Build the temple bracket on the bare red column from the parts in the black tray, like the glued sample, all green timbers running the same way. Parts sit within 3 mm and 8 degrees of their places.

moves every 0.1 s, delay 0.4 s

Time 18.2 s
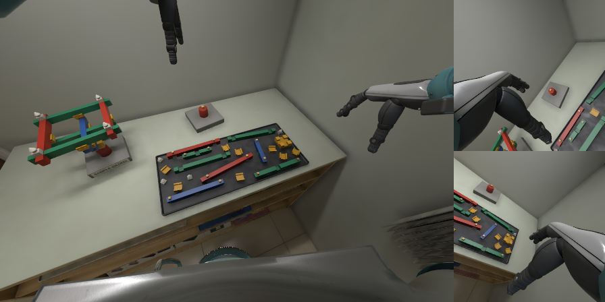C553 R580562314500600500490500600096t515488623i521606624m504606625e633556257 L472533352500600500510500400096t515512623i521394624m504394625e417513291 E494553

hold
R502496499e502494498
R506489497e506486493
R511480495e507481491
R514473494e506481493
R517467492e506478492
R520461490e505475492
R522457487
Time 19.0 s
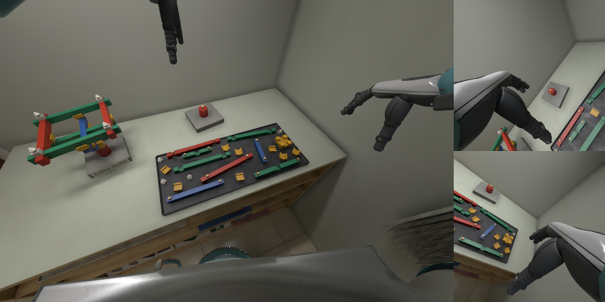C553 R583558313500600500490500600096t515488623i521606624m504606625e634551255 L472533352500600500510500400096t515512623i521394624m504394625e417513291 E494553

R522454485
R520455482
R518455478
R515457474
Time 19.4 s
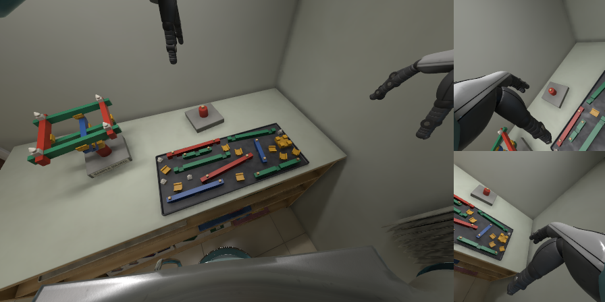C553 R591542309500600500490500600096t515488623i521606624m504606625e637542252 L472533352500600500510500400096t515512623i521394624m504394625e417513291 E494553

R512459469
R509462465
R505465461e498474475
R500469457e496473463
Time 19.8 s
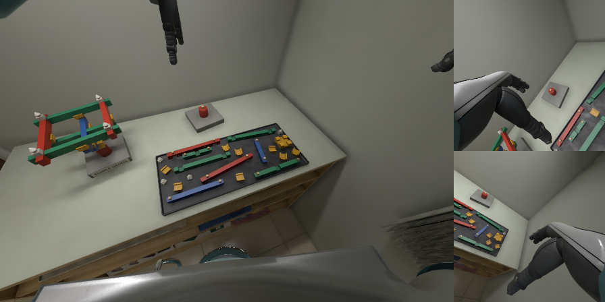C553 R599523300500600500490500600096t515488623i521606624m504606625e638530247 L472533352500600500510500400096t515512623i521394624m504394625e417513291 E494553

R496473454e494475456
R493478453e491479454
R491481452e488482454
R489484452e485486453
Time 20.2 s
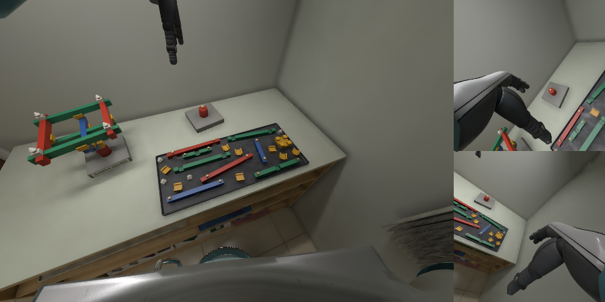C553 R601508283500600500490500599096t515488623i521606624m504606625e637519236 L472533352500600500510500400096t515512623i521394624m504394625e417513291 E494553

R488486453e482488453
R488488457e481491457
R489491463e480493462
R492493471e482496468
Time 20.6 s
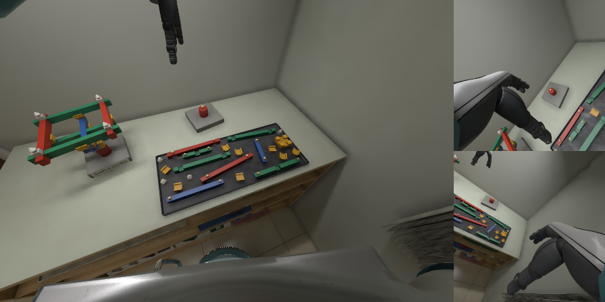C553 R597499263500600500490500600096t515488623i521606624m504606625e632511216 L472533352500600500510500400096t515512623i521394624m504394625e417513291 E494553

R494495478e484497475
R496497486e489498484
Re495499493
hold
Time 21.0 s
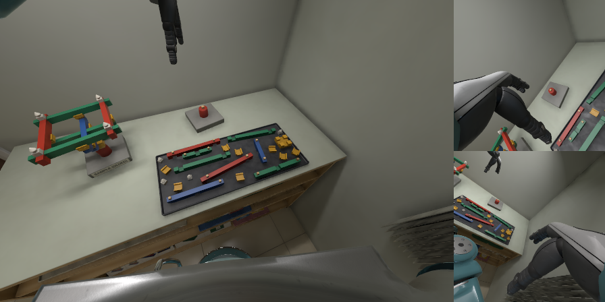C553 R593495247500600500490500600096t515488623i521606624m504606625e624509200 L472533352500600500510500400096t515512623i521394624m504394625e417513292 E494553

hold
hold
R500499500 L500499500
R500494499e500495500 L500494499e503503502
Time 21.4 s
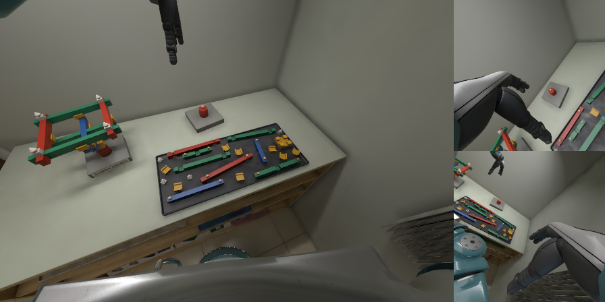C553 R585500246500600500491500600096t515488623i521606624m504606625e614514198 L467539356500600500509500400096t515512623i521394624m504394625e411518296 E494553

R500487498e502487499 L500485499e507503504
R500480498e504479500 L500477499e510498503
R500474499e504474501 L501473499e511492502
R500474500e503474502 L501475500e511490501
R500477501e503477501 L500478501e509490500
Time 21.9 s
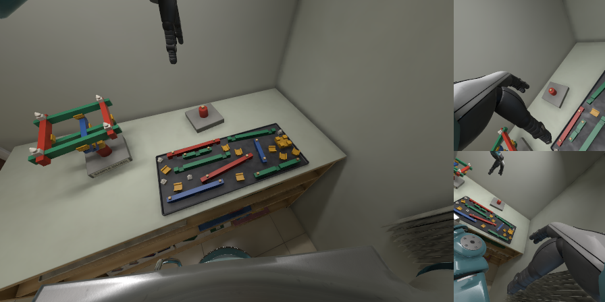C553 R592492243500600500490500600096t515488623i521606624m504606625e621506196 L472530352500600500510500400096t515512623i521394624m504394625e419514292 E494553

R500479501e503479501 L499480501e508490500
R500481501e504480501 L500482500e508491500
R500484501e505482501 L500485500e508494500
R500489502e506487502 L500491501e508499500
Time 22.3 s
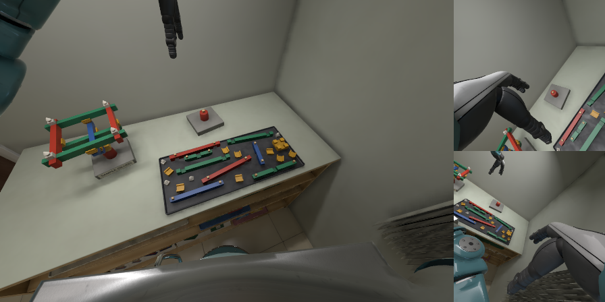C552 R590492247500600500490500599096t515488623i521606624m504606625e621504200 L471530355500600500510500401096t515512623i521394624m504394625e422519296 E494553

Re505494503 Le507504501
L500501501
hold
hold
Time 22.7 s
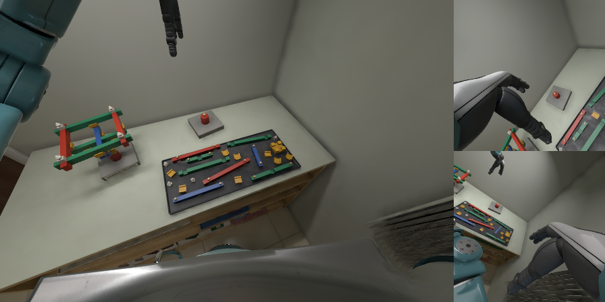C553 R588493251500600500489500599096t515488623i521606624m504606625e622505205 L467531357500600500511500401096t515512623i521394624m504394625e423525297 E494553

hold
R500500500
B500500495
B501501487
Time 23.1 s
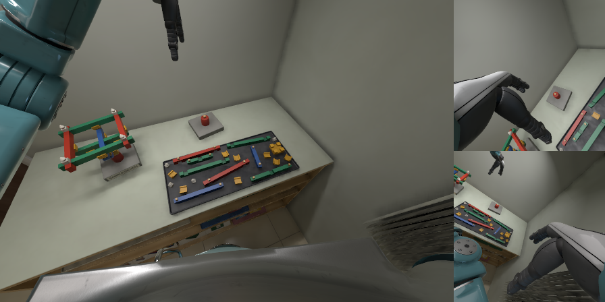C553 R589496250500600500490500599096t515488623i521606624m504606625e622508204 L469535358500600500510500401096t515512623i521394624m504394625e424530299 E494553

B501503476
B501504466
B502505457
B503505449
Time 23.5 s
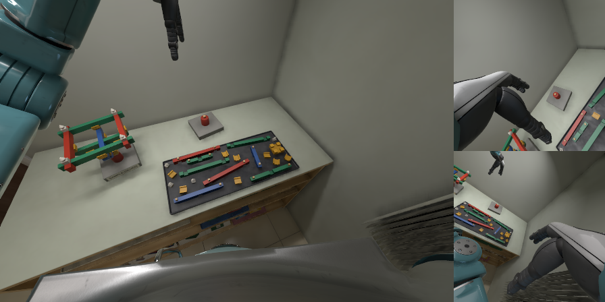C553 R589496250500600500491500600096t515488623i521606624m504606625e622508202 L470534359500600500509500400096t515512623i521394624m504394625e425530300 E494553

B503506442
B503507435
B503507430
B503508426
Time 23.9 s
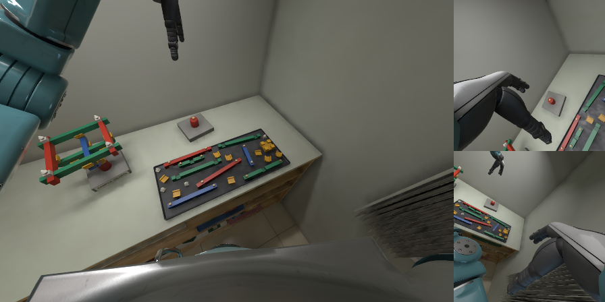C553 R589496246500600500496500600096t515488623i521606624m504606625e620508197 L476534360500600500504500400096t515512623i521394624m504394625e428529304 E494553

B503508423
B504508421
B504508422
B504508423
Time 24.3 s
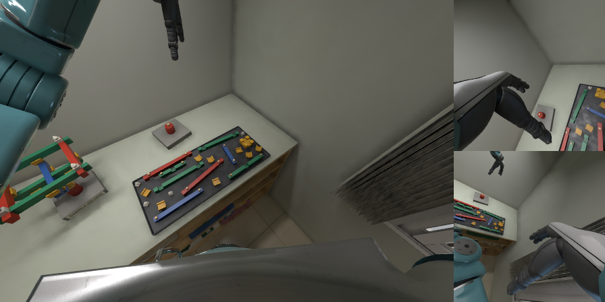C553 R589495246500600500496500600096t515488623i521606624m504606625e618508194 L476534361500600500504500400096t515512623i521394624m504394625e430529306 E494553

B503508426
B503507430
B503507436
B503506442
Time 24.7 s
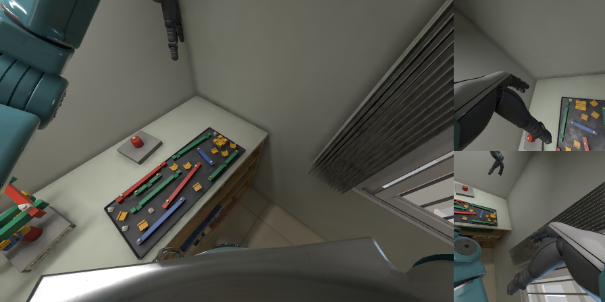C553 R589494243500600500499500600096t515488623i521606624m504606625e618506194 L480532363500600500501500400096t515512623i521394624m504394625e430527308 E494553

B502505449
B502504458
B502504467
B501503476
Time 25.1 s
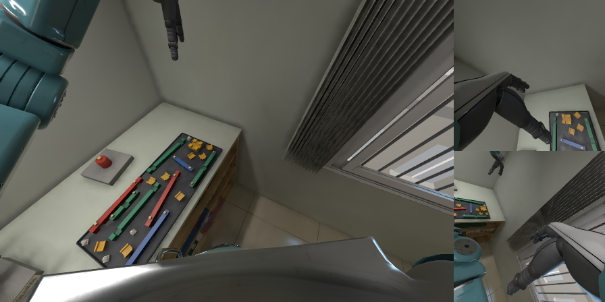C553 R591499241500600500496500600096t515488623i521606624m504606625e621511193 L479537357500600500504500400096t515512623i521394624m504394625e431532301 E494553

B500501487
hold
hold
hold
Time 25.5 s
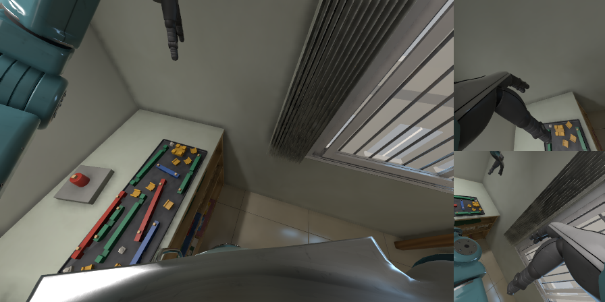C552 R588494254500600500491500600096t515488623i521606624m504606625e620507206 L470533364500600500509500400096t515512623i521394624m504394625e425528305 E494553

hold
hold
hold
hold
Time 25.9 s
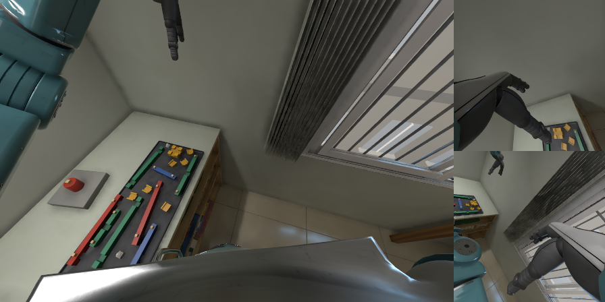C552 R588494255500600500489500599096t515488623i521606624m504606625e621507209 L467533363500600500511500401096t515512623i521394624m504394625e423528303 E494553

E513499
E539497
E573494
E604491
E624490
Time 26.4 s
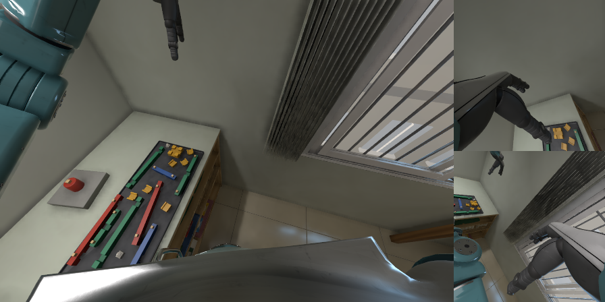C552 R588494255500600500489500599096t515488623i521606624m504606625e621507209 L467533363500600500511500401096t515512623i521394624m504394625e423528303 E495553

E630490
E620490
E596492
E561495
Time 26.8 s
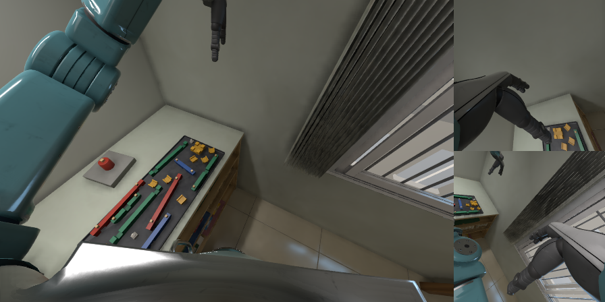C552 R589496235500600500508500600096t515488623i521606624m504606625e613509183 L492535363500600500491500400096t515512623i521394624m504394625e437530313 E513551

hold
hold
hold
hold
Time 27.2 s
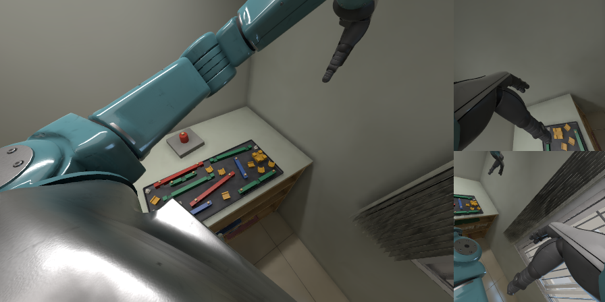C550 R576499186500600500560500580096t515488623i521606624m504606625e569512129 L561538347500600500440500420096t515512623i521394624m504394625e488533333 E542549

hold
hold
L499498502500501500500t500499500i500501500m500502500
L498498504t500493501i500507501m500507500e494494504
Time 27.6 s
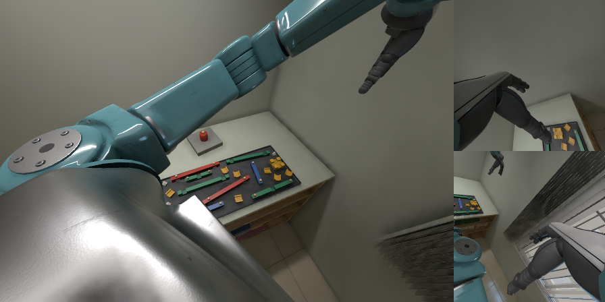C549 R575496174500600500571500570096t515488623i521606624m504606625e560509119 L585535335500600500429500430096t515512623i521394624m504394625e511530333 E546549

L496509507500502500500t500489501i500512501m500512500e488501509
L495524509500504500500t500486501i500514501m500512500e486514512
L494537511500505500500t500488500i500511500m500512500e485526513
L494544512500505500500t500489501i500506501m500503500e481531513
L493549513500505500500t500498500i500501500m500501500
L492551514500506500500t500495500i500502500m500502500
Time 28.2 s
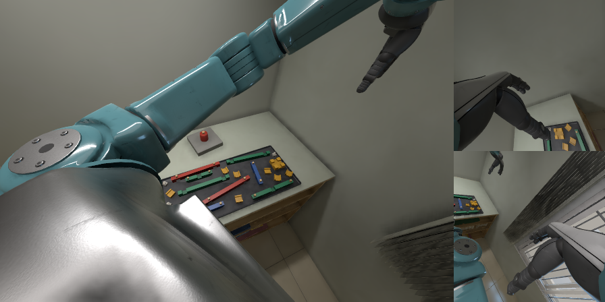C549 R575497174500600500572500570096t515488623i521606624m504606625e560509119 L584537337500600500427500432086t515504624i521404625m504402625e507532336 E546549

L491552515500506500500t500501499i500501499
L492551515499506500500m500503500
L492551514499506500500
L492551514500506500500
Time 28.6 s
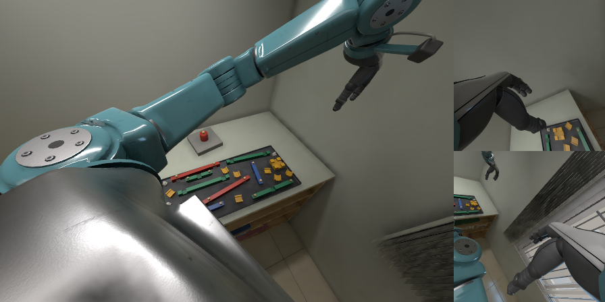C549 R575496174500600500572500570096t515488623i521606624m504606625e560509119 L581559343500600500421500439068t516493625i521412626m504409625e499545341 E546549

L492552514500506500500
L492552514500506500500
L492551514500506500500
L492551515500506500500
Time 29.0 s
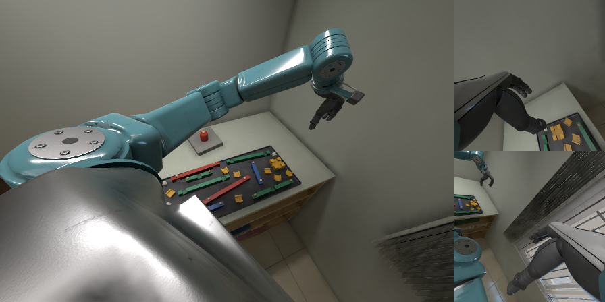C549 R575496174500600500572500570096t515488623i521606624m504606625e560509119 L578581349500600500416500446067t515494624i521413625m504412625e489558342 E546549

L492551515500505499500
L493552514500505499500
L492552514500506500500
L492551514500506500500
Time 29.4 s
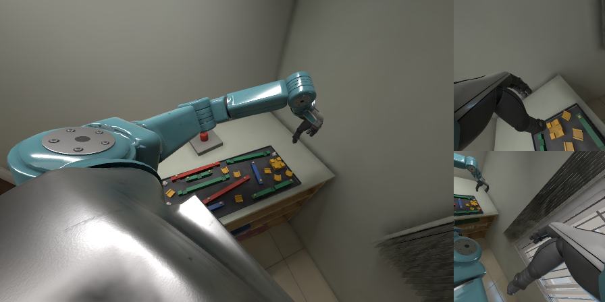C549 R575496174500600500572500570096t515488623i521606624m504606625e560509119 L574603355499600500411499454067t515494624i521412625m504412625e481568341 E546549

L493548513501505500500
L494545512501505499500
L495539509500504499500
L496532506500502500500
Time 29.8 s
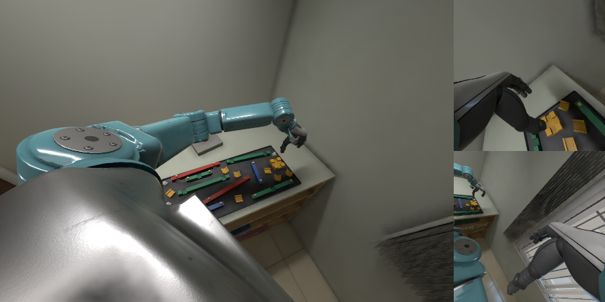C549 R575496174500600500572500570096t515488623i521606624m504606625e560509119 L572622360499600499408499461067t515494624i521412625m504412625e478575338 E546549

L498523502
L500516500
L500508501
hold
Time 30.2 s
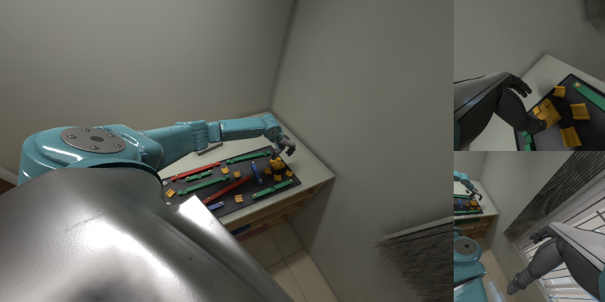C549 R575496174500600500572500570096t515488623i521606624m504606625e560509119 L569640365500600500406500467067t515494624i521412625m504412625e479579335 E546549

hold
hold
L500504500
L501509500
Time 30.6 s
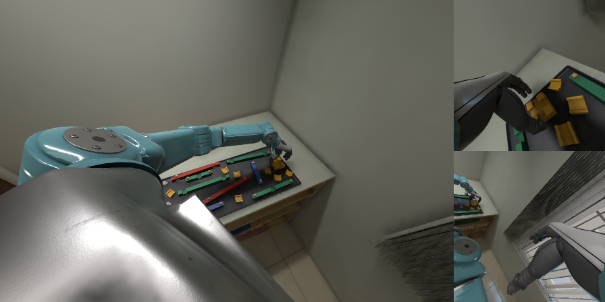C549 R575496174500600500572500570096t515488623i521606624m504606625e560509119 L569646365500600500406500467067t515494624i521412625m504412625e480581334 E546549

L501514500
L500516501
L500514500
L500510500
L500505500
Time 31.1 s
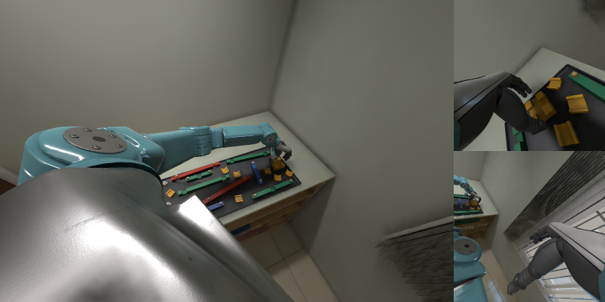C549 R575496174500600500572500570096t515488623i521606624m504606625e560509119 L569648365500600500406500467067t515494624i521412625m504412625e482582333 E546549

L500502500
hold
hold
Lt500496500i500504500m500503500
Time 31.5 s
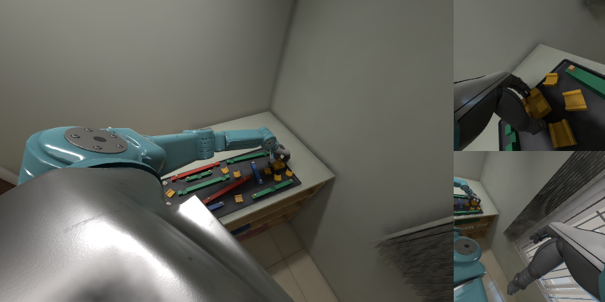C549 R575496174500600500572500570096t515488623i521606624m504606625e560509119 L569653366500600500406500467067t515494624i521412625m504412625e484583331 E546549

Lt500494500i500506500m500505500
Lt500494500m500505500
Lt500494500i500505500m500505500
Lt500495500i500505500m500505500
Lt500495500i500505500m500505500
Lt500501500i500500501m500505500
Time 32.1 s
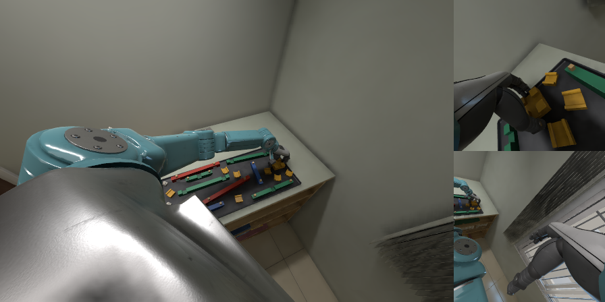C549 R575496174500600500572500570096t515488623i521606624m504606625e560509119 L569654365500600500406500467060t515490624i521417625m504415625e484583331 E546549

Lt500497500i500502500m500501500
Lt500492500i500504500
Lt500487499i500507499m500501499
L500499500t500488499m500502499
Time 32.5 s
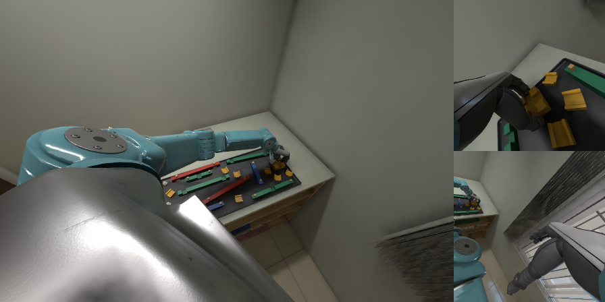C549 R575496174500600500572500570096t515488623i521606624m504606625e560509119 L569654365500600500406500467053t515488624i521420625m504420625e484583331 E546549

L500494500t500488499i500507499m500504499
L499487500t501489499i500508499m500505499
L495479502
L488475506e480490513
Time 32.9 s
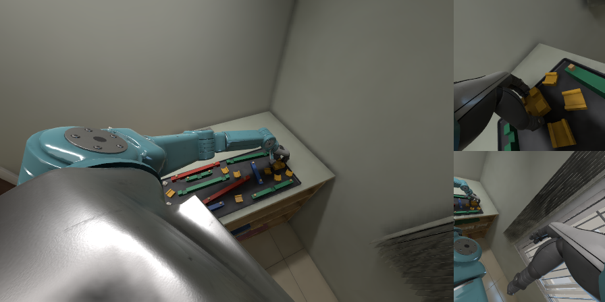C549 R575496174500600500572500570096t515488623i521606624m504606625e560509119 L569654365500600500406500467052t515487624i521420626m504419625e484583331 E546549

L475477512500498500500e470489515
L464481517500497500500
L456486520499497500500
L453489521499497500500
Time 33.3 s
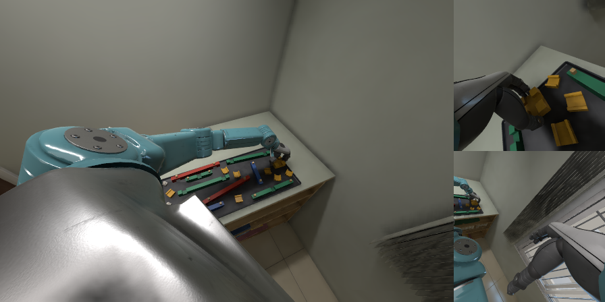C549 R575496174500600500572500570096t515488623i521606624m504606625e560509119 L568647366500600500406500467052t515487624i521420625m504420625e478581334 E546549

L452490522500497500500
L453490522500497500500
L452491522499497500500
L452491523499497500500
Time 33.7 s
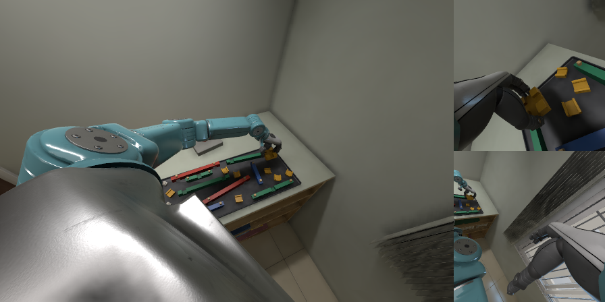C549 R575496174500600500572500570096t515488623i521606624m504606625e560509119 L549639374500600500407500462052t515487624i521420625m504420625e462576339 E546549

L452491523500497500500
L452491522500497501500
L453490522500496500500
L452491522500496500500
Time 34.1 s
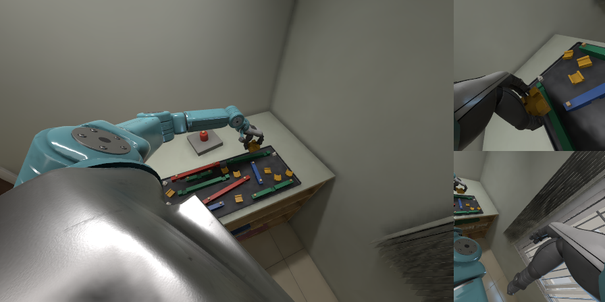C549 R575496174500600500572500570096t515488623i521606624m504606625e560509119 L529635384500600500409500458052t515487624i521420625m504420625e446571340 E546549

L452491523500497500500
L452491523500497500500
L452491522500497501500
L452491522499497501500
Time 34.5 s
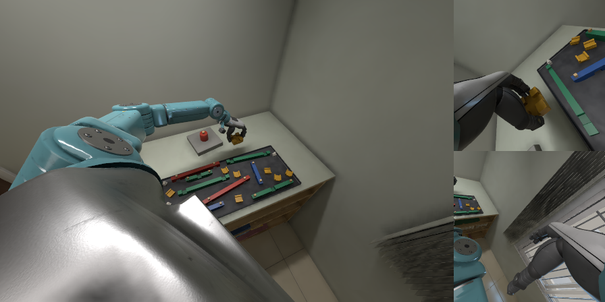C549 R575496174500600500572500570096t515488623i521606624m504606625e560509119 L511632392500600500411501454052t515487624i521420625m504420625e434564339 E546549

L454492521499497500500
L458495519500497500500
L466501516500497501500e498496500
L475507512500498501500
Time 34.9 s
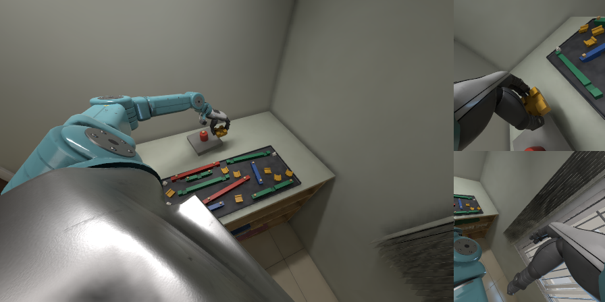C549 R575496174500600500572500570096t515488623i521606624m504606625e560509119 L491628401500600500413500450052t515487624i521421625m504420625e427558337 E546549

L486511507
L494512502
L498508500
hold
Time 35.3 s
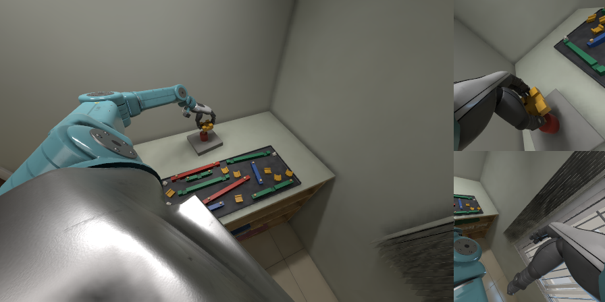C549 R575496174500600500572500570096t515488623i521606624m504606625e560509119 L475627409500600499415500447052t515487624i521421625m504420625e426557337 E546549

hold
hold
L500500500500499500500
L500502500
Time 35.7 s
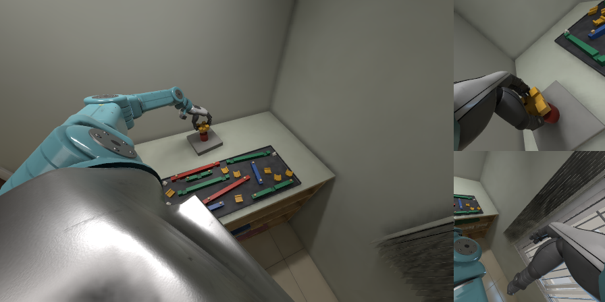C549 R575496174500600500572500570096t515488623i521606624m504606625e560509119 L472630410500600500415500447052t515487624i521421625m504420625e427559337 E546549

L500504499499499500500
L500505499
L500505500
L500505500
L500504500
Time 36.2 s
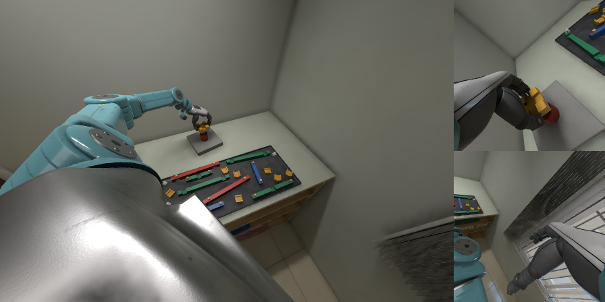C549 R575496174500600500572500570096t515488623i521606624m504606625e560509119 L472631410500600500416500446052t515487624i521421625m504420625e427559337 E546549

L500504500
L500505500
L500506500
L500504500
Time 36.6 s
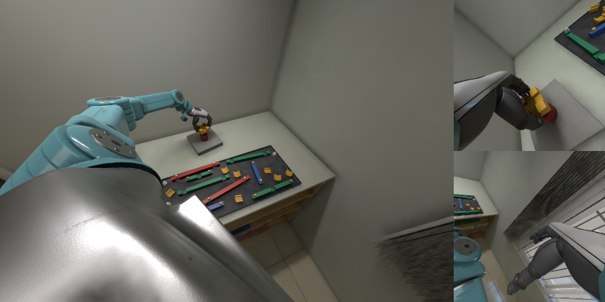C549 R575496174500600500572500570096t515488623i521606624m504606625e560509119 L472633410500600499416499445052t515487624i521421625m504420625e428561337 E546549

hold
L500500500t502488499i499507500m500504500
hold
hold
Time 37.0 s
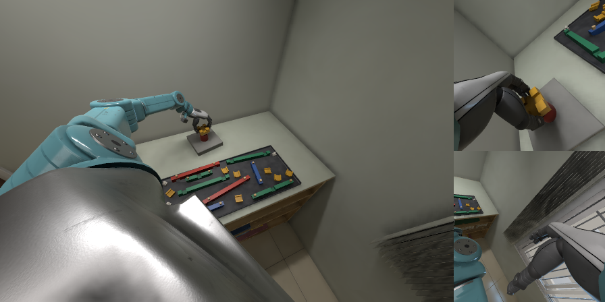C549 R575496174500600500572500570096t515488623i521606624m504606625e560509119 L472635410500600499416499445052t515487624i521421625m504420625e429562337 E546549

Lt501491499i500506499m500503499
Lt500497500i500502500m500501500
Lt500501500i500499500m500499500
Lt500501500m500498500
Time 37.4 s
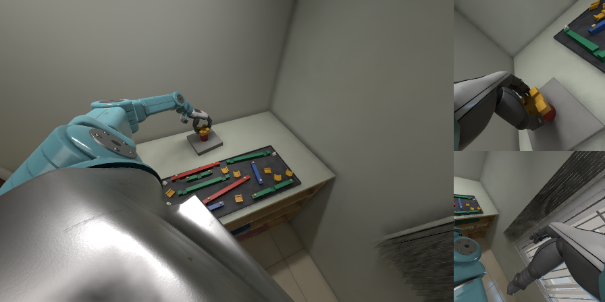C549 R575496174500600500572500570096t515488623i521606624m504606625e560509119 L472635410500600499416499445052t516487624i521420626m504420626e429562337 E546549

Lt500502500i500498500m500498500
Lt500502500i500497500m500497500
Lt500505500i500495500m500496500
Lm500496500
Lt499503500
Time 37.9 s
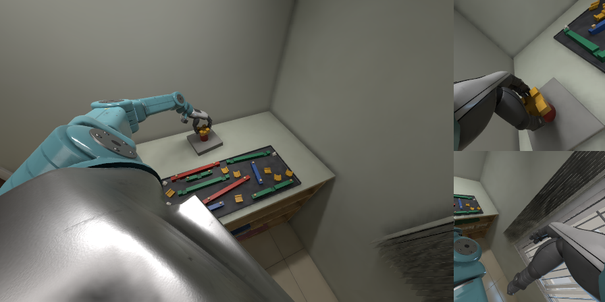C549 R575496174500600500572500570096t515488623i521606624m504606625e560509119 L472635410500600499416499445055t516488624i521419626m504418626e429562337 E546549

hold
L500499500
L500493500
L500486499500499500500
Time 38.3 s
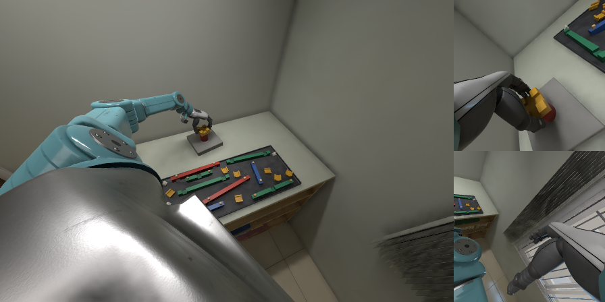C549 R575496174500600500572500570096t515488623i521606624m504606625e560509119 L472635410500600499416499445064t516493624i521414626m504414626e429562337 E546549

L500479496501497499500
L500475490501494499500
L501479483501488499500
L502488476501485498500
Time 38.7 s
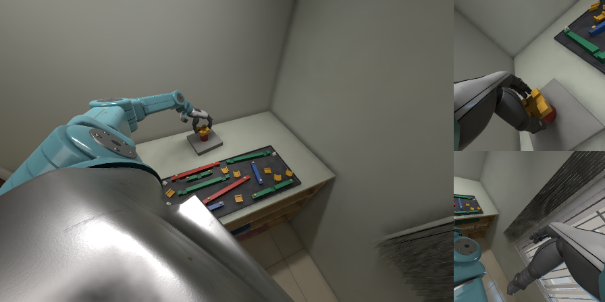C549 R575496174500600500572500570096t515488623i521606624m504606625e560509119 L472632410500600499417499445065t515493624i521414626m504414626e427560337 E546549

L502495475501485498500
L502498478501486498500
L503500480501487498500
L503501480501488498500
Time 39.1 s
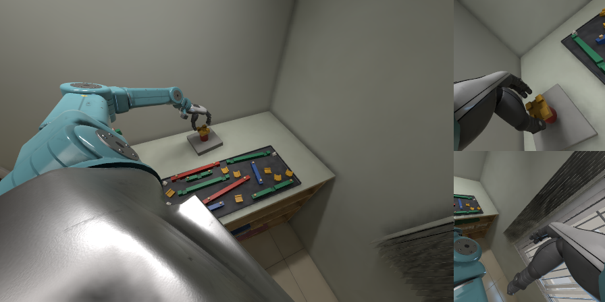C549 R575496174500600500572500570096t515488623i521606624m504606625e560509119 L472624403501600501426502433065t515493624i521414626m504414625e418546334 E546549

L502502481501488498500
L502501481501488498500
L502504478502486499500
L503507474503483499500
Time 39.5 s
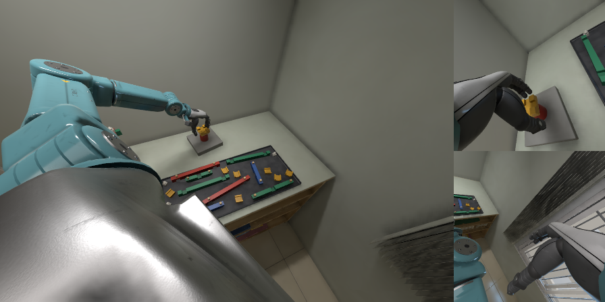C549 R575496174500600500572500570096t515488623i521606624m504606625e560509119 L473624393503600504441505419065t515493624i521414626m504414625e414537332 E546549

L504509472503481498500
L504510471503481498500
L503511471503481499500
L503512471503481500500
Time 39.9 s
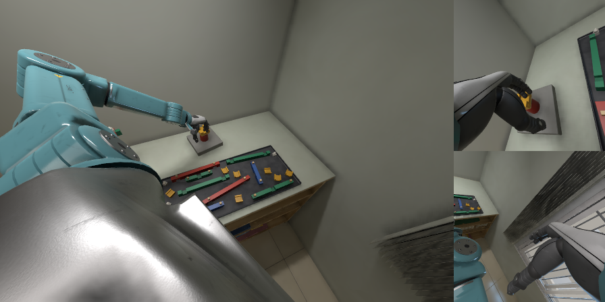C549 R575496174500600500572500570096t515488623i521606624m504606625e560509119 L474626385503600507457508410065t515493624i521414626m504414626e413535330 E546549

L503512471503481500500
L503512470503481500500
L503511470503481500500
L503511470502481501500
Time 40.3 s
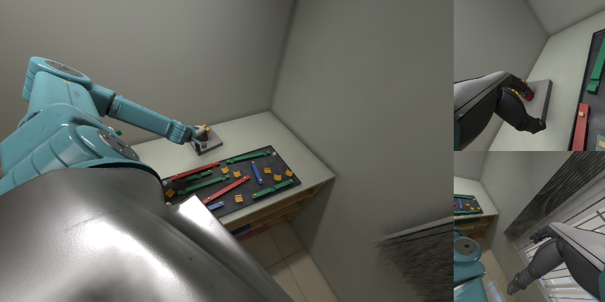C549 R575496174500600500572500570096t515488623i521606624m504606625e560509119 L476630373502599513484513402065t515493624i521414626m504414625e414540331 E546549

L503512471502482501500
L503512473503482501500e518536500
L503513477503485501500
L503516482502488501500
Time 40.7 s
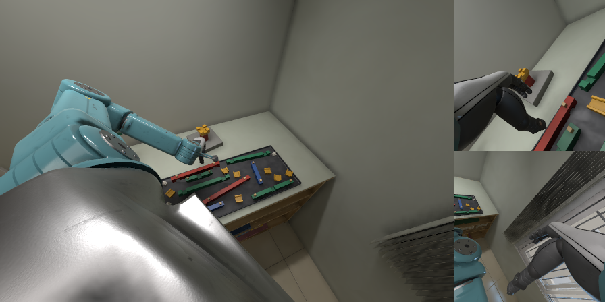C549 R575496174500600500572500570096t515488623i521606624m504606625e560509119 L477635360499599517511517402065t515493624i521414626m504414625e418554333 E546549

L501518488500493501500
L500516495500497501500
L500510499
hold
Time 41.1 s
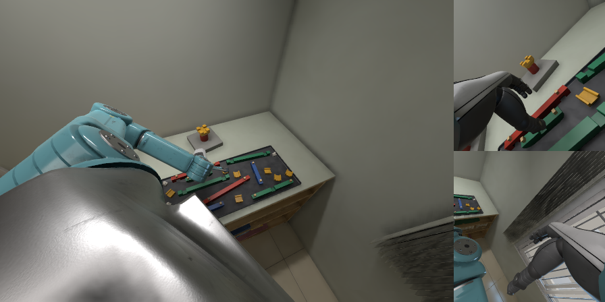C549 R575496174500600500572500570096t515488623i521606624m504606625e560509119 L478641351494598520533521408065t515493624i521414626m504414625e425568332 E546549

hold
Lt500499500m500501500
Lt500493500i500505500m500507500
Lt500488500i500510500m500512500
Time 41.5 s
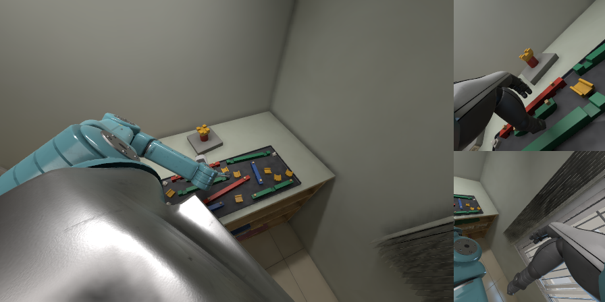C549 R575496174500600500572500570096t515488623i521606624m504606625e560509119 L478645349493598520535521409065t515493624i521414626m504414626e427572331 E546549

L500501500500499500500t500488500i500510500m500512500
Lt500489500i500511500m500513500
L500501500t500490500i500512500m500506500
Lt500492500i500507500m500506500
L500501500t500497500i500506500m500504500
Lt500501500m500501500
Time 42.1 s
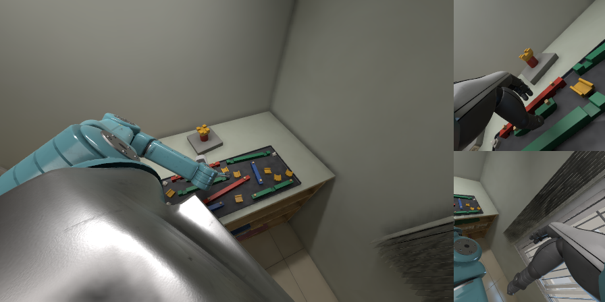C549 R575496174500600500572500570096t515488623i521606624m504606625e560509119 L478646349493598519535521409043t515482624i521423626m504425626e427572331 E546549

L500501500t500497499i500505499m500502499
Lt500498500i500500499m500501500
L500501500m500501500
hold
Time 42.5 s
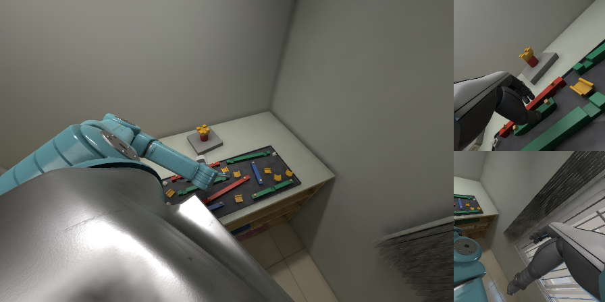C549 R575496174500600500572500570096t515488623i521606624m504606625e560509119 L478646349492598520536521409027t515474625i521433626m504433626e427572331 E546549

L500501500
L500501500
L500503500
L500504500
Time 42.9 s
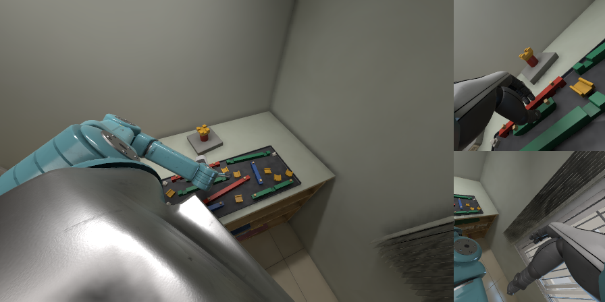C549 R575496174500600500572500570096t515488623i521606624m504606625e560509119 L478646349492598520536521409024t515473624i521434625m504434625e427572330 E546549

L500505500
L499506500
L499506499
L500506499
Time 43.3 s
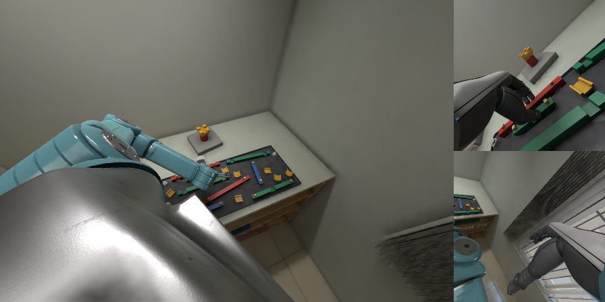C549 R575496174500600500572500570096t515488623i521606624m504606625e560509119 L478647349492598520536521409025t515473625i521433625m504434625e427573330 E546549

L500506500
L500506501
L500506500
L500506500
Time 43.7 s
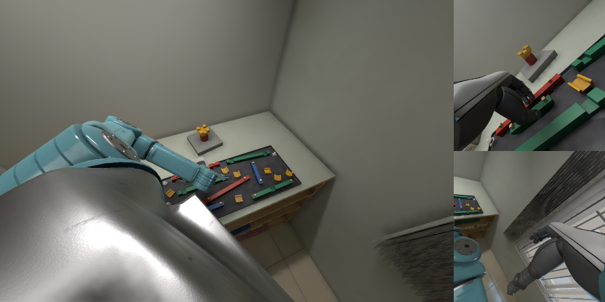C549 R575496174500600500572500570096t515488623i521606624m504606625e560509119 L478650349492598519536521409025t515473625i521433625m504434625e428574330 E546549

L500505500
hold
hold
hold
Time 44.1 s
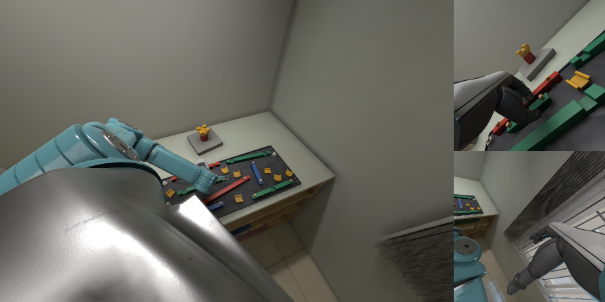C549 R575496174500600500572500570096t515488623i521606624m504606625e560509119 L478653349492598519536521409025t515473625i521433625m504434625e428575329 E546549

Lt500496500i500502500m500504500
Lt500495500i500504500m500505500
Lt500495500m500505500
Lt500495500i500504500m500505500
Lt500500499i500504501m500500499
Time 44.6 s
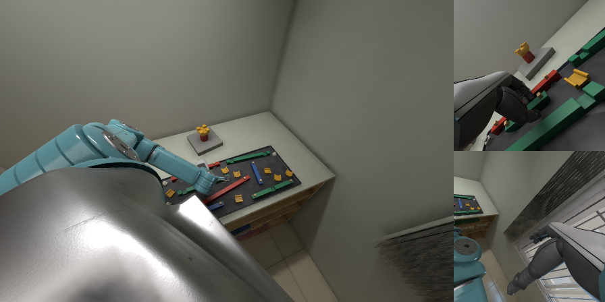C549 R575496174500600500572500570096t515488623i521606624m504606625e560509119 L478653349492598520536521409023t515472625i521434625m504435625e428576329 E546549

Li500504500m500500499
Lt500496499i500500499m500502499
Lt500491498i500501498m500504499
Lt501487497i500503498m500505499
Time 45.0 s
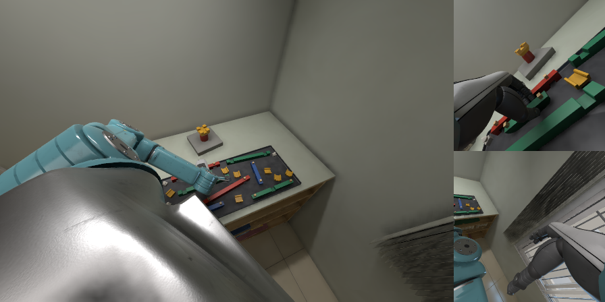C549 R575496174500600500572500570096t515488623i521606624m504606625e560509119 L478653349492598520536521409016t515469625i521438625m504438626e428576329 E546549

Lt501488497i500506499
L500498500
L500491500m500506498
L500483502i500506498
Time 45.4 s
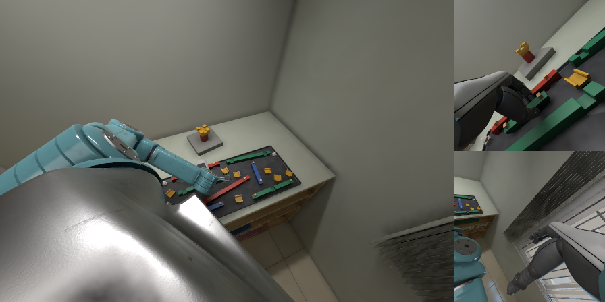C549 R575496174500600500572500570096t515488623i521606624m504606625e560509119 L478653349492598519536521409014t515467624i521438625m504439625e428576329 E546549

L500475506
L500469514500499501500
L500468528499497501500
L500470541499496501500
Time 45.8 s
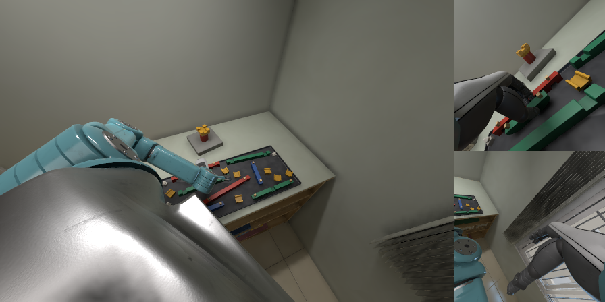C549 R575496174500600500572500570096t515488623i521606624m504606625e560509119 L478649349493598519536521409014t516467624i521438625m504439625e428574330 E546549

L500474550500495501500e501479511
L500477553500495501500
L500478553500495501500
L500478553500495501500
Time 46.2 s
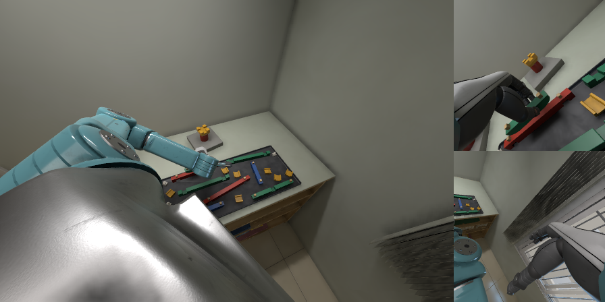C549 R575496174500600500572500570096t515488623i521606624m504606625e560509119 L478637360491598518538520410013t516467624i521439625m504439625e425565333 E546549

L500478553500495501500
L500479553500495501500
L501484553500495501500
L500490550500496501500
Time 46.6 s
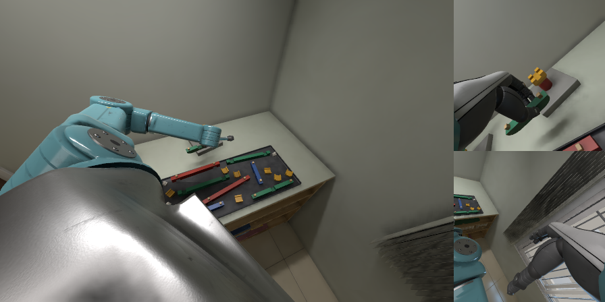C549 R575496174500600500572500570096t515488623i521606624m504606625e560509119 L477626385488598517546521414013t516467624i521439625m504439625e428560337 E546549

L500500541500497501500
L500508530501497501500
L500513516
L500513506
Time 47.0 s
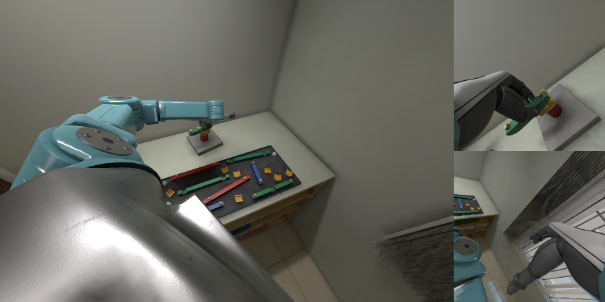C549 R575496174500600500572500570096t515488623i521606624m504606625e560509119 L477620405485598515551520416013t516467624i521439625m504439625e435562340 E546549

hold
hold
Lt499490497
hold
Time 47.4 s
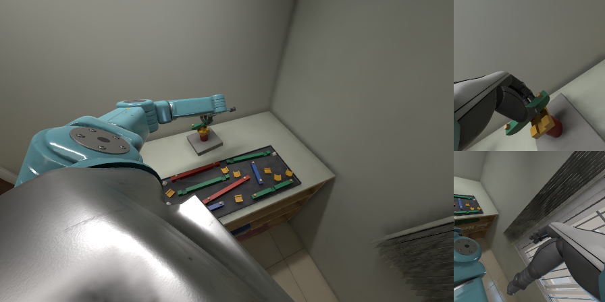C549 R575496174500600500572500570096t515488623i521606624m504606625e559509119 L477625413484598515553521418013t516467624i521439625m504439625e442565341 E546549

hold
L500500501497502497500
L500500501494504495500
L499500500493504495500
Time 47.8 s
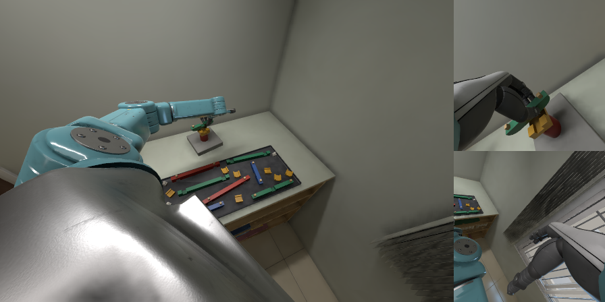C549 R575496174500600500572500570096t515488623i521606624m504606625e560509119 L477625413484598515553521418014t516468624i521439625m504439625e442565341 E546549

L499500500495503496500
L499501500497501497500
L500504500
L500505500500500500500
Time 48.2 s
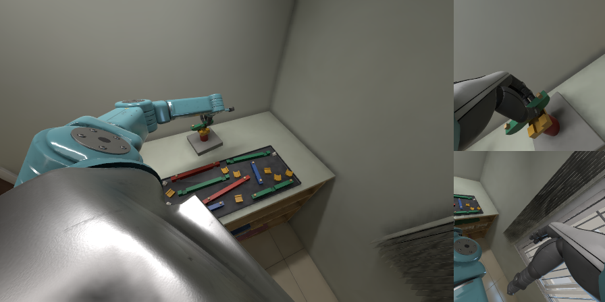C549 R575496174500600500572500570096t515488623i521606624m504606625e560509119 L477625413490599509550513415014t515468624i521439625m504439625e440564341 E546549

L501505500
L500505500
L500505500e502499501
L500505500
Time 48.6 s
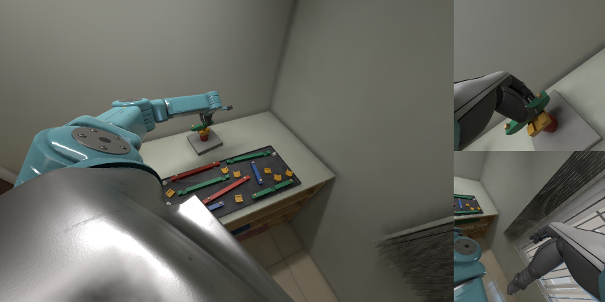C549 R575496174500600500572500570096t515488623i521606624m504606625e560509119 L477626413492599507550510414014t515468624i521439625m504439625e439564341 E546549

L500505500m501506497
hold
hold
L500500500
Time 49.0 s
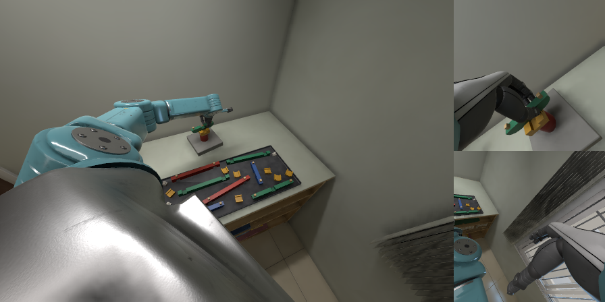C549 R575496174500600500572500570096t515488623i521606624m504606625e560509119 L477629413492599507550510414014t515468624i521439625m504439625e440564341 E546549

hold
hold
Lt500493498i499503499m500504498
Lt500498500i500501500m500501500
Lt500501500i500499500m500499500
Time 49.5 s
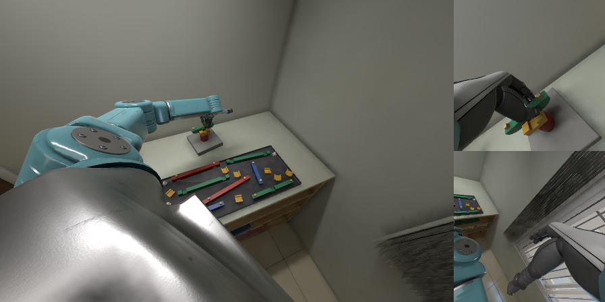C549 R575496174500600500572500570096t515488623i521606624m504606625e560509119 L478630413492599507550510414014t515468624i521439625m504440625e440565341 E546549

Lt500501500i500498500m500498500
Lt500502500i500498500m500498500
Lt500503500i500497500m500498500
Lt500506500i500495500m500495500
Lt500506500i500496500
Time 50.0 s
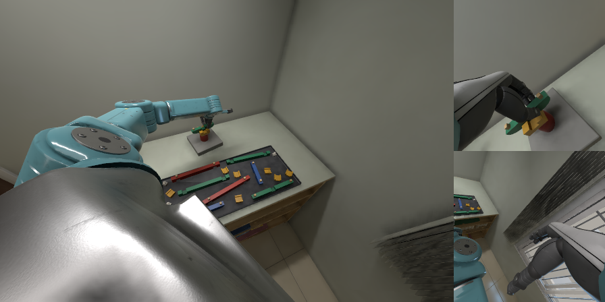C549 R575496174500600500572500570096t515488623i521606624m504606625e560509119 L478630413492599507550510414016t516469625i521438625m504438625e440565341 E546549

Lt500506500
Lt499504500
L500499500
L500492500500501500500
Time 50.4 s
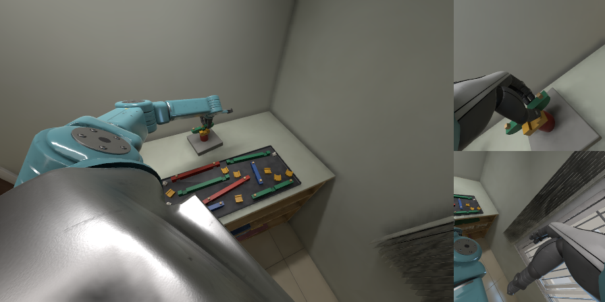C549 R575496174500600500572500570096t515488623i521606624m504606625e560509119 L477629413492599507550510414026t516474624i521433625m504433625e440565341 E546549

L501484499500502500500t499500500
L505477496500504500500t500498500
L510475491499508500500
L515481487499513500500
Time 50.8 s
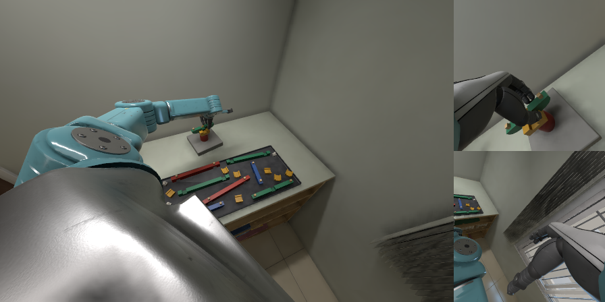C549 R575496174500600500572500570096t515488623i521606624m504606625e560509119 L478628413492599507549510414029t515477624i521432625m504433625e440564341 E546549

L519490483499517499500
L522499480499519499500
L522505480499520499500
L523508480499520499500
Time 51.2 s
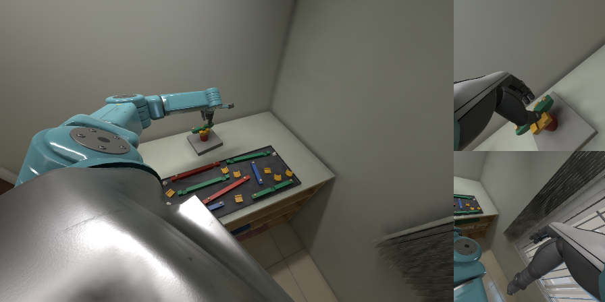C549 R575496174500600500572500570096t515488623i521606624m504606625e560509119 L481619410493599507539510408028t515475624i521432625m504432625e436560341 E546549

L522509480498520499500
L522509480498519500500
L522509480499519500500
L523510480499520499500
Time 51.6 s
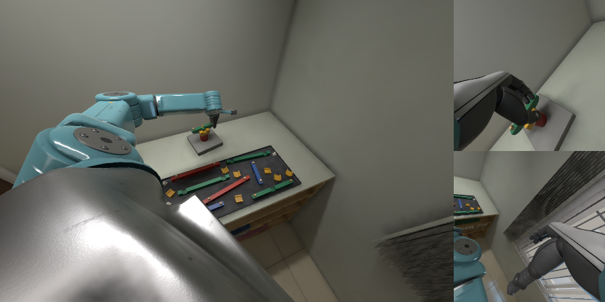C549 R575496174500600500572500570096t515488623i521606624m504606625e560509119 L491620401496600508511508401027t515475624i521432625m504432625e431558339 E546549

L523509481499520499500
L523509481498520500500e502500501
L522509480498520500500
L523509481499519499500
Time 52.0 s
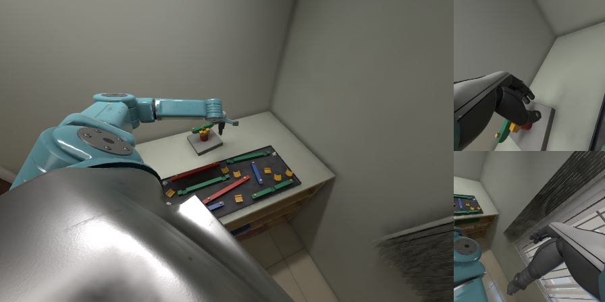C549 R575496174500600500572500570096t515488623i521606624m504606625e560509119 L500624393499600507483507402027t515475624i521432625m504432625e430559339 E546549

L523510480499519500500
L522509480499520500500
L522508481499520500500
L523509481498519500500
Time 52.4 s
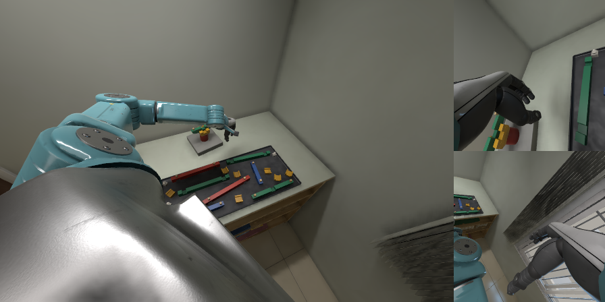C549 R575496174500600500572500570096t515488623i521606624m504606625e560509119 L510628385501600505455505411027t515475624i521432625m504432625e432560339 E546549

L523509480498519500500
L523509481499520500500
L523509481499520500500
L523509480499519501500
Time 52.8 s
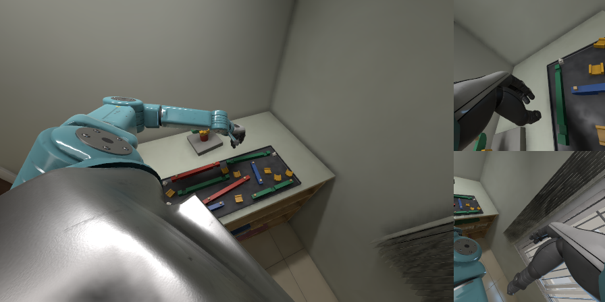C549 R575496174500600500572500570096t515488623i521606624m504606625e560509119 L520632376501600503432503427027t515475624i521432625m504432625e435563339 E546549

L522509480499519501500
L521509481499519500500
L520509483499518500500
L517513486500514501500e518504503
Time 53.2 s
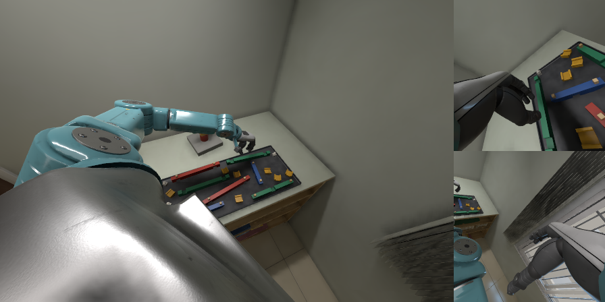C549 R575496174500600500572500570096t515488623i521606624m504606625e560509119 L530636368501600501414501449027t515475624i521432625m504432625e440566340 E546549

L512516490500510501500
L507516494500506500500
L502513497
L500507499
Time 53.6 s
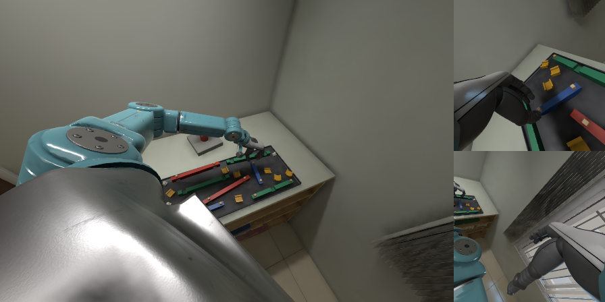C549 R575496174500600500572500570096t515488623i521606624m504606625e560509119 L538640360500600500404500473027t515475624i521432625m504432625e448568342 E546549

hold
hold
L500505501
L500510501499500500500
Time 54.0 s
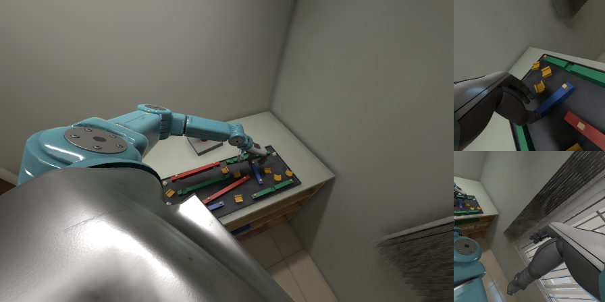C549 R575496174500600500572500570096t515488623i521606624m504606625e560509119 L540645359500600500402500478027t515475624i521432625m504432625e450570341 E546549

L500514500
L500514500
L500513500
L500509500
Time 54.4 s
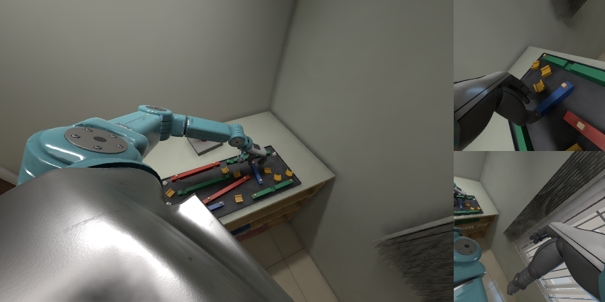C549 R575496174500600500572500570096t515488623i521606624m504606625e560509119 L540647359500600500403500478027t515475624i521432625m504432625e451571341 E546549

L499505500
hold
hold
hold
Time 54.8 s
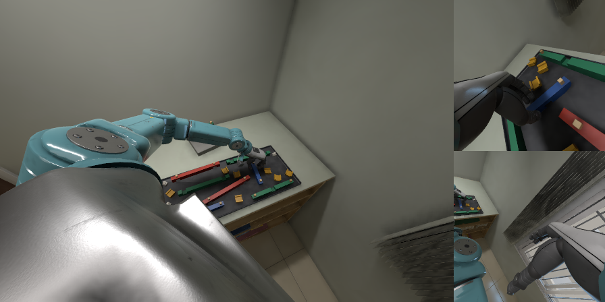C549 R575496174500600500572500570096t515488623i521606624m504606625e560509119 L540653359500600499402500478027t515475624i521432625m504432625e453573340 E546549

Lt500495500i500504500m500505500
hold
Lt500495500m500505500
Lt500495500i500504500m500505500
Lt500496500i500504500m500505500
Lt500498500i500504500m500501500
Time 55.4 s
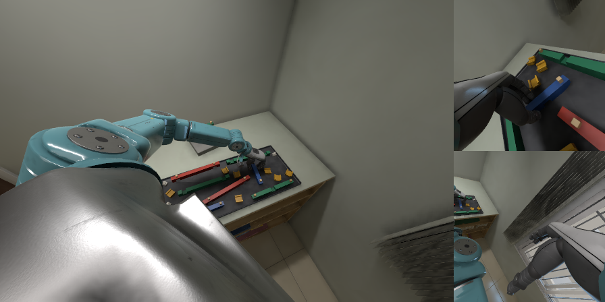C549 R575496174500600500572500570096t515488623i521606624m504606625e560509119 L540653359500600499403500478024t515473624i521434625m504435625e453573340 E546549

Lt500501499i500502500
Lt500495499m500502499
Lt501490497i500503498m500504498
Lt501487497i500505498m500505498
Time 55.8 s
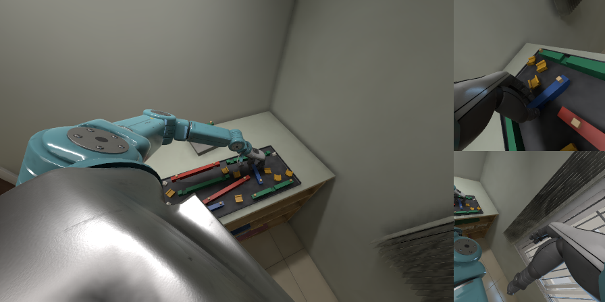C549 R575496174500600500572500570096t515488623i521606624m504606625e560509119 L540653359500600499403500478016t515469625i521438625m504439626e453573340 E546549

L500497500i500506498
L500491500
L498482502t501490497
L494476505
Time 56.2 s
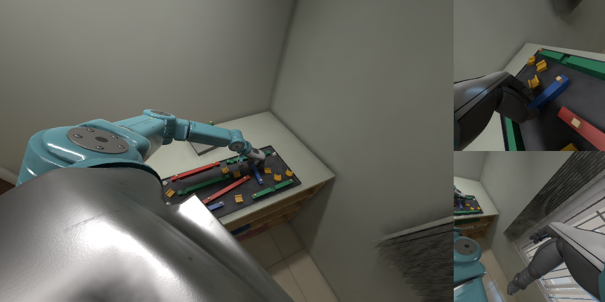C549 R575496174500600500572500570096t515488623i521606624m504606625e560509119 L539653359500600499403500478014t515468624i521439625m504439625e453573340 E546549

L486473512500498500500
L475474520499496500500
L467476526499495500500
L463478529499495500500
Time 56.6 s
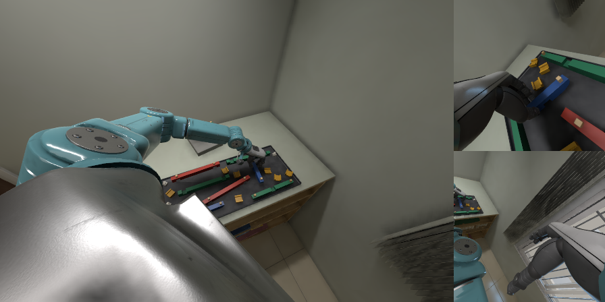C549 R575496174500600500572500570096t515488623i521606624m504606625e560509119 L538646360500600500403500478014t515467624i521439625m504439625e450570341 E546549

L462479531499495500500
L461480531499495500500
L461480532499495500500
L461480531499494500500
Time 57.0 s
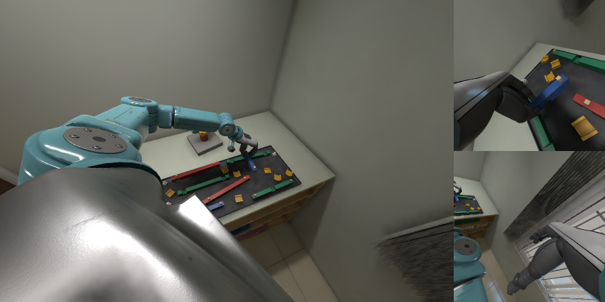C549 R575496174500600500572500570096t515488623i521606624m504606625e560509119 L524635371500600499404500470014t516467624i521439625m504439625e439562342 E546549

L461480531499494499500
L461480531499495500500
L461480532499495500500
L461480531499494500500
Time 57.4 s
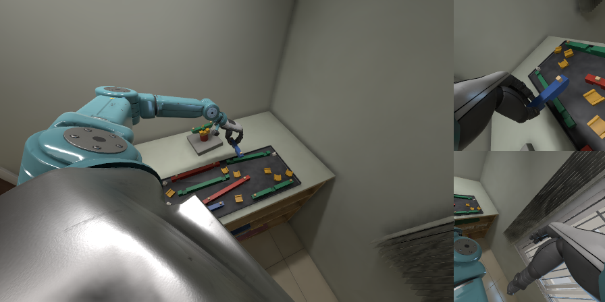C549 R575496174500600500572500570096t515488623i521606624m504606625e560509119 L507626385501600497407500463014t516467624i521439625m504439625e430554340 E546549

L460483531499494500500
L460486532500494500500
L461492532500495500500
L462500531499495500500e509503504
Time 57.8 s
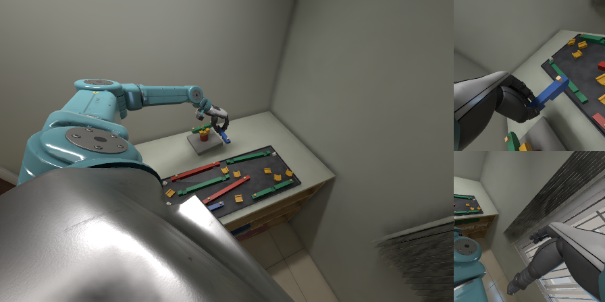C549 R575496174500600500572500570096t515488623i521606624m504606625e560509119 L493619396502600496410500457014t516467624i521439625m504439625e425549338 E546549

L467508526499495500500
L475513521500496500500
L484516513t500490497i499506498
L492514506
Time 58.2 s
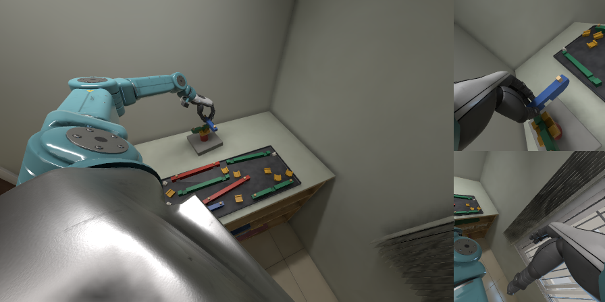C549 R575496174500600500572500570096t515488623i521606624m504606625e560509119 L476616409503600495414500450014t516467624i521439625m504439625e426549339 E546549

L497510501
L499505500
L501501500500499500500
hold
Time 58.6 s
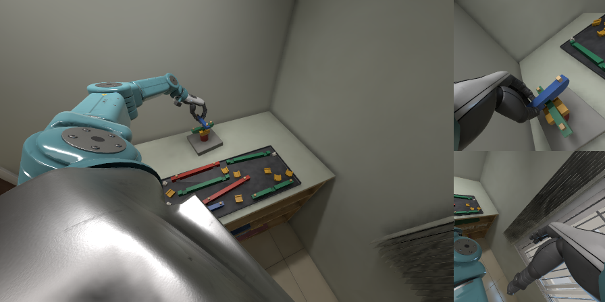C549 R575496174500600500572500570096t515488623i521606624m504606625e560509119 L469621415503600495415500447014t515467624i521439625m504439625e432554341 E546549

L500500500
hold
L500500500501502501500
L501501500502504502500
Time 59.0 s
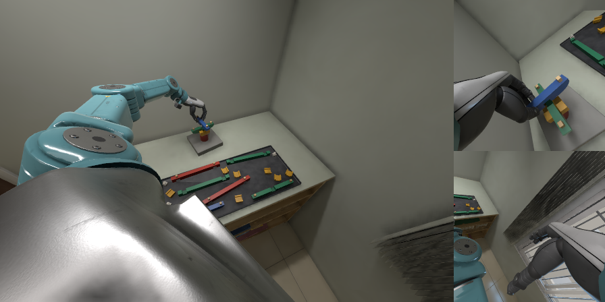C549 R575496174500600500572500570096t515488623i521606624m504606625e560509119 L468622415503600495416500446014t515467624i521439625m504439625e432554341 E546549

L501501500502504501500
L501501500
L500503500501501500500
L500505500
L499505500
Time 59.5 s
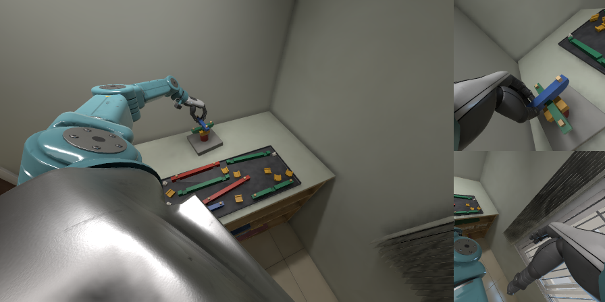C549 R575496174500600500572500570096t515488623i521606624m504606625e560509119 L469623416501600497414500450014t515467624i521439625m504439625e432554341 E546549

L499505500
L500505500t499490497
L500505500
L500505500
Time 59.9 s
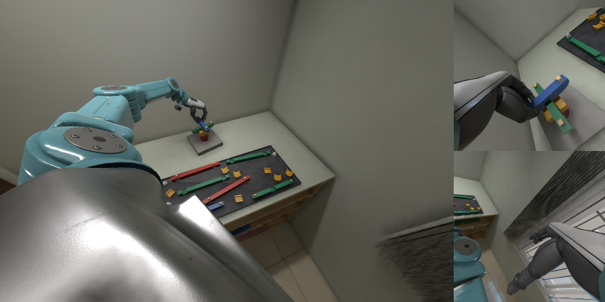C549 R575496174500600500572500570096t515488623i521606624m504606625e560509119 L469624416501600498413500450014t515467624i521439625m504439625e433555341 E546549

L500505500
L500505500
L500505500
L500505500
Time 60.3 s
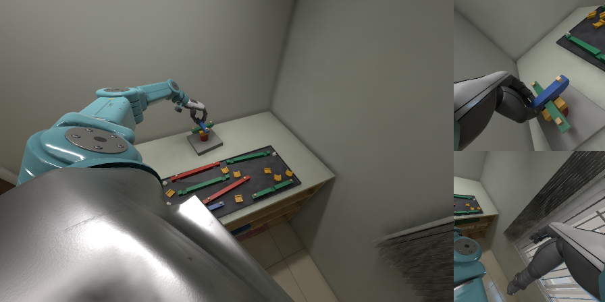C549 R575496174500600500572500570096t515488623i521606624m504606625e560509119 L468627416501600498413500450013t515467624i521439625m504439625e434556341 E546549

L500505500
hold
hold
hold
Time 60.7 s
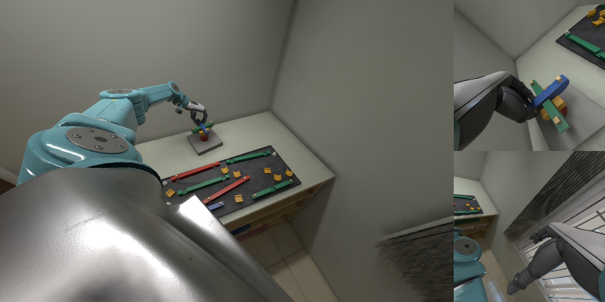C549 R575496174500600500572500570096t515488623i521606624m504606625e560509119 L468629416501600498413500450014t515467624i521439625m504439625e435558341 E546549

Lt500495499i500503499m500502499
L500500500t501500500i500501500m500501500
Lt500501500i500499500m500499500
Lt500501500i500498500m500498500
Lt500502500i500497500m500497500
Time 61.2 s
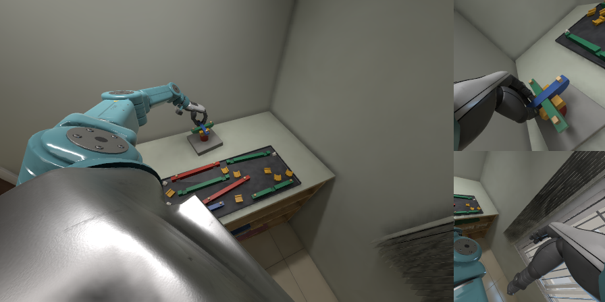C549 R575496174500600500572500570096t515488623i521606624m504606625e560509119 L468629416501600498413500450014t515468624i521439625m504439625e435558341 E546549

Lt500502500i500497500m500497500
Lt500508500i500491500m500491500
Lt500510500i500491500m500490500
hold
hold
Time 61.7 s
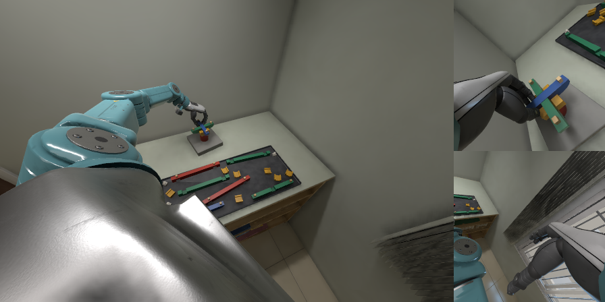C549 R575496174500600500572500570096t515488623i521606624m504606625e560509119 L468629416501600498413500450019t515470625i521436625m504437626e435558341 E546549

hold
Li500499500
L500497500
L500490499
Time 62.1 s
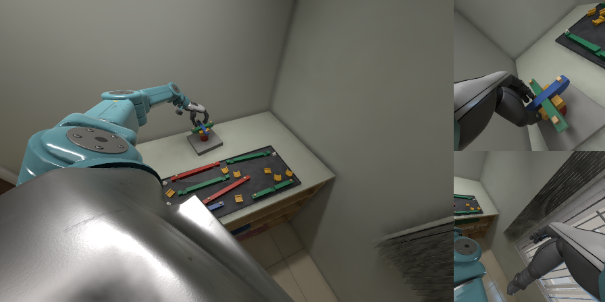C549 R575496174500600500572500570096t515488623i521606624m504606625e560509119 L468629416501600498413500450038t515480625i521427625m504426626e435558341 E546549

L502483497
L504477492
L510477482500501500500
L517482469
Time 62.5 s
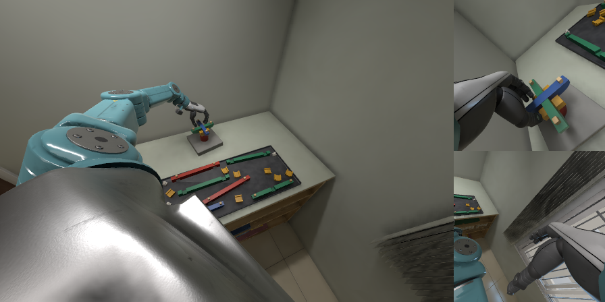C549 R575496174500600500572500570096t515488623i521606624m504606625e560509119 L469628415501600498413500450039t515480625i521426625m504426626e434557341 E546549

L523490459500502500500
L526497454500503500500
L527506453500503500500
L526515455
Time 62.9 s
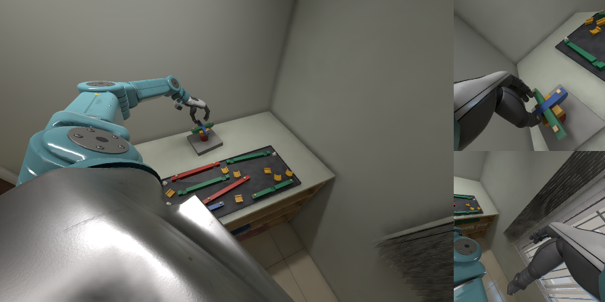C549 R575496174500600500572500570096t515488623i521606624m504606625e560509119 L473619408501600499413500451039t515480625i521426625m504426626e424549337 E546549

L525520456500502499500
L525523457500503499500
L525523457500503500500
L525524457
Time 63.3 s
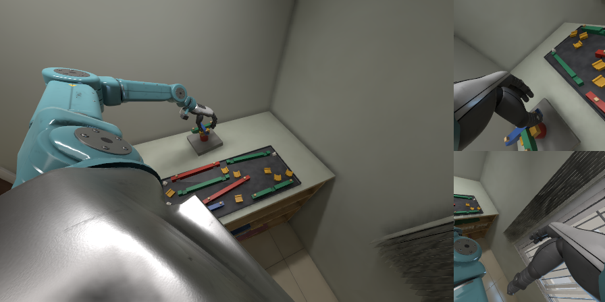C549 R575496174500600500572500570096t515488623i521606624m504606625e560509119 L485622387500600499411500454039t515480625i521426625m504426626e417542334 E546549

L524523459500502500500
L522523461
L518522467500502500500
L514522476e509516503
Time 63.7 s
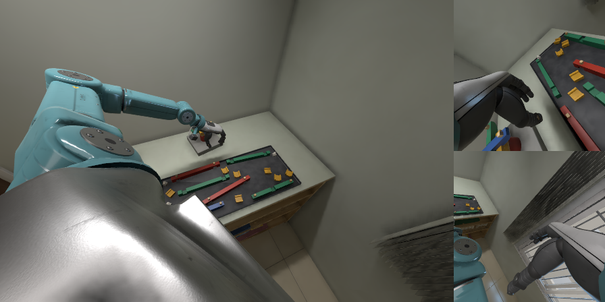C549 R575496174500600500572500570096t515488623i521606624m504606625e560509119 L494631371500600500410500457039t515480625i521426625m504426626e417545334 E546549

L509521486
L504517494
L501511497
hold
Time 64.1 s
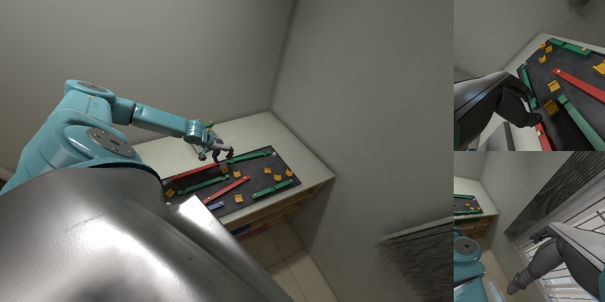C549 R575496174500600500572500570096t515488623i521606624m504606625e560509119 L502640357500600500409500459039t515480625i521426625m504426626e421552335 E546549

hold
hold
hold
L500506501
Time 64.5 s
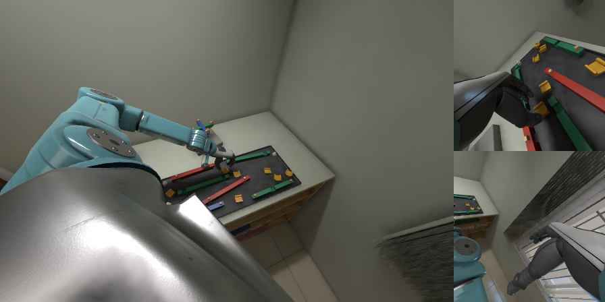C549 R575496174500600500572500570096t515488623i521606624m504606625e560509119 L503645355500600500409500459039t515480625i521426625m504426626e422555335 E546549

L499512501
L500517500
L500519500
L500516500
L499511500
L500506500
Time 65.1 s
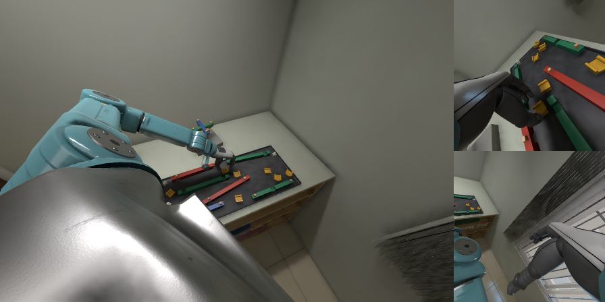C549 R575496174500600500572500570096t515488623i521606624m504606625e560509119 L503650355500600500409500459039t515480625i521426625m504426626e424558335 E546549

hold
hold
hold
Lt500494500i500504500m500506500
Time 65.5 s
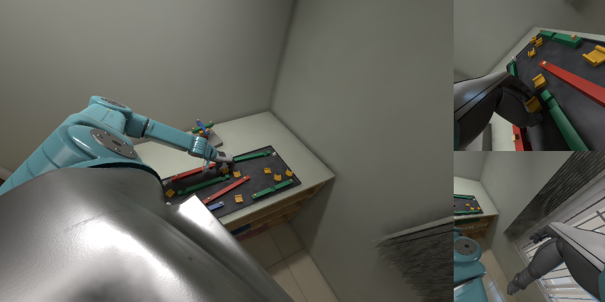C549 R575496174500600500572500570096t515488623i521606624m504606625e560509119 L503655355500600500409500459039t515480625i521426625m504426626e425562335 E546549

hold
Li500504500m500506500
Lt500495500i500504500m500506500
Lt500495500i500504500m500506500
Lt500500499i500504500m500501499
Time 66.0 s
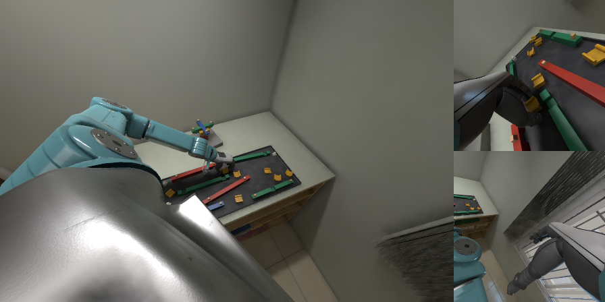C549 R575496174500600500572500570096t515488623i521606624m504606625e560509119 L503655355500600500409500459032t515477625i521429625m504430626e425562335 E546549

Lt500497499i500501500m500502499
Lt501493498i500502499m500503498
Lt501488498i500504499m500504499
Lt501487498i500505499m500505499
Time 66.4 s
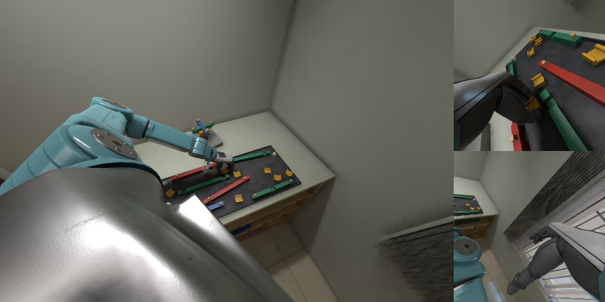C549 R575496174500600500572500570096t515488623i521606624m504606625e560509119 L503655355500600500409500459028t515476625i521432625m504433626e425562335 E546549

L500496500i500506499
L500490500t500490497m501506498
L499483503t500490497
L497476506
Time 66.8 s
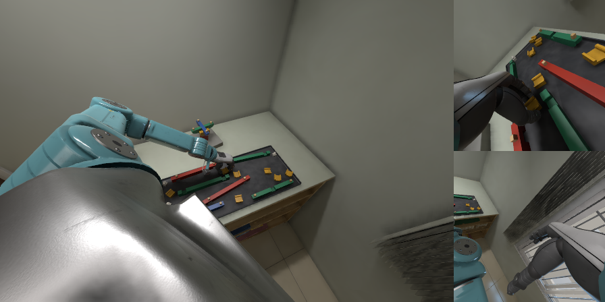C549 R575496174500600500572500570096t515488623i521606624m504606625e560509119 L503655355500600500409500459026t515473624i521432625m504433626e425562335 E546549

L492471513500499500500
L487469523500498500500
L482469531500498500500
L479469536500498500500
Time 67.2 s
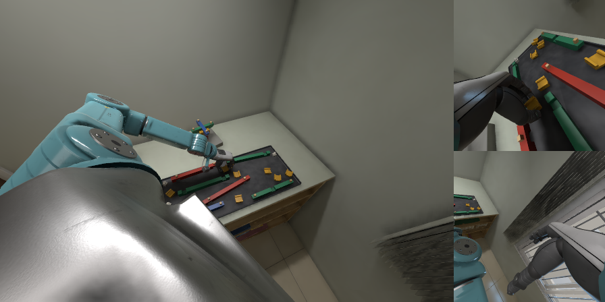C549 R575496174500600500572500570096t515488623i521606624m504606625e560509119 L502648357500600500409500459026t515473624i521432625m504434626e423557335 E546549

L479469537500498500500
L479470537500497500500
L479470538500497500500
L479469538500498500500
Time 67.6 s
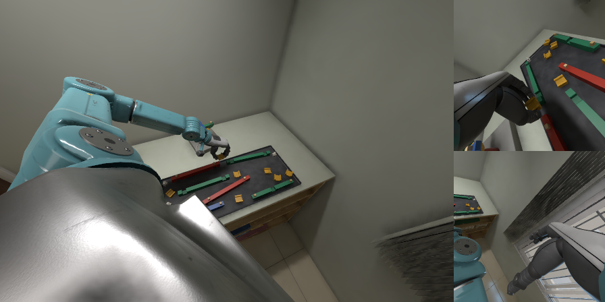C549 R575496174500600500572500570096t515488623i521606624m504606625e560509119 L495635369500600500410500457026t515473624i521433625m504434626e419547334 E546549

L478473539500498500500
L476480541500497500500
L475488544500497500500
L474494546500497500500
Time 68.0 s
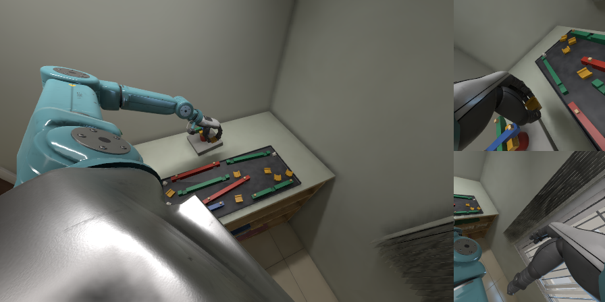C549 R575496174500600500572500570096t515488623i521606624m504606625e560509119 L485620387500600500412500453025t515473624i521433625m504434626e416541333 E546549

L475498545500497500500
L476500543500497501500
L479503537
L484509528501498501500
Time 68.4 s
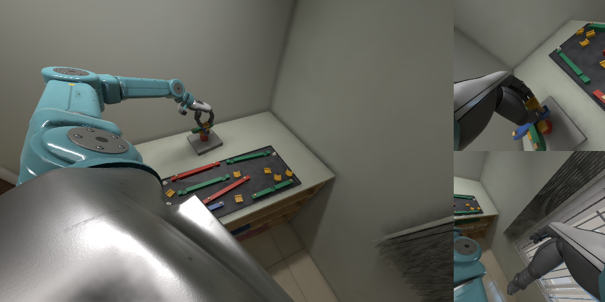C549 R575496174500600500572500570096t515488623i521606624m504606625e560509119 L476616403500600500414500450025t515473624i521433625m504434626e419544335 E546549

L489513518
L494513509
L498510503
L499505501500499500500
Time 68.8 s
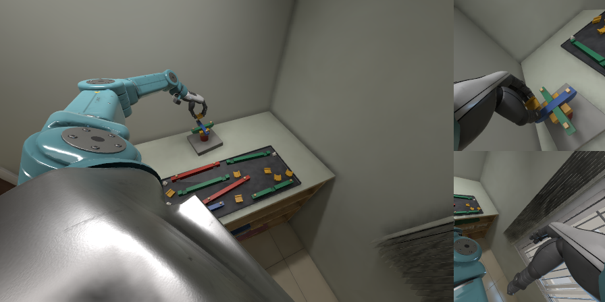C549 R575496174500600500572500570096t515488623i521606624m504606625e560509119 L467617418500600499415500447025t515473624i521433625m504434626e431552341 E546549

hold
hold
hold
L500500500500501500500
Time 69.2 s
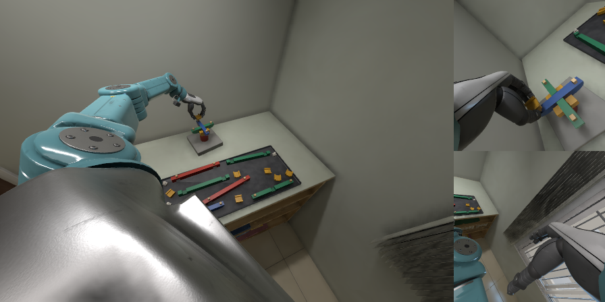C549 R575496174500600500572500570096t515488623i521606624m504606625e560509119 L465621420500600500416500446025t515473624i521433625m504434626e436555342 E546549

L500501500501504499500
L500502501501504498500
L500503500500503499500
L500503500
L500504500500501500500
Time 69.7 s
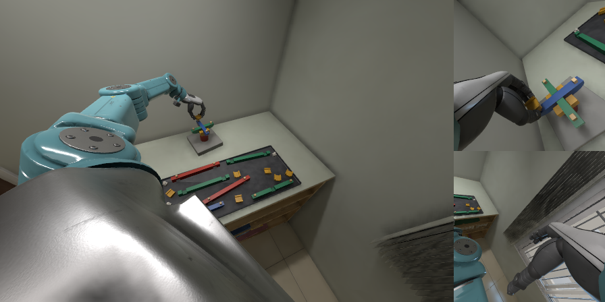C549 R575496174500600500572500570096t515488623i521606624m504606625e560509119 L465621421501600500415501448025t515473624i521433625m504434626e437555342 E546549

L500504500
L500505500
L500505500
L500505499
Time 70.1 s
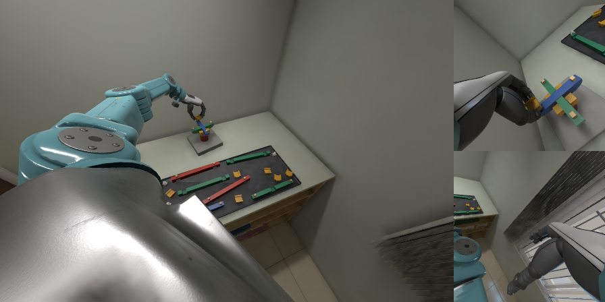C549 R575496174500600500572500570096t515488623i521606624m504606625e560509119 L465622421502600500413502450025t515473624i521433625m504434626e439557343 E546549

L499504499
hold
hold
hold
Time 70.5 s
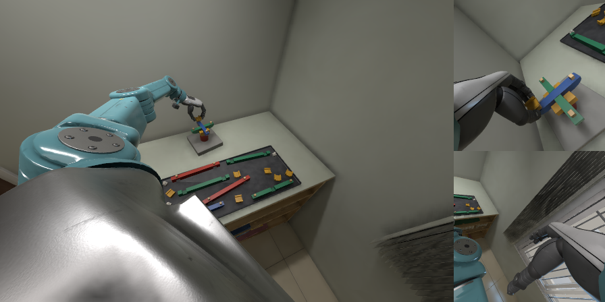C549 R575496174500600500572500570096t515488623i521606624m504606625e560509119 L465625421502600500413502451025t515473624i521433625m504434626e441558343 E546549

Lt500495499i500503499m500503499
L500500500t500499500i500501500m500501500
Lt500501500i500499500m500499500
Lt500501500i500498500m500498500
Lt500502500i500497500m500497500
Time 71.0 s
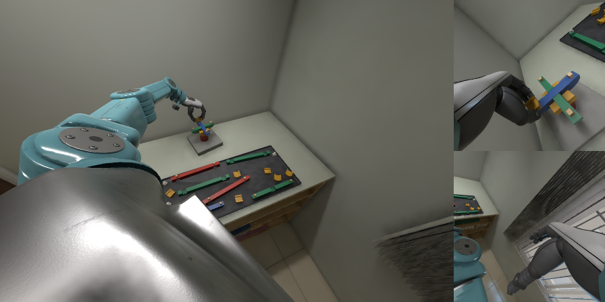C549 R575496174500600500572500570096t515488623i521606624m504606625e560509119 L465625420502600500413502451026t515474624i521433625m504434626e441558343 E546549

Lt500503500i500497500m500497500
Lt500505500i500495500m500494500
Lt500504500i500497500
Lm500497499
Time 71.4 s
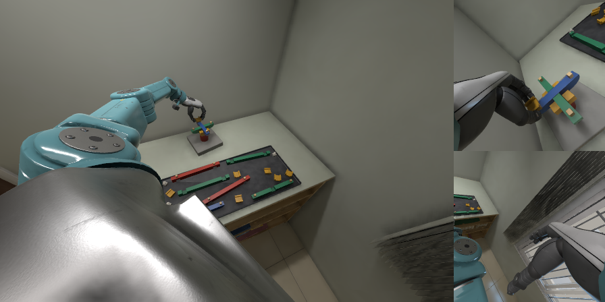C549 R575496174500600500572500570096t515488623i521606624m504606625e560509119 L465625420502600500413502451029t515476624i521431625m504432626e441558343 E546549

hold
L500496500
L501490500
L503483496
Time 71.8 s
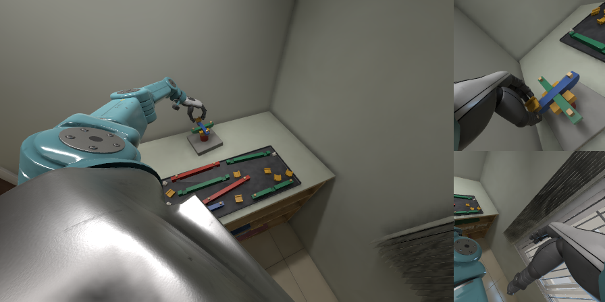C549 R575496174500600500572500570096t515488623i521606624m504606625e560509119 L465625420502600500413502451038t515480624i521427625m504426626e441558343 E546549

L508478490500501500500e471481493
L515480479500503500500e467477491
L524489467500504499500
L530498458500505499500
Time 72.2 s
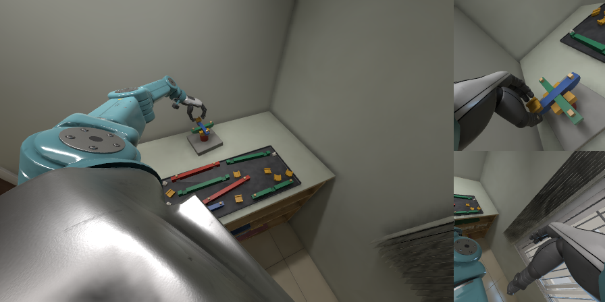C549 R575496174500600500572500570096t515488623i521606624m504606625e560509119 L466622420502600500413502451039t515480624i521427625m504426625e436556342 E546549

L533504455499505500500
L534508455499506500500
L534512455499506500500
L533516456500505500500
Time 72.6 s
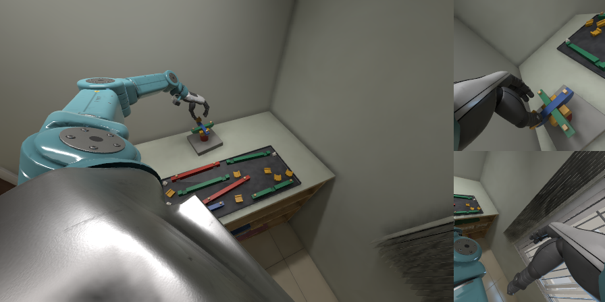C549 R575496174500600500572500570096t515488623i521606624m504606625e560509119 L473616410501600501411502454039t515480624i521427625m504426625e423547337 E546549

L532519457500505500500
L532520458500505500500
L532520458499505500500
L532520458499505500500
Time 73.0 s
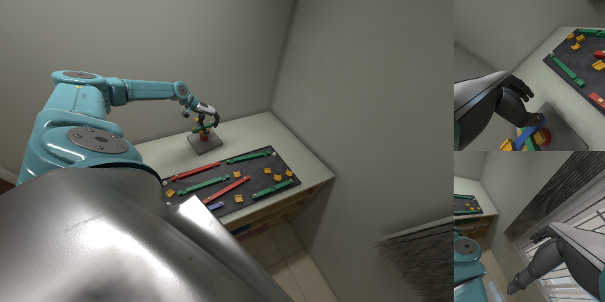C549 R575496174500600500572500570096t515488623i521606624m504606625e560509119 L489621389501600500408501462039t515480624i521427625m504426625e419544335 E546549

L532520458500505500500
L531520458500505500500
L529519460500505500500
L525520466500504500500e515518504
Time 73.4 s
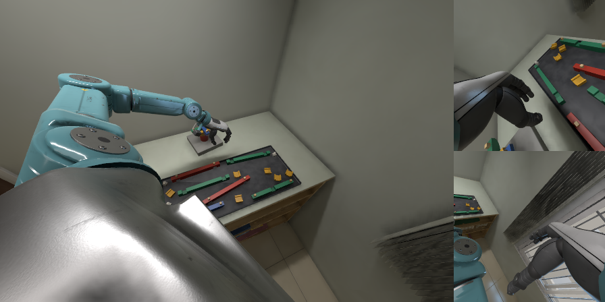C549 R575496174500600500572500570096t515488623i521606624m504606625e560509119 L500628373500600500405500468039t515480624i521427625m504426625e422549336 E546549

L519521475500503500500
L512520484
L505518492500501500500
L502511497
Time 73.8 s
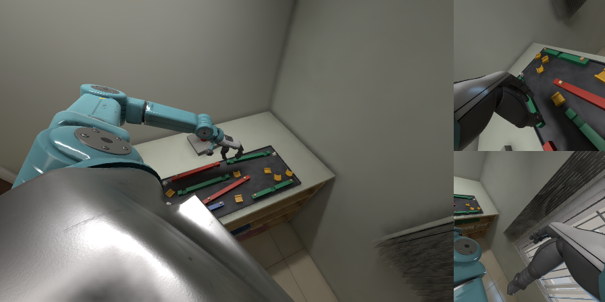C549 R575496174500600500572500570096t515488623i521606624m504606625e560509119 L513637356500600500403500475039t515480624i521427625m504426625e428557338 E546549

L500505499
hold
hold
hold
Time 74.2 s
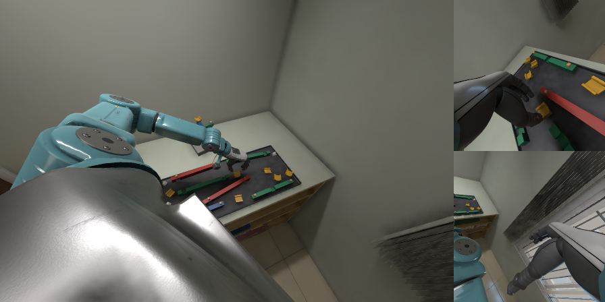C549 R575496174500600500572500570096t515488623i521606624m504606625e560509119 L517645350500600500403500477039t515480624i521427625m504426625e431562338 E546549

L500505501
L500511501
L500517500
L500519500
L500517500
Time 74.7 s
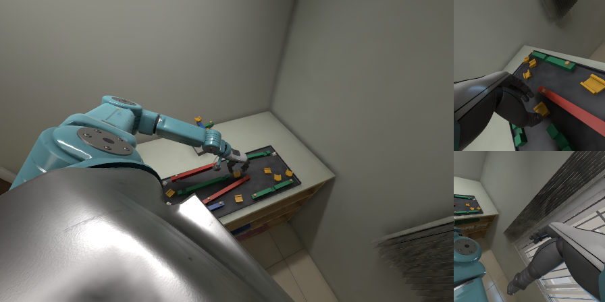C549 R575496174500600500572500570096t515488623i521606624m504606625e560509119 L518647350500600500403500477039t515480624i521427625m504426625e431562338 E546549

L500512500
hold
hold
L500500500
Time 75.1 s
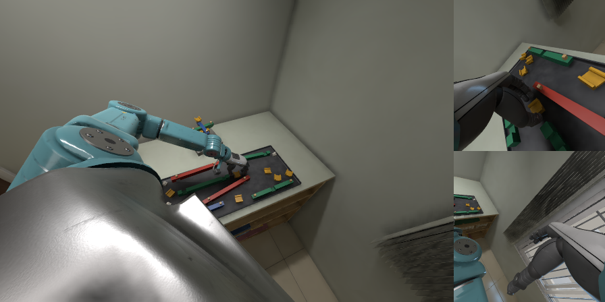C549 R575496174500600500572500570096t515488623i521606624m504606625e560509119 L518653350500600500403500477039t515480624i521427625m504426625e434566337 E546549

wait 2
Lt500494500i500505500m500505500
hold
Lt500494500i500505500
Lt500495500i500505500m500505500
Lt500495500i500505500
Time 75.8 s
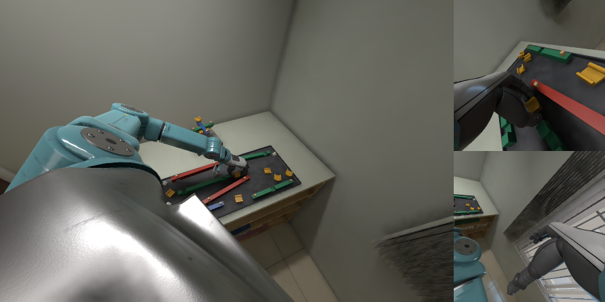C549 R575496174500600500572500570096t515488623i521606624m504606625e560509119 L518655350500600500403500477039t515480624i521427625m504426625e434567337 E546549

Lt500501500i500501500m500505500
Lt500496499i500502499m500500499
Lt501491497i500505498m500501499
Lt501487497i499507498
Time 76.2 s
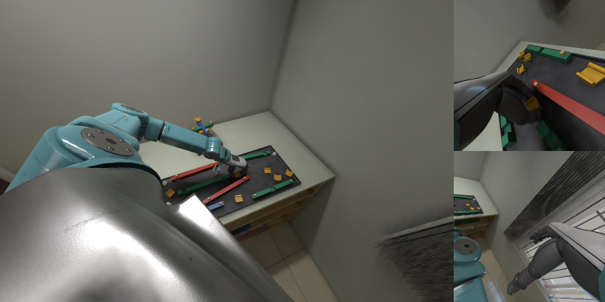C549 R575496174500600500572500570096t515488623i521606624m504606625e560509119 L518655350500600500403500477027t515475625i521432626m504432625e434567337 E546549

Lm500502499
L500496500t501490498m500503499
L500490501
L497481504
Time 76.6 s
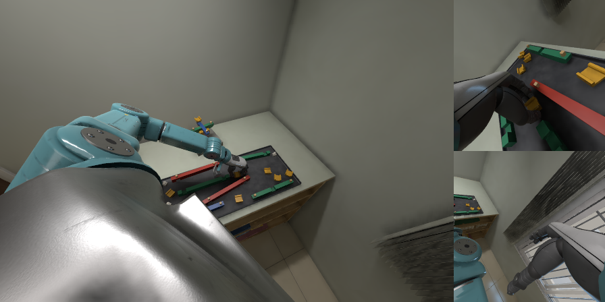C549 R575496174500600500572500570096t515488623i521606624m504606625e560509119 L518655350500600500403500477026t515473624i521433625m504432625e434567337 E546549

L493474508500498500500
L487471517500496500500
L479472527499495500500
L472472535499493500500
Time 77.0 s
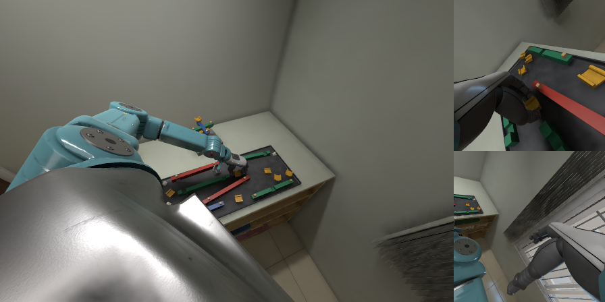C549 R575496174500600500572500570096t515488623i521606624m504606625e560509119 L517649351500600500403500477026t515473624i521433625m504432625e432565337 E546549

L469472538500492500500
L469472539500492500500
L470472539500493500500
L470472539500493500500
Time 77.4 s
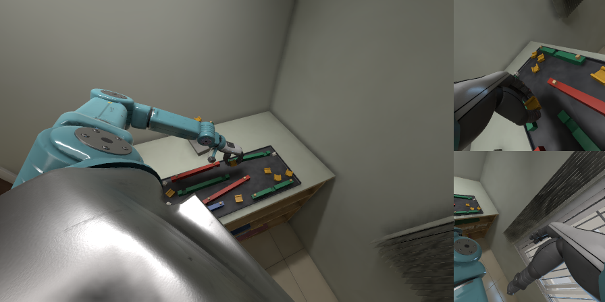C549 R575496174500600500572500570096t515488623i521606624m504606625e560509119 L509638361500600500405500470026t515473624i521433625m504432625e426554337 E546549

L469472539500492500500
L469473538500492501500
L470475538500492500500
L473485534500493500500
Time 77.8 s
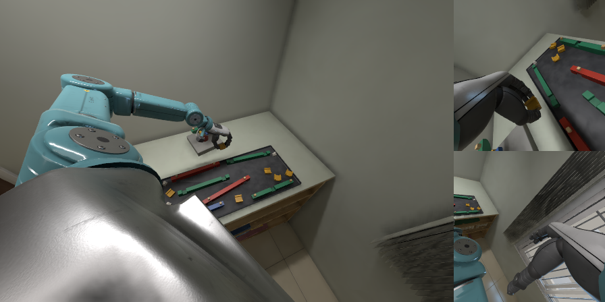C549 R575496174500600500572500570096t515488623i521606624m504606625e560509119 L494625380500600500409500458026t515473624i521433625m504432625e419545335 E546549

L478498529500494500500
L485508520501496500500
L492512510
L497511503500499501500
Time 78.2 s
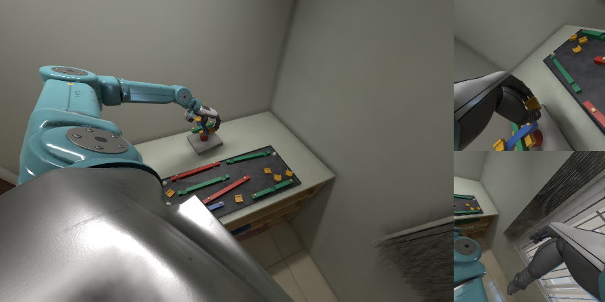C549 R575496174500600500572500570096t515488623i521606624m504606625e560509119 L483617393500600500414500449026t515473624i521433625m504432625e417541334 E546549

hold
hold
hold
L499500500
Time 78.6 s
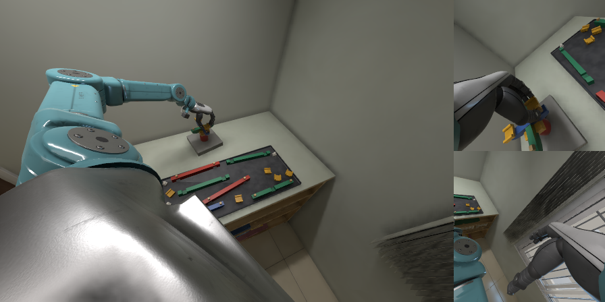C549 R575496174500600500572500570096t515488623i521606624m504606625e560509119 L479621398500600500416500446026t515473624i521433625m504432625e419544335 E546549

L499502500501500499500
L500505500502501499500
L500506499t500490498
L500505499
L500505500
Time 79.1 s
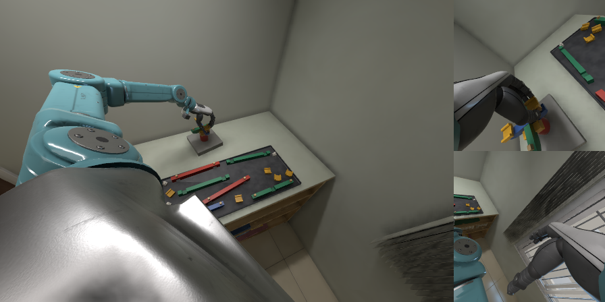C549 R575496174500600500572500570096t515488623i521606624m504606625e560509119 L479621398500600500416500446026t515473624i521433625m504432625e419544335 E546549

L500505500
L500506500
L501505500
hold
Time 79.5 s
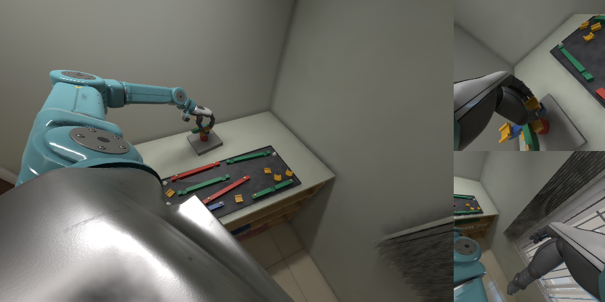C549 R575496174500600500572500570096t515488623i521606624m504606625e560509119 L479623398501600502415501447026t515473624i521433625m504432625e419545335 E546549

hold
hold
Lt500495499i500503499m500502499
Lt501500500i500501500m500501500
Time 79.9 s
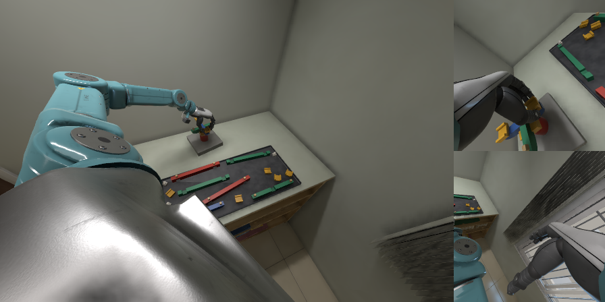C549 R575496174500600500572500570096t515488623i521606624m504606625e560509119 L479625398501600502415501447026t514473624i521433625m504432625e419545335 E546549

Lt500501500i500499500m500499500
Lt500502500i500498500m500498500
Lt500502500i500497500m500497500
Lt500503500i500497500m500497500
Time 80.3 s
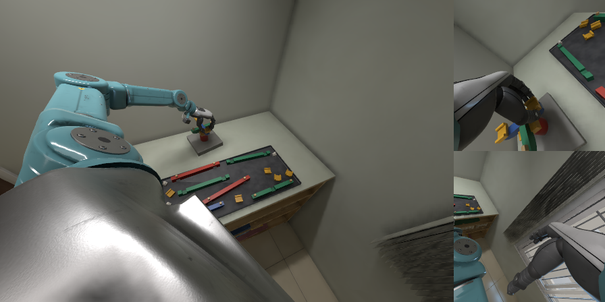C549 R575496174500600500572500570096t515488623i521606624m504606625e560509119 L479625398501600502415501447027t514474624i521432625m504432625e419545335 E546549

Lt500505500i500496500m500496500
hold
hold
Lt501501500
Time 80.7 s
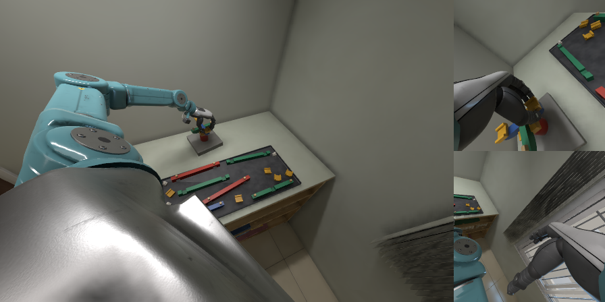C549 R575496174500600500572500570096t515488623i521606624m504606625e560509119 L479625398501600502415501447033t514477625i521429625m504429625e419545335 E546549

L500496500
L500490500
L503482498500498500500
L508477494500495500500
L514481488499490500500
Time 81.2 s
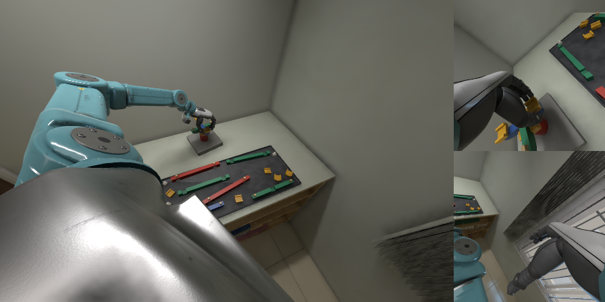C549 R575496174500600500572500570096t515488623i521606624m504606625e560509119 L479625398501600502415501447039t515480625i521427625m504426625e419545335 E546549

L521492481499486500500
L526503477500483500500
L528511474500481500500
L528514471500480499500
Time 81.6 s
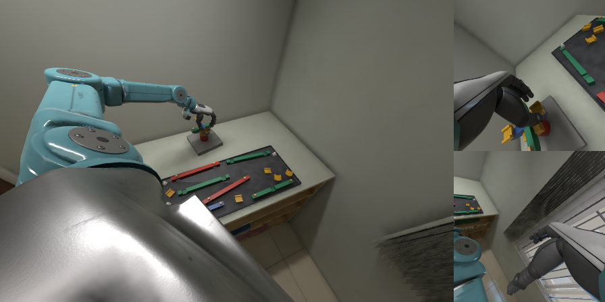C549 R575496174500600500572500570096t515488623i521606624m504606625e560509119 L481617396500600502418501443039t515480624i521427625m504426625e417541334 E546549

L527515468500480499500
L525515465500480500500
L524515462500480500500e519520509
L523515458500480500500
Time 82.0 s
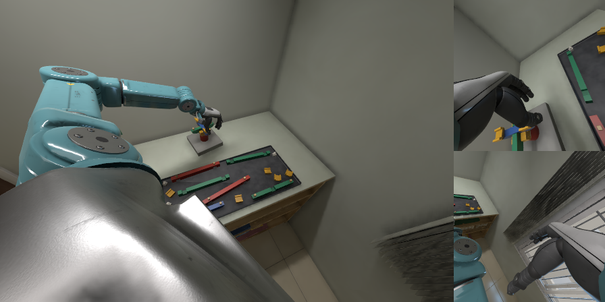C549 R575496174500600500572500570096t515488623i521606624m504606625e560509119 L493620385500600501438501422039t515480625i521427625m504426625e418544335 E546549

L522515454500480500500
L519515451500480500500
L518514449500481500500
L516515448499482500500
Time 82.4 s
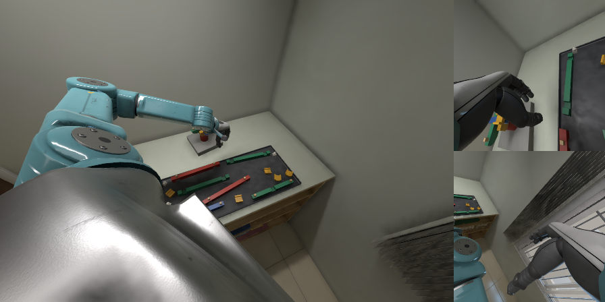C549 R575496174500600500572500570096t515488623i521606624m504606625e560509119 L502626371500600501459501409039t515480625i521427625m504426625e426552338 E546549

L515515447499482500500e539540495
L514514447500483501500e541540490
L513513448500484501500e541539485
L510514454500486501500
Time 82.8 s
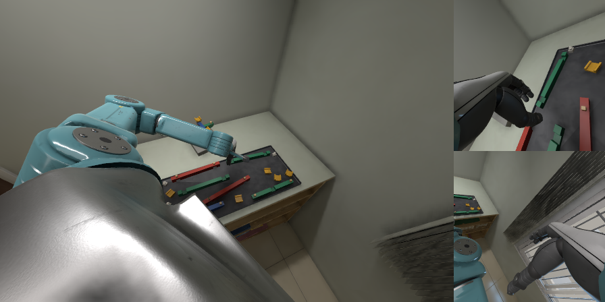C549 R575496174500600500572500570096t515488623i521606624m504606625e560509119 L511632350500600501486501401039t515480625i521427625m504426625e439568339 E546549

L508517465499489500500e529524486
L505518477499493500500e524508495
L502516488e515502499
L501512495500499500500e506502498
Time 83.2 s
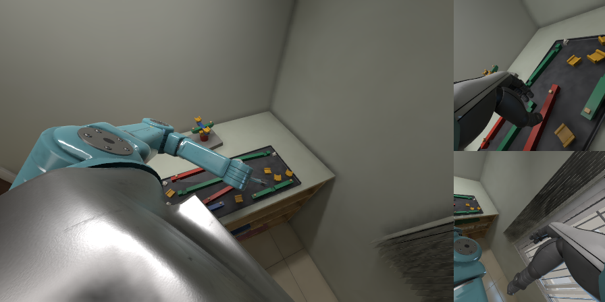C549 R575496174500600500572500570096t515488623i521606624m504606625e560509119 L517638328500600500511500401039t515480625i521427625m504426625e455584333 E546549

hold
hold
hold
L499505501500500501500
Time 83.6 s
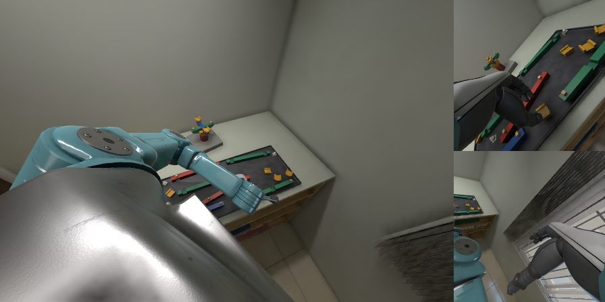C549 R575496174500600500572500570096t515488623i521606624m504606625e560509119 L518644319500600500519500402039t515480625i521427625m504426625e462587331 E546549

L499511501
L500517500
L500519500
L500516500
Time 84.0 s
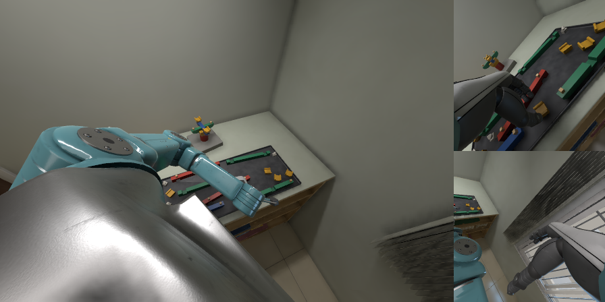C549 R575496174500600500572500570096t515488623i521606624m504606625e560509119 L518645319500600500520500402039t515480625i521427625m504426625e462587331 E546549

L500511500
L500506500
L500502500
hold
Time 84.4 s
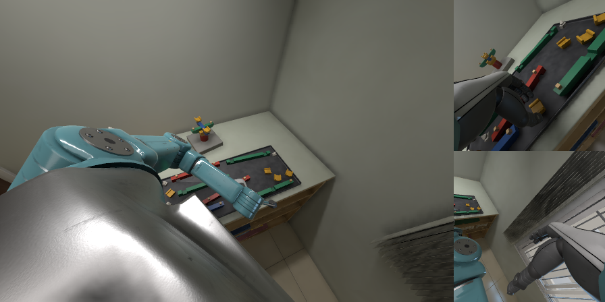C549 R575496174500600500572500570096t515488623i521606624m504606625e560509119 L518652319499600500520500402039t515480625i521427625m504426625e462589329 E546549

hold
L500500500t500494500i500505500m500504500
hold
Li500505500m500504500
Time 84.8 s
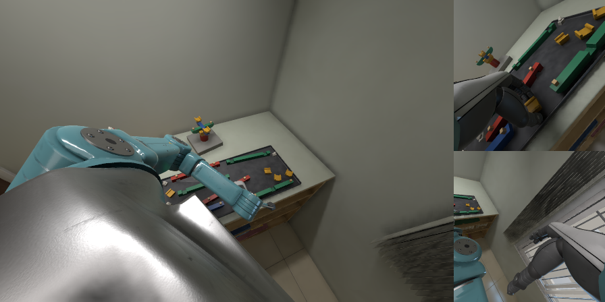C549 R575496174500600500572500570096t515488623i521606624m504606625e560509119 L518655319500600500520500402039t515480625i521427625m504426625e462590328 E546549

Lt500495500i500505500m500504500
Lt500496500i500505500m500504500
Lt500501500i501500500m500504500
Lt500497499i500502499m500499500
Lt500493498i500504498m500500499
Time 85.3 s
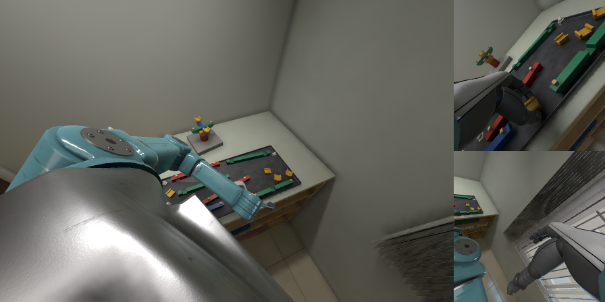C549 R575496174500600500572500570096t515488623i521606624m504606625e560509119 L518655319500600500520500402029t515475625i521432625m504431625e462590328 E546549

Lt501488497i500507498m500501499
Lt501488497m500503499
L500496500i500507499
L500490500t501490498
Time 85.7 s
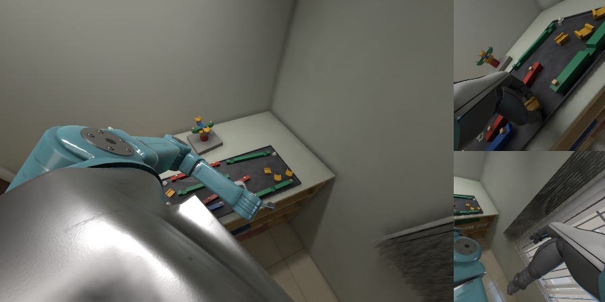C549 R575496174500600500572500570096t515488623i521606624m504606625e560509119 L518655319500600500520500402027t515474624i521433625m504431625e462590328 E546549

L498481504500499500500
L494474509e494487511
L487472519500497500500e485481515
L479475531500496500500e475475517
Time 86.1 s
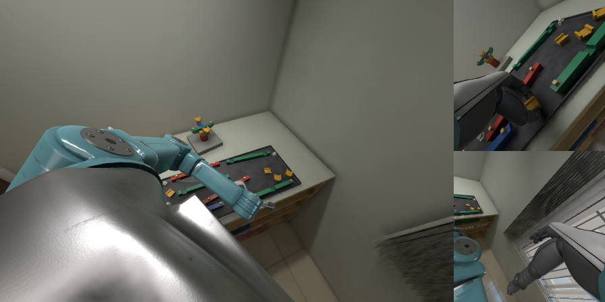C549 R575496174500600500572500570096t515488623i521606624m504606625e560509119 L518652319500600500520500402026t515473624i522433625m504432625e462589329 E546549

L473478540500495500500
L471481544500494500500
L470482545500494501500
L469482545500495501500
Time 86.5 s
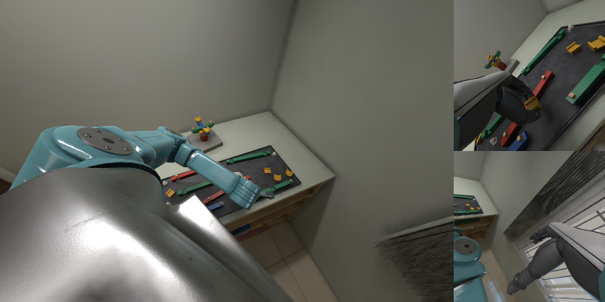C549 R575496174500600500572500570096t515488623i521606624m504606625e560509119 L513642327500600500523500403026t515473624i522433626m504432625e455582335 E546549

L469481545500495500500
L469482545500494500500
L470482545500494500500
L470482545501494500500
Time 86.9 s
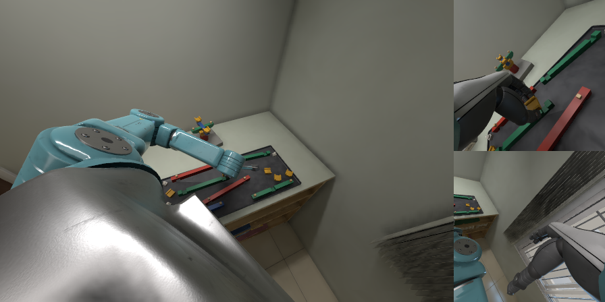C549 R575496174500600500572500570096t515488623i521606624m504606625e560509119 L500634346499600500531500405026t515473624i522433626m504432625e440569339 E546549

L469482545501494500500
L469482545500495500500
L469482545500495500500
L469483546501494500500
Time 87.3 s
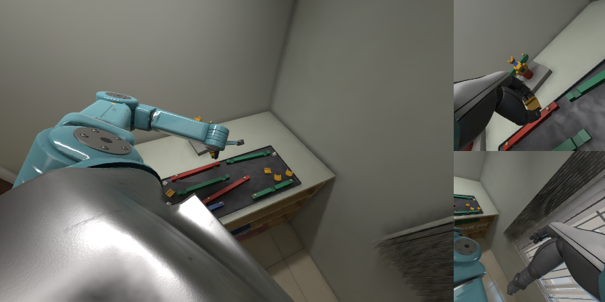C549 R575496174500600500572500570096t515488623i521606624m504606625e560509119 L487626365499600500539500408026t515473624i522433626m504432625e428556338 E546549

L470486545501494500500
L470490544500494500500
L473496539500495500500
L478503532501496500500t502490498i499508498m500504499
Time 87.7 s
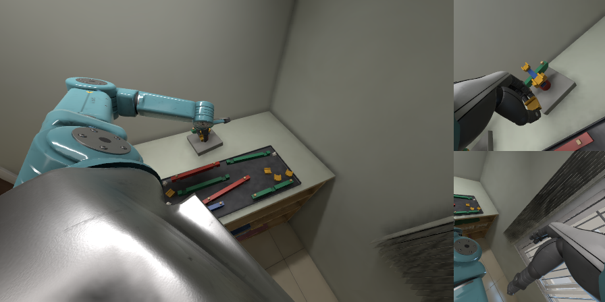C549 R575496174500600500572500570096t515488623i521606624m504606625e560509119 L474619384500600500547500412026t515473624i522433626m504432625e421547336 E546549

L486509521
L493513510501499501500
L498511503
L499506501
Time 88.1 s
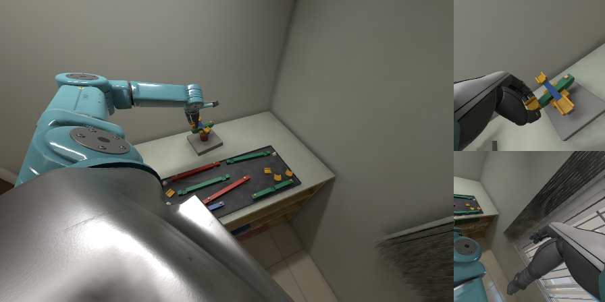C549 R575496174500600500572500570096t515488623i521606624m504606625e560509119 L462618402500600500553500415026t515473624i521433625m504432625e421546336 E546549

hold
hold
hold
L501501499500500499500
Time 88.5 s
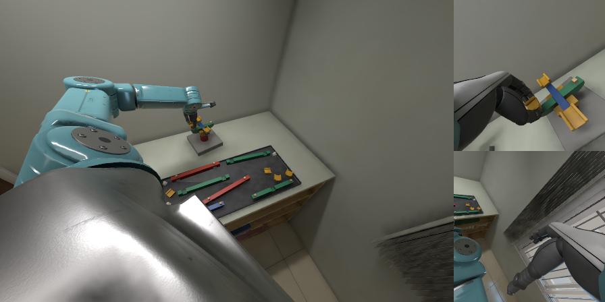C549 R575496174500600500572500570096t515488623i521606624m504606625e560509119 L461621403499600500554501416026t516473624i521433625m504432625e422548337 E546549

L501502499
L500504499500500499500
L500505500
L500505500e501498501
L500504500
L500504500
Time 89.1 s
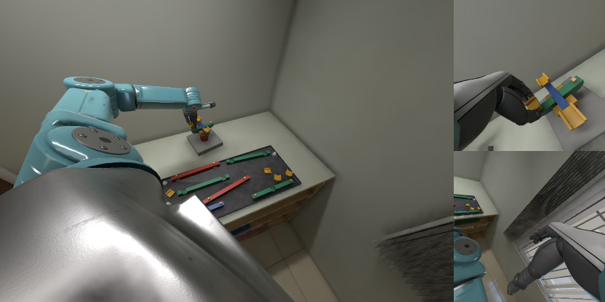C549 R575496174500600500572500570096t515488623i521606624m504606625e560509119 L461622403500600500554500416026t516473624i521433625m504432625e422548337 E546549

L500505499
L500504499
hold
hold
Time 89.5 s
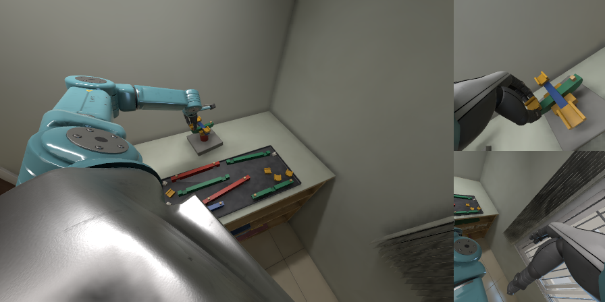C549 R575496174500600500572500570096t515488623i521606624m504606625e560509119 L461623403500600501554500416026t516473624i521433625m504432625e423548337 E546549

hold
Lt500495499i500504499m500501500
Lt499500500i500501500m500501500
Lt500501500i500499500m500499500
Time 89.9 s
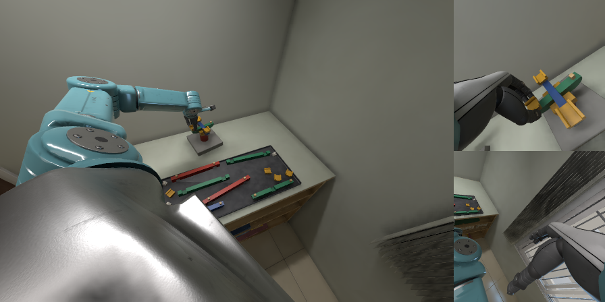C549 R575496174500600500572500570096t515488623i521606624m504606625e560509119 L461625403500600500554500416026t516473624i521433625m504432625e423548337 E546549

Lt500502500i500498500m500498500
Lt500502500i500497500m500497500
Lt500502500i500497500m500497500
Lt500504500i500495500m500496500
hold
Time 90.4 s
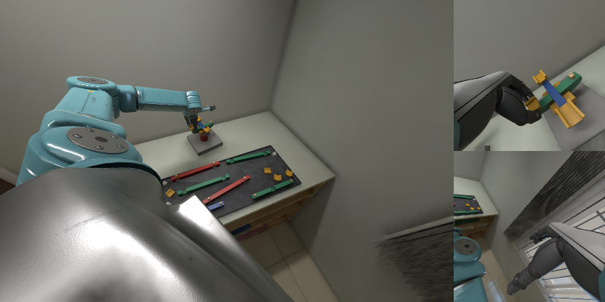C549 R575496174500600500572500570096t515488623i521606624m504606625e560509119 L461625403500600500554500416030t516476625i521431626m504431625e423548337 E546549

hold
hold
L501497500
L501491500
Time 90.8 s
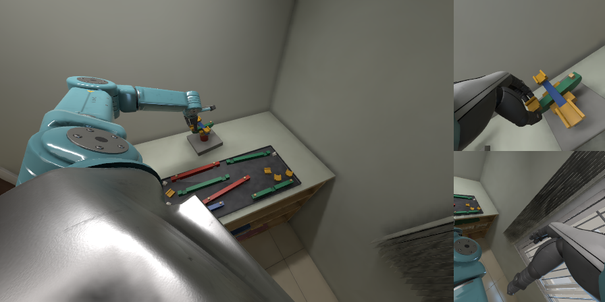C549 R575496174500600500572500570096t515488623i521606624m504606625e560509119 L461625403500600500554500416038t515479625i521426626m504427625e423548337 E546549

L504483498500501500500
L510478495500502499500
L521479490500503500500
L533486483500505500500
L543494479500507500500
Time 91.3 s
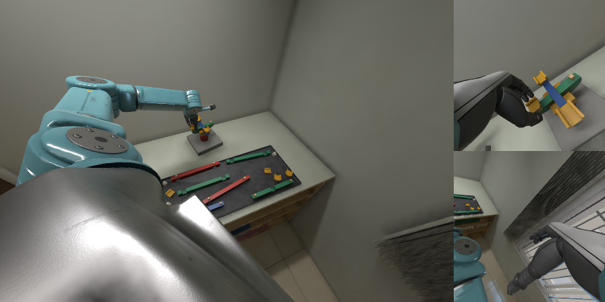C549 R575496174500600500572500570096t515488623i521606624m504606625e560509119 L462622403500600500554500416039t515480625i521426626m504427625e422547337 E546549

L547498477499508500500
L548502476499508500500
L548506476500507500500
L548510476500507500500
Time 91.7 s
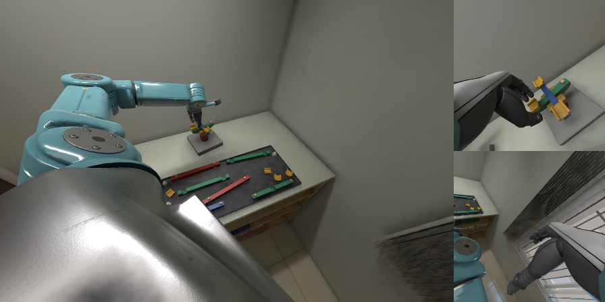C549 R575496174500600500572500570096t515488623i521606624m504606625e560509119 L472615397501600501549500413039t515480625i521426626m504427625e424548338 E546549

L547514476500507500500e531517508
L546516477500507500500e533518506
L546517477500507500500e534520504
L546518477499508500500
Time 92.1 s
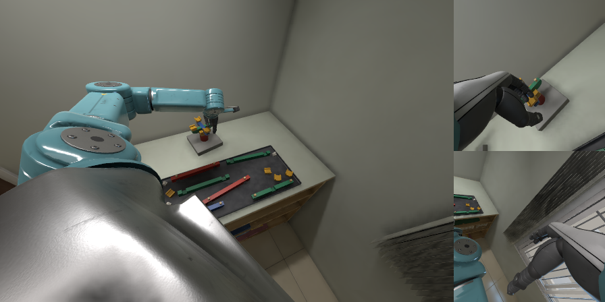C549 R575496174500600500572500570096t515488623i521606624m504606625e559509119 L492616387501600500539500408039t515480625i521426626m504427625e435556342 E546549

L546517477500508500500
L546517477500507500500
L546517476500507500500
L545517476500507500500
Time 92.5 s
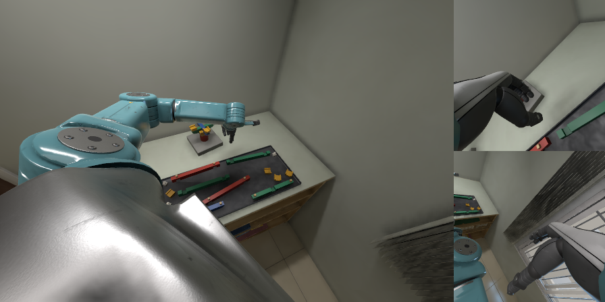C549 R575496174500600500572500570096t515488623i521606624m504606625e560509119 L515624376500600500527500404039t515480625i521426626m504427625e449564344 E546549

L545517477500507500500e539512491
L544517477500507500500e539510490
L543515479500507499500e537509488
L536517482500506499500
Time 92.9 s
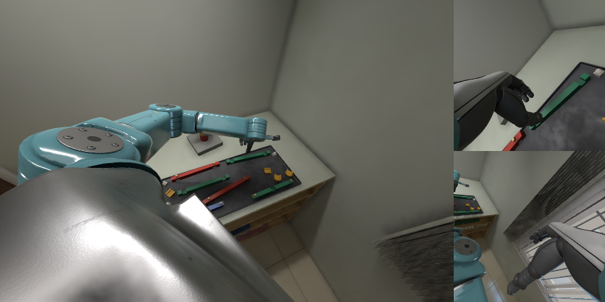C549 R575496174500600500572500570096t515488623i521606624m504606625e559509119 L532630368500600500518500402039t515480625i521426626m504427625e466572341 E546549

L527518487501504500500
L516519491500503500500
L508516496
L502511499
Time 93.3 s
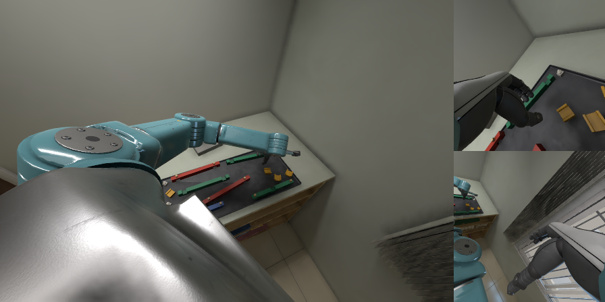C549 R575496174500600500572500570096t515488623i521606624m504606625e560509119 L550637358500600499508499400039t515480625i521426626m504427625e481576336 E546549

L500505499
hold
hold
hold
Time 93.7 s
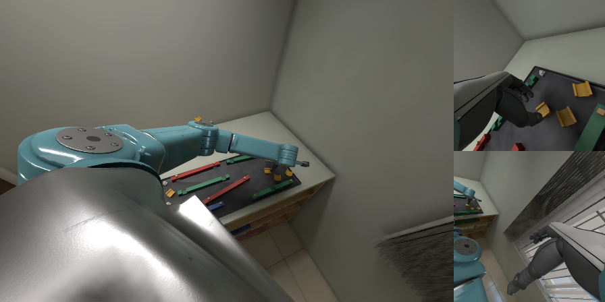C549 R575496174500600500572500570096t515488623i521606624m504606625e560509119 L556645355500600500505500400039t515480625i521426626m504427625e486579333 E546549

L500505501
L500511500
L500517500501500500500
L500519500
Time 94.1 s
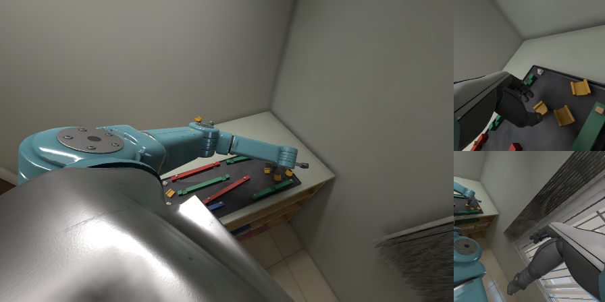C549 R575496174500600500572500570096t515488623i521606624m504606625e560509119 L556645355500600500505500400039t515480625i521426626m504427625e486579333 E546549

L499516500
L500511500
L500506500
hold
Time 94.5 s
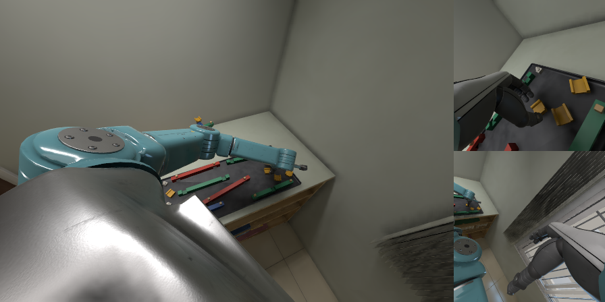C549 R575496174500600500572500570096t515488623i521606624m504606625e560509119 L556651355500600500505500400039t515480625i521426626m504427625e487582330 E546549

hold
hold
Lt500493500i500506500m500505500
hold
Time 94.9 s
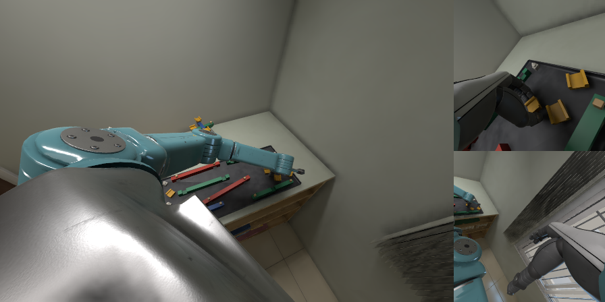C549 R575496174500600500572500570096t515488623i521606624m504606625e560509119 L556655355500600500505500400039t515480625i521426626m504427625e488583329 E546549

Li500506500
Lt500495500i500506500m500505500
Lt499500500i500501500m500505500
Lt500498499i500502499m500500499
Lt500493498i500504498m500500499
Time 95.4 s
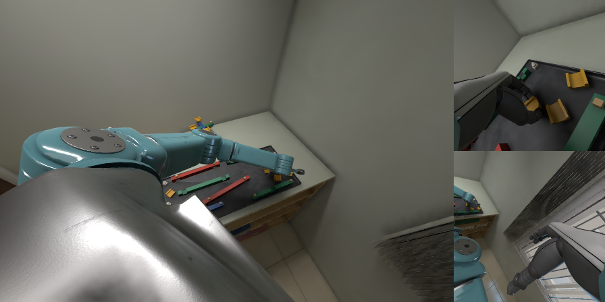C549 R575496174500600500572500570096t515488623i521606624m504606625e560509119 L556655355500600500505500400028t516474625i521431626m504431625e488583329 E546549

Lt501488497i500506498m500500499
Lt501488497i500507498m500503499
hold
L500496500
L500490501
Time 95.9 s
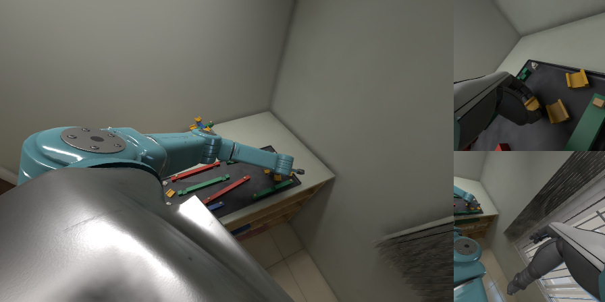C549 R575496174500600500572500570096t515488623i521606624m504606625e560509119 L556655355500600500505500400027t515474624i521433625m504432625e488583329 E546549

L497483503e494491510
L492477507500498500500
L483475515500496500500
L473478523500494500500
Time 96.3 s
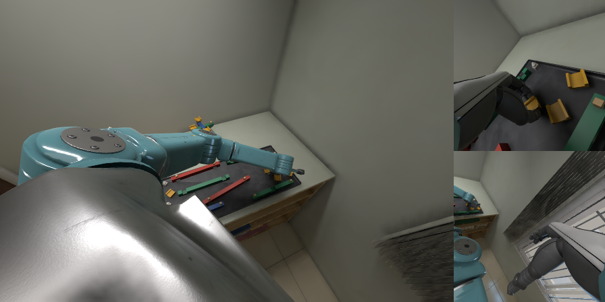C549 R575496174500600500572500570096t515488623i521606624m504606625e560509119 L556654355500600500505500400026t515473624i521433625m504432625e487583330 E546549

L465481529499493500500
L462482532499492500500
L461482534500492500500e469484514
L461483534500492500500e471483512
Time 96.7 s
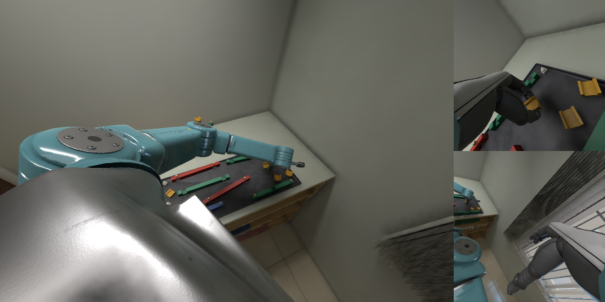C549 R575496174500600500572500570096t515488623i521606624m504606625e560509119 L551644360500600501509501400026t515473624i521433625m504432625e480578336 E546549

L461482534500492500500e471483509
L461482533500492501500e473485507
L461482533500492501500e474485506
L461482534500492500500e475486504
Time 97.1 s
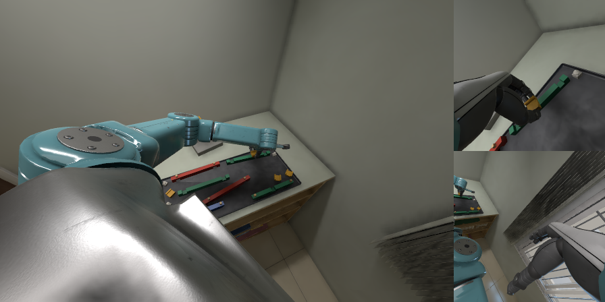C549 R575496174500600500572500570096t515488623i521606624m504606625e560509119 L535636373501600500520500402026t515473624i521433625m504432625e467572341 E546549

L461481534500492500500e477484503
L460482533500492501500
L461482533500492501500
L461482534500492500500
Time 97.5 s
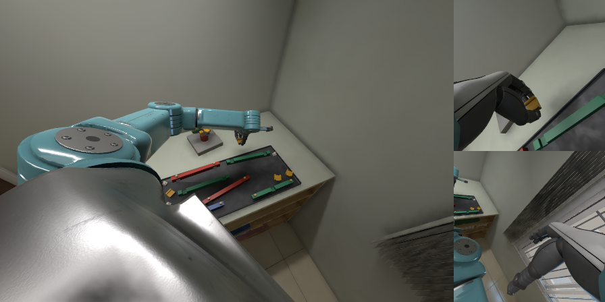C549 R575496174500600500572500570096t515488623i521606624m504606625e560509119 L518629387500600500532500405026t515473624i521433625m504432625e455565344 E546549

L461483533501492500500
L463485532501492500500
L468492528501493500500
L474502522500495500500
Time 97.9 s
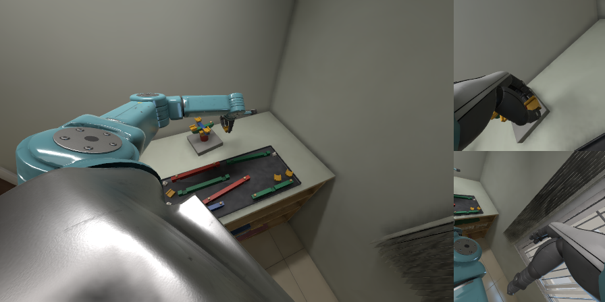C549 R575496174500600500572500570096t515488623i521606624m504606625e560509119 L500620403500600500544500410026t515473624i521433625m504432625e448560345 E546549

L482510514500497500500
L491513507501498500500
L497510503
hold
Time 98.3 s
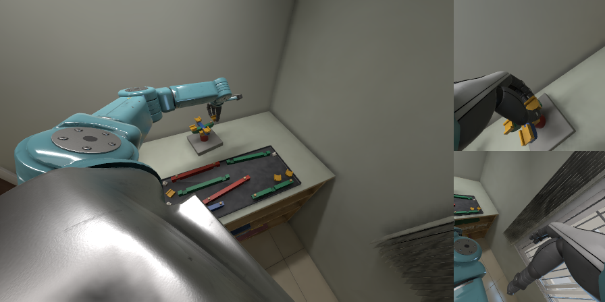C549 R575496174500600500572500570096t515488623i521606624m504606625e560509119 L487617414500600500552500414026t515473624i521433625m504432625e445557345 E546549

hold
hold
L501502499500499500500
L501504498500498501500
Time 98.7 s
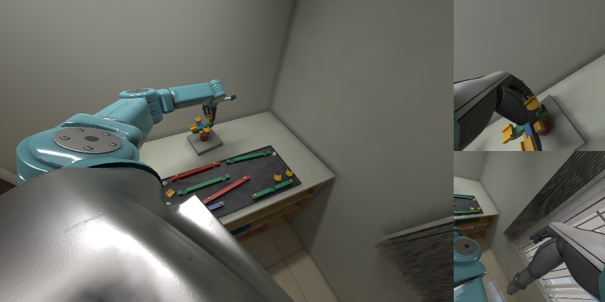C549 R575496174500600500572500570096t515488623i521606624m504606625e560509119 L483621417500600501554501416026t515473624i521433625m504432625e446559344 E546549

L501505499
L500505500
L500505500
L500505500
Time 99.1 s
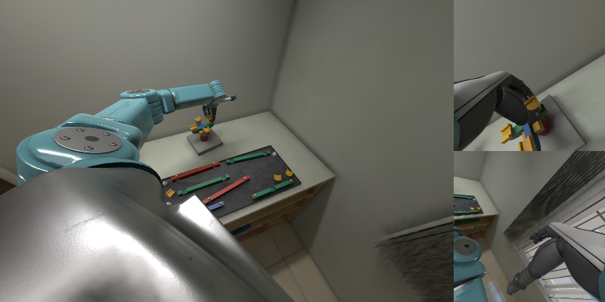C549 R575496174500600500572500570096t515488623i521606624m504606625e560509119 L484622417499600501555501417026t515473624i521433625m504432625e446559344 E546549

L500505500
L500505500
Le500498501
L500501500
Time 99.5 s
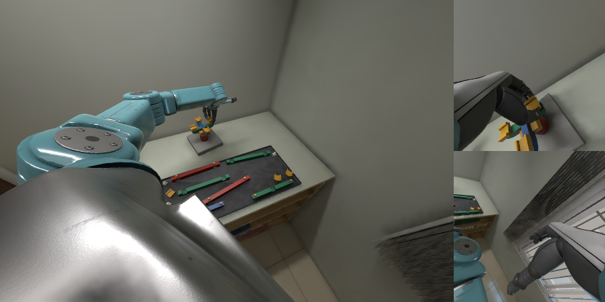C549 R575496174500600500572500570096t515488623i521606624m504606625e560509119 L483624417499600501555501417026t515473624i521433625m504432625e447560344 E546549

L500500500
hold
Lt502490498i499507499m500504499
Lt502492498i499506499m500503499
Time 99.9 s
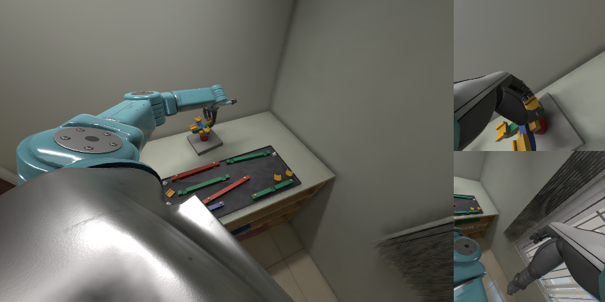C549 R575496174500600500572500570096t515488623i521606624m504606625e560509119 L483625417499600501555501417026t515473624i521433625m504432625e447560344 E546549

Lt500497500i500502500m500501500
Lt499500500i501500500m500499500
Lt499501500i501499500m500498500
Lt500502500i500498500m500497500
Lt500502500i500497500m500497500
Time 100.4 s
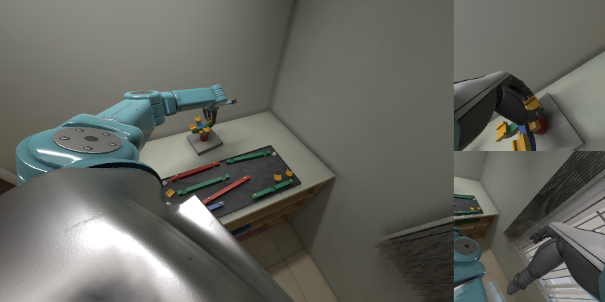C549 R575496174500600500572500570096t515488623i521606624m504606625e560509119 L483625417499600501555501417026t516473624i521432625m504432625e447560344 E546549

Lt500502500
Lt500503500m500499500
hold
Li499499500
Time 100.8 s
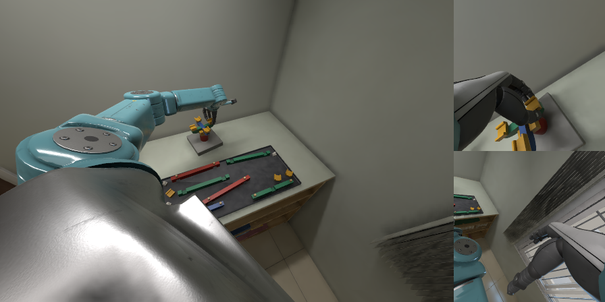C549 R575496174500600500572500570096t515488623i521606624m504606625e560509119 L483625417499600501555501417030t515475624i522431626m504429625e447560344 E546549

L500499500
L500493499
L501486498
L505480494
L511477486
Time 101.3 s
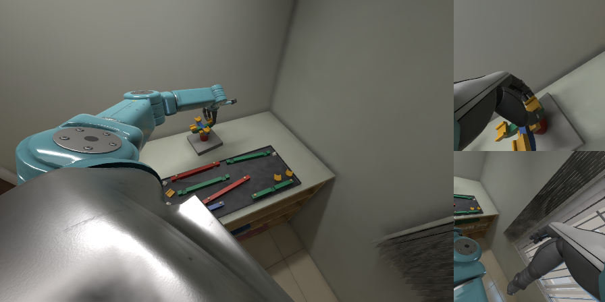C549 R575496174500600500572500570096t515488623i521606624m504606625e560509119 L483625417499600501555501417035t515478624i521428626m504428625e447560344 E546549

L520483474500501500500
L527493464500503500500
L532504459499503500500
L533510457499503500500e509507500
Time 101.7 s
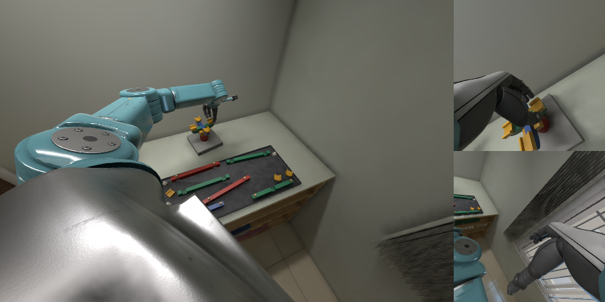C549 R575496174500600500572500570096t515488623i521606624m504606625e560509119 L486617414499600501555501417035t515478624i521428626m504428625e445557345 E546549

L534513457499503500500e513509500
L534514457499503500500e517512500
L533515457499502500500e520515499
L533514457499502500500
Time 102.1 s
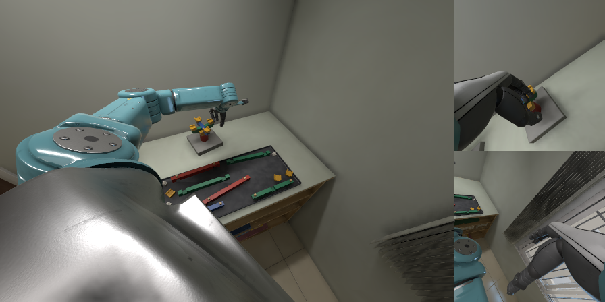C549 R575496174500600500572500570096t515488623i521606624m504606625e560509119 L500618395499600501551502414035t515478624i521428626m504428625e446559344 E546549

L533514457499503500500
L533514457500503500500
L533514457500503500500
L534514457499503500500e531516492
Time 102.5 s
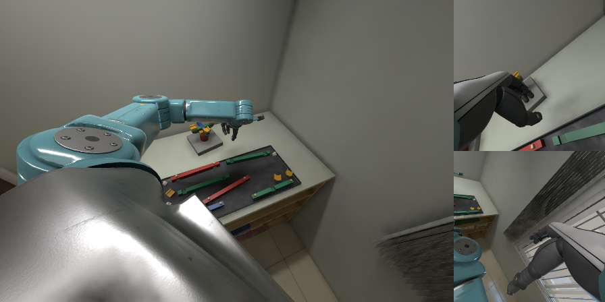C549 R575496174500600500572500570096t515488623i521606624m504606625e560509119 L512623379500600501549501413035t515478624i521428626m504428625e454565344 E546549

L534514457499503500500e533515490
L533513458500502500500e534516487
L533513457500502500500e534516484
L533514457499503499500e535515482
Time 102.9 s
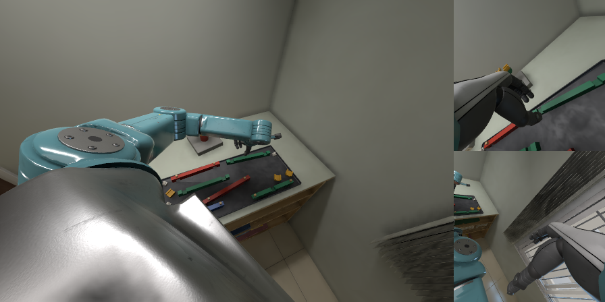C549 R575496174500600500572500570096t515488623i521606624m504606625e560509119 L527629361500600500545501411035t515478624i521428626m504428625e466573341 E546549

L532514459499503500500
L529513462500503500500
L523515470
L517518478
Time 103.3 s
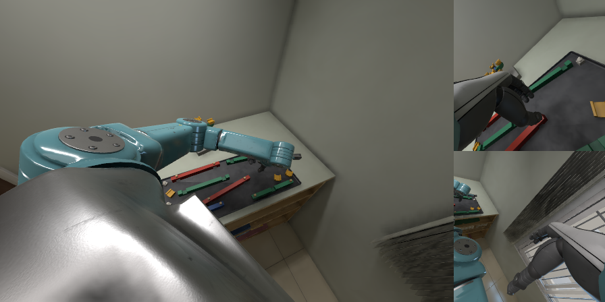C549 R575496174500600500572500570096t515488623i521606624m504606625e560509119 L541635343500600500541500409035t515478624i521428626m504428625e481579334 E546549

L509517488
L504514495500501500500
L501508499
hold
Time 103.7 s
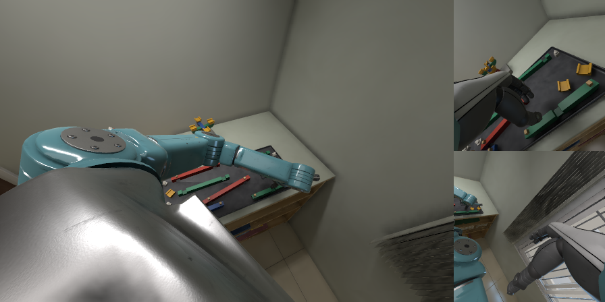C549 R575496174500600500572500570096t515488623i521606624m504606625e560509119 L551642330500600500539500408035t515478624i521428626m504428625e492585326 E546549

hold
hold
L500503500500500499500t500499500i500502500m500501500
L500506500t500495499i500504499
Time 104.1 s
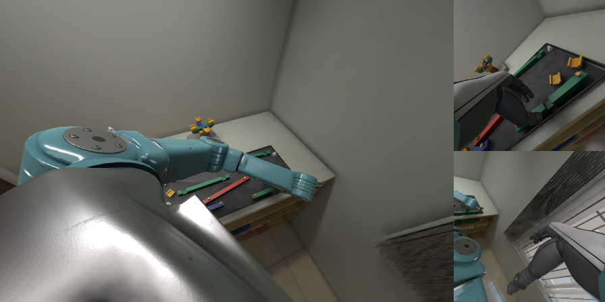C549 R575496174500600500572500570096t515488623i521606624m504606625e560509119 L552645328500600500538500408035t515478624i521428626m504428625e493586324 E546549

L500509501t500497500i500503500m500502500
L500512500m501500500
L500513500t500496500i500503500m500501500e501501498
L500513500t500501500i500501500
L500510500t500497499i500503499m500502500
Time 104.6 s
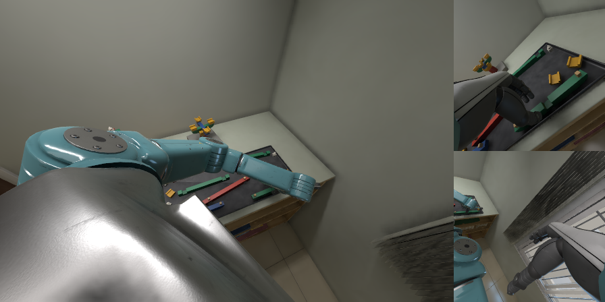C549 R575496174500600500572500570096t515488623i521606624m504606625e560509119 L552648329500600500538500408030t515475624i521431625m504429625e492587323 E546549

L500507499t500501500i501500500
L500503500t500498500i500501500m501500500
Lt500495500i500503500m500501500
Lt500490498i500506498m500502499
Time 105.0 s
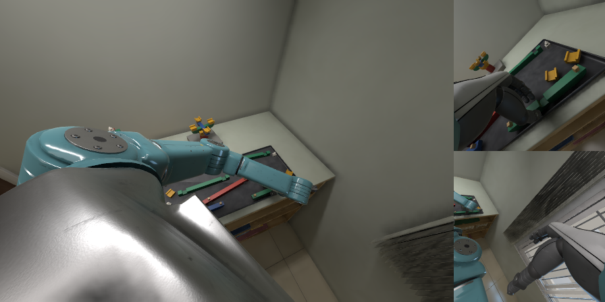C549 R575496174500600500572500570096t515488623i521606624m504606625e560509119 L552653329500600500538500408028t515474624i521433625m504430625e493588322 E546549

Lt500502500i500498500m500502500
L500500500
Lt500504501i500497501m500503501
Lt500503501i500498501m500504501
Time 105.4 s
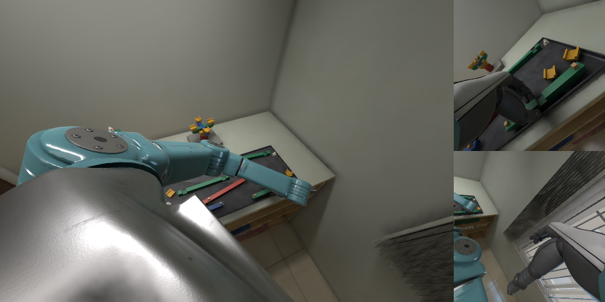C549 R575496174500600500572500570096t515488623i521606624m504606625e560509119 L552654328501600500538500408019t515468623i521437624m504432625e493588322 E546549

Li500499500m500504500
Lm500505500
Lm500506500
hold
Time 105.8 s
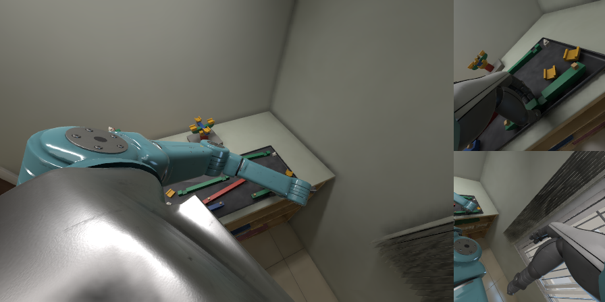C549 R575496174500600500572500570096t515488623i521606624m504606625e560509119 L552654329501600500538500408024t515473624i521433625m504434625e493588322 E546549

Lm500506500
Lm500506499
Lm500506499
Lt500497499m500501499
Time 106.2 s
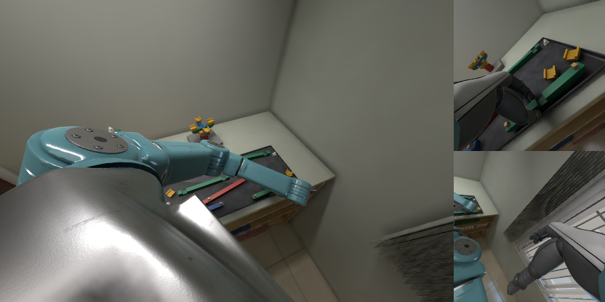C549 R575496174500600500572500570096t515488623i521606624m504606625e560509119 L552654328501600500538500408023t515474625i521432625m504440626e493588322 E546549

Lt500492498i500503499m500501499
Lt501488497i500505499m500502498
L500497500i500506499m500504498
L500491500m500506497
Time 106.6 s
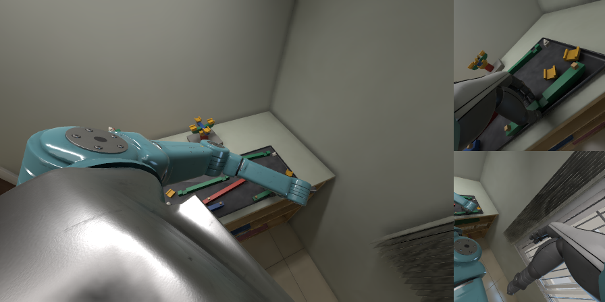C549 R575496174500600500572500570096t515488623i521606624m504606625e560509119 L552654329501600500538500408022t515475625i521432625m504444626e493588322 E546549

L498483502m500508497
L496475504t499494499i500501500
L489472511i500502499
L478474520500499500500t498493498i500503499
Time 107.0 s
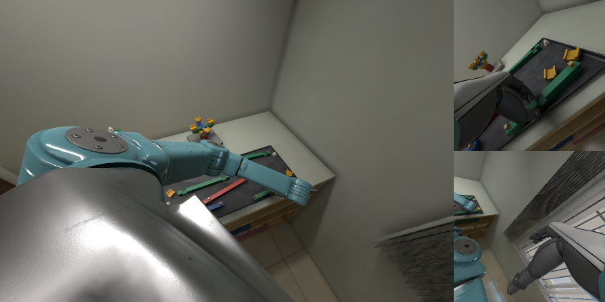C549 R575496174500600500572500570096t515488623i521606624m504606625e560509119 L552651329501600500538500408014t517469623i521437624m504442626e493588322 E546549

L469477528500498500500e468486525
L465480533500497500500t498491498e463484525
L463482535500497499500e461484522
L462483535e459484518
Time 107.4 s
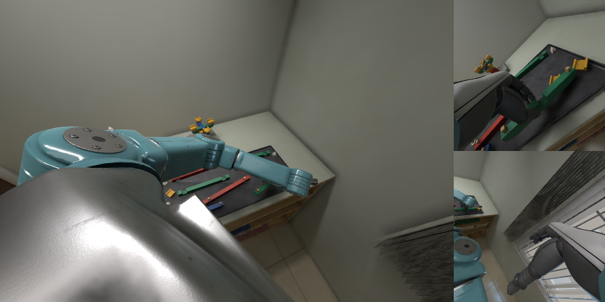C549 R575496174500600500572500570096t515488623i521606624m504606625e560509119 L547641333501600500539500408014t517470624i521438624m504444625e487584329 E546549

L462483535500498500500e459482515
L462483535500497500500e461480512
L462484535500497500500e461479510
L462484535501498500500e461478507
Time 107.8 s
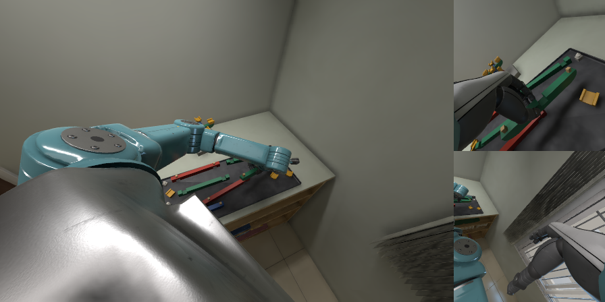C549 R575496174500600500572500570096t515488623i521606624m504606625e560509119 L532633347502600500542499409014t516470624i521438624m504443626e470577338 E546549

L462483535501498500500e462477505
L462483535500497500500
L463483535500497499500
L463483535501498499500
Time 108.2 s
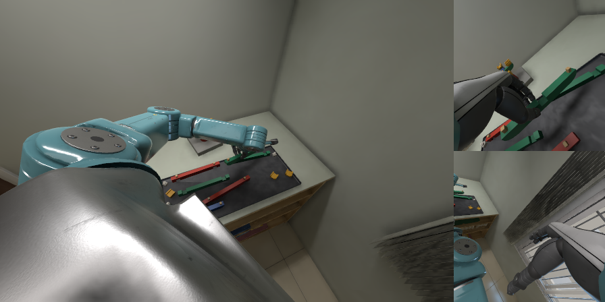C549 R575496174500600500572500570096t515488623i521606624m504606625e560509119 L515626362502600501545500411014t516470624i521438624m504443626e453569342 E546549

L462483535501498499500t497492498m501507497
L462483535500498500500
L462484535500497500500
L462487536501497499500
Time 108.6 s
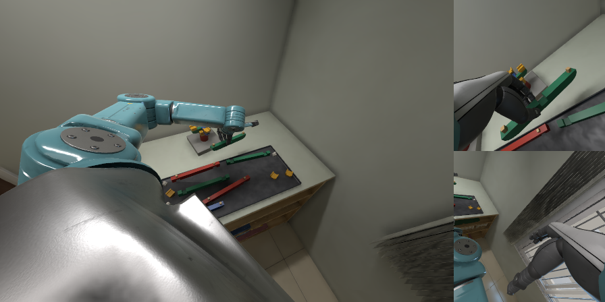C549 R575496174500600500572500570096t515488623i521606624m504606625e560509119 L499619377503600502548500412014t516470624i521438624m504443626e439559342 E546549

L461492535
L462495534501498500500
L467500530501498500500
L475506524501498499500
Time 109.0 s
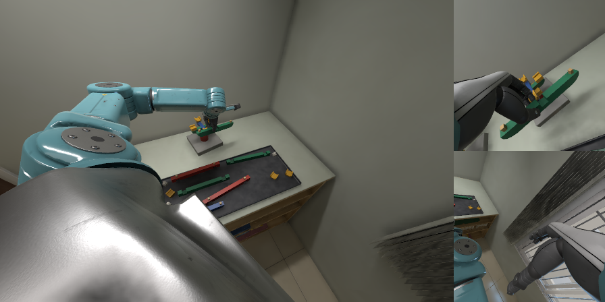C549 R575496174500600500572500570096t515488623i521606624m504606625e560509119 L483613392504600502551499414014t515470624i521439624m504443626e428551340 E546549

L483511516
L491512508
L497510503
hold
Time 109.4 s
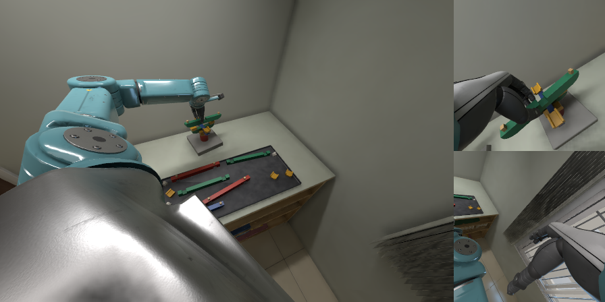C549 R575496174500600500572500570096t515488623i521606624m504606625e560509119 L470613405505600502553499415014t515470624i521439624m504443626e424548338 E546549

hold
hold
L501500499501501501500
L501500500502503501500
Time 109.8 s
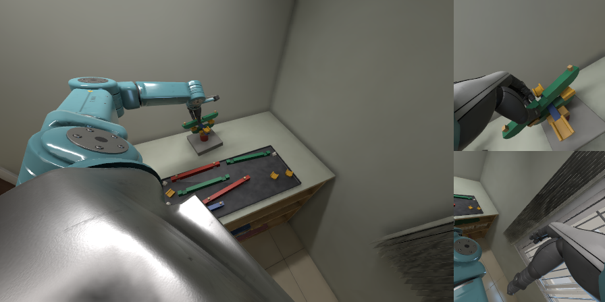C549 R575496174500600500572500570096t515488623i521606624m504606625e560509119 L467617407505600503554500416014t515470624i521439624m504443626e424549338 E546549

L501499500503504501500
L501498501503505500500
L502498500503506500500
L502498500504506501500
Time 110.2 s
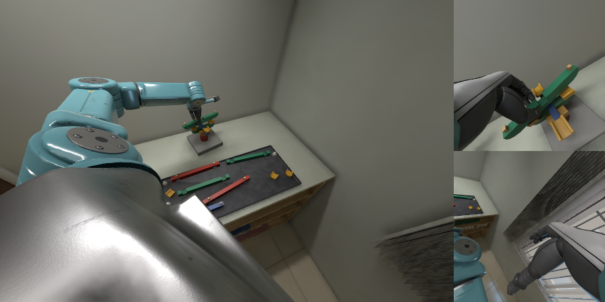C549 R575496174500600500572500570096t515488623i521606624m504606625e560509119 L467617407504600504552502415014t515470624i521439624m504443626e424549338 E546549

L501498500503505501500
L501499500502503500500
hold
hold
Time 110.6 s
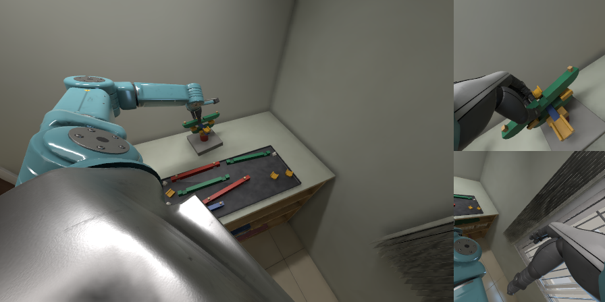C549 R575496174500600500572500570096t515488623i521606624m504606625e560509119 L468616407504600509545506411014t515470624i521439624m504443626e422547337 E546549

hold
L499499501501501498500
L497499500503502496500
L497500499504501495500
L498500499503501496500
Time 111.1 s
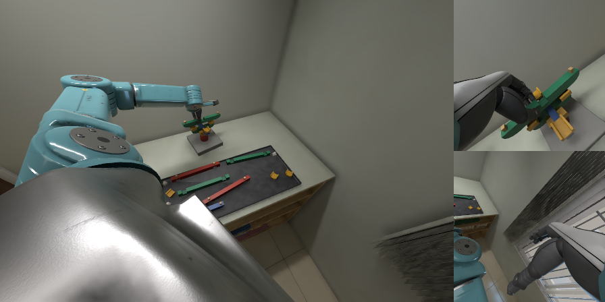C549 R575496174500600500572500570096t515488623i521606624m504606625e560509119 L468616407504599511543508410014t515470624i521439624m504443626e422547337 E546549

L499501499
L500503500
L500504500
L500505500i500500501m500508496
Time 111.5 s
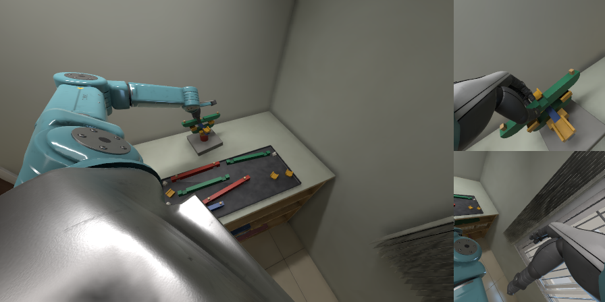C549 R575496174500600500572500570096t515488623i521606624m504606625e560509119 L467616407510598515541510409014t515470624i521439624m504443626e419545335 E546549

L500505500
L500505500
L500504500
L500504499
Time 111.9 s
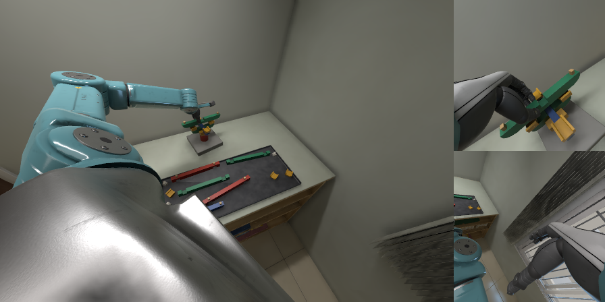C549 R575496174500600500572500570096t515488623i521606624m504606625e560509119 L468617407510598515541510409014t515470624i521439624m504443626e419545335 E546549

L500504499
hold
hold
Li500501499
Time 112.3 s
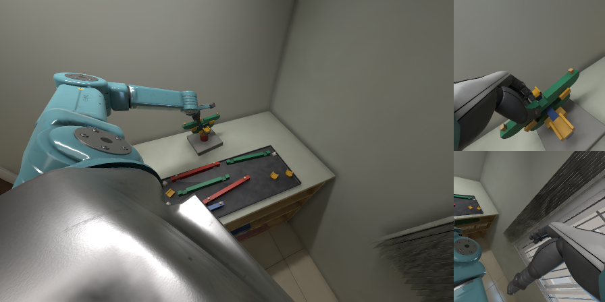C549 R575496174500600500572500570096t515488623i521606624m504606625e560509119 L467619407510598515541510409014t515470624i521438625m504443626e420546335 E546549

hold
hold
L500500500501501499500
L499500500
L499500499500501500500
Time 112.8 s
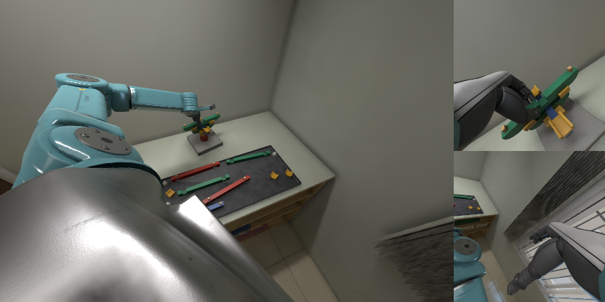C549 R575496174500600500572500570096t515488623i521606624m504606625e560509119 L468620407510598515541510409014t515470624i521439624m504443626e420546335 E546549

L500500499500501500500
L500500500
hold
hold
L499500500500501499500
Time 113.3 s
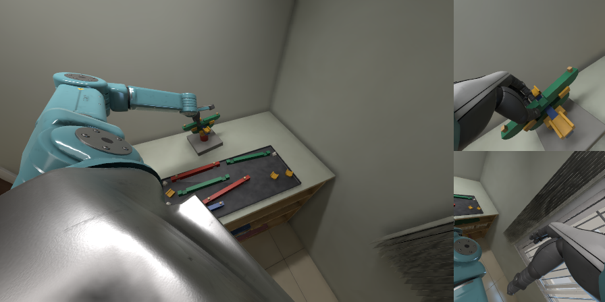C549 R575496174500600500572500570096t515488623i521606624m504606625e560509119 L467620407511598515540510409014t515470624i521439624m504443626e419545335 E546549

L499500500500502498500
L499500499
hold
hold
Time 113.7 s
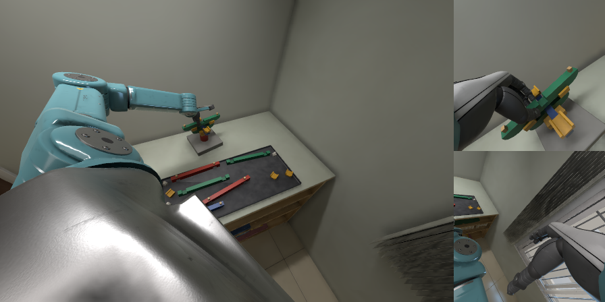C549 R575496174500600500572500570096t515488623i521606624m504606625e560509119 L467620407512598516540510409014t515470624i521439624m504444626e419545335 E546549

hold
Lt499496499m500504499
Lt501500500i500500501m500501500
Lt500501500i500499500m500499500
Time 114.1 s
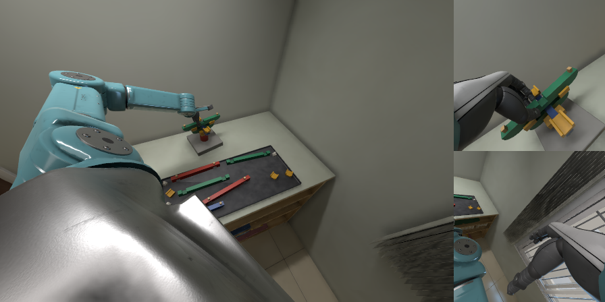C549 R575496174500600500572500570096t515488623i521606624m504606625e560509119 L467620407513598515538509408014t515470624i521438624m504444626e418544334 E546549

Lt500502500i500498500m500498500
Lt499502500i500497500m500498500
Lt499503500i500496500m500497500
Lm500495499
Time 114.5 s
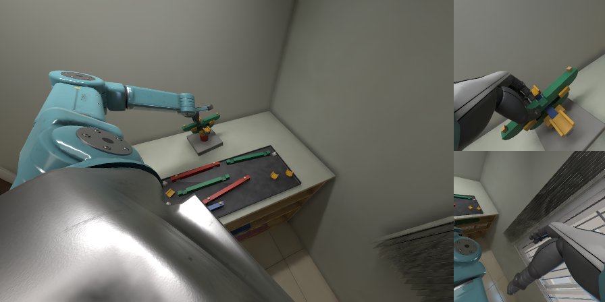C549 R575496174500600500572500570096t515488623i521606624m504606625e560509119 L467620407513598515538509408017t516472625i521438624m504442626e418544334 E546549

Li500497500m500491499
Li500499501
Li500499501
L500497500
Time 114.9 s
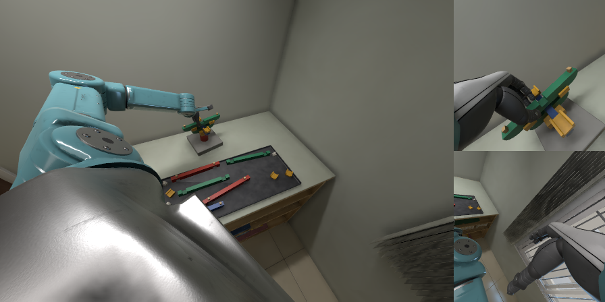C549 R575496174500600500572500570096t515488623i521606624m504606625e560509119 L467620407513598515538509408022t515474625i521434624m504439626e418544334 E546549

L500490500
L499483500500502500500t500499500
L499479498500506500500
L498482497500511501500
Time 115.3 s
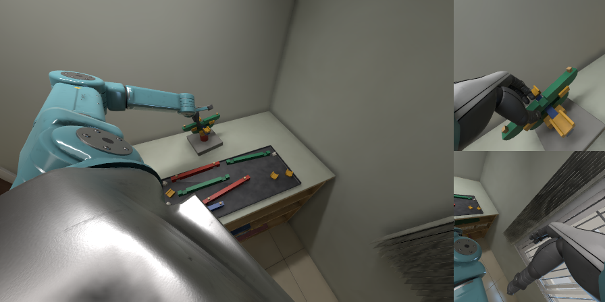C549 R575496174500600500572500570096t515488623i521606624m504606625e560509119 L467619407513598515538509408028t515475625i521433625m504432625e418544334 E546549

L496490495499515501500
L495496494499518501500
L495498493499519501500
L496498493499519501500
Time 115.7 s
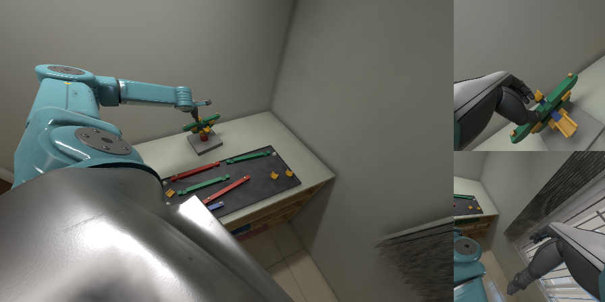C549 R575496174500600500572500570096t515488623i521606624m504606625e559509119 L467612406514598514530510405027t515474625i521433625m504432625e415539332 E546549

L496498493499519500500
L495499492499519500500e493490492
L495500491499520501500
L496500491499520501500
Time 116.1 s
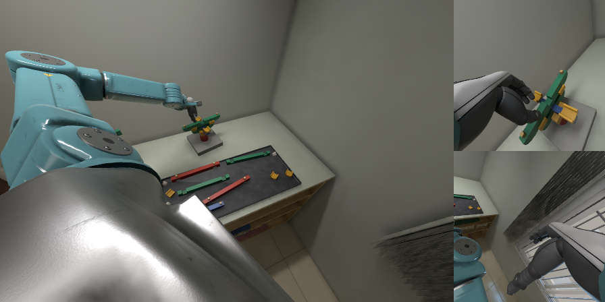C549 R575496174500600500572500570096t515488623i521606624m504606625e560509119 L465610403516598509500509400027t515474625i521433625m504432625e411533329 E546549

L496501491500520501500
L497501490500519501500
L497500490500517502500
L498500490500516502500
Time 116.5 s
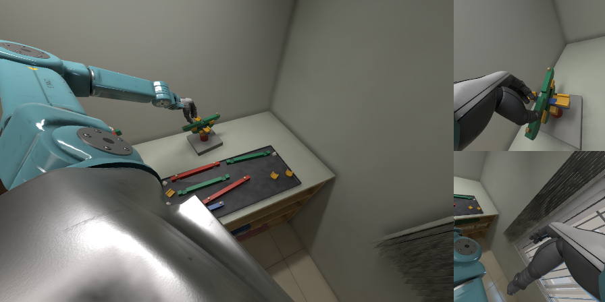C549 R575496174500600500572500570096t515488623i521606624m504606625e560509119 L463610399516599503475507403027t515474625i521433625m504432625e409528326 E546549

L498500489500518501500
L499501487500520501500
L500502485500520501500
L500504484500520501500
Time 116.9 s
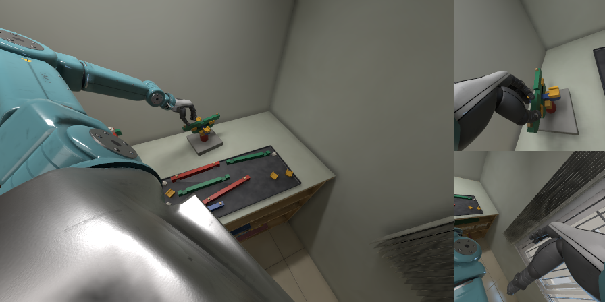C549 R575496174500600500572500570096t515488623i521606624m504606625e559509119 L461610395514599500452507413027t515474625i521433625m504432625e409524325 E546549

L499507483500520501500
L499509482500520501500
L500510481501520501500
L500510480501520501500
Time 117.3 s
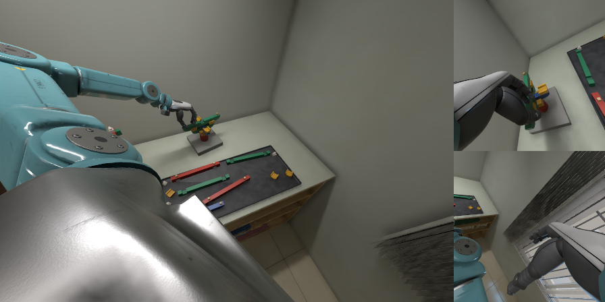C549 R575496174500600500572500570096t515488623i521606624m504606625e560509119 L461611389512599496429506430027t515474625i521433625m504432625e406529322 E546549

L500510479501520501500
L501510478500520501500
L501510476500520501500
L502510475501519501500
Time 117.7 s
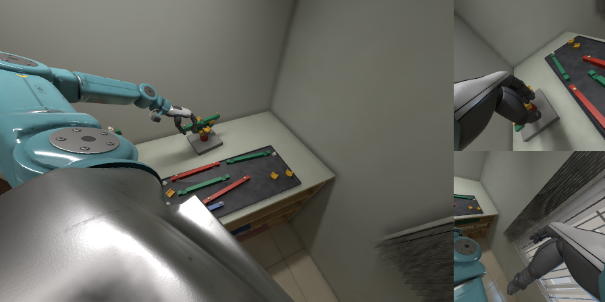C549 R575496174500600500572500570096t515488623i521606624m504606625e560509119 L461615381509599494412506453027t515474625i521433625m504432625e405532322 E546549

L502510473501519501500
L502509473501520501500
L502510472501520501500
L503510471501519501500
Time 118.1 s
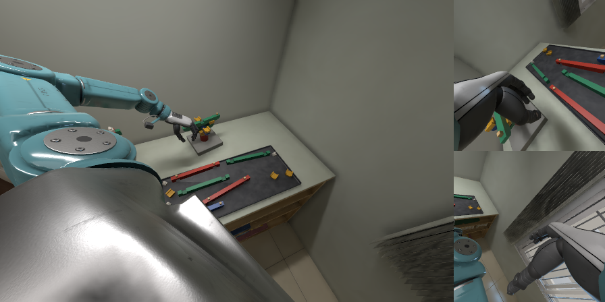C549 R575496174500600500572500570096t515488623i521606624m504606625e560509119 L461619371506600493402505480027t515474625i521433625m504432625e405533322 E546549

L503510469500519501500
L503510468500519501500
L504510468501520500500
L504509467501520500500
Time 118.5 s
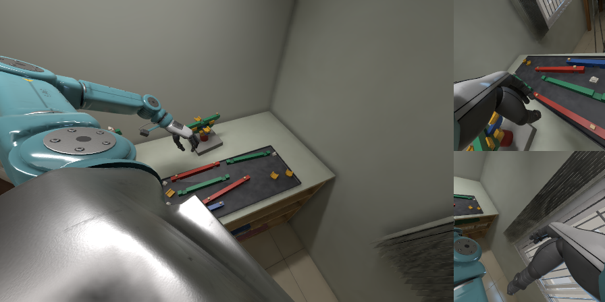C549 R575496174500600500572500570096t515488623i521606624m504606625e560509119 L462624359503600494400503509027t515474625i521433625m504432625e405534322 E546549

L504509466501519500500
L504510465501519500500
L505510464501519500500
L505509464501520500500
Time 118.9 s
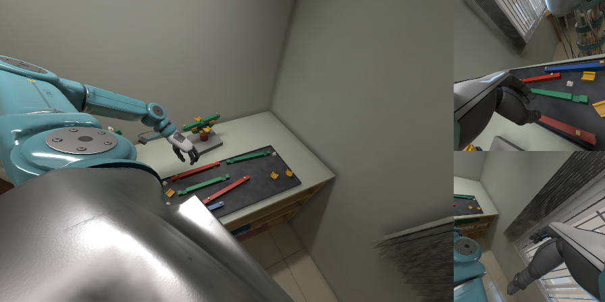C549 R575496174500600500572500570096t515488623i521606624m504606625e559509119 L463628346501600495407502537027t515474625i521433625m504432625e405534322 E546549

L505509463501520500500
L506510463501519500500
L506510462501519500500
L505509462500519499500
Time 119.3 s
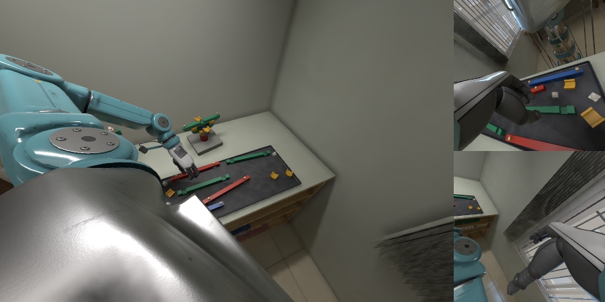C549 R575496174500600500572500570096t515488623i521606624m504606625e560509119 L465632330499600497421501562027t515474625i521433625m504432625e406534323 E546549

L505509463500518499500
L505508467501516499500
L503505480501510500500
hold
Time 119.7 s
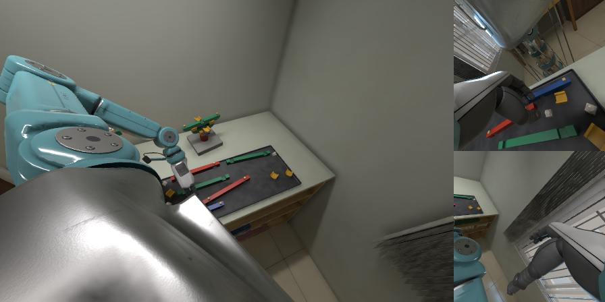C549 R575496174500600500572500570096t515488623i521606624m504606625e560509119 L468636315499600499442501581027t515474625i521433625m504432625e409537327 E546549

hold
L500501499499500500500
L501507492500504500500
L502514486500507500500
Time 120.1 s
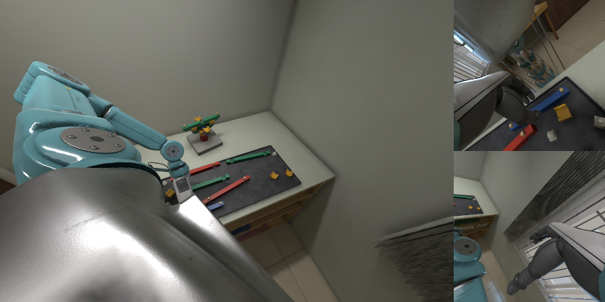C549 R575496174500600500572500570096t515488623i521606624m504606625e559509119 L469638305500600500455500589027t515474625i521433625m504432625e411540329 E546549

L502516488500506500500
L501514494500503500500
L500508498
hold
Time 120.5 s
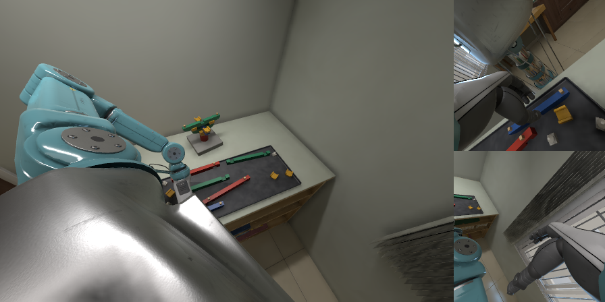C549 R575496174500600500572500570096t515488623i521606624m504606625e560509119 L469641302500600500460500592027t515474625i521433625m504432625e413543331 E546549

hold
hold
L500505501
L500510501
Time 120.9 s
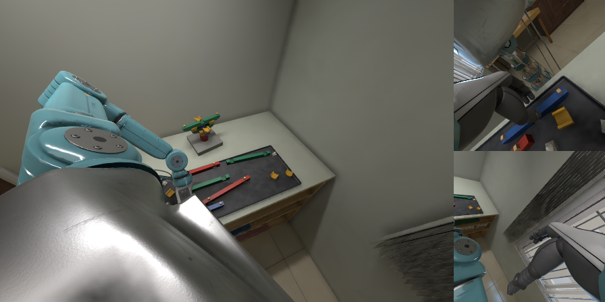C549 R575496174500600500572500570096t515488623i521606624m504606625e559509119 L469645301500600500463500593027t515474625i521433625m504432625e416546332 E546549

L500515500
L500517500
L500515500
L500510500
L500505500
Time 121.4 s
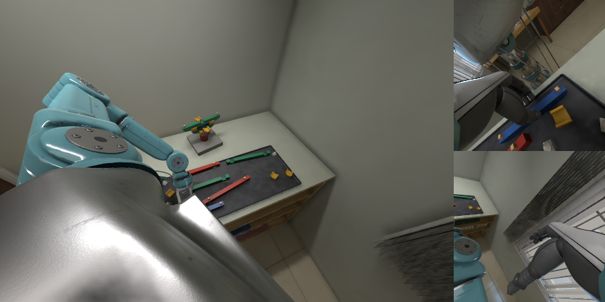C549 R575496174500600500572500570096t515488623i521606624m504606625e560509119 L470649301500600500462500593027t515474625i521433625m504432625e417548333 E546549

hold
hold
hold
Lt500494500i500504500m500505500
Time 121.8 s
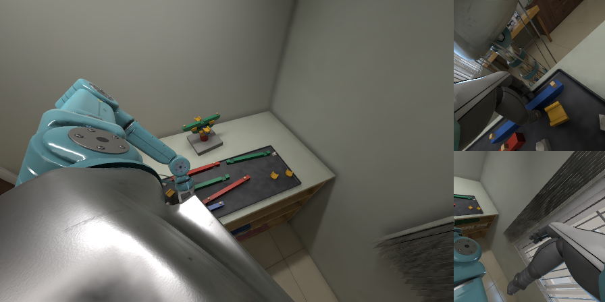C549 R575496174500600500572500570096t515488623i521606624m504606625e559509119 L470653301500600500462500593027t515474625i521433625m504432625e419551334 E546549

hold
Li500505500
Lt500495500i500505500m500505500
Lt500495500i500505500m500505500
Lt500500499i500501500m500505500
Lt500496498i500502499m501500499
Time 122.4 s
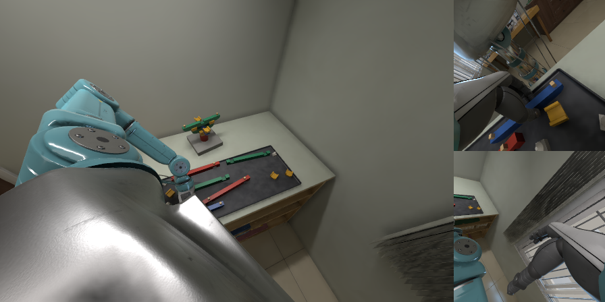C549 R575496174500600500572500570096t515488623i521606624m504606625e559509119 L470653301500600500462500593018t515469625i521436625m504436625e419551334 E546549

Lt501491497i500504498m501501498
Lt501487497i499506498
Lm500503499
L500496500t501490497i499507498
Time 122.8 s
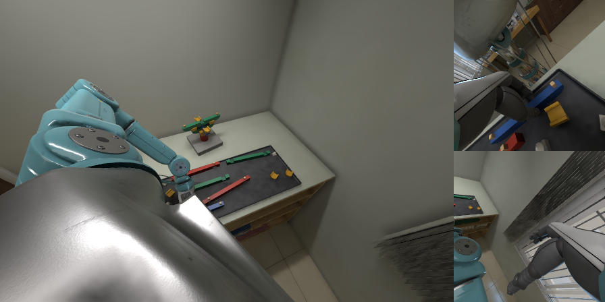C549 R575496174500600500572500570096t515488623i521606624m504606625e559509119 L470653301500600500462500593016t515469625i521438626m504439626e419551334 E546549

L500490500m500504499
L500481502
L500473505500498499500
L501467512500494499500
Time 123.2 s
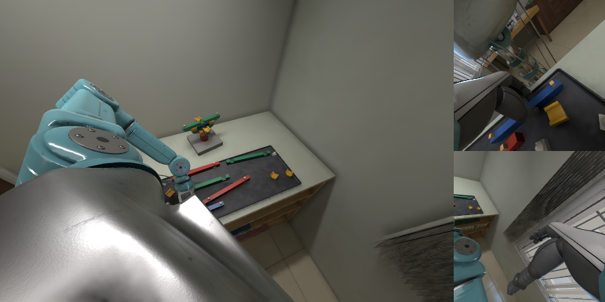C549 R575496174500600500572500570096t515488623i521606624m504606625e560509119 L469653301500600500462500593014t515466624i521438625m504437625e419551334 E546549

L502466522500489500500
L503470532500484500500
L503475536500482499500
L502479538501481499500e486489486
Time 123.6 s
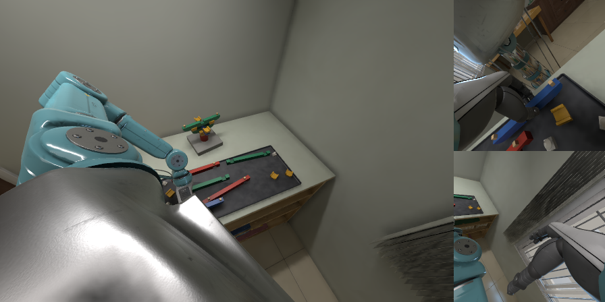C549 R575496174500600500572500570096t515488623i521606624m504606625e559509119 L470642303500600500459500591014t515467624i521438625m504438625e414543331 E546549

L502481539501481500500e488492487
L503481538500481500500
L502481538500481500500
L503481539501481499500
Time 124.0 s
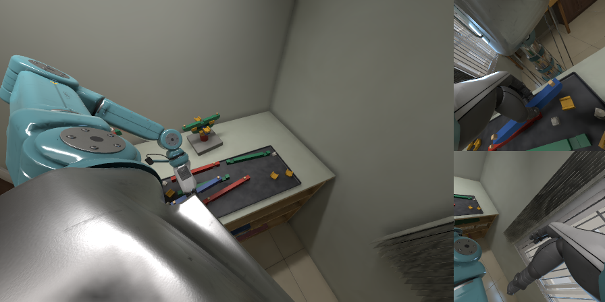C549 R575496174500600500572500570096t515488623i521606624m504606625e560509119 L471631318501600501438500578014t515467624i521438625m504438625e407535325 E546549

L503481539501481499500
L502481538501481500500
L502481538501481500500
L503481539501480500500
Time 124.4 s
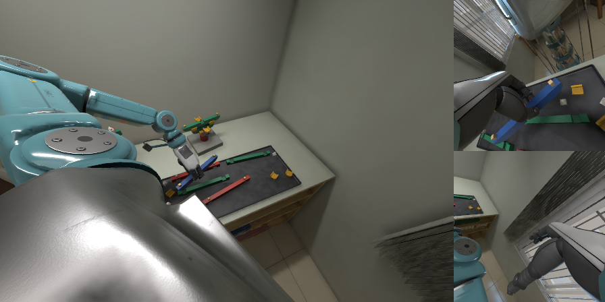C549 R575496174500600500572500570096t515488623i521606624m504606625e560509119 L472623334501600501418500558014t515467624i521438625m504438625e405533322 E546549

L503481539501481500500
L503483538501481500500
L503485538501481500500
L503489538501481500500
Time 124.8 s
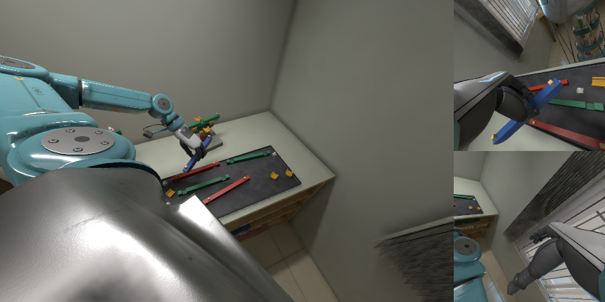C549 R575496174500600500572500570096t515488623i521606624m504606625e560509119 L473615351501600502405500533014t515467624i521438625m504438625e404532321 E546549

L503493538501481500500
L502496538501481500500
L502498539501481500500
L503500538501481500500
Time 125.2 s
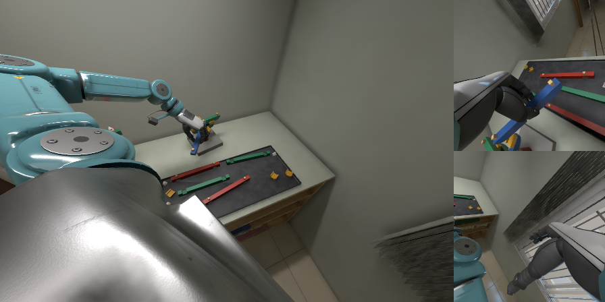C549 R575496174500600500572500570096t515488623i521606624m504606625e560509119 L474609367500600503400500505014t515467624i521438625m504438625e405533323 E546549

L503500538501481500500
L503500538502481500500
L503499536502482500500
L502502531501484500500
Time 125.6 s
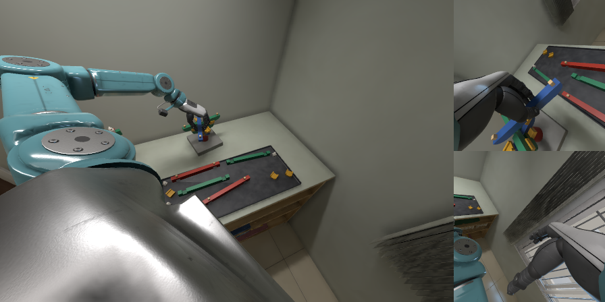C549 R575496174500600500572500570096t515488623i521606624m504606625e560509119 L475608385499600503403500474014t515467624i521438625m504438625e410535327 E546549

L502508525501487501500
L501513517501491501500
L500514509
L499510503
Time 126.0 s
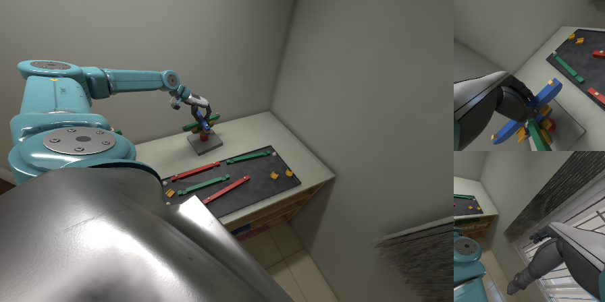C549 R575496174500600500572500570096t515488623i521606624m504606625e560509119 L476608398498600503412500453014t515467624i521438625m504438625e415539332 E546549

hold
L500501500
hold
hold
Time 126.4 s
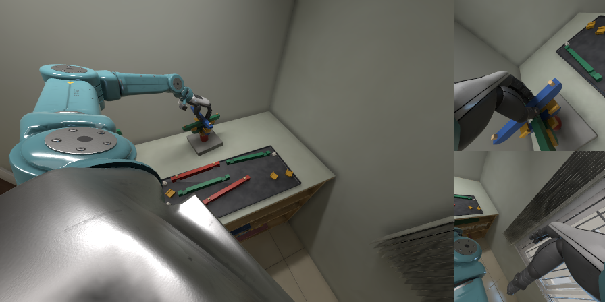C549 R575496174500600500572500570096t515488623i521606624m504606625e560509119 L476613403497600504416500446014t515467624i521438625m504438625e418541335 E546549

hold
L500500500501500499500
L499501499502500498500t501491498i500507498m500504498
L499503499502500498500
L500504499
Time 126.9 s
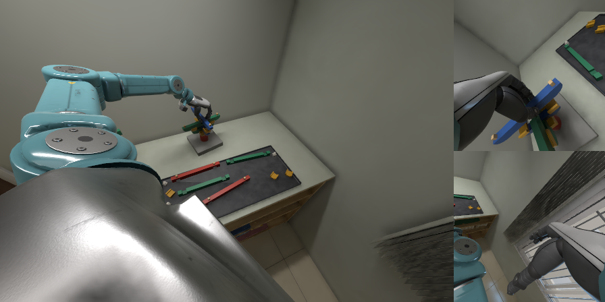C549 R575496174500600500572500570096t515488623i521606624m504606625e560509119 L476614403497600504416500446014t515467624i521438625m504438625e418541335 E546549

L501505500
L500506500
L500506500
L500505500
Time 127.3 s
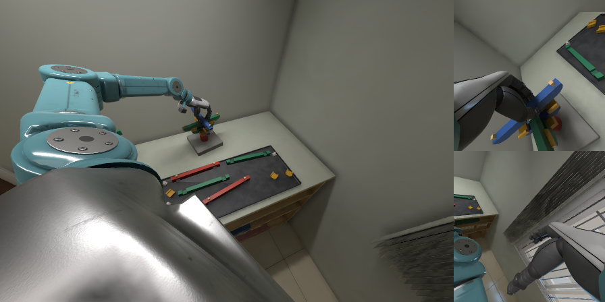C549 R575496174500600500572500570096t515488623i521606624m504606625e560509119 L476615403499600506416503446014t515467624i521439625m504438625e418541334 E546549

L500505500
L500505500
L500506500
L500506500
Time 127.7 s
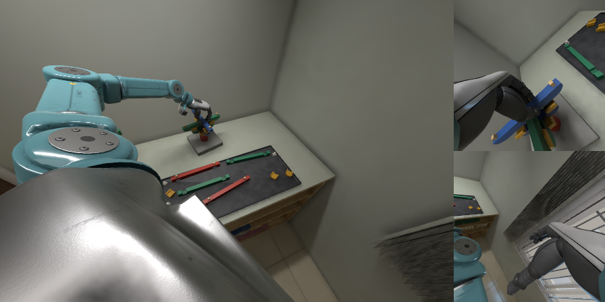C549 R575496174500600500572500570096t515488623i521606624m504606625e560509119 L476617403500600506416503446014t515467625i521439625m504438625e418542335 E546549

L499506500
L499504500500501500500
L500502500
L500501500
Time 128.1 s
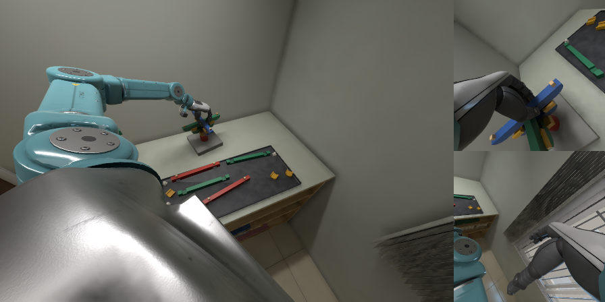C549 R575496174500600500572500570096t515488623i521606624m504606625e560509119 L476619403499600506416503446014t515467625i521439625m504438625e419543335 E546549

hold
hold
Lt500493498i500505499m500502499
Lt500498500i500502500m500501500
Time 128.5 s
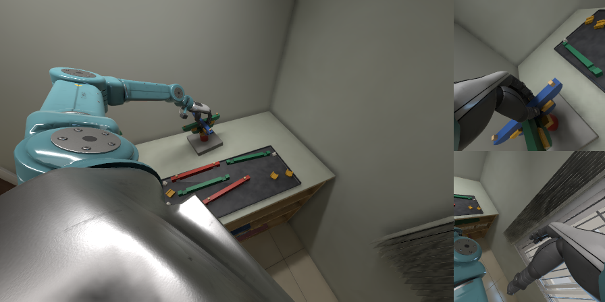C549 R575496174500600500572500570096t515488623i521606624m504606625e560509119 L476621403500600506415503447014t515467625i521439625m504438625e419543335 E546549

Lt500501500i500499500m500499500
Lt500501500i500499500m500499500
Lt500502500i500498500m500498500
Lt500502500i500497500m500497500
Lt500506500i500495500m500495500
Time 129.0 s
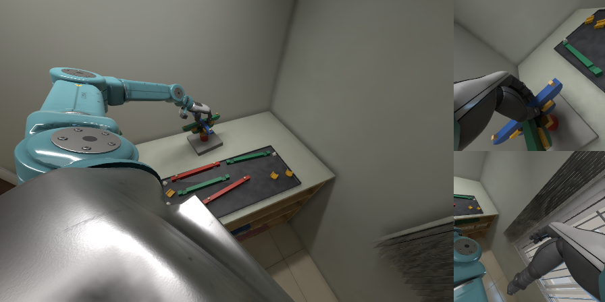C549 R575496174500600500572500570096t515488623i521606624m504606625e560509119 L476621403499600506415503447017t515469625i521437626m504437625e419543335 E546549

Lm500496500
Lm500498500
Lt500501499
L500499500
L500493500
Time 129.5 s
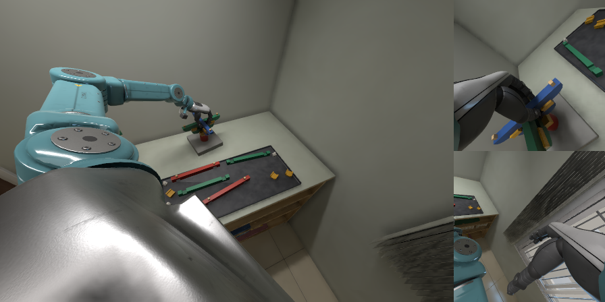C549 R575496174500600500572500570096t515488623i521606624m504606625e560509119 L476621403499600506415503447026t515473625i521433626m504433625e419543335 E546549

L500486500
L500479500
L500475499
L500477500
L501484500
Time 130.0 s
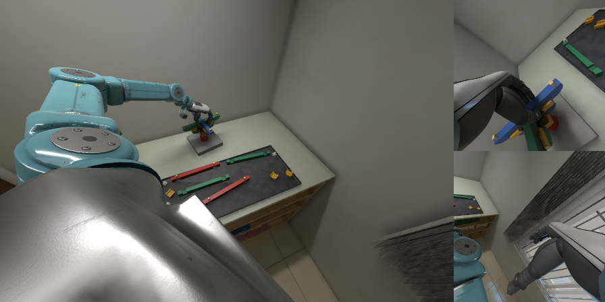C549 R575496174500600500572500570096t515488623i521606624m504606625e560509119 L476619403500600506415503447027t515474624i521432626m504432625e418542335 E546549

L500492501
hold
L500500500
hold
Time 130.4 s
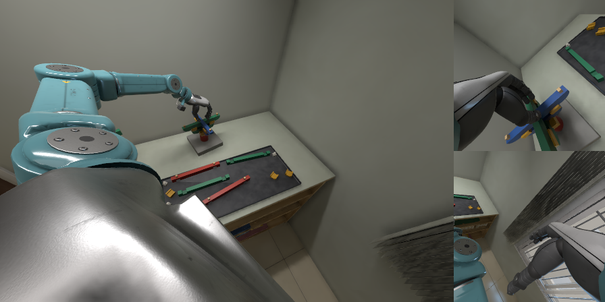C549 R575496174500600500572500570096t515488623i521606624m504606625e560509119 L476610403499600506415503447027t515474624i521432626m504432625e416540333 E546549

hold
B504499500
B516495500
B530489500
B541485500
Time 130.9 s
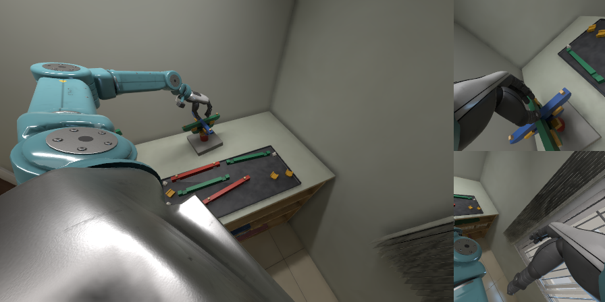C549 R575496174500600500572500570096t515488623i521606624m504606625e560509119 L476608403500600506415503447027t515474624i521432626m504432625e416540333 E546549

B545484500
B541486500
B530490501
B514495501
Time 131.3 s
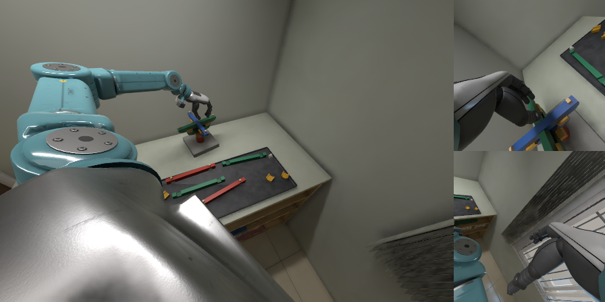C548 R573495176500600500571500570096t515488623i521606624m504606625e558508121 L474607405500600506415503447027t515474624i521432626m504432625e414538335 E546549

hold
hold
hold
hold
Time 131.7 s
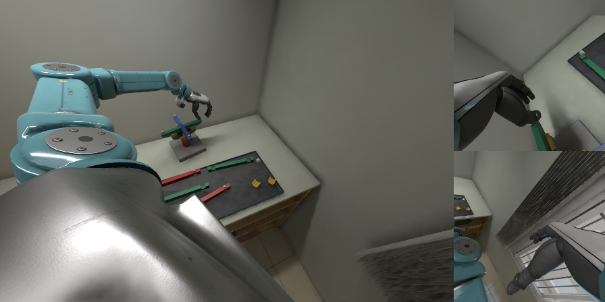C549 R574496175500600500571500570096t515488623i521606624m504606625e558509120 L474608404499600506416502447027t515474624i521432626m504432625e414539334 E546549

hold
hold
hold
L502494498500501500500t500505500i500495499m500495500
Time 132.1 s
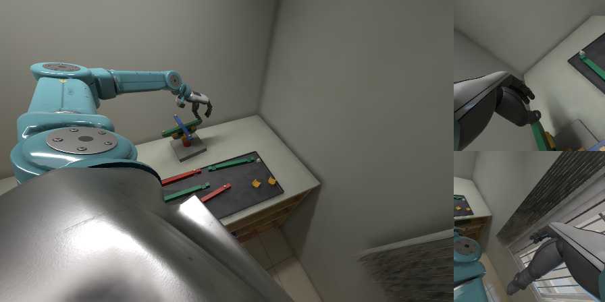C549 R570499174500600500572500570096t515488623i521606624m504606625e554511119 L471611404500600506415503447027t515474624i521432626m504432625e411542334 E546549

L506490496500502500500t500506500i500494499m500494500
L515493489500506499500i500495500
L523501482500509499500
L532510475500513499500
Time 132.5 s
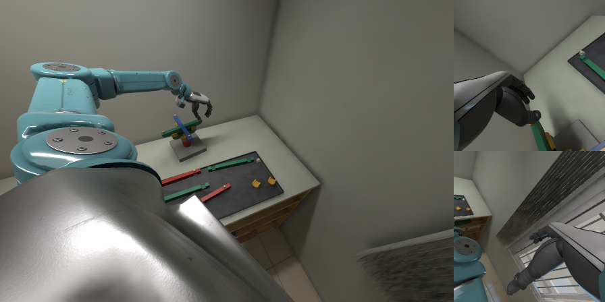C549 R570499174500600500572500570096t515488623i521606624m504606625e554511119 L471610403500600506415503448029t515475624i521431626m504432625e411542334 E546549

L537516471500515499500
L540518469499516499500
L542518468499516499500
L542519468499517498500
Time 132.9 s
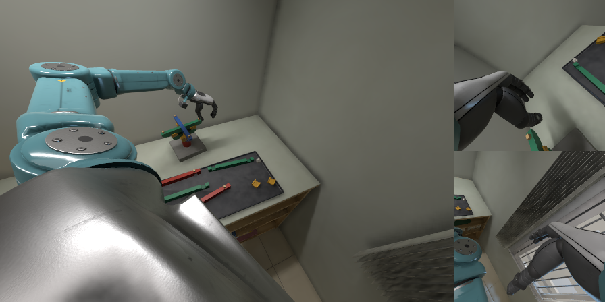C549 R573496175500600500571500570096t515488623i521606624m504606625e558509120 L483607397501600506409504458039t515480624i521426625m504426625e414540334 E546549

L542519467499517498500
L542519468499517499500
L542519468499517499500
L542519468499516499500e528516510
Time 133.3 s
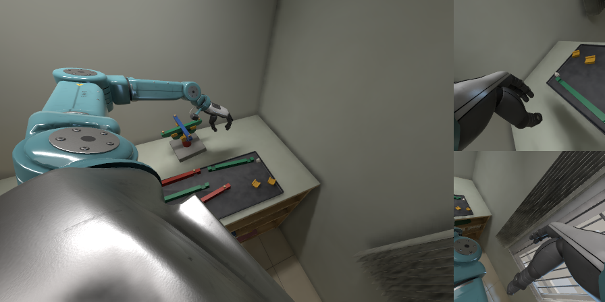C549 R573496175500600500571500570096t515488623i521606624m504606625e558509120 L500615383504600505402505481039t515480624i521426626m504426625e420545338 E546549

L542518467499516498500e532516510
L542518468499517498500
L541519468499517499500
L542518468499516499500
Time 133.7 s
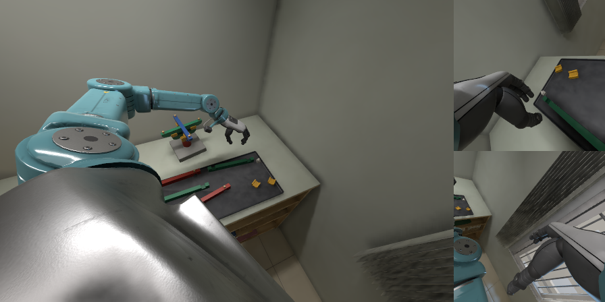C549 R573496175500600500571500570096t515488623i521606624m504606625e558509120 L518623370507600502400506505039t515480624i521426626m504426625e431552343 E546549

L542518468499516499500
L540518469499516499500
L537518471499515499500e542517496
L530519477499512499500
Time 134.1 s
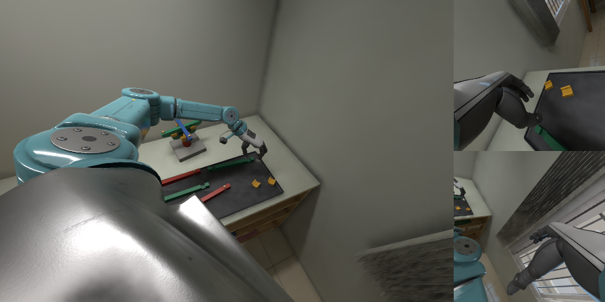C549 R573496175500600500571500570096t515488623i521606624m504606625e558509120 L536631356509600498405509529039t515480624i521426626m504426625e446561345 E546549

L521520484500508500500
L511519491500504500500
L505514497
L501508500
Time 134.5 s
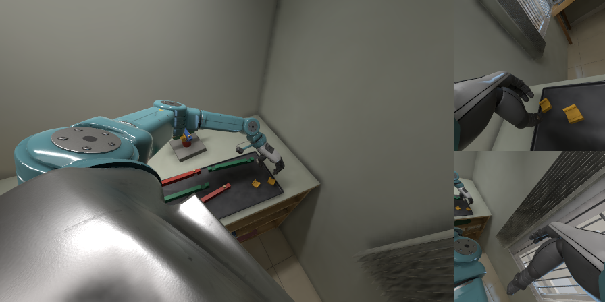C549 R573496175500600500571500570096t515488623i521606624m504606625e558509120 L552639344509599495413510549039t515480624i521426626m504426625e463569343 E546549

hold
L500500500
hold
hold
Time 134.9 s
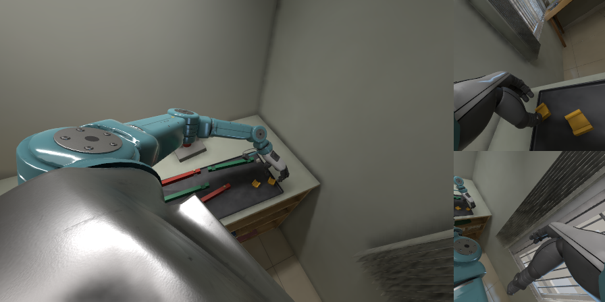C549 R573496175500600500571500570096t515488623i521606624m504606625e558509120 L555645341509599494415510552039t515480624i521426626m504426625e469573341 E546549

L500505500
L500511500
L500516500
L500517500
L500516500
L500511500
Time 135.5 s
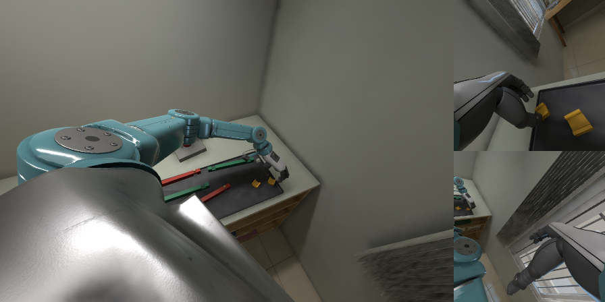C549 R573496175500600500571500570096t515488623i521606624m504606625e558509120 L555647341509599495415510552039t515480624i521426626m504426625e469574340 E546549

L500506500
hold
hold
hold
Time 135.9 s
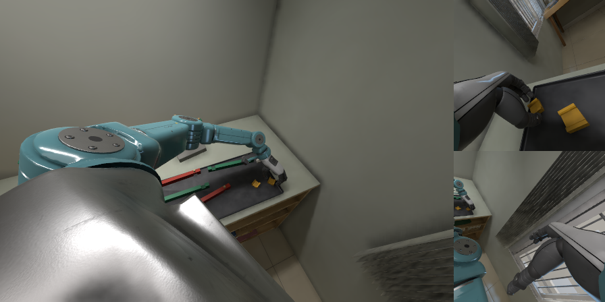C549 R573496175500600500571500570096t515488623i521606624m504606625e558509120 L555653342509599494415511552039t515480624i521426626m504426625e471578338 E546549

Lt500496500i500505500m500505500
hold
Lt500496500i500506500
Lt500496500i500506500m500505500
Li500506500m500505500
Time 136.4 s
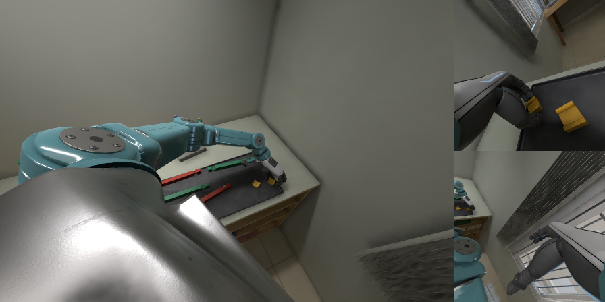C549 R573496175500600500571500570096t515488623i521606624m504606625e558509120 L555654341509599494415510552038t515480624i521427626m504427625e472578338 E546549

Lt500502500i500503500
Lt500499500i500502499m500500499
Lt501494499i500504499
Lt501488498i500505498m500500499
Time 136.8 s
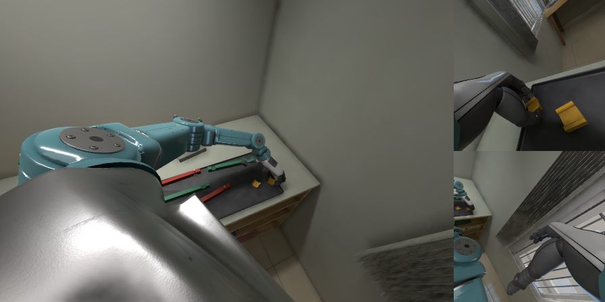C549 R573496175500600500571500570096t515488623i521606624m504606625e558509120 L555654342509599495415510552027t515476624i521434626m504434625e472578338 E546549

Li499506499m500502500
L500497500i499507498m500504499
L500490500
L497483502
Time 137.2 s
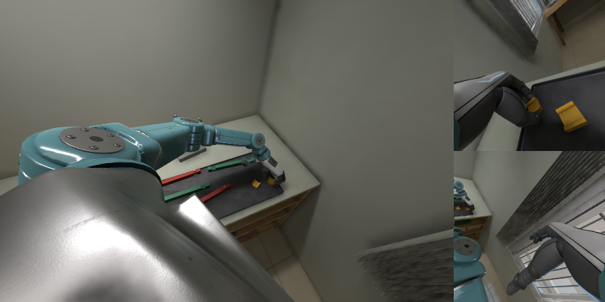C549 R573496175500600500571500570096t515488623i521606624m504606625e558509120 L555654342509599495415510552027t515476624i521435625m504433625e472578338 E546549

L492477506500498500500e484484511
L484475513500494500500e475481513
L474477521500490500500e466482511
L465480527500488500500e460483508
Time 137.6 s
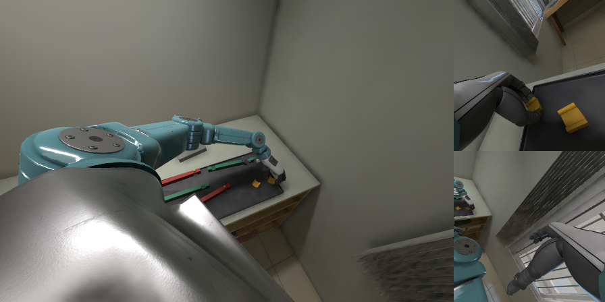C549 R573496175500600500571500570096t515488623i521606624m504606625e558509120 L554650342509599495415510552026t515475624i521435625m504434625e470576339 E546549

L461481530499487500500e459482505
L461482530499486500500
L461481531500486500500
L461481531500486500500
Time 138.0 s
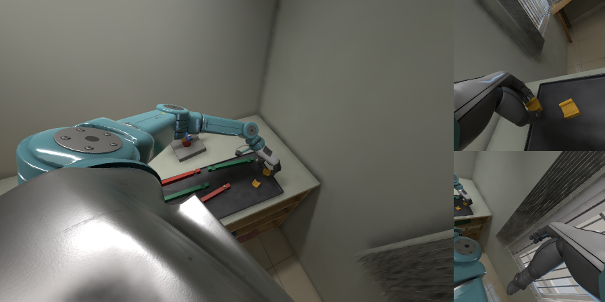C549 R573496175500600500571500570096t515488623i521606624m504606625e557509120 L542639352509599497408510538026t515475624i521435625m504434625e456568344 E546549

L461481531500486500500
L461482531500486500500
L461481531500486500500
L461481531500486500500
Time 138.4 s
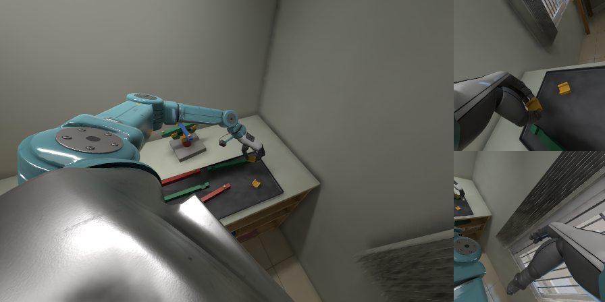C549 R573496175500600500571500570096t515488623i521606624m504606625e557509120 L527632363510599498403510521026t515475624i521435625m504434625e440560344 E546549

L460481531500485500500
L460481532500485500500
L461481532500486500500
L461482531499486500500
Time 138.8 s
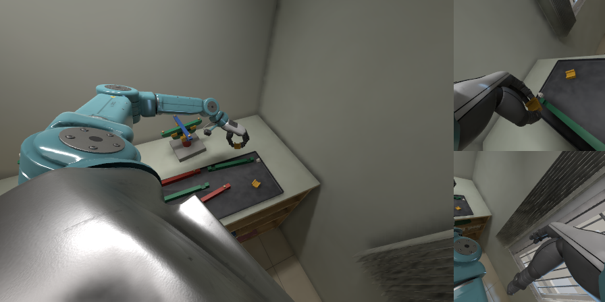C549 R573496175500600500571500570096t515488623i521606624m504606625e557509120 L511624376511599500401511500026t515475624i521435625m504434625e428553341 E546549

L461481531500486500500
L461481531500486501500
L461481531500486501500
L462483530500486500500
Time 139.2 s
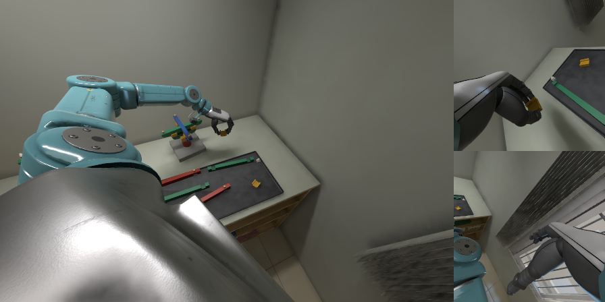C549 R573496175500600500571500570096t515488623i521606624m504606625e557509120 L494616390511599502403511479026t515475624i521435625m504434625e419546337 E546549

L463485529500487500500
L467493525500488500500
L474503521501490500500
L483510514501494501500
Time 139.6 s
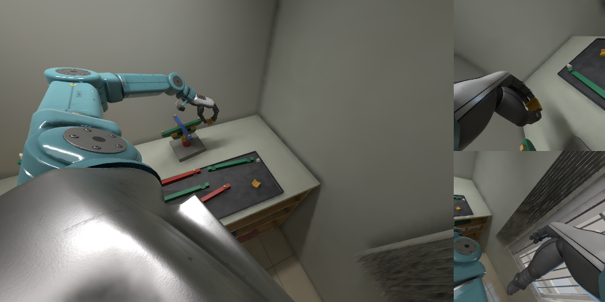C549 R573496175500600500571500570096t515488623i521606624m504606625e557509120 L477608403510599504409511460026t515475624i521435625m504434625e415542335 E546549

L492512507500497501500
L497510502
hold
Lt500490498
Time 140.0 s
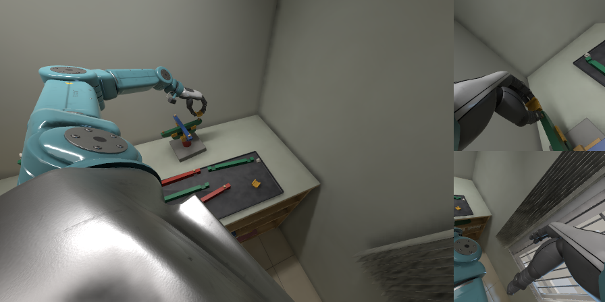C549 R573496175500600500571500570096t515488623i521606624m504606625e557509120 L466608411509599506416511447026t515475624i521435625m504434625e415542335 E546549

hold
hold
L501500500
L502501501499500501500
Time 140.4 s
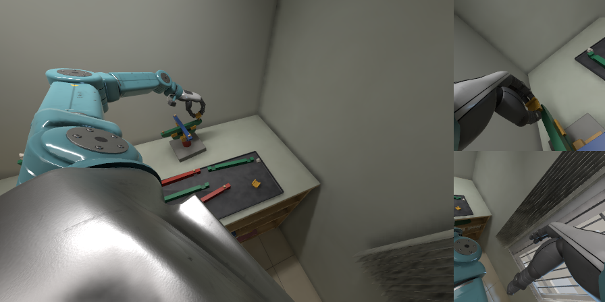C549 R573496175500600500571500570096t515488623i521606624m504606625e557509120 L465611412509599506416510446026t515475624i521435625m504434625e416543335 E546549

L503502501499500502500
L502502501499500502500
L501503500
L500504500
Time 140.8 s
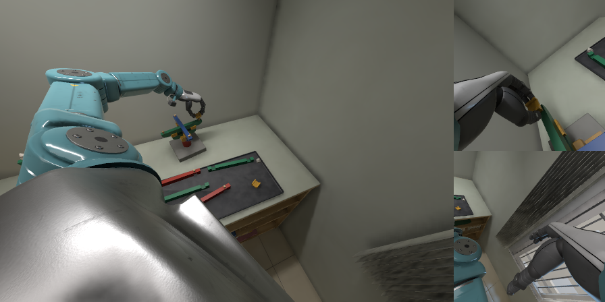C549 R573496175500600500571500570096t515488623i521606624m504606625e557509120 L466611412508600505416509446026t515475624i521435625m504434625e416543336 E546549

L500505500
L500505500
L500505499
L500505499
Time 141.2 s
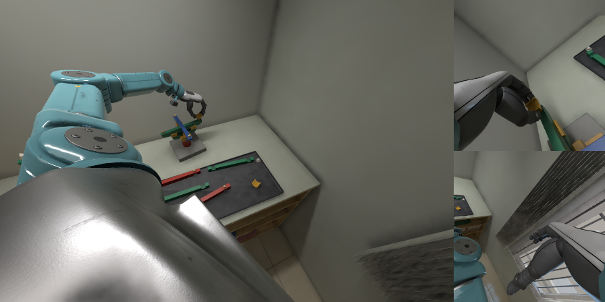C549 R573496175500600500571500570096t515488623i521606624m504606625e557509120 L466612412506600504416507446026t515475624i521435625m504434625e417544336 E546549

hold
L500502499
hold
L500500500
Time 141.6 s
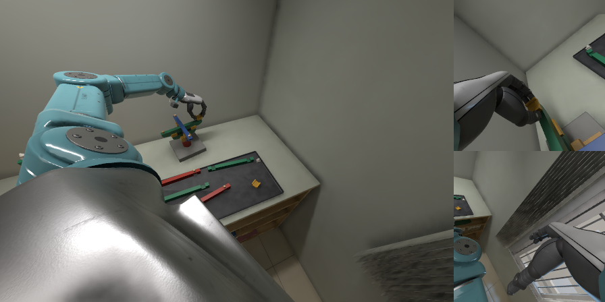C549 R573496175500600500571500570096t515488623i521606624m504606625e557509120 L466614412506600504416508446026t515475624i521435625m504434625e418545336 E546549

hold
Lt500492498i500504499m500502499
Lt500497500i500501500m500501500
Lt500501500i500499500m500499500
Lt500501500i500499500m500499500
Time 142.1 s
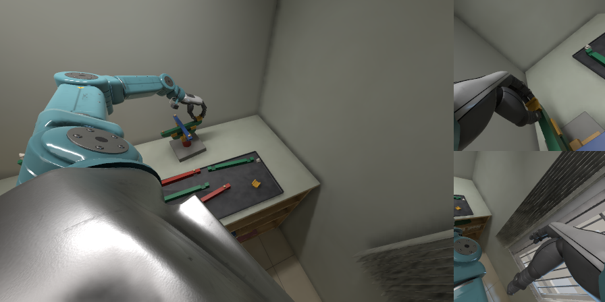C549 R573496175500600500571500570096t515488623i521606624m504606625e557509120 L466615412506600504416507446026t515475624i521435625m504434625e418545336 E546549

Lt500502500i500498500m500498500
Lt500502500i500498500m500497500
Lt500505500i500494500m500495500
Lt501503500i500494500m500495500
hold
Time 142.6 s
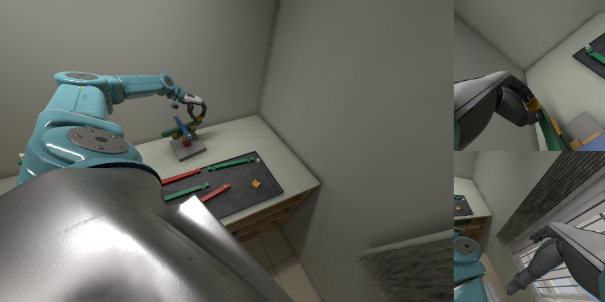C549 R573496175500600500571500570096t515488623i521606624m504606625e557509120 L466615412506600504416507446029t514477624i521433626m504433625e418545337 E546549

hold
L500499500
L500493500
L502486500
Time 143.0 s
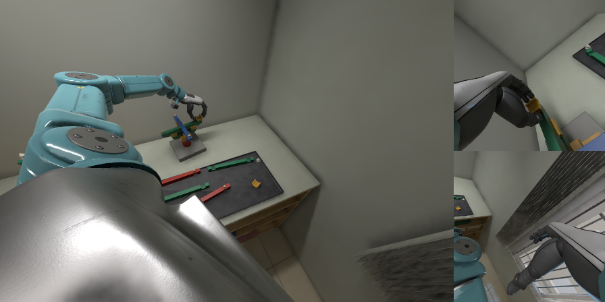C549 R573496175500600500571500570096t515488623i521606624m504606625e557509120 L466615412506600504416507446038t515481624i521428626m504427625e418545337 E546549

L509479500500499500500
L520477500500498501500
L535486499501496501500
L547499498501495502500
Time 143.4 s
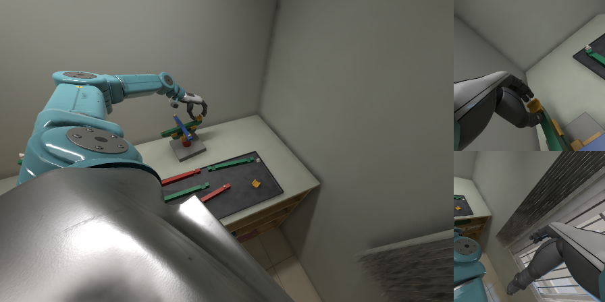C549 R573496175500600500571500570096t515488623i521606624m504606625e557509120 L466612412506600504416507446039t515481624i521426626m504427625e417544336 E546549

L552512494501495502500
L552520489501494502500
L549524482502494503500
L546523476502495503500
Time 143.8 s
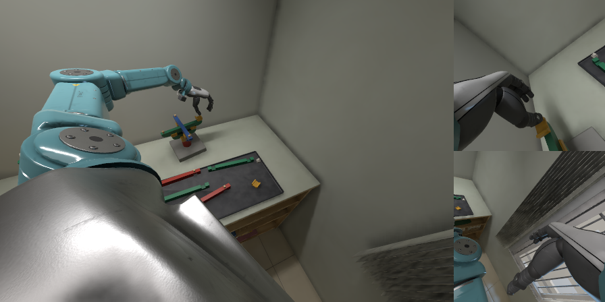C549 R573496175500600500571500570096t515488623i521606624m504606625e558509120 L480606411504600505418506442039t515481624i521426626m504427625e420544338 E546549

L543522469501495502500
L539522463501495502500
L534520459501495502500
L531519456501495502500e513513502
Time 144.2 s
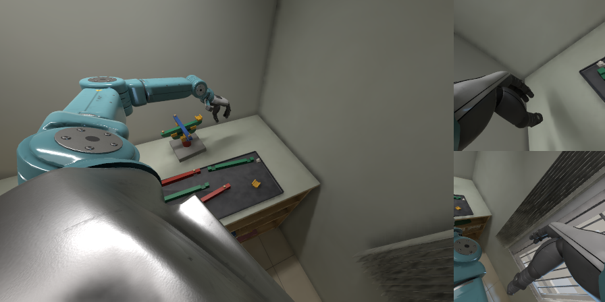C549 R573496175500600500571500570096t515488623i521606624m504606625e557509120 L500615404499600507423504436039t515481624i521426626m504427625e428551342 E546549

L528518454501496501500
L526517452501496501500
L524517451500496502500
L523516450500497502500
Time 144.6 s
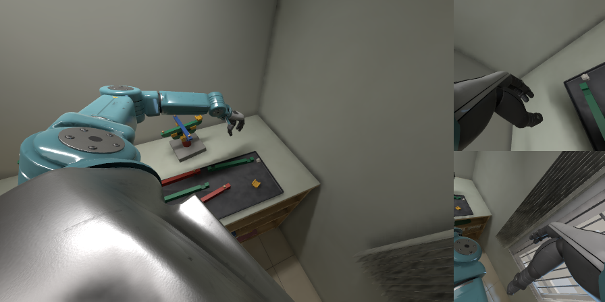C549 R573496175500600500571500570096t515488623i521606624m504606625e557509120 L517625385495600508428503431039t515481624i521426626m504427625e434557343 E546549

L521515449500497502500
L520515449500497502500
L519515450500497502500e527523494
L517515453500497501500e527522492
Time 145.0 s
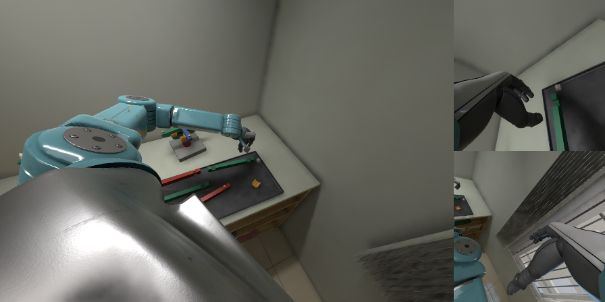C549 R573496175500600500571500570096t515488623i521606624m504606625e557508120 L526631367493599509431502427039t515481624i521426626m504427625e441565342 E546549

L514516461501498501500e523521491
L510519471500498501500
L506517484500499501500
L502515493
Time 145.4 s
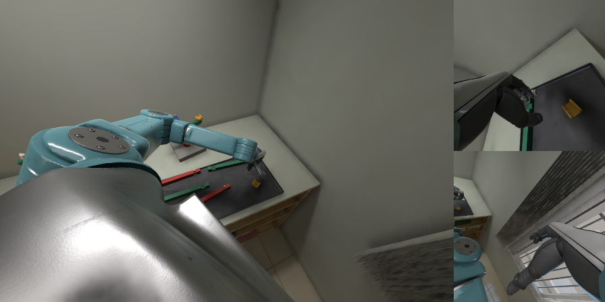C549 R573496175500600500571500570096t515488623i521606624m504606625e557508120 L534637346491599509435501424039t515481624i521426626m504427625e451575340 E546549

L500508498
L500503499
hold
hold
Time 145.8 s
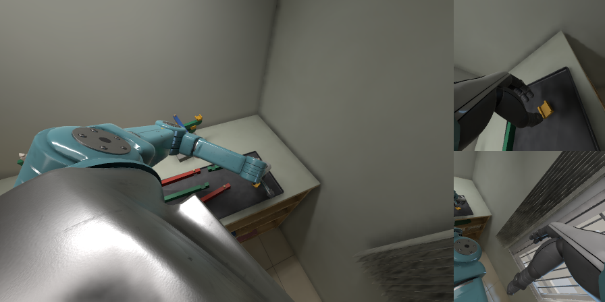C549 R573496175500600500571500570096t515488623i521606624m504606625e557508120 L537644338489599509436500423039t515481624i521426626m504427625e457581336 E546549

hold
L500506501
L500512501
L500518500
L500520500
L499517500
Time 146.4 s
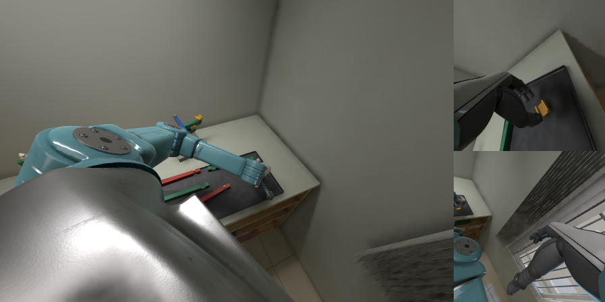C549 R573496175500600500571500570096t515488623i521606624m504606625e557508120 L537646338489599509436500423039t515481624i521426626m504427625e457582336 E546549

L500512500
L500507500
hold
hold
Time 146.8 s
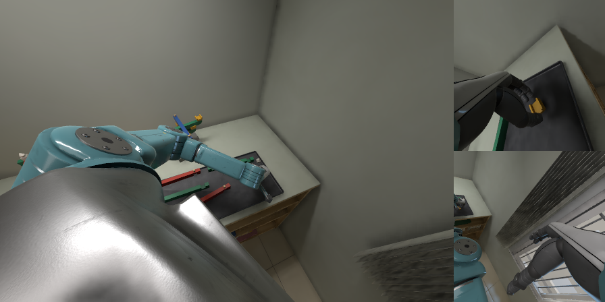C549 R573496175500600500571500570096t515488623i521606624m504606625e557508120 L537653338489599509436500423039t515481624i521426626m504427625e458585334 E546549

hold
Lt500494500i500506500m500504501
hold
Lt500494500i500506500m500505500
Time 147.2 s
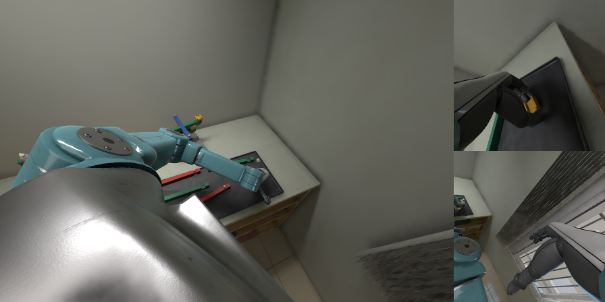C549 R573496175500600500571500570096t515488623i521606624m504606625e557508120 L537655338489599509436500423039t515481624i521426626m504427625e458585333 E546549

Lt500495500i500506500m500506500
Lt500499500i500506500m500506500
Lt500501500i500501500m500502500
Lt500495499i500503499
Lt501489498i500504498m501500499
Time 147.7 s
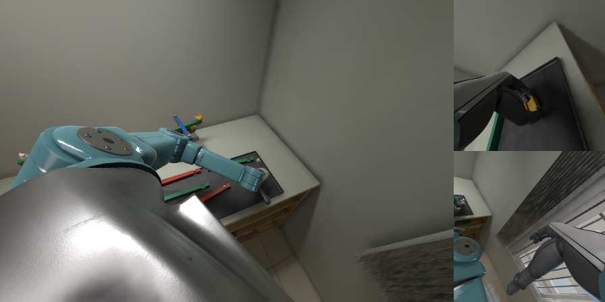C549 R573496175500600500571500570096t515488623i521606624m504606625e557508120 L537655338489599509436500423028t515475625i521432626m504432625e458585333 E546549

Lt501486497i500507498m501502499
Lt501488497
L500496500i500509498m500505498
L500489500
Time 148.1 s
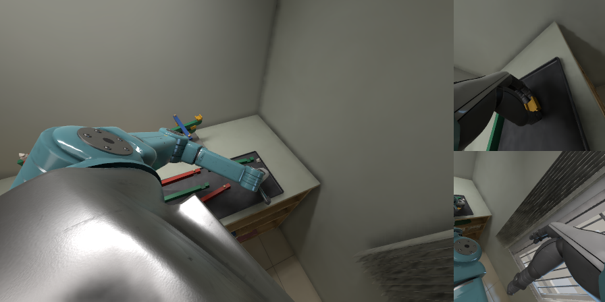C549 R573496175500600500571500570096t515488623i521606624m504606625e557508120 L537655338489599509436500423026t515475625i521434626m504433626e458585333 E546549

L497482504500501500500
L492476510e489483511
L484474519500501500500e481477514
L476475529499502500500
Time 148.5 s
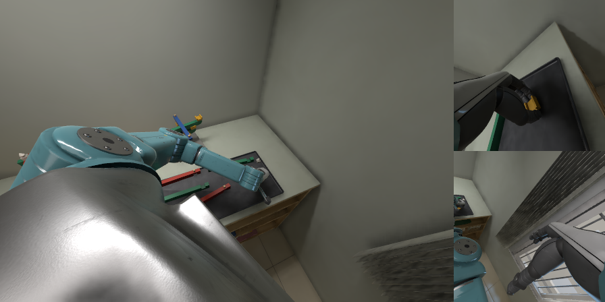C549 R573496175500600500571500570096t515488623i521606624m504606625e557508120 L537653338489599509436500423026t515474624i522434626m504433625e457585333 E546549

L469477536499503500500
L467477539500503500500
L466478539500503500500
L465478539500503500500
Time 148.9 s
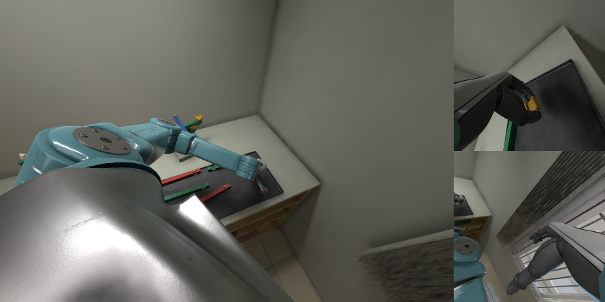C549 R573496175500600500571500570096t515488623i521606624m504606625e557509120 L530643345490599509434500425026t515474624i522435626m504433625e449576339 E546549

L465477540500503500500
L464477539500503500500
L464477538500503500500
L463477536500503500500
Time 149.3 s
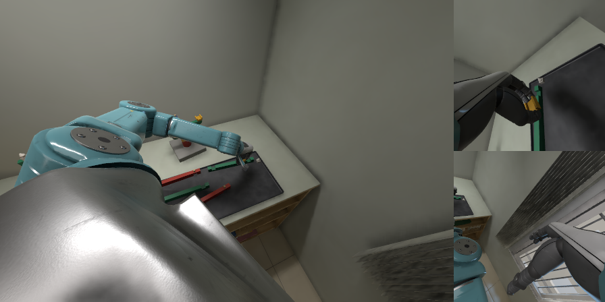C549 R573496175500600500571500570096t515488623i521606624m504606625e557509120 L516633362490599509431500428026t515474624i522435626m504433625e433562341 E546549

L463476536500503500500
L462475535500503500500
L461475534500503500500
L460475532500503501500
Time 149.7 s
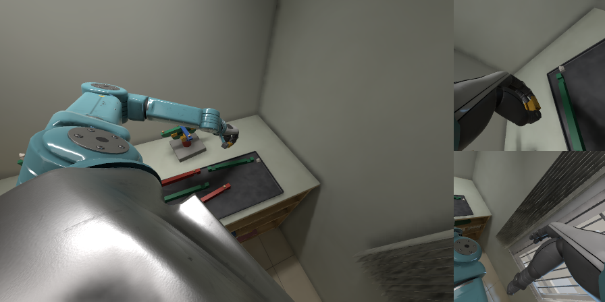C549 R573496175500600500571500570096t515488623i521606624m504606625e557509120 L500624378491599510427500431026t515474624i522435626m504433625e421550338 E546549

L459475530500503501500
L458475529500503500500
L456480529500504500500t502488498m500503499
L453488528500504500500
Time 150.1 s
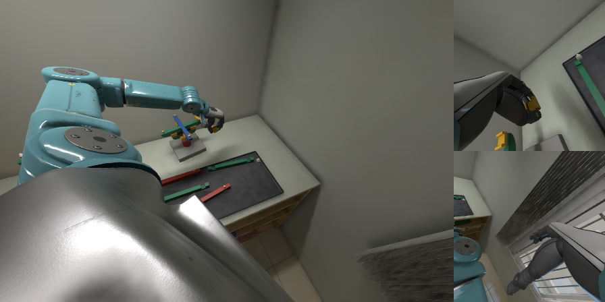C549 R573496175500600500571500570096t515488623i521606624m504606625e557509120 L484613392491599510425500434026t515474624i522435626m504433625e414540334 E546549

L451496527500504500500
L449500525500504500500
L450502523500505500500
L451504521501505501500
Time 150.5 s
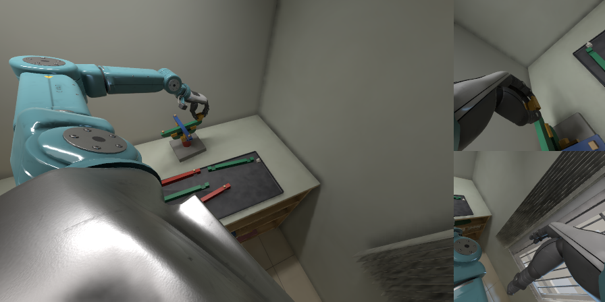C549 R573496175500600500571500570096t515488623i521606624m504606625e557509120 L465605404491599511421500438026t516474625i522434626m504433625e410535330 E546549

L457507518501504501500
L467512514500503501500
L478514509
L489515504
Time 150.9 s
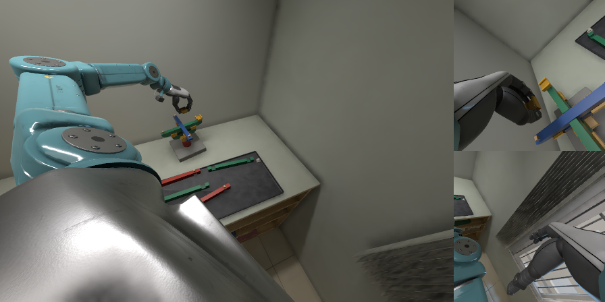C549 R573496175500600500571500570096t515488623i521606624m504606625e557509120 L442606415492599512417500444026t516474625i522434626m504433625e411537331 E546549

L495511501
hold
hold
hold
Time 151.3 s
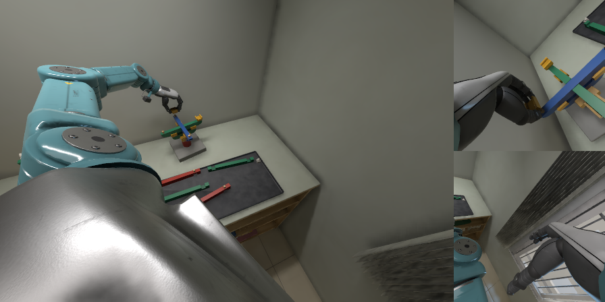C549 R573496175500600500571500570096t515488623i521606624m504606625e557509120 L434611418492599512416500446026t516474625i522434626m504433625e415542335 E546549

L501502501
L501504501501499500500
L501505501
L500504500
L501504501
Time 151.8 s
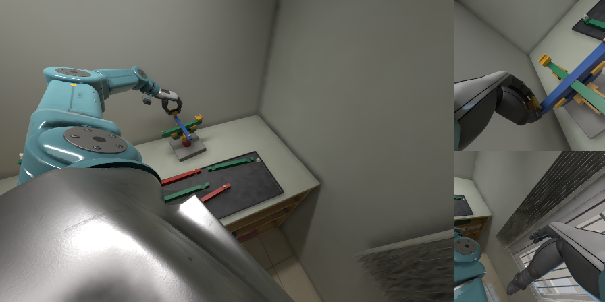C549 R573496175500600500571500570096t515488623i521606624m504606625e557509120 L433612418492599512416499445026t516474625i522434626m504433625e415543335 E546549

L501505501
L500505500
L499504500
L500503500
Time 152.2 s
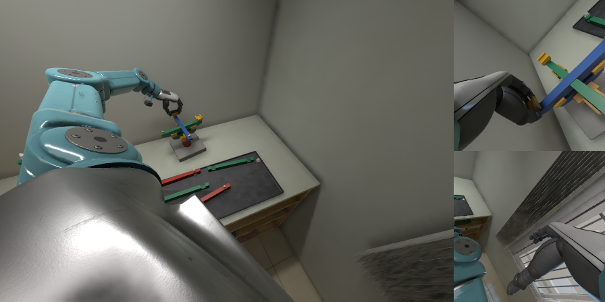C549 R573496175500600500571500570096t515488623i521606624m504606625e557509120 L434614419492599512417500445026t516474625i522434626m504433625e416543335 E546549

hold
L500501500
hold
hold
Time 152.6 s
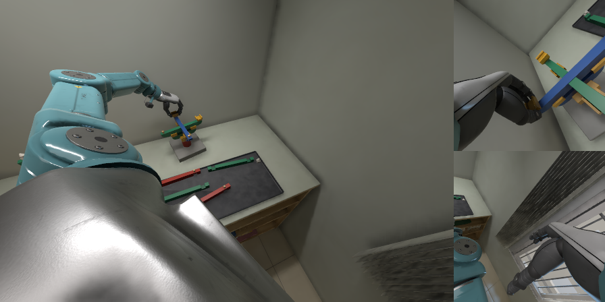C549 R573496175500600500571500570096t515488623i521606624m504606625e557509120 L434616419492599512417500445026t516474625i522434626m504433625e416544336 E546549

Lt501491498i499506499m500502500
Lt500497500i500502500m500501500
Lt500501500i500499500m500499500
Lt500502500
Lt500502500i500498500m500498500
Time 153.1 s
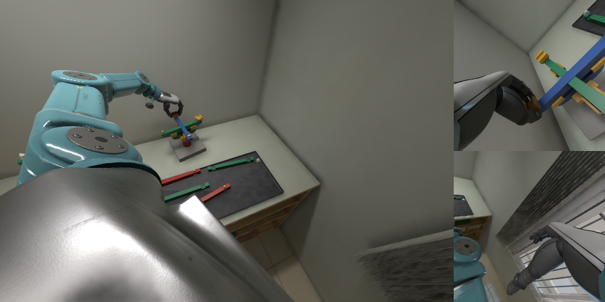C549 R573496175500600500571500570096t515488623i521606624m504606625e557509120 L434616419492599512417500445026t516474625i522434626m504433625e416544336 E546549

Lt500502500i500498500m500497500
Lt500505500i500493500m500494500
Lt500504500
Lm500497500
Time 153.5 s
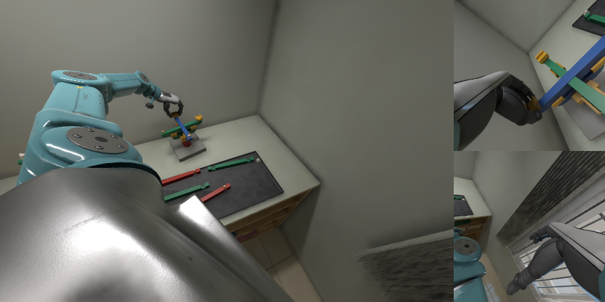C549 R573496175500600500571500570096t515488623i521606624m504606625e557509120 L434616419492599512417500445030t516477625i522432626m504431625e416544336 E546549

hold
hold
Lt500500499
L500499500
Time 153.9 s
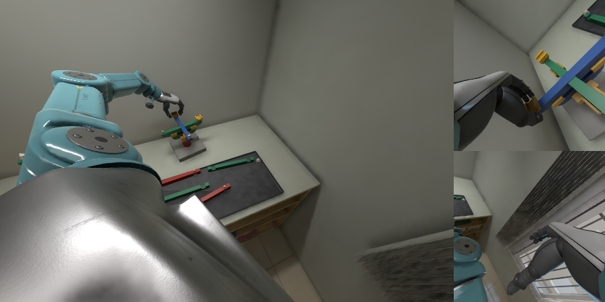C549 R573496175500600500571500570096t515488623i521606624m504606625e557509120 L434616419492599512417500445040t516481625i522426626m504426625e416544336 E546549

L500493500
L500485500i499501499
L500474500
L500467500
L500464500
L500466500
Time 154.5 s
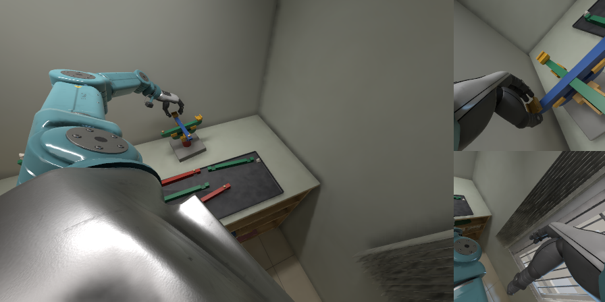C549 R573496175500600500571500570096t515488623i521606624m504606625e557509120 L434613419492599512417500445040t516481624i522426626m504426625e415543335 E546549

L500473500
L500482500
L501491500
L500497500
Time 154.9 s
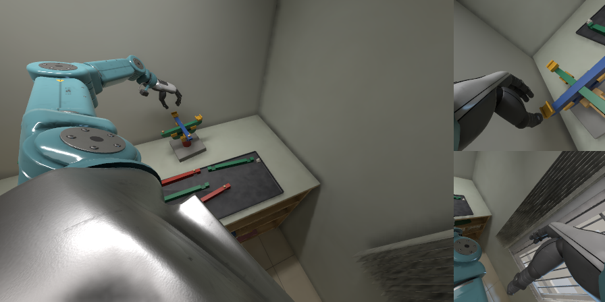C549 R573496175500600500571500570096t515488623i521606624m504606625e557509120 L434599419492599513417500445039t516481624i521427625m504426625e412538333 E546549

hold
hold
hold
B500500504
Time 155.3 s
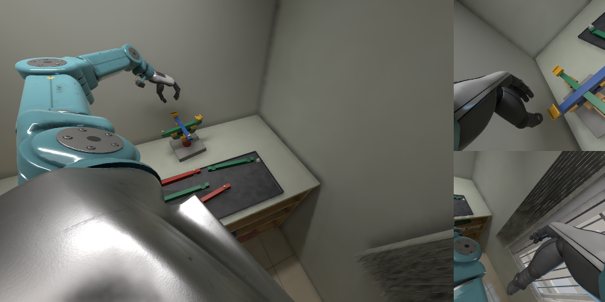C549 R573496175500600500571500570096t515488623i521606624m504606625e557509120 L434594419492599512417500445039t516481624i521427625m504426625e412537332 E546549

B500499514
B500498528
B500497543
B500496555
B500496563
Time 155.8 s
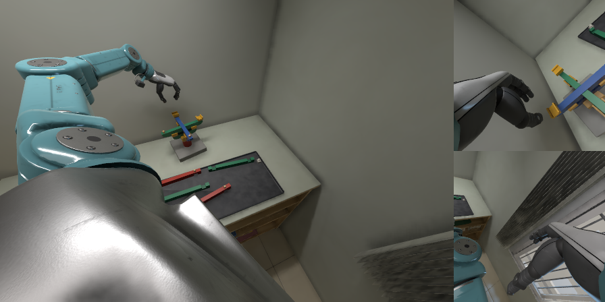C549 R574496176500600500570500571096t515488623i521606624m504606625e559509121 L431594418491599512417500444039t516481624i521427625m504426625e410537331 E546549

B500496568
B501495570
B501495569
B500496563
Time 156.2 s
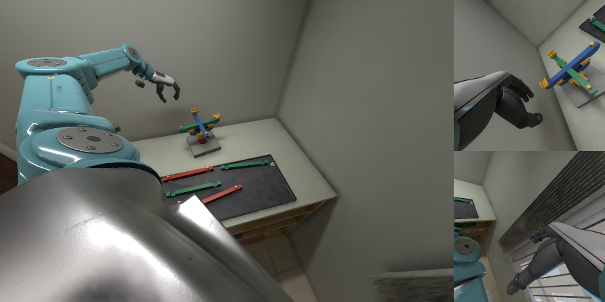C549 R572498178500600500568500573096t515488623i521606624m504606625e559511122 L422596415491599512419500441039t516481624i521427625m504426625e404539328 E546549

B500497555
B500497543
B500498530
B500499515
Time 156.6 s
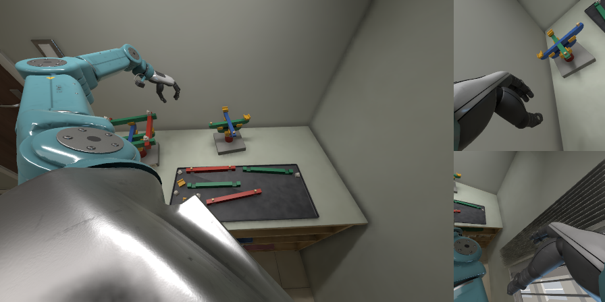C549 R570497175500600500567500574096t515488623i521606624m504606625e556510118 L416595410491599512420500440039t516481624i521427625m504426625e401538324 E546549

hold
hold
hold
hold
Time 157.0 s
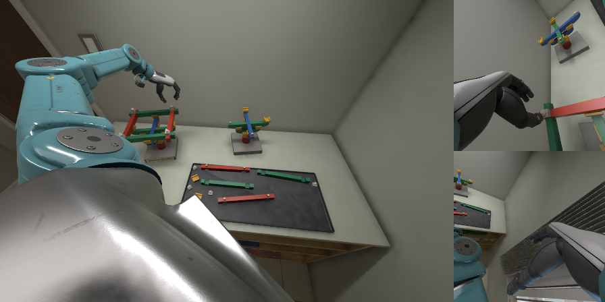C549 R570499174500600500571500570096t515488623i521606624m504606625e555511119 L431596418492599513417500445039t516481624i521427625m504426625e409539332 E546549

L500499500
L500493498
L502488495500501500500
L506488485500504500500
L510494472500506500500
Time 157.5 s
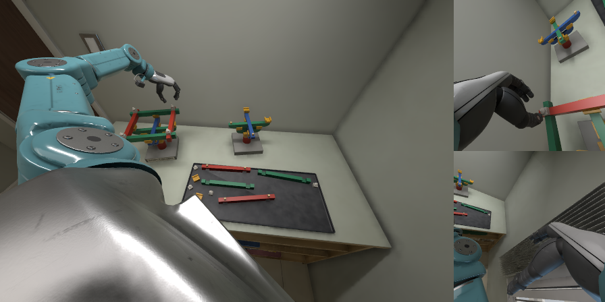C549 R570499174500600500572500569096t515488623i521606624m504606625e554511119 L433596419492599512416500446039t516481624i521427625m504426625e410539333 E546549

L514500460499509500500
L518504452499512499500
L519505448499516499500
L519505448498518499500
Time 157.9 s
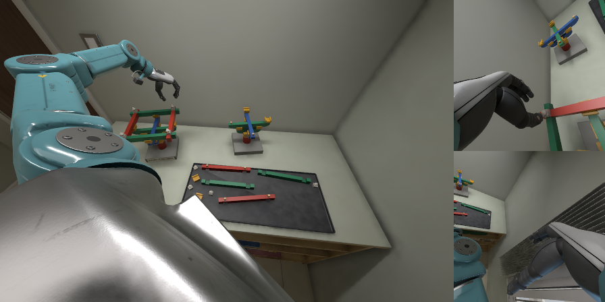C549 R570499174500600500572500569096t515488623i521606624m504606625e554511119 L435592415492599513414500449039t516481624i521427625m504426625e405534328 E546549

L518505452498520499500
L516505457498520499500
L514504463498520499500
L513504466498520499500
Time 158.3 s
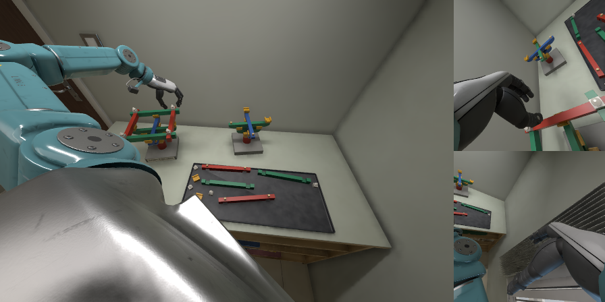C549 R570499174500600500572500569096t515488623i521606624m504606625e554511119 L442594395495599514406500466039t516481624i521427625m504426625e398526317 E546549

L512505469498521500500
L511508472498520500500
L510514474498520500500
L509519475498520500500
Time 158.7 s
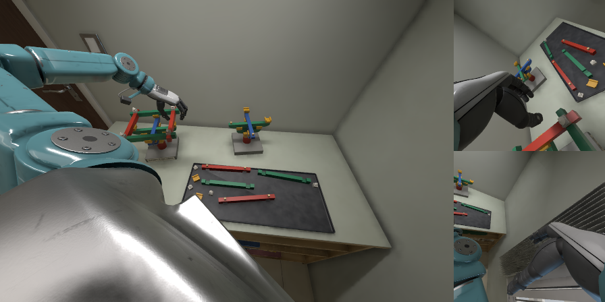C549 R570499174500600500572500569096t515488623i521606624m504606625e554511119 L449596375500599512400500498039t516481624i521427625m504426625e395525312 E546549

L509522477498520500500
L509522478498520501500
L508521478499520501500
L508520479499519501500
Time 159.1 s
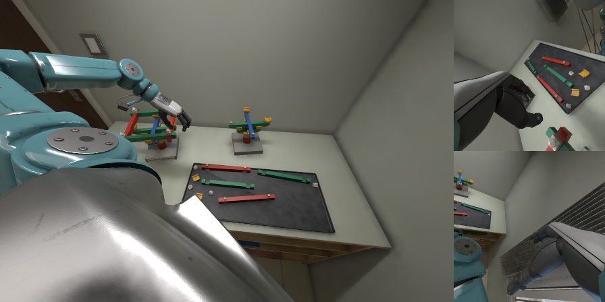C549 R570499174500600500572500569096t515488623i521606624m504606625e554511119 L453600365502599510403500523039t516481624i521427625m504426625e395527313 E546549

L508520480499519501500
L508519481499520501500
L507519481499520501500
L507518481498520501500
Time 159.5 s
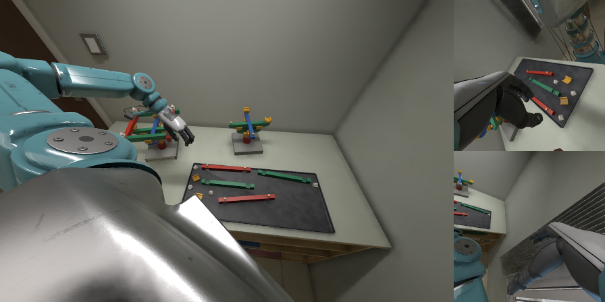C549 R570499174500600500572500569096t515488623i521606624m504606625e554511119 L457611354504600507415500553039t516481624i521427625m504426625e397530318 E546549

L507517481499519501500
L507517483499519501500
L507517483499520501500
L507517483499520501500
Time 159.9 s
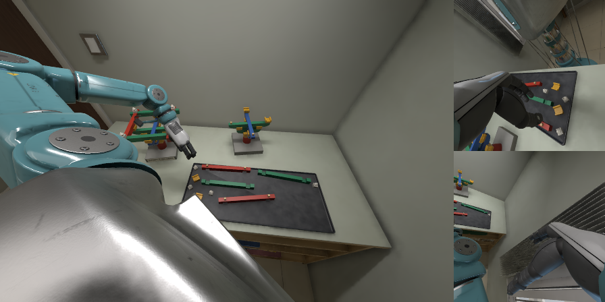C549 R570499174500600500572500569096t515488623i521606624m504606625e554511119 L460618347504600505432500573039t516481624i521427625m504426625e401534323 E546549

L507516483500520501500
L506516483500519501500
L506516483500519502500
L507516483500520502500
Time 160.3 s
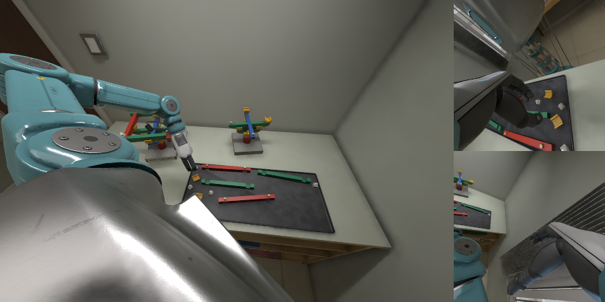C549 R570499174500600500572500569096t515488623i521606624m504606625e554511119 L463626338504600502459500591039t516481624i521427625m504426625e406539329 E546549

L507516484499520501500
L506516484499519501500
L506515484500519501500
L506515485501518501500
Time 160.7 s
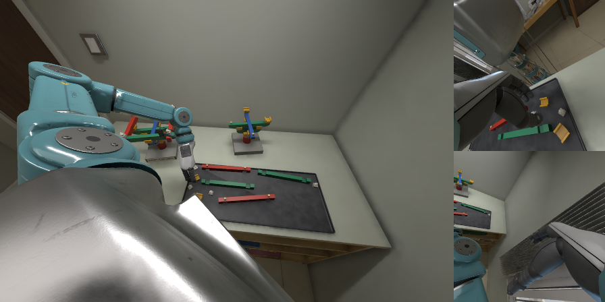C549 R570499174500600500572500569096t515488623i521606624m504606625e554511119 L465632332503600501483499599039t516481624i521427625m504426625e412545334 E546549

L505518487500515501500
L504520490500512501500
L502518494500507501500
L501514497500503500500
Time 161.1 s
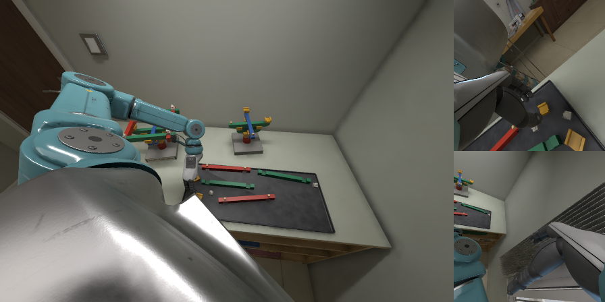C549 R570499174500600500572500569096t515488623i521606624m504606625e554511119 L468639325501600500512500599039t516481624i521427625m504426625e418551338 E546549

L500509499
hold
hold
hold
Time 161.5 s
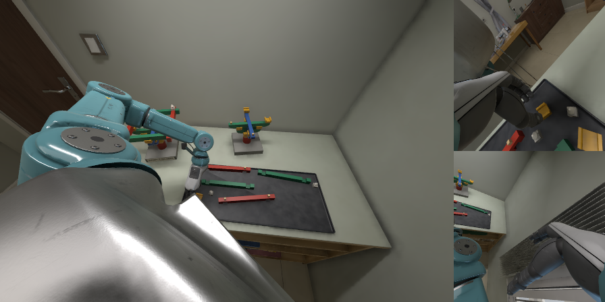C549 R570499174500600500572500569096t515488623i521606624m504606625e554511119 L469647321500600500526500596039t516481624i521427625m504426625e423557339 E546549

hold
L500505501
L500511501501501501500
L500516501
L501519500500500500500
L500517500
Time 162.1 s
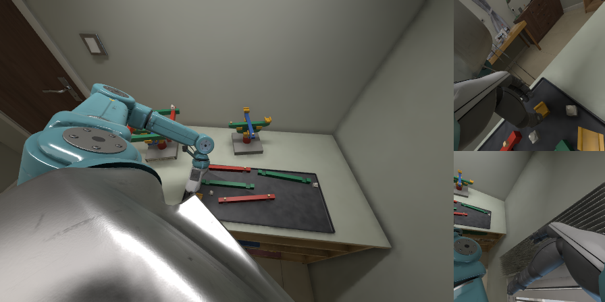C549 R570499174500600500572500569096t515488623i521606624m504606625e554511119 L469648322500600500526500596039t516481624i521427625m504426625e424558339 E546549

L500511500
L499505500
L500502500
hold
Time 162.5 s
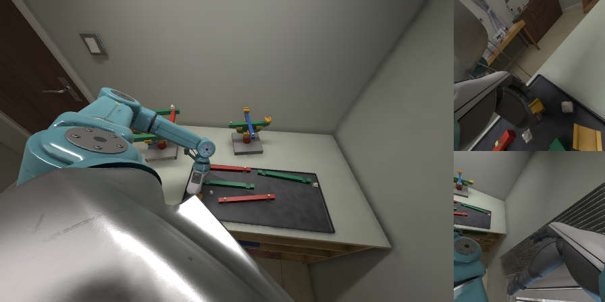C549 R570499174500600500572500569096t515488623i521606624m504606625e554511119 L469656322500600500527500596039t516481624i521427625m504426625e427562340 E546549

hold
hold
Lt499496501i500504501m500505500
hold
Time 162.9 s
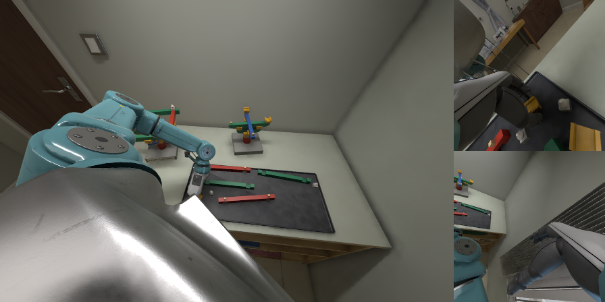C549 R570499174500600500572500569096t515488623i521606624m504606625e554511119 L469657322500600500527500596039t516481624i521427625m504426625e427563340 E546549

Lt500496500i500504500m500505500
Lt500494500i500507500m500505500
Lt500494500i500507500m500505500
Lt500495500m500505500
Lt500497499i500502499m500501499
Lt501493498i500504498m500501499
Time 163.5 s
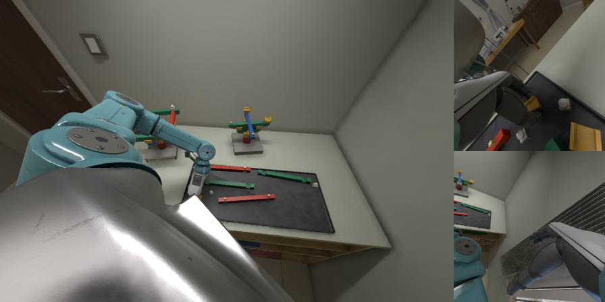C549 R570499174500600500572500569096t515488623i521606624m504606625e554511119 L469657322500600500527500596031t515477625i521431626m504431625e427563340 E546549

Lt501489497i500507497m500502498
Lt501488497m500503499
L500496499i500508498m500504499e501495502
L500490500
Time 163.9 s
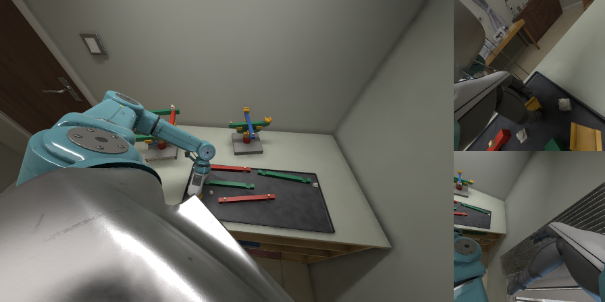C549 R570499174500600500572500569096t515488623i521606624m504606625e554511119 L469657322500600500527500596027t515476625i521434626m504434626e427562340 E546549

L501482503500498500500
L503476506500495500500
L506474513500491500500
L509477520500487500500
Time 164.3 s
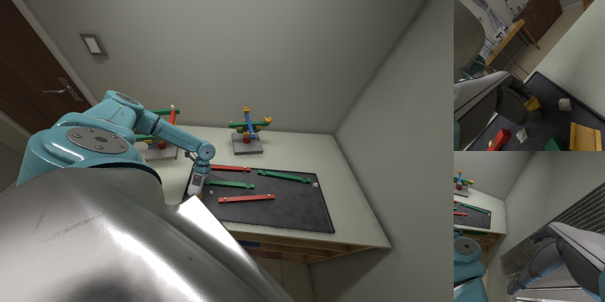C549 R570499174500600500572500569096t515488623i521606624m504606625e554511119 L469656322500600500527500596026t515474624i521434625m504434625e427561340 E546549

L511481526500484500500
L512484527500482500500
L513485528500481500500
L513486528500481500500
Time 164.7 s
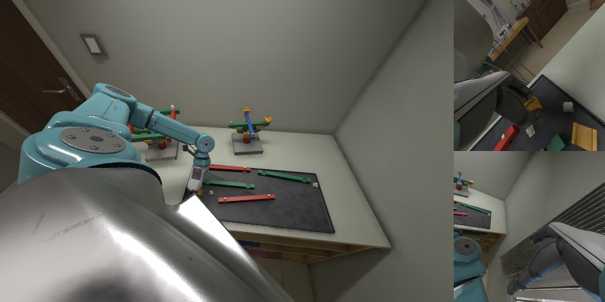C549 R570499174500600500572500569096t515488623i521606624m504606625e554511119 L472645327500600501515499599026t515474624i521434625m504434625e424556340 E546549

L513486528500481500500
L512486528500481500500
L512486528500481500500
L512486528500481500500
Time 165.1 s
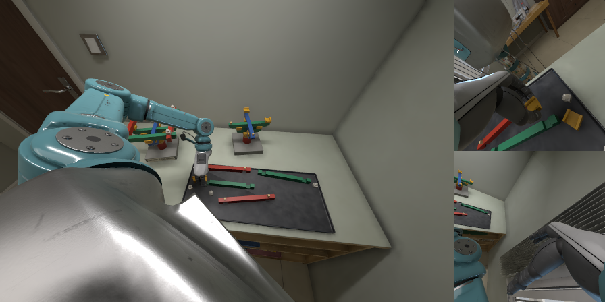C549 R570499174500600500572500569096t515488623i521606624m504606625e554511119 L476639337500600500491500600026t515474624i521434625m504434625e423554340 E546549

L513485528500481500500
L513486528501481500500
L513486528501481500500
L513486528500482500500
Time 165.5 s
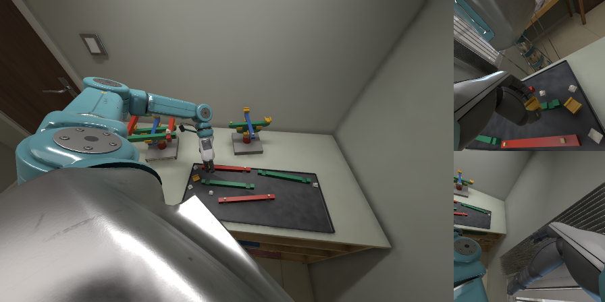C549 R570499174500600500572500569096t515488623i521606624m504606625e554511119 L482633349499600500464500593026t515474624i521434625m504434625e424553341 E546549

L513485528500482500500
L513486528500481500500
L512486528501481500500
L512486527501481500500e506495504
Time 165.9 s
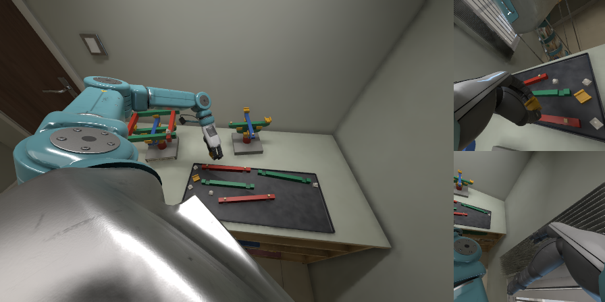C549 R570499174500600500572500569096t515488623i521606624m504606625e554511119 L488626362499600500437500578026t515474624i521434625m504434625e426552342 E546549

L513485528501481500500
L513485528500481499500
L513486528500481499500
L512486527500481500500
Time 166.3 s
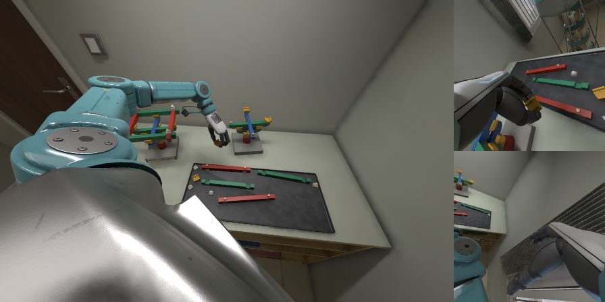C549 R570499174500600500572500569096t515488623i521606624m504606625e554511119 L492621373499600500420499560026t515474624i521434625m504434625e429551343 E546549

L513485528501481500500
L513486528501481500500
L513488527501482500500
L511492526500483500500
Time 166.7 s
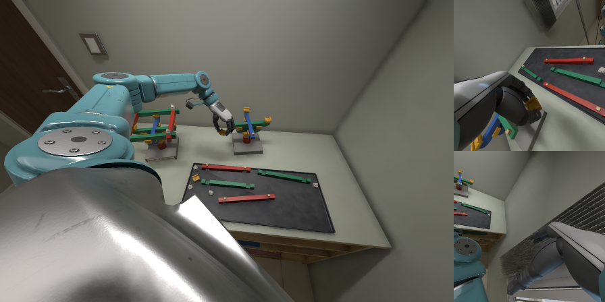C549 R570499174500600500572500569096t515488623i521606624m504606625e554511119 L498615384500600499407500536026t515474624i521434625m504434625e432551345 E546549

L510498523500485500500
L508506518501487500500
L506511513501491500500
L503513506
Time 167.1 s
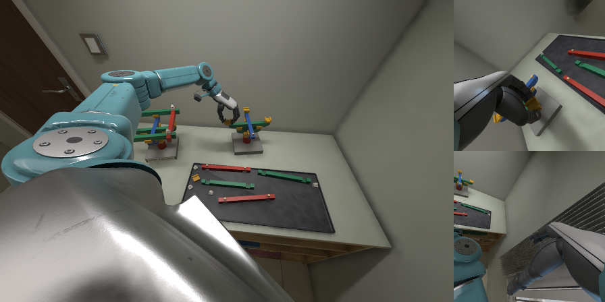C549 R570499174500600500572500569096t515488623i521606624m504606625e554511119 L504609396500600499400500509026t515474624i521434625m504434625e438550347 E546549

L501510502500499500500
L500505501
hold
L500500500501500500500
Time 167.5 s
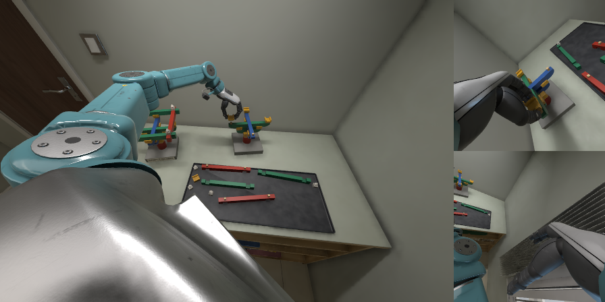C549 R570499174500600500572500569096t515488623i521606624m504606625e554511119 L507612403500600499400500493026t515474624i521434625m504434625e442552348 E546549

hold
hold
hold
L499502500500501499500
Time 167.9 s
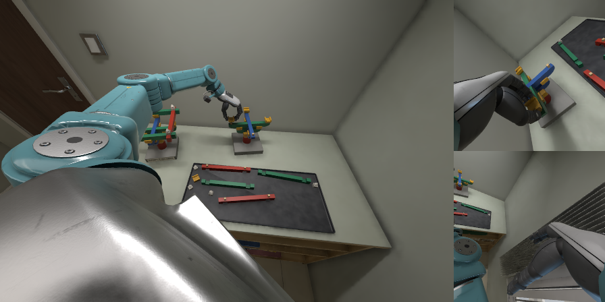C549 R570499174500600500572500569096t515488623i521606624m504606625e554511119 L507614403500600499400500493026t515474624i521434625m504434625e443553348 E546549

L499504500501502499500
L500505499
L501505499
L501505500
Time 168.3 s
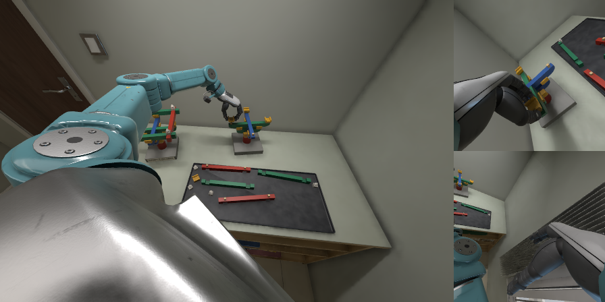C549 R570499174500600500572500569096t515488623i521606624m504606625e554511119 L506614403501600500400501493026t515474624i521434625m504434625e443553348 E546549

L500504501e502498501
L500504500
L499504500
hold
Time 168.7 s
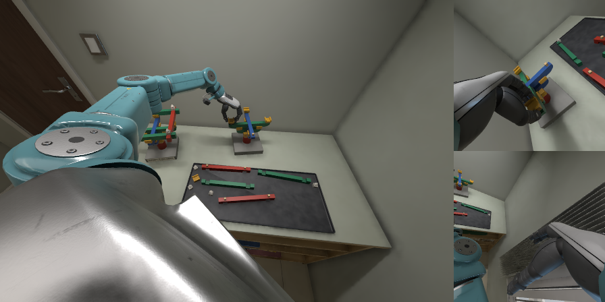C549 R570499174500600500572500569096t515488623i521606624m504606625e554511119 L507616403501600501400501494026t515474624i521434625m504434625e443554347 E546549

hold
hold
L500501500t501494499i499504499m500502499
Lt500499500i500501500m500501500
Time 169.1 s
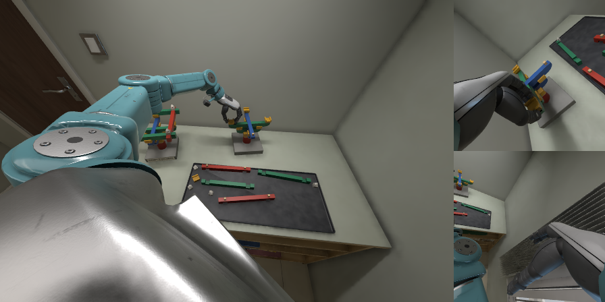C549 R570498174500600500572500569096t515488623i521606624m504606625e554511119 L507618403501600501400501494026t515474624i521434625m504434625e443553348 E546549

Lt500501500i500499500m500499500
Lt500502500i500498500m500498500
Lt500502500i500498500m500497500
Lt500503500i500497500m500497500
Lt500504500i500494500m500494500
Lt500503500i500495500
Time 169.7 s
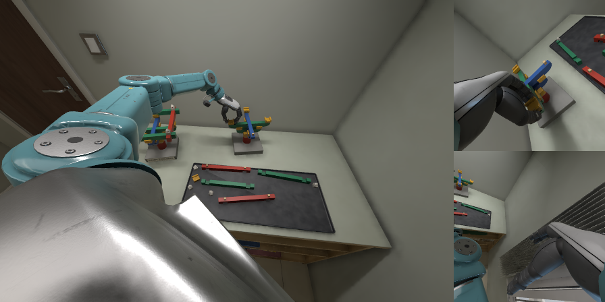C549 R570498174500600500572500569096t515488623i521606624m504606625e554511119 L507618403501600501400501494028t515476625i521433626m504433626e443553348 E546549

hold
hold
L500496500
L500489500
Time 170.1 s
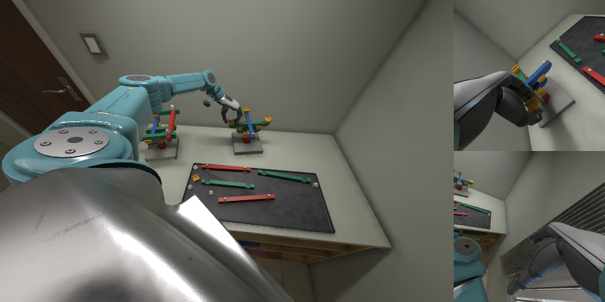C549 R570498174500600500572500569096t515488623i521606624m504606625e554511119 L507618403501600501400501494038t515480625i521427626m504427626e443553348 E546549

L498483499500498500500
L496479498500494500500
L493481497500490500500
L491488495500485500500
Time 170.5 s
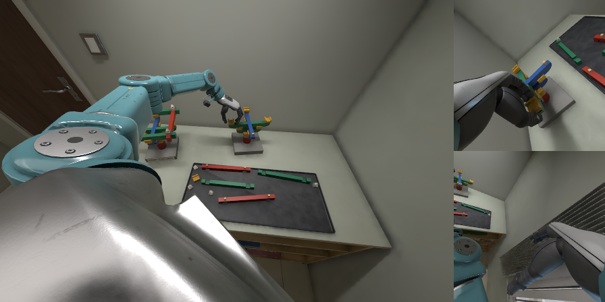C549 R570498174500600500572500569096t515488623i521606624m504606625e554511119 L507617403501600501400501494039t515480625i521426626m504426626e443553348 E546549

L489495493499482500500
L488497492499481499500
L488497492500481499500
L487499491500481500500
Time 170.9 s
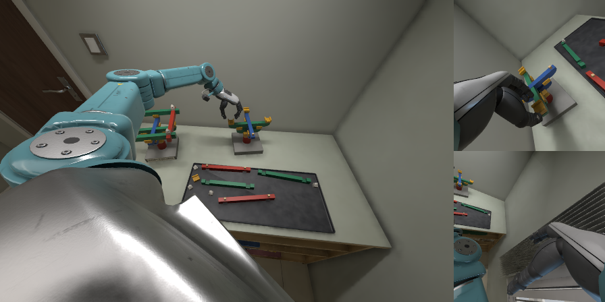C549 R570498174500600500572500569096t515488623i521606624m504606625e554511119 L504609402500600501401501484039t515480625i521426626m504426626e434548346 E546549

L487499491500481500500
L487500490500480500500
L487502488499480500500
L487506486499480500500
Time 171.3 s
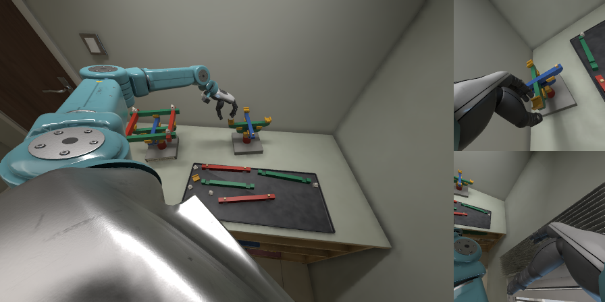C549 R570498174500600500572500569096t515488623i521606624m504606625e554511119 L499608399501600501410501457039t515480625i521426626m504426626e424545342 E546549

L487510485500481500500
L486514485500481500500
L486517483499480500500
L486518482499480500500
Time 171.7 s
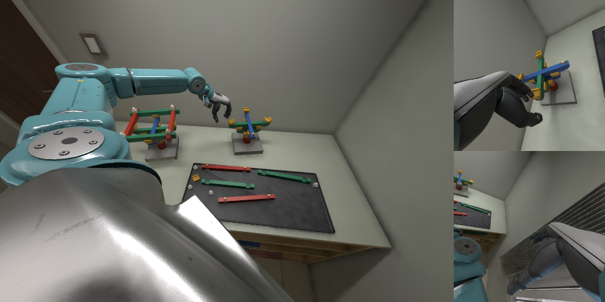C549 R570498174500600500572500569096t515488623i521606624m504606625e554511119 L494608394500600501426501433039t515480625i521426626m504426626e417543338 E546549

L486519480500480500500
L486518479500480500500
L486518477500480499500
L485518476500480500500
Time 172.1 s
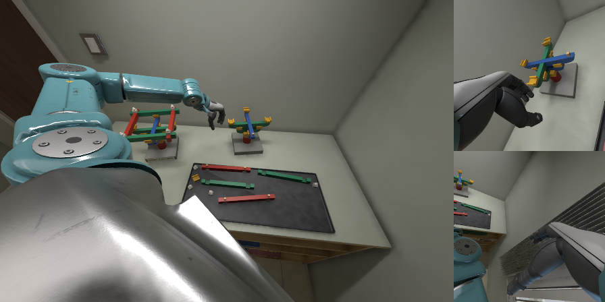C549 R570498174500600500572500569096t515488623i521606624m504606625e554511119 L488614387500600501447500415039t515480625i521426626m504426626e413543335 E546549

L485518474500481500500
L485518473499481500500
L485518472499480500500
L485519471500480500500
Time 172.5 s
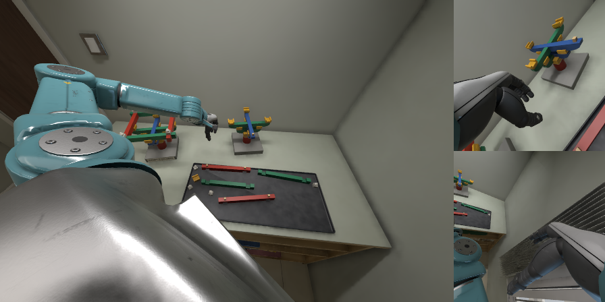C549 R570498174500600500572500569096t515488623i521606624m504606625e554511119 L481623377500600501477501403039t515480625i521426626m504426626e411543334 E546549

L485519470500481500500
L485518469499481500500
L485517469499481500500
L485518469500481500500e510511506
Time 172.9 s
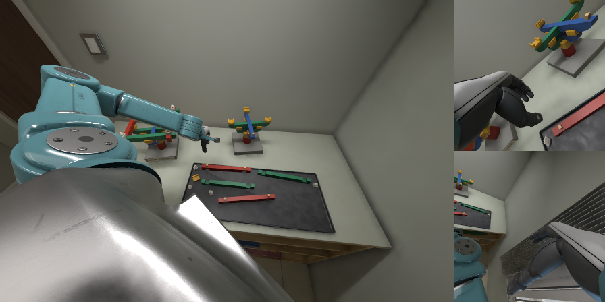C549 R570498174500600500572500569096t515488623i521606624m504606625e554511119 L475630367500600500502500400039t515480625i521426626m504426626e412545334 E546549

L487519473500483500500e513512507
L490520479500487500500
L493520486499492501500
L496517493499496501500
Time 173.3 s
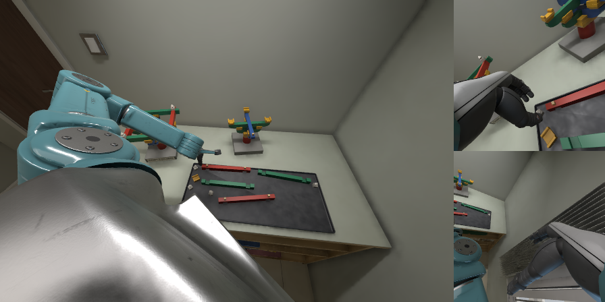C549 R570498174500600500572500569096t515488623i521606624m504606625e554511119 L468637354500600500530500404039t515480625i521426626m504426626e416550336 E546549

L499512498
L500506499
hold
hold
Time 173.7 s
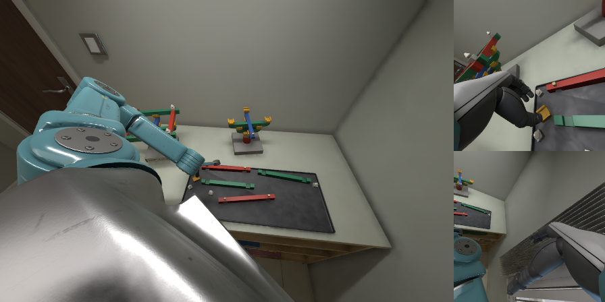C549 R570498174500600500572500569096t515488623i521606624m504606625e553511119 L464645346500600500545500411039t515480625i521426626m504426626e420555338 E546549

L500505500
L500511500
L500516500500499500500
L500518500
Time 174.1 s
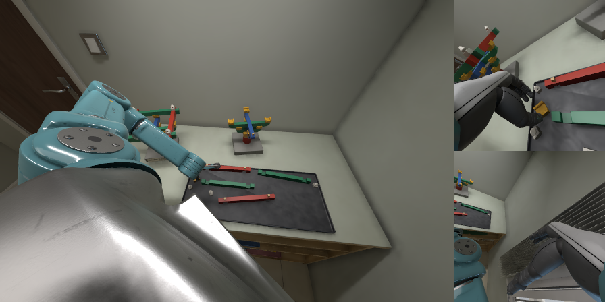C549 R570498174500600500572500569096t515488623i521606624m504606625e553511119 L464648345500600500546500411039t515480625i521426626m504426626e421556338 E546549

L500516500
L500512500
L500506500
hold
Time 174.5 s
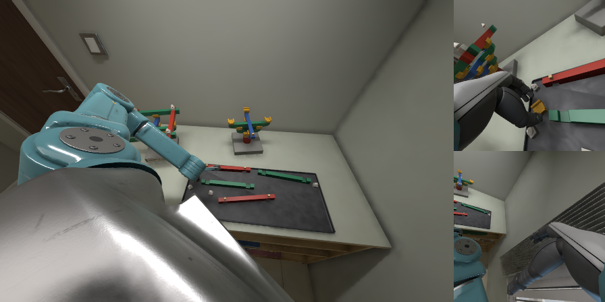C549 R570498174500600500572500569096t515488623i521606624m504606625e554511119 L464653345500600500546500411039t515480625i521426626m504426626e424559339 E546549

hold
Lt500496500i500504500m500503500
Lt500493500i500506500m500506500
hold
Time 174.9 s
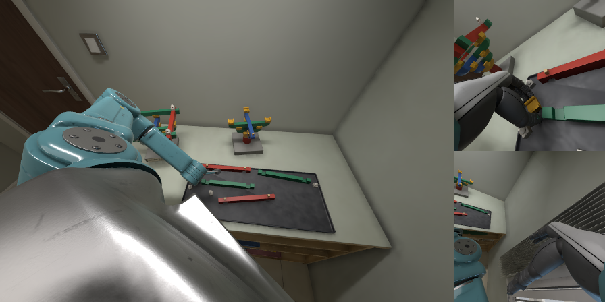C549 R570498174500600500572500569096t515488623i521606624m504606625e554511119 L464657345500600500546500411039t515480625i521426626m504426626e425561339 E546549

Lt500495500i500506500m500506500
Lt500498500i500506500m500506500
Li500502499m500501499
Lt501494498i500503499m500501499
Lt501489497i500504498m500501499
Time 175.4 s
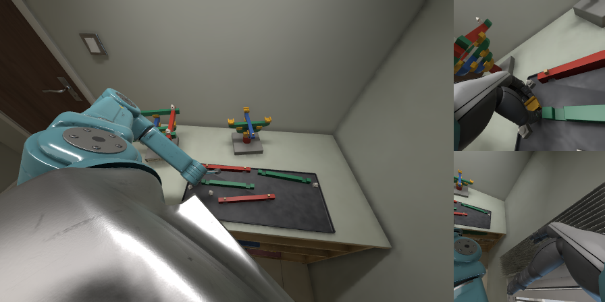C549 R570498174500600500572500569096t515488623i521606624m504606625e554511119 L464657345500600500546500411028t515475625i521432626m504432626e425561339 E546549

L500499500t501487497i499506498m500503499
L500494500t501489497
L501487501t501490498i499507499
L504478503500501500500
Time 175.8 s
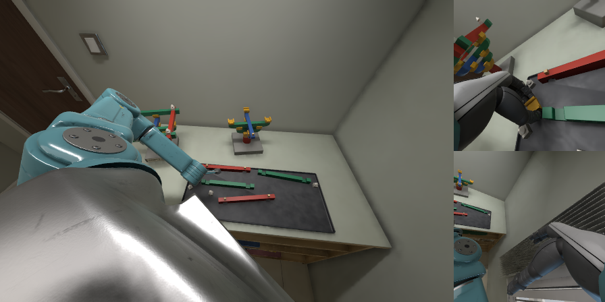C549 R570498174500600500572500569096t515488623i521606624m504606625e554511119 L464657345500600500546500411026t515474624i521433625m504432625e425561339 E546549

L510472505500502499500
L521471511500504500500
L532472517500505500500
L538472521500506500500
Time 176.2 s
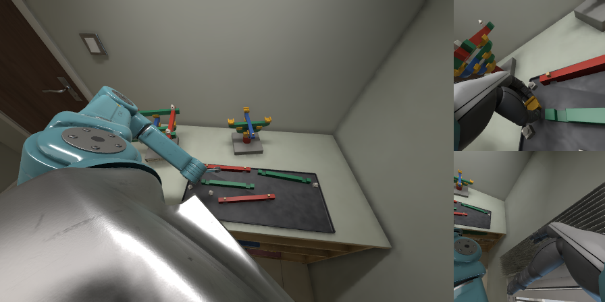C549 R570498174500600500572500569096t515488623i521606624m504606625e554511119 L465651346500600500546500411026t515473624i521433626m504432625e423558339 E546549

L541473523500507500500e519496510
L542474523500507500500e522496511
L542473523500507500500e523495511
L541473523500507500500
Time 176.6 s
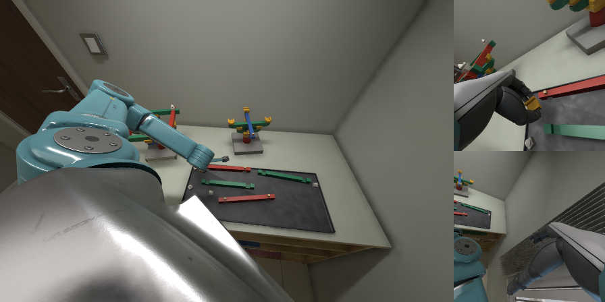C549 R570498174500600500572500569096t515488623i521606624m504606625e554511119 L477639352500600500540500408026t515473624i521433626m504432625e425555341 E546549

L541473523501508500500
L541473523501508500500
L542473523500507500500
L542473523500507499500
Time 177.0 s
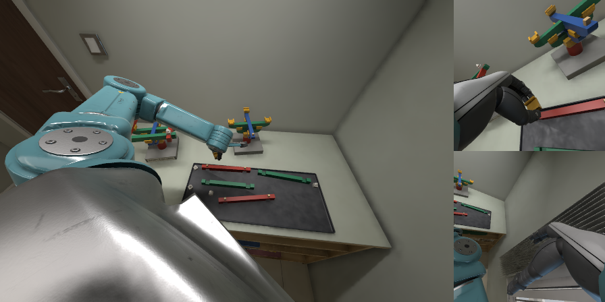C549 R570499174500600500572500569096t515488623i521606624m504606625e554511119 L495628362500600500530500405026t515473624i521433626m504432625e434554345 E546549

L541474523500507499500t500490498i500507498e529492506
L540477522501507500500e531492505
L538482521501507500500e531493504
L532494518500506500500
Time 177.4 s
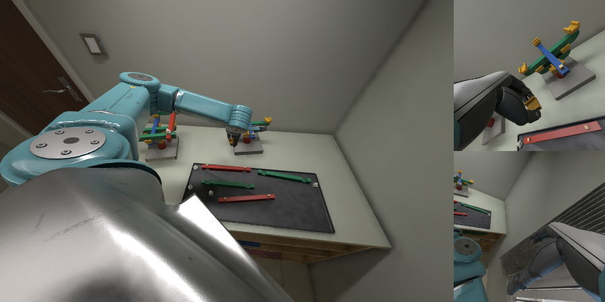C549 R570499174500600500572500569096t515488623i521606624m504606625e554511119 L512617371500600500519500402026t515473624i521433626m504432625e446552348 E546549

L525504514500504499500
L515511508501502499500
L506512503
L501508500
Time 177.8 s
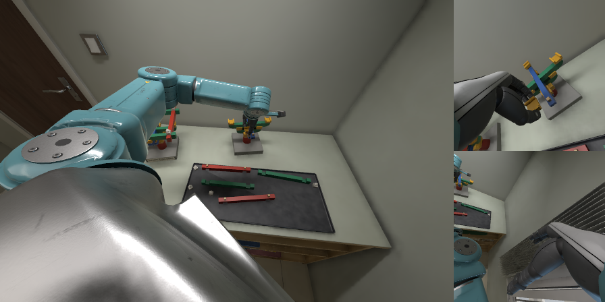C549 R570499174500600500572500569096t515488623i521606624m504606625e554511119 L528610380499600500510500400026t515473624i521433626m504432625e458550350 E546549

hold
hold
hold
L500501500
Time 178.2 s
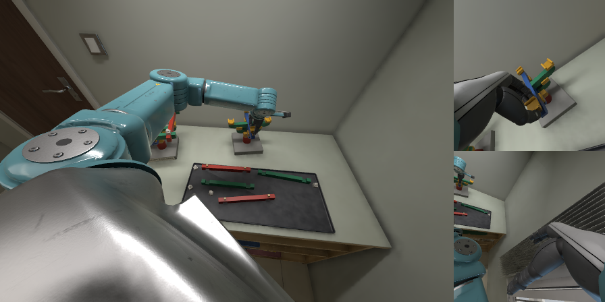C549 R570498174500600500572500569096t515488623i521606624m504606625e554511119 L532614382500600500508500400026t515473624i521433625m504432625e462552349 E546549

L500503500
L500505500500499500500
L500505500
L500505500
L500504500
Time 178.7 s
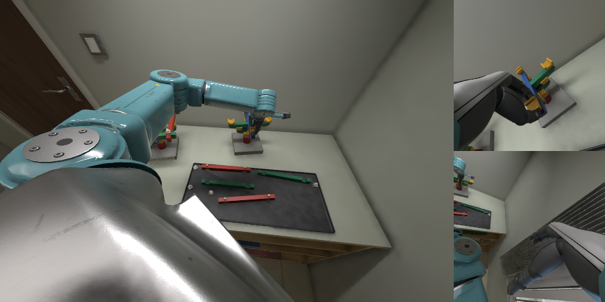C549 R570499174500600500572500569096t515488623i521606624m504606625e554511119 L532614382500600500508500400026t515473624i521433625m504432625e462552349 E546549

L499504500
L499505500
hold
L500502500
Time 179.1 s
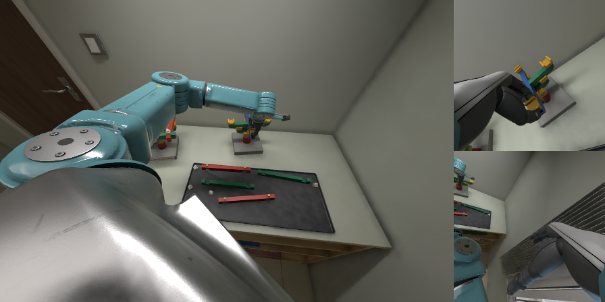C549 R570499174500600500572500569096t515488623i521606624m504606625e554511119 L532616382500600500509500400026t515473624i521433625m504432625e463553349 E546549

hold
hold
hold
Lt500495499i500503499m500502499
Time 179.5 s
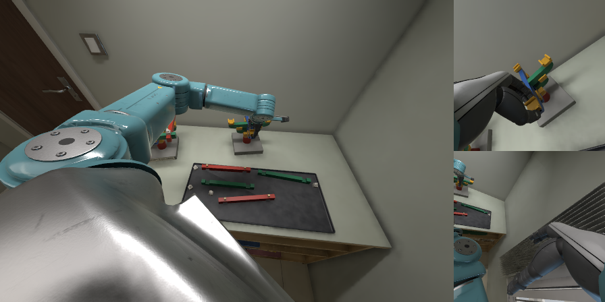C549 R570498174500600500572500569096t515488623i521606624m504606625e554511119 L532618382500600500509500400026t515473624i521433625m504432625e463553349 E546549

Lt499500500i500501500m500501500
Lt500501500i500499500m500499500
Lt500502500i500498500m500498500
Lt500502500i500497500m500497500
Lt500502500i500497500m500497500
Lt500503500i500496500m500497500
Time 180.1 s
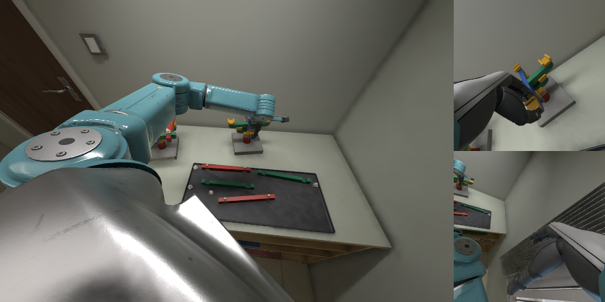C549 R570499174500600500572500569096t515488623i521606624m504606625e554511119 L532618382500600500509500400027t514475625i521433626m504432625e463554349 E546549

Lt501502500i500498500
hold
hold
L500496500
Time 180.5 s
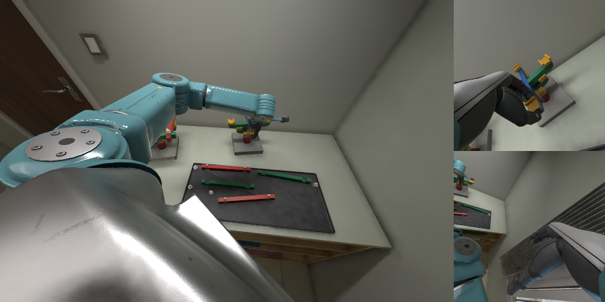C549 R570499174500600500572500569096t515488623i521606624m504606625e554511119 L532618382500600500509500400034t514477625i521429626m504428625e463554349 E546549

L500490500
L497483496501501500500
L493478489502502500500
L486481478503503501500e483490501
L478491466504504501500e477493500
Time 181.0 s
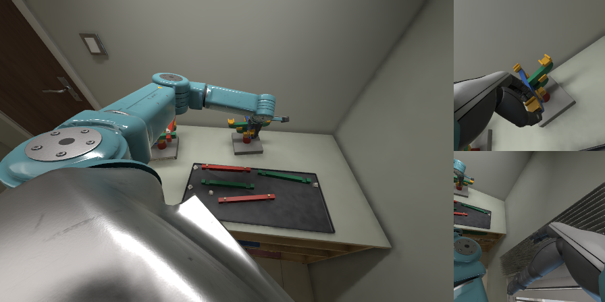C549 R570499174500600500572500569096t515488623i521606624m504606625e554511119 L532617382500600500509500400036t515478625i521428626m504427625e462553349 E546549

L474505460504505500500
L474521459504505500500
L475532461504504501500
L476536463504504501500
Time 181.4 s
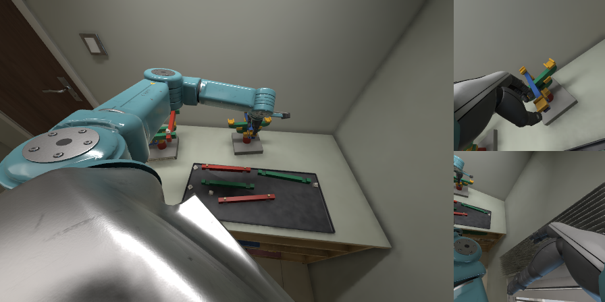C549 R570498174500600500572500569096t515488623i521606624m504606625e554511119 L528609376500600504506504400036t515478625i521428626m504427625e455549350 E546549

L477537464504505500500e493517495
L477538464504505500500
L477537465504504500500
L478535467504504500500
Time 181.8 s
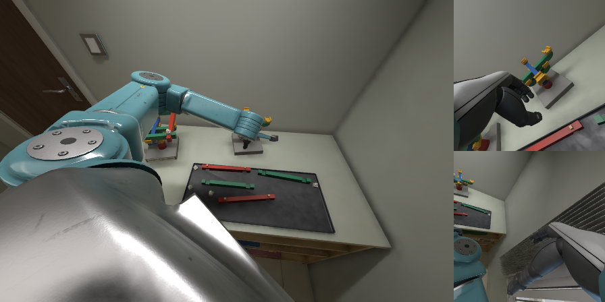C549 R570499174500600500572500569096t515488623i521606624m504606625e554511119 L516620357500599512498512401036t515478625i521428626m504427625e448556348 E546549

L482533472503504500500
L487531479502502500500e504519494
L492525488502501500500e506514495
L496519494e504509497
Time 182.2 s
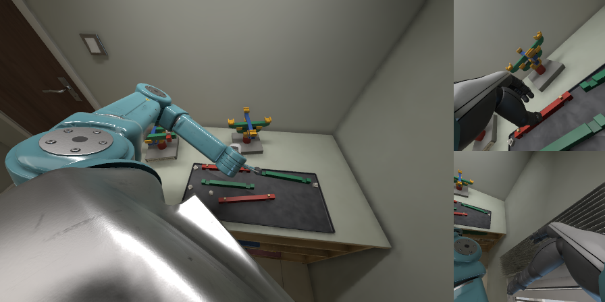C549 R570499174500600500572500569096t515488623i521606624m504606625e554511119 L507634345502598517492517402036t515478625i521428626m504427625e446565345 E546549

L498512498
hold
L500501500
hold
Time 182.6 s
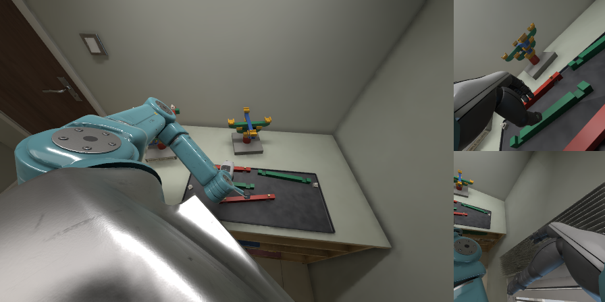C549 R570499174500600500572500569096t515488623i521606624m504606625e554511119 L502645337502598521489521403036t515478625i521428626m504427625e448571343 E546549

hold
L500502500t500496500i500504500m500503500
L500505500i500502500m500501500
L500509500t501492499i500505499m500502499
L500512500t500499500i500501500m500501500
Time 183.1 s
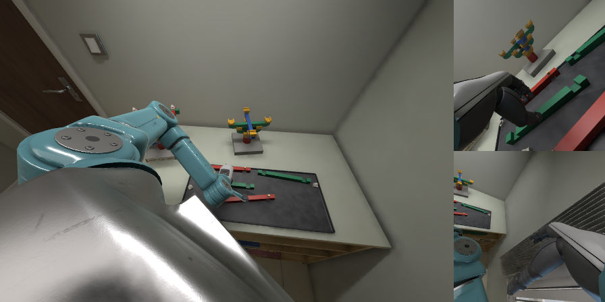C549 R570499174500600500572500569096t515488623i521606624m504606625e554511119 L502648337502598521489521403036t515478625i521428626m504427625e448572342 E546549

L500513500t500497499i500503499m500502499
L500513500t500502500i500500501m500501500
L500510500t500498500i500501500
L500507500t500495499i500503499m500501500
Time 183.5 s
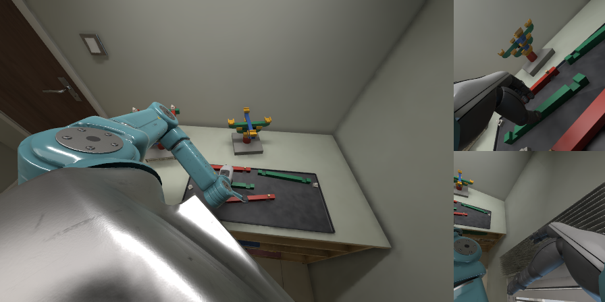C549 R570499174500600500572500569096t515488623i521606624m504606625e554511119 L502651337502598521489521403028t515473624i521432625m504429625e449574342 E546549

Lt500501501i501500500m500502501
Lt500503500i500499500
hold
L500500500
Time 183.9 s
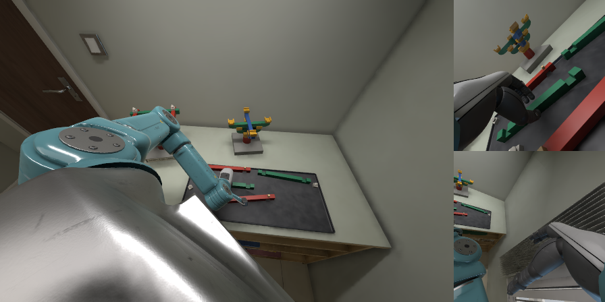C549 R570499174500600500572500569096t515488623i521606624m504606625e554511119 L502655337502598521489521403026t515473624i521433626m504431625e450576341 E546549

hold
Lt499497501i501503500m500503500
hold
Lt499496501m500504500
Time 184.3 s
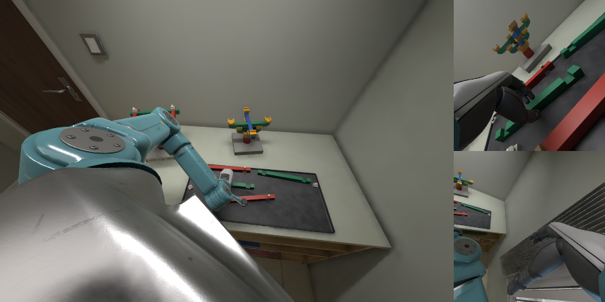C549 R570499174500600500572500569096t515488623i521606624m504606625e554511119 L502656337502598521489521403027t515474624i521432625m504432626e450576341 E546549

Lt500494500i500503500m500504499
Lt501493499i500503500m500504499
Lt501493499m500504499
Lt501492499i500503500m500504499
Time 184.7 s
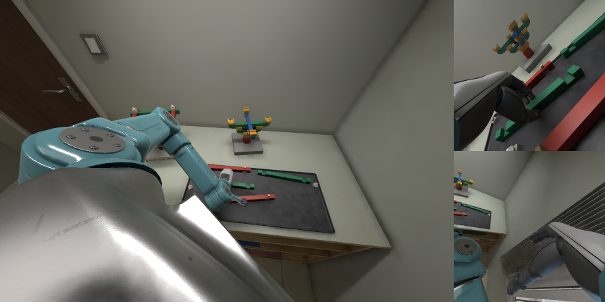C549 R570499174500600500572500569096t515488623i521606624m504606625e554511119 L502656337502598521489521403022t515472625i522435625m504435626e450576341 E546549

Lt501491498
Lt500491498
Lt500491498i500503500
Lt499491498
hold
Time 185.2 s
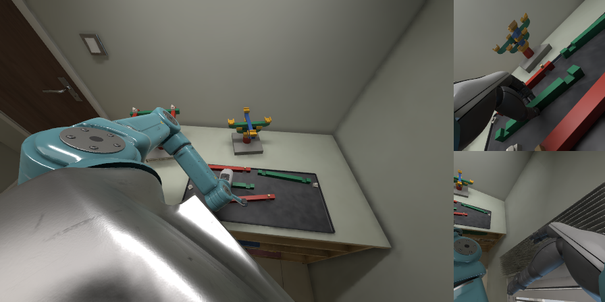C549 R570499174500600500572500569096t515488623i521606624m504606625e554511119 L502656337502598521489521403015t515467625i522437626m504437626e450576341 E546549

hold
L500493501
L500485501
L502477504e495486507
L503470509e493481509
L506464519500499500500e490476509
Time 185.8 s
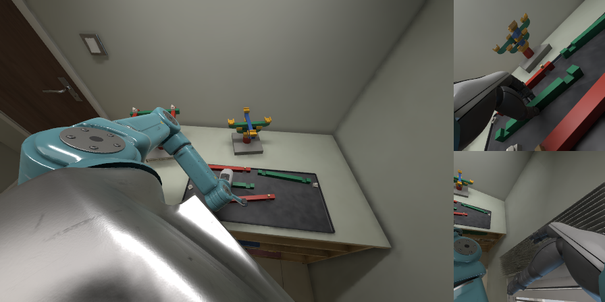C549 R570499174500600500572500569096t515488623i521606624m504606625e554511119 L502655337502598521489521403015t514467625i522437626m504437626e449576341 E546549

L508461528500498500500e488473509
L509459534500498500500e488471508
L510459535500498500500
L510458536500498500500
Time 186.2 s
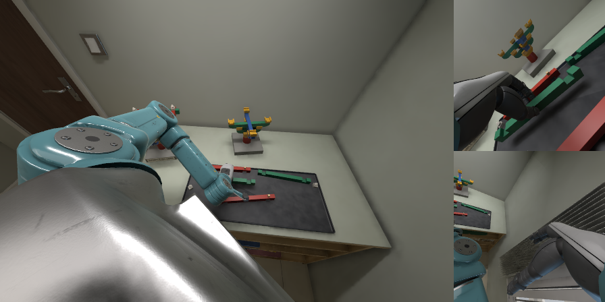C549 R570499174500600500572500569096t515488623i521606624m504606625e554511119 L503645340502598521489521403015t514467625i522437626m504437626e446568344 E546549

L510458536500498500500
L510458536500498500500
L511459536500498500500
L512465540501497500500e502483503
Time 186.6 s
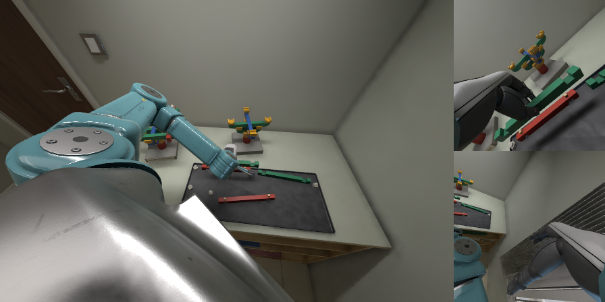C549 R570498174500600500572500569096t515488623i521606624m504606625e554511119 L507627354502598521492521402014t514467625i522437626m504437626e441557346 E546549

L513473544501497500500e508485504
L514484549501497500500
L515493552500497500500
L515498554500497500500
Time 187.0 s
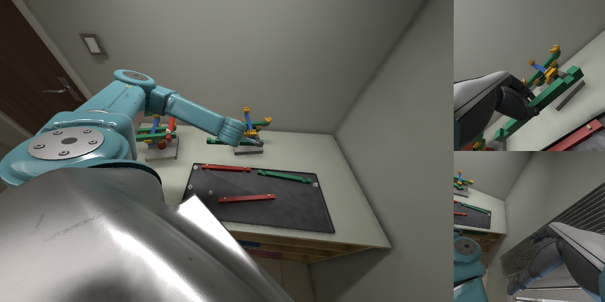C549 R570498174500600500572500569096t515488623i521606624m504606625e554511119 L511610369501598520495520402014t514467625i522437626m504437626e440549347 E546549

L515499554501497500500
L515499553501497500500
L515499553501497499500e532500502
L515500552501497499500
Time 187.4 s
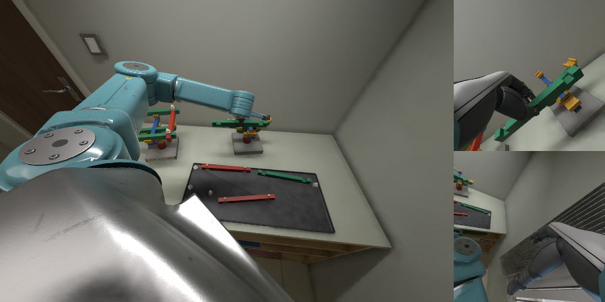C549 R570499174500600500572500569096t515488623i521606624m504606625e554511119 L517604390500598520500520402014t514467625i522437626m504437626e447547349 E546549

L514500548501497500500
L511506538
L508511529502499500500
L504514517502499500500
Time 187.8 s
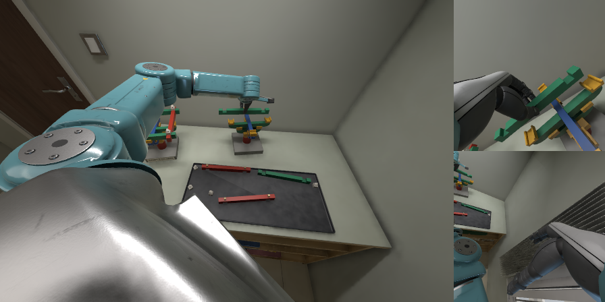C549 R570498174500600500572500569096t515488623i521606624m504606625e554511119 L524604413499598520504520402014t514467625i522437626m504437626e461547350 E546549

L502513507
L501509502
hold
hold
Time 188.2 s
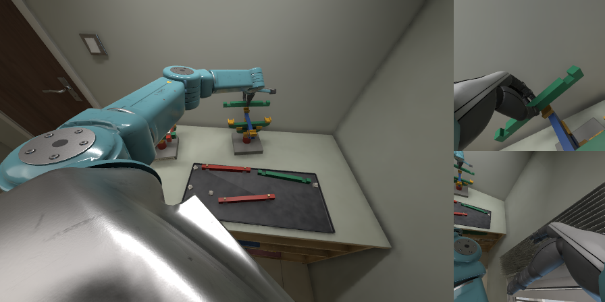C549 R570499174500600500572500569096t515488623i521606624m504606625e553511119 L528606428498598520507520402014t514467625i522437626m504437626e475551348 E546549

hold
L499500500499500500500
L500500499498501499500
L500500499498501498500
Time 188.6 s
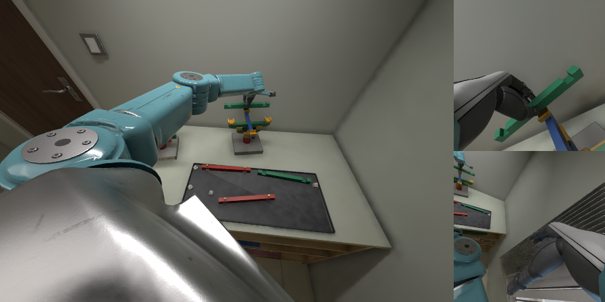C549 R570499174500600500572500569096t515488623i521606624m504606625e554511119 L528609429498598521507521403014t514467625i522437626m504437626e477552347 E546549

L500500499498501498500
L500501500
L500503500
L500505500
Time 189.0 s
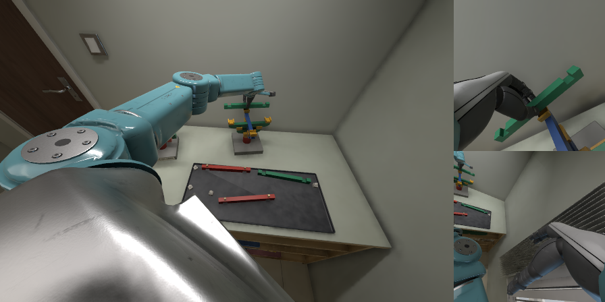C549 R570499174500600500572500569096t515488623i521606624m504606625e554511119 L528609429500598519507519402014t514467625i522437626m504437626e476552347 E546549

L500505500
L500505500
L500505499
L500504499
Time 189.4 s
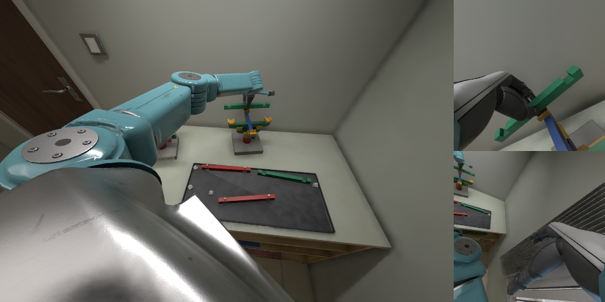C549 R570499174500600500572500569096t515488623i521606624m504606625e554511119 L528610428501598518506518402014t514467625i522437626m504437626e476553347 E546549

L500502500
hold
hold
Lt498504500i500497500m500497500
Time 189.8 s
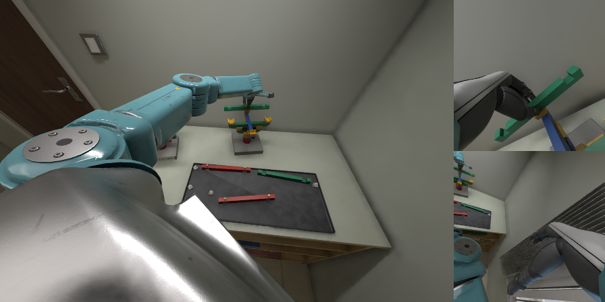C549 R570499174500600500572500569096t515488623i521606624m504606625e554511119 L528613428501598518506518402014t514467625i522437626m504437626e476554347 E546549

Lt499504500
Lt500503500
L500500500t500504499i500497500m500497499
Lt499504500m500497500
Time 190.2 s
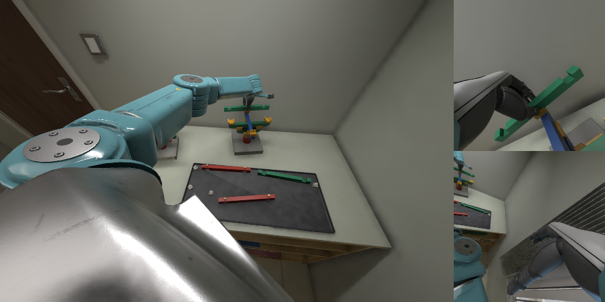C549 R570499174500600500572500569096t515488623i521606624m504606625e554511119 L528613428501598518506518402015t514467625i522437626m504437626e476554347 E546549

Li499498500
Lt499503499i499498499
Lt499502499i499498500
hold
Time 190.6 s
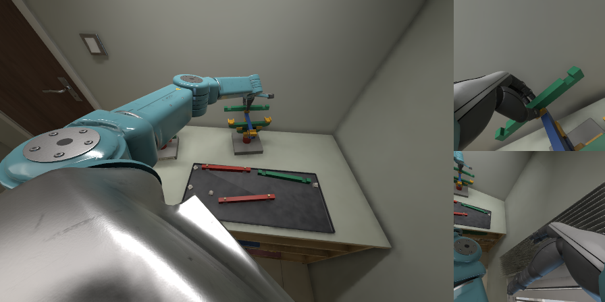C549 R570499174500600500572500569096t515488623i521606624m504606625e554511119 L528613428501598518506518402024t513472625i522433626m504433625e476554347 E546549

Li500500499
Li500500499
Li500501499
hold
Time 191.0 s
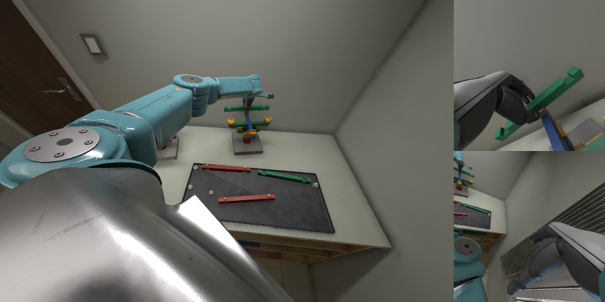C549 R570499174500600500572500569096t515488623i521606624m504606625e554511119 L528613428501598518506518402028t512475624i521431626m504432626e476554347 E546549

L500496500t503500500i500501500
L500490499
L503484495499500500500
L506480488499501500500
L512482478498502500500e489487504
L517492465498503500500e490490504
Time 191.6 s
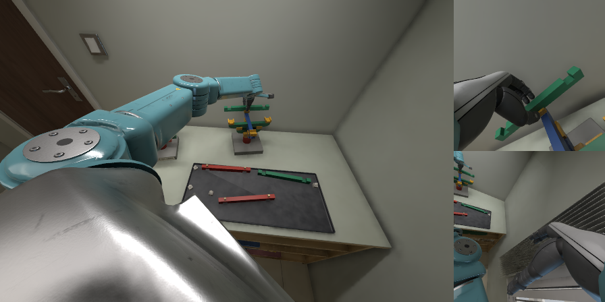C549 R570499174500600500572500569096t515488623i521606624m504606625e554511119 L528612428501598518506518402028t513475624i521432625m504432626e476553347 E546549

L522501457497504501500
L524506453496505501500
L525508452496505500500
L525510452497505500500
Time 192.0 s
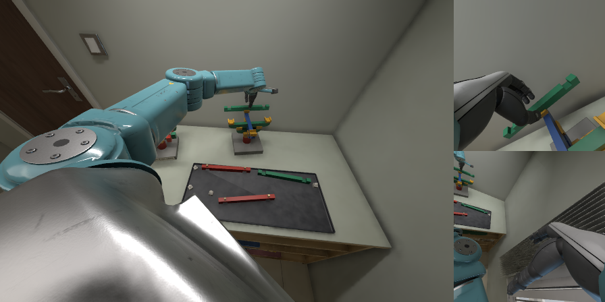C549 R570499174500600500572500569096t515488623i521606624m504606625e554511119 L532605421501599516504516401028t515475624i521432625m504432626e471548349 E546549

L524515453497505501500e510505497
L523522455496505501500e514507496
L522527458496504500500e516511495
L522530459497504500500e518515493
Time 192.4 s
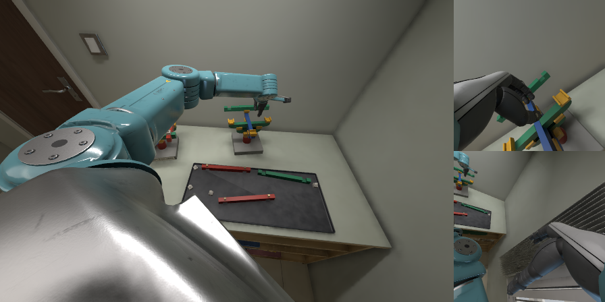C549 R570498174500600500572500569096t515488623i521606624m504606625e554511119 L542607401502599512497512401028t515475624i521432625m504432626e471550349 E546549

L522529459497504501500e519514492
L521529459497504501500
L521530459497505501500
L521530459497505500500
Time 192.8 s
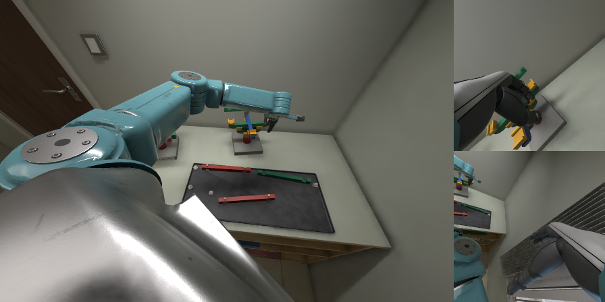C549 R570499174500600500572500569096t515488623i521606624m504606625e554511119 L551617382502600508491508401028t515475624i521432625m504432626e478554347 E546549

L521529460497504500500
L520527462498504500500e523514484
L517526468498503500500
L512526476499502500500
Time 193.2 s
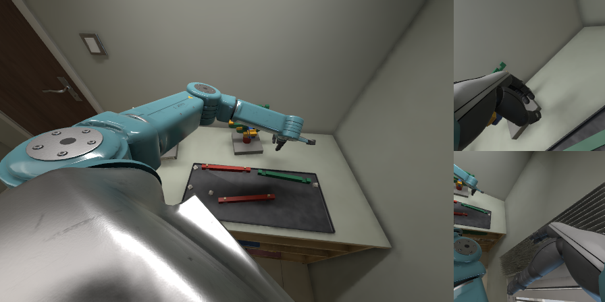C549 R570498174500600500572500569096t515488623i521606624m504606625e554511119 L560629365501600504484504401028t515475624i521432625m504432626e487561342 E546549

L507523485499502501500
L503518493
L501511498
hold
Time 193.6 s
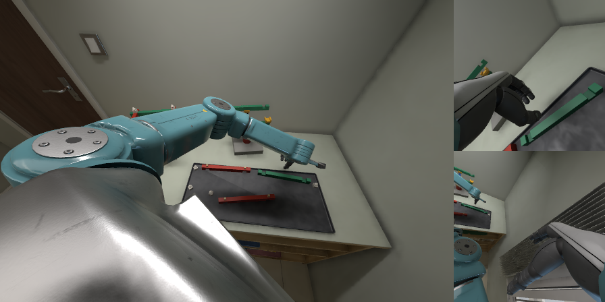C549 R570499174500600500572500569096t515488623i521606624m504606625e554511119 L568642349500600500479500402028t515475624i521432625m504432626e495568335 E546549

hold
L500500500
hold
L500501500
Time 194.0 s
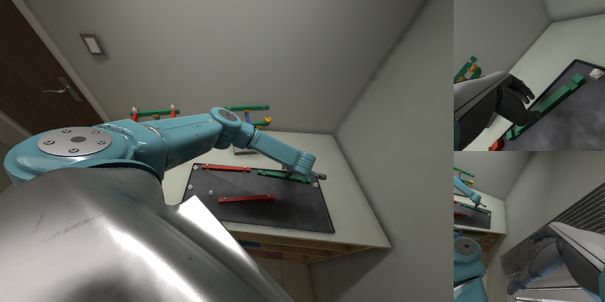C549 R570499174500600500572500569096t515488623i521606624m504606625e554511119 L569648347499600500478500402028t515475624i521432625m504432626e497571332 E546549

L500505500
L500510500500500499500
L500514500
L500517500
L501515500
L500510500
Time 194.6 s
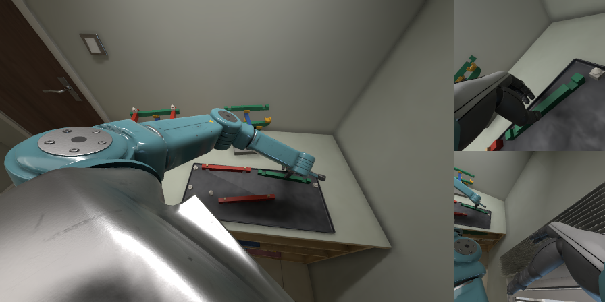C549 R570499174500600500572500569096t515488623i521606624m504606625e554511119 L569649347500600500478500402028t515475624i521432625m504432626e497572332 E546549

L500505500
hold
hold
hold
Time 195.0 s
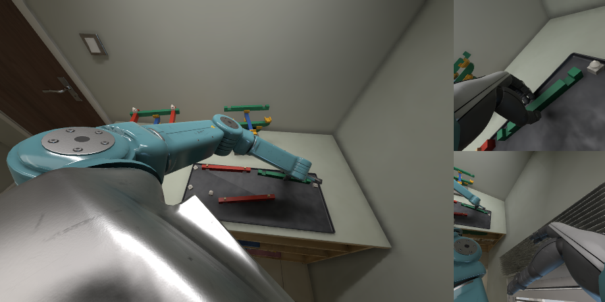C549 R570499174500600500572500569096t515488623i521606624m504606625e554511119 L569655347500600500478500402028t515475624i521432625m504432626e498575329 E546549

Lt499498501i501503500m500503500
Lt500497501
Lt500496500m500504500
Lt501494500i500503500m500504500
Lt501494499m500504499
Lt501494500i500503500m500504499
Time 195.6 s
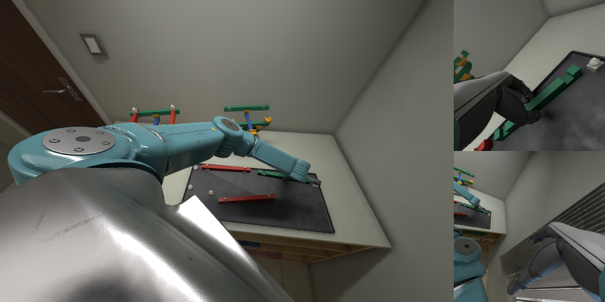C549 R570499174500600500572500569096t515488623i521606624m504606625e554511119 L569656347500600500478500402026t515474625i522433625m504433626e498575329 E546549

Lt500494500i500503500m500505499
Lt500494499
Lt499492498i500503500m501504499
Lt499491498
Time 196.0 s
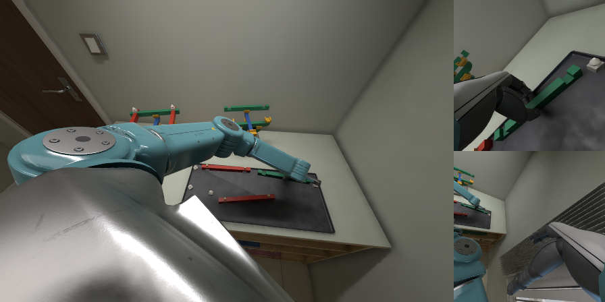C549 R570499174500600500572500569096t515488623i521606624m504606625e554511119 L569656347501600500478500402017t515469625i522437625m504437625e498575329 E546549

Lt499491498
hold
Li499503500
L500497500
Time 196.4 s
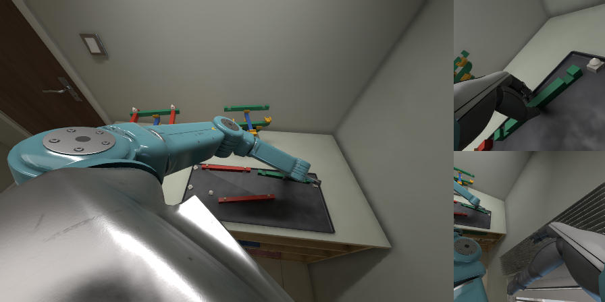C549 R570499174500600500572500569096t515488623i521606624m504606625e554511119 L569656347501600500478500402014t515467625i522438626m504438626e498575329 E546549

L500490501
L498480503500499500500e496488510
L494472505e492483515
L488466511500497500500e486480519
L481461518500495500500
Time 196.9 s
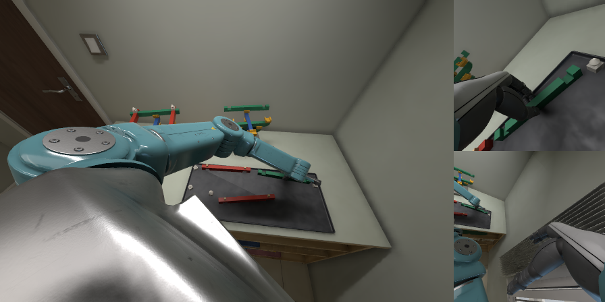C549 R570499174500600500572500569096t515488623i521606624m504606625e554511119 L569655347500600500478500402014t515467625i522437627m504438626e497575330 E546549

L475458523500494501500
L473458525500494501500
L472458526500494500500
L472457527499494500500e471475517
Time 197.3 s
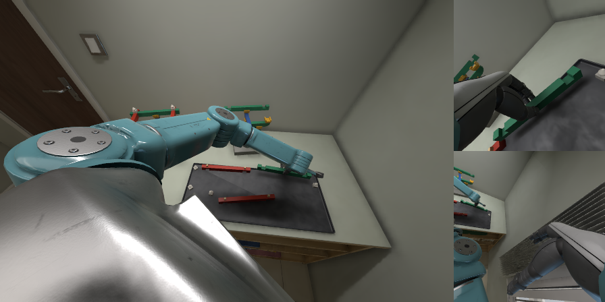C549 R570499174500600500572500569096t515488623i521606624m504606625e554511119 L566643350501600500481500402014t515466625i521437627m504438626e491567337 E546549

L472457526499494501500e473474514
L473457526500494501500e473475511
L471462528500493500500
L468471530500492500500
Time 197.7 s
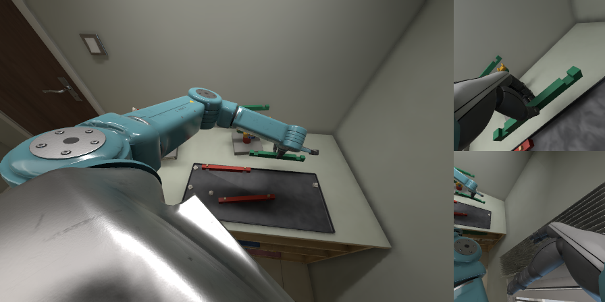C549 R570499174500600500572500569096t515488623i521606624m504606625e554511119 L554625361501600500490501401014t515466625i521437627m504438626e479557346 E546549

L469484529500493500500
L474498525500494501500
L482508517500496501500
L490513509
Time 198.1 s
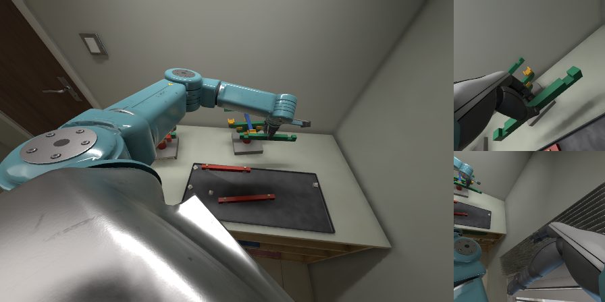C549 R570498174500600500572500569096t515488623i521606624m504606625e554511119 L542608373501600500499500400014t515466625i521437627m504438626e467549349 E546549

L496511503500499500500
hold
hold
hold
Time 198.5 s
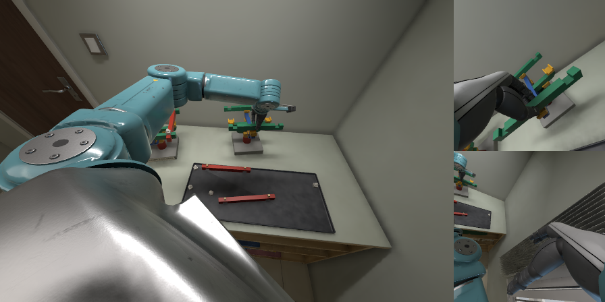C549 R570498174500600500572500569096t515488623i521606624m504606625e554511119 L533608382500600500507500400014t515466625i521437627m504438626e461549350 E546549

L500500500501500499500
L500500499503501497500
L500501499503501497500
L500503500
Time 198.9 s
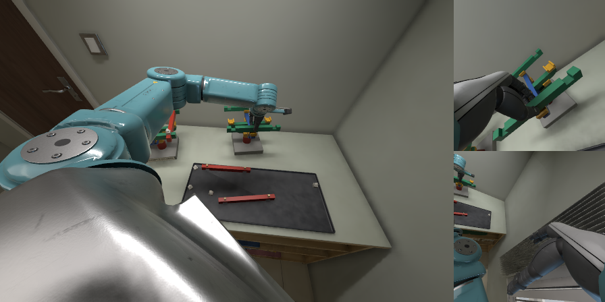C549 R570498174500600500572500569096t515488623i521606624m504606625e554511119 L532610382500600500507500400014t515466625i521437627m504438626e461550350 E546549

L500505500
L500505500
L500505500e501498500
L500505499
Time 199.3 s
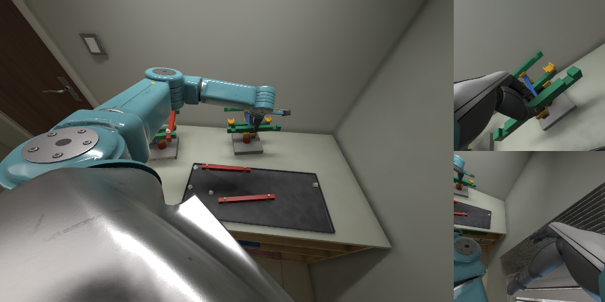C549 R570498174500600500572500569096t515488623i521606624m504606625e554511119 L532610382504600503507503400014t515466625i521437627m504438626e460551350 E546549

L500503499
hold
hold
L500500500t498504500i500497500m500497500
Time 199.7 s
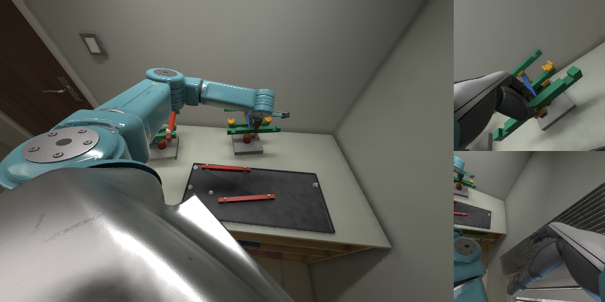C549 R570499174500600500572500569096t515488623i521606624m504606625e554511119 L532613382504600503507503400014t515466625i521437627m504438626e460551350 E546549

Lt499504500
Lt500503500
Lt500504499i500498500m500497499
Li500497500m500497500
Lt499504500m500497500
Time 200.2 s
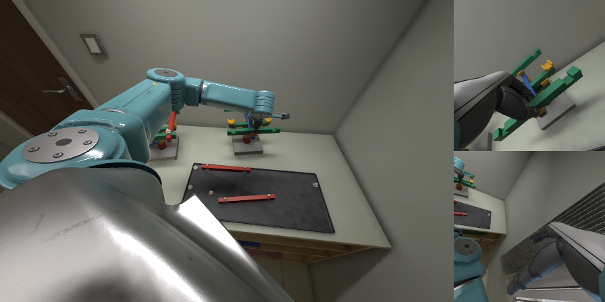C549 R570499174500600500572500569096t515488623i521606624m504606625e554511119 L532613382504600503507503400017t514468625i521436627m504436626e460551350 E546549

Lt499504500i500497500m500498500
Lt499502500i500497500
hold
hold
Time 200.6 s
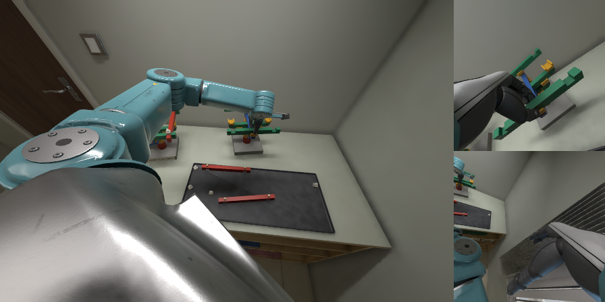C549 R570499174500600500572500569096t515488623i521606624m504606625e554511119 L532613382504600503507503400024t514472624i521433627m504433626e460551350 E546549

hold
L500493500t502500500i500502499m500501500
L499486499
L492480495500501500500
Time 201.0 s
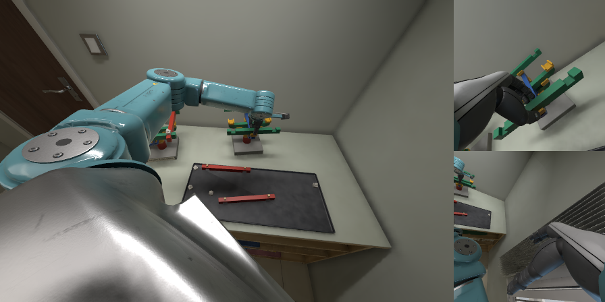C549 R570499174500600500572500569096t515488623i521606624m504606625e554511119 L532613382504600503507503400029t513474624i521430627m504431625e460551350 E546549

L484479488501502501500
L472484480501503501500
L463493473501505501500
L457502469501506502500
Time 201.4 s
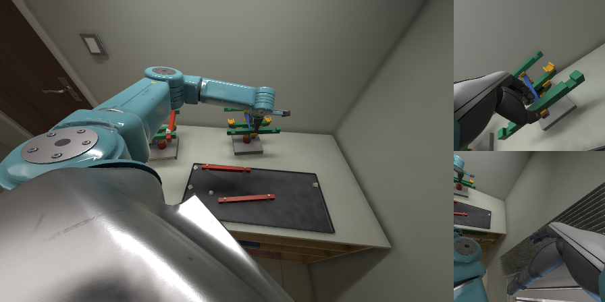C549 R570499174500600500572500569096t515488623i521606624m504606625e554511119 L531608381504600503506503400027t514474624i521432626m504432625e458549350 E546549

L456510469501506502500
L463526473501505502500e467501491
L472540479500504501500
L482549486500502501500
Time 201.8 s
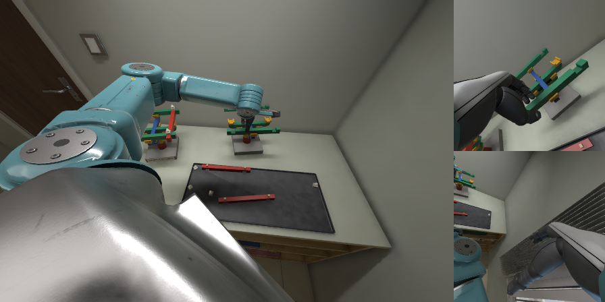C549 R570499174500600500572500569096t515488623i521606624m504606625e554511119 L514605369502600506498506400027t515474624i521432626m504432625e442547348 E546549

L488553491500501501500
L491553494500501501500
L492550495500501500500
L494543496500501500500
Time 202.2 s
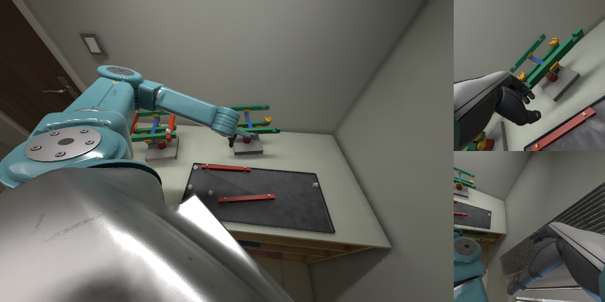C549 R570498174500600500572500569096t515488623i521606624m504606625e554511119 L504619362501600507494507400027t515474624i521432626m504432625e433550345 E546549

L496536497500501500500e509513499
L498525498e508509500
L499516499e505506500
L500508500
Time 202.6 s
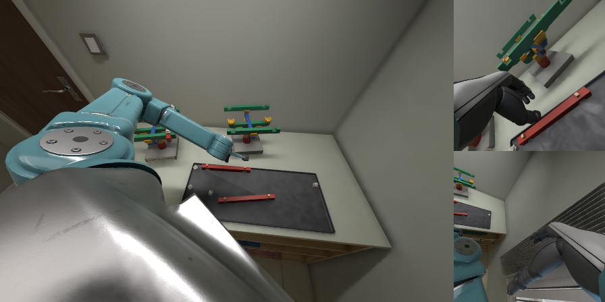C549 R570498174500600500572500569096t515488623i521606624m504606625e554511119 L500640360500600507492507401027t515474624i521432626m504432625e435558344 E546549

L500503500
hold
hold
L500504500
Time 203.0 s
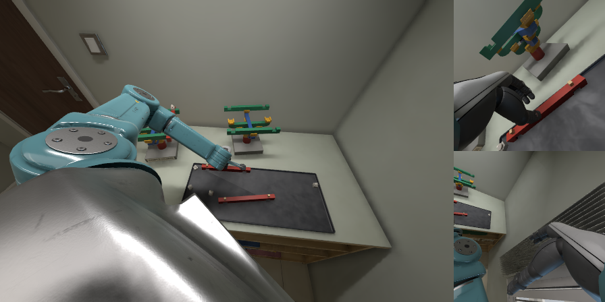C549 R570498174500600500572500569096t515488623i521606624m504606625e554511119 L500647359500600507492507401027t515474624i521432626m504432625e438561344 E546549

L500510500
L500515500
L500516500
L499514500
L500510499
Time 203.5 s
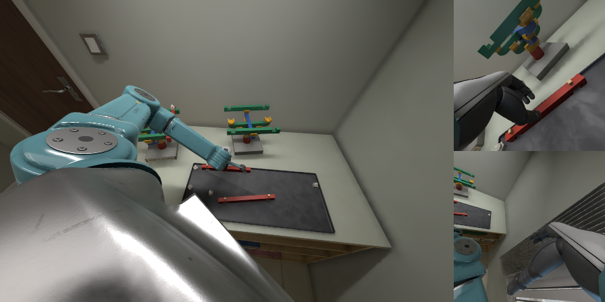C549 R570499174500600500572500569096t515488623i521606624m504606625e554511119 L500649359500600507492507401027t515474624i521432626m504432625e439562344 E546549

L500505500
L500502500
hold
hold
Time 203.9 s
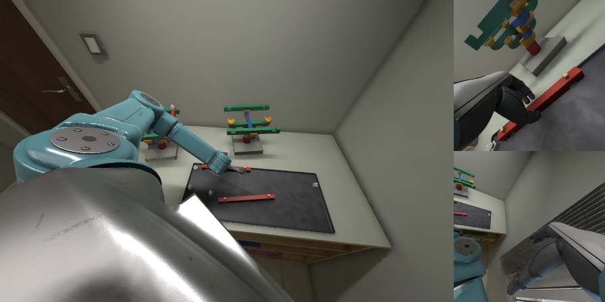C549 R570498174500600500572500569096t515488623i521606624m504606625e554511119 L500655359500600507492507401027t515474624i521432626m504432625e440565344 E546549

hold
Lt500495500i501503500m499503500
hold
Lt500495500m500503500
Lt501495500i500503500m500504500
Lt501495500
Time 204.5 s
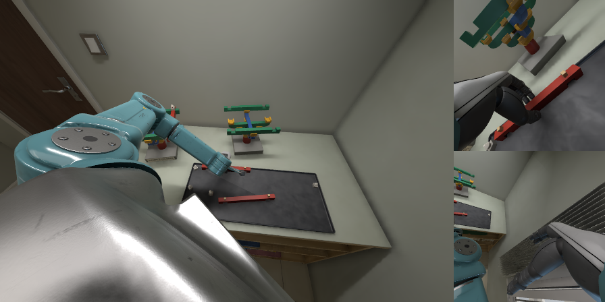C549 R570499174500600500572500569096t515488623i521606624m504606625e554511119 L500656359501600507492507401027t515474624i521432626m504432625e441566343 E546549

Lt501494499i500503500m500504499
Lt500493499i500503500m501505499
Lt500492499i500503500
Lt499491498i499503500
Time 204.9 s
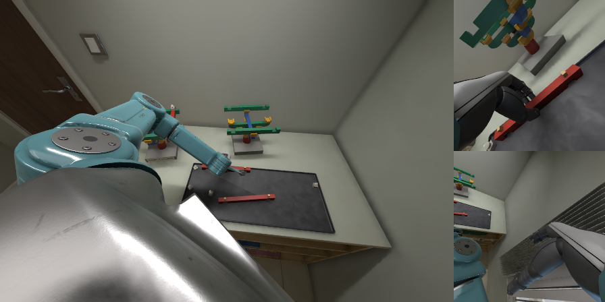C549 R570499174500600500572500569096t515488623i521606624m504606625e554511119 L500656359501600507492507401017t515468625i522436626m504437626e441566343 E546549

Li499504499
Lt499491498
Lt499491498
hold
L500496500
L500489500
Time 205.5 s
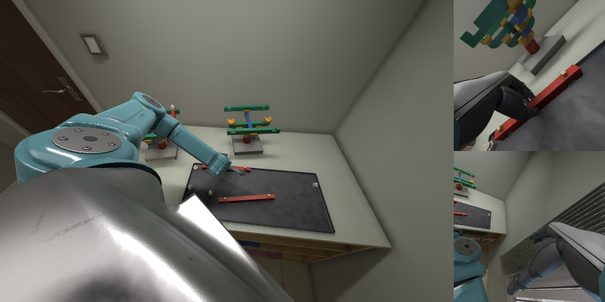C549 R570499174500600500572500569096t515488623i521606624m504606625e554511119 L500656359501600507492507401014t515467625i522438626m504438626e441566344 E546549

L500479500
L500470500
L500460500e488480502
L501451500e486476502
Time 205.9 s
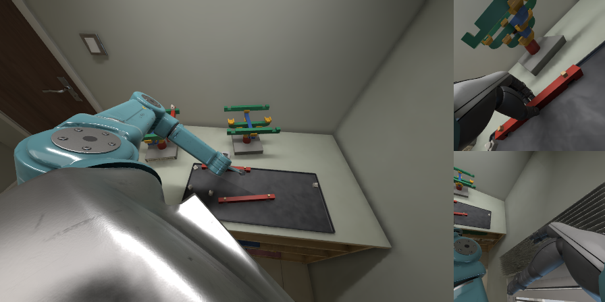C549 R570498174500600500572500569096t515488623i521606624m504606625e554511119 L500653359500600507492507401014t514466625i522437626m504437626e440565344 E546549

L501447500e484476500
L500446500e484479498
L500451500e487481498
L500458500
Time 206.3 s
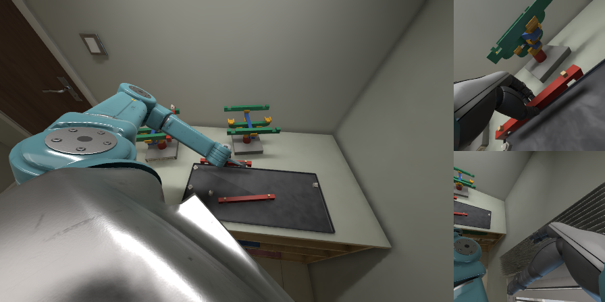C549 R570499174500600500572500569096t515488623i521606624m504606625e554511119 L500638359501600507492507401014t514466625i522437626m504437626e434557344 E546549

L500467500
L500476500
L500485501
hold
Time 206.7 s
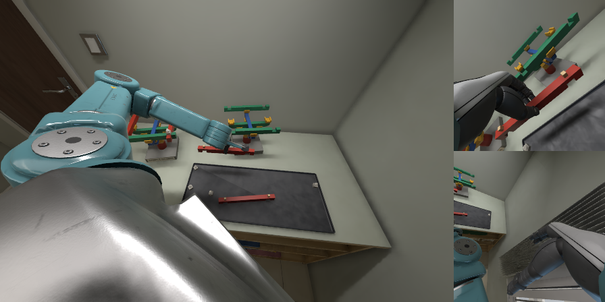C549 R570499174500600500572500569096t515488623i521606624m504606625e554511119 L500615359501600507492507401014t514466625i522437626m504437626e429549344 E546549

hold
hold
hold
B500500499
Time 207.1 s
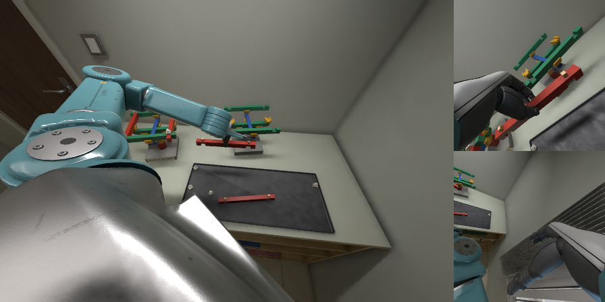C549 R570499174500600500572500569096t515488623i521606624m504606625e554511119 L500610359501600507492507401014t514466625i522437626m504437626e427547343 E546549

B501500491
B502500478
B503500462
B504500449
B505500439
B505500434
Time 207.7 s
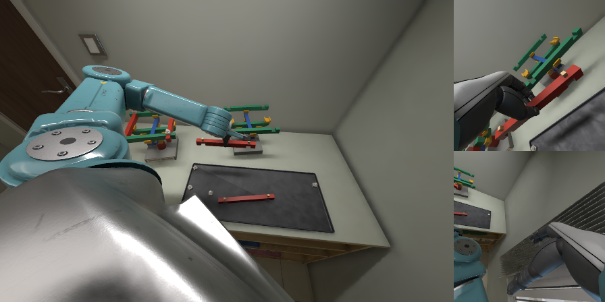C549 R569499173500600500573500568096t515488623i521606624m504606625e551511117 L502610359501600507490507401014t514466625i522437626m504437626e431547345 E546549

B506500432
B506500433
B505500439
B504500449
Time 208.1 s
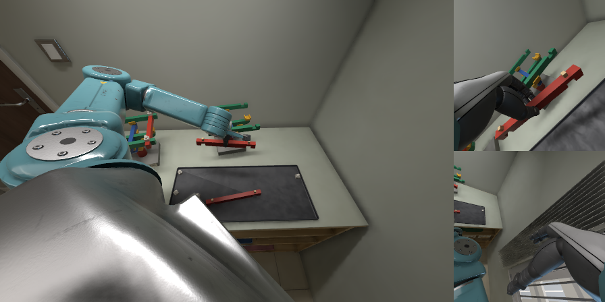C548 R570499171500600500575500566096t515488623i521606624m504606625e549511116 L509610360501600507487507401014t514466625i522437626m504437626e439547349 E546549

B503500462
B502500476
hold
hold
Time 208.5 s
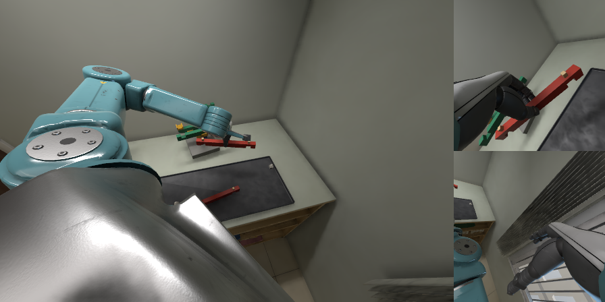C549 R571496172500600500574500567096t515488623i521606624m504606625e552509117 L507608360501600507489507401014t514466625i522437626m504437626e436544347 E546549

hold
hold
hold
L500499500
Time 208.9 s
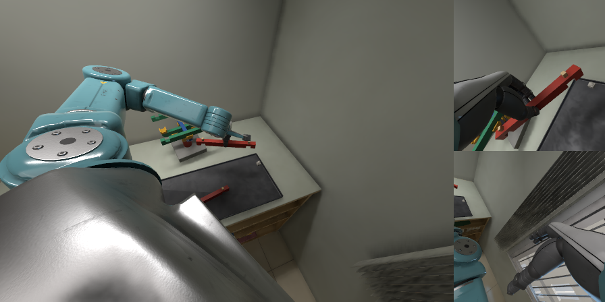C550 R568499174500600500571500570096t515488623i521606624m504606625e553511119 L497610359500600507493507400014t514466625i522437626m504437626e424547342 E546549

L499494502500501500500
L497487505500502500500
L493483511500506500500
L489481517500509500500
L484484524499513500500
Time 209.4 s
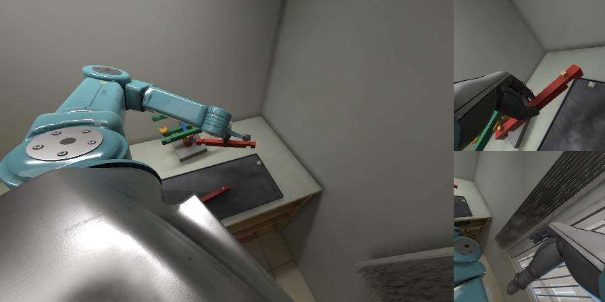C550 R568499174500600500572500570096t515488623i521606624m504606625e553511119 L497610359500600507492507401014t514466625i522437626m504437626e424546342 E546549

L481489529499516500500
L479494533500518500500
L478497534500518500500
L477499534500518500500
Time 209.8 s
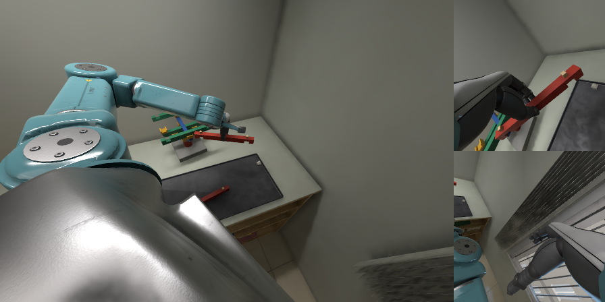C550 R568499174500600500572500570096t515488623i521606624m504606625e553511119 L492602366501600506480506402014t514466625i522437626m504437626e414542337 E546549

L477499535500519500500
L477500535500519501500
L478500535500519501500
L478499535500519501500
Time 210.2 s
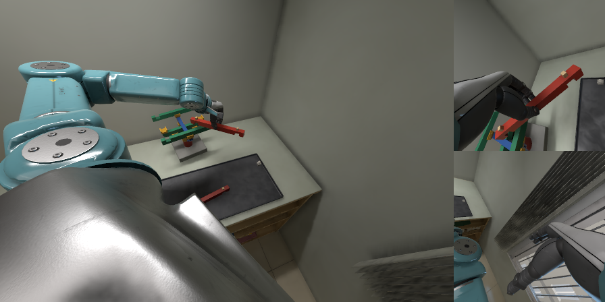C550 R568499174500600500572500570096t515488623i521606624m504606625e553511119 L485601378502600505458505409014t514466625i522437626m504437626e404540329 E546549

L478499534500518500500
L479500532500518500500
L481501530501517501500
L485505525501514501500
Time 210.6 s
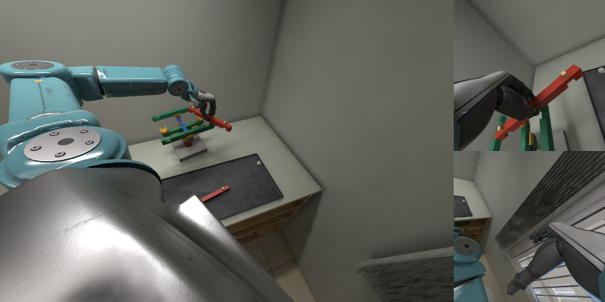C550 R568499174500600500571500570096t515488623i521606624m504606625e553511119 L474601395502600503432504426014t514466625i522437626m504437626e404539328 E546549

L489510519501510500500
L493513510501506500500
L497512504
L499507501500501501500
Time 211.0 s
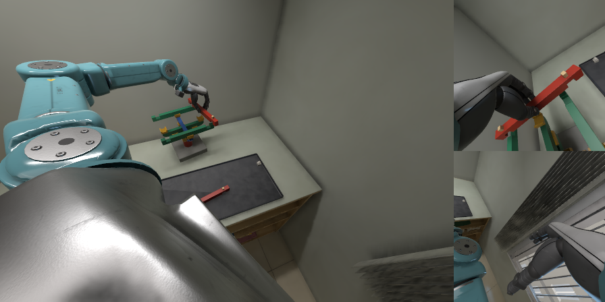C550 R568499174500600500571500570096t515488623i521606624m504606625e553511119 L467601406503600503418504442014t514466625i522437626m504437626e409541333 E546549

hold
hold
hold
L500500500
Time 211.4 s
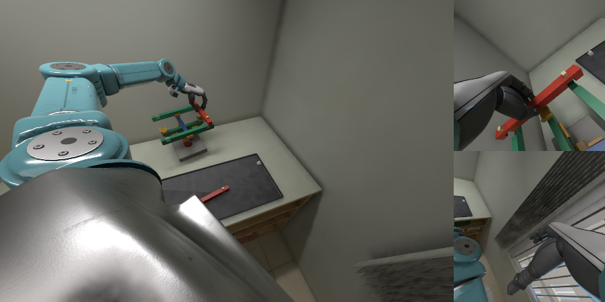C550 R568499174500600500571500570096t515488623i521606624m504606625e553511119 L464606410503600503414504449014t514466625i522437626m504437626e412542335 E546549

L500501500
L500503500
L500504499
L500504499
L500504500
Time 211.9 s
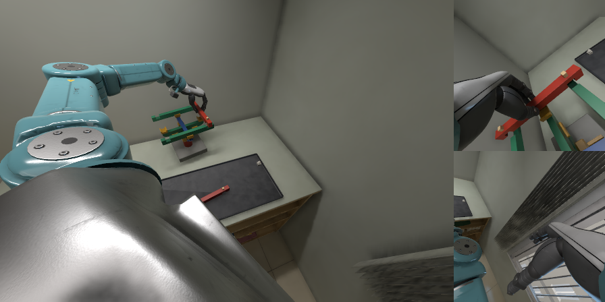C550 R568499174500600500572500570096t515488623i521606624m504606625e553511119 L464606410502600503414504449014t514466625i522437626m504437626e412542336 E546549

L500504501
L500504500
L500505500
L500505500
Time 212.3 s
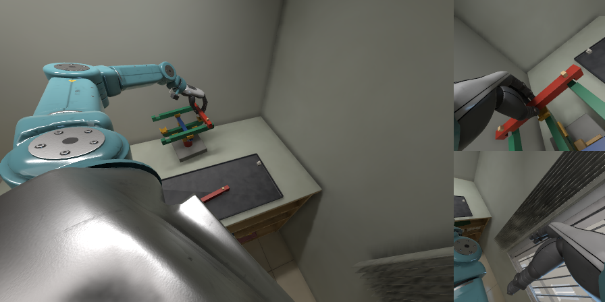C550 R568499174500600500571500570096t515488623i521606624m504606625e553511119 L464608410502600503414504449014t514466625i522438626m504437626e413543336 E546549

L500504500
L499503499
L498503499
L498503499
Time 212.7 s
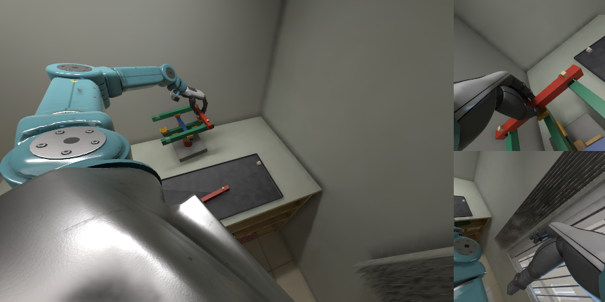C550 R568499174500600500572500570096t515488623i521606624m504606625e553511119 L464610410502600503414504449014t514466625i522438626m504437626e413543336 E546549

L499504500
L500504500
L500504501
L500503501499501500500
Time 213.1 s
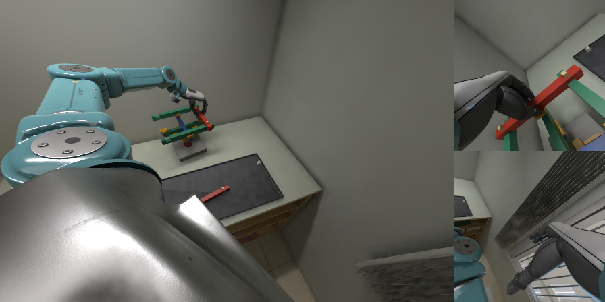C550 R568499174500600500571500570096t515488623i521606624m504606625e553511119 L463611410502600503414504449014t514466625i522438626m504437626e413543336 E546549

L500501500
hold
hold
hold
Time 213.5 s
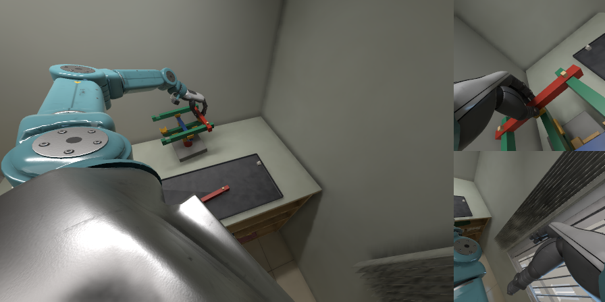C550 R568499174500600500571500570096t515488623i521606624m504606625e553511119 L463613410502600502414503449014t514466625i522437626m504437626e414544336 E546549

Lt499504500i500497500m500497500
Lt500502500
Lt501502499
Lt501502499i500497500m500497500
Lt499503500
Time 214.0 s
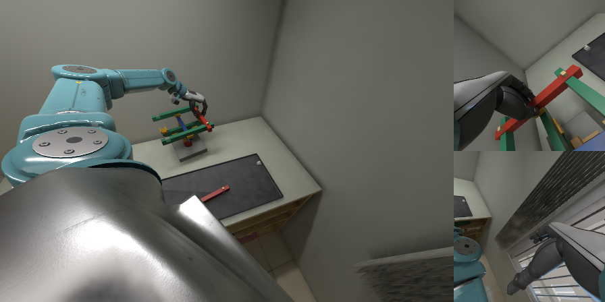C550 R568499174500600500571500570096t515488623i521606624m504606625e553511119 L463613410502600502414503450015t514467625i522437626m504437626e414544337 E546549

Lt498505500i500497500
Lt498505499m500498499
Lt498504499
hold
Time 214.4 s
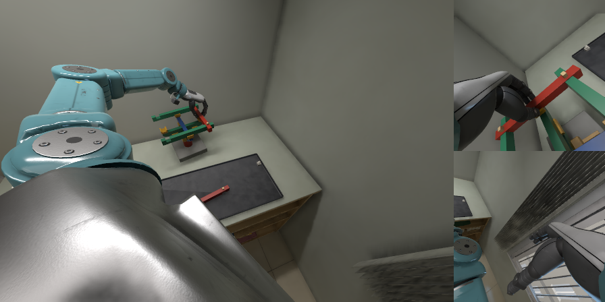C550 R568499174500600500571500570096t515488623i521606624m504606625e553511119 L463613410502600502414503450020t515469625i522434626m504434626e414544337 E546549

Lt499501500
hold
Li499500499
hold
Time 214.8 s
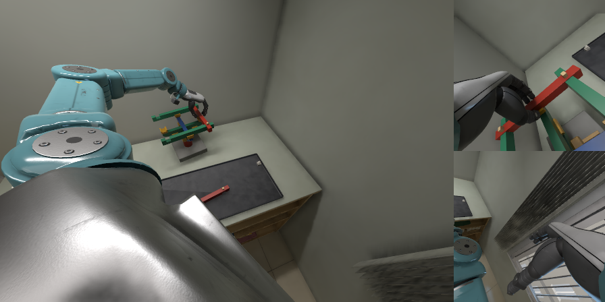C550 R568499174500600500571500570096t515488623i521606624m504606625e553511119 L463613410502600502414503450028t512474624i522432626m504432625e414544337 E546549

L500497500t503499500i500501499m500501500
L500491500
L501483496500501500500
L501478491500504500500
L501478483500509500500
L502484473500513500500
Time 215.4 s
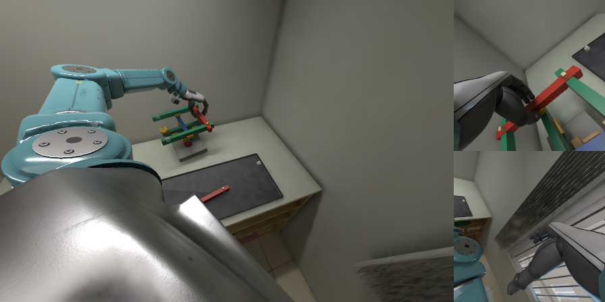C550 R568499174500600500571500570096t515488623i521606624m504606625e553511119 L463611410503600502414503450028t514474624i521432625m504432625e414544336 E546549

L503490467500516500500
L504493464499518500500
L504495463499519500500
Re500500500 L503498462499519500500e489499489
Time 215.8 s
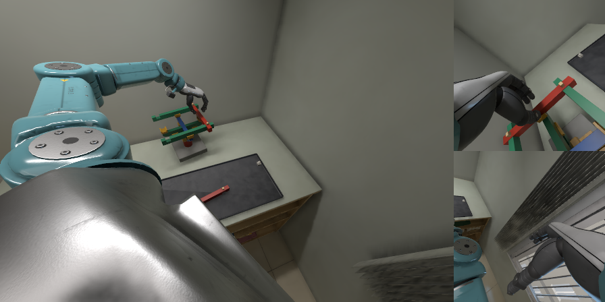C550 R568499174500600500571500570096t515488623i521606624m504606625e553511119 L464603401503600502407503463027t515474624i522432625m504432625e408541333 E546549

L503502462499519500500
L504507463499519500500
L504513463499518501500
L504518462499518501500
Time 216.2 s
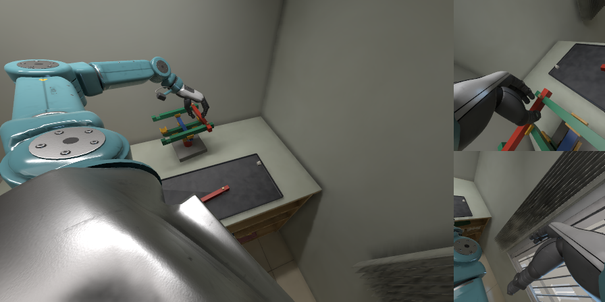C550 R568499174500600500572500570096t515488623i521606624m504606625e553511119 L466601387503600501401503486027t515474624i522432625m504432625e403539328 E546549

L504521463500519500500
L504524463500519500500
L504525463499518501500
L504526463499518501500
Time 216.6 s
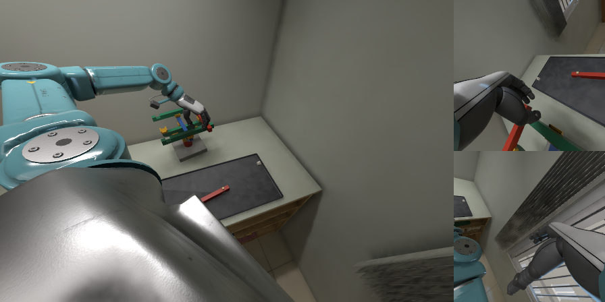C550 R568499174500600500572500570096t515488623i521606624m504606625e553511119 L467606371502600500401502513027t515474624i522432625m504432625e400539325 E546549

L504525463500519500500
L503525462500519500500
L503525463500518500500
L504525463500518500500
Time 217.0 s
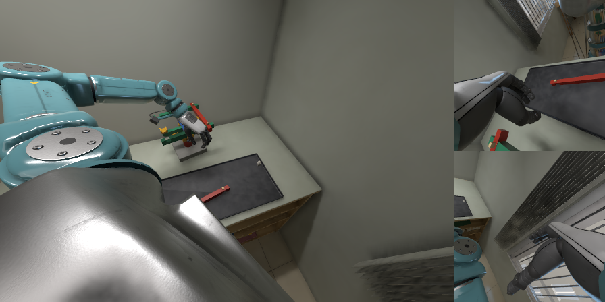C550 R568499174500600500572500570096t515488623i521606624m504606625e553511119 L469616355501600500408501539027t515474624i522432625m504432625e400539325 E546549

L504525463500519501500
L504525462500519501500
L504524463500518500500
L503523465500517500500
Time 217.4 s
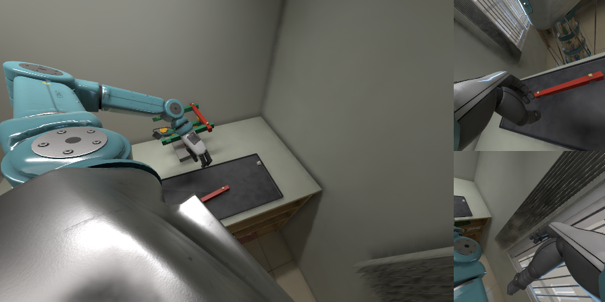C550 R568499174500600500572500570096t515488623i521606624m504606625e553511119 L471627340501600500422501562027t515474624i522432625m504432625e403541327 E546549

L503523471500514500500
L502524478500511500500
L501522487500507500500
L501517494
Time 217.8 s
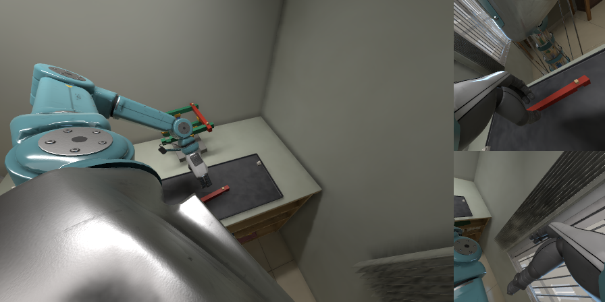C550 R568499174500600500571500570096t515488623i521606624m504606625e553511119 L472639322500600500444500583027t515474624i522432625m504432625e408544332 E546549

L500511498
hold
L500501500
hold
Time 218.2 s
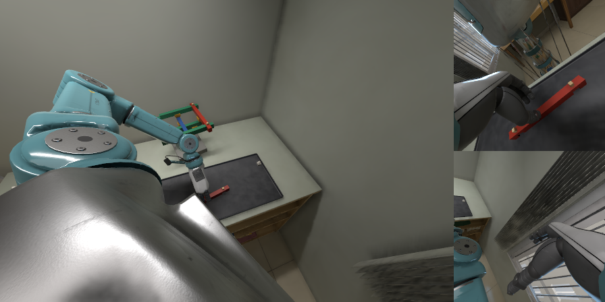C550 R568499174500600500571500570096t515488623i521606624m504606625e553511119 L473646318500600500451500587027t515474624i522432625m504432625e413549335 E546549

hold
L500505501
L501510501499500501500
L501514500e512505507
L500516500e512507506
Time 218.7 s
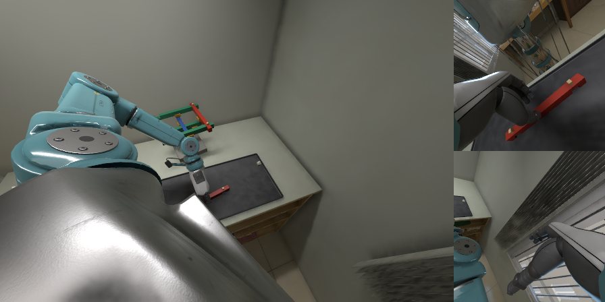C550 R568499174500600500571500570096t515488623i521606624m504606625e553511119 L473648317500600500451500587027t515474624i522432625m504432625e414550336 E546549

L500514501
L499511499
L500505500
hold
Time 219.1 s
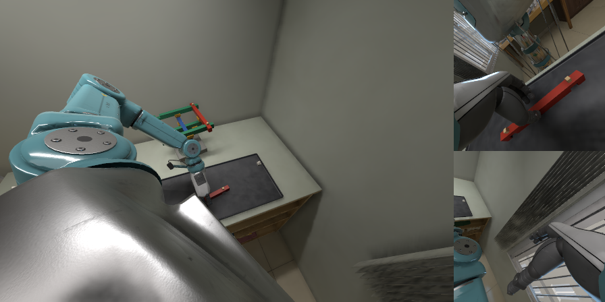C550 R568499174500600500571500570096t515488623i521606624m504606625e553511119 L473653318500600499451500587027t515474624i522432625m504432625e418552338 E546549

L500500500
hold
hold
Lt500497501i501503501m499503501
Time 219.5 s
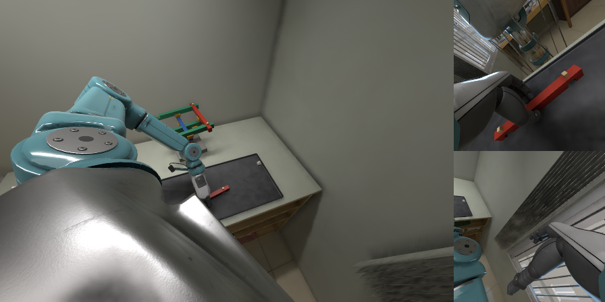C550 R568499174500600500572500570096t515488623i521606624m504606625e553511119 L473656318500600499451500587027t515474624i522432625m504432625e419553338 E546549

Li501503500
Lt500496500m500503500
Lt500494500i500503500m500505499
Lt501494500i499503500
Lt501494500m500504499
Lt501492499i500503500m500504499
Lt500491498i500503500m501505499
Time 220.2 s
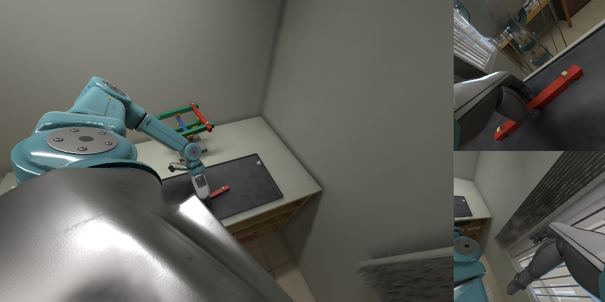C550 R568499174500600500572500570096t515488623i521606624m504606625e553511119 L473656318500600499451500587021t515471625i522435625m504435626e419553338 E546549

Lt500491498
Lt499491498
Li500503500
hold
hold
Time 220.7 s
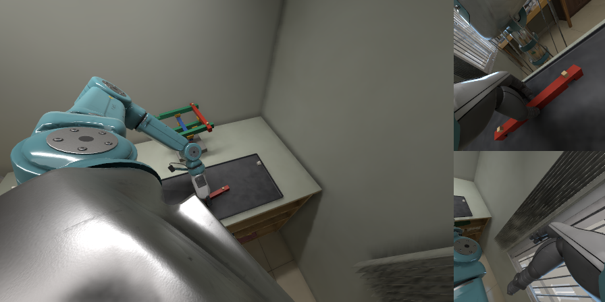C550 R568499174500600500572500570096t515488623i521606624m504606625e553511119 L473656318500600499451500587014t515467625i522438626m504438626e419553338 E546549

L500494500
L500486501
L498477503500498500500
L495470507501496500500
L490464514500491500500
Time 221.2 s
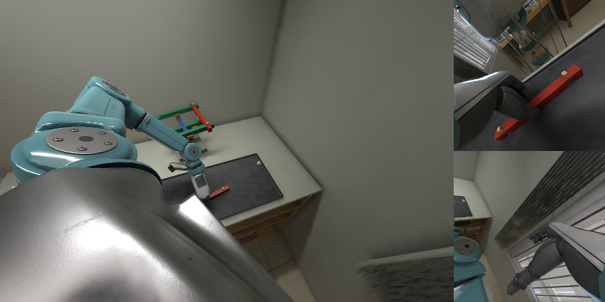C550 R568499174500600500572500570096t515488623i521606624m504606625e553511119 L473656318500600499451500587014t515467625i522438627m504438626e418553338 E546549

L485460521500487500500
L482458525500484500500
L481457527500482500500
L480456527499482500500
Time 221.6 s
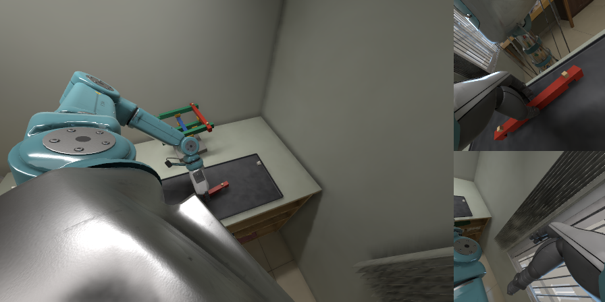C550 R568499174500600500571500570096t515488623i521606624m504606625e553511119 L471645320500600500447500585014t515467625i522438627m504438626e410546333 E546549

L480456527499482500500e475488468
L480457528500482500500
L480458527500482500500
L480461527500482500500
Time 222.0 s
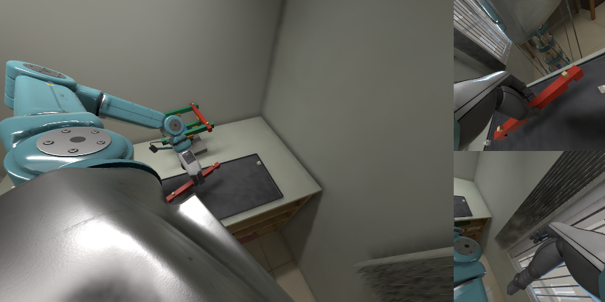C550 R568499174500600500572500570096t515488623i521606624m504606625e553511119 L464627330500600500428500570014t515467625i522438627m504438626e397537321 E546549

L480465529500482500500
L480478529500482500500
L479491529500481500500
L479498529500481501500
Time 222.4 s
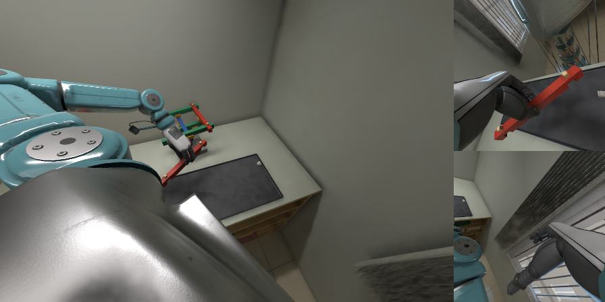C549 R568499174500600500572500570096t515488623i521606624m504606625e553512119 L455609342500600500412500548014t515467625i522438627m504438626e390534309 E546549

L479499529500481501500
L479500529500481500500
L479500529500481500500
L479500529501481500500
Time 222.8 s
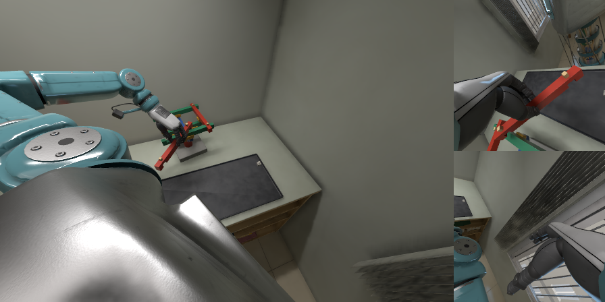C549 R568499174500600500571500570096t515488623i521606624m504606625e553512119 L447601354500600499403501523014t515467625i522438627m504438626e388533306 E546549

L479499529501481500500
L479499529500481500500
L479499528500482501500
L480500527500482501500
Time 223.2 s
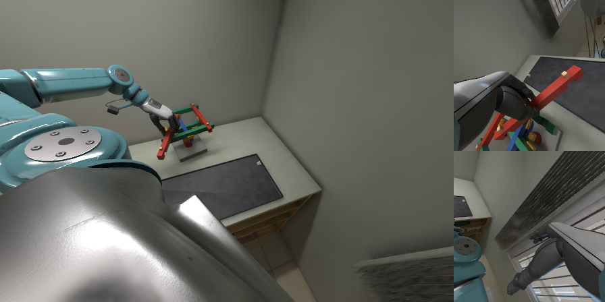C550 R568499174500600500571500570096t515488623i521606624m504606625e553512119 L438601366501600499400501495014t515467625i522438627m504438626e388533306 E546549

L482501526500483500500
L485505522501486500500
L488510516501490500500
L493513509501494501500
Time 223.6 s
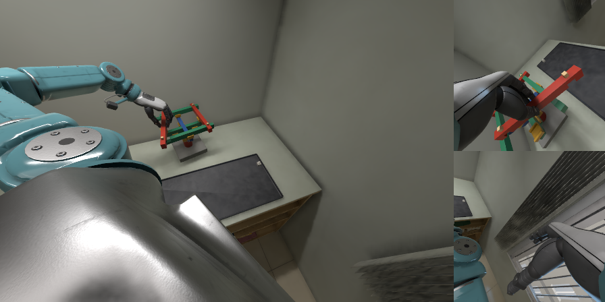C550 R568499174500600500571500570096t515488623i521606624m504606625e553512119 L429601378500600499405500468014t515467625i522438627m504438626e389534309 E546549

L497512504500497501500
L500507501
hold
L500500500501500500500
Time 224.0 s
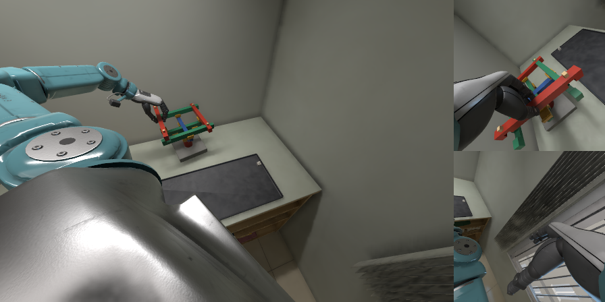C550 R568499174500600500571500570096t515488623i521606624m504606625e553512119 L423604387501600499413500451014t515467625i522438627m504438626e391535311 E546549

hold
hold
L500500499500500499500
L500501499500500498500
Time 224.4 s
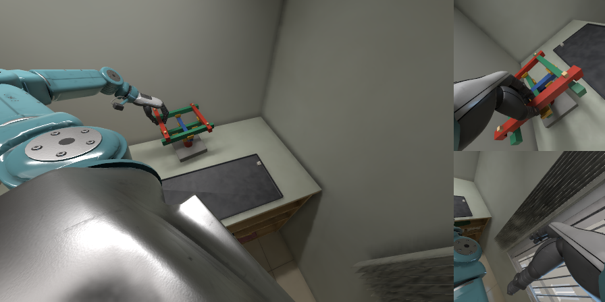C550 R568499174500600500571500570096t515488623i521606624m504606625e553512119 L422607387500600500413500450014t515467625i522438627m504438626e391535312 E546549

L499502499
L500504500
L500505500
L500505500
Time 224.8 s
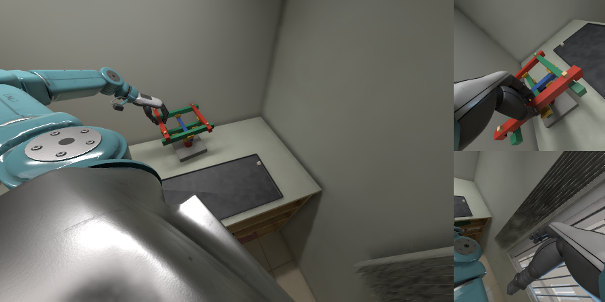C550 R568499174500600500571500570096t515488623i521606624m504606625e553512119 L422607387502600500413501450014t515467625i522438627m504438626e391536311 E546549

L500505500
L500505500
L500504500
L500504500
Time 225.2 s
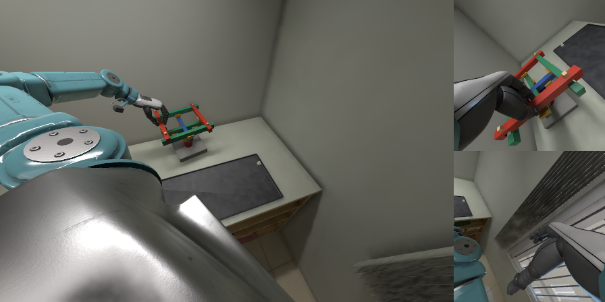C550 R568499174500600500572500570096t515488623i521606624m504606625e553512119 L422608387502600500413502450014t515467625i522438627m504438626e391536312 E546549

L500504500
L500504500
L501503500
L501503500
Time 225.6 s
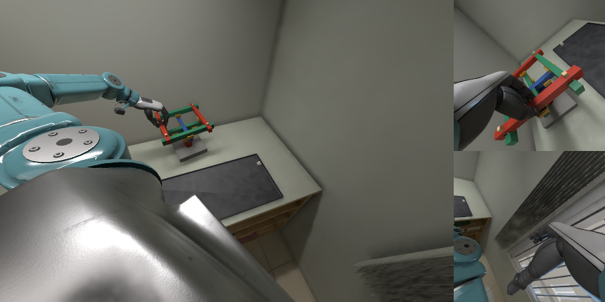C550 R568499174500600500572500570096t515488623i521606624m504606625e553512119 L422610387502600500413502450014t515467625i522438627m504438626e391537312 E546549

L501504500
L501505500
hold
L500501500
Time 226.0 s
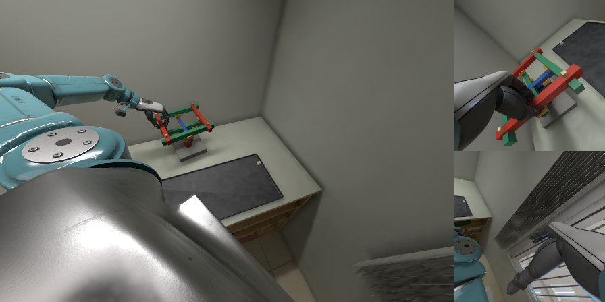C550 R568499174500600500571500570096t515488623i521606624m504606625e553512119 L422612387502600500413502450014t515467625i522438627m504438626e391537313 E546549

hold
hold
hold
Lt499504500i500497500m500497500
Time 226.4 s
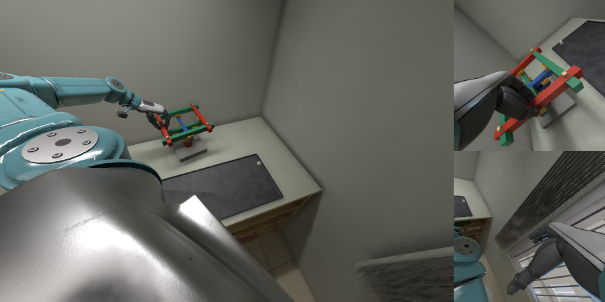C550 R568499174500600500571500570096t515488623i521606624m504606625e553512119 L423614387502600500413502450014t515467625i522438627m504438626e392538313 E546549

Lt500502499
Lt501502499
Lt501503499i500497500m500497500
Lt499506500i500498500m500497500
Lt497507500i500499500
Li499499500
Lt498502500i499497500
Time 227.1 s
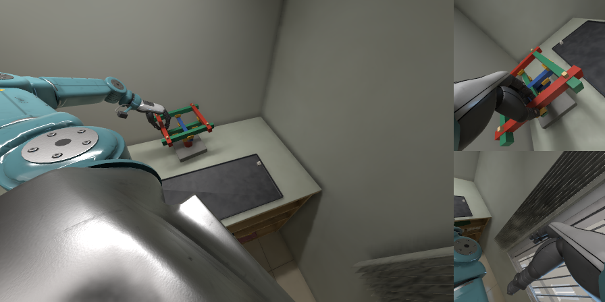C550 R568499174500600500572500570096t515488623i521606624m504606625e553512119 L423614387502600500413502450020t515470625i522435627m504435626e392538313 E546549

Lm500499499
Lt500499500
Li500498499
hold
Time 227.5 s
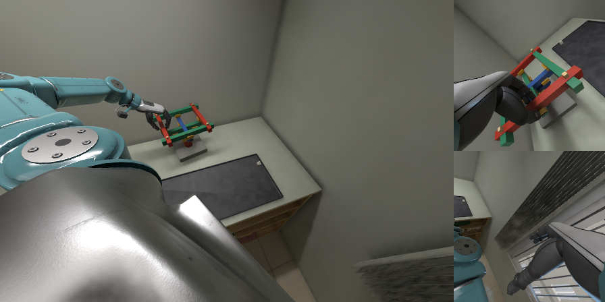C550 R568499174500600500571500570096t515488623i521606624m504606625e553512119 L423614387502600500413502450028t513476625i522433627m504432626e392538313 E546549

Li500500499
L500498500t503499500i500502500m500501500
L500493500
L500487500
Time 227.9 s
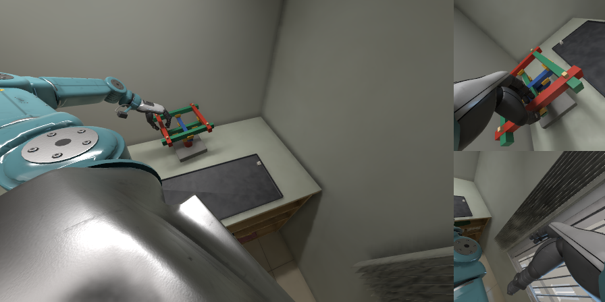C550 R568499174500600500571500570096t515488623i521606624m504606625e553512119 L423614387502600500413502450029t512475625i521430626m504432625e392538313 E546549

L500483500
L500483500
L500487500
L500492500
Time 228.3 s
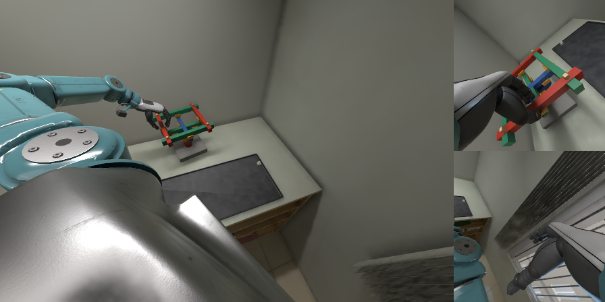C550 R568499174500600500571500570096t515488623i521606624m504606625e553512119 L423611387502600500413502450027t515474625i521432626m504432625e391537312 E546549

hold
L500499500
hold
hold
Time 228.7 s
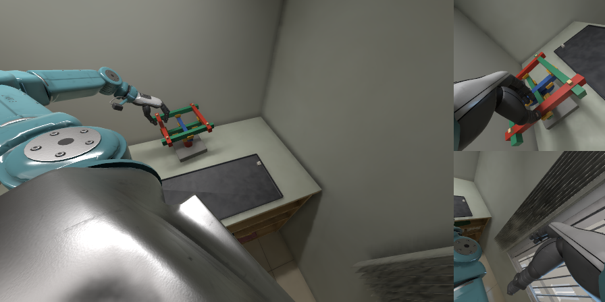C549 R568499174500600500572500570096t515488623i521606624m504606625e553512119 L423605387502600500413502450027t515474625i521432626m504432625e390535311 E546549

hold
Lt500504501i499495501m500503498
Lt500515502i498482502m500516486
Lt500528501i496471500m501522470
Lt500533498i495469497m502519458
Lt500525496i496479496m502509464
Lm501503482
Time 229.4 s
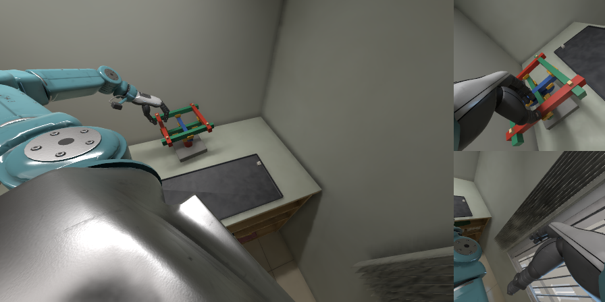C550 R568499174500600500571500570096t515488623i521606624m504606625e553512119 L423605387502600500413502450032t515478626i521426627m504437622e390535311 E546549

Lm500502493
Lm500500496
L500499500t500493501i499502500
L502494501500499500500t500487501i499507501
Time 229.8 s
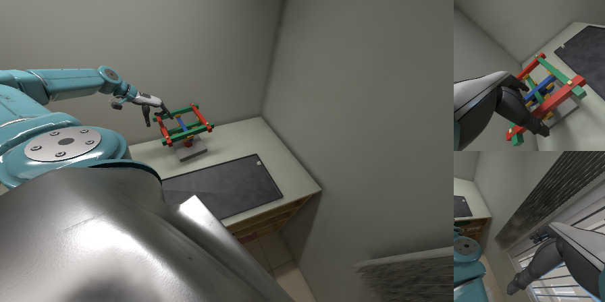C550 R568499174500600500571500570096t515488623i521606624m504606625e553512119 L423605387502600500413502450068t515509624i516396624m506456580e390535311 E546549

L506489503t500484501i500511501
L516488507500499500500t500486501i500515501
L527491511500498500500t500487500i500513500
L539496516500496500500t500487500i500513500
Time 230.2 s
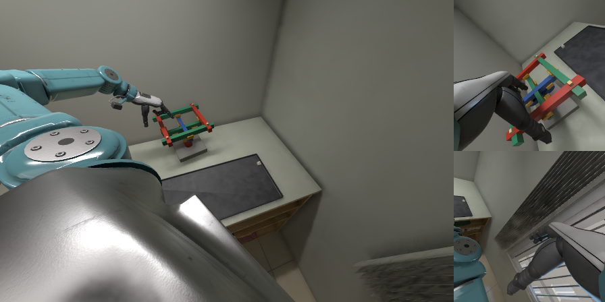C550 R568499174500600500571500570096t515488623i521606624m504606625e553512119 L423604387502600500414502450064t515506624i515398625m506456574e390535311 E546549

L547499519500495500500t500488500i500512500
L552501520501495500500t500489500i500513500
L554501519502494501500t500491500i500512500
L555501516502493501500t500492500i500507500
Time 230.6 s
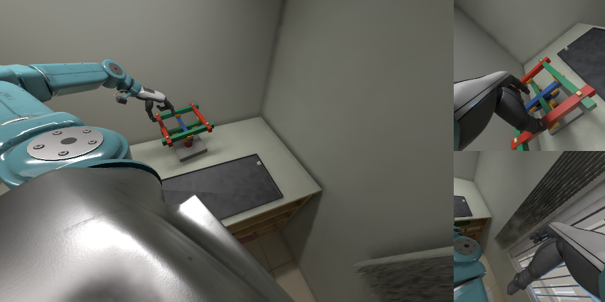C549 R568499174500600500572500570096t515488623i521606624m504606625e553512119 L431600391502600500415502447041t515491625i515413625m506456574e393534315 E546549

L556501513501491501500t500499499
L557501510501489501500t500501500i500501500
L557501506502488501500t500501500
L557502501502486502500t500496499i500504499
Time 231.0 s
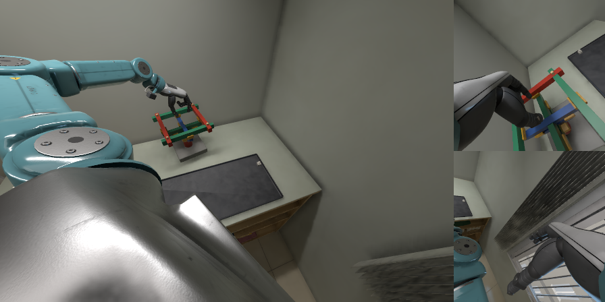C550 R568499174500600500571500570096t515488623i521606624m504606625e553512119 L453601399501600501420501441022t515479625i515428625m506457574e401536326 E546549

L556505496502484502500t500499500i500502500
L553513491503483502500t500499500i500501500
L549523488503482502500t500497500i500504500m500500499
L546530484502481503500t500501500i500499500m500500501
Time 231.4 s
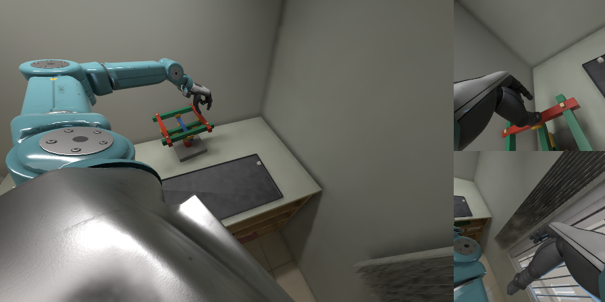C550 R568499174500600500571500570096t515488623i521606624m504606625e553512119 L477601402499600502430501429020t515478624i515429625m506457574e412542335 E546549

L544533481502481503500t500497499i500504499m500500499e544522515
L541533478502481503500t500500501i500499500m500500501e547522512
L539531476502481503500t500498500i500503500e550523508
L537530474501480503500t500495499i500505499m500500498
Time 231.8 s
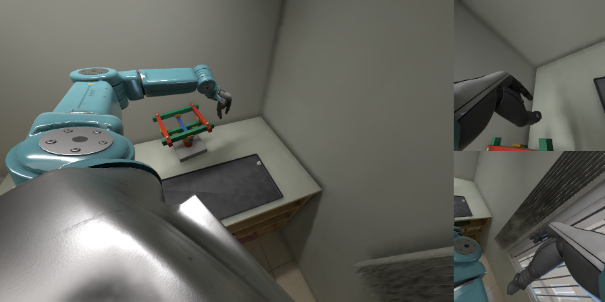C550 R568499174500600500571500570096t515488623i521606624m504606625e553512119 L499608398494600504450501414016t515475624i515432625m506457574e427550343 E546549

L536530474500480503500t501490498i501510498m500500497
L535529473500481504500t500501500i500498500m500500501
L534529472500481504500t500504501m500500502
L532527472500481503500
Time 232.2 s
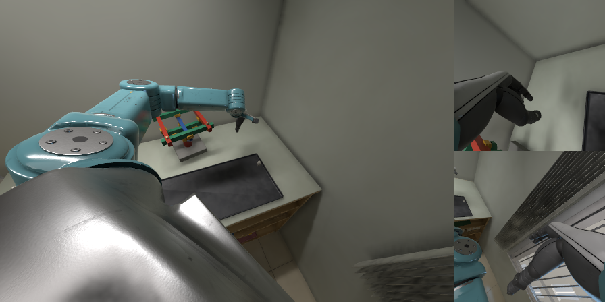C550 R568499174500600500572500570096t515488623i521606624m504606625e553511119 L516621388488599504475501403014t515474624i515433625m506457574e447560346 E546549

L530526473500482503500
L524526478500486503500e545513480
L518525484500490502500
L510521491500494501500
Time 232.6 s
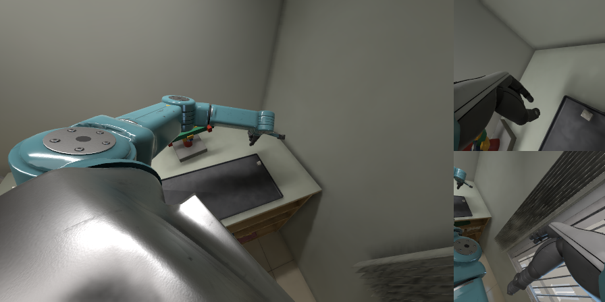C550 R568499174500600500572500570096t515488623i521606624m504606625e553511119 L530634377483599499504500400012t515472624i516434625m506457574e471570342 E546549

L504516496
L501509499500499500500
hold
hold
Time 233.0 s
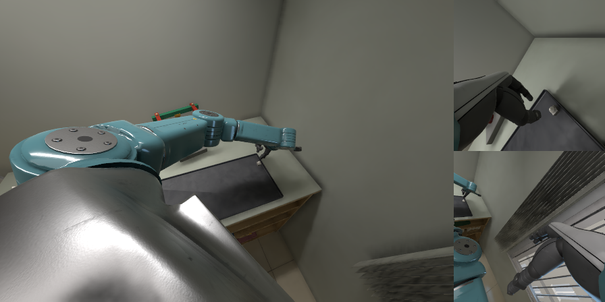C549 R568499174500600500571500570096t515488623i521606624m504606625e553511119 L539644369480598495523500403015t515474624i516432625m506457574e486575334 E546549

hold
L499506501
L499513501500499500500
L500519500
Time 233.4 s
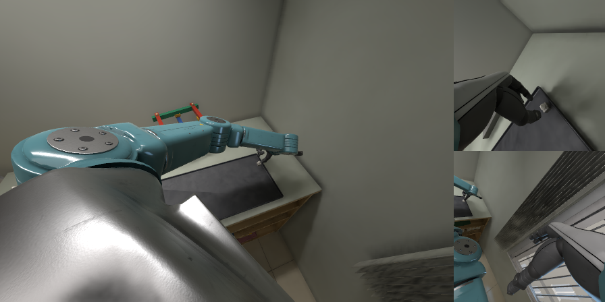C550 R568499174500600500572500570096t515488623i521606624m504606625e553511119 L540648368480598495525500403015t515474624i516432625m506457574e488576332 E546549

L501521500
L500519500
L500513500
L500507500
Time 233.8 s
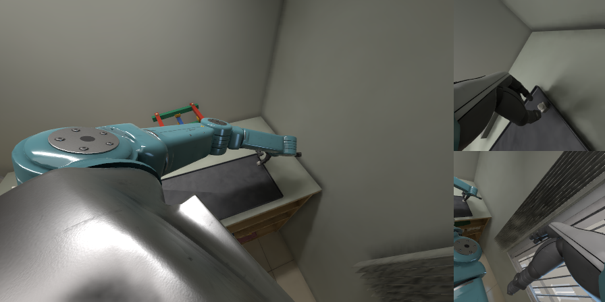C550 R568499174500600500572500570096t515488623i521606624m504606625e553511119 L540652368480598495525500403015t515474624i516432625m506457574e489578330 E546549

hold
hold
hold
Lt500495500i500503500
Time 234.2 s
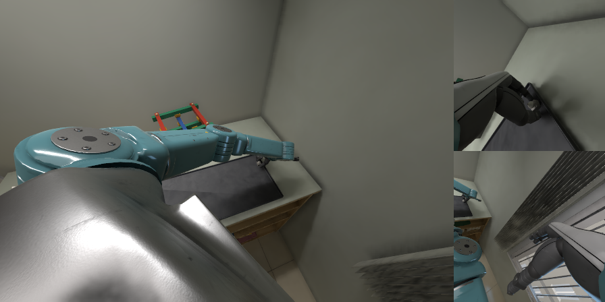C550 R568499174500600500571500570096t515488623i521606624m504606625e553511119 L540658368480598495525500403015t515474624i516432625m506457574e492580327 E546549

hold
Lt500495500
Lt500496500i500503500
Lt500496500i500503500
Lt500496500
Lt500495500i500503500
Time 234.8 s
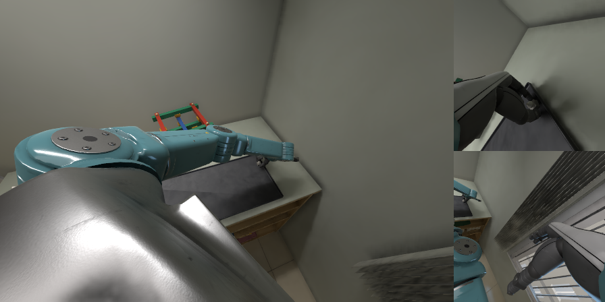C549 R568499174500600500571500570096t515488623i521606624m504606625e553511119 L540658368480598495525500403009t515470624i516435625m506457574e492580327 E546549

Lt500499499i499499500
Lt501496498i500503499
Lt501492497i501507498m500500497
Lt501490497i502510497
Lt500494499i501506499m500500497
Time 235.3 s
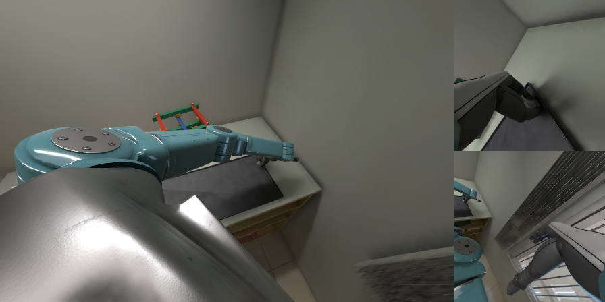C549 R568499174500600500571500570096t515488623i521606624m504606625e553511119 L540658368480598495525500403006t515468625i516437625m506457574e492580327 E546549

L500497500t500497499i500503499m500500497
L500491500m500500497
L497482502500501499500t500497499m500500497
L494475505500503500500m500500497
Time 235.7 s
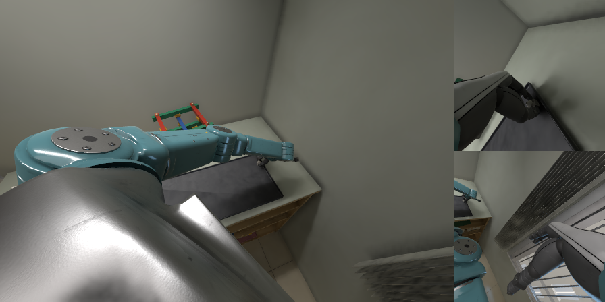C550 R568499174500600500571500570096t515488623i521606624m504606625e553511119 L540658368480598495525500403004t515466624i516438625m506457571e492580327 E546549

L485472511500506500500
L476471517500510500500t501495499i501505499e461483527
L468471522500513500500t501494499i501506499m500499498e452479527
L465472525500515500500t500493498i501507498m500499498
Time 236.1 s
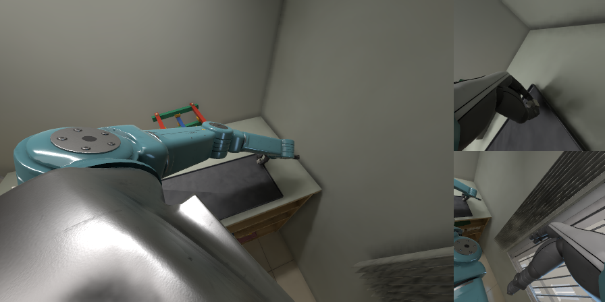C550 R568499174500600500571500570096t515488623i521606624m504606625e553511119 L538652369480598495523500403005t515467624i515437625m507456568e487578332 E546549

L463471526500516500500t500492498i501508498m500500497
L463471526499516501500t500491497i501509497m500500498
L463471526499515501500
L463471526500515500500m500499499
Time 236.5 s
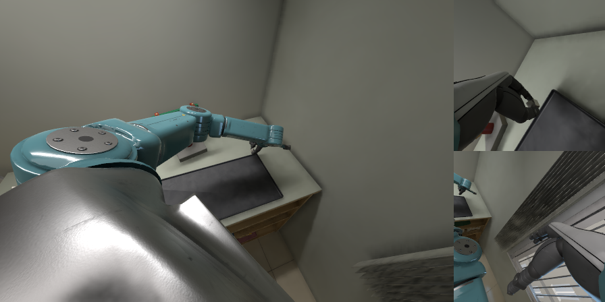C550 R568499174500600500571500570096t515488623i521606624m504606625e553511119 L526639378480598500506501400005t515467624i516438625m507456566e468570342 E546549

L463471526500516500500t501491498
L463470527500516500500
L463470527500515500500
L463471526500515500500
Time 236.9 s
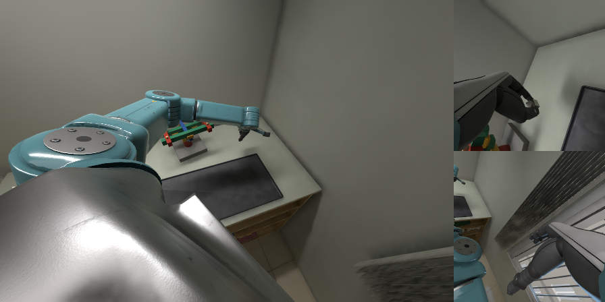C550 R568499174500600500571500570096t515488623i521606624m504606625e553511119 L509626390480598505480501402005t515466624i515438625m507455563e447561346 E546549

L463473526500516500500
L462475527500517500500
L460478529500517500500
L458483530499518500500
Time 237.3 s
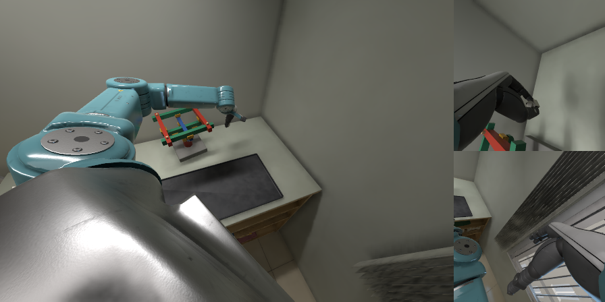C550 R568499174500600500571500570096t515488623i521606624m504606625e553511119 L495615400481598509460501408005t515467624i515438625m507455563e429552343 E546549

L457487530499518500500
L456490531500518500500
L458492530501518500500
L460493529501518500500
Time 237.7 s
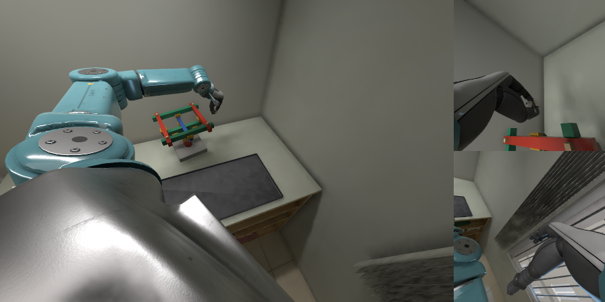C549 R568499174500600500571500570096t515488623i521606624m504606625e553511119 L476605414484598513436500423005t515467624i515438625m507455563e418546339 E546549

L465497524501516500500
L473504519500512500500
L482510513500508500500
L491512507
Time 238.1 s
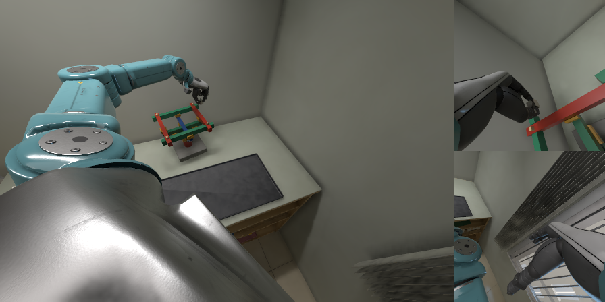C550 R568499174500600500571500570096t515488623i521606624m504606625e553511119 L459601427489598517419501441005t515467624i515438625m507455563e418545339 E546549

L496510502501502501500
Lt501492498i501507498
Lt501496499i501504499
Lt501497499i501503499m500501501
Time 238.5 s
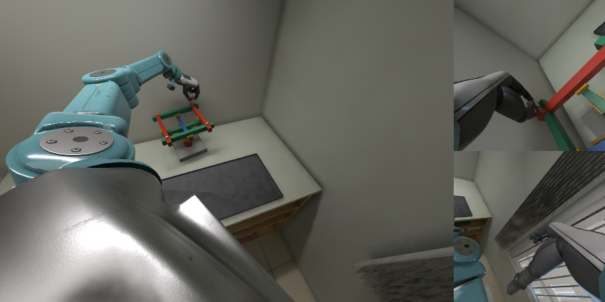C550 R568499174500600500571500570096t515488623i521606624m504606625e553511119 L452604431491598518414502449005t515467624i515438625m507455563e426549343 E546549

Lm500501502
Li500503499m500501503
L499502500499499500500
L499504500e502498501
hold
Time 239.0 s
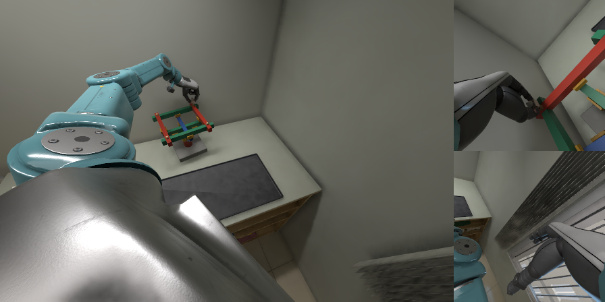C550 R568499174500600500572500570096t515488623i521606624m504606625e553511119 L452606431491598519413501450006t515467624i516438625m507456564e426549343 E546549

L500502500
hold
L499502499
L500502499
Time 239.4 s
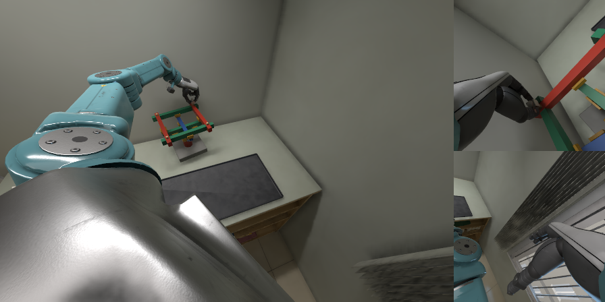C549 R568499174500600500572500570096t515488623i521606624m504606625e553511119 L452607431490598518414501449005t515467624i515437625m507456566e427549343 E546549

L500502499
L500503499
L499504500
L500504500
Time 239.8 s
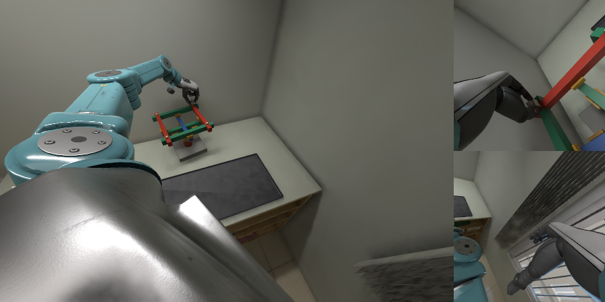C550 R568499174500600500572500570096t515488623i521606624m504606625e553511119 L452607431490598518414501450005t515467624i515437625m507456566e427549343 E546549

L500504500
hold
hold
hold
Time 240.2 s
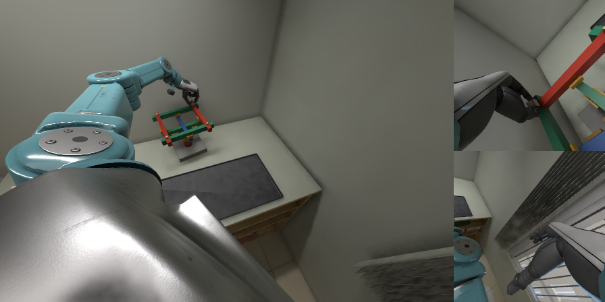C550 R568499174500600500572500570096t515488623i521606624m504606625e553511119 L452609430490598518414501450005t515467624i515437625m507456566e427550343 E546549

Lt500498500i500502500
Lt499500500i500501500
Lt500501500i500499500
Lt500502500i500498500
Lt500502500i500497500
Lt500503500i500497500
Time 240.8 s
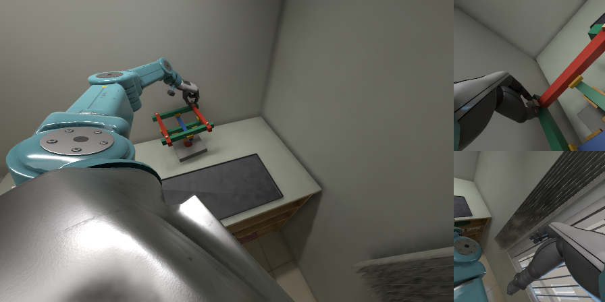C550 R568499174500600500571500570096t515488623i521606624m504606625e553511119 L452609430490598518414501450006t515467624i515437625m507456566e427550343 E546549

Lt500505500m500500502
Lm500501505
hold
Li500499500m499500505
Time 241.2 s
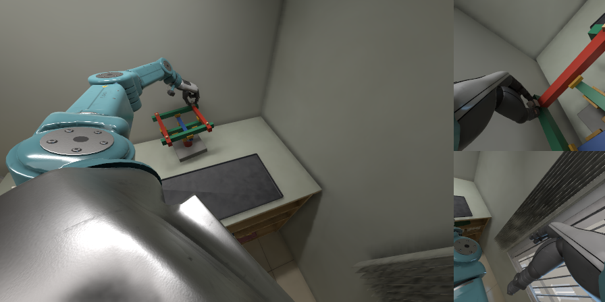C550 R568499174500600500571500570096t515488623i521606624m504606625e553511119 L452609430491598518414501450009t515469624i515435625m507456566e427550343 E546549

L500496500m499500502
L500490500m500500502
L500481496m500500502
L500475489
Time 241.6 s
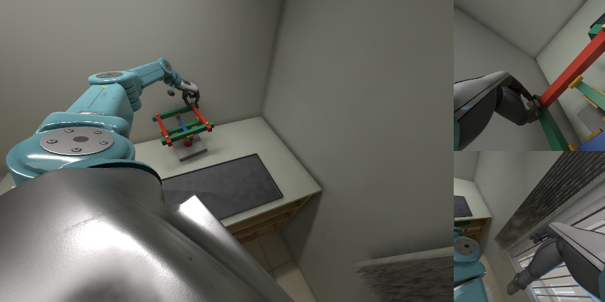C550 R568499174500600500571500570096t515488623i521606624m504606625e553511119 L452609430491598518414501450014t514474624i515433625m507457571e427550343 E546549

L500474481
L501479475
L501487475
L501496481
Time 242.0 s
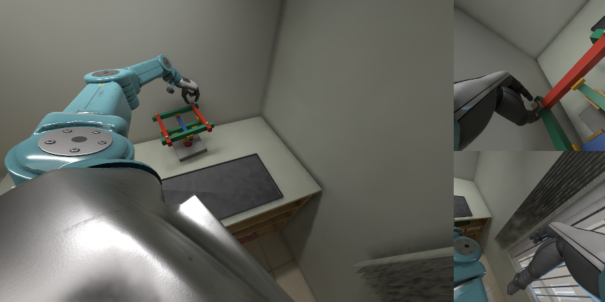C550 R568499174500600500571500570096t515488623i521606624m504606625e553511119 L452604429490598518414501450014t514474624i515432625m506457573e422546341 E546549

L500501489
hold
hold
L500500500
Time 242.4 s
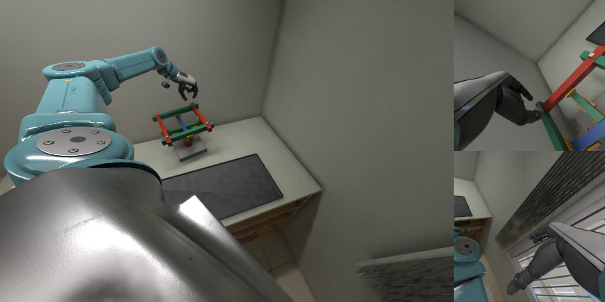C549 R568499174500600500572500570096t515488623i521606624m504606625e553511119 L452596420490598518414501449014t514474624i515432625m506457574e410541334 E546549

hold
B500500501
B499500508
B498499522
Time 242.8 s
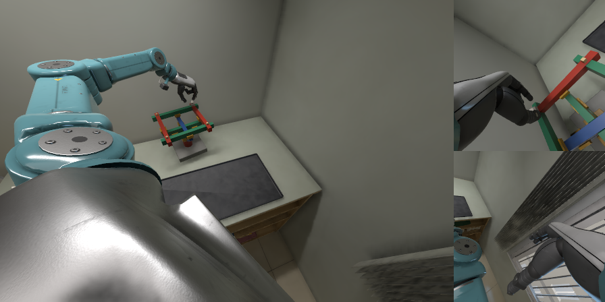C550 R568499174500600500572500570096t515488623i521606624m504606625e553511119 L452597418490598518414501450014t514474624i515432625m506457574e410541333 E546549

B497499537
B496499550
B495498560
B494498567
B494498569
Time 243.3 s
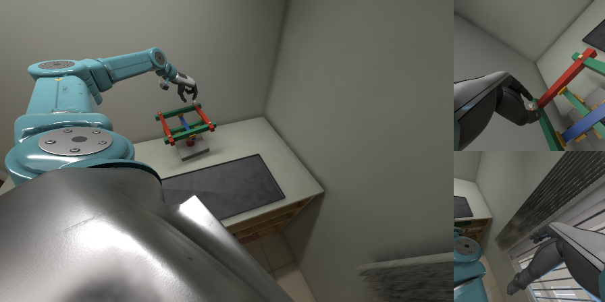C550 R569499176500600500570500572096t515488623i521606624m504606625e557511121 L446597416490598518415501447014t514474624i515432625m506457574e404541329 E546549

B494498568
B495498564
B495498556
B496499544
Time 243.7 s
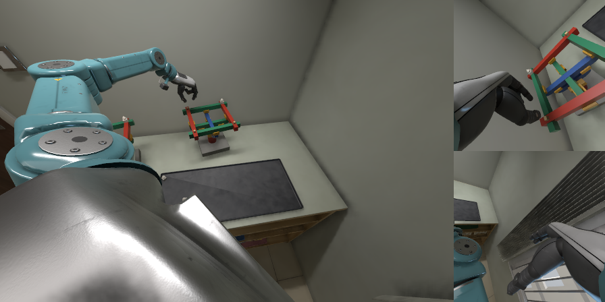C549 R572499178500600500568500573096t515488623i521606624m504606625e562511123 L443597415490598517416501445014t514474624i515432625m506457574e402541326 E546549

B497499531
B499499516
hold
hold
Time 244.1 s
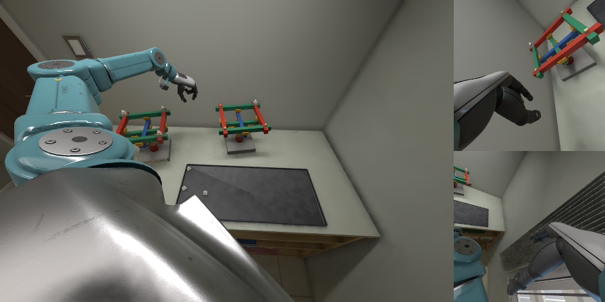C549 R568498172500600500569500572096t515488623i521606624m504606625e556510118 L444596413490598518415501447015t514474624i515432625m506457574e403540325 E546549

hold
hold
hold
hold
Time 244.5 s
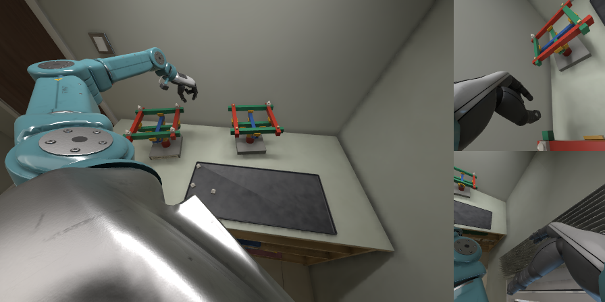C549 R570499174500600500572500569096t515488623i521606624m504606625e554511119 L456597419491598518413501450015t514474624i515432625m506457574e413541335 E546549

L501494498500501500500
L501488496500503500500
L502491491499507500500
L505499486499511499500
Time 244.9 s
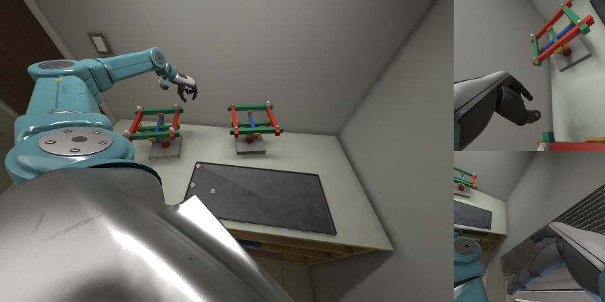C549 R570499174500600500572500569096t515488623i521606624m504606625e554511119 L456597419491598518413501450015t514474624i515432625m506457574e412541335 E546549

L507508480499514499500
L507512477498517499500
L507514475498519500500
L508515474498519500500
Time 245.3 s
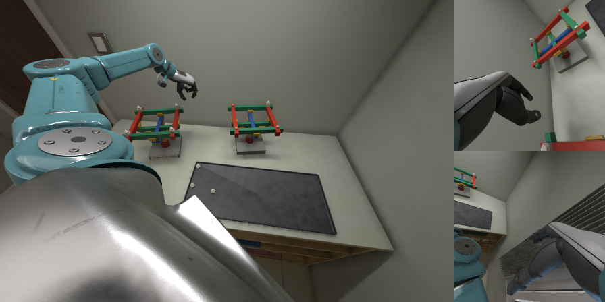C549 R570499174500600500572500569096t515488623i521606624m504606625e554511119 L456594416492598518410501457015t514474624i515432625m506457574e411540333 E546549

L508515474498519500500
L508515474498520500500
L509514474498520500500
L509515474498519500500
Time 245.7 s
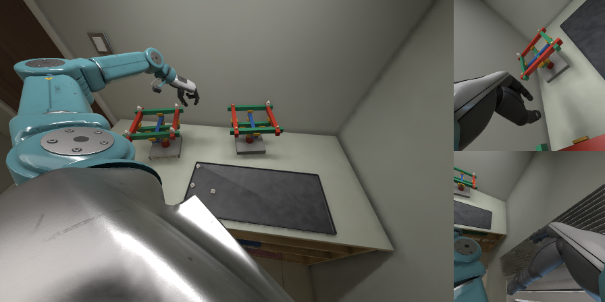C549 R570499174500600500572500569096t515488623i521606624m504606625e554511119 L460599406497598518402501481015t514474624i515432625m506457574e409539332 E546549

L508515474497519500500
L508514474497519500500
L509514475498519500500
L509515474498520501500
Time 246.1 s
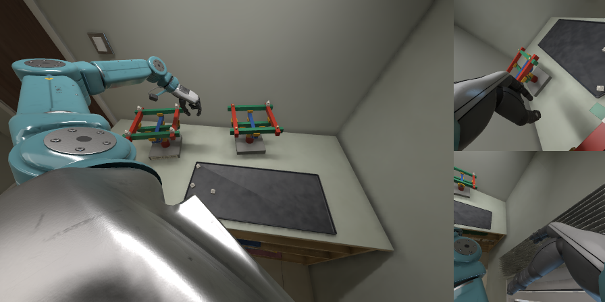C549 R570499174500600500572500569096t515488623i521606624m504606625e554511119 L463605395502599516400500509015t514474624i515432625m506457574e409540332 E546549

L509515474498520501500
L508515475498519501500
L508515475498519501500
L509515474499520501500
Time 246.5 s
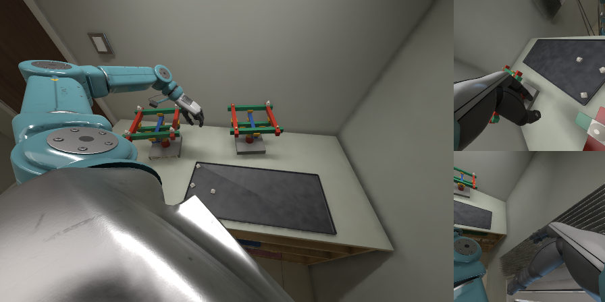C549 R570499174500600500572500569096t515488623i521606624m504606625e554511119 L467611384505599512407501536015t514474624i515432625m506457574e410541333 E546549

L509514474499520501500
L509514474499519502500
L509514474498519502500
L509515474498519501500
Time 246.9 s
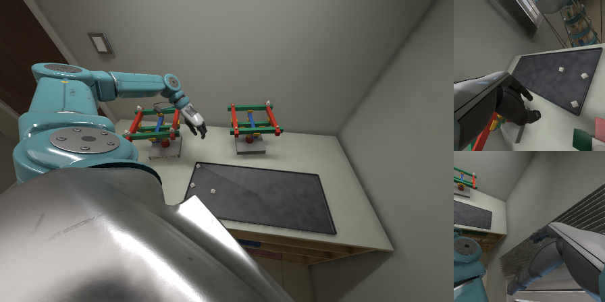C549 R570499174500600500572500569096t515488623i521606624m504606625e554511119 L470618373507600508421501561015t514474624i515432625m506457574e413543335 E546549

L509515474499519501500
L509514474499519502500
L509514474499519502500
L509515475499520502500
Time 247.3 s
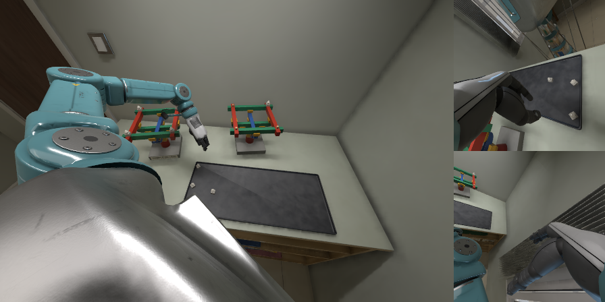C549 R570499174500600500572500569096t515488623i521606624m504606625e554511119 L474624362506600504442500581015t514474624i515432625m506457574e416546337 E546549

L509515475500520502500
L510514474500519501500e515508507
L509514474500519501500
L509514474500519502500
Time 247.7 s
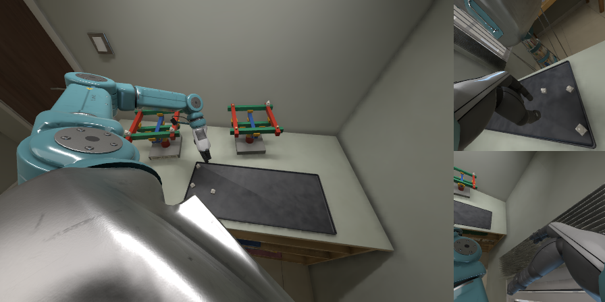C549 R570499174500600500572500569096t515488623i521606624m504606625e554511119 L478630350505600501467500594015t514474624i515432625m506457574e420551339 E546549

L509515474500519502500
L508515476500517502500
L507517481500514501500
L505518485500511501500
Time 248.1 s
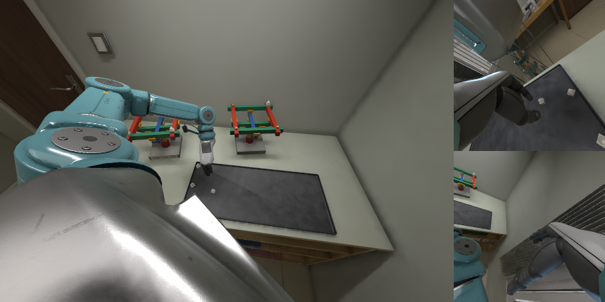C549 R570499174500600500572500569096t515488623i521606624m504606625e554511119 L482637338502600500498500600015t514474624i515432625m506457574e427555342 E546549

L503517491500506501500
L501514496500503500500
L500509500
L500503500500500500500
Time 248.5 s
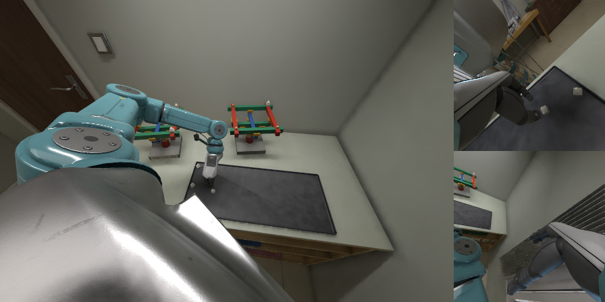C549 R570499174500600500572500569096t515488623i521606624m504606625e554511119 L485643330501600500518500598015t514474624i515432625m506457574e434561343 E546549

hold
hold
hold
L500506501500499500500
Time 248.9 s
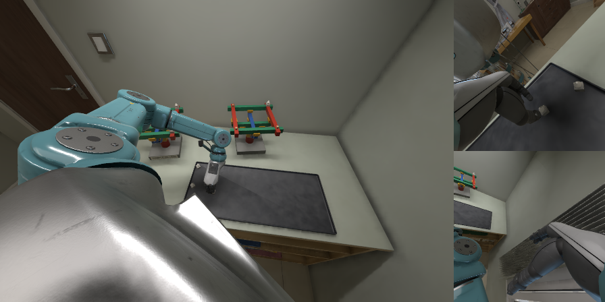C549 R570499174500600500572500569096t515488623i521606624m504606625e554511119 L485648329500600500523500597015t514474624i515432625m506457574e436563343 E546549

L500513501500498500500
L500519500
L500521500
L500518500
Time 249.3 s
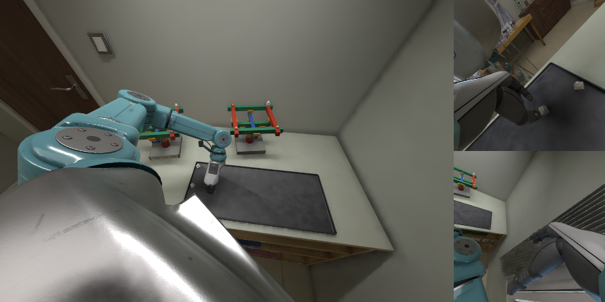C549 R570499174500600500572500569096t515488623i521606624m504606625e554511119 L485649329500600500522500598015t514474624i515432625m506457574e436563343 E546549

L500513500
hold
L500502499
hold
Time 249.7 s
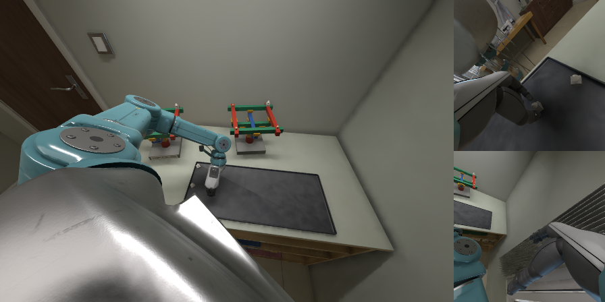C549 R570499174500600500572500569096t515488623i521606624m504606625e554511119 L485657329500600500521500598015t514474624i515432625m506457574e439567342 E546549

hold
Lt501495500i500504500
hold
hold
Lt500496500i500504500
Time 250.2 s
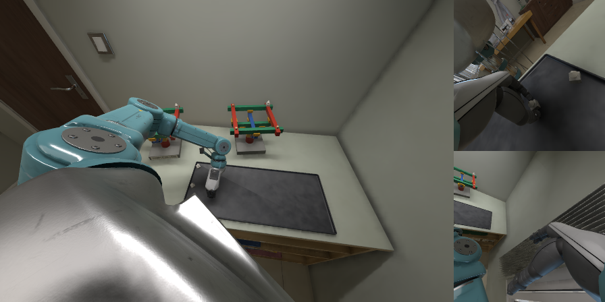C549 R570499174500600500572500569096t515488623i521606624m504606625e554511119 L485658328500600500521500598015t514474624i515432625m506457574e439568342 E546549

Lt500496500i500504500
Li500504500
Lt500500499i500501500
Lt500496499i500504499m500500499
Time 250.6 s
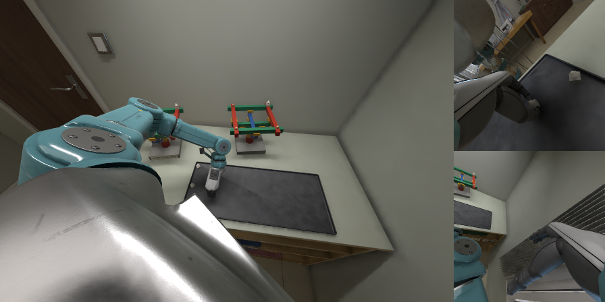C549 R570499174500600500572500569096t515488623i521606624m504606625e554511119 L485658328500600500521500598007t515468624i516436625m506457574e439568342 E546549

Lt501492497i501508497m500500497
Lt501490497i502510497
L500497501m500500497
L500490501m500500497
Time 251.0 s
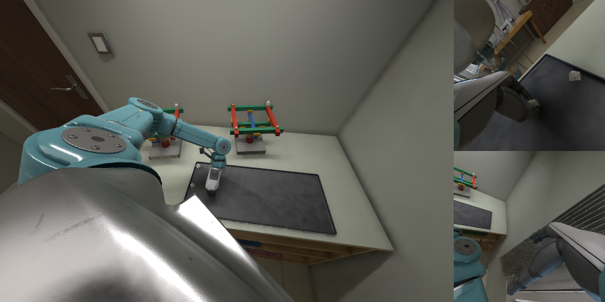C549 R570499174500600500572500569096t515488623i521606624m504606625e554511119 L485658328500600500521500598006t515468624i515437626m506457574e439568342 E546549

L502481502500498500500i501509497m500500497e495488503
L507475505500495500500m500500497e495486504
L513474510500490500500e497488504
L520476515499486500500t501491498m500500497
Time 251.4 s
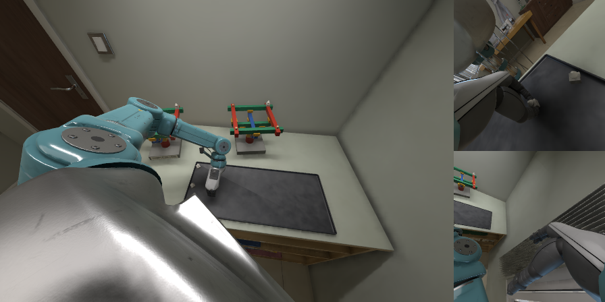C549 R570499174500600500572500569096t515488623i521606624m504606625e554511119 L485657329500600500521500598004t515466624i516438625m506457570e438567342 E546549

L525478519499483500500
L527480520500481500500
L527480520500481500500m500499497
L527480520500481500500
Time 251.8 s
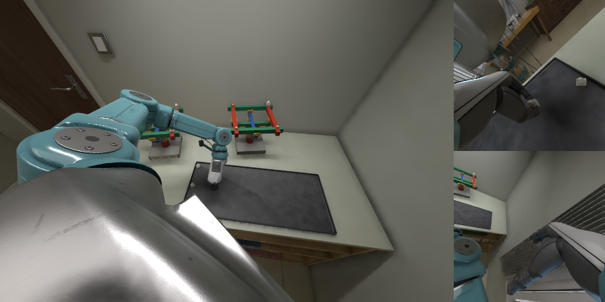C549 R570499174500600500572500569096t515488623i521606624m504606625e554511119 L492645334500600500504500600004t515467624i516439625m506457566e437562344 E546549

L527479521500481500500
L526479521500480500500
L527479521500480499500
L527480520500481499500e509493504
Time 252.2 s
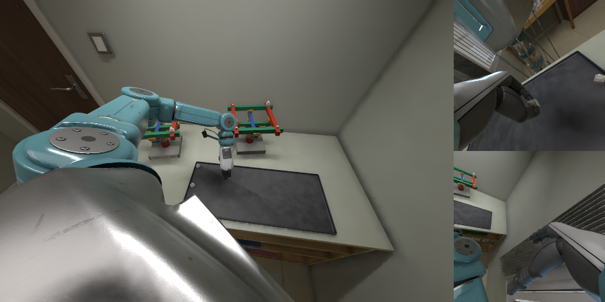C549 R570499174500600500572500569096t515488623i521606624m504606625e554511119 L502637341500600500480500598005t515467624i516439625m506456564e440561345 E546549

L527480520500481500500
L527480520500481500500
L527479520500481500500
L526479521501480500500
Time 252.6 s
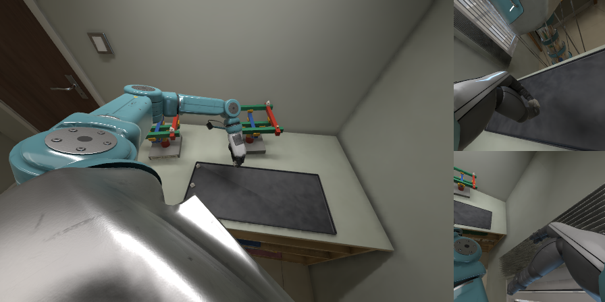C549 R570499174500600500572500569096t515488623i521606624m504606625e554511119 L513628350500600499453501588005t515467624i516439625m506456563e444559346 E546549

L527479521501480499500
L527480520500481499500
L527480521500481500500
L527479520500481500500e515489503
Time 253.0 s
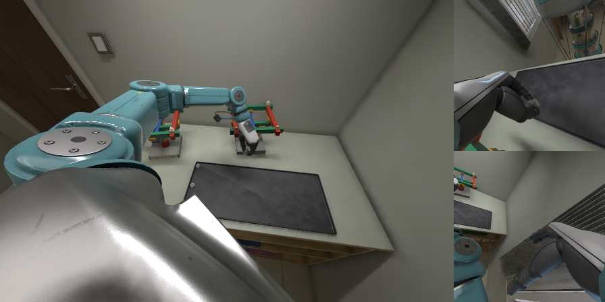C549 R570499174500600500572500569096t515488623i521606624m504606625e554511119 L526618359500600499427500569005t515467624i516439625m506456563e449556348 E546549

L527479521501481500500
L526479521501481500500
L527481520500481499500
L527483520500480499500
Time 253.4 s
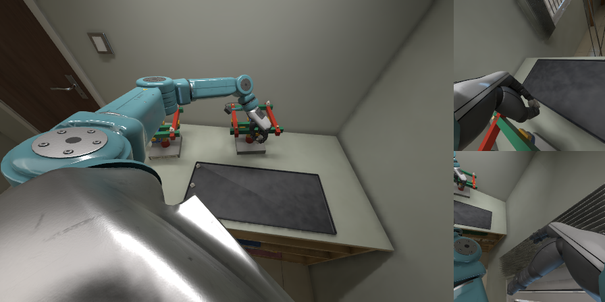C549 R570499174500600500572500569096t515488623i521606624m504606625e554511119 L536611367500600499413501549005t515467624i516439625m506456563e455553349 E546549

L526486520501481500500
L525491519501482500500
L522498517501484499500
L518506514500487499500
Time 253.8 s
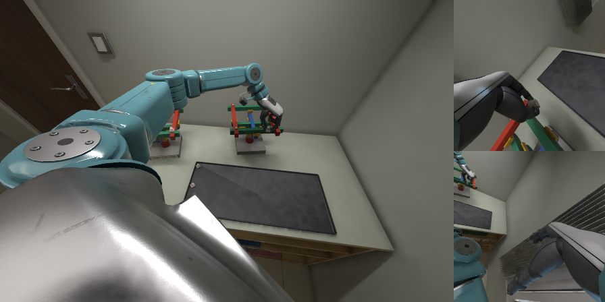C549 R570499174500600500572500569096t515488623i521606624m504606625e554511119 L548603376501600499403501522005t515467624i516439625m506456563e463550350 E546549

L513510510500491500500
L507513505501495500500
L502511502e501502499
Le499499500
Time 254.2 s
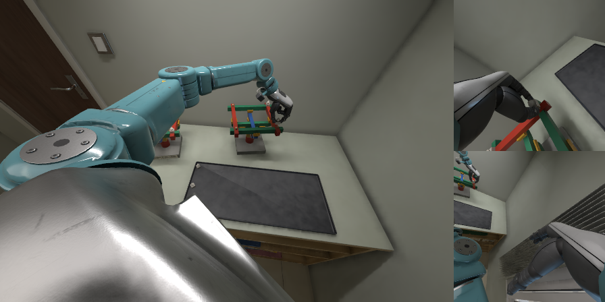C549 R570499174500600500572500569096t515488623i521606624m504606625e554511119 L557601383501600499400501499005t515467624i516439625m506456563e472549349 E546549

hold
hold
hold
L500501499
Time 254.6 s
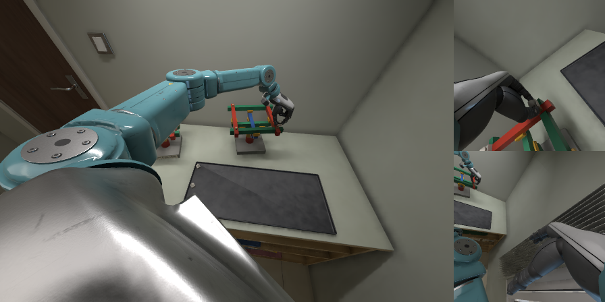C549 R570499174500600500572500569096t515488623i521606624m504606625e554511119 L559606384501600500400501495005t515467624i516439625m506456563e474550348 E546549

L500503499
L499504499
L500503499
L500502500
L500502501
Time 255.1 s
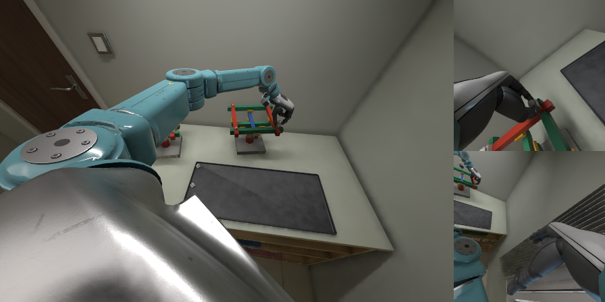C549 R570499174500600500572500569096t515488623i521606624m504606625e554511119 L559606384501600500400501495005t515467624i516439625m506456563e474550348 E546549

L499502501
L499502500
L499503500
L500504501
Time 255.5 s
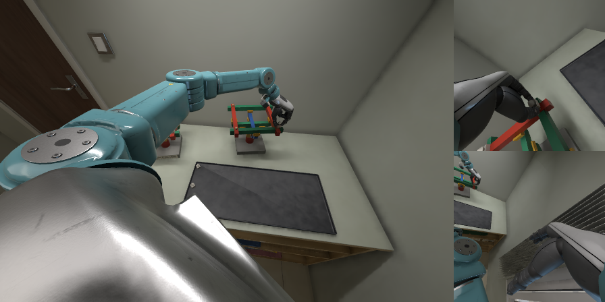C549 R570499174500600500572500569096t515488623i521606624m504606625e554511119 L559607384501600500400501495005t515467624i516439625m506456563e474551348 E546549

L501504501
L501503500
L500503500
hold
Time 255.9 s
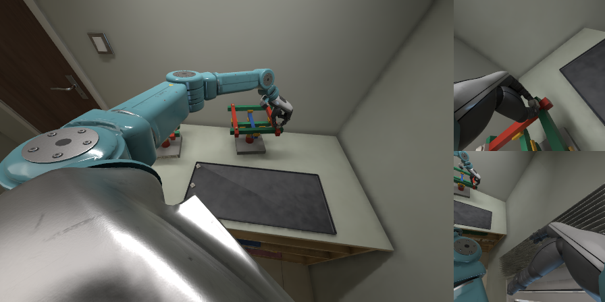C549 R570499174500600500572500569096t515488623i521606624m504606625e554511119 L558609384501600500400501495005t515467624i516439625m506456563e474552348 E546549

hold
hold
Lt501495499i500504499
Lt500499500i500501500
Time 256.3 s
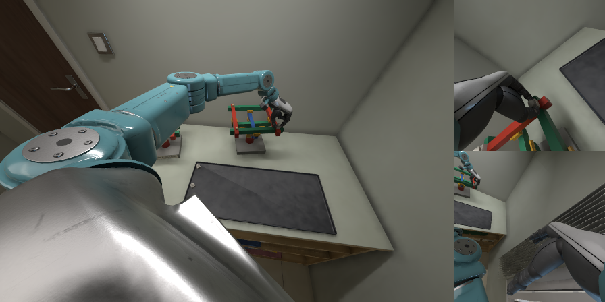C549 R570499174500600500572500569096t515488623i521606624m504606625e554511119 L559610384501600500400501495005t515467624i516439625m506456563e474552348 E546549

Lt500501500i500499500
Lt500502500i500498500
Lt500502500i500498500
Lt500502500i500498500
Lt500503500m500500501
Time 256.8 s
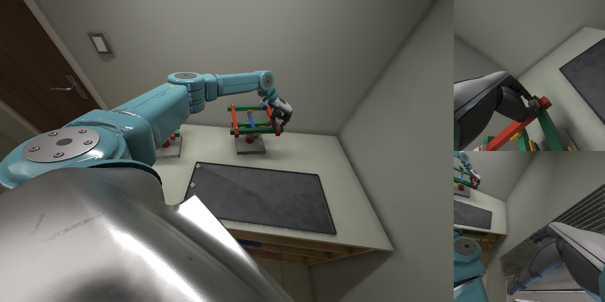C549 R570499174500600500572500569096t515488623i521606624m504606625e554511119 L559610384501600500400501495006t515468625i516438625m506456563e474552348 E546549

Lt500503500m500501505
Lm500500506
Li500499500m500501508
L500497500i499499500
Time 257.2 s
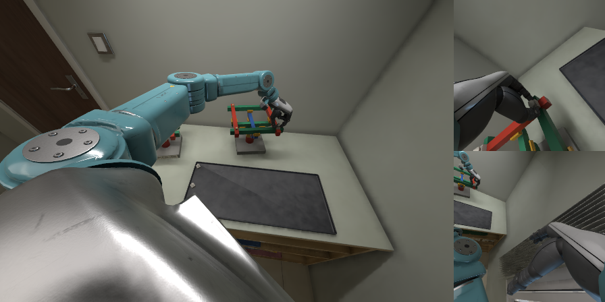C549 R570499174500600500572500569096t515488623i521606624m504606625e554511119 L559610384501600500400501495009t515470624i516435625m506456563e474552348 E546549

L500490500m500500505
L497482499499499500500
L494475497
L485475492500497500500
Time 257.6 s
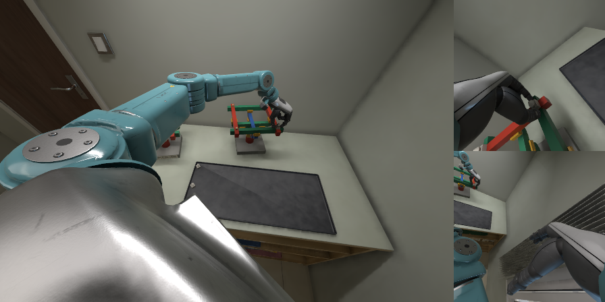C549 R570499174500600500572500569096t515488623i521606624m504606625e554511119 L559610384501600500400501495012t515472624i516434625m507457570e474552348 E546549

L471481485500495501500
L460495480500493501500e446489502
L456509478500493500500e445493498
L456519478499493500500
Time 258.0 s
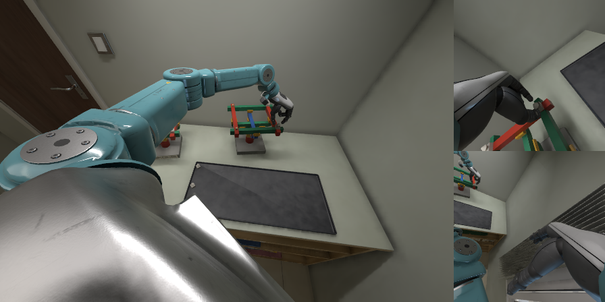C549 R570499174500600500572500569096t515488623i521606624m504606625e554511119 L557601383501600499400501493012t515472624i515434625m507456574e468548349 E546549

L457522478499493500500
L457523477499492500500
L456523477499492500500
L456523478499493501500
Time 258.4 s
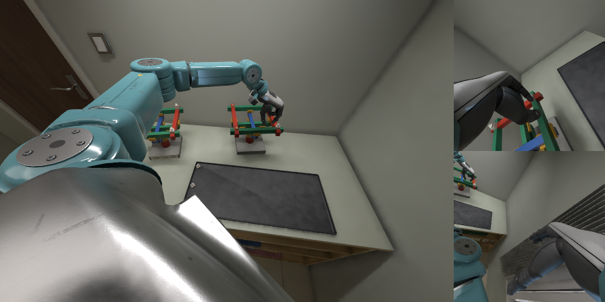C549 R570499174500600500572500569096t515488623i521606624m504606625e554511119 L540601375501600501401501483012t515472624i515434625m507456574e446545349 E546549

L457523478500493501500
L457524478500493501500
L456523478499492500500
L456523478499492500500
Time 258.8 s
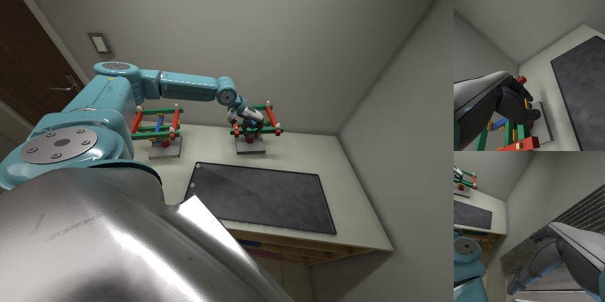C549 R570499174500600500572500569096t515488623i521606624m504606625e554511119 L522611366501600500404501472012t515472624i515434625m507456574e427546343 E546549

L457523478500493500500
L457523478500493501500
L457523478500492501500
L457523478500492500500
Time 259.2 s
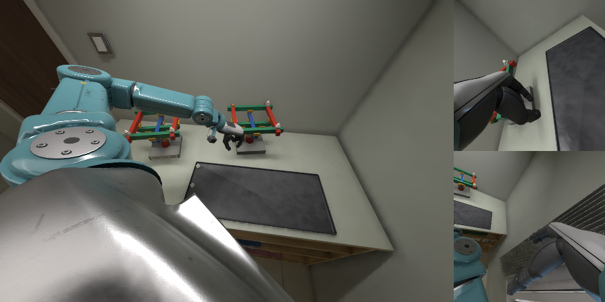C549 R570499174500600500572500569096t515488623i521606624m504606625e554511119 L503620357501600500408501461012t515472624i515434625m507456574e413544335 E546549

L457523478500493500500e480496479
L458523479499493500500
L460522480500493500500
L466522483500494501500
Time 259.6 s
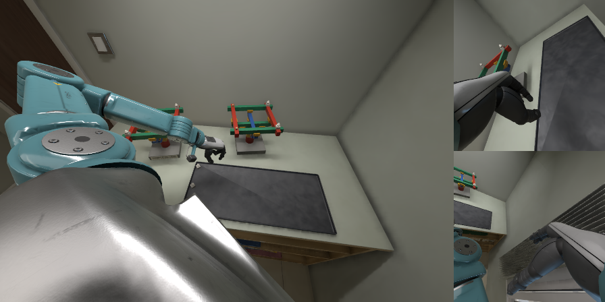C549 R570499174500600500572500569096t515488623i521606624m504606625e554511119 L485630347500600500413500451012t515472624i515434625m507456574e403540326 E546549

L476522488500496501500e496505495
L485520493500498500500e502507503
L492517497500499500500e503506507
L497511499
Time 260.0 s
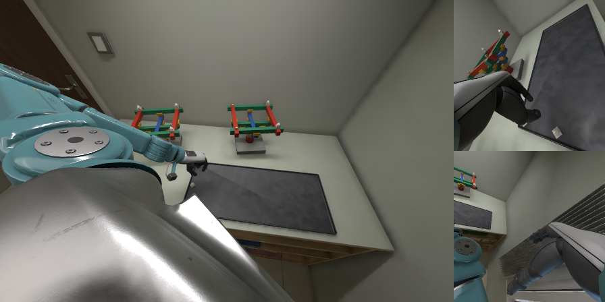C549 R570498174500600500572500569096t515488623i521606624m504606625e554511119 L466640338500600500419500442012t515472624i515434625m507456574e396540317 E546549

hold
hold
hold
L501502500
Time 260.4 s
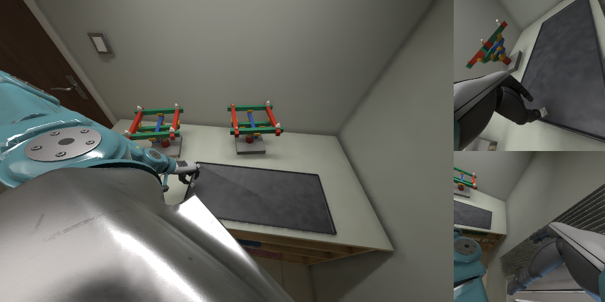C549 R570499174500600500572500569096t515488623i521606624m504606625e554511119 L462647336500600500420500440012t515472624i515434625m507456574e397542319 E546549

L501504500
L500505500
L500506501e506501508
L500506501
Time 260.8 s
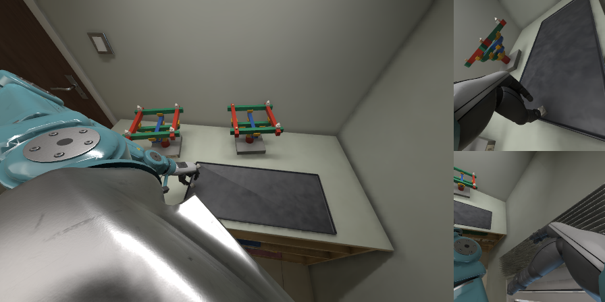C549 R570499174500600500572500569096t515488623i521606624m504606625e554511119 L462648336500600500420500440012t515472624i515434625m507456574e398543319 E546549

L500506500
L500506500
L500506500
L500506499
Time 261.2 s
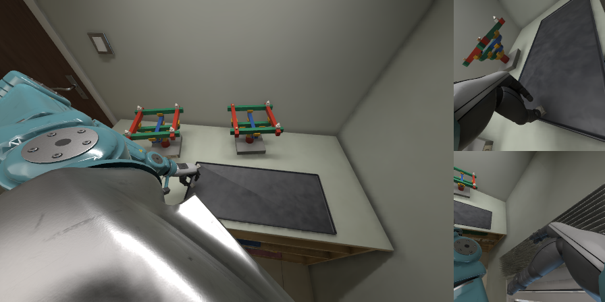C549 R570499174500600500572500569096t515488623i521606624m504606625e554511119 L462650336500600500420500440012t515472624i515434625m507456574e400544322 E546549

L500506500
L500506500
L500506500
L500506500
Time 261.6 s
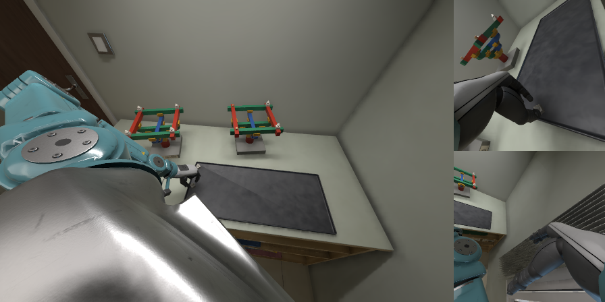C549 R570499174500600500572500569096t515488623i521606624m504606625e554511119 L462653336500600500420500440012t515472624i515434625m507456574e402545325 E546549

L500506500
L500506500
L500506500
L500505500
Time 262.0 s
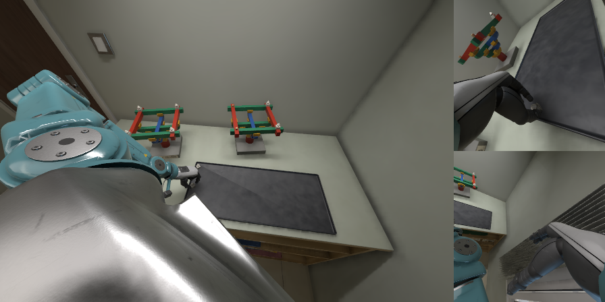C549 R570499174500600500572500569096t515488623i521606624m504606625e554511119 L462656336500600500420500440012t515472624i515434625m507456574e406546328 E546549

L500503500
hold
Lt499501500
Lt499502500
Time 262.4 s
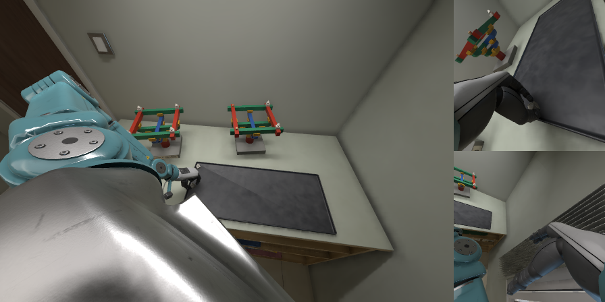C549 R570499174500600500572500569096t515488623i521606624m504606625e554511119 L462658336500600500420500440012t516472624i515434625m507456574e408547331 E546549

hold
L500500500499500500500t499496500i500504500
L499500499
Li500505500
Lt500496500i501505500
L500500500t501500500i500501500
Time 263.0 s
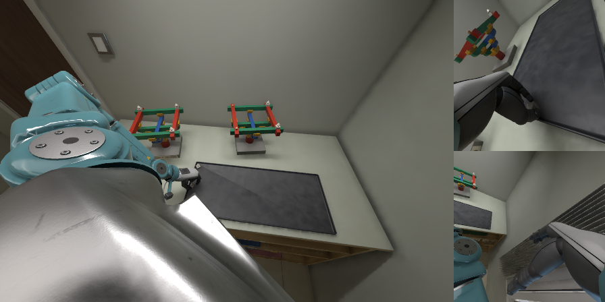C549 R570499174500600500572500569096t515488623i521606624m504606625e554511119 L462658336500600500420500440011t516471624i515434625m507456574e409547331 E546549

Lt501496499i501504499
L500501500500499500500t501492497i501508497m500500497
Lt501490497i502510497
L500500500500500500500i501509497m500500497
Lt500490497i501509497m500500497
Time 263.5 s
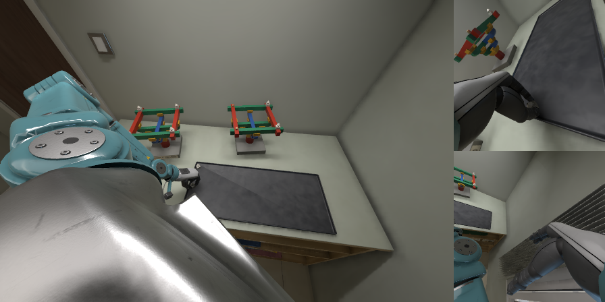C549 R570499174500600500572500569096t515488623i521606624m504606625e554511119 L461658336500600499420500440007t515468625i515437626m507456574e408547331 E546549

Lm500500497
L500499500m500500497
L500494500m500500497
L501487501
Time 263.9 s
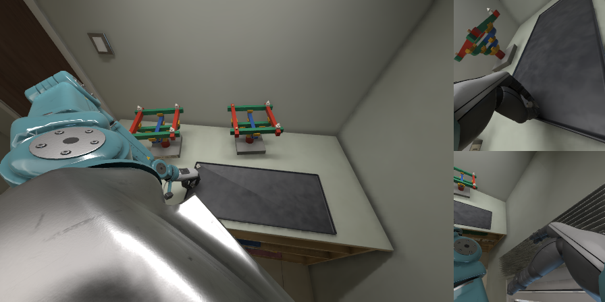C549 R570499174500600500572500569096t515488623i521606624m504606625e554511119 L461658336500600499420500440005t515467624i515439625m507456570e408547331 E546549

Re500501500 L504478503500498500500m500500497e485488486
L508471507500495500500e486486488
Re499500500 L515468515500491500500m500500497e493486493
L525466523501487499500
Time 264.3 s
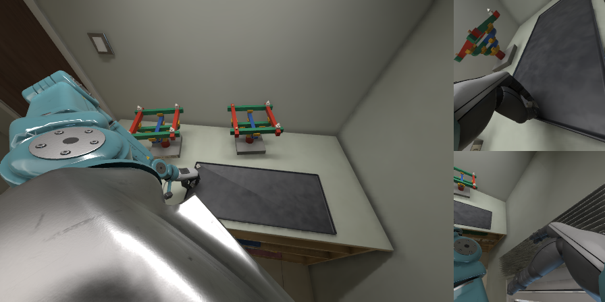C549 R570499174500600500572500569096t515488623i521606624m504606625e554511119 L461657336500600499420499440005t515467624i515439625m507456567e406545328 E546549

L529466526500485500500
L530465528500483500500t501490497m500499499
L530465527500483500500
L530465527500483500500
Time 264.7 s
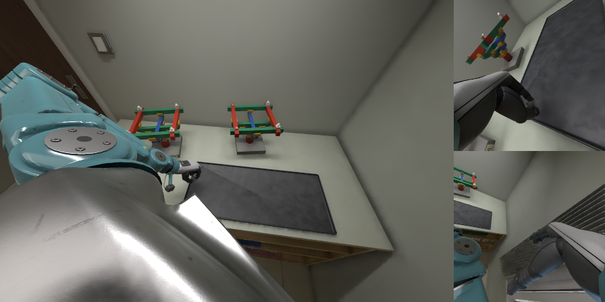C549 R570499174500600500572500569096t515488623i521606624m504606625e554511119 L466644341500600500426500432005t515467624i515439625m507456564e402540325 E546549

L531465527500483500500
L531465527500483500500
L531465528500483500500
L530465528501483500500
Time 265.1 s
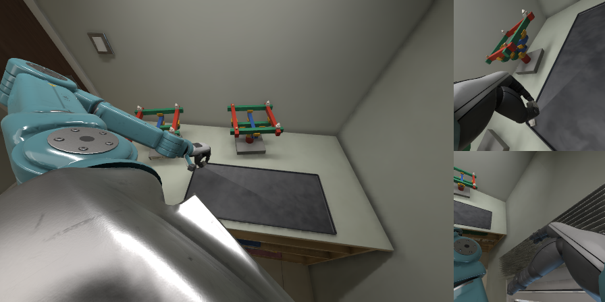C549 R570499174500600500572500569096t515488623i521606624m504606625e554511119 L479629352500600500445500417005t515467624i515439625m507455563e405541328 E546549

L531465528501483500500
L531467528501482500500
L531473528500482500500e541501522
L529482527500484500500e543499519
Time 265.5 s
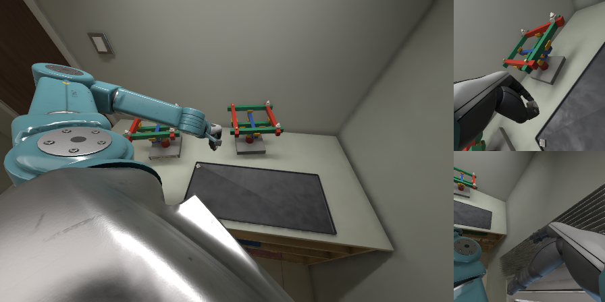C549 R570499174500600500572500569096t515488623i521606624m504606625e554511119 L492615364500600499467500406005t515467624i515439625m507455563e415544337 E546549

L525494522501487500500
L518506516501490500500
L510512510501494500500
L504512505
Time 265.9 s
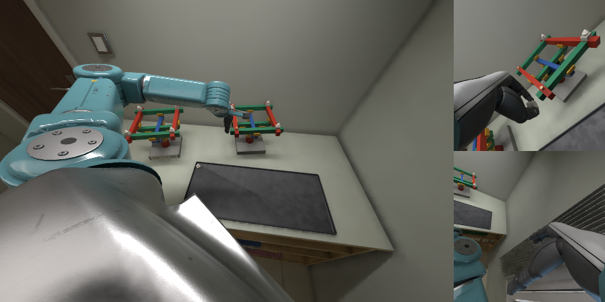C549 R570499174500600500572500569096t515488623i521606624m504606625e554511119 L505602375501600500492500400005t515467624i515439625m507455563e432545345 E546549

L501508501
hold
hold
Lt502491497
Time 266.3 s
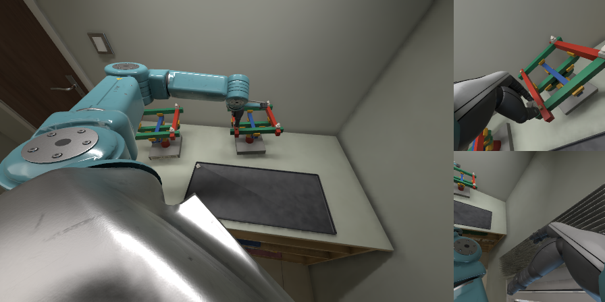C549 R570499174500600500572500569096t515488623i521606624m504606625e554511119 L512604381500600500505500400005t515467624i515439625m507455563e440547348 E546549

hold
L500501500500499500500
L500503500
L501503500
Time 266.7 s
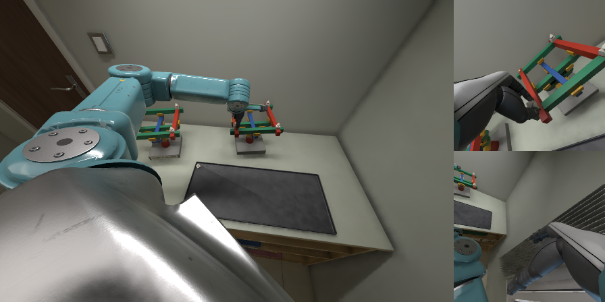C549 R570499174500600500572500569096t515488623i521606624m504606625e554511119 L512606381501600501505501400005t515467624i515439625m507455563e440547348 E546549

L501503500
hold
L500502500
L501502501
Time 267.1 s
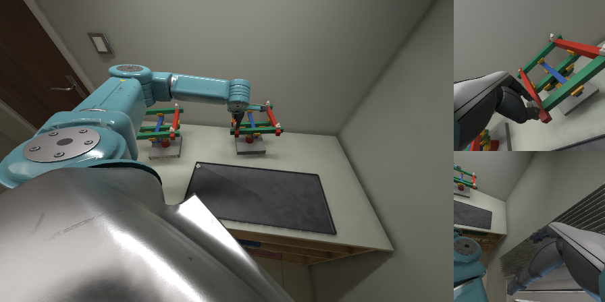C549 R570499174500600500572500569096t515488623i521606624m504606625e554511119 L512606381501600501506501400005t516467624i515439625m507455563e441548348 E546549

L501502501
L500503500
L500503500
L500504500
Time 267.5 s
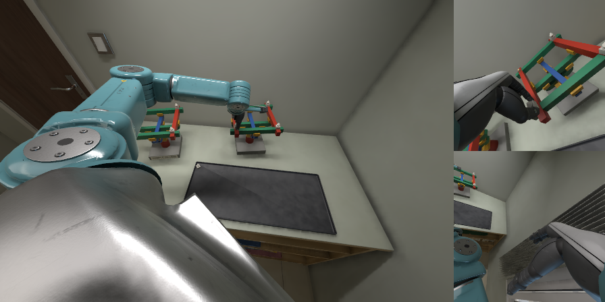C549 R570499174500600500572500569096t515488623i521606624m504606625e554511119 L512607381501600501506501400005t516467624i515439625m507455563e441548348 E546549

L500504500
L500503500
hold
hold
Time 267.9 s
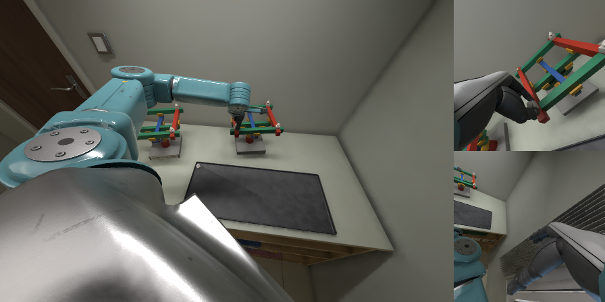C549 R570499174500600500572500569096t515488623i521606624m504606625e554511119 L512608382501600501506501400005t516467624i515439625m507455563e441549348 E546549

hold
Lt501495499i501505499
Lt500501500i500501500
Li500499500
Lt500502500i500498500
Lt500502500i500498500
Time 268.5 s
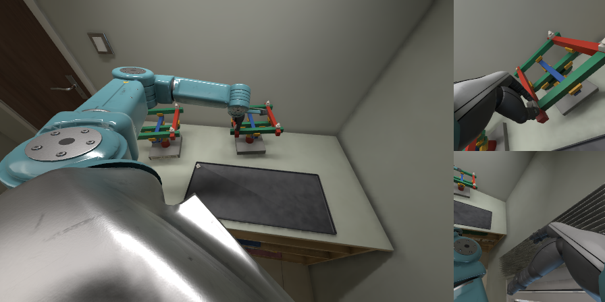C549 R570499174500600500572500569096t515488623i521606624m504606625e554511119 L513609382501600501506501400005t516467624i515439625m507455563e441549348 E546549

Li500498500
Lm500500501
Lt500502500m500501505
L500497500i500499500m500501506
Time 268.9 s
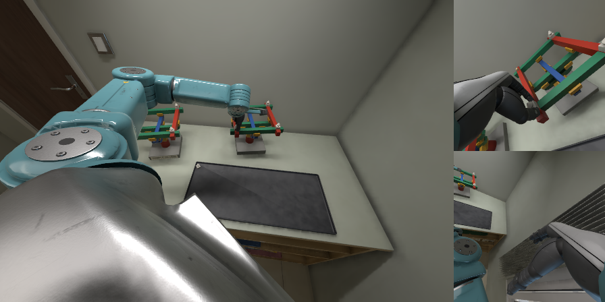C549 R570499174500600500572500569096t515488623i521606624m504606625e554511119 L512609382501600501506501400008t516469624i515437625m507455563e441549348 E546549

L499491500i500499500m499501508
L497483499500499500500
L494476498500498500500t500501501m499500505
L486479494500495500500m500500502
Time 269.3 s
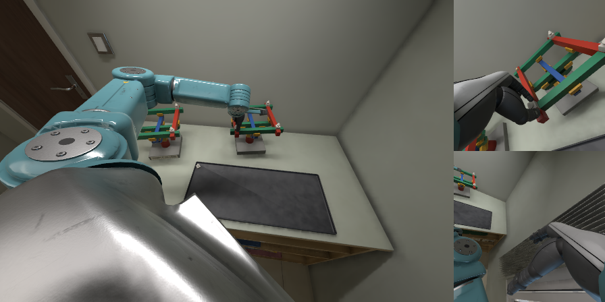C549 R570499174500600500572500569096t515488623i521606624m504606625e554511119 L512609382501600501506501400010t515471624i515435625m507456565e441549348 E546549

L473490489500491500500m500500502
L465507487500489500500
L463524487499488501500
L465535487499488501500m500500501
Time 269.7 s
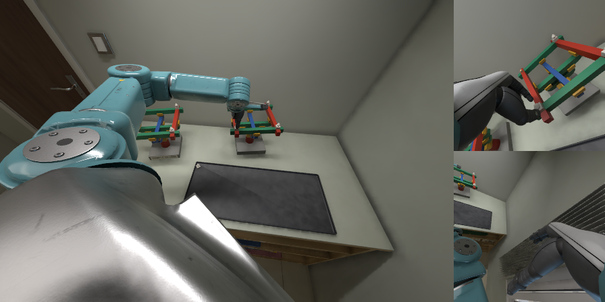C549 R570499174500600500572500569096t515488623i521606624m504606625e554511119 L511601381501600501508501400012t515472624i515434625m506457572e438546347 E546549

L466538487499489500500
L467538487500489500500
L466538487500489500500
L466538487500489501500
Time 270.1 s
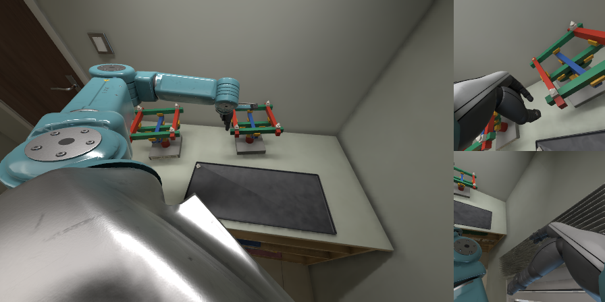C549 R570499174500600500572500569096t515488623i521606624m504606625e554511119 L496607376500600501524500403012t515473625i515434625m506457574e429547344 E546549

L467538487500489500500
L468537488500489500500
L470536488499490500500
L476532490499492500500e500504499
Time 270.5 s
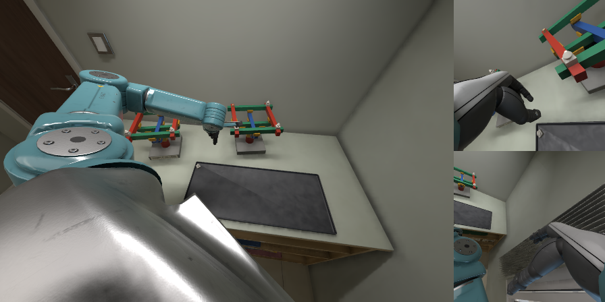C549 R570499174500600500572500569096t515488623i521606624m504606625e554511119 L480625370500600500541500409012t515473625i515434625m506457574e423550341 E546549

L482529494500495500500
L490523497500497500500
L495517498
L499510499
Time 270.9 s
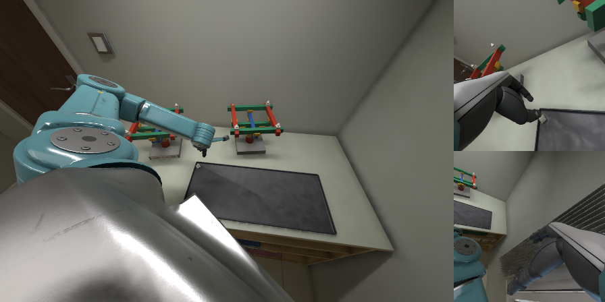C549 R570499174500600500572500569096t515488623i521606624m504606625e554511119 L469638365500600500553500415012t515473625i515434625m506457574e420552339 E546549

L500505499
hold
hold
hold
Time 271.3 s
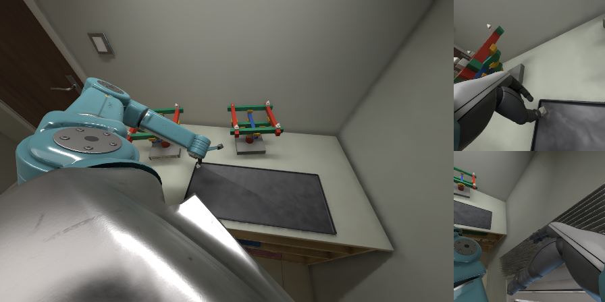C549 R570499174500600500572500569096t515488623i521606624m504606625e554511119 L465647364500600500556500417012t515473625i515434625m506457574e422555339 E546549

L500502501
L500504501
L500506500
L500506500
L501506500500499500500
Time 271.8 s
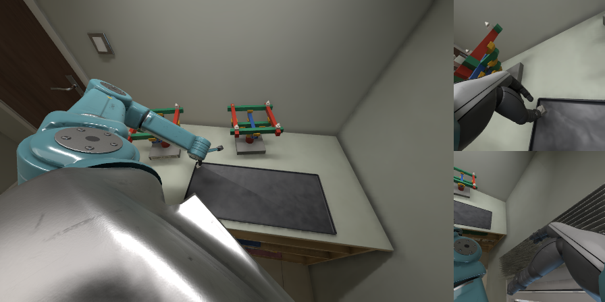C549 R570499174500600500572500569096t515488623i521606624m504606625e554511119 L465648364500600500556500417012t515473625i515434625m506457574e422555339 E546549

L501506500
L500506500
L499506499
L500506499
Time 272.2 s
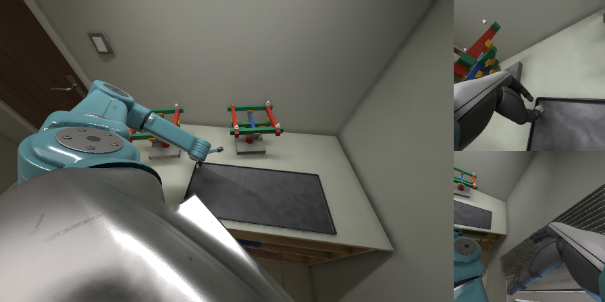C549 R570499174500600500572500569096t515488623i521606624m504606625e554511119 L465651364500600500556500417012t515473625i515434625m506457574e424556340 E546549

L500506500
L500506501
L500505500
L500505500
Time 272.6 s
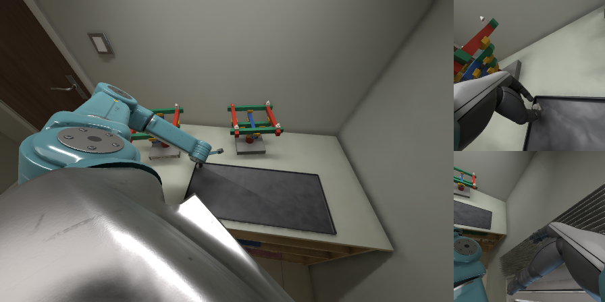C549 R570499174500600500572500569096t515488623i521606624m504606625e554511119 L465654364500600500557500418012t515473625i515434625m506457574e425558340 E546549

L500506500
L500506500
L500506500
L500504500
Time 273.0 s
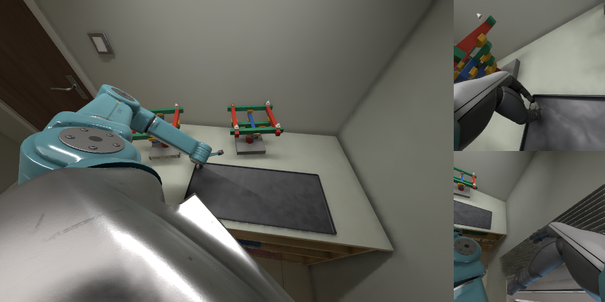C549 R570499174500600500572500569096t515488623i521606624m504606625e554511119 L465656364500600500557500418012t515473625i515434625m506457574e426559340 E546549

L500502500
Li499499500
hold
Li499498500
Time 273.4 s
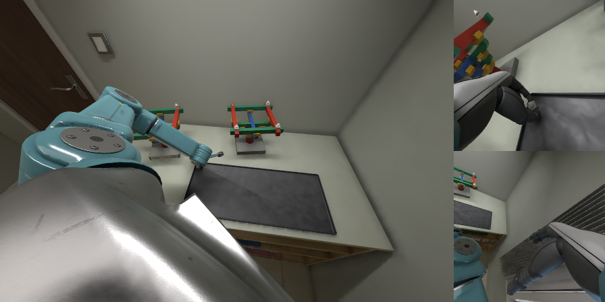C549 R570499174500600500572500569096t515488623i521606624m504606625e554511119 L465658364500600500557500418012t515473625i516435625m506457574e427560340 E546549

Lt500495500i500502501
L499500501t500494500i500503501
L498500502501500501500t500494499i500504500
Lt500494500i501507500
Lt500497499i500503499
Lt501493498i501506498m500500499
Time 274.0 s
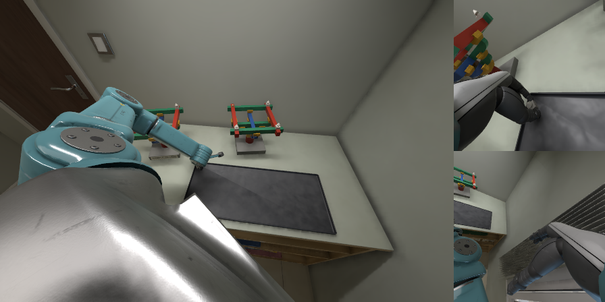C549 R570499174500600500572500569096t515488623i521606624m504606625e554511119 L465658364500600500557500418008t515469625i515436626m506457574e427560340 E546549

Lt501491497i501508497m500500497
Lt500494498i500505498
Lm500500497
Lm500500497
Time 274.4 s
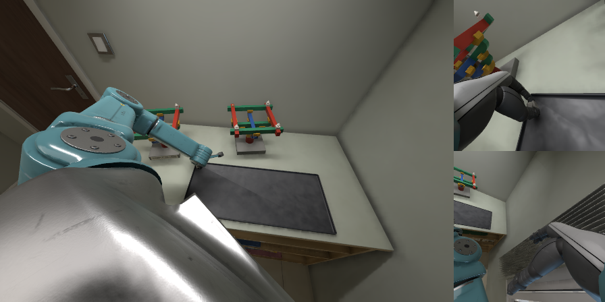C549 R570499174500600500572500569096t515488623i521606624m504606625e554511119 L465658364499600501557501418005t515468625i516439626m506457574e427561340 E546549

L500496500i501505499m500500497
L500489500
L503480504500501500500m500500497
L507473508500502500500
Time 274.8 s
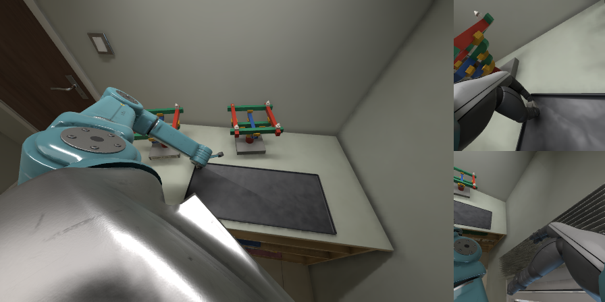C549 R570499174500600500572500569096t515488623i521606624m504606625e554511119 L465658364499600501557501418005t515468624i515439625m506456571e427561340 E546549

L512469517500504500500
L519467528500507500500
L523467535500509500500
L525466537500509500500e507489506
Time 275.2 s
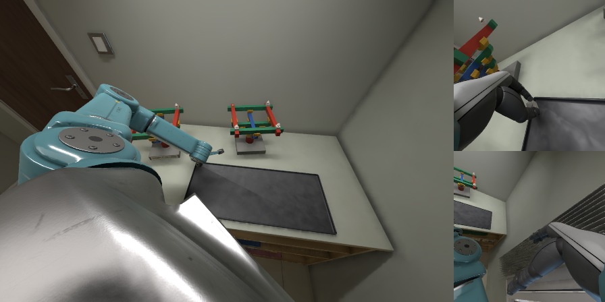C549 R570499174500600500572500569096t515488623i521606624m504606625e554511119 L466651366499600501555501417005t515467624i516438626m506456567e424557340 E546549

L526466538500509500500
L527466538500509500500
L526467538501509500500
L526467539501510500500
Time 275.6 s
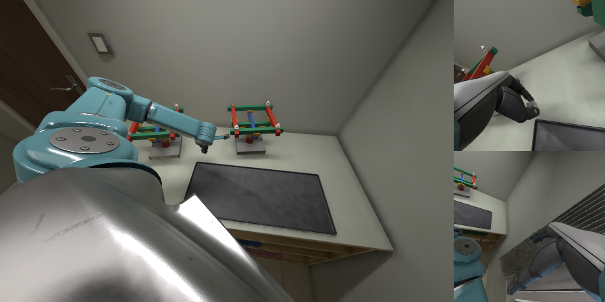C549 R570499174500600500572500569096t515488623i521606624m504606625e554511119 L475637379499600501546501411005t515467624i516438626m506456567e425552341 E546549

L526467539501510500500
L527467539501509500500
L527467538501509500500e525493509
L526467538501510500500t501494499e527491509
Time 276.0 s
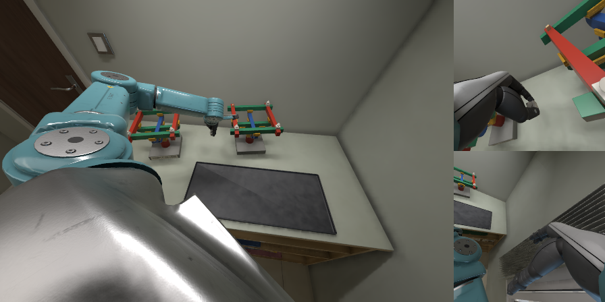C549 R570499174500600500572500569096t515488623i521606624m504606625e554511119 L486622395499600501533501406005t515467624i516438626m506456567e431550344 E546549

L526469539501510500500e532492509
L526474539501509500500i501507498
L524485535501508500500t502492498i501508498m500499498
L520499529501507500500t501491497i501509497
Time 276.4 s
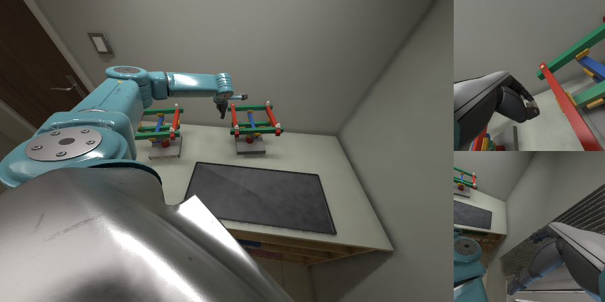C549 R570499174500600500572500569096t515488623i521606624m504606625e554511119 L498608412499600501520502402005t515467624i516438626m506456567e441547348 E546549

L513508519501505500500t501490497i501510497m500500497
L506513510501503500500t501489497i501511497m500500498
L502511503
L500506500t501493498i501507498m500499499
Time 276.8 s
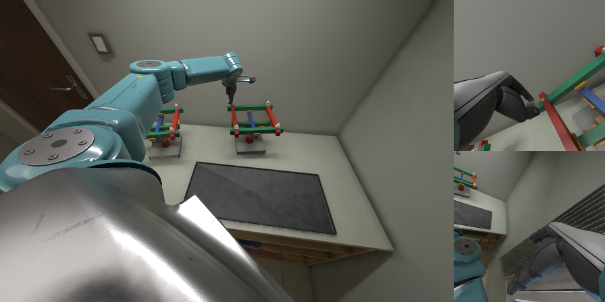C549 R570499174500600500572500569096t515488623i521606624m504606625e554511119 L508602426500600502508502400005t516467625i516439626m506456565e457546350 E546549

Lt500495499i501505499m500500501
Lm500500502
hold
L500501500m500500502
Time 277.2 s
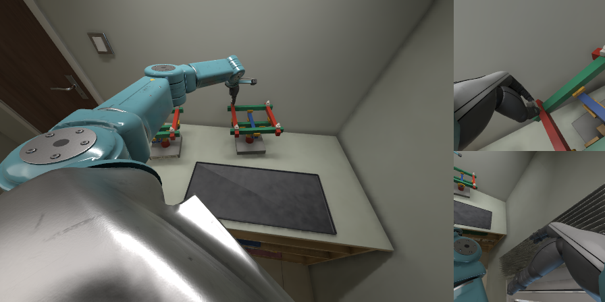C549 R570499174500600500572500569096t515488623i521606624m504606625e554511119 L509605429500600502505502400005t516467624i515439626m506455563e461548350 E546549

L500503500
L501504500
L500503500
L500502500
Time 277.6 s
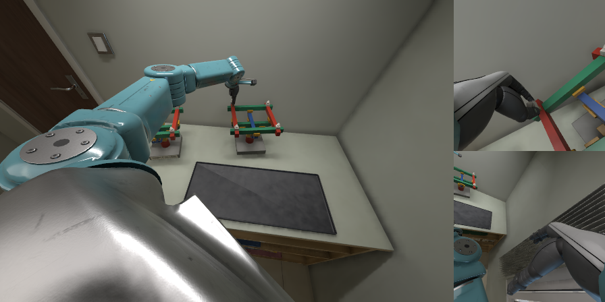C549 R570499174500600500572500569096t515488623i521606624m504606625e554511119 L509605429500600502505502400006t515467625i516438626m507456565e461548350 E546549

L500502500
L501503499
L501503499
hold
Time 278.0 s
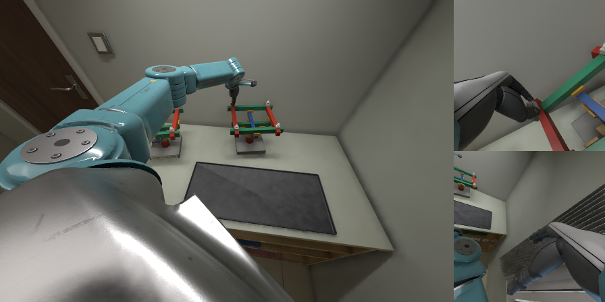C549 R570499174500600500572500569096t515488623i521606624m504606625e554511119 L509607429500600502505502400006t515467625i516438626m507456566e461549350 E546549

L501503500
L501504500
L501504500
L500503500
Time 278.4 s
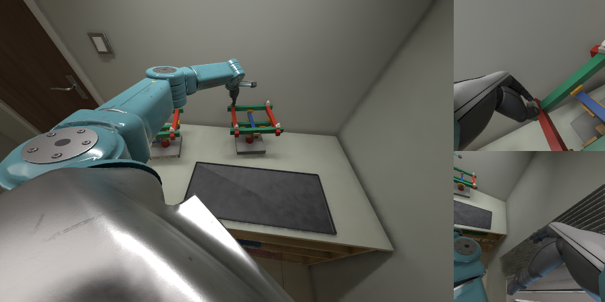C549 R570499174500600500572500569096t515488623i521606624m504606625e554511119 L510608429500600502505502400006t515467625i516438626m507456566e461549350 E546549

L500502500
hold
hold
Lt500497499i500504499
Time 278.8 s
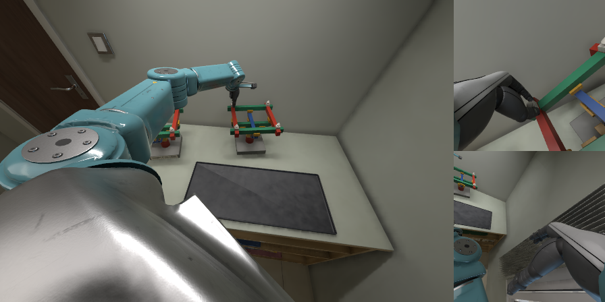C549 R570499174500600500572500569096t515488623i521606624m504606625e554511119 L510609429500600502505502400006t515467625i516438626m507456566e462550350 E546549

Lt500499500i500501500
Lt500501500i500499500
Lt500501500i500498500
Lt500502500i500498500
Lt500503500i500497500
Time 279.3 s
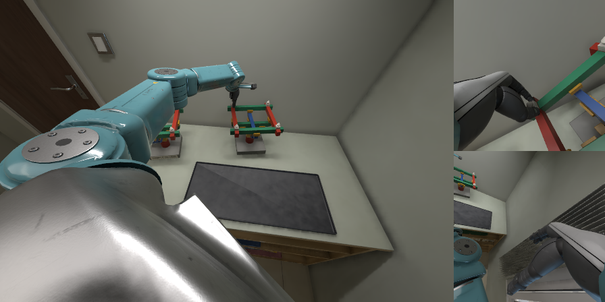C549 R570499174500600500572500569096t515488623i521606624m504606625e554511119 L510609429500600502505502400006t515468625i515438626m507456566e462550350 E546549

Lt500506500i500494500m500500502
Li500495499
Li500497499m500499504
Lt500501499i500500499m500500502
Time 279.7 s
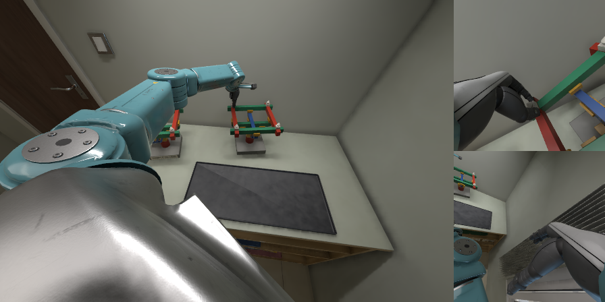C549 R570499174500600500572500569096t515488623i521606624m504606625e554511119 L510609429500600502505502400009t515470625i516436626m507455566e462550350 E546549

L500499500m500500502
L500493500m500500502
L500485499
L499476496m500500502
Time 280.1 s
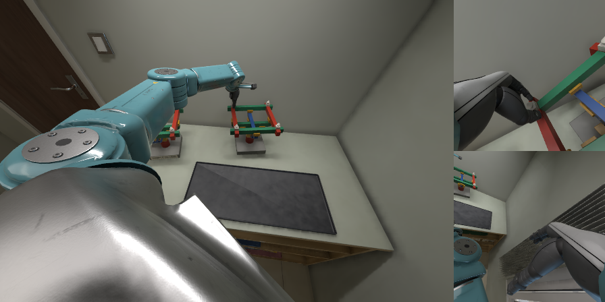C549 R570499174500600500572500569096t515488623i521606624m504606625e554511119 L510609429500600502505502400017t515475625i516431625m507455569e462550350 E546549

L496471491m500500502
L493469479e471483500
L489470467
L486471459499500500500m500501501
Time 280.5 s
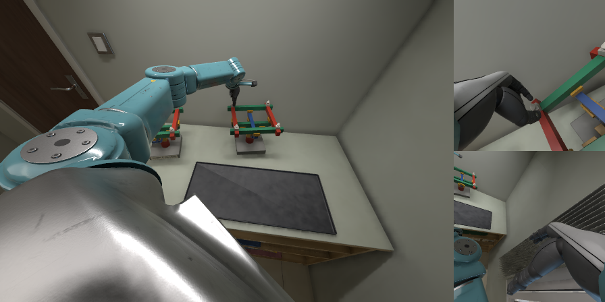C549 R570499174500600500572500569096t515488623i521606624m504606625e554511119 L510602427500600503505503400016t515475624i516432625m507455572e460548350 E546549

L485471456
L486471455
L486471456m500500501
L486473458
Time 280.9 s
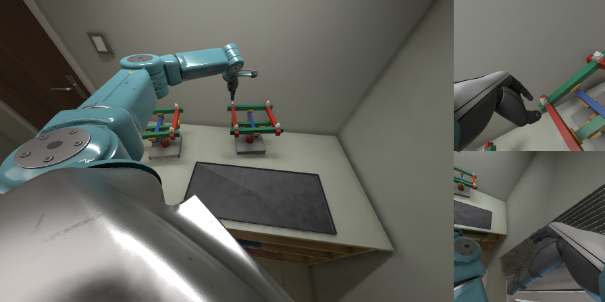C549 R570499174500600500572500569096t515488623i521606624m504606625e553511119 L506591416500600503505503400016t515475624i516432625m507455573e445542349 E546549

L487476461
L489485467
L492494474
L495503484
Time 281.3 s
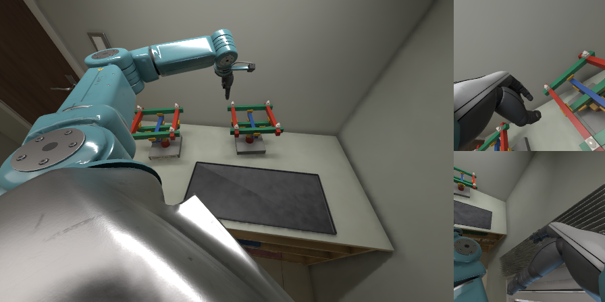C549 R570499174500600500572500569096t515488623i521606624m504606625e554511119 L500578397500600503505503400016t515475624i516432625m507456574e432539346 E546549

L498509493
hold
hold
hold
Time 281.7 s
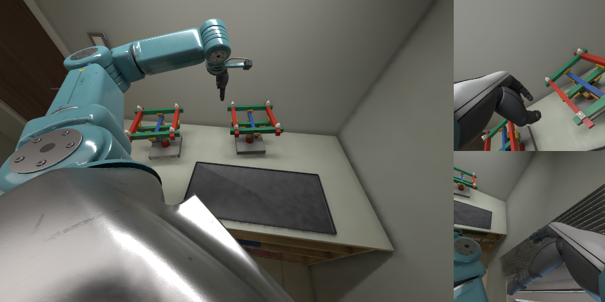C549 R570499174500600500572500569096t515488623i521606624m504606625e554511119 L496575386500600503505503400016t515475624i516432625m507456574e426538343 E546549

hold
hold
hold
hold
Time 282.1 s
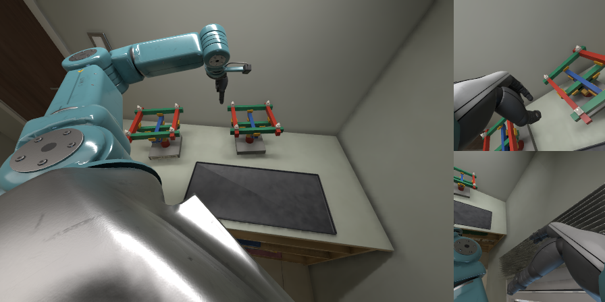C549 R570499174500600500572500569096t515488623i521606624m504606625e553511119 L496577386500600502505502400016t515475624i516432625m507456574e426538343 E546549

hold
hold
hold
hold
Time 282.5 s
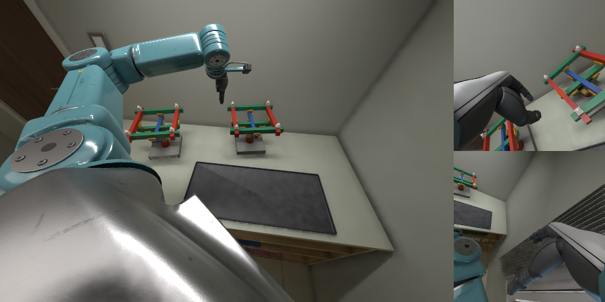C549 R570499174500600500572500569096t515488623i521606624m504606625e553511119 L496577386500600502505502400016t515475624i516432625m507456574e426538343 E546549

hold
hold
hold
hold
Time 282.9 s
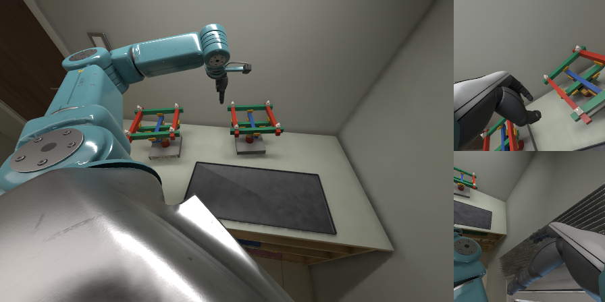C549 R570499174500600500572500569096t515488623i521606624m504606625e553511119 L496577386500600502505502400016t515475624i516432625m507456574e426538343 E546549

done
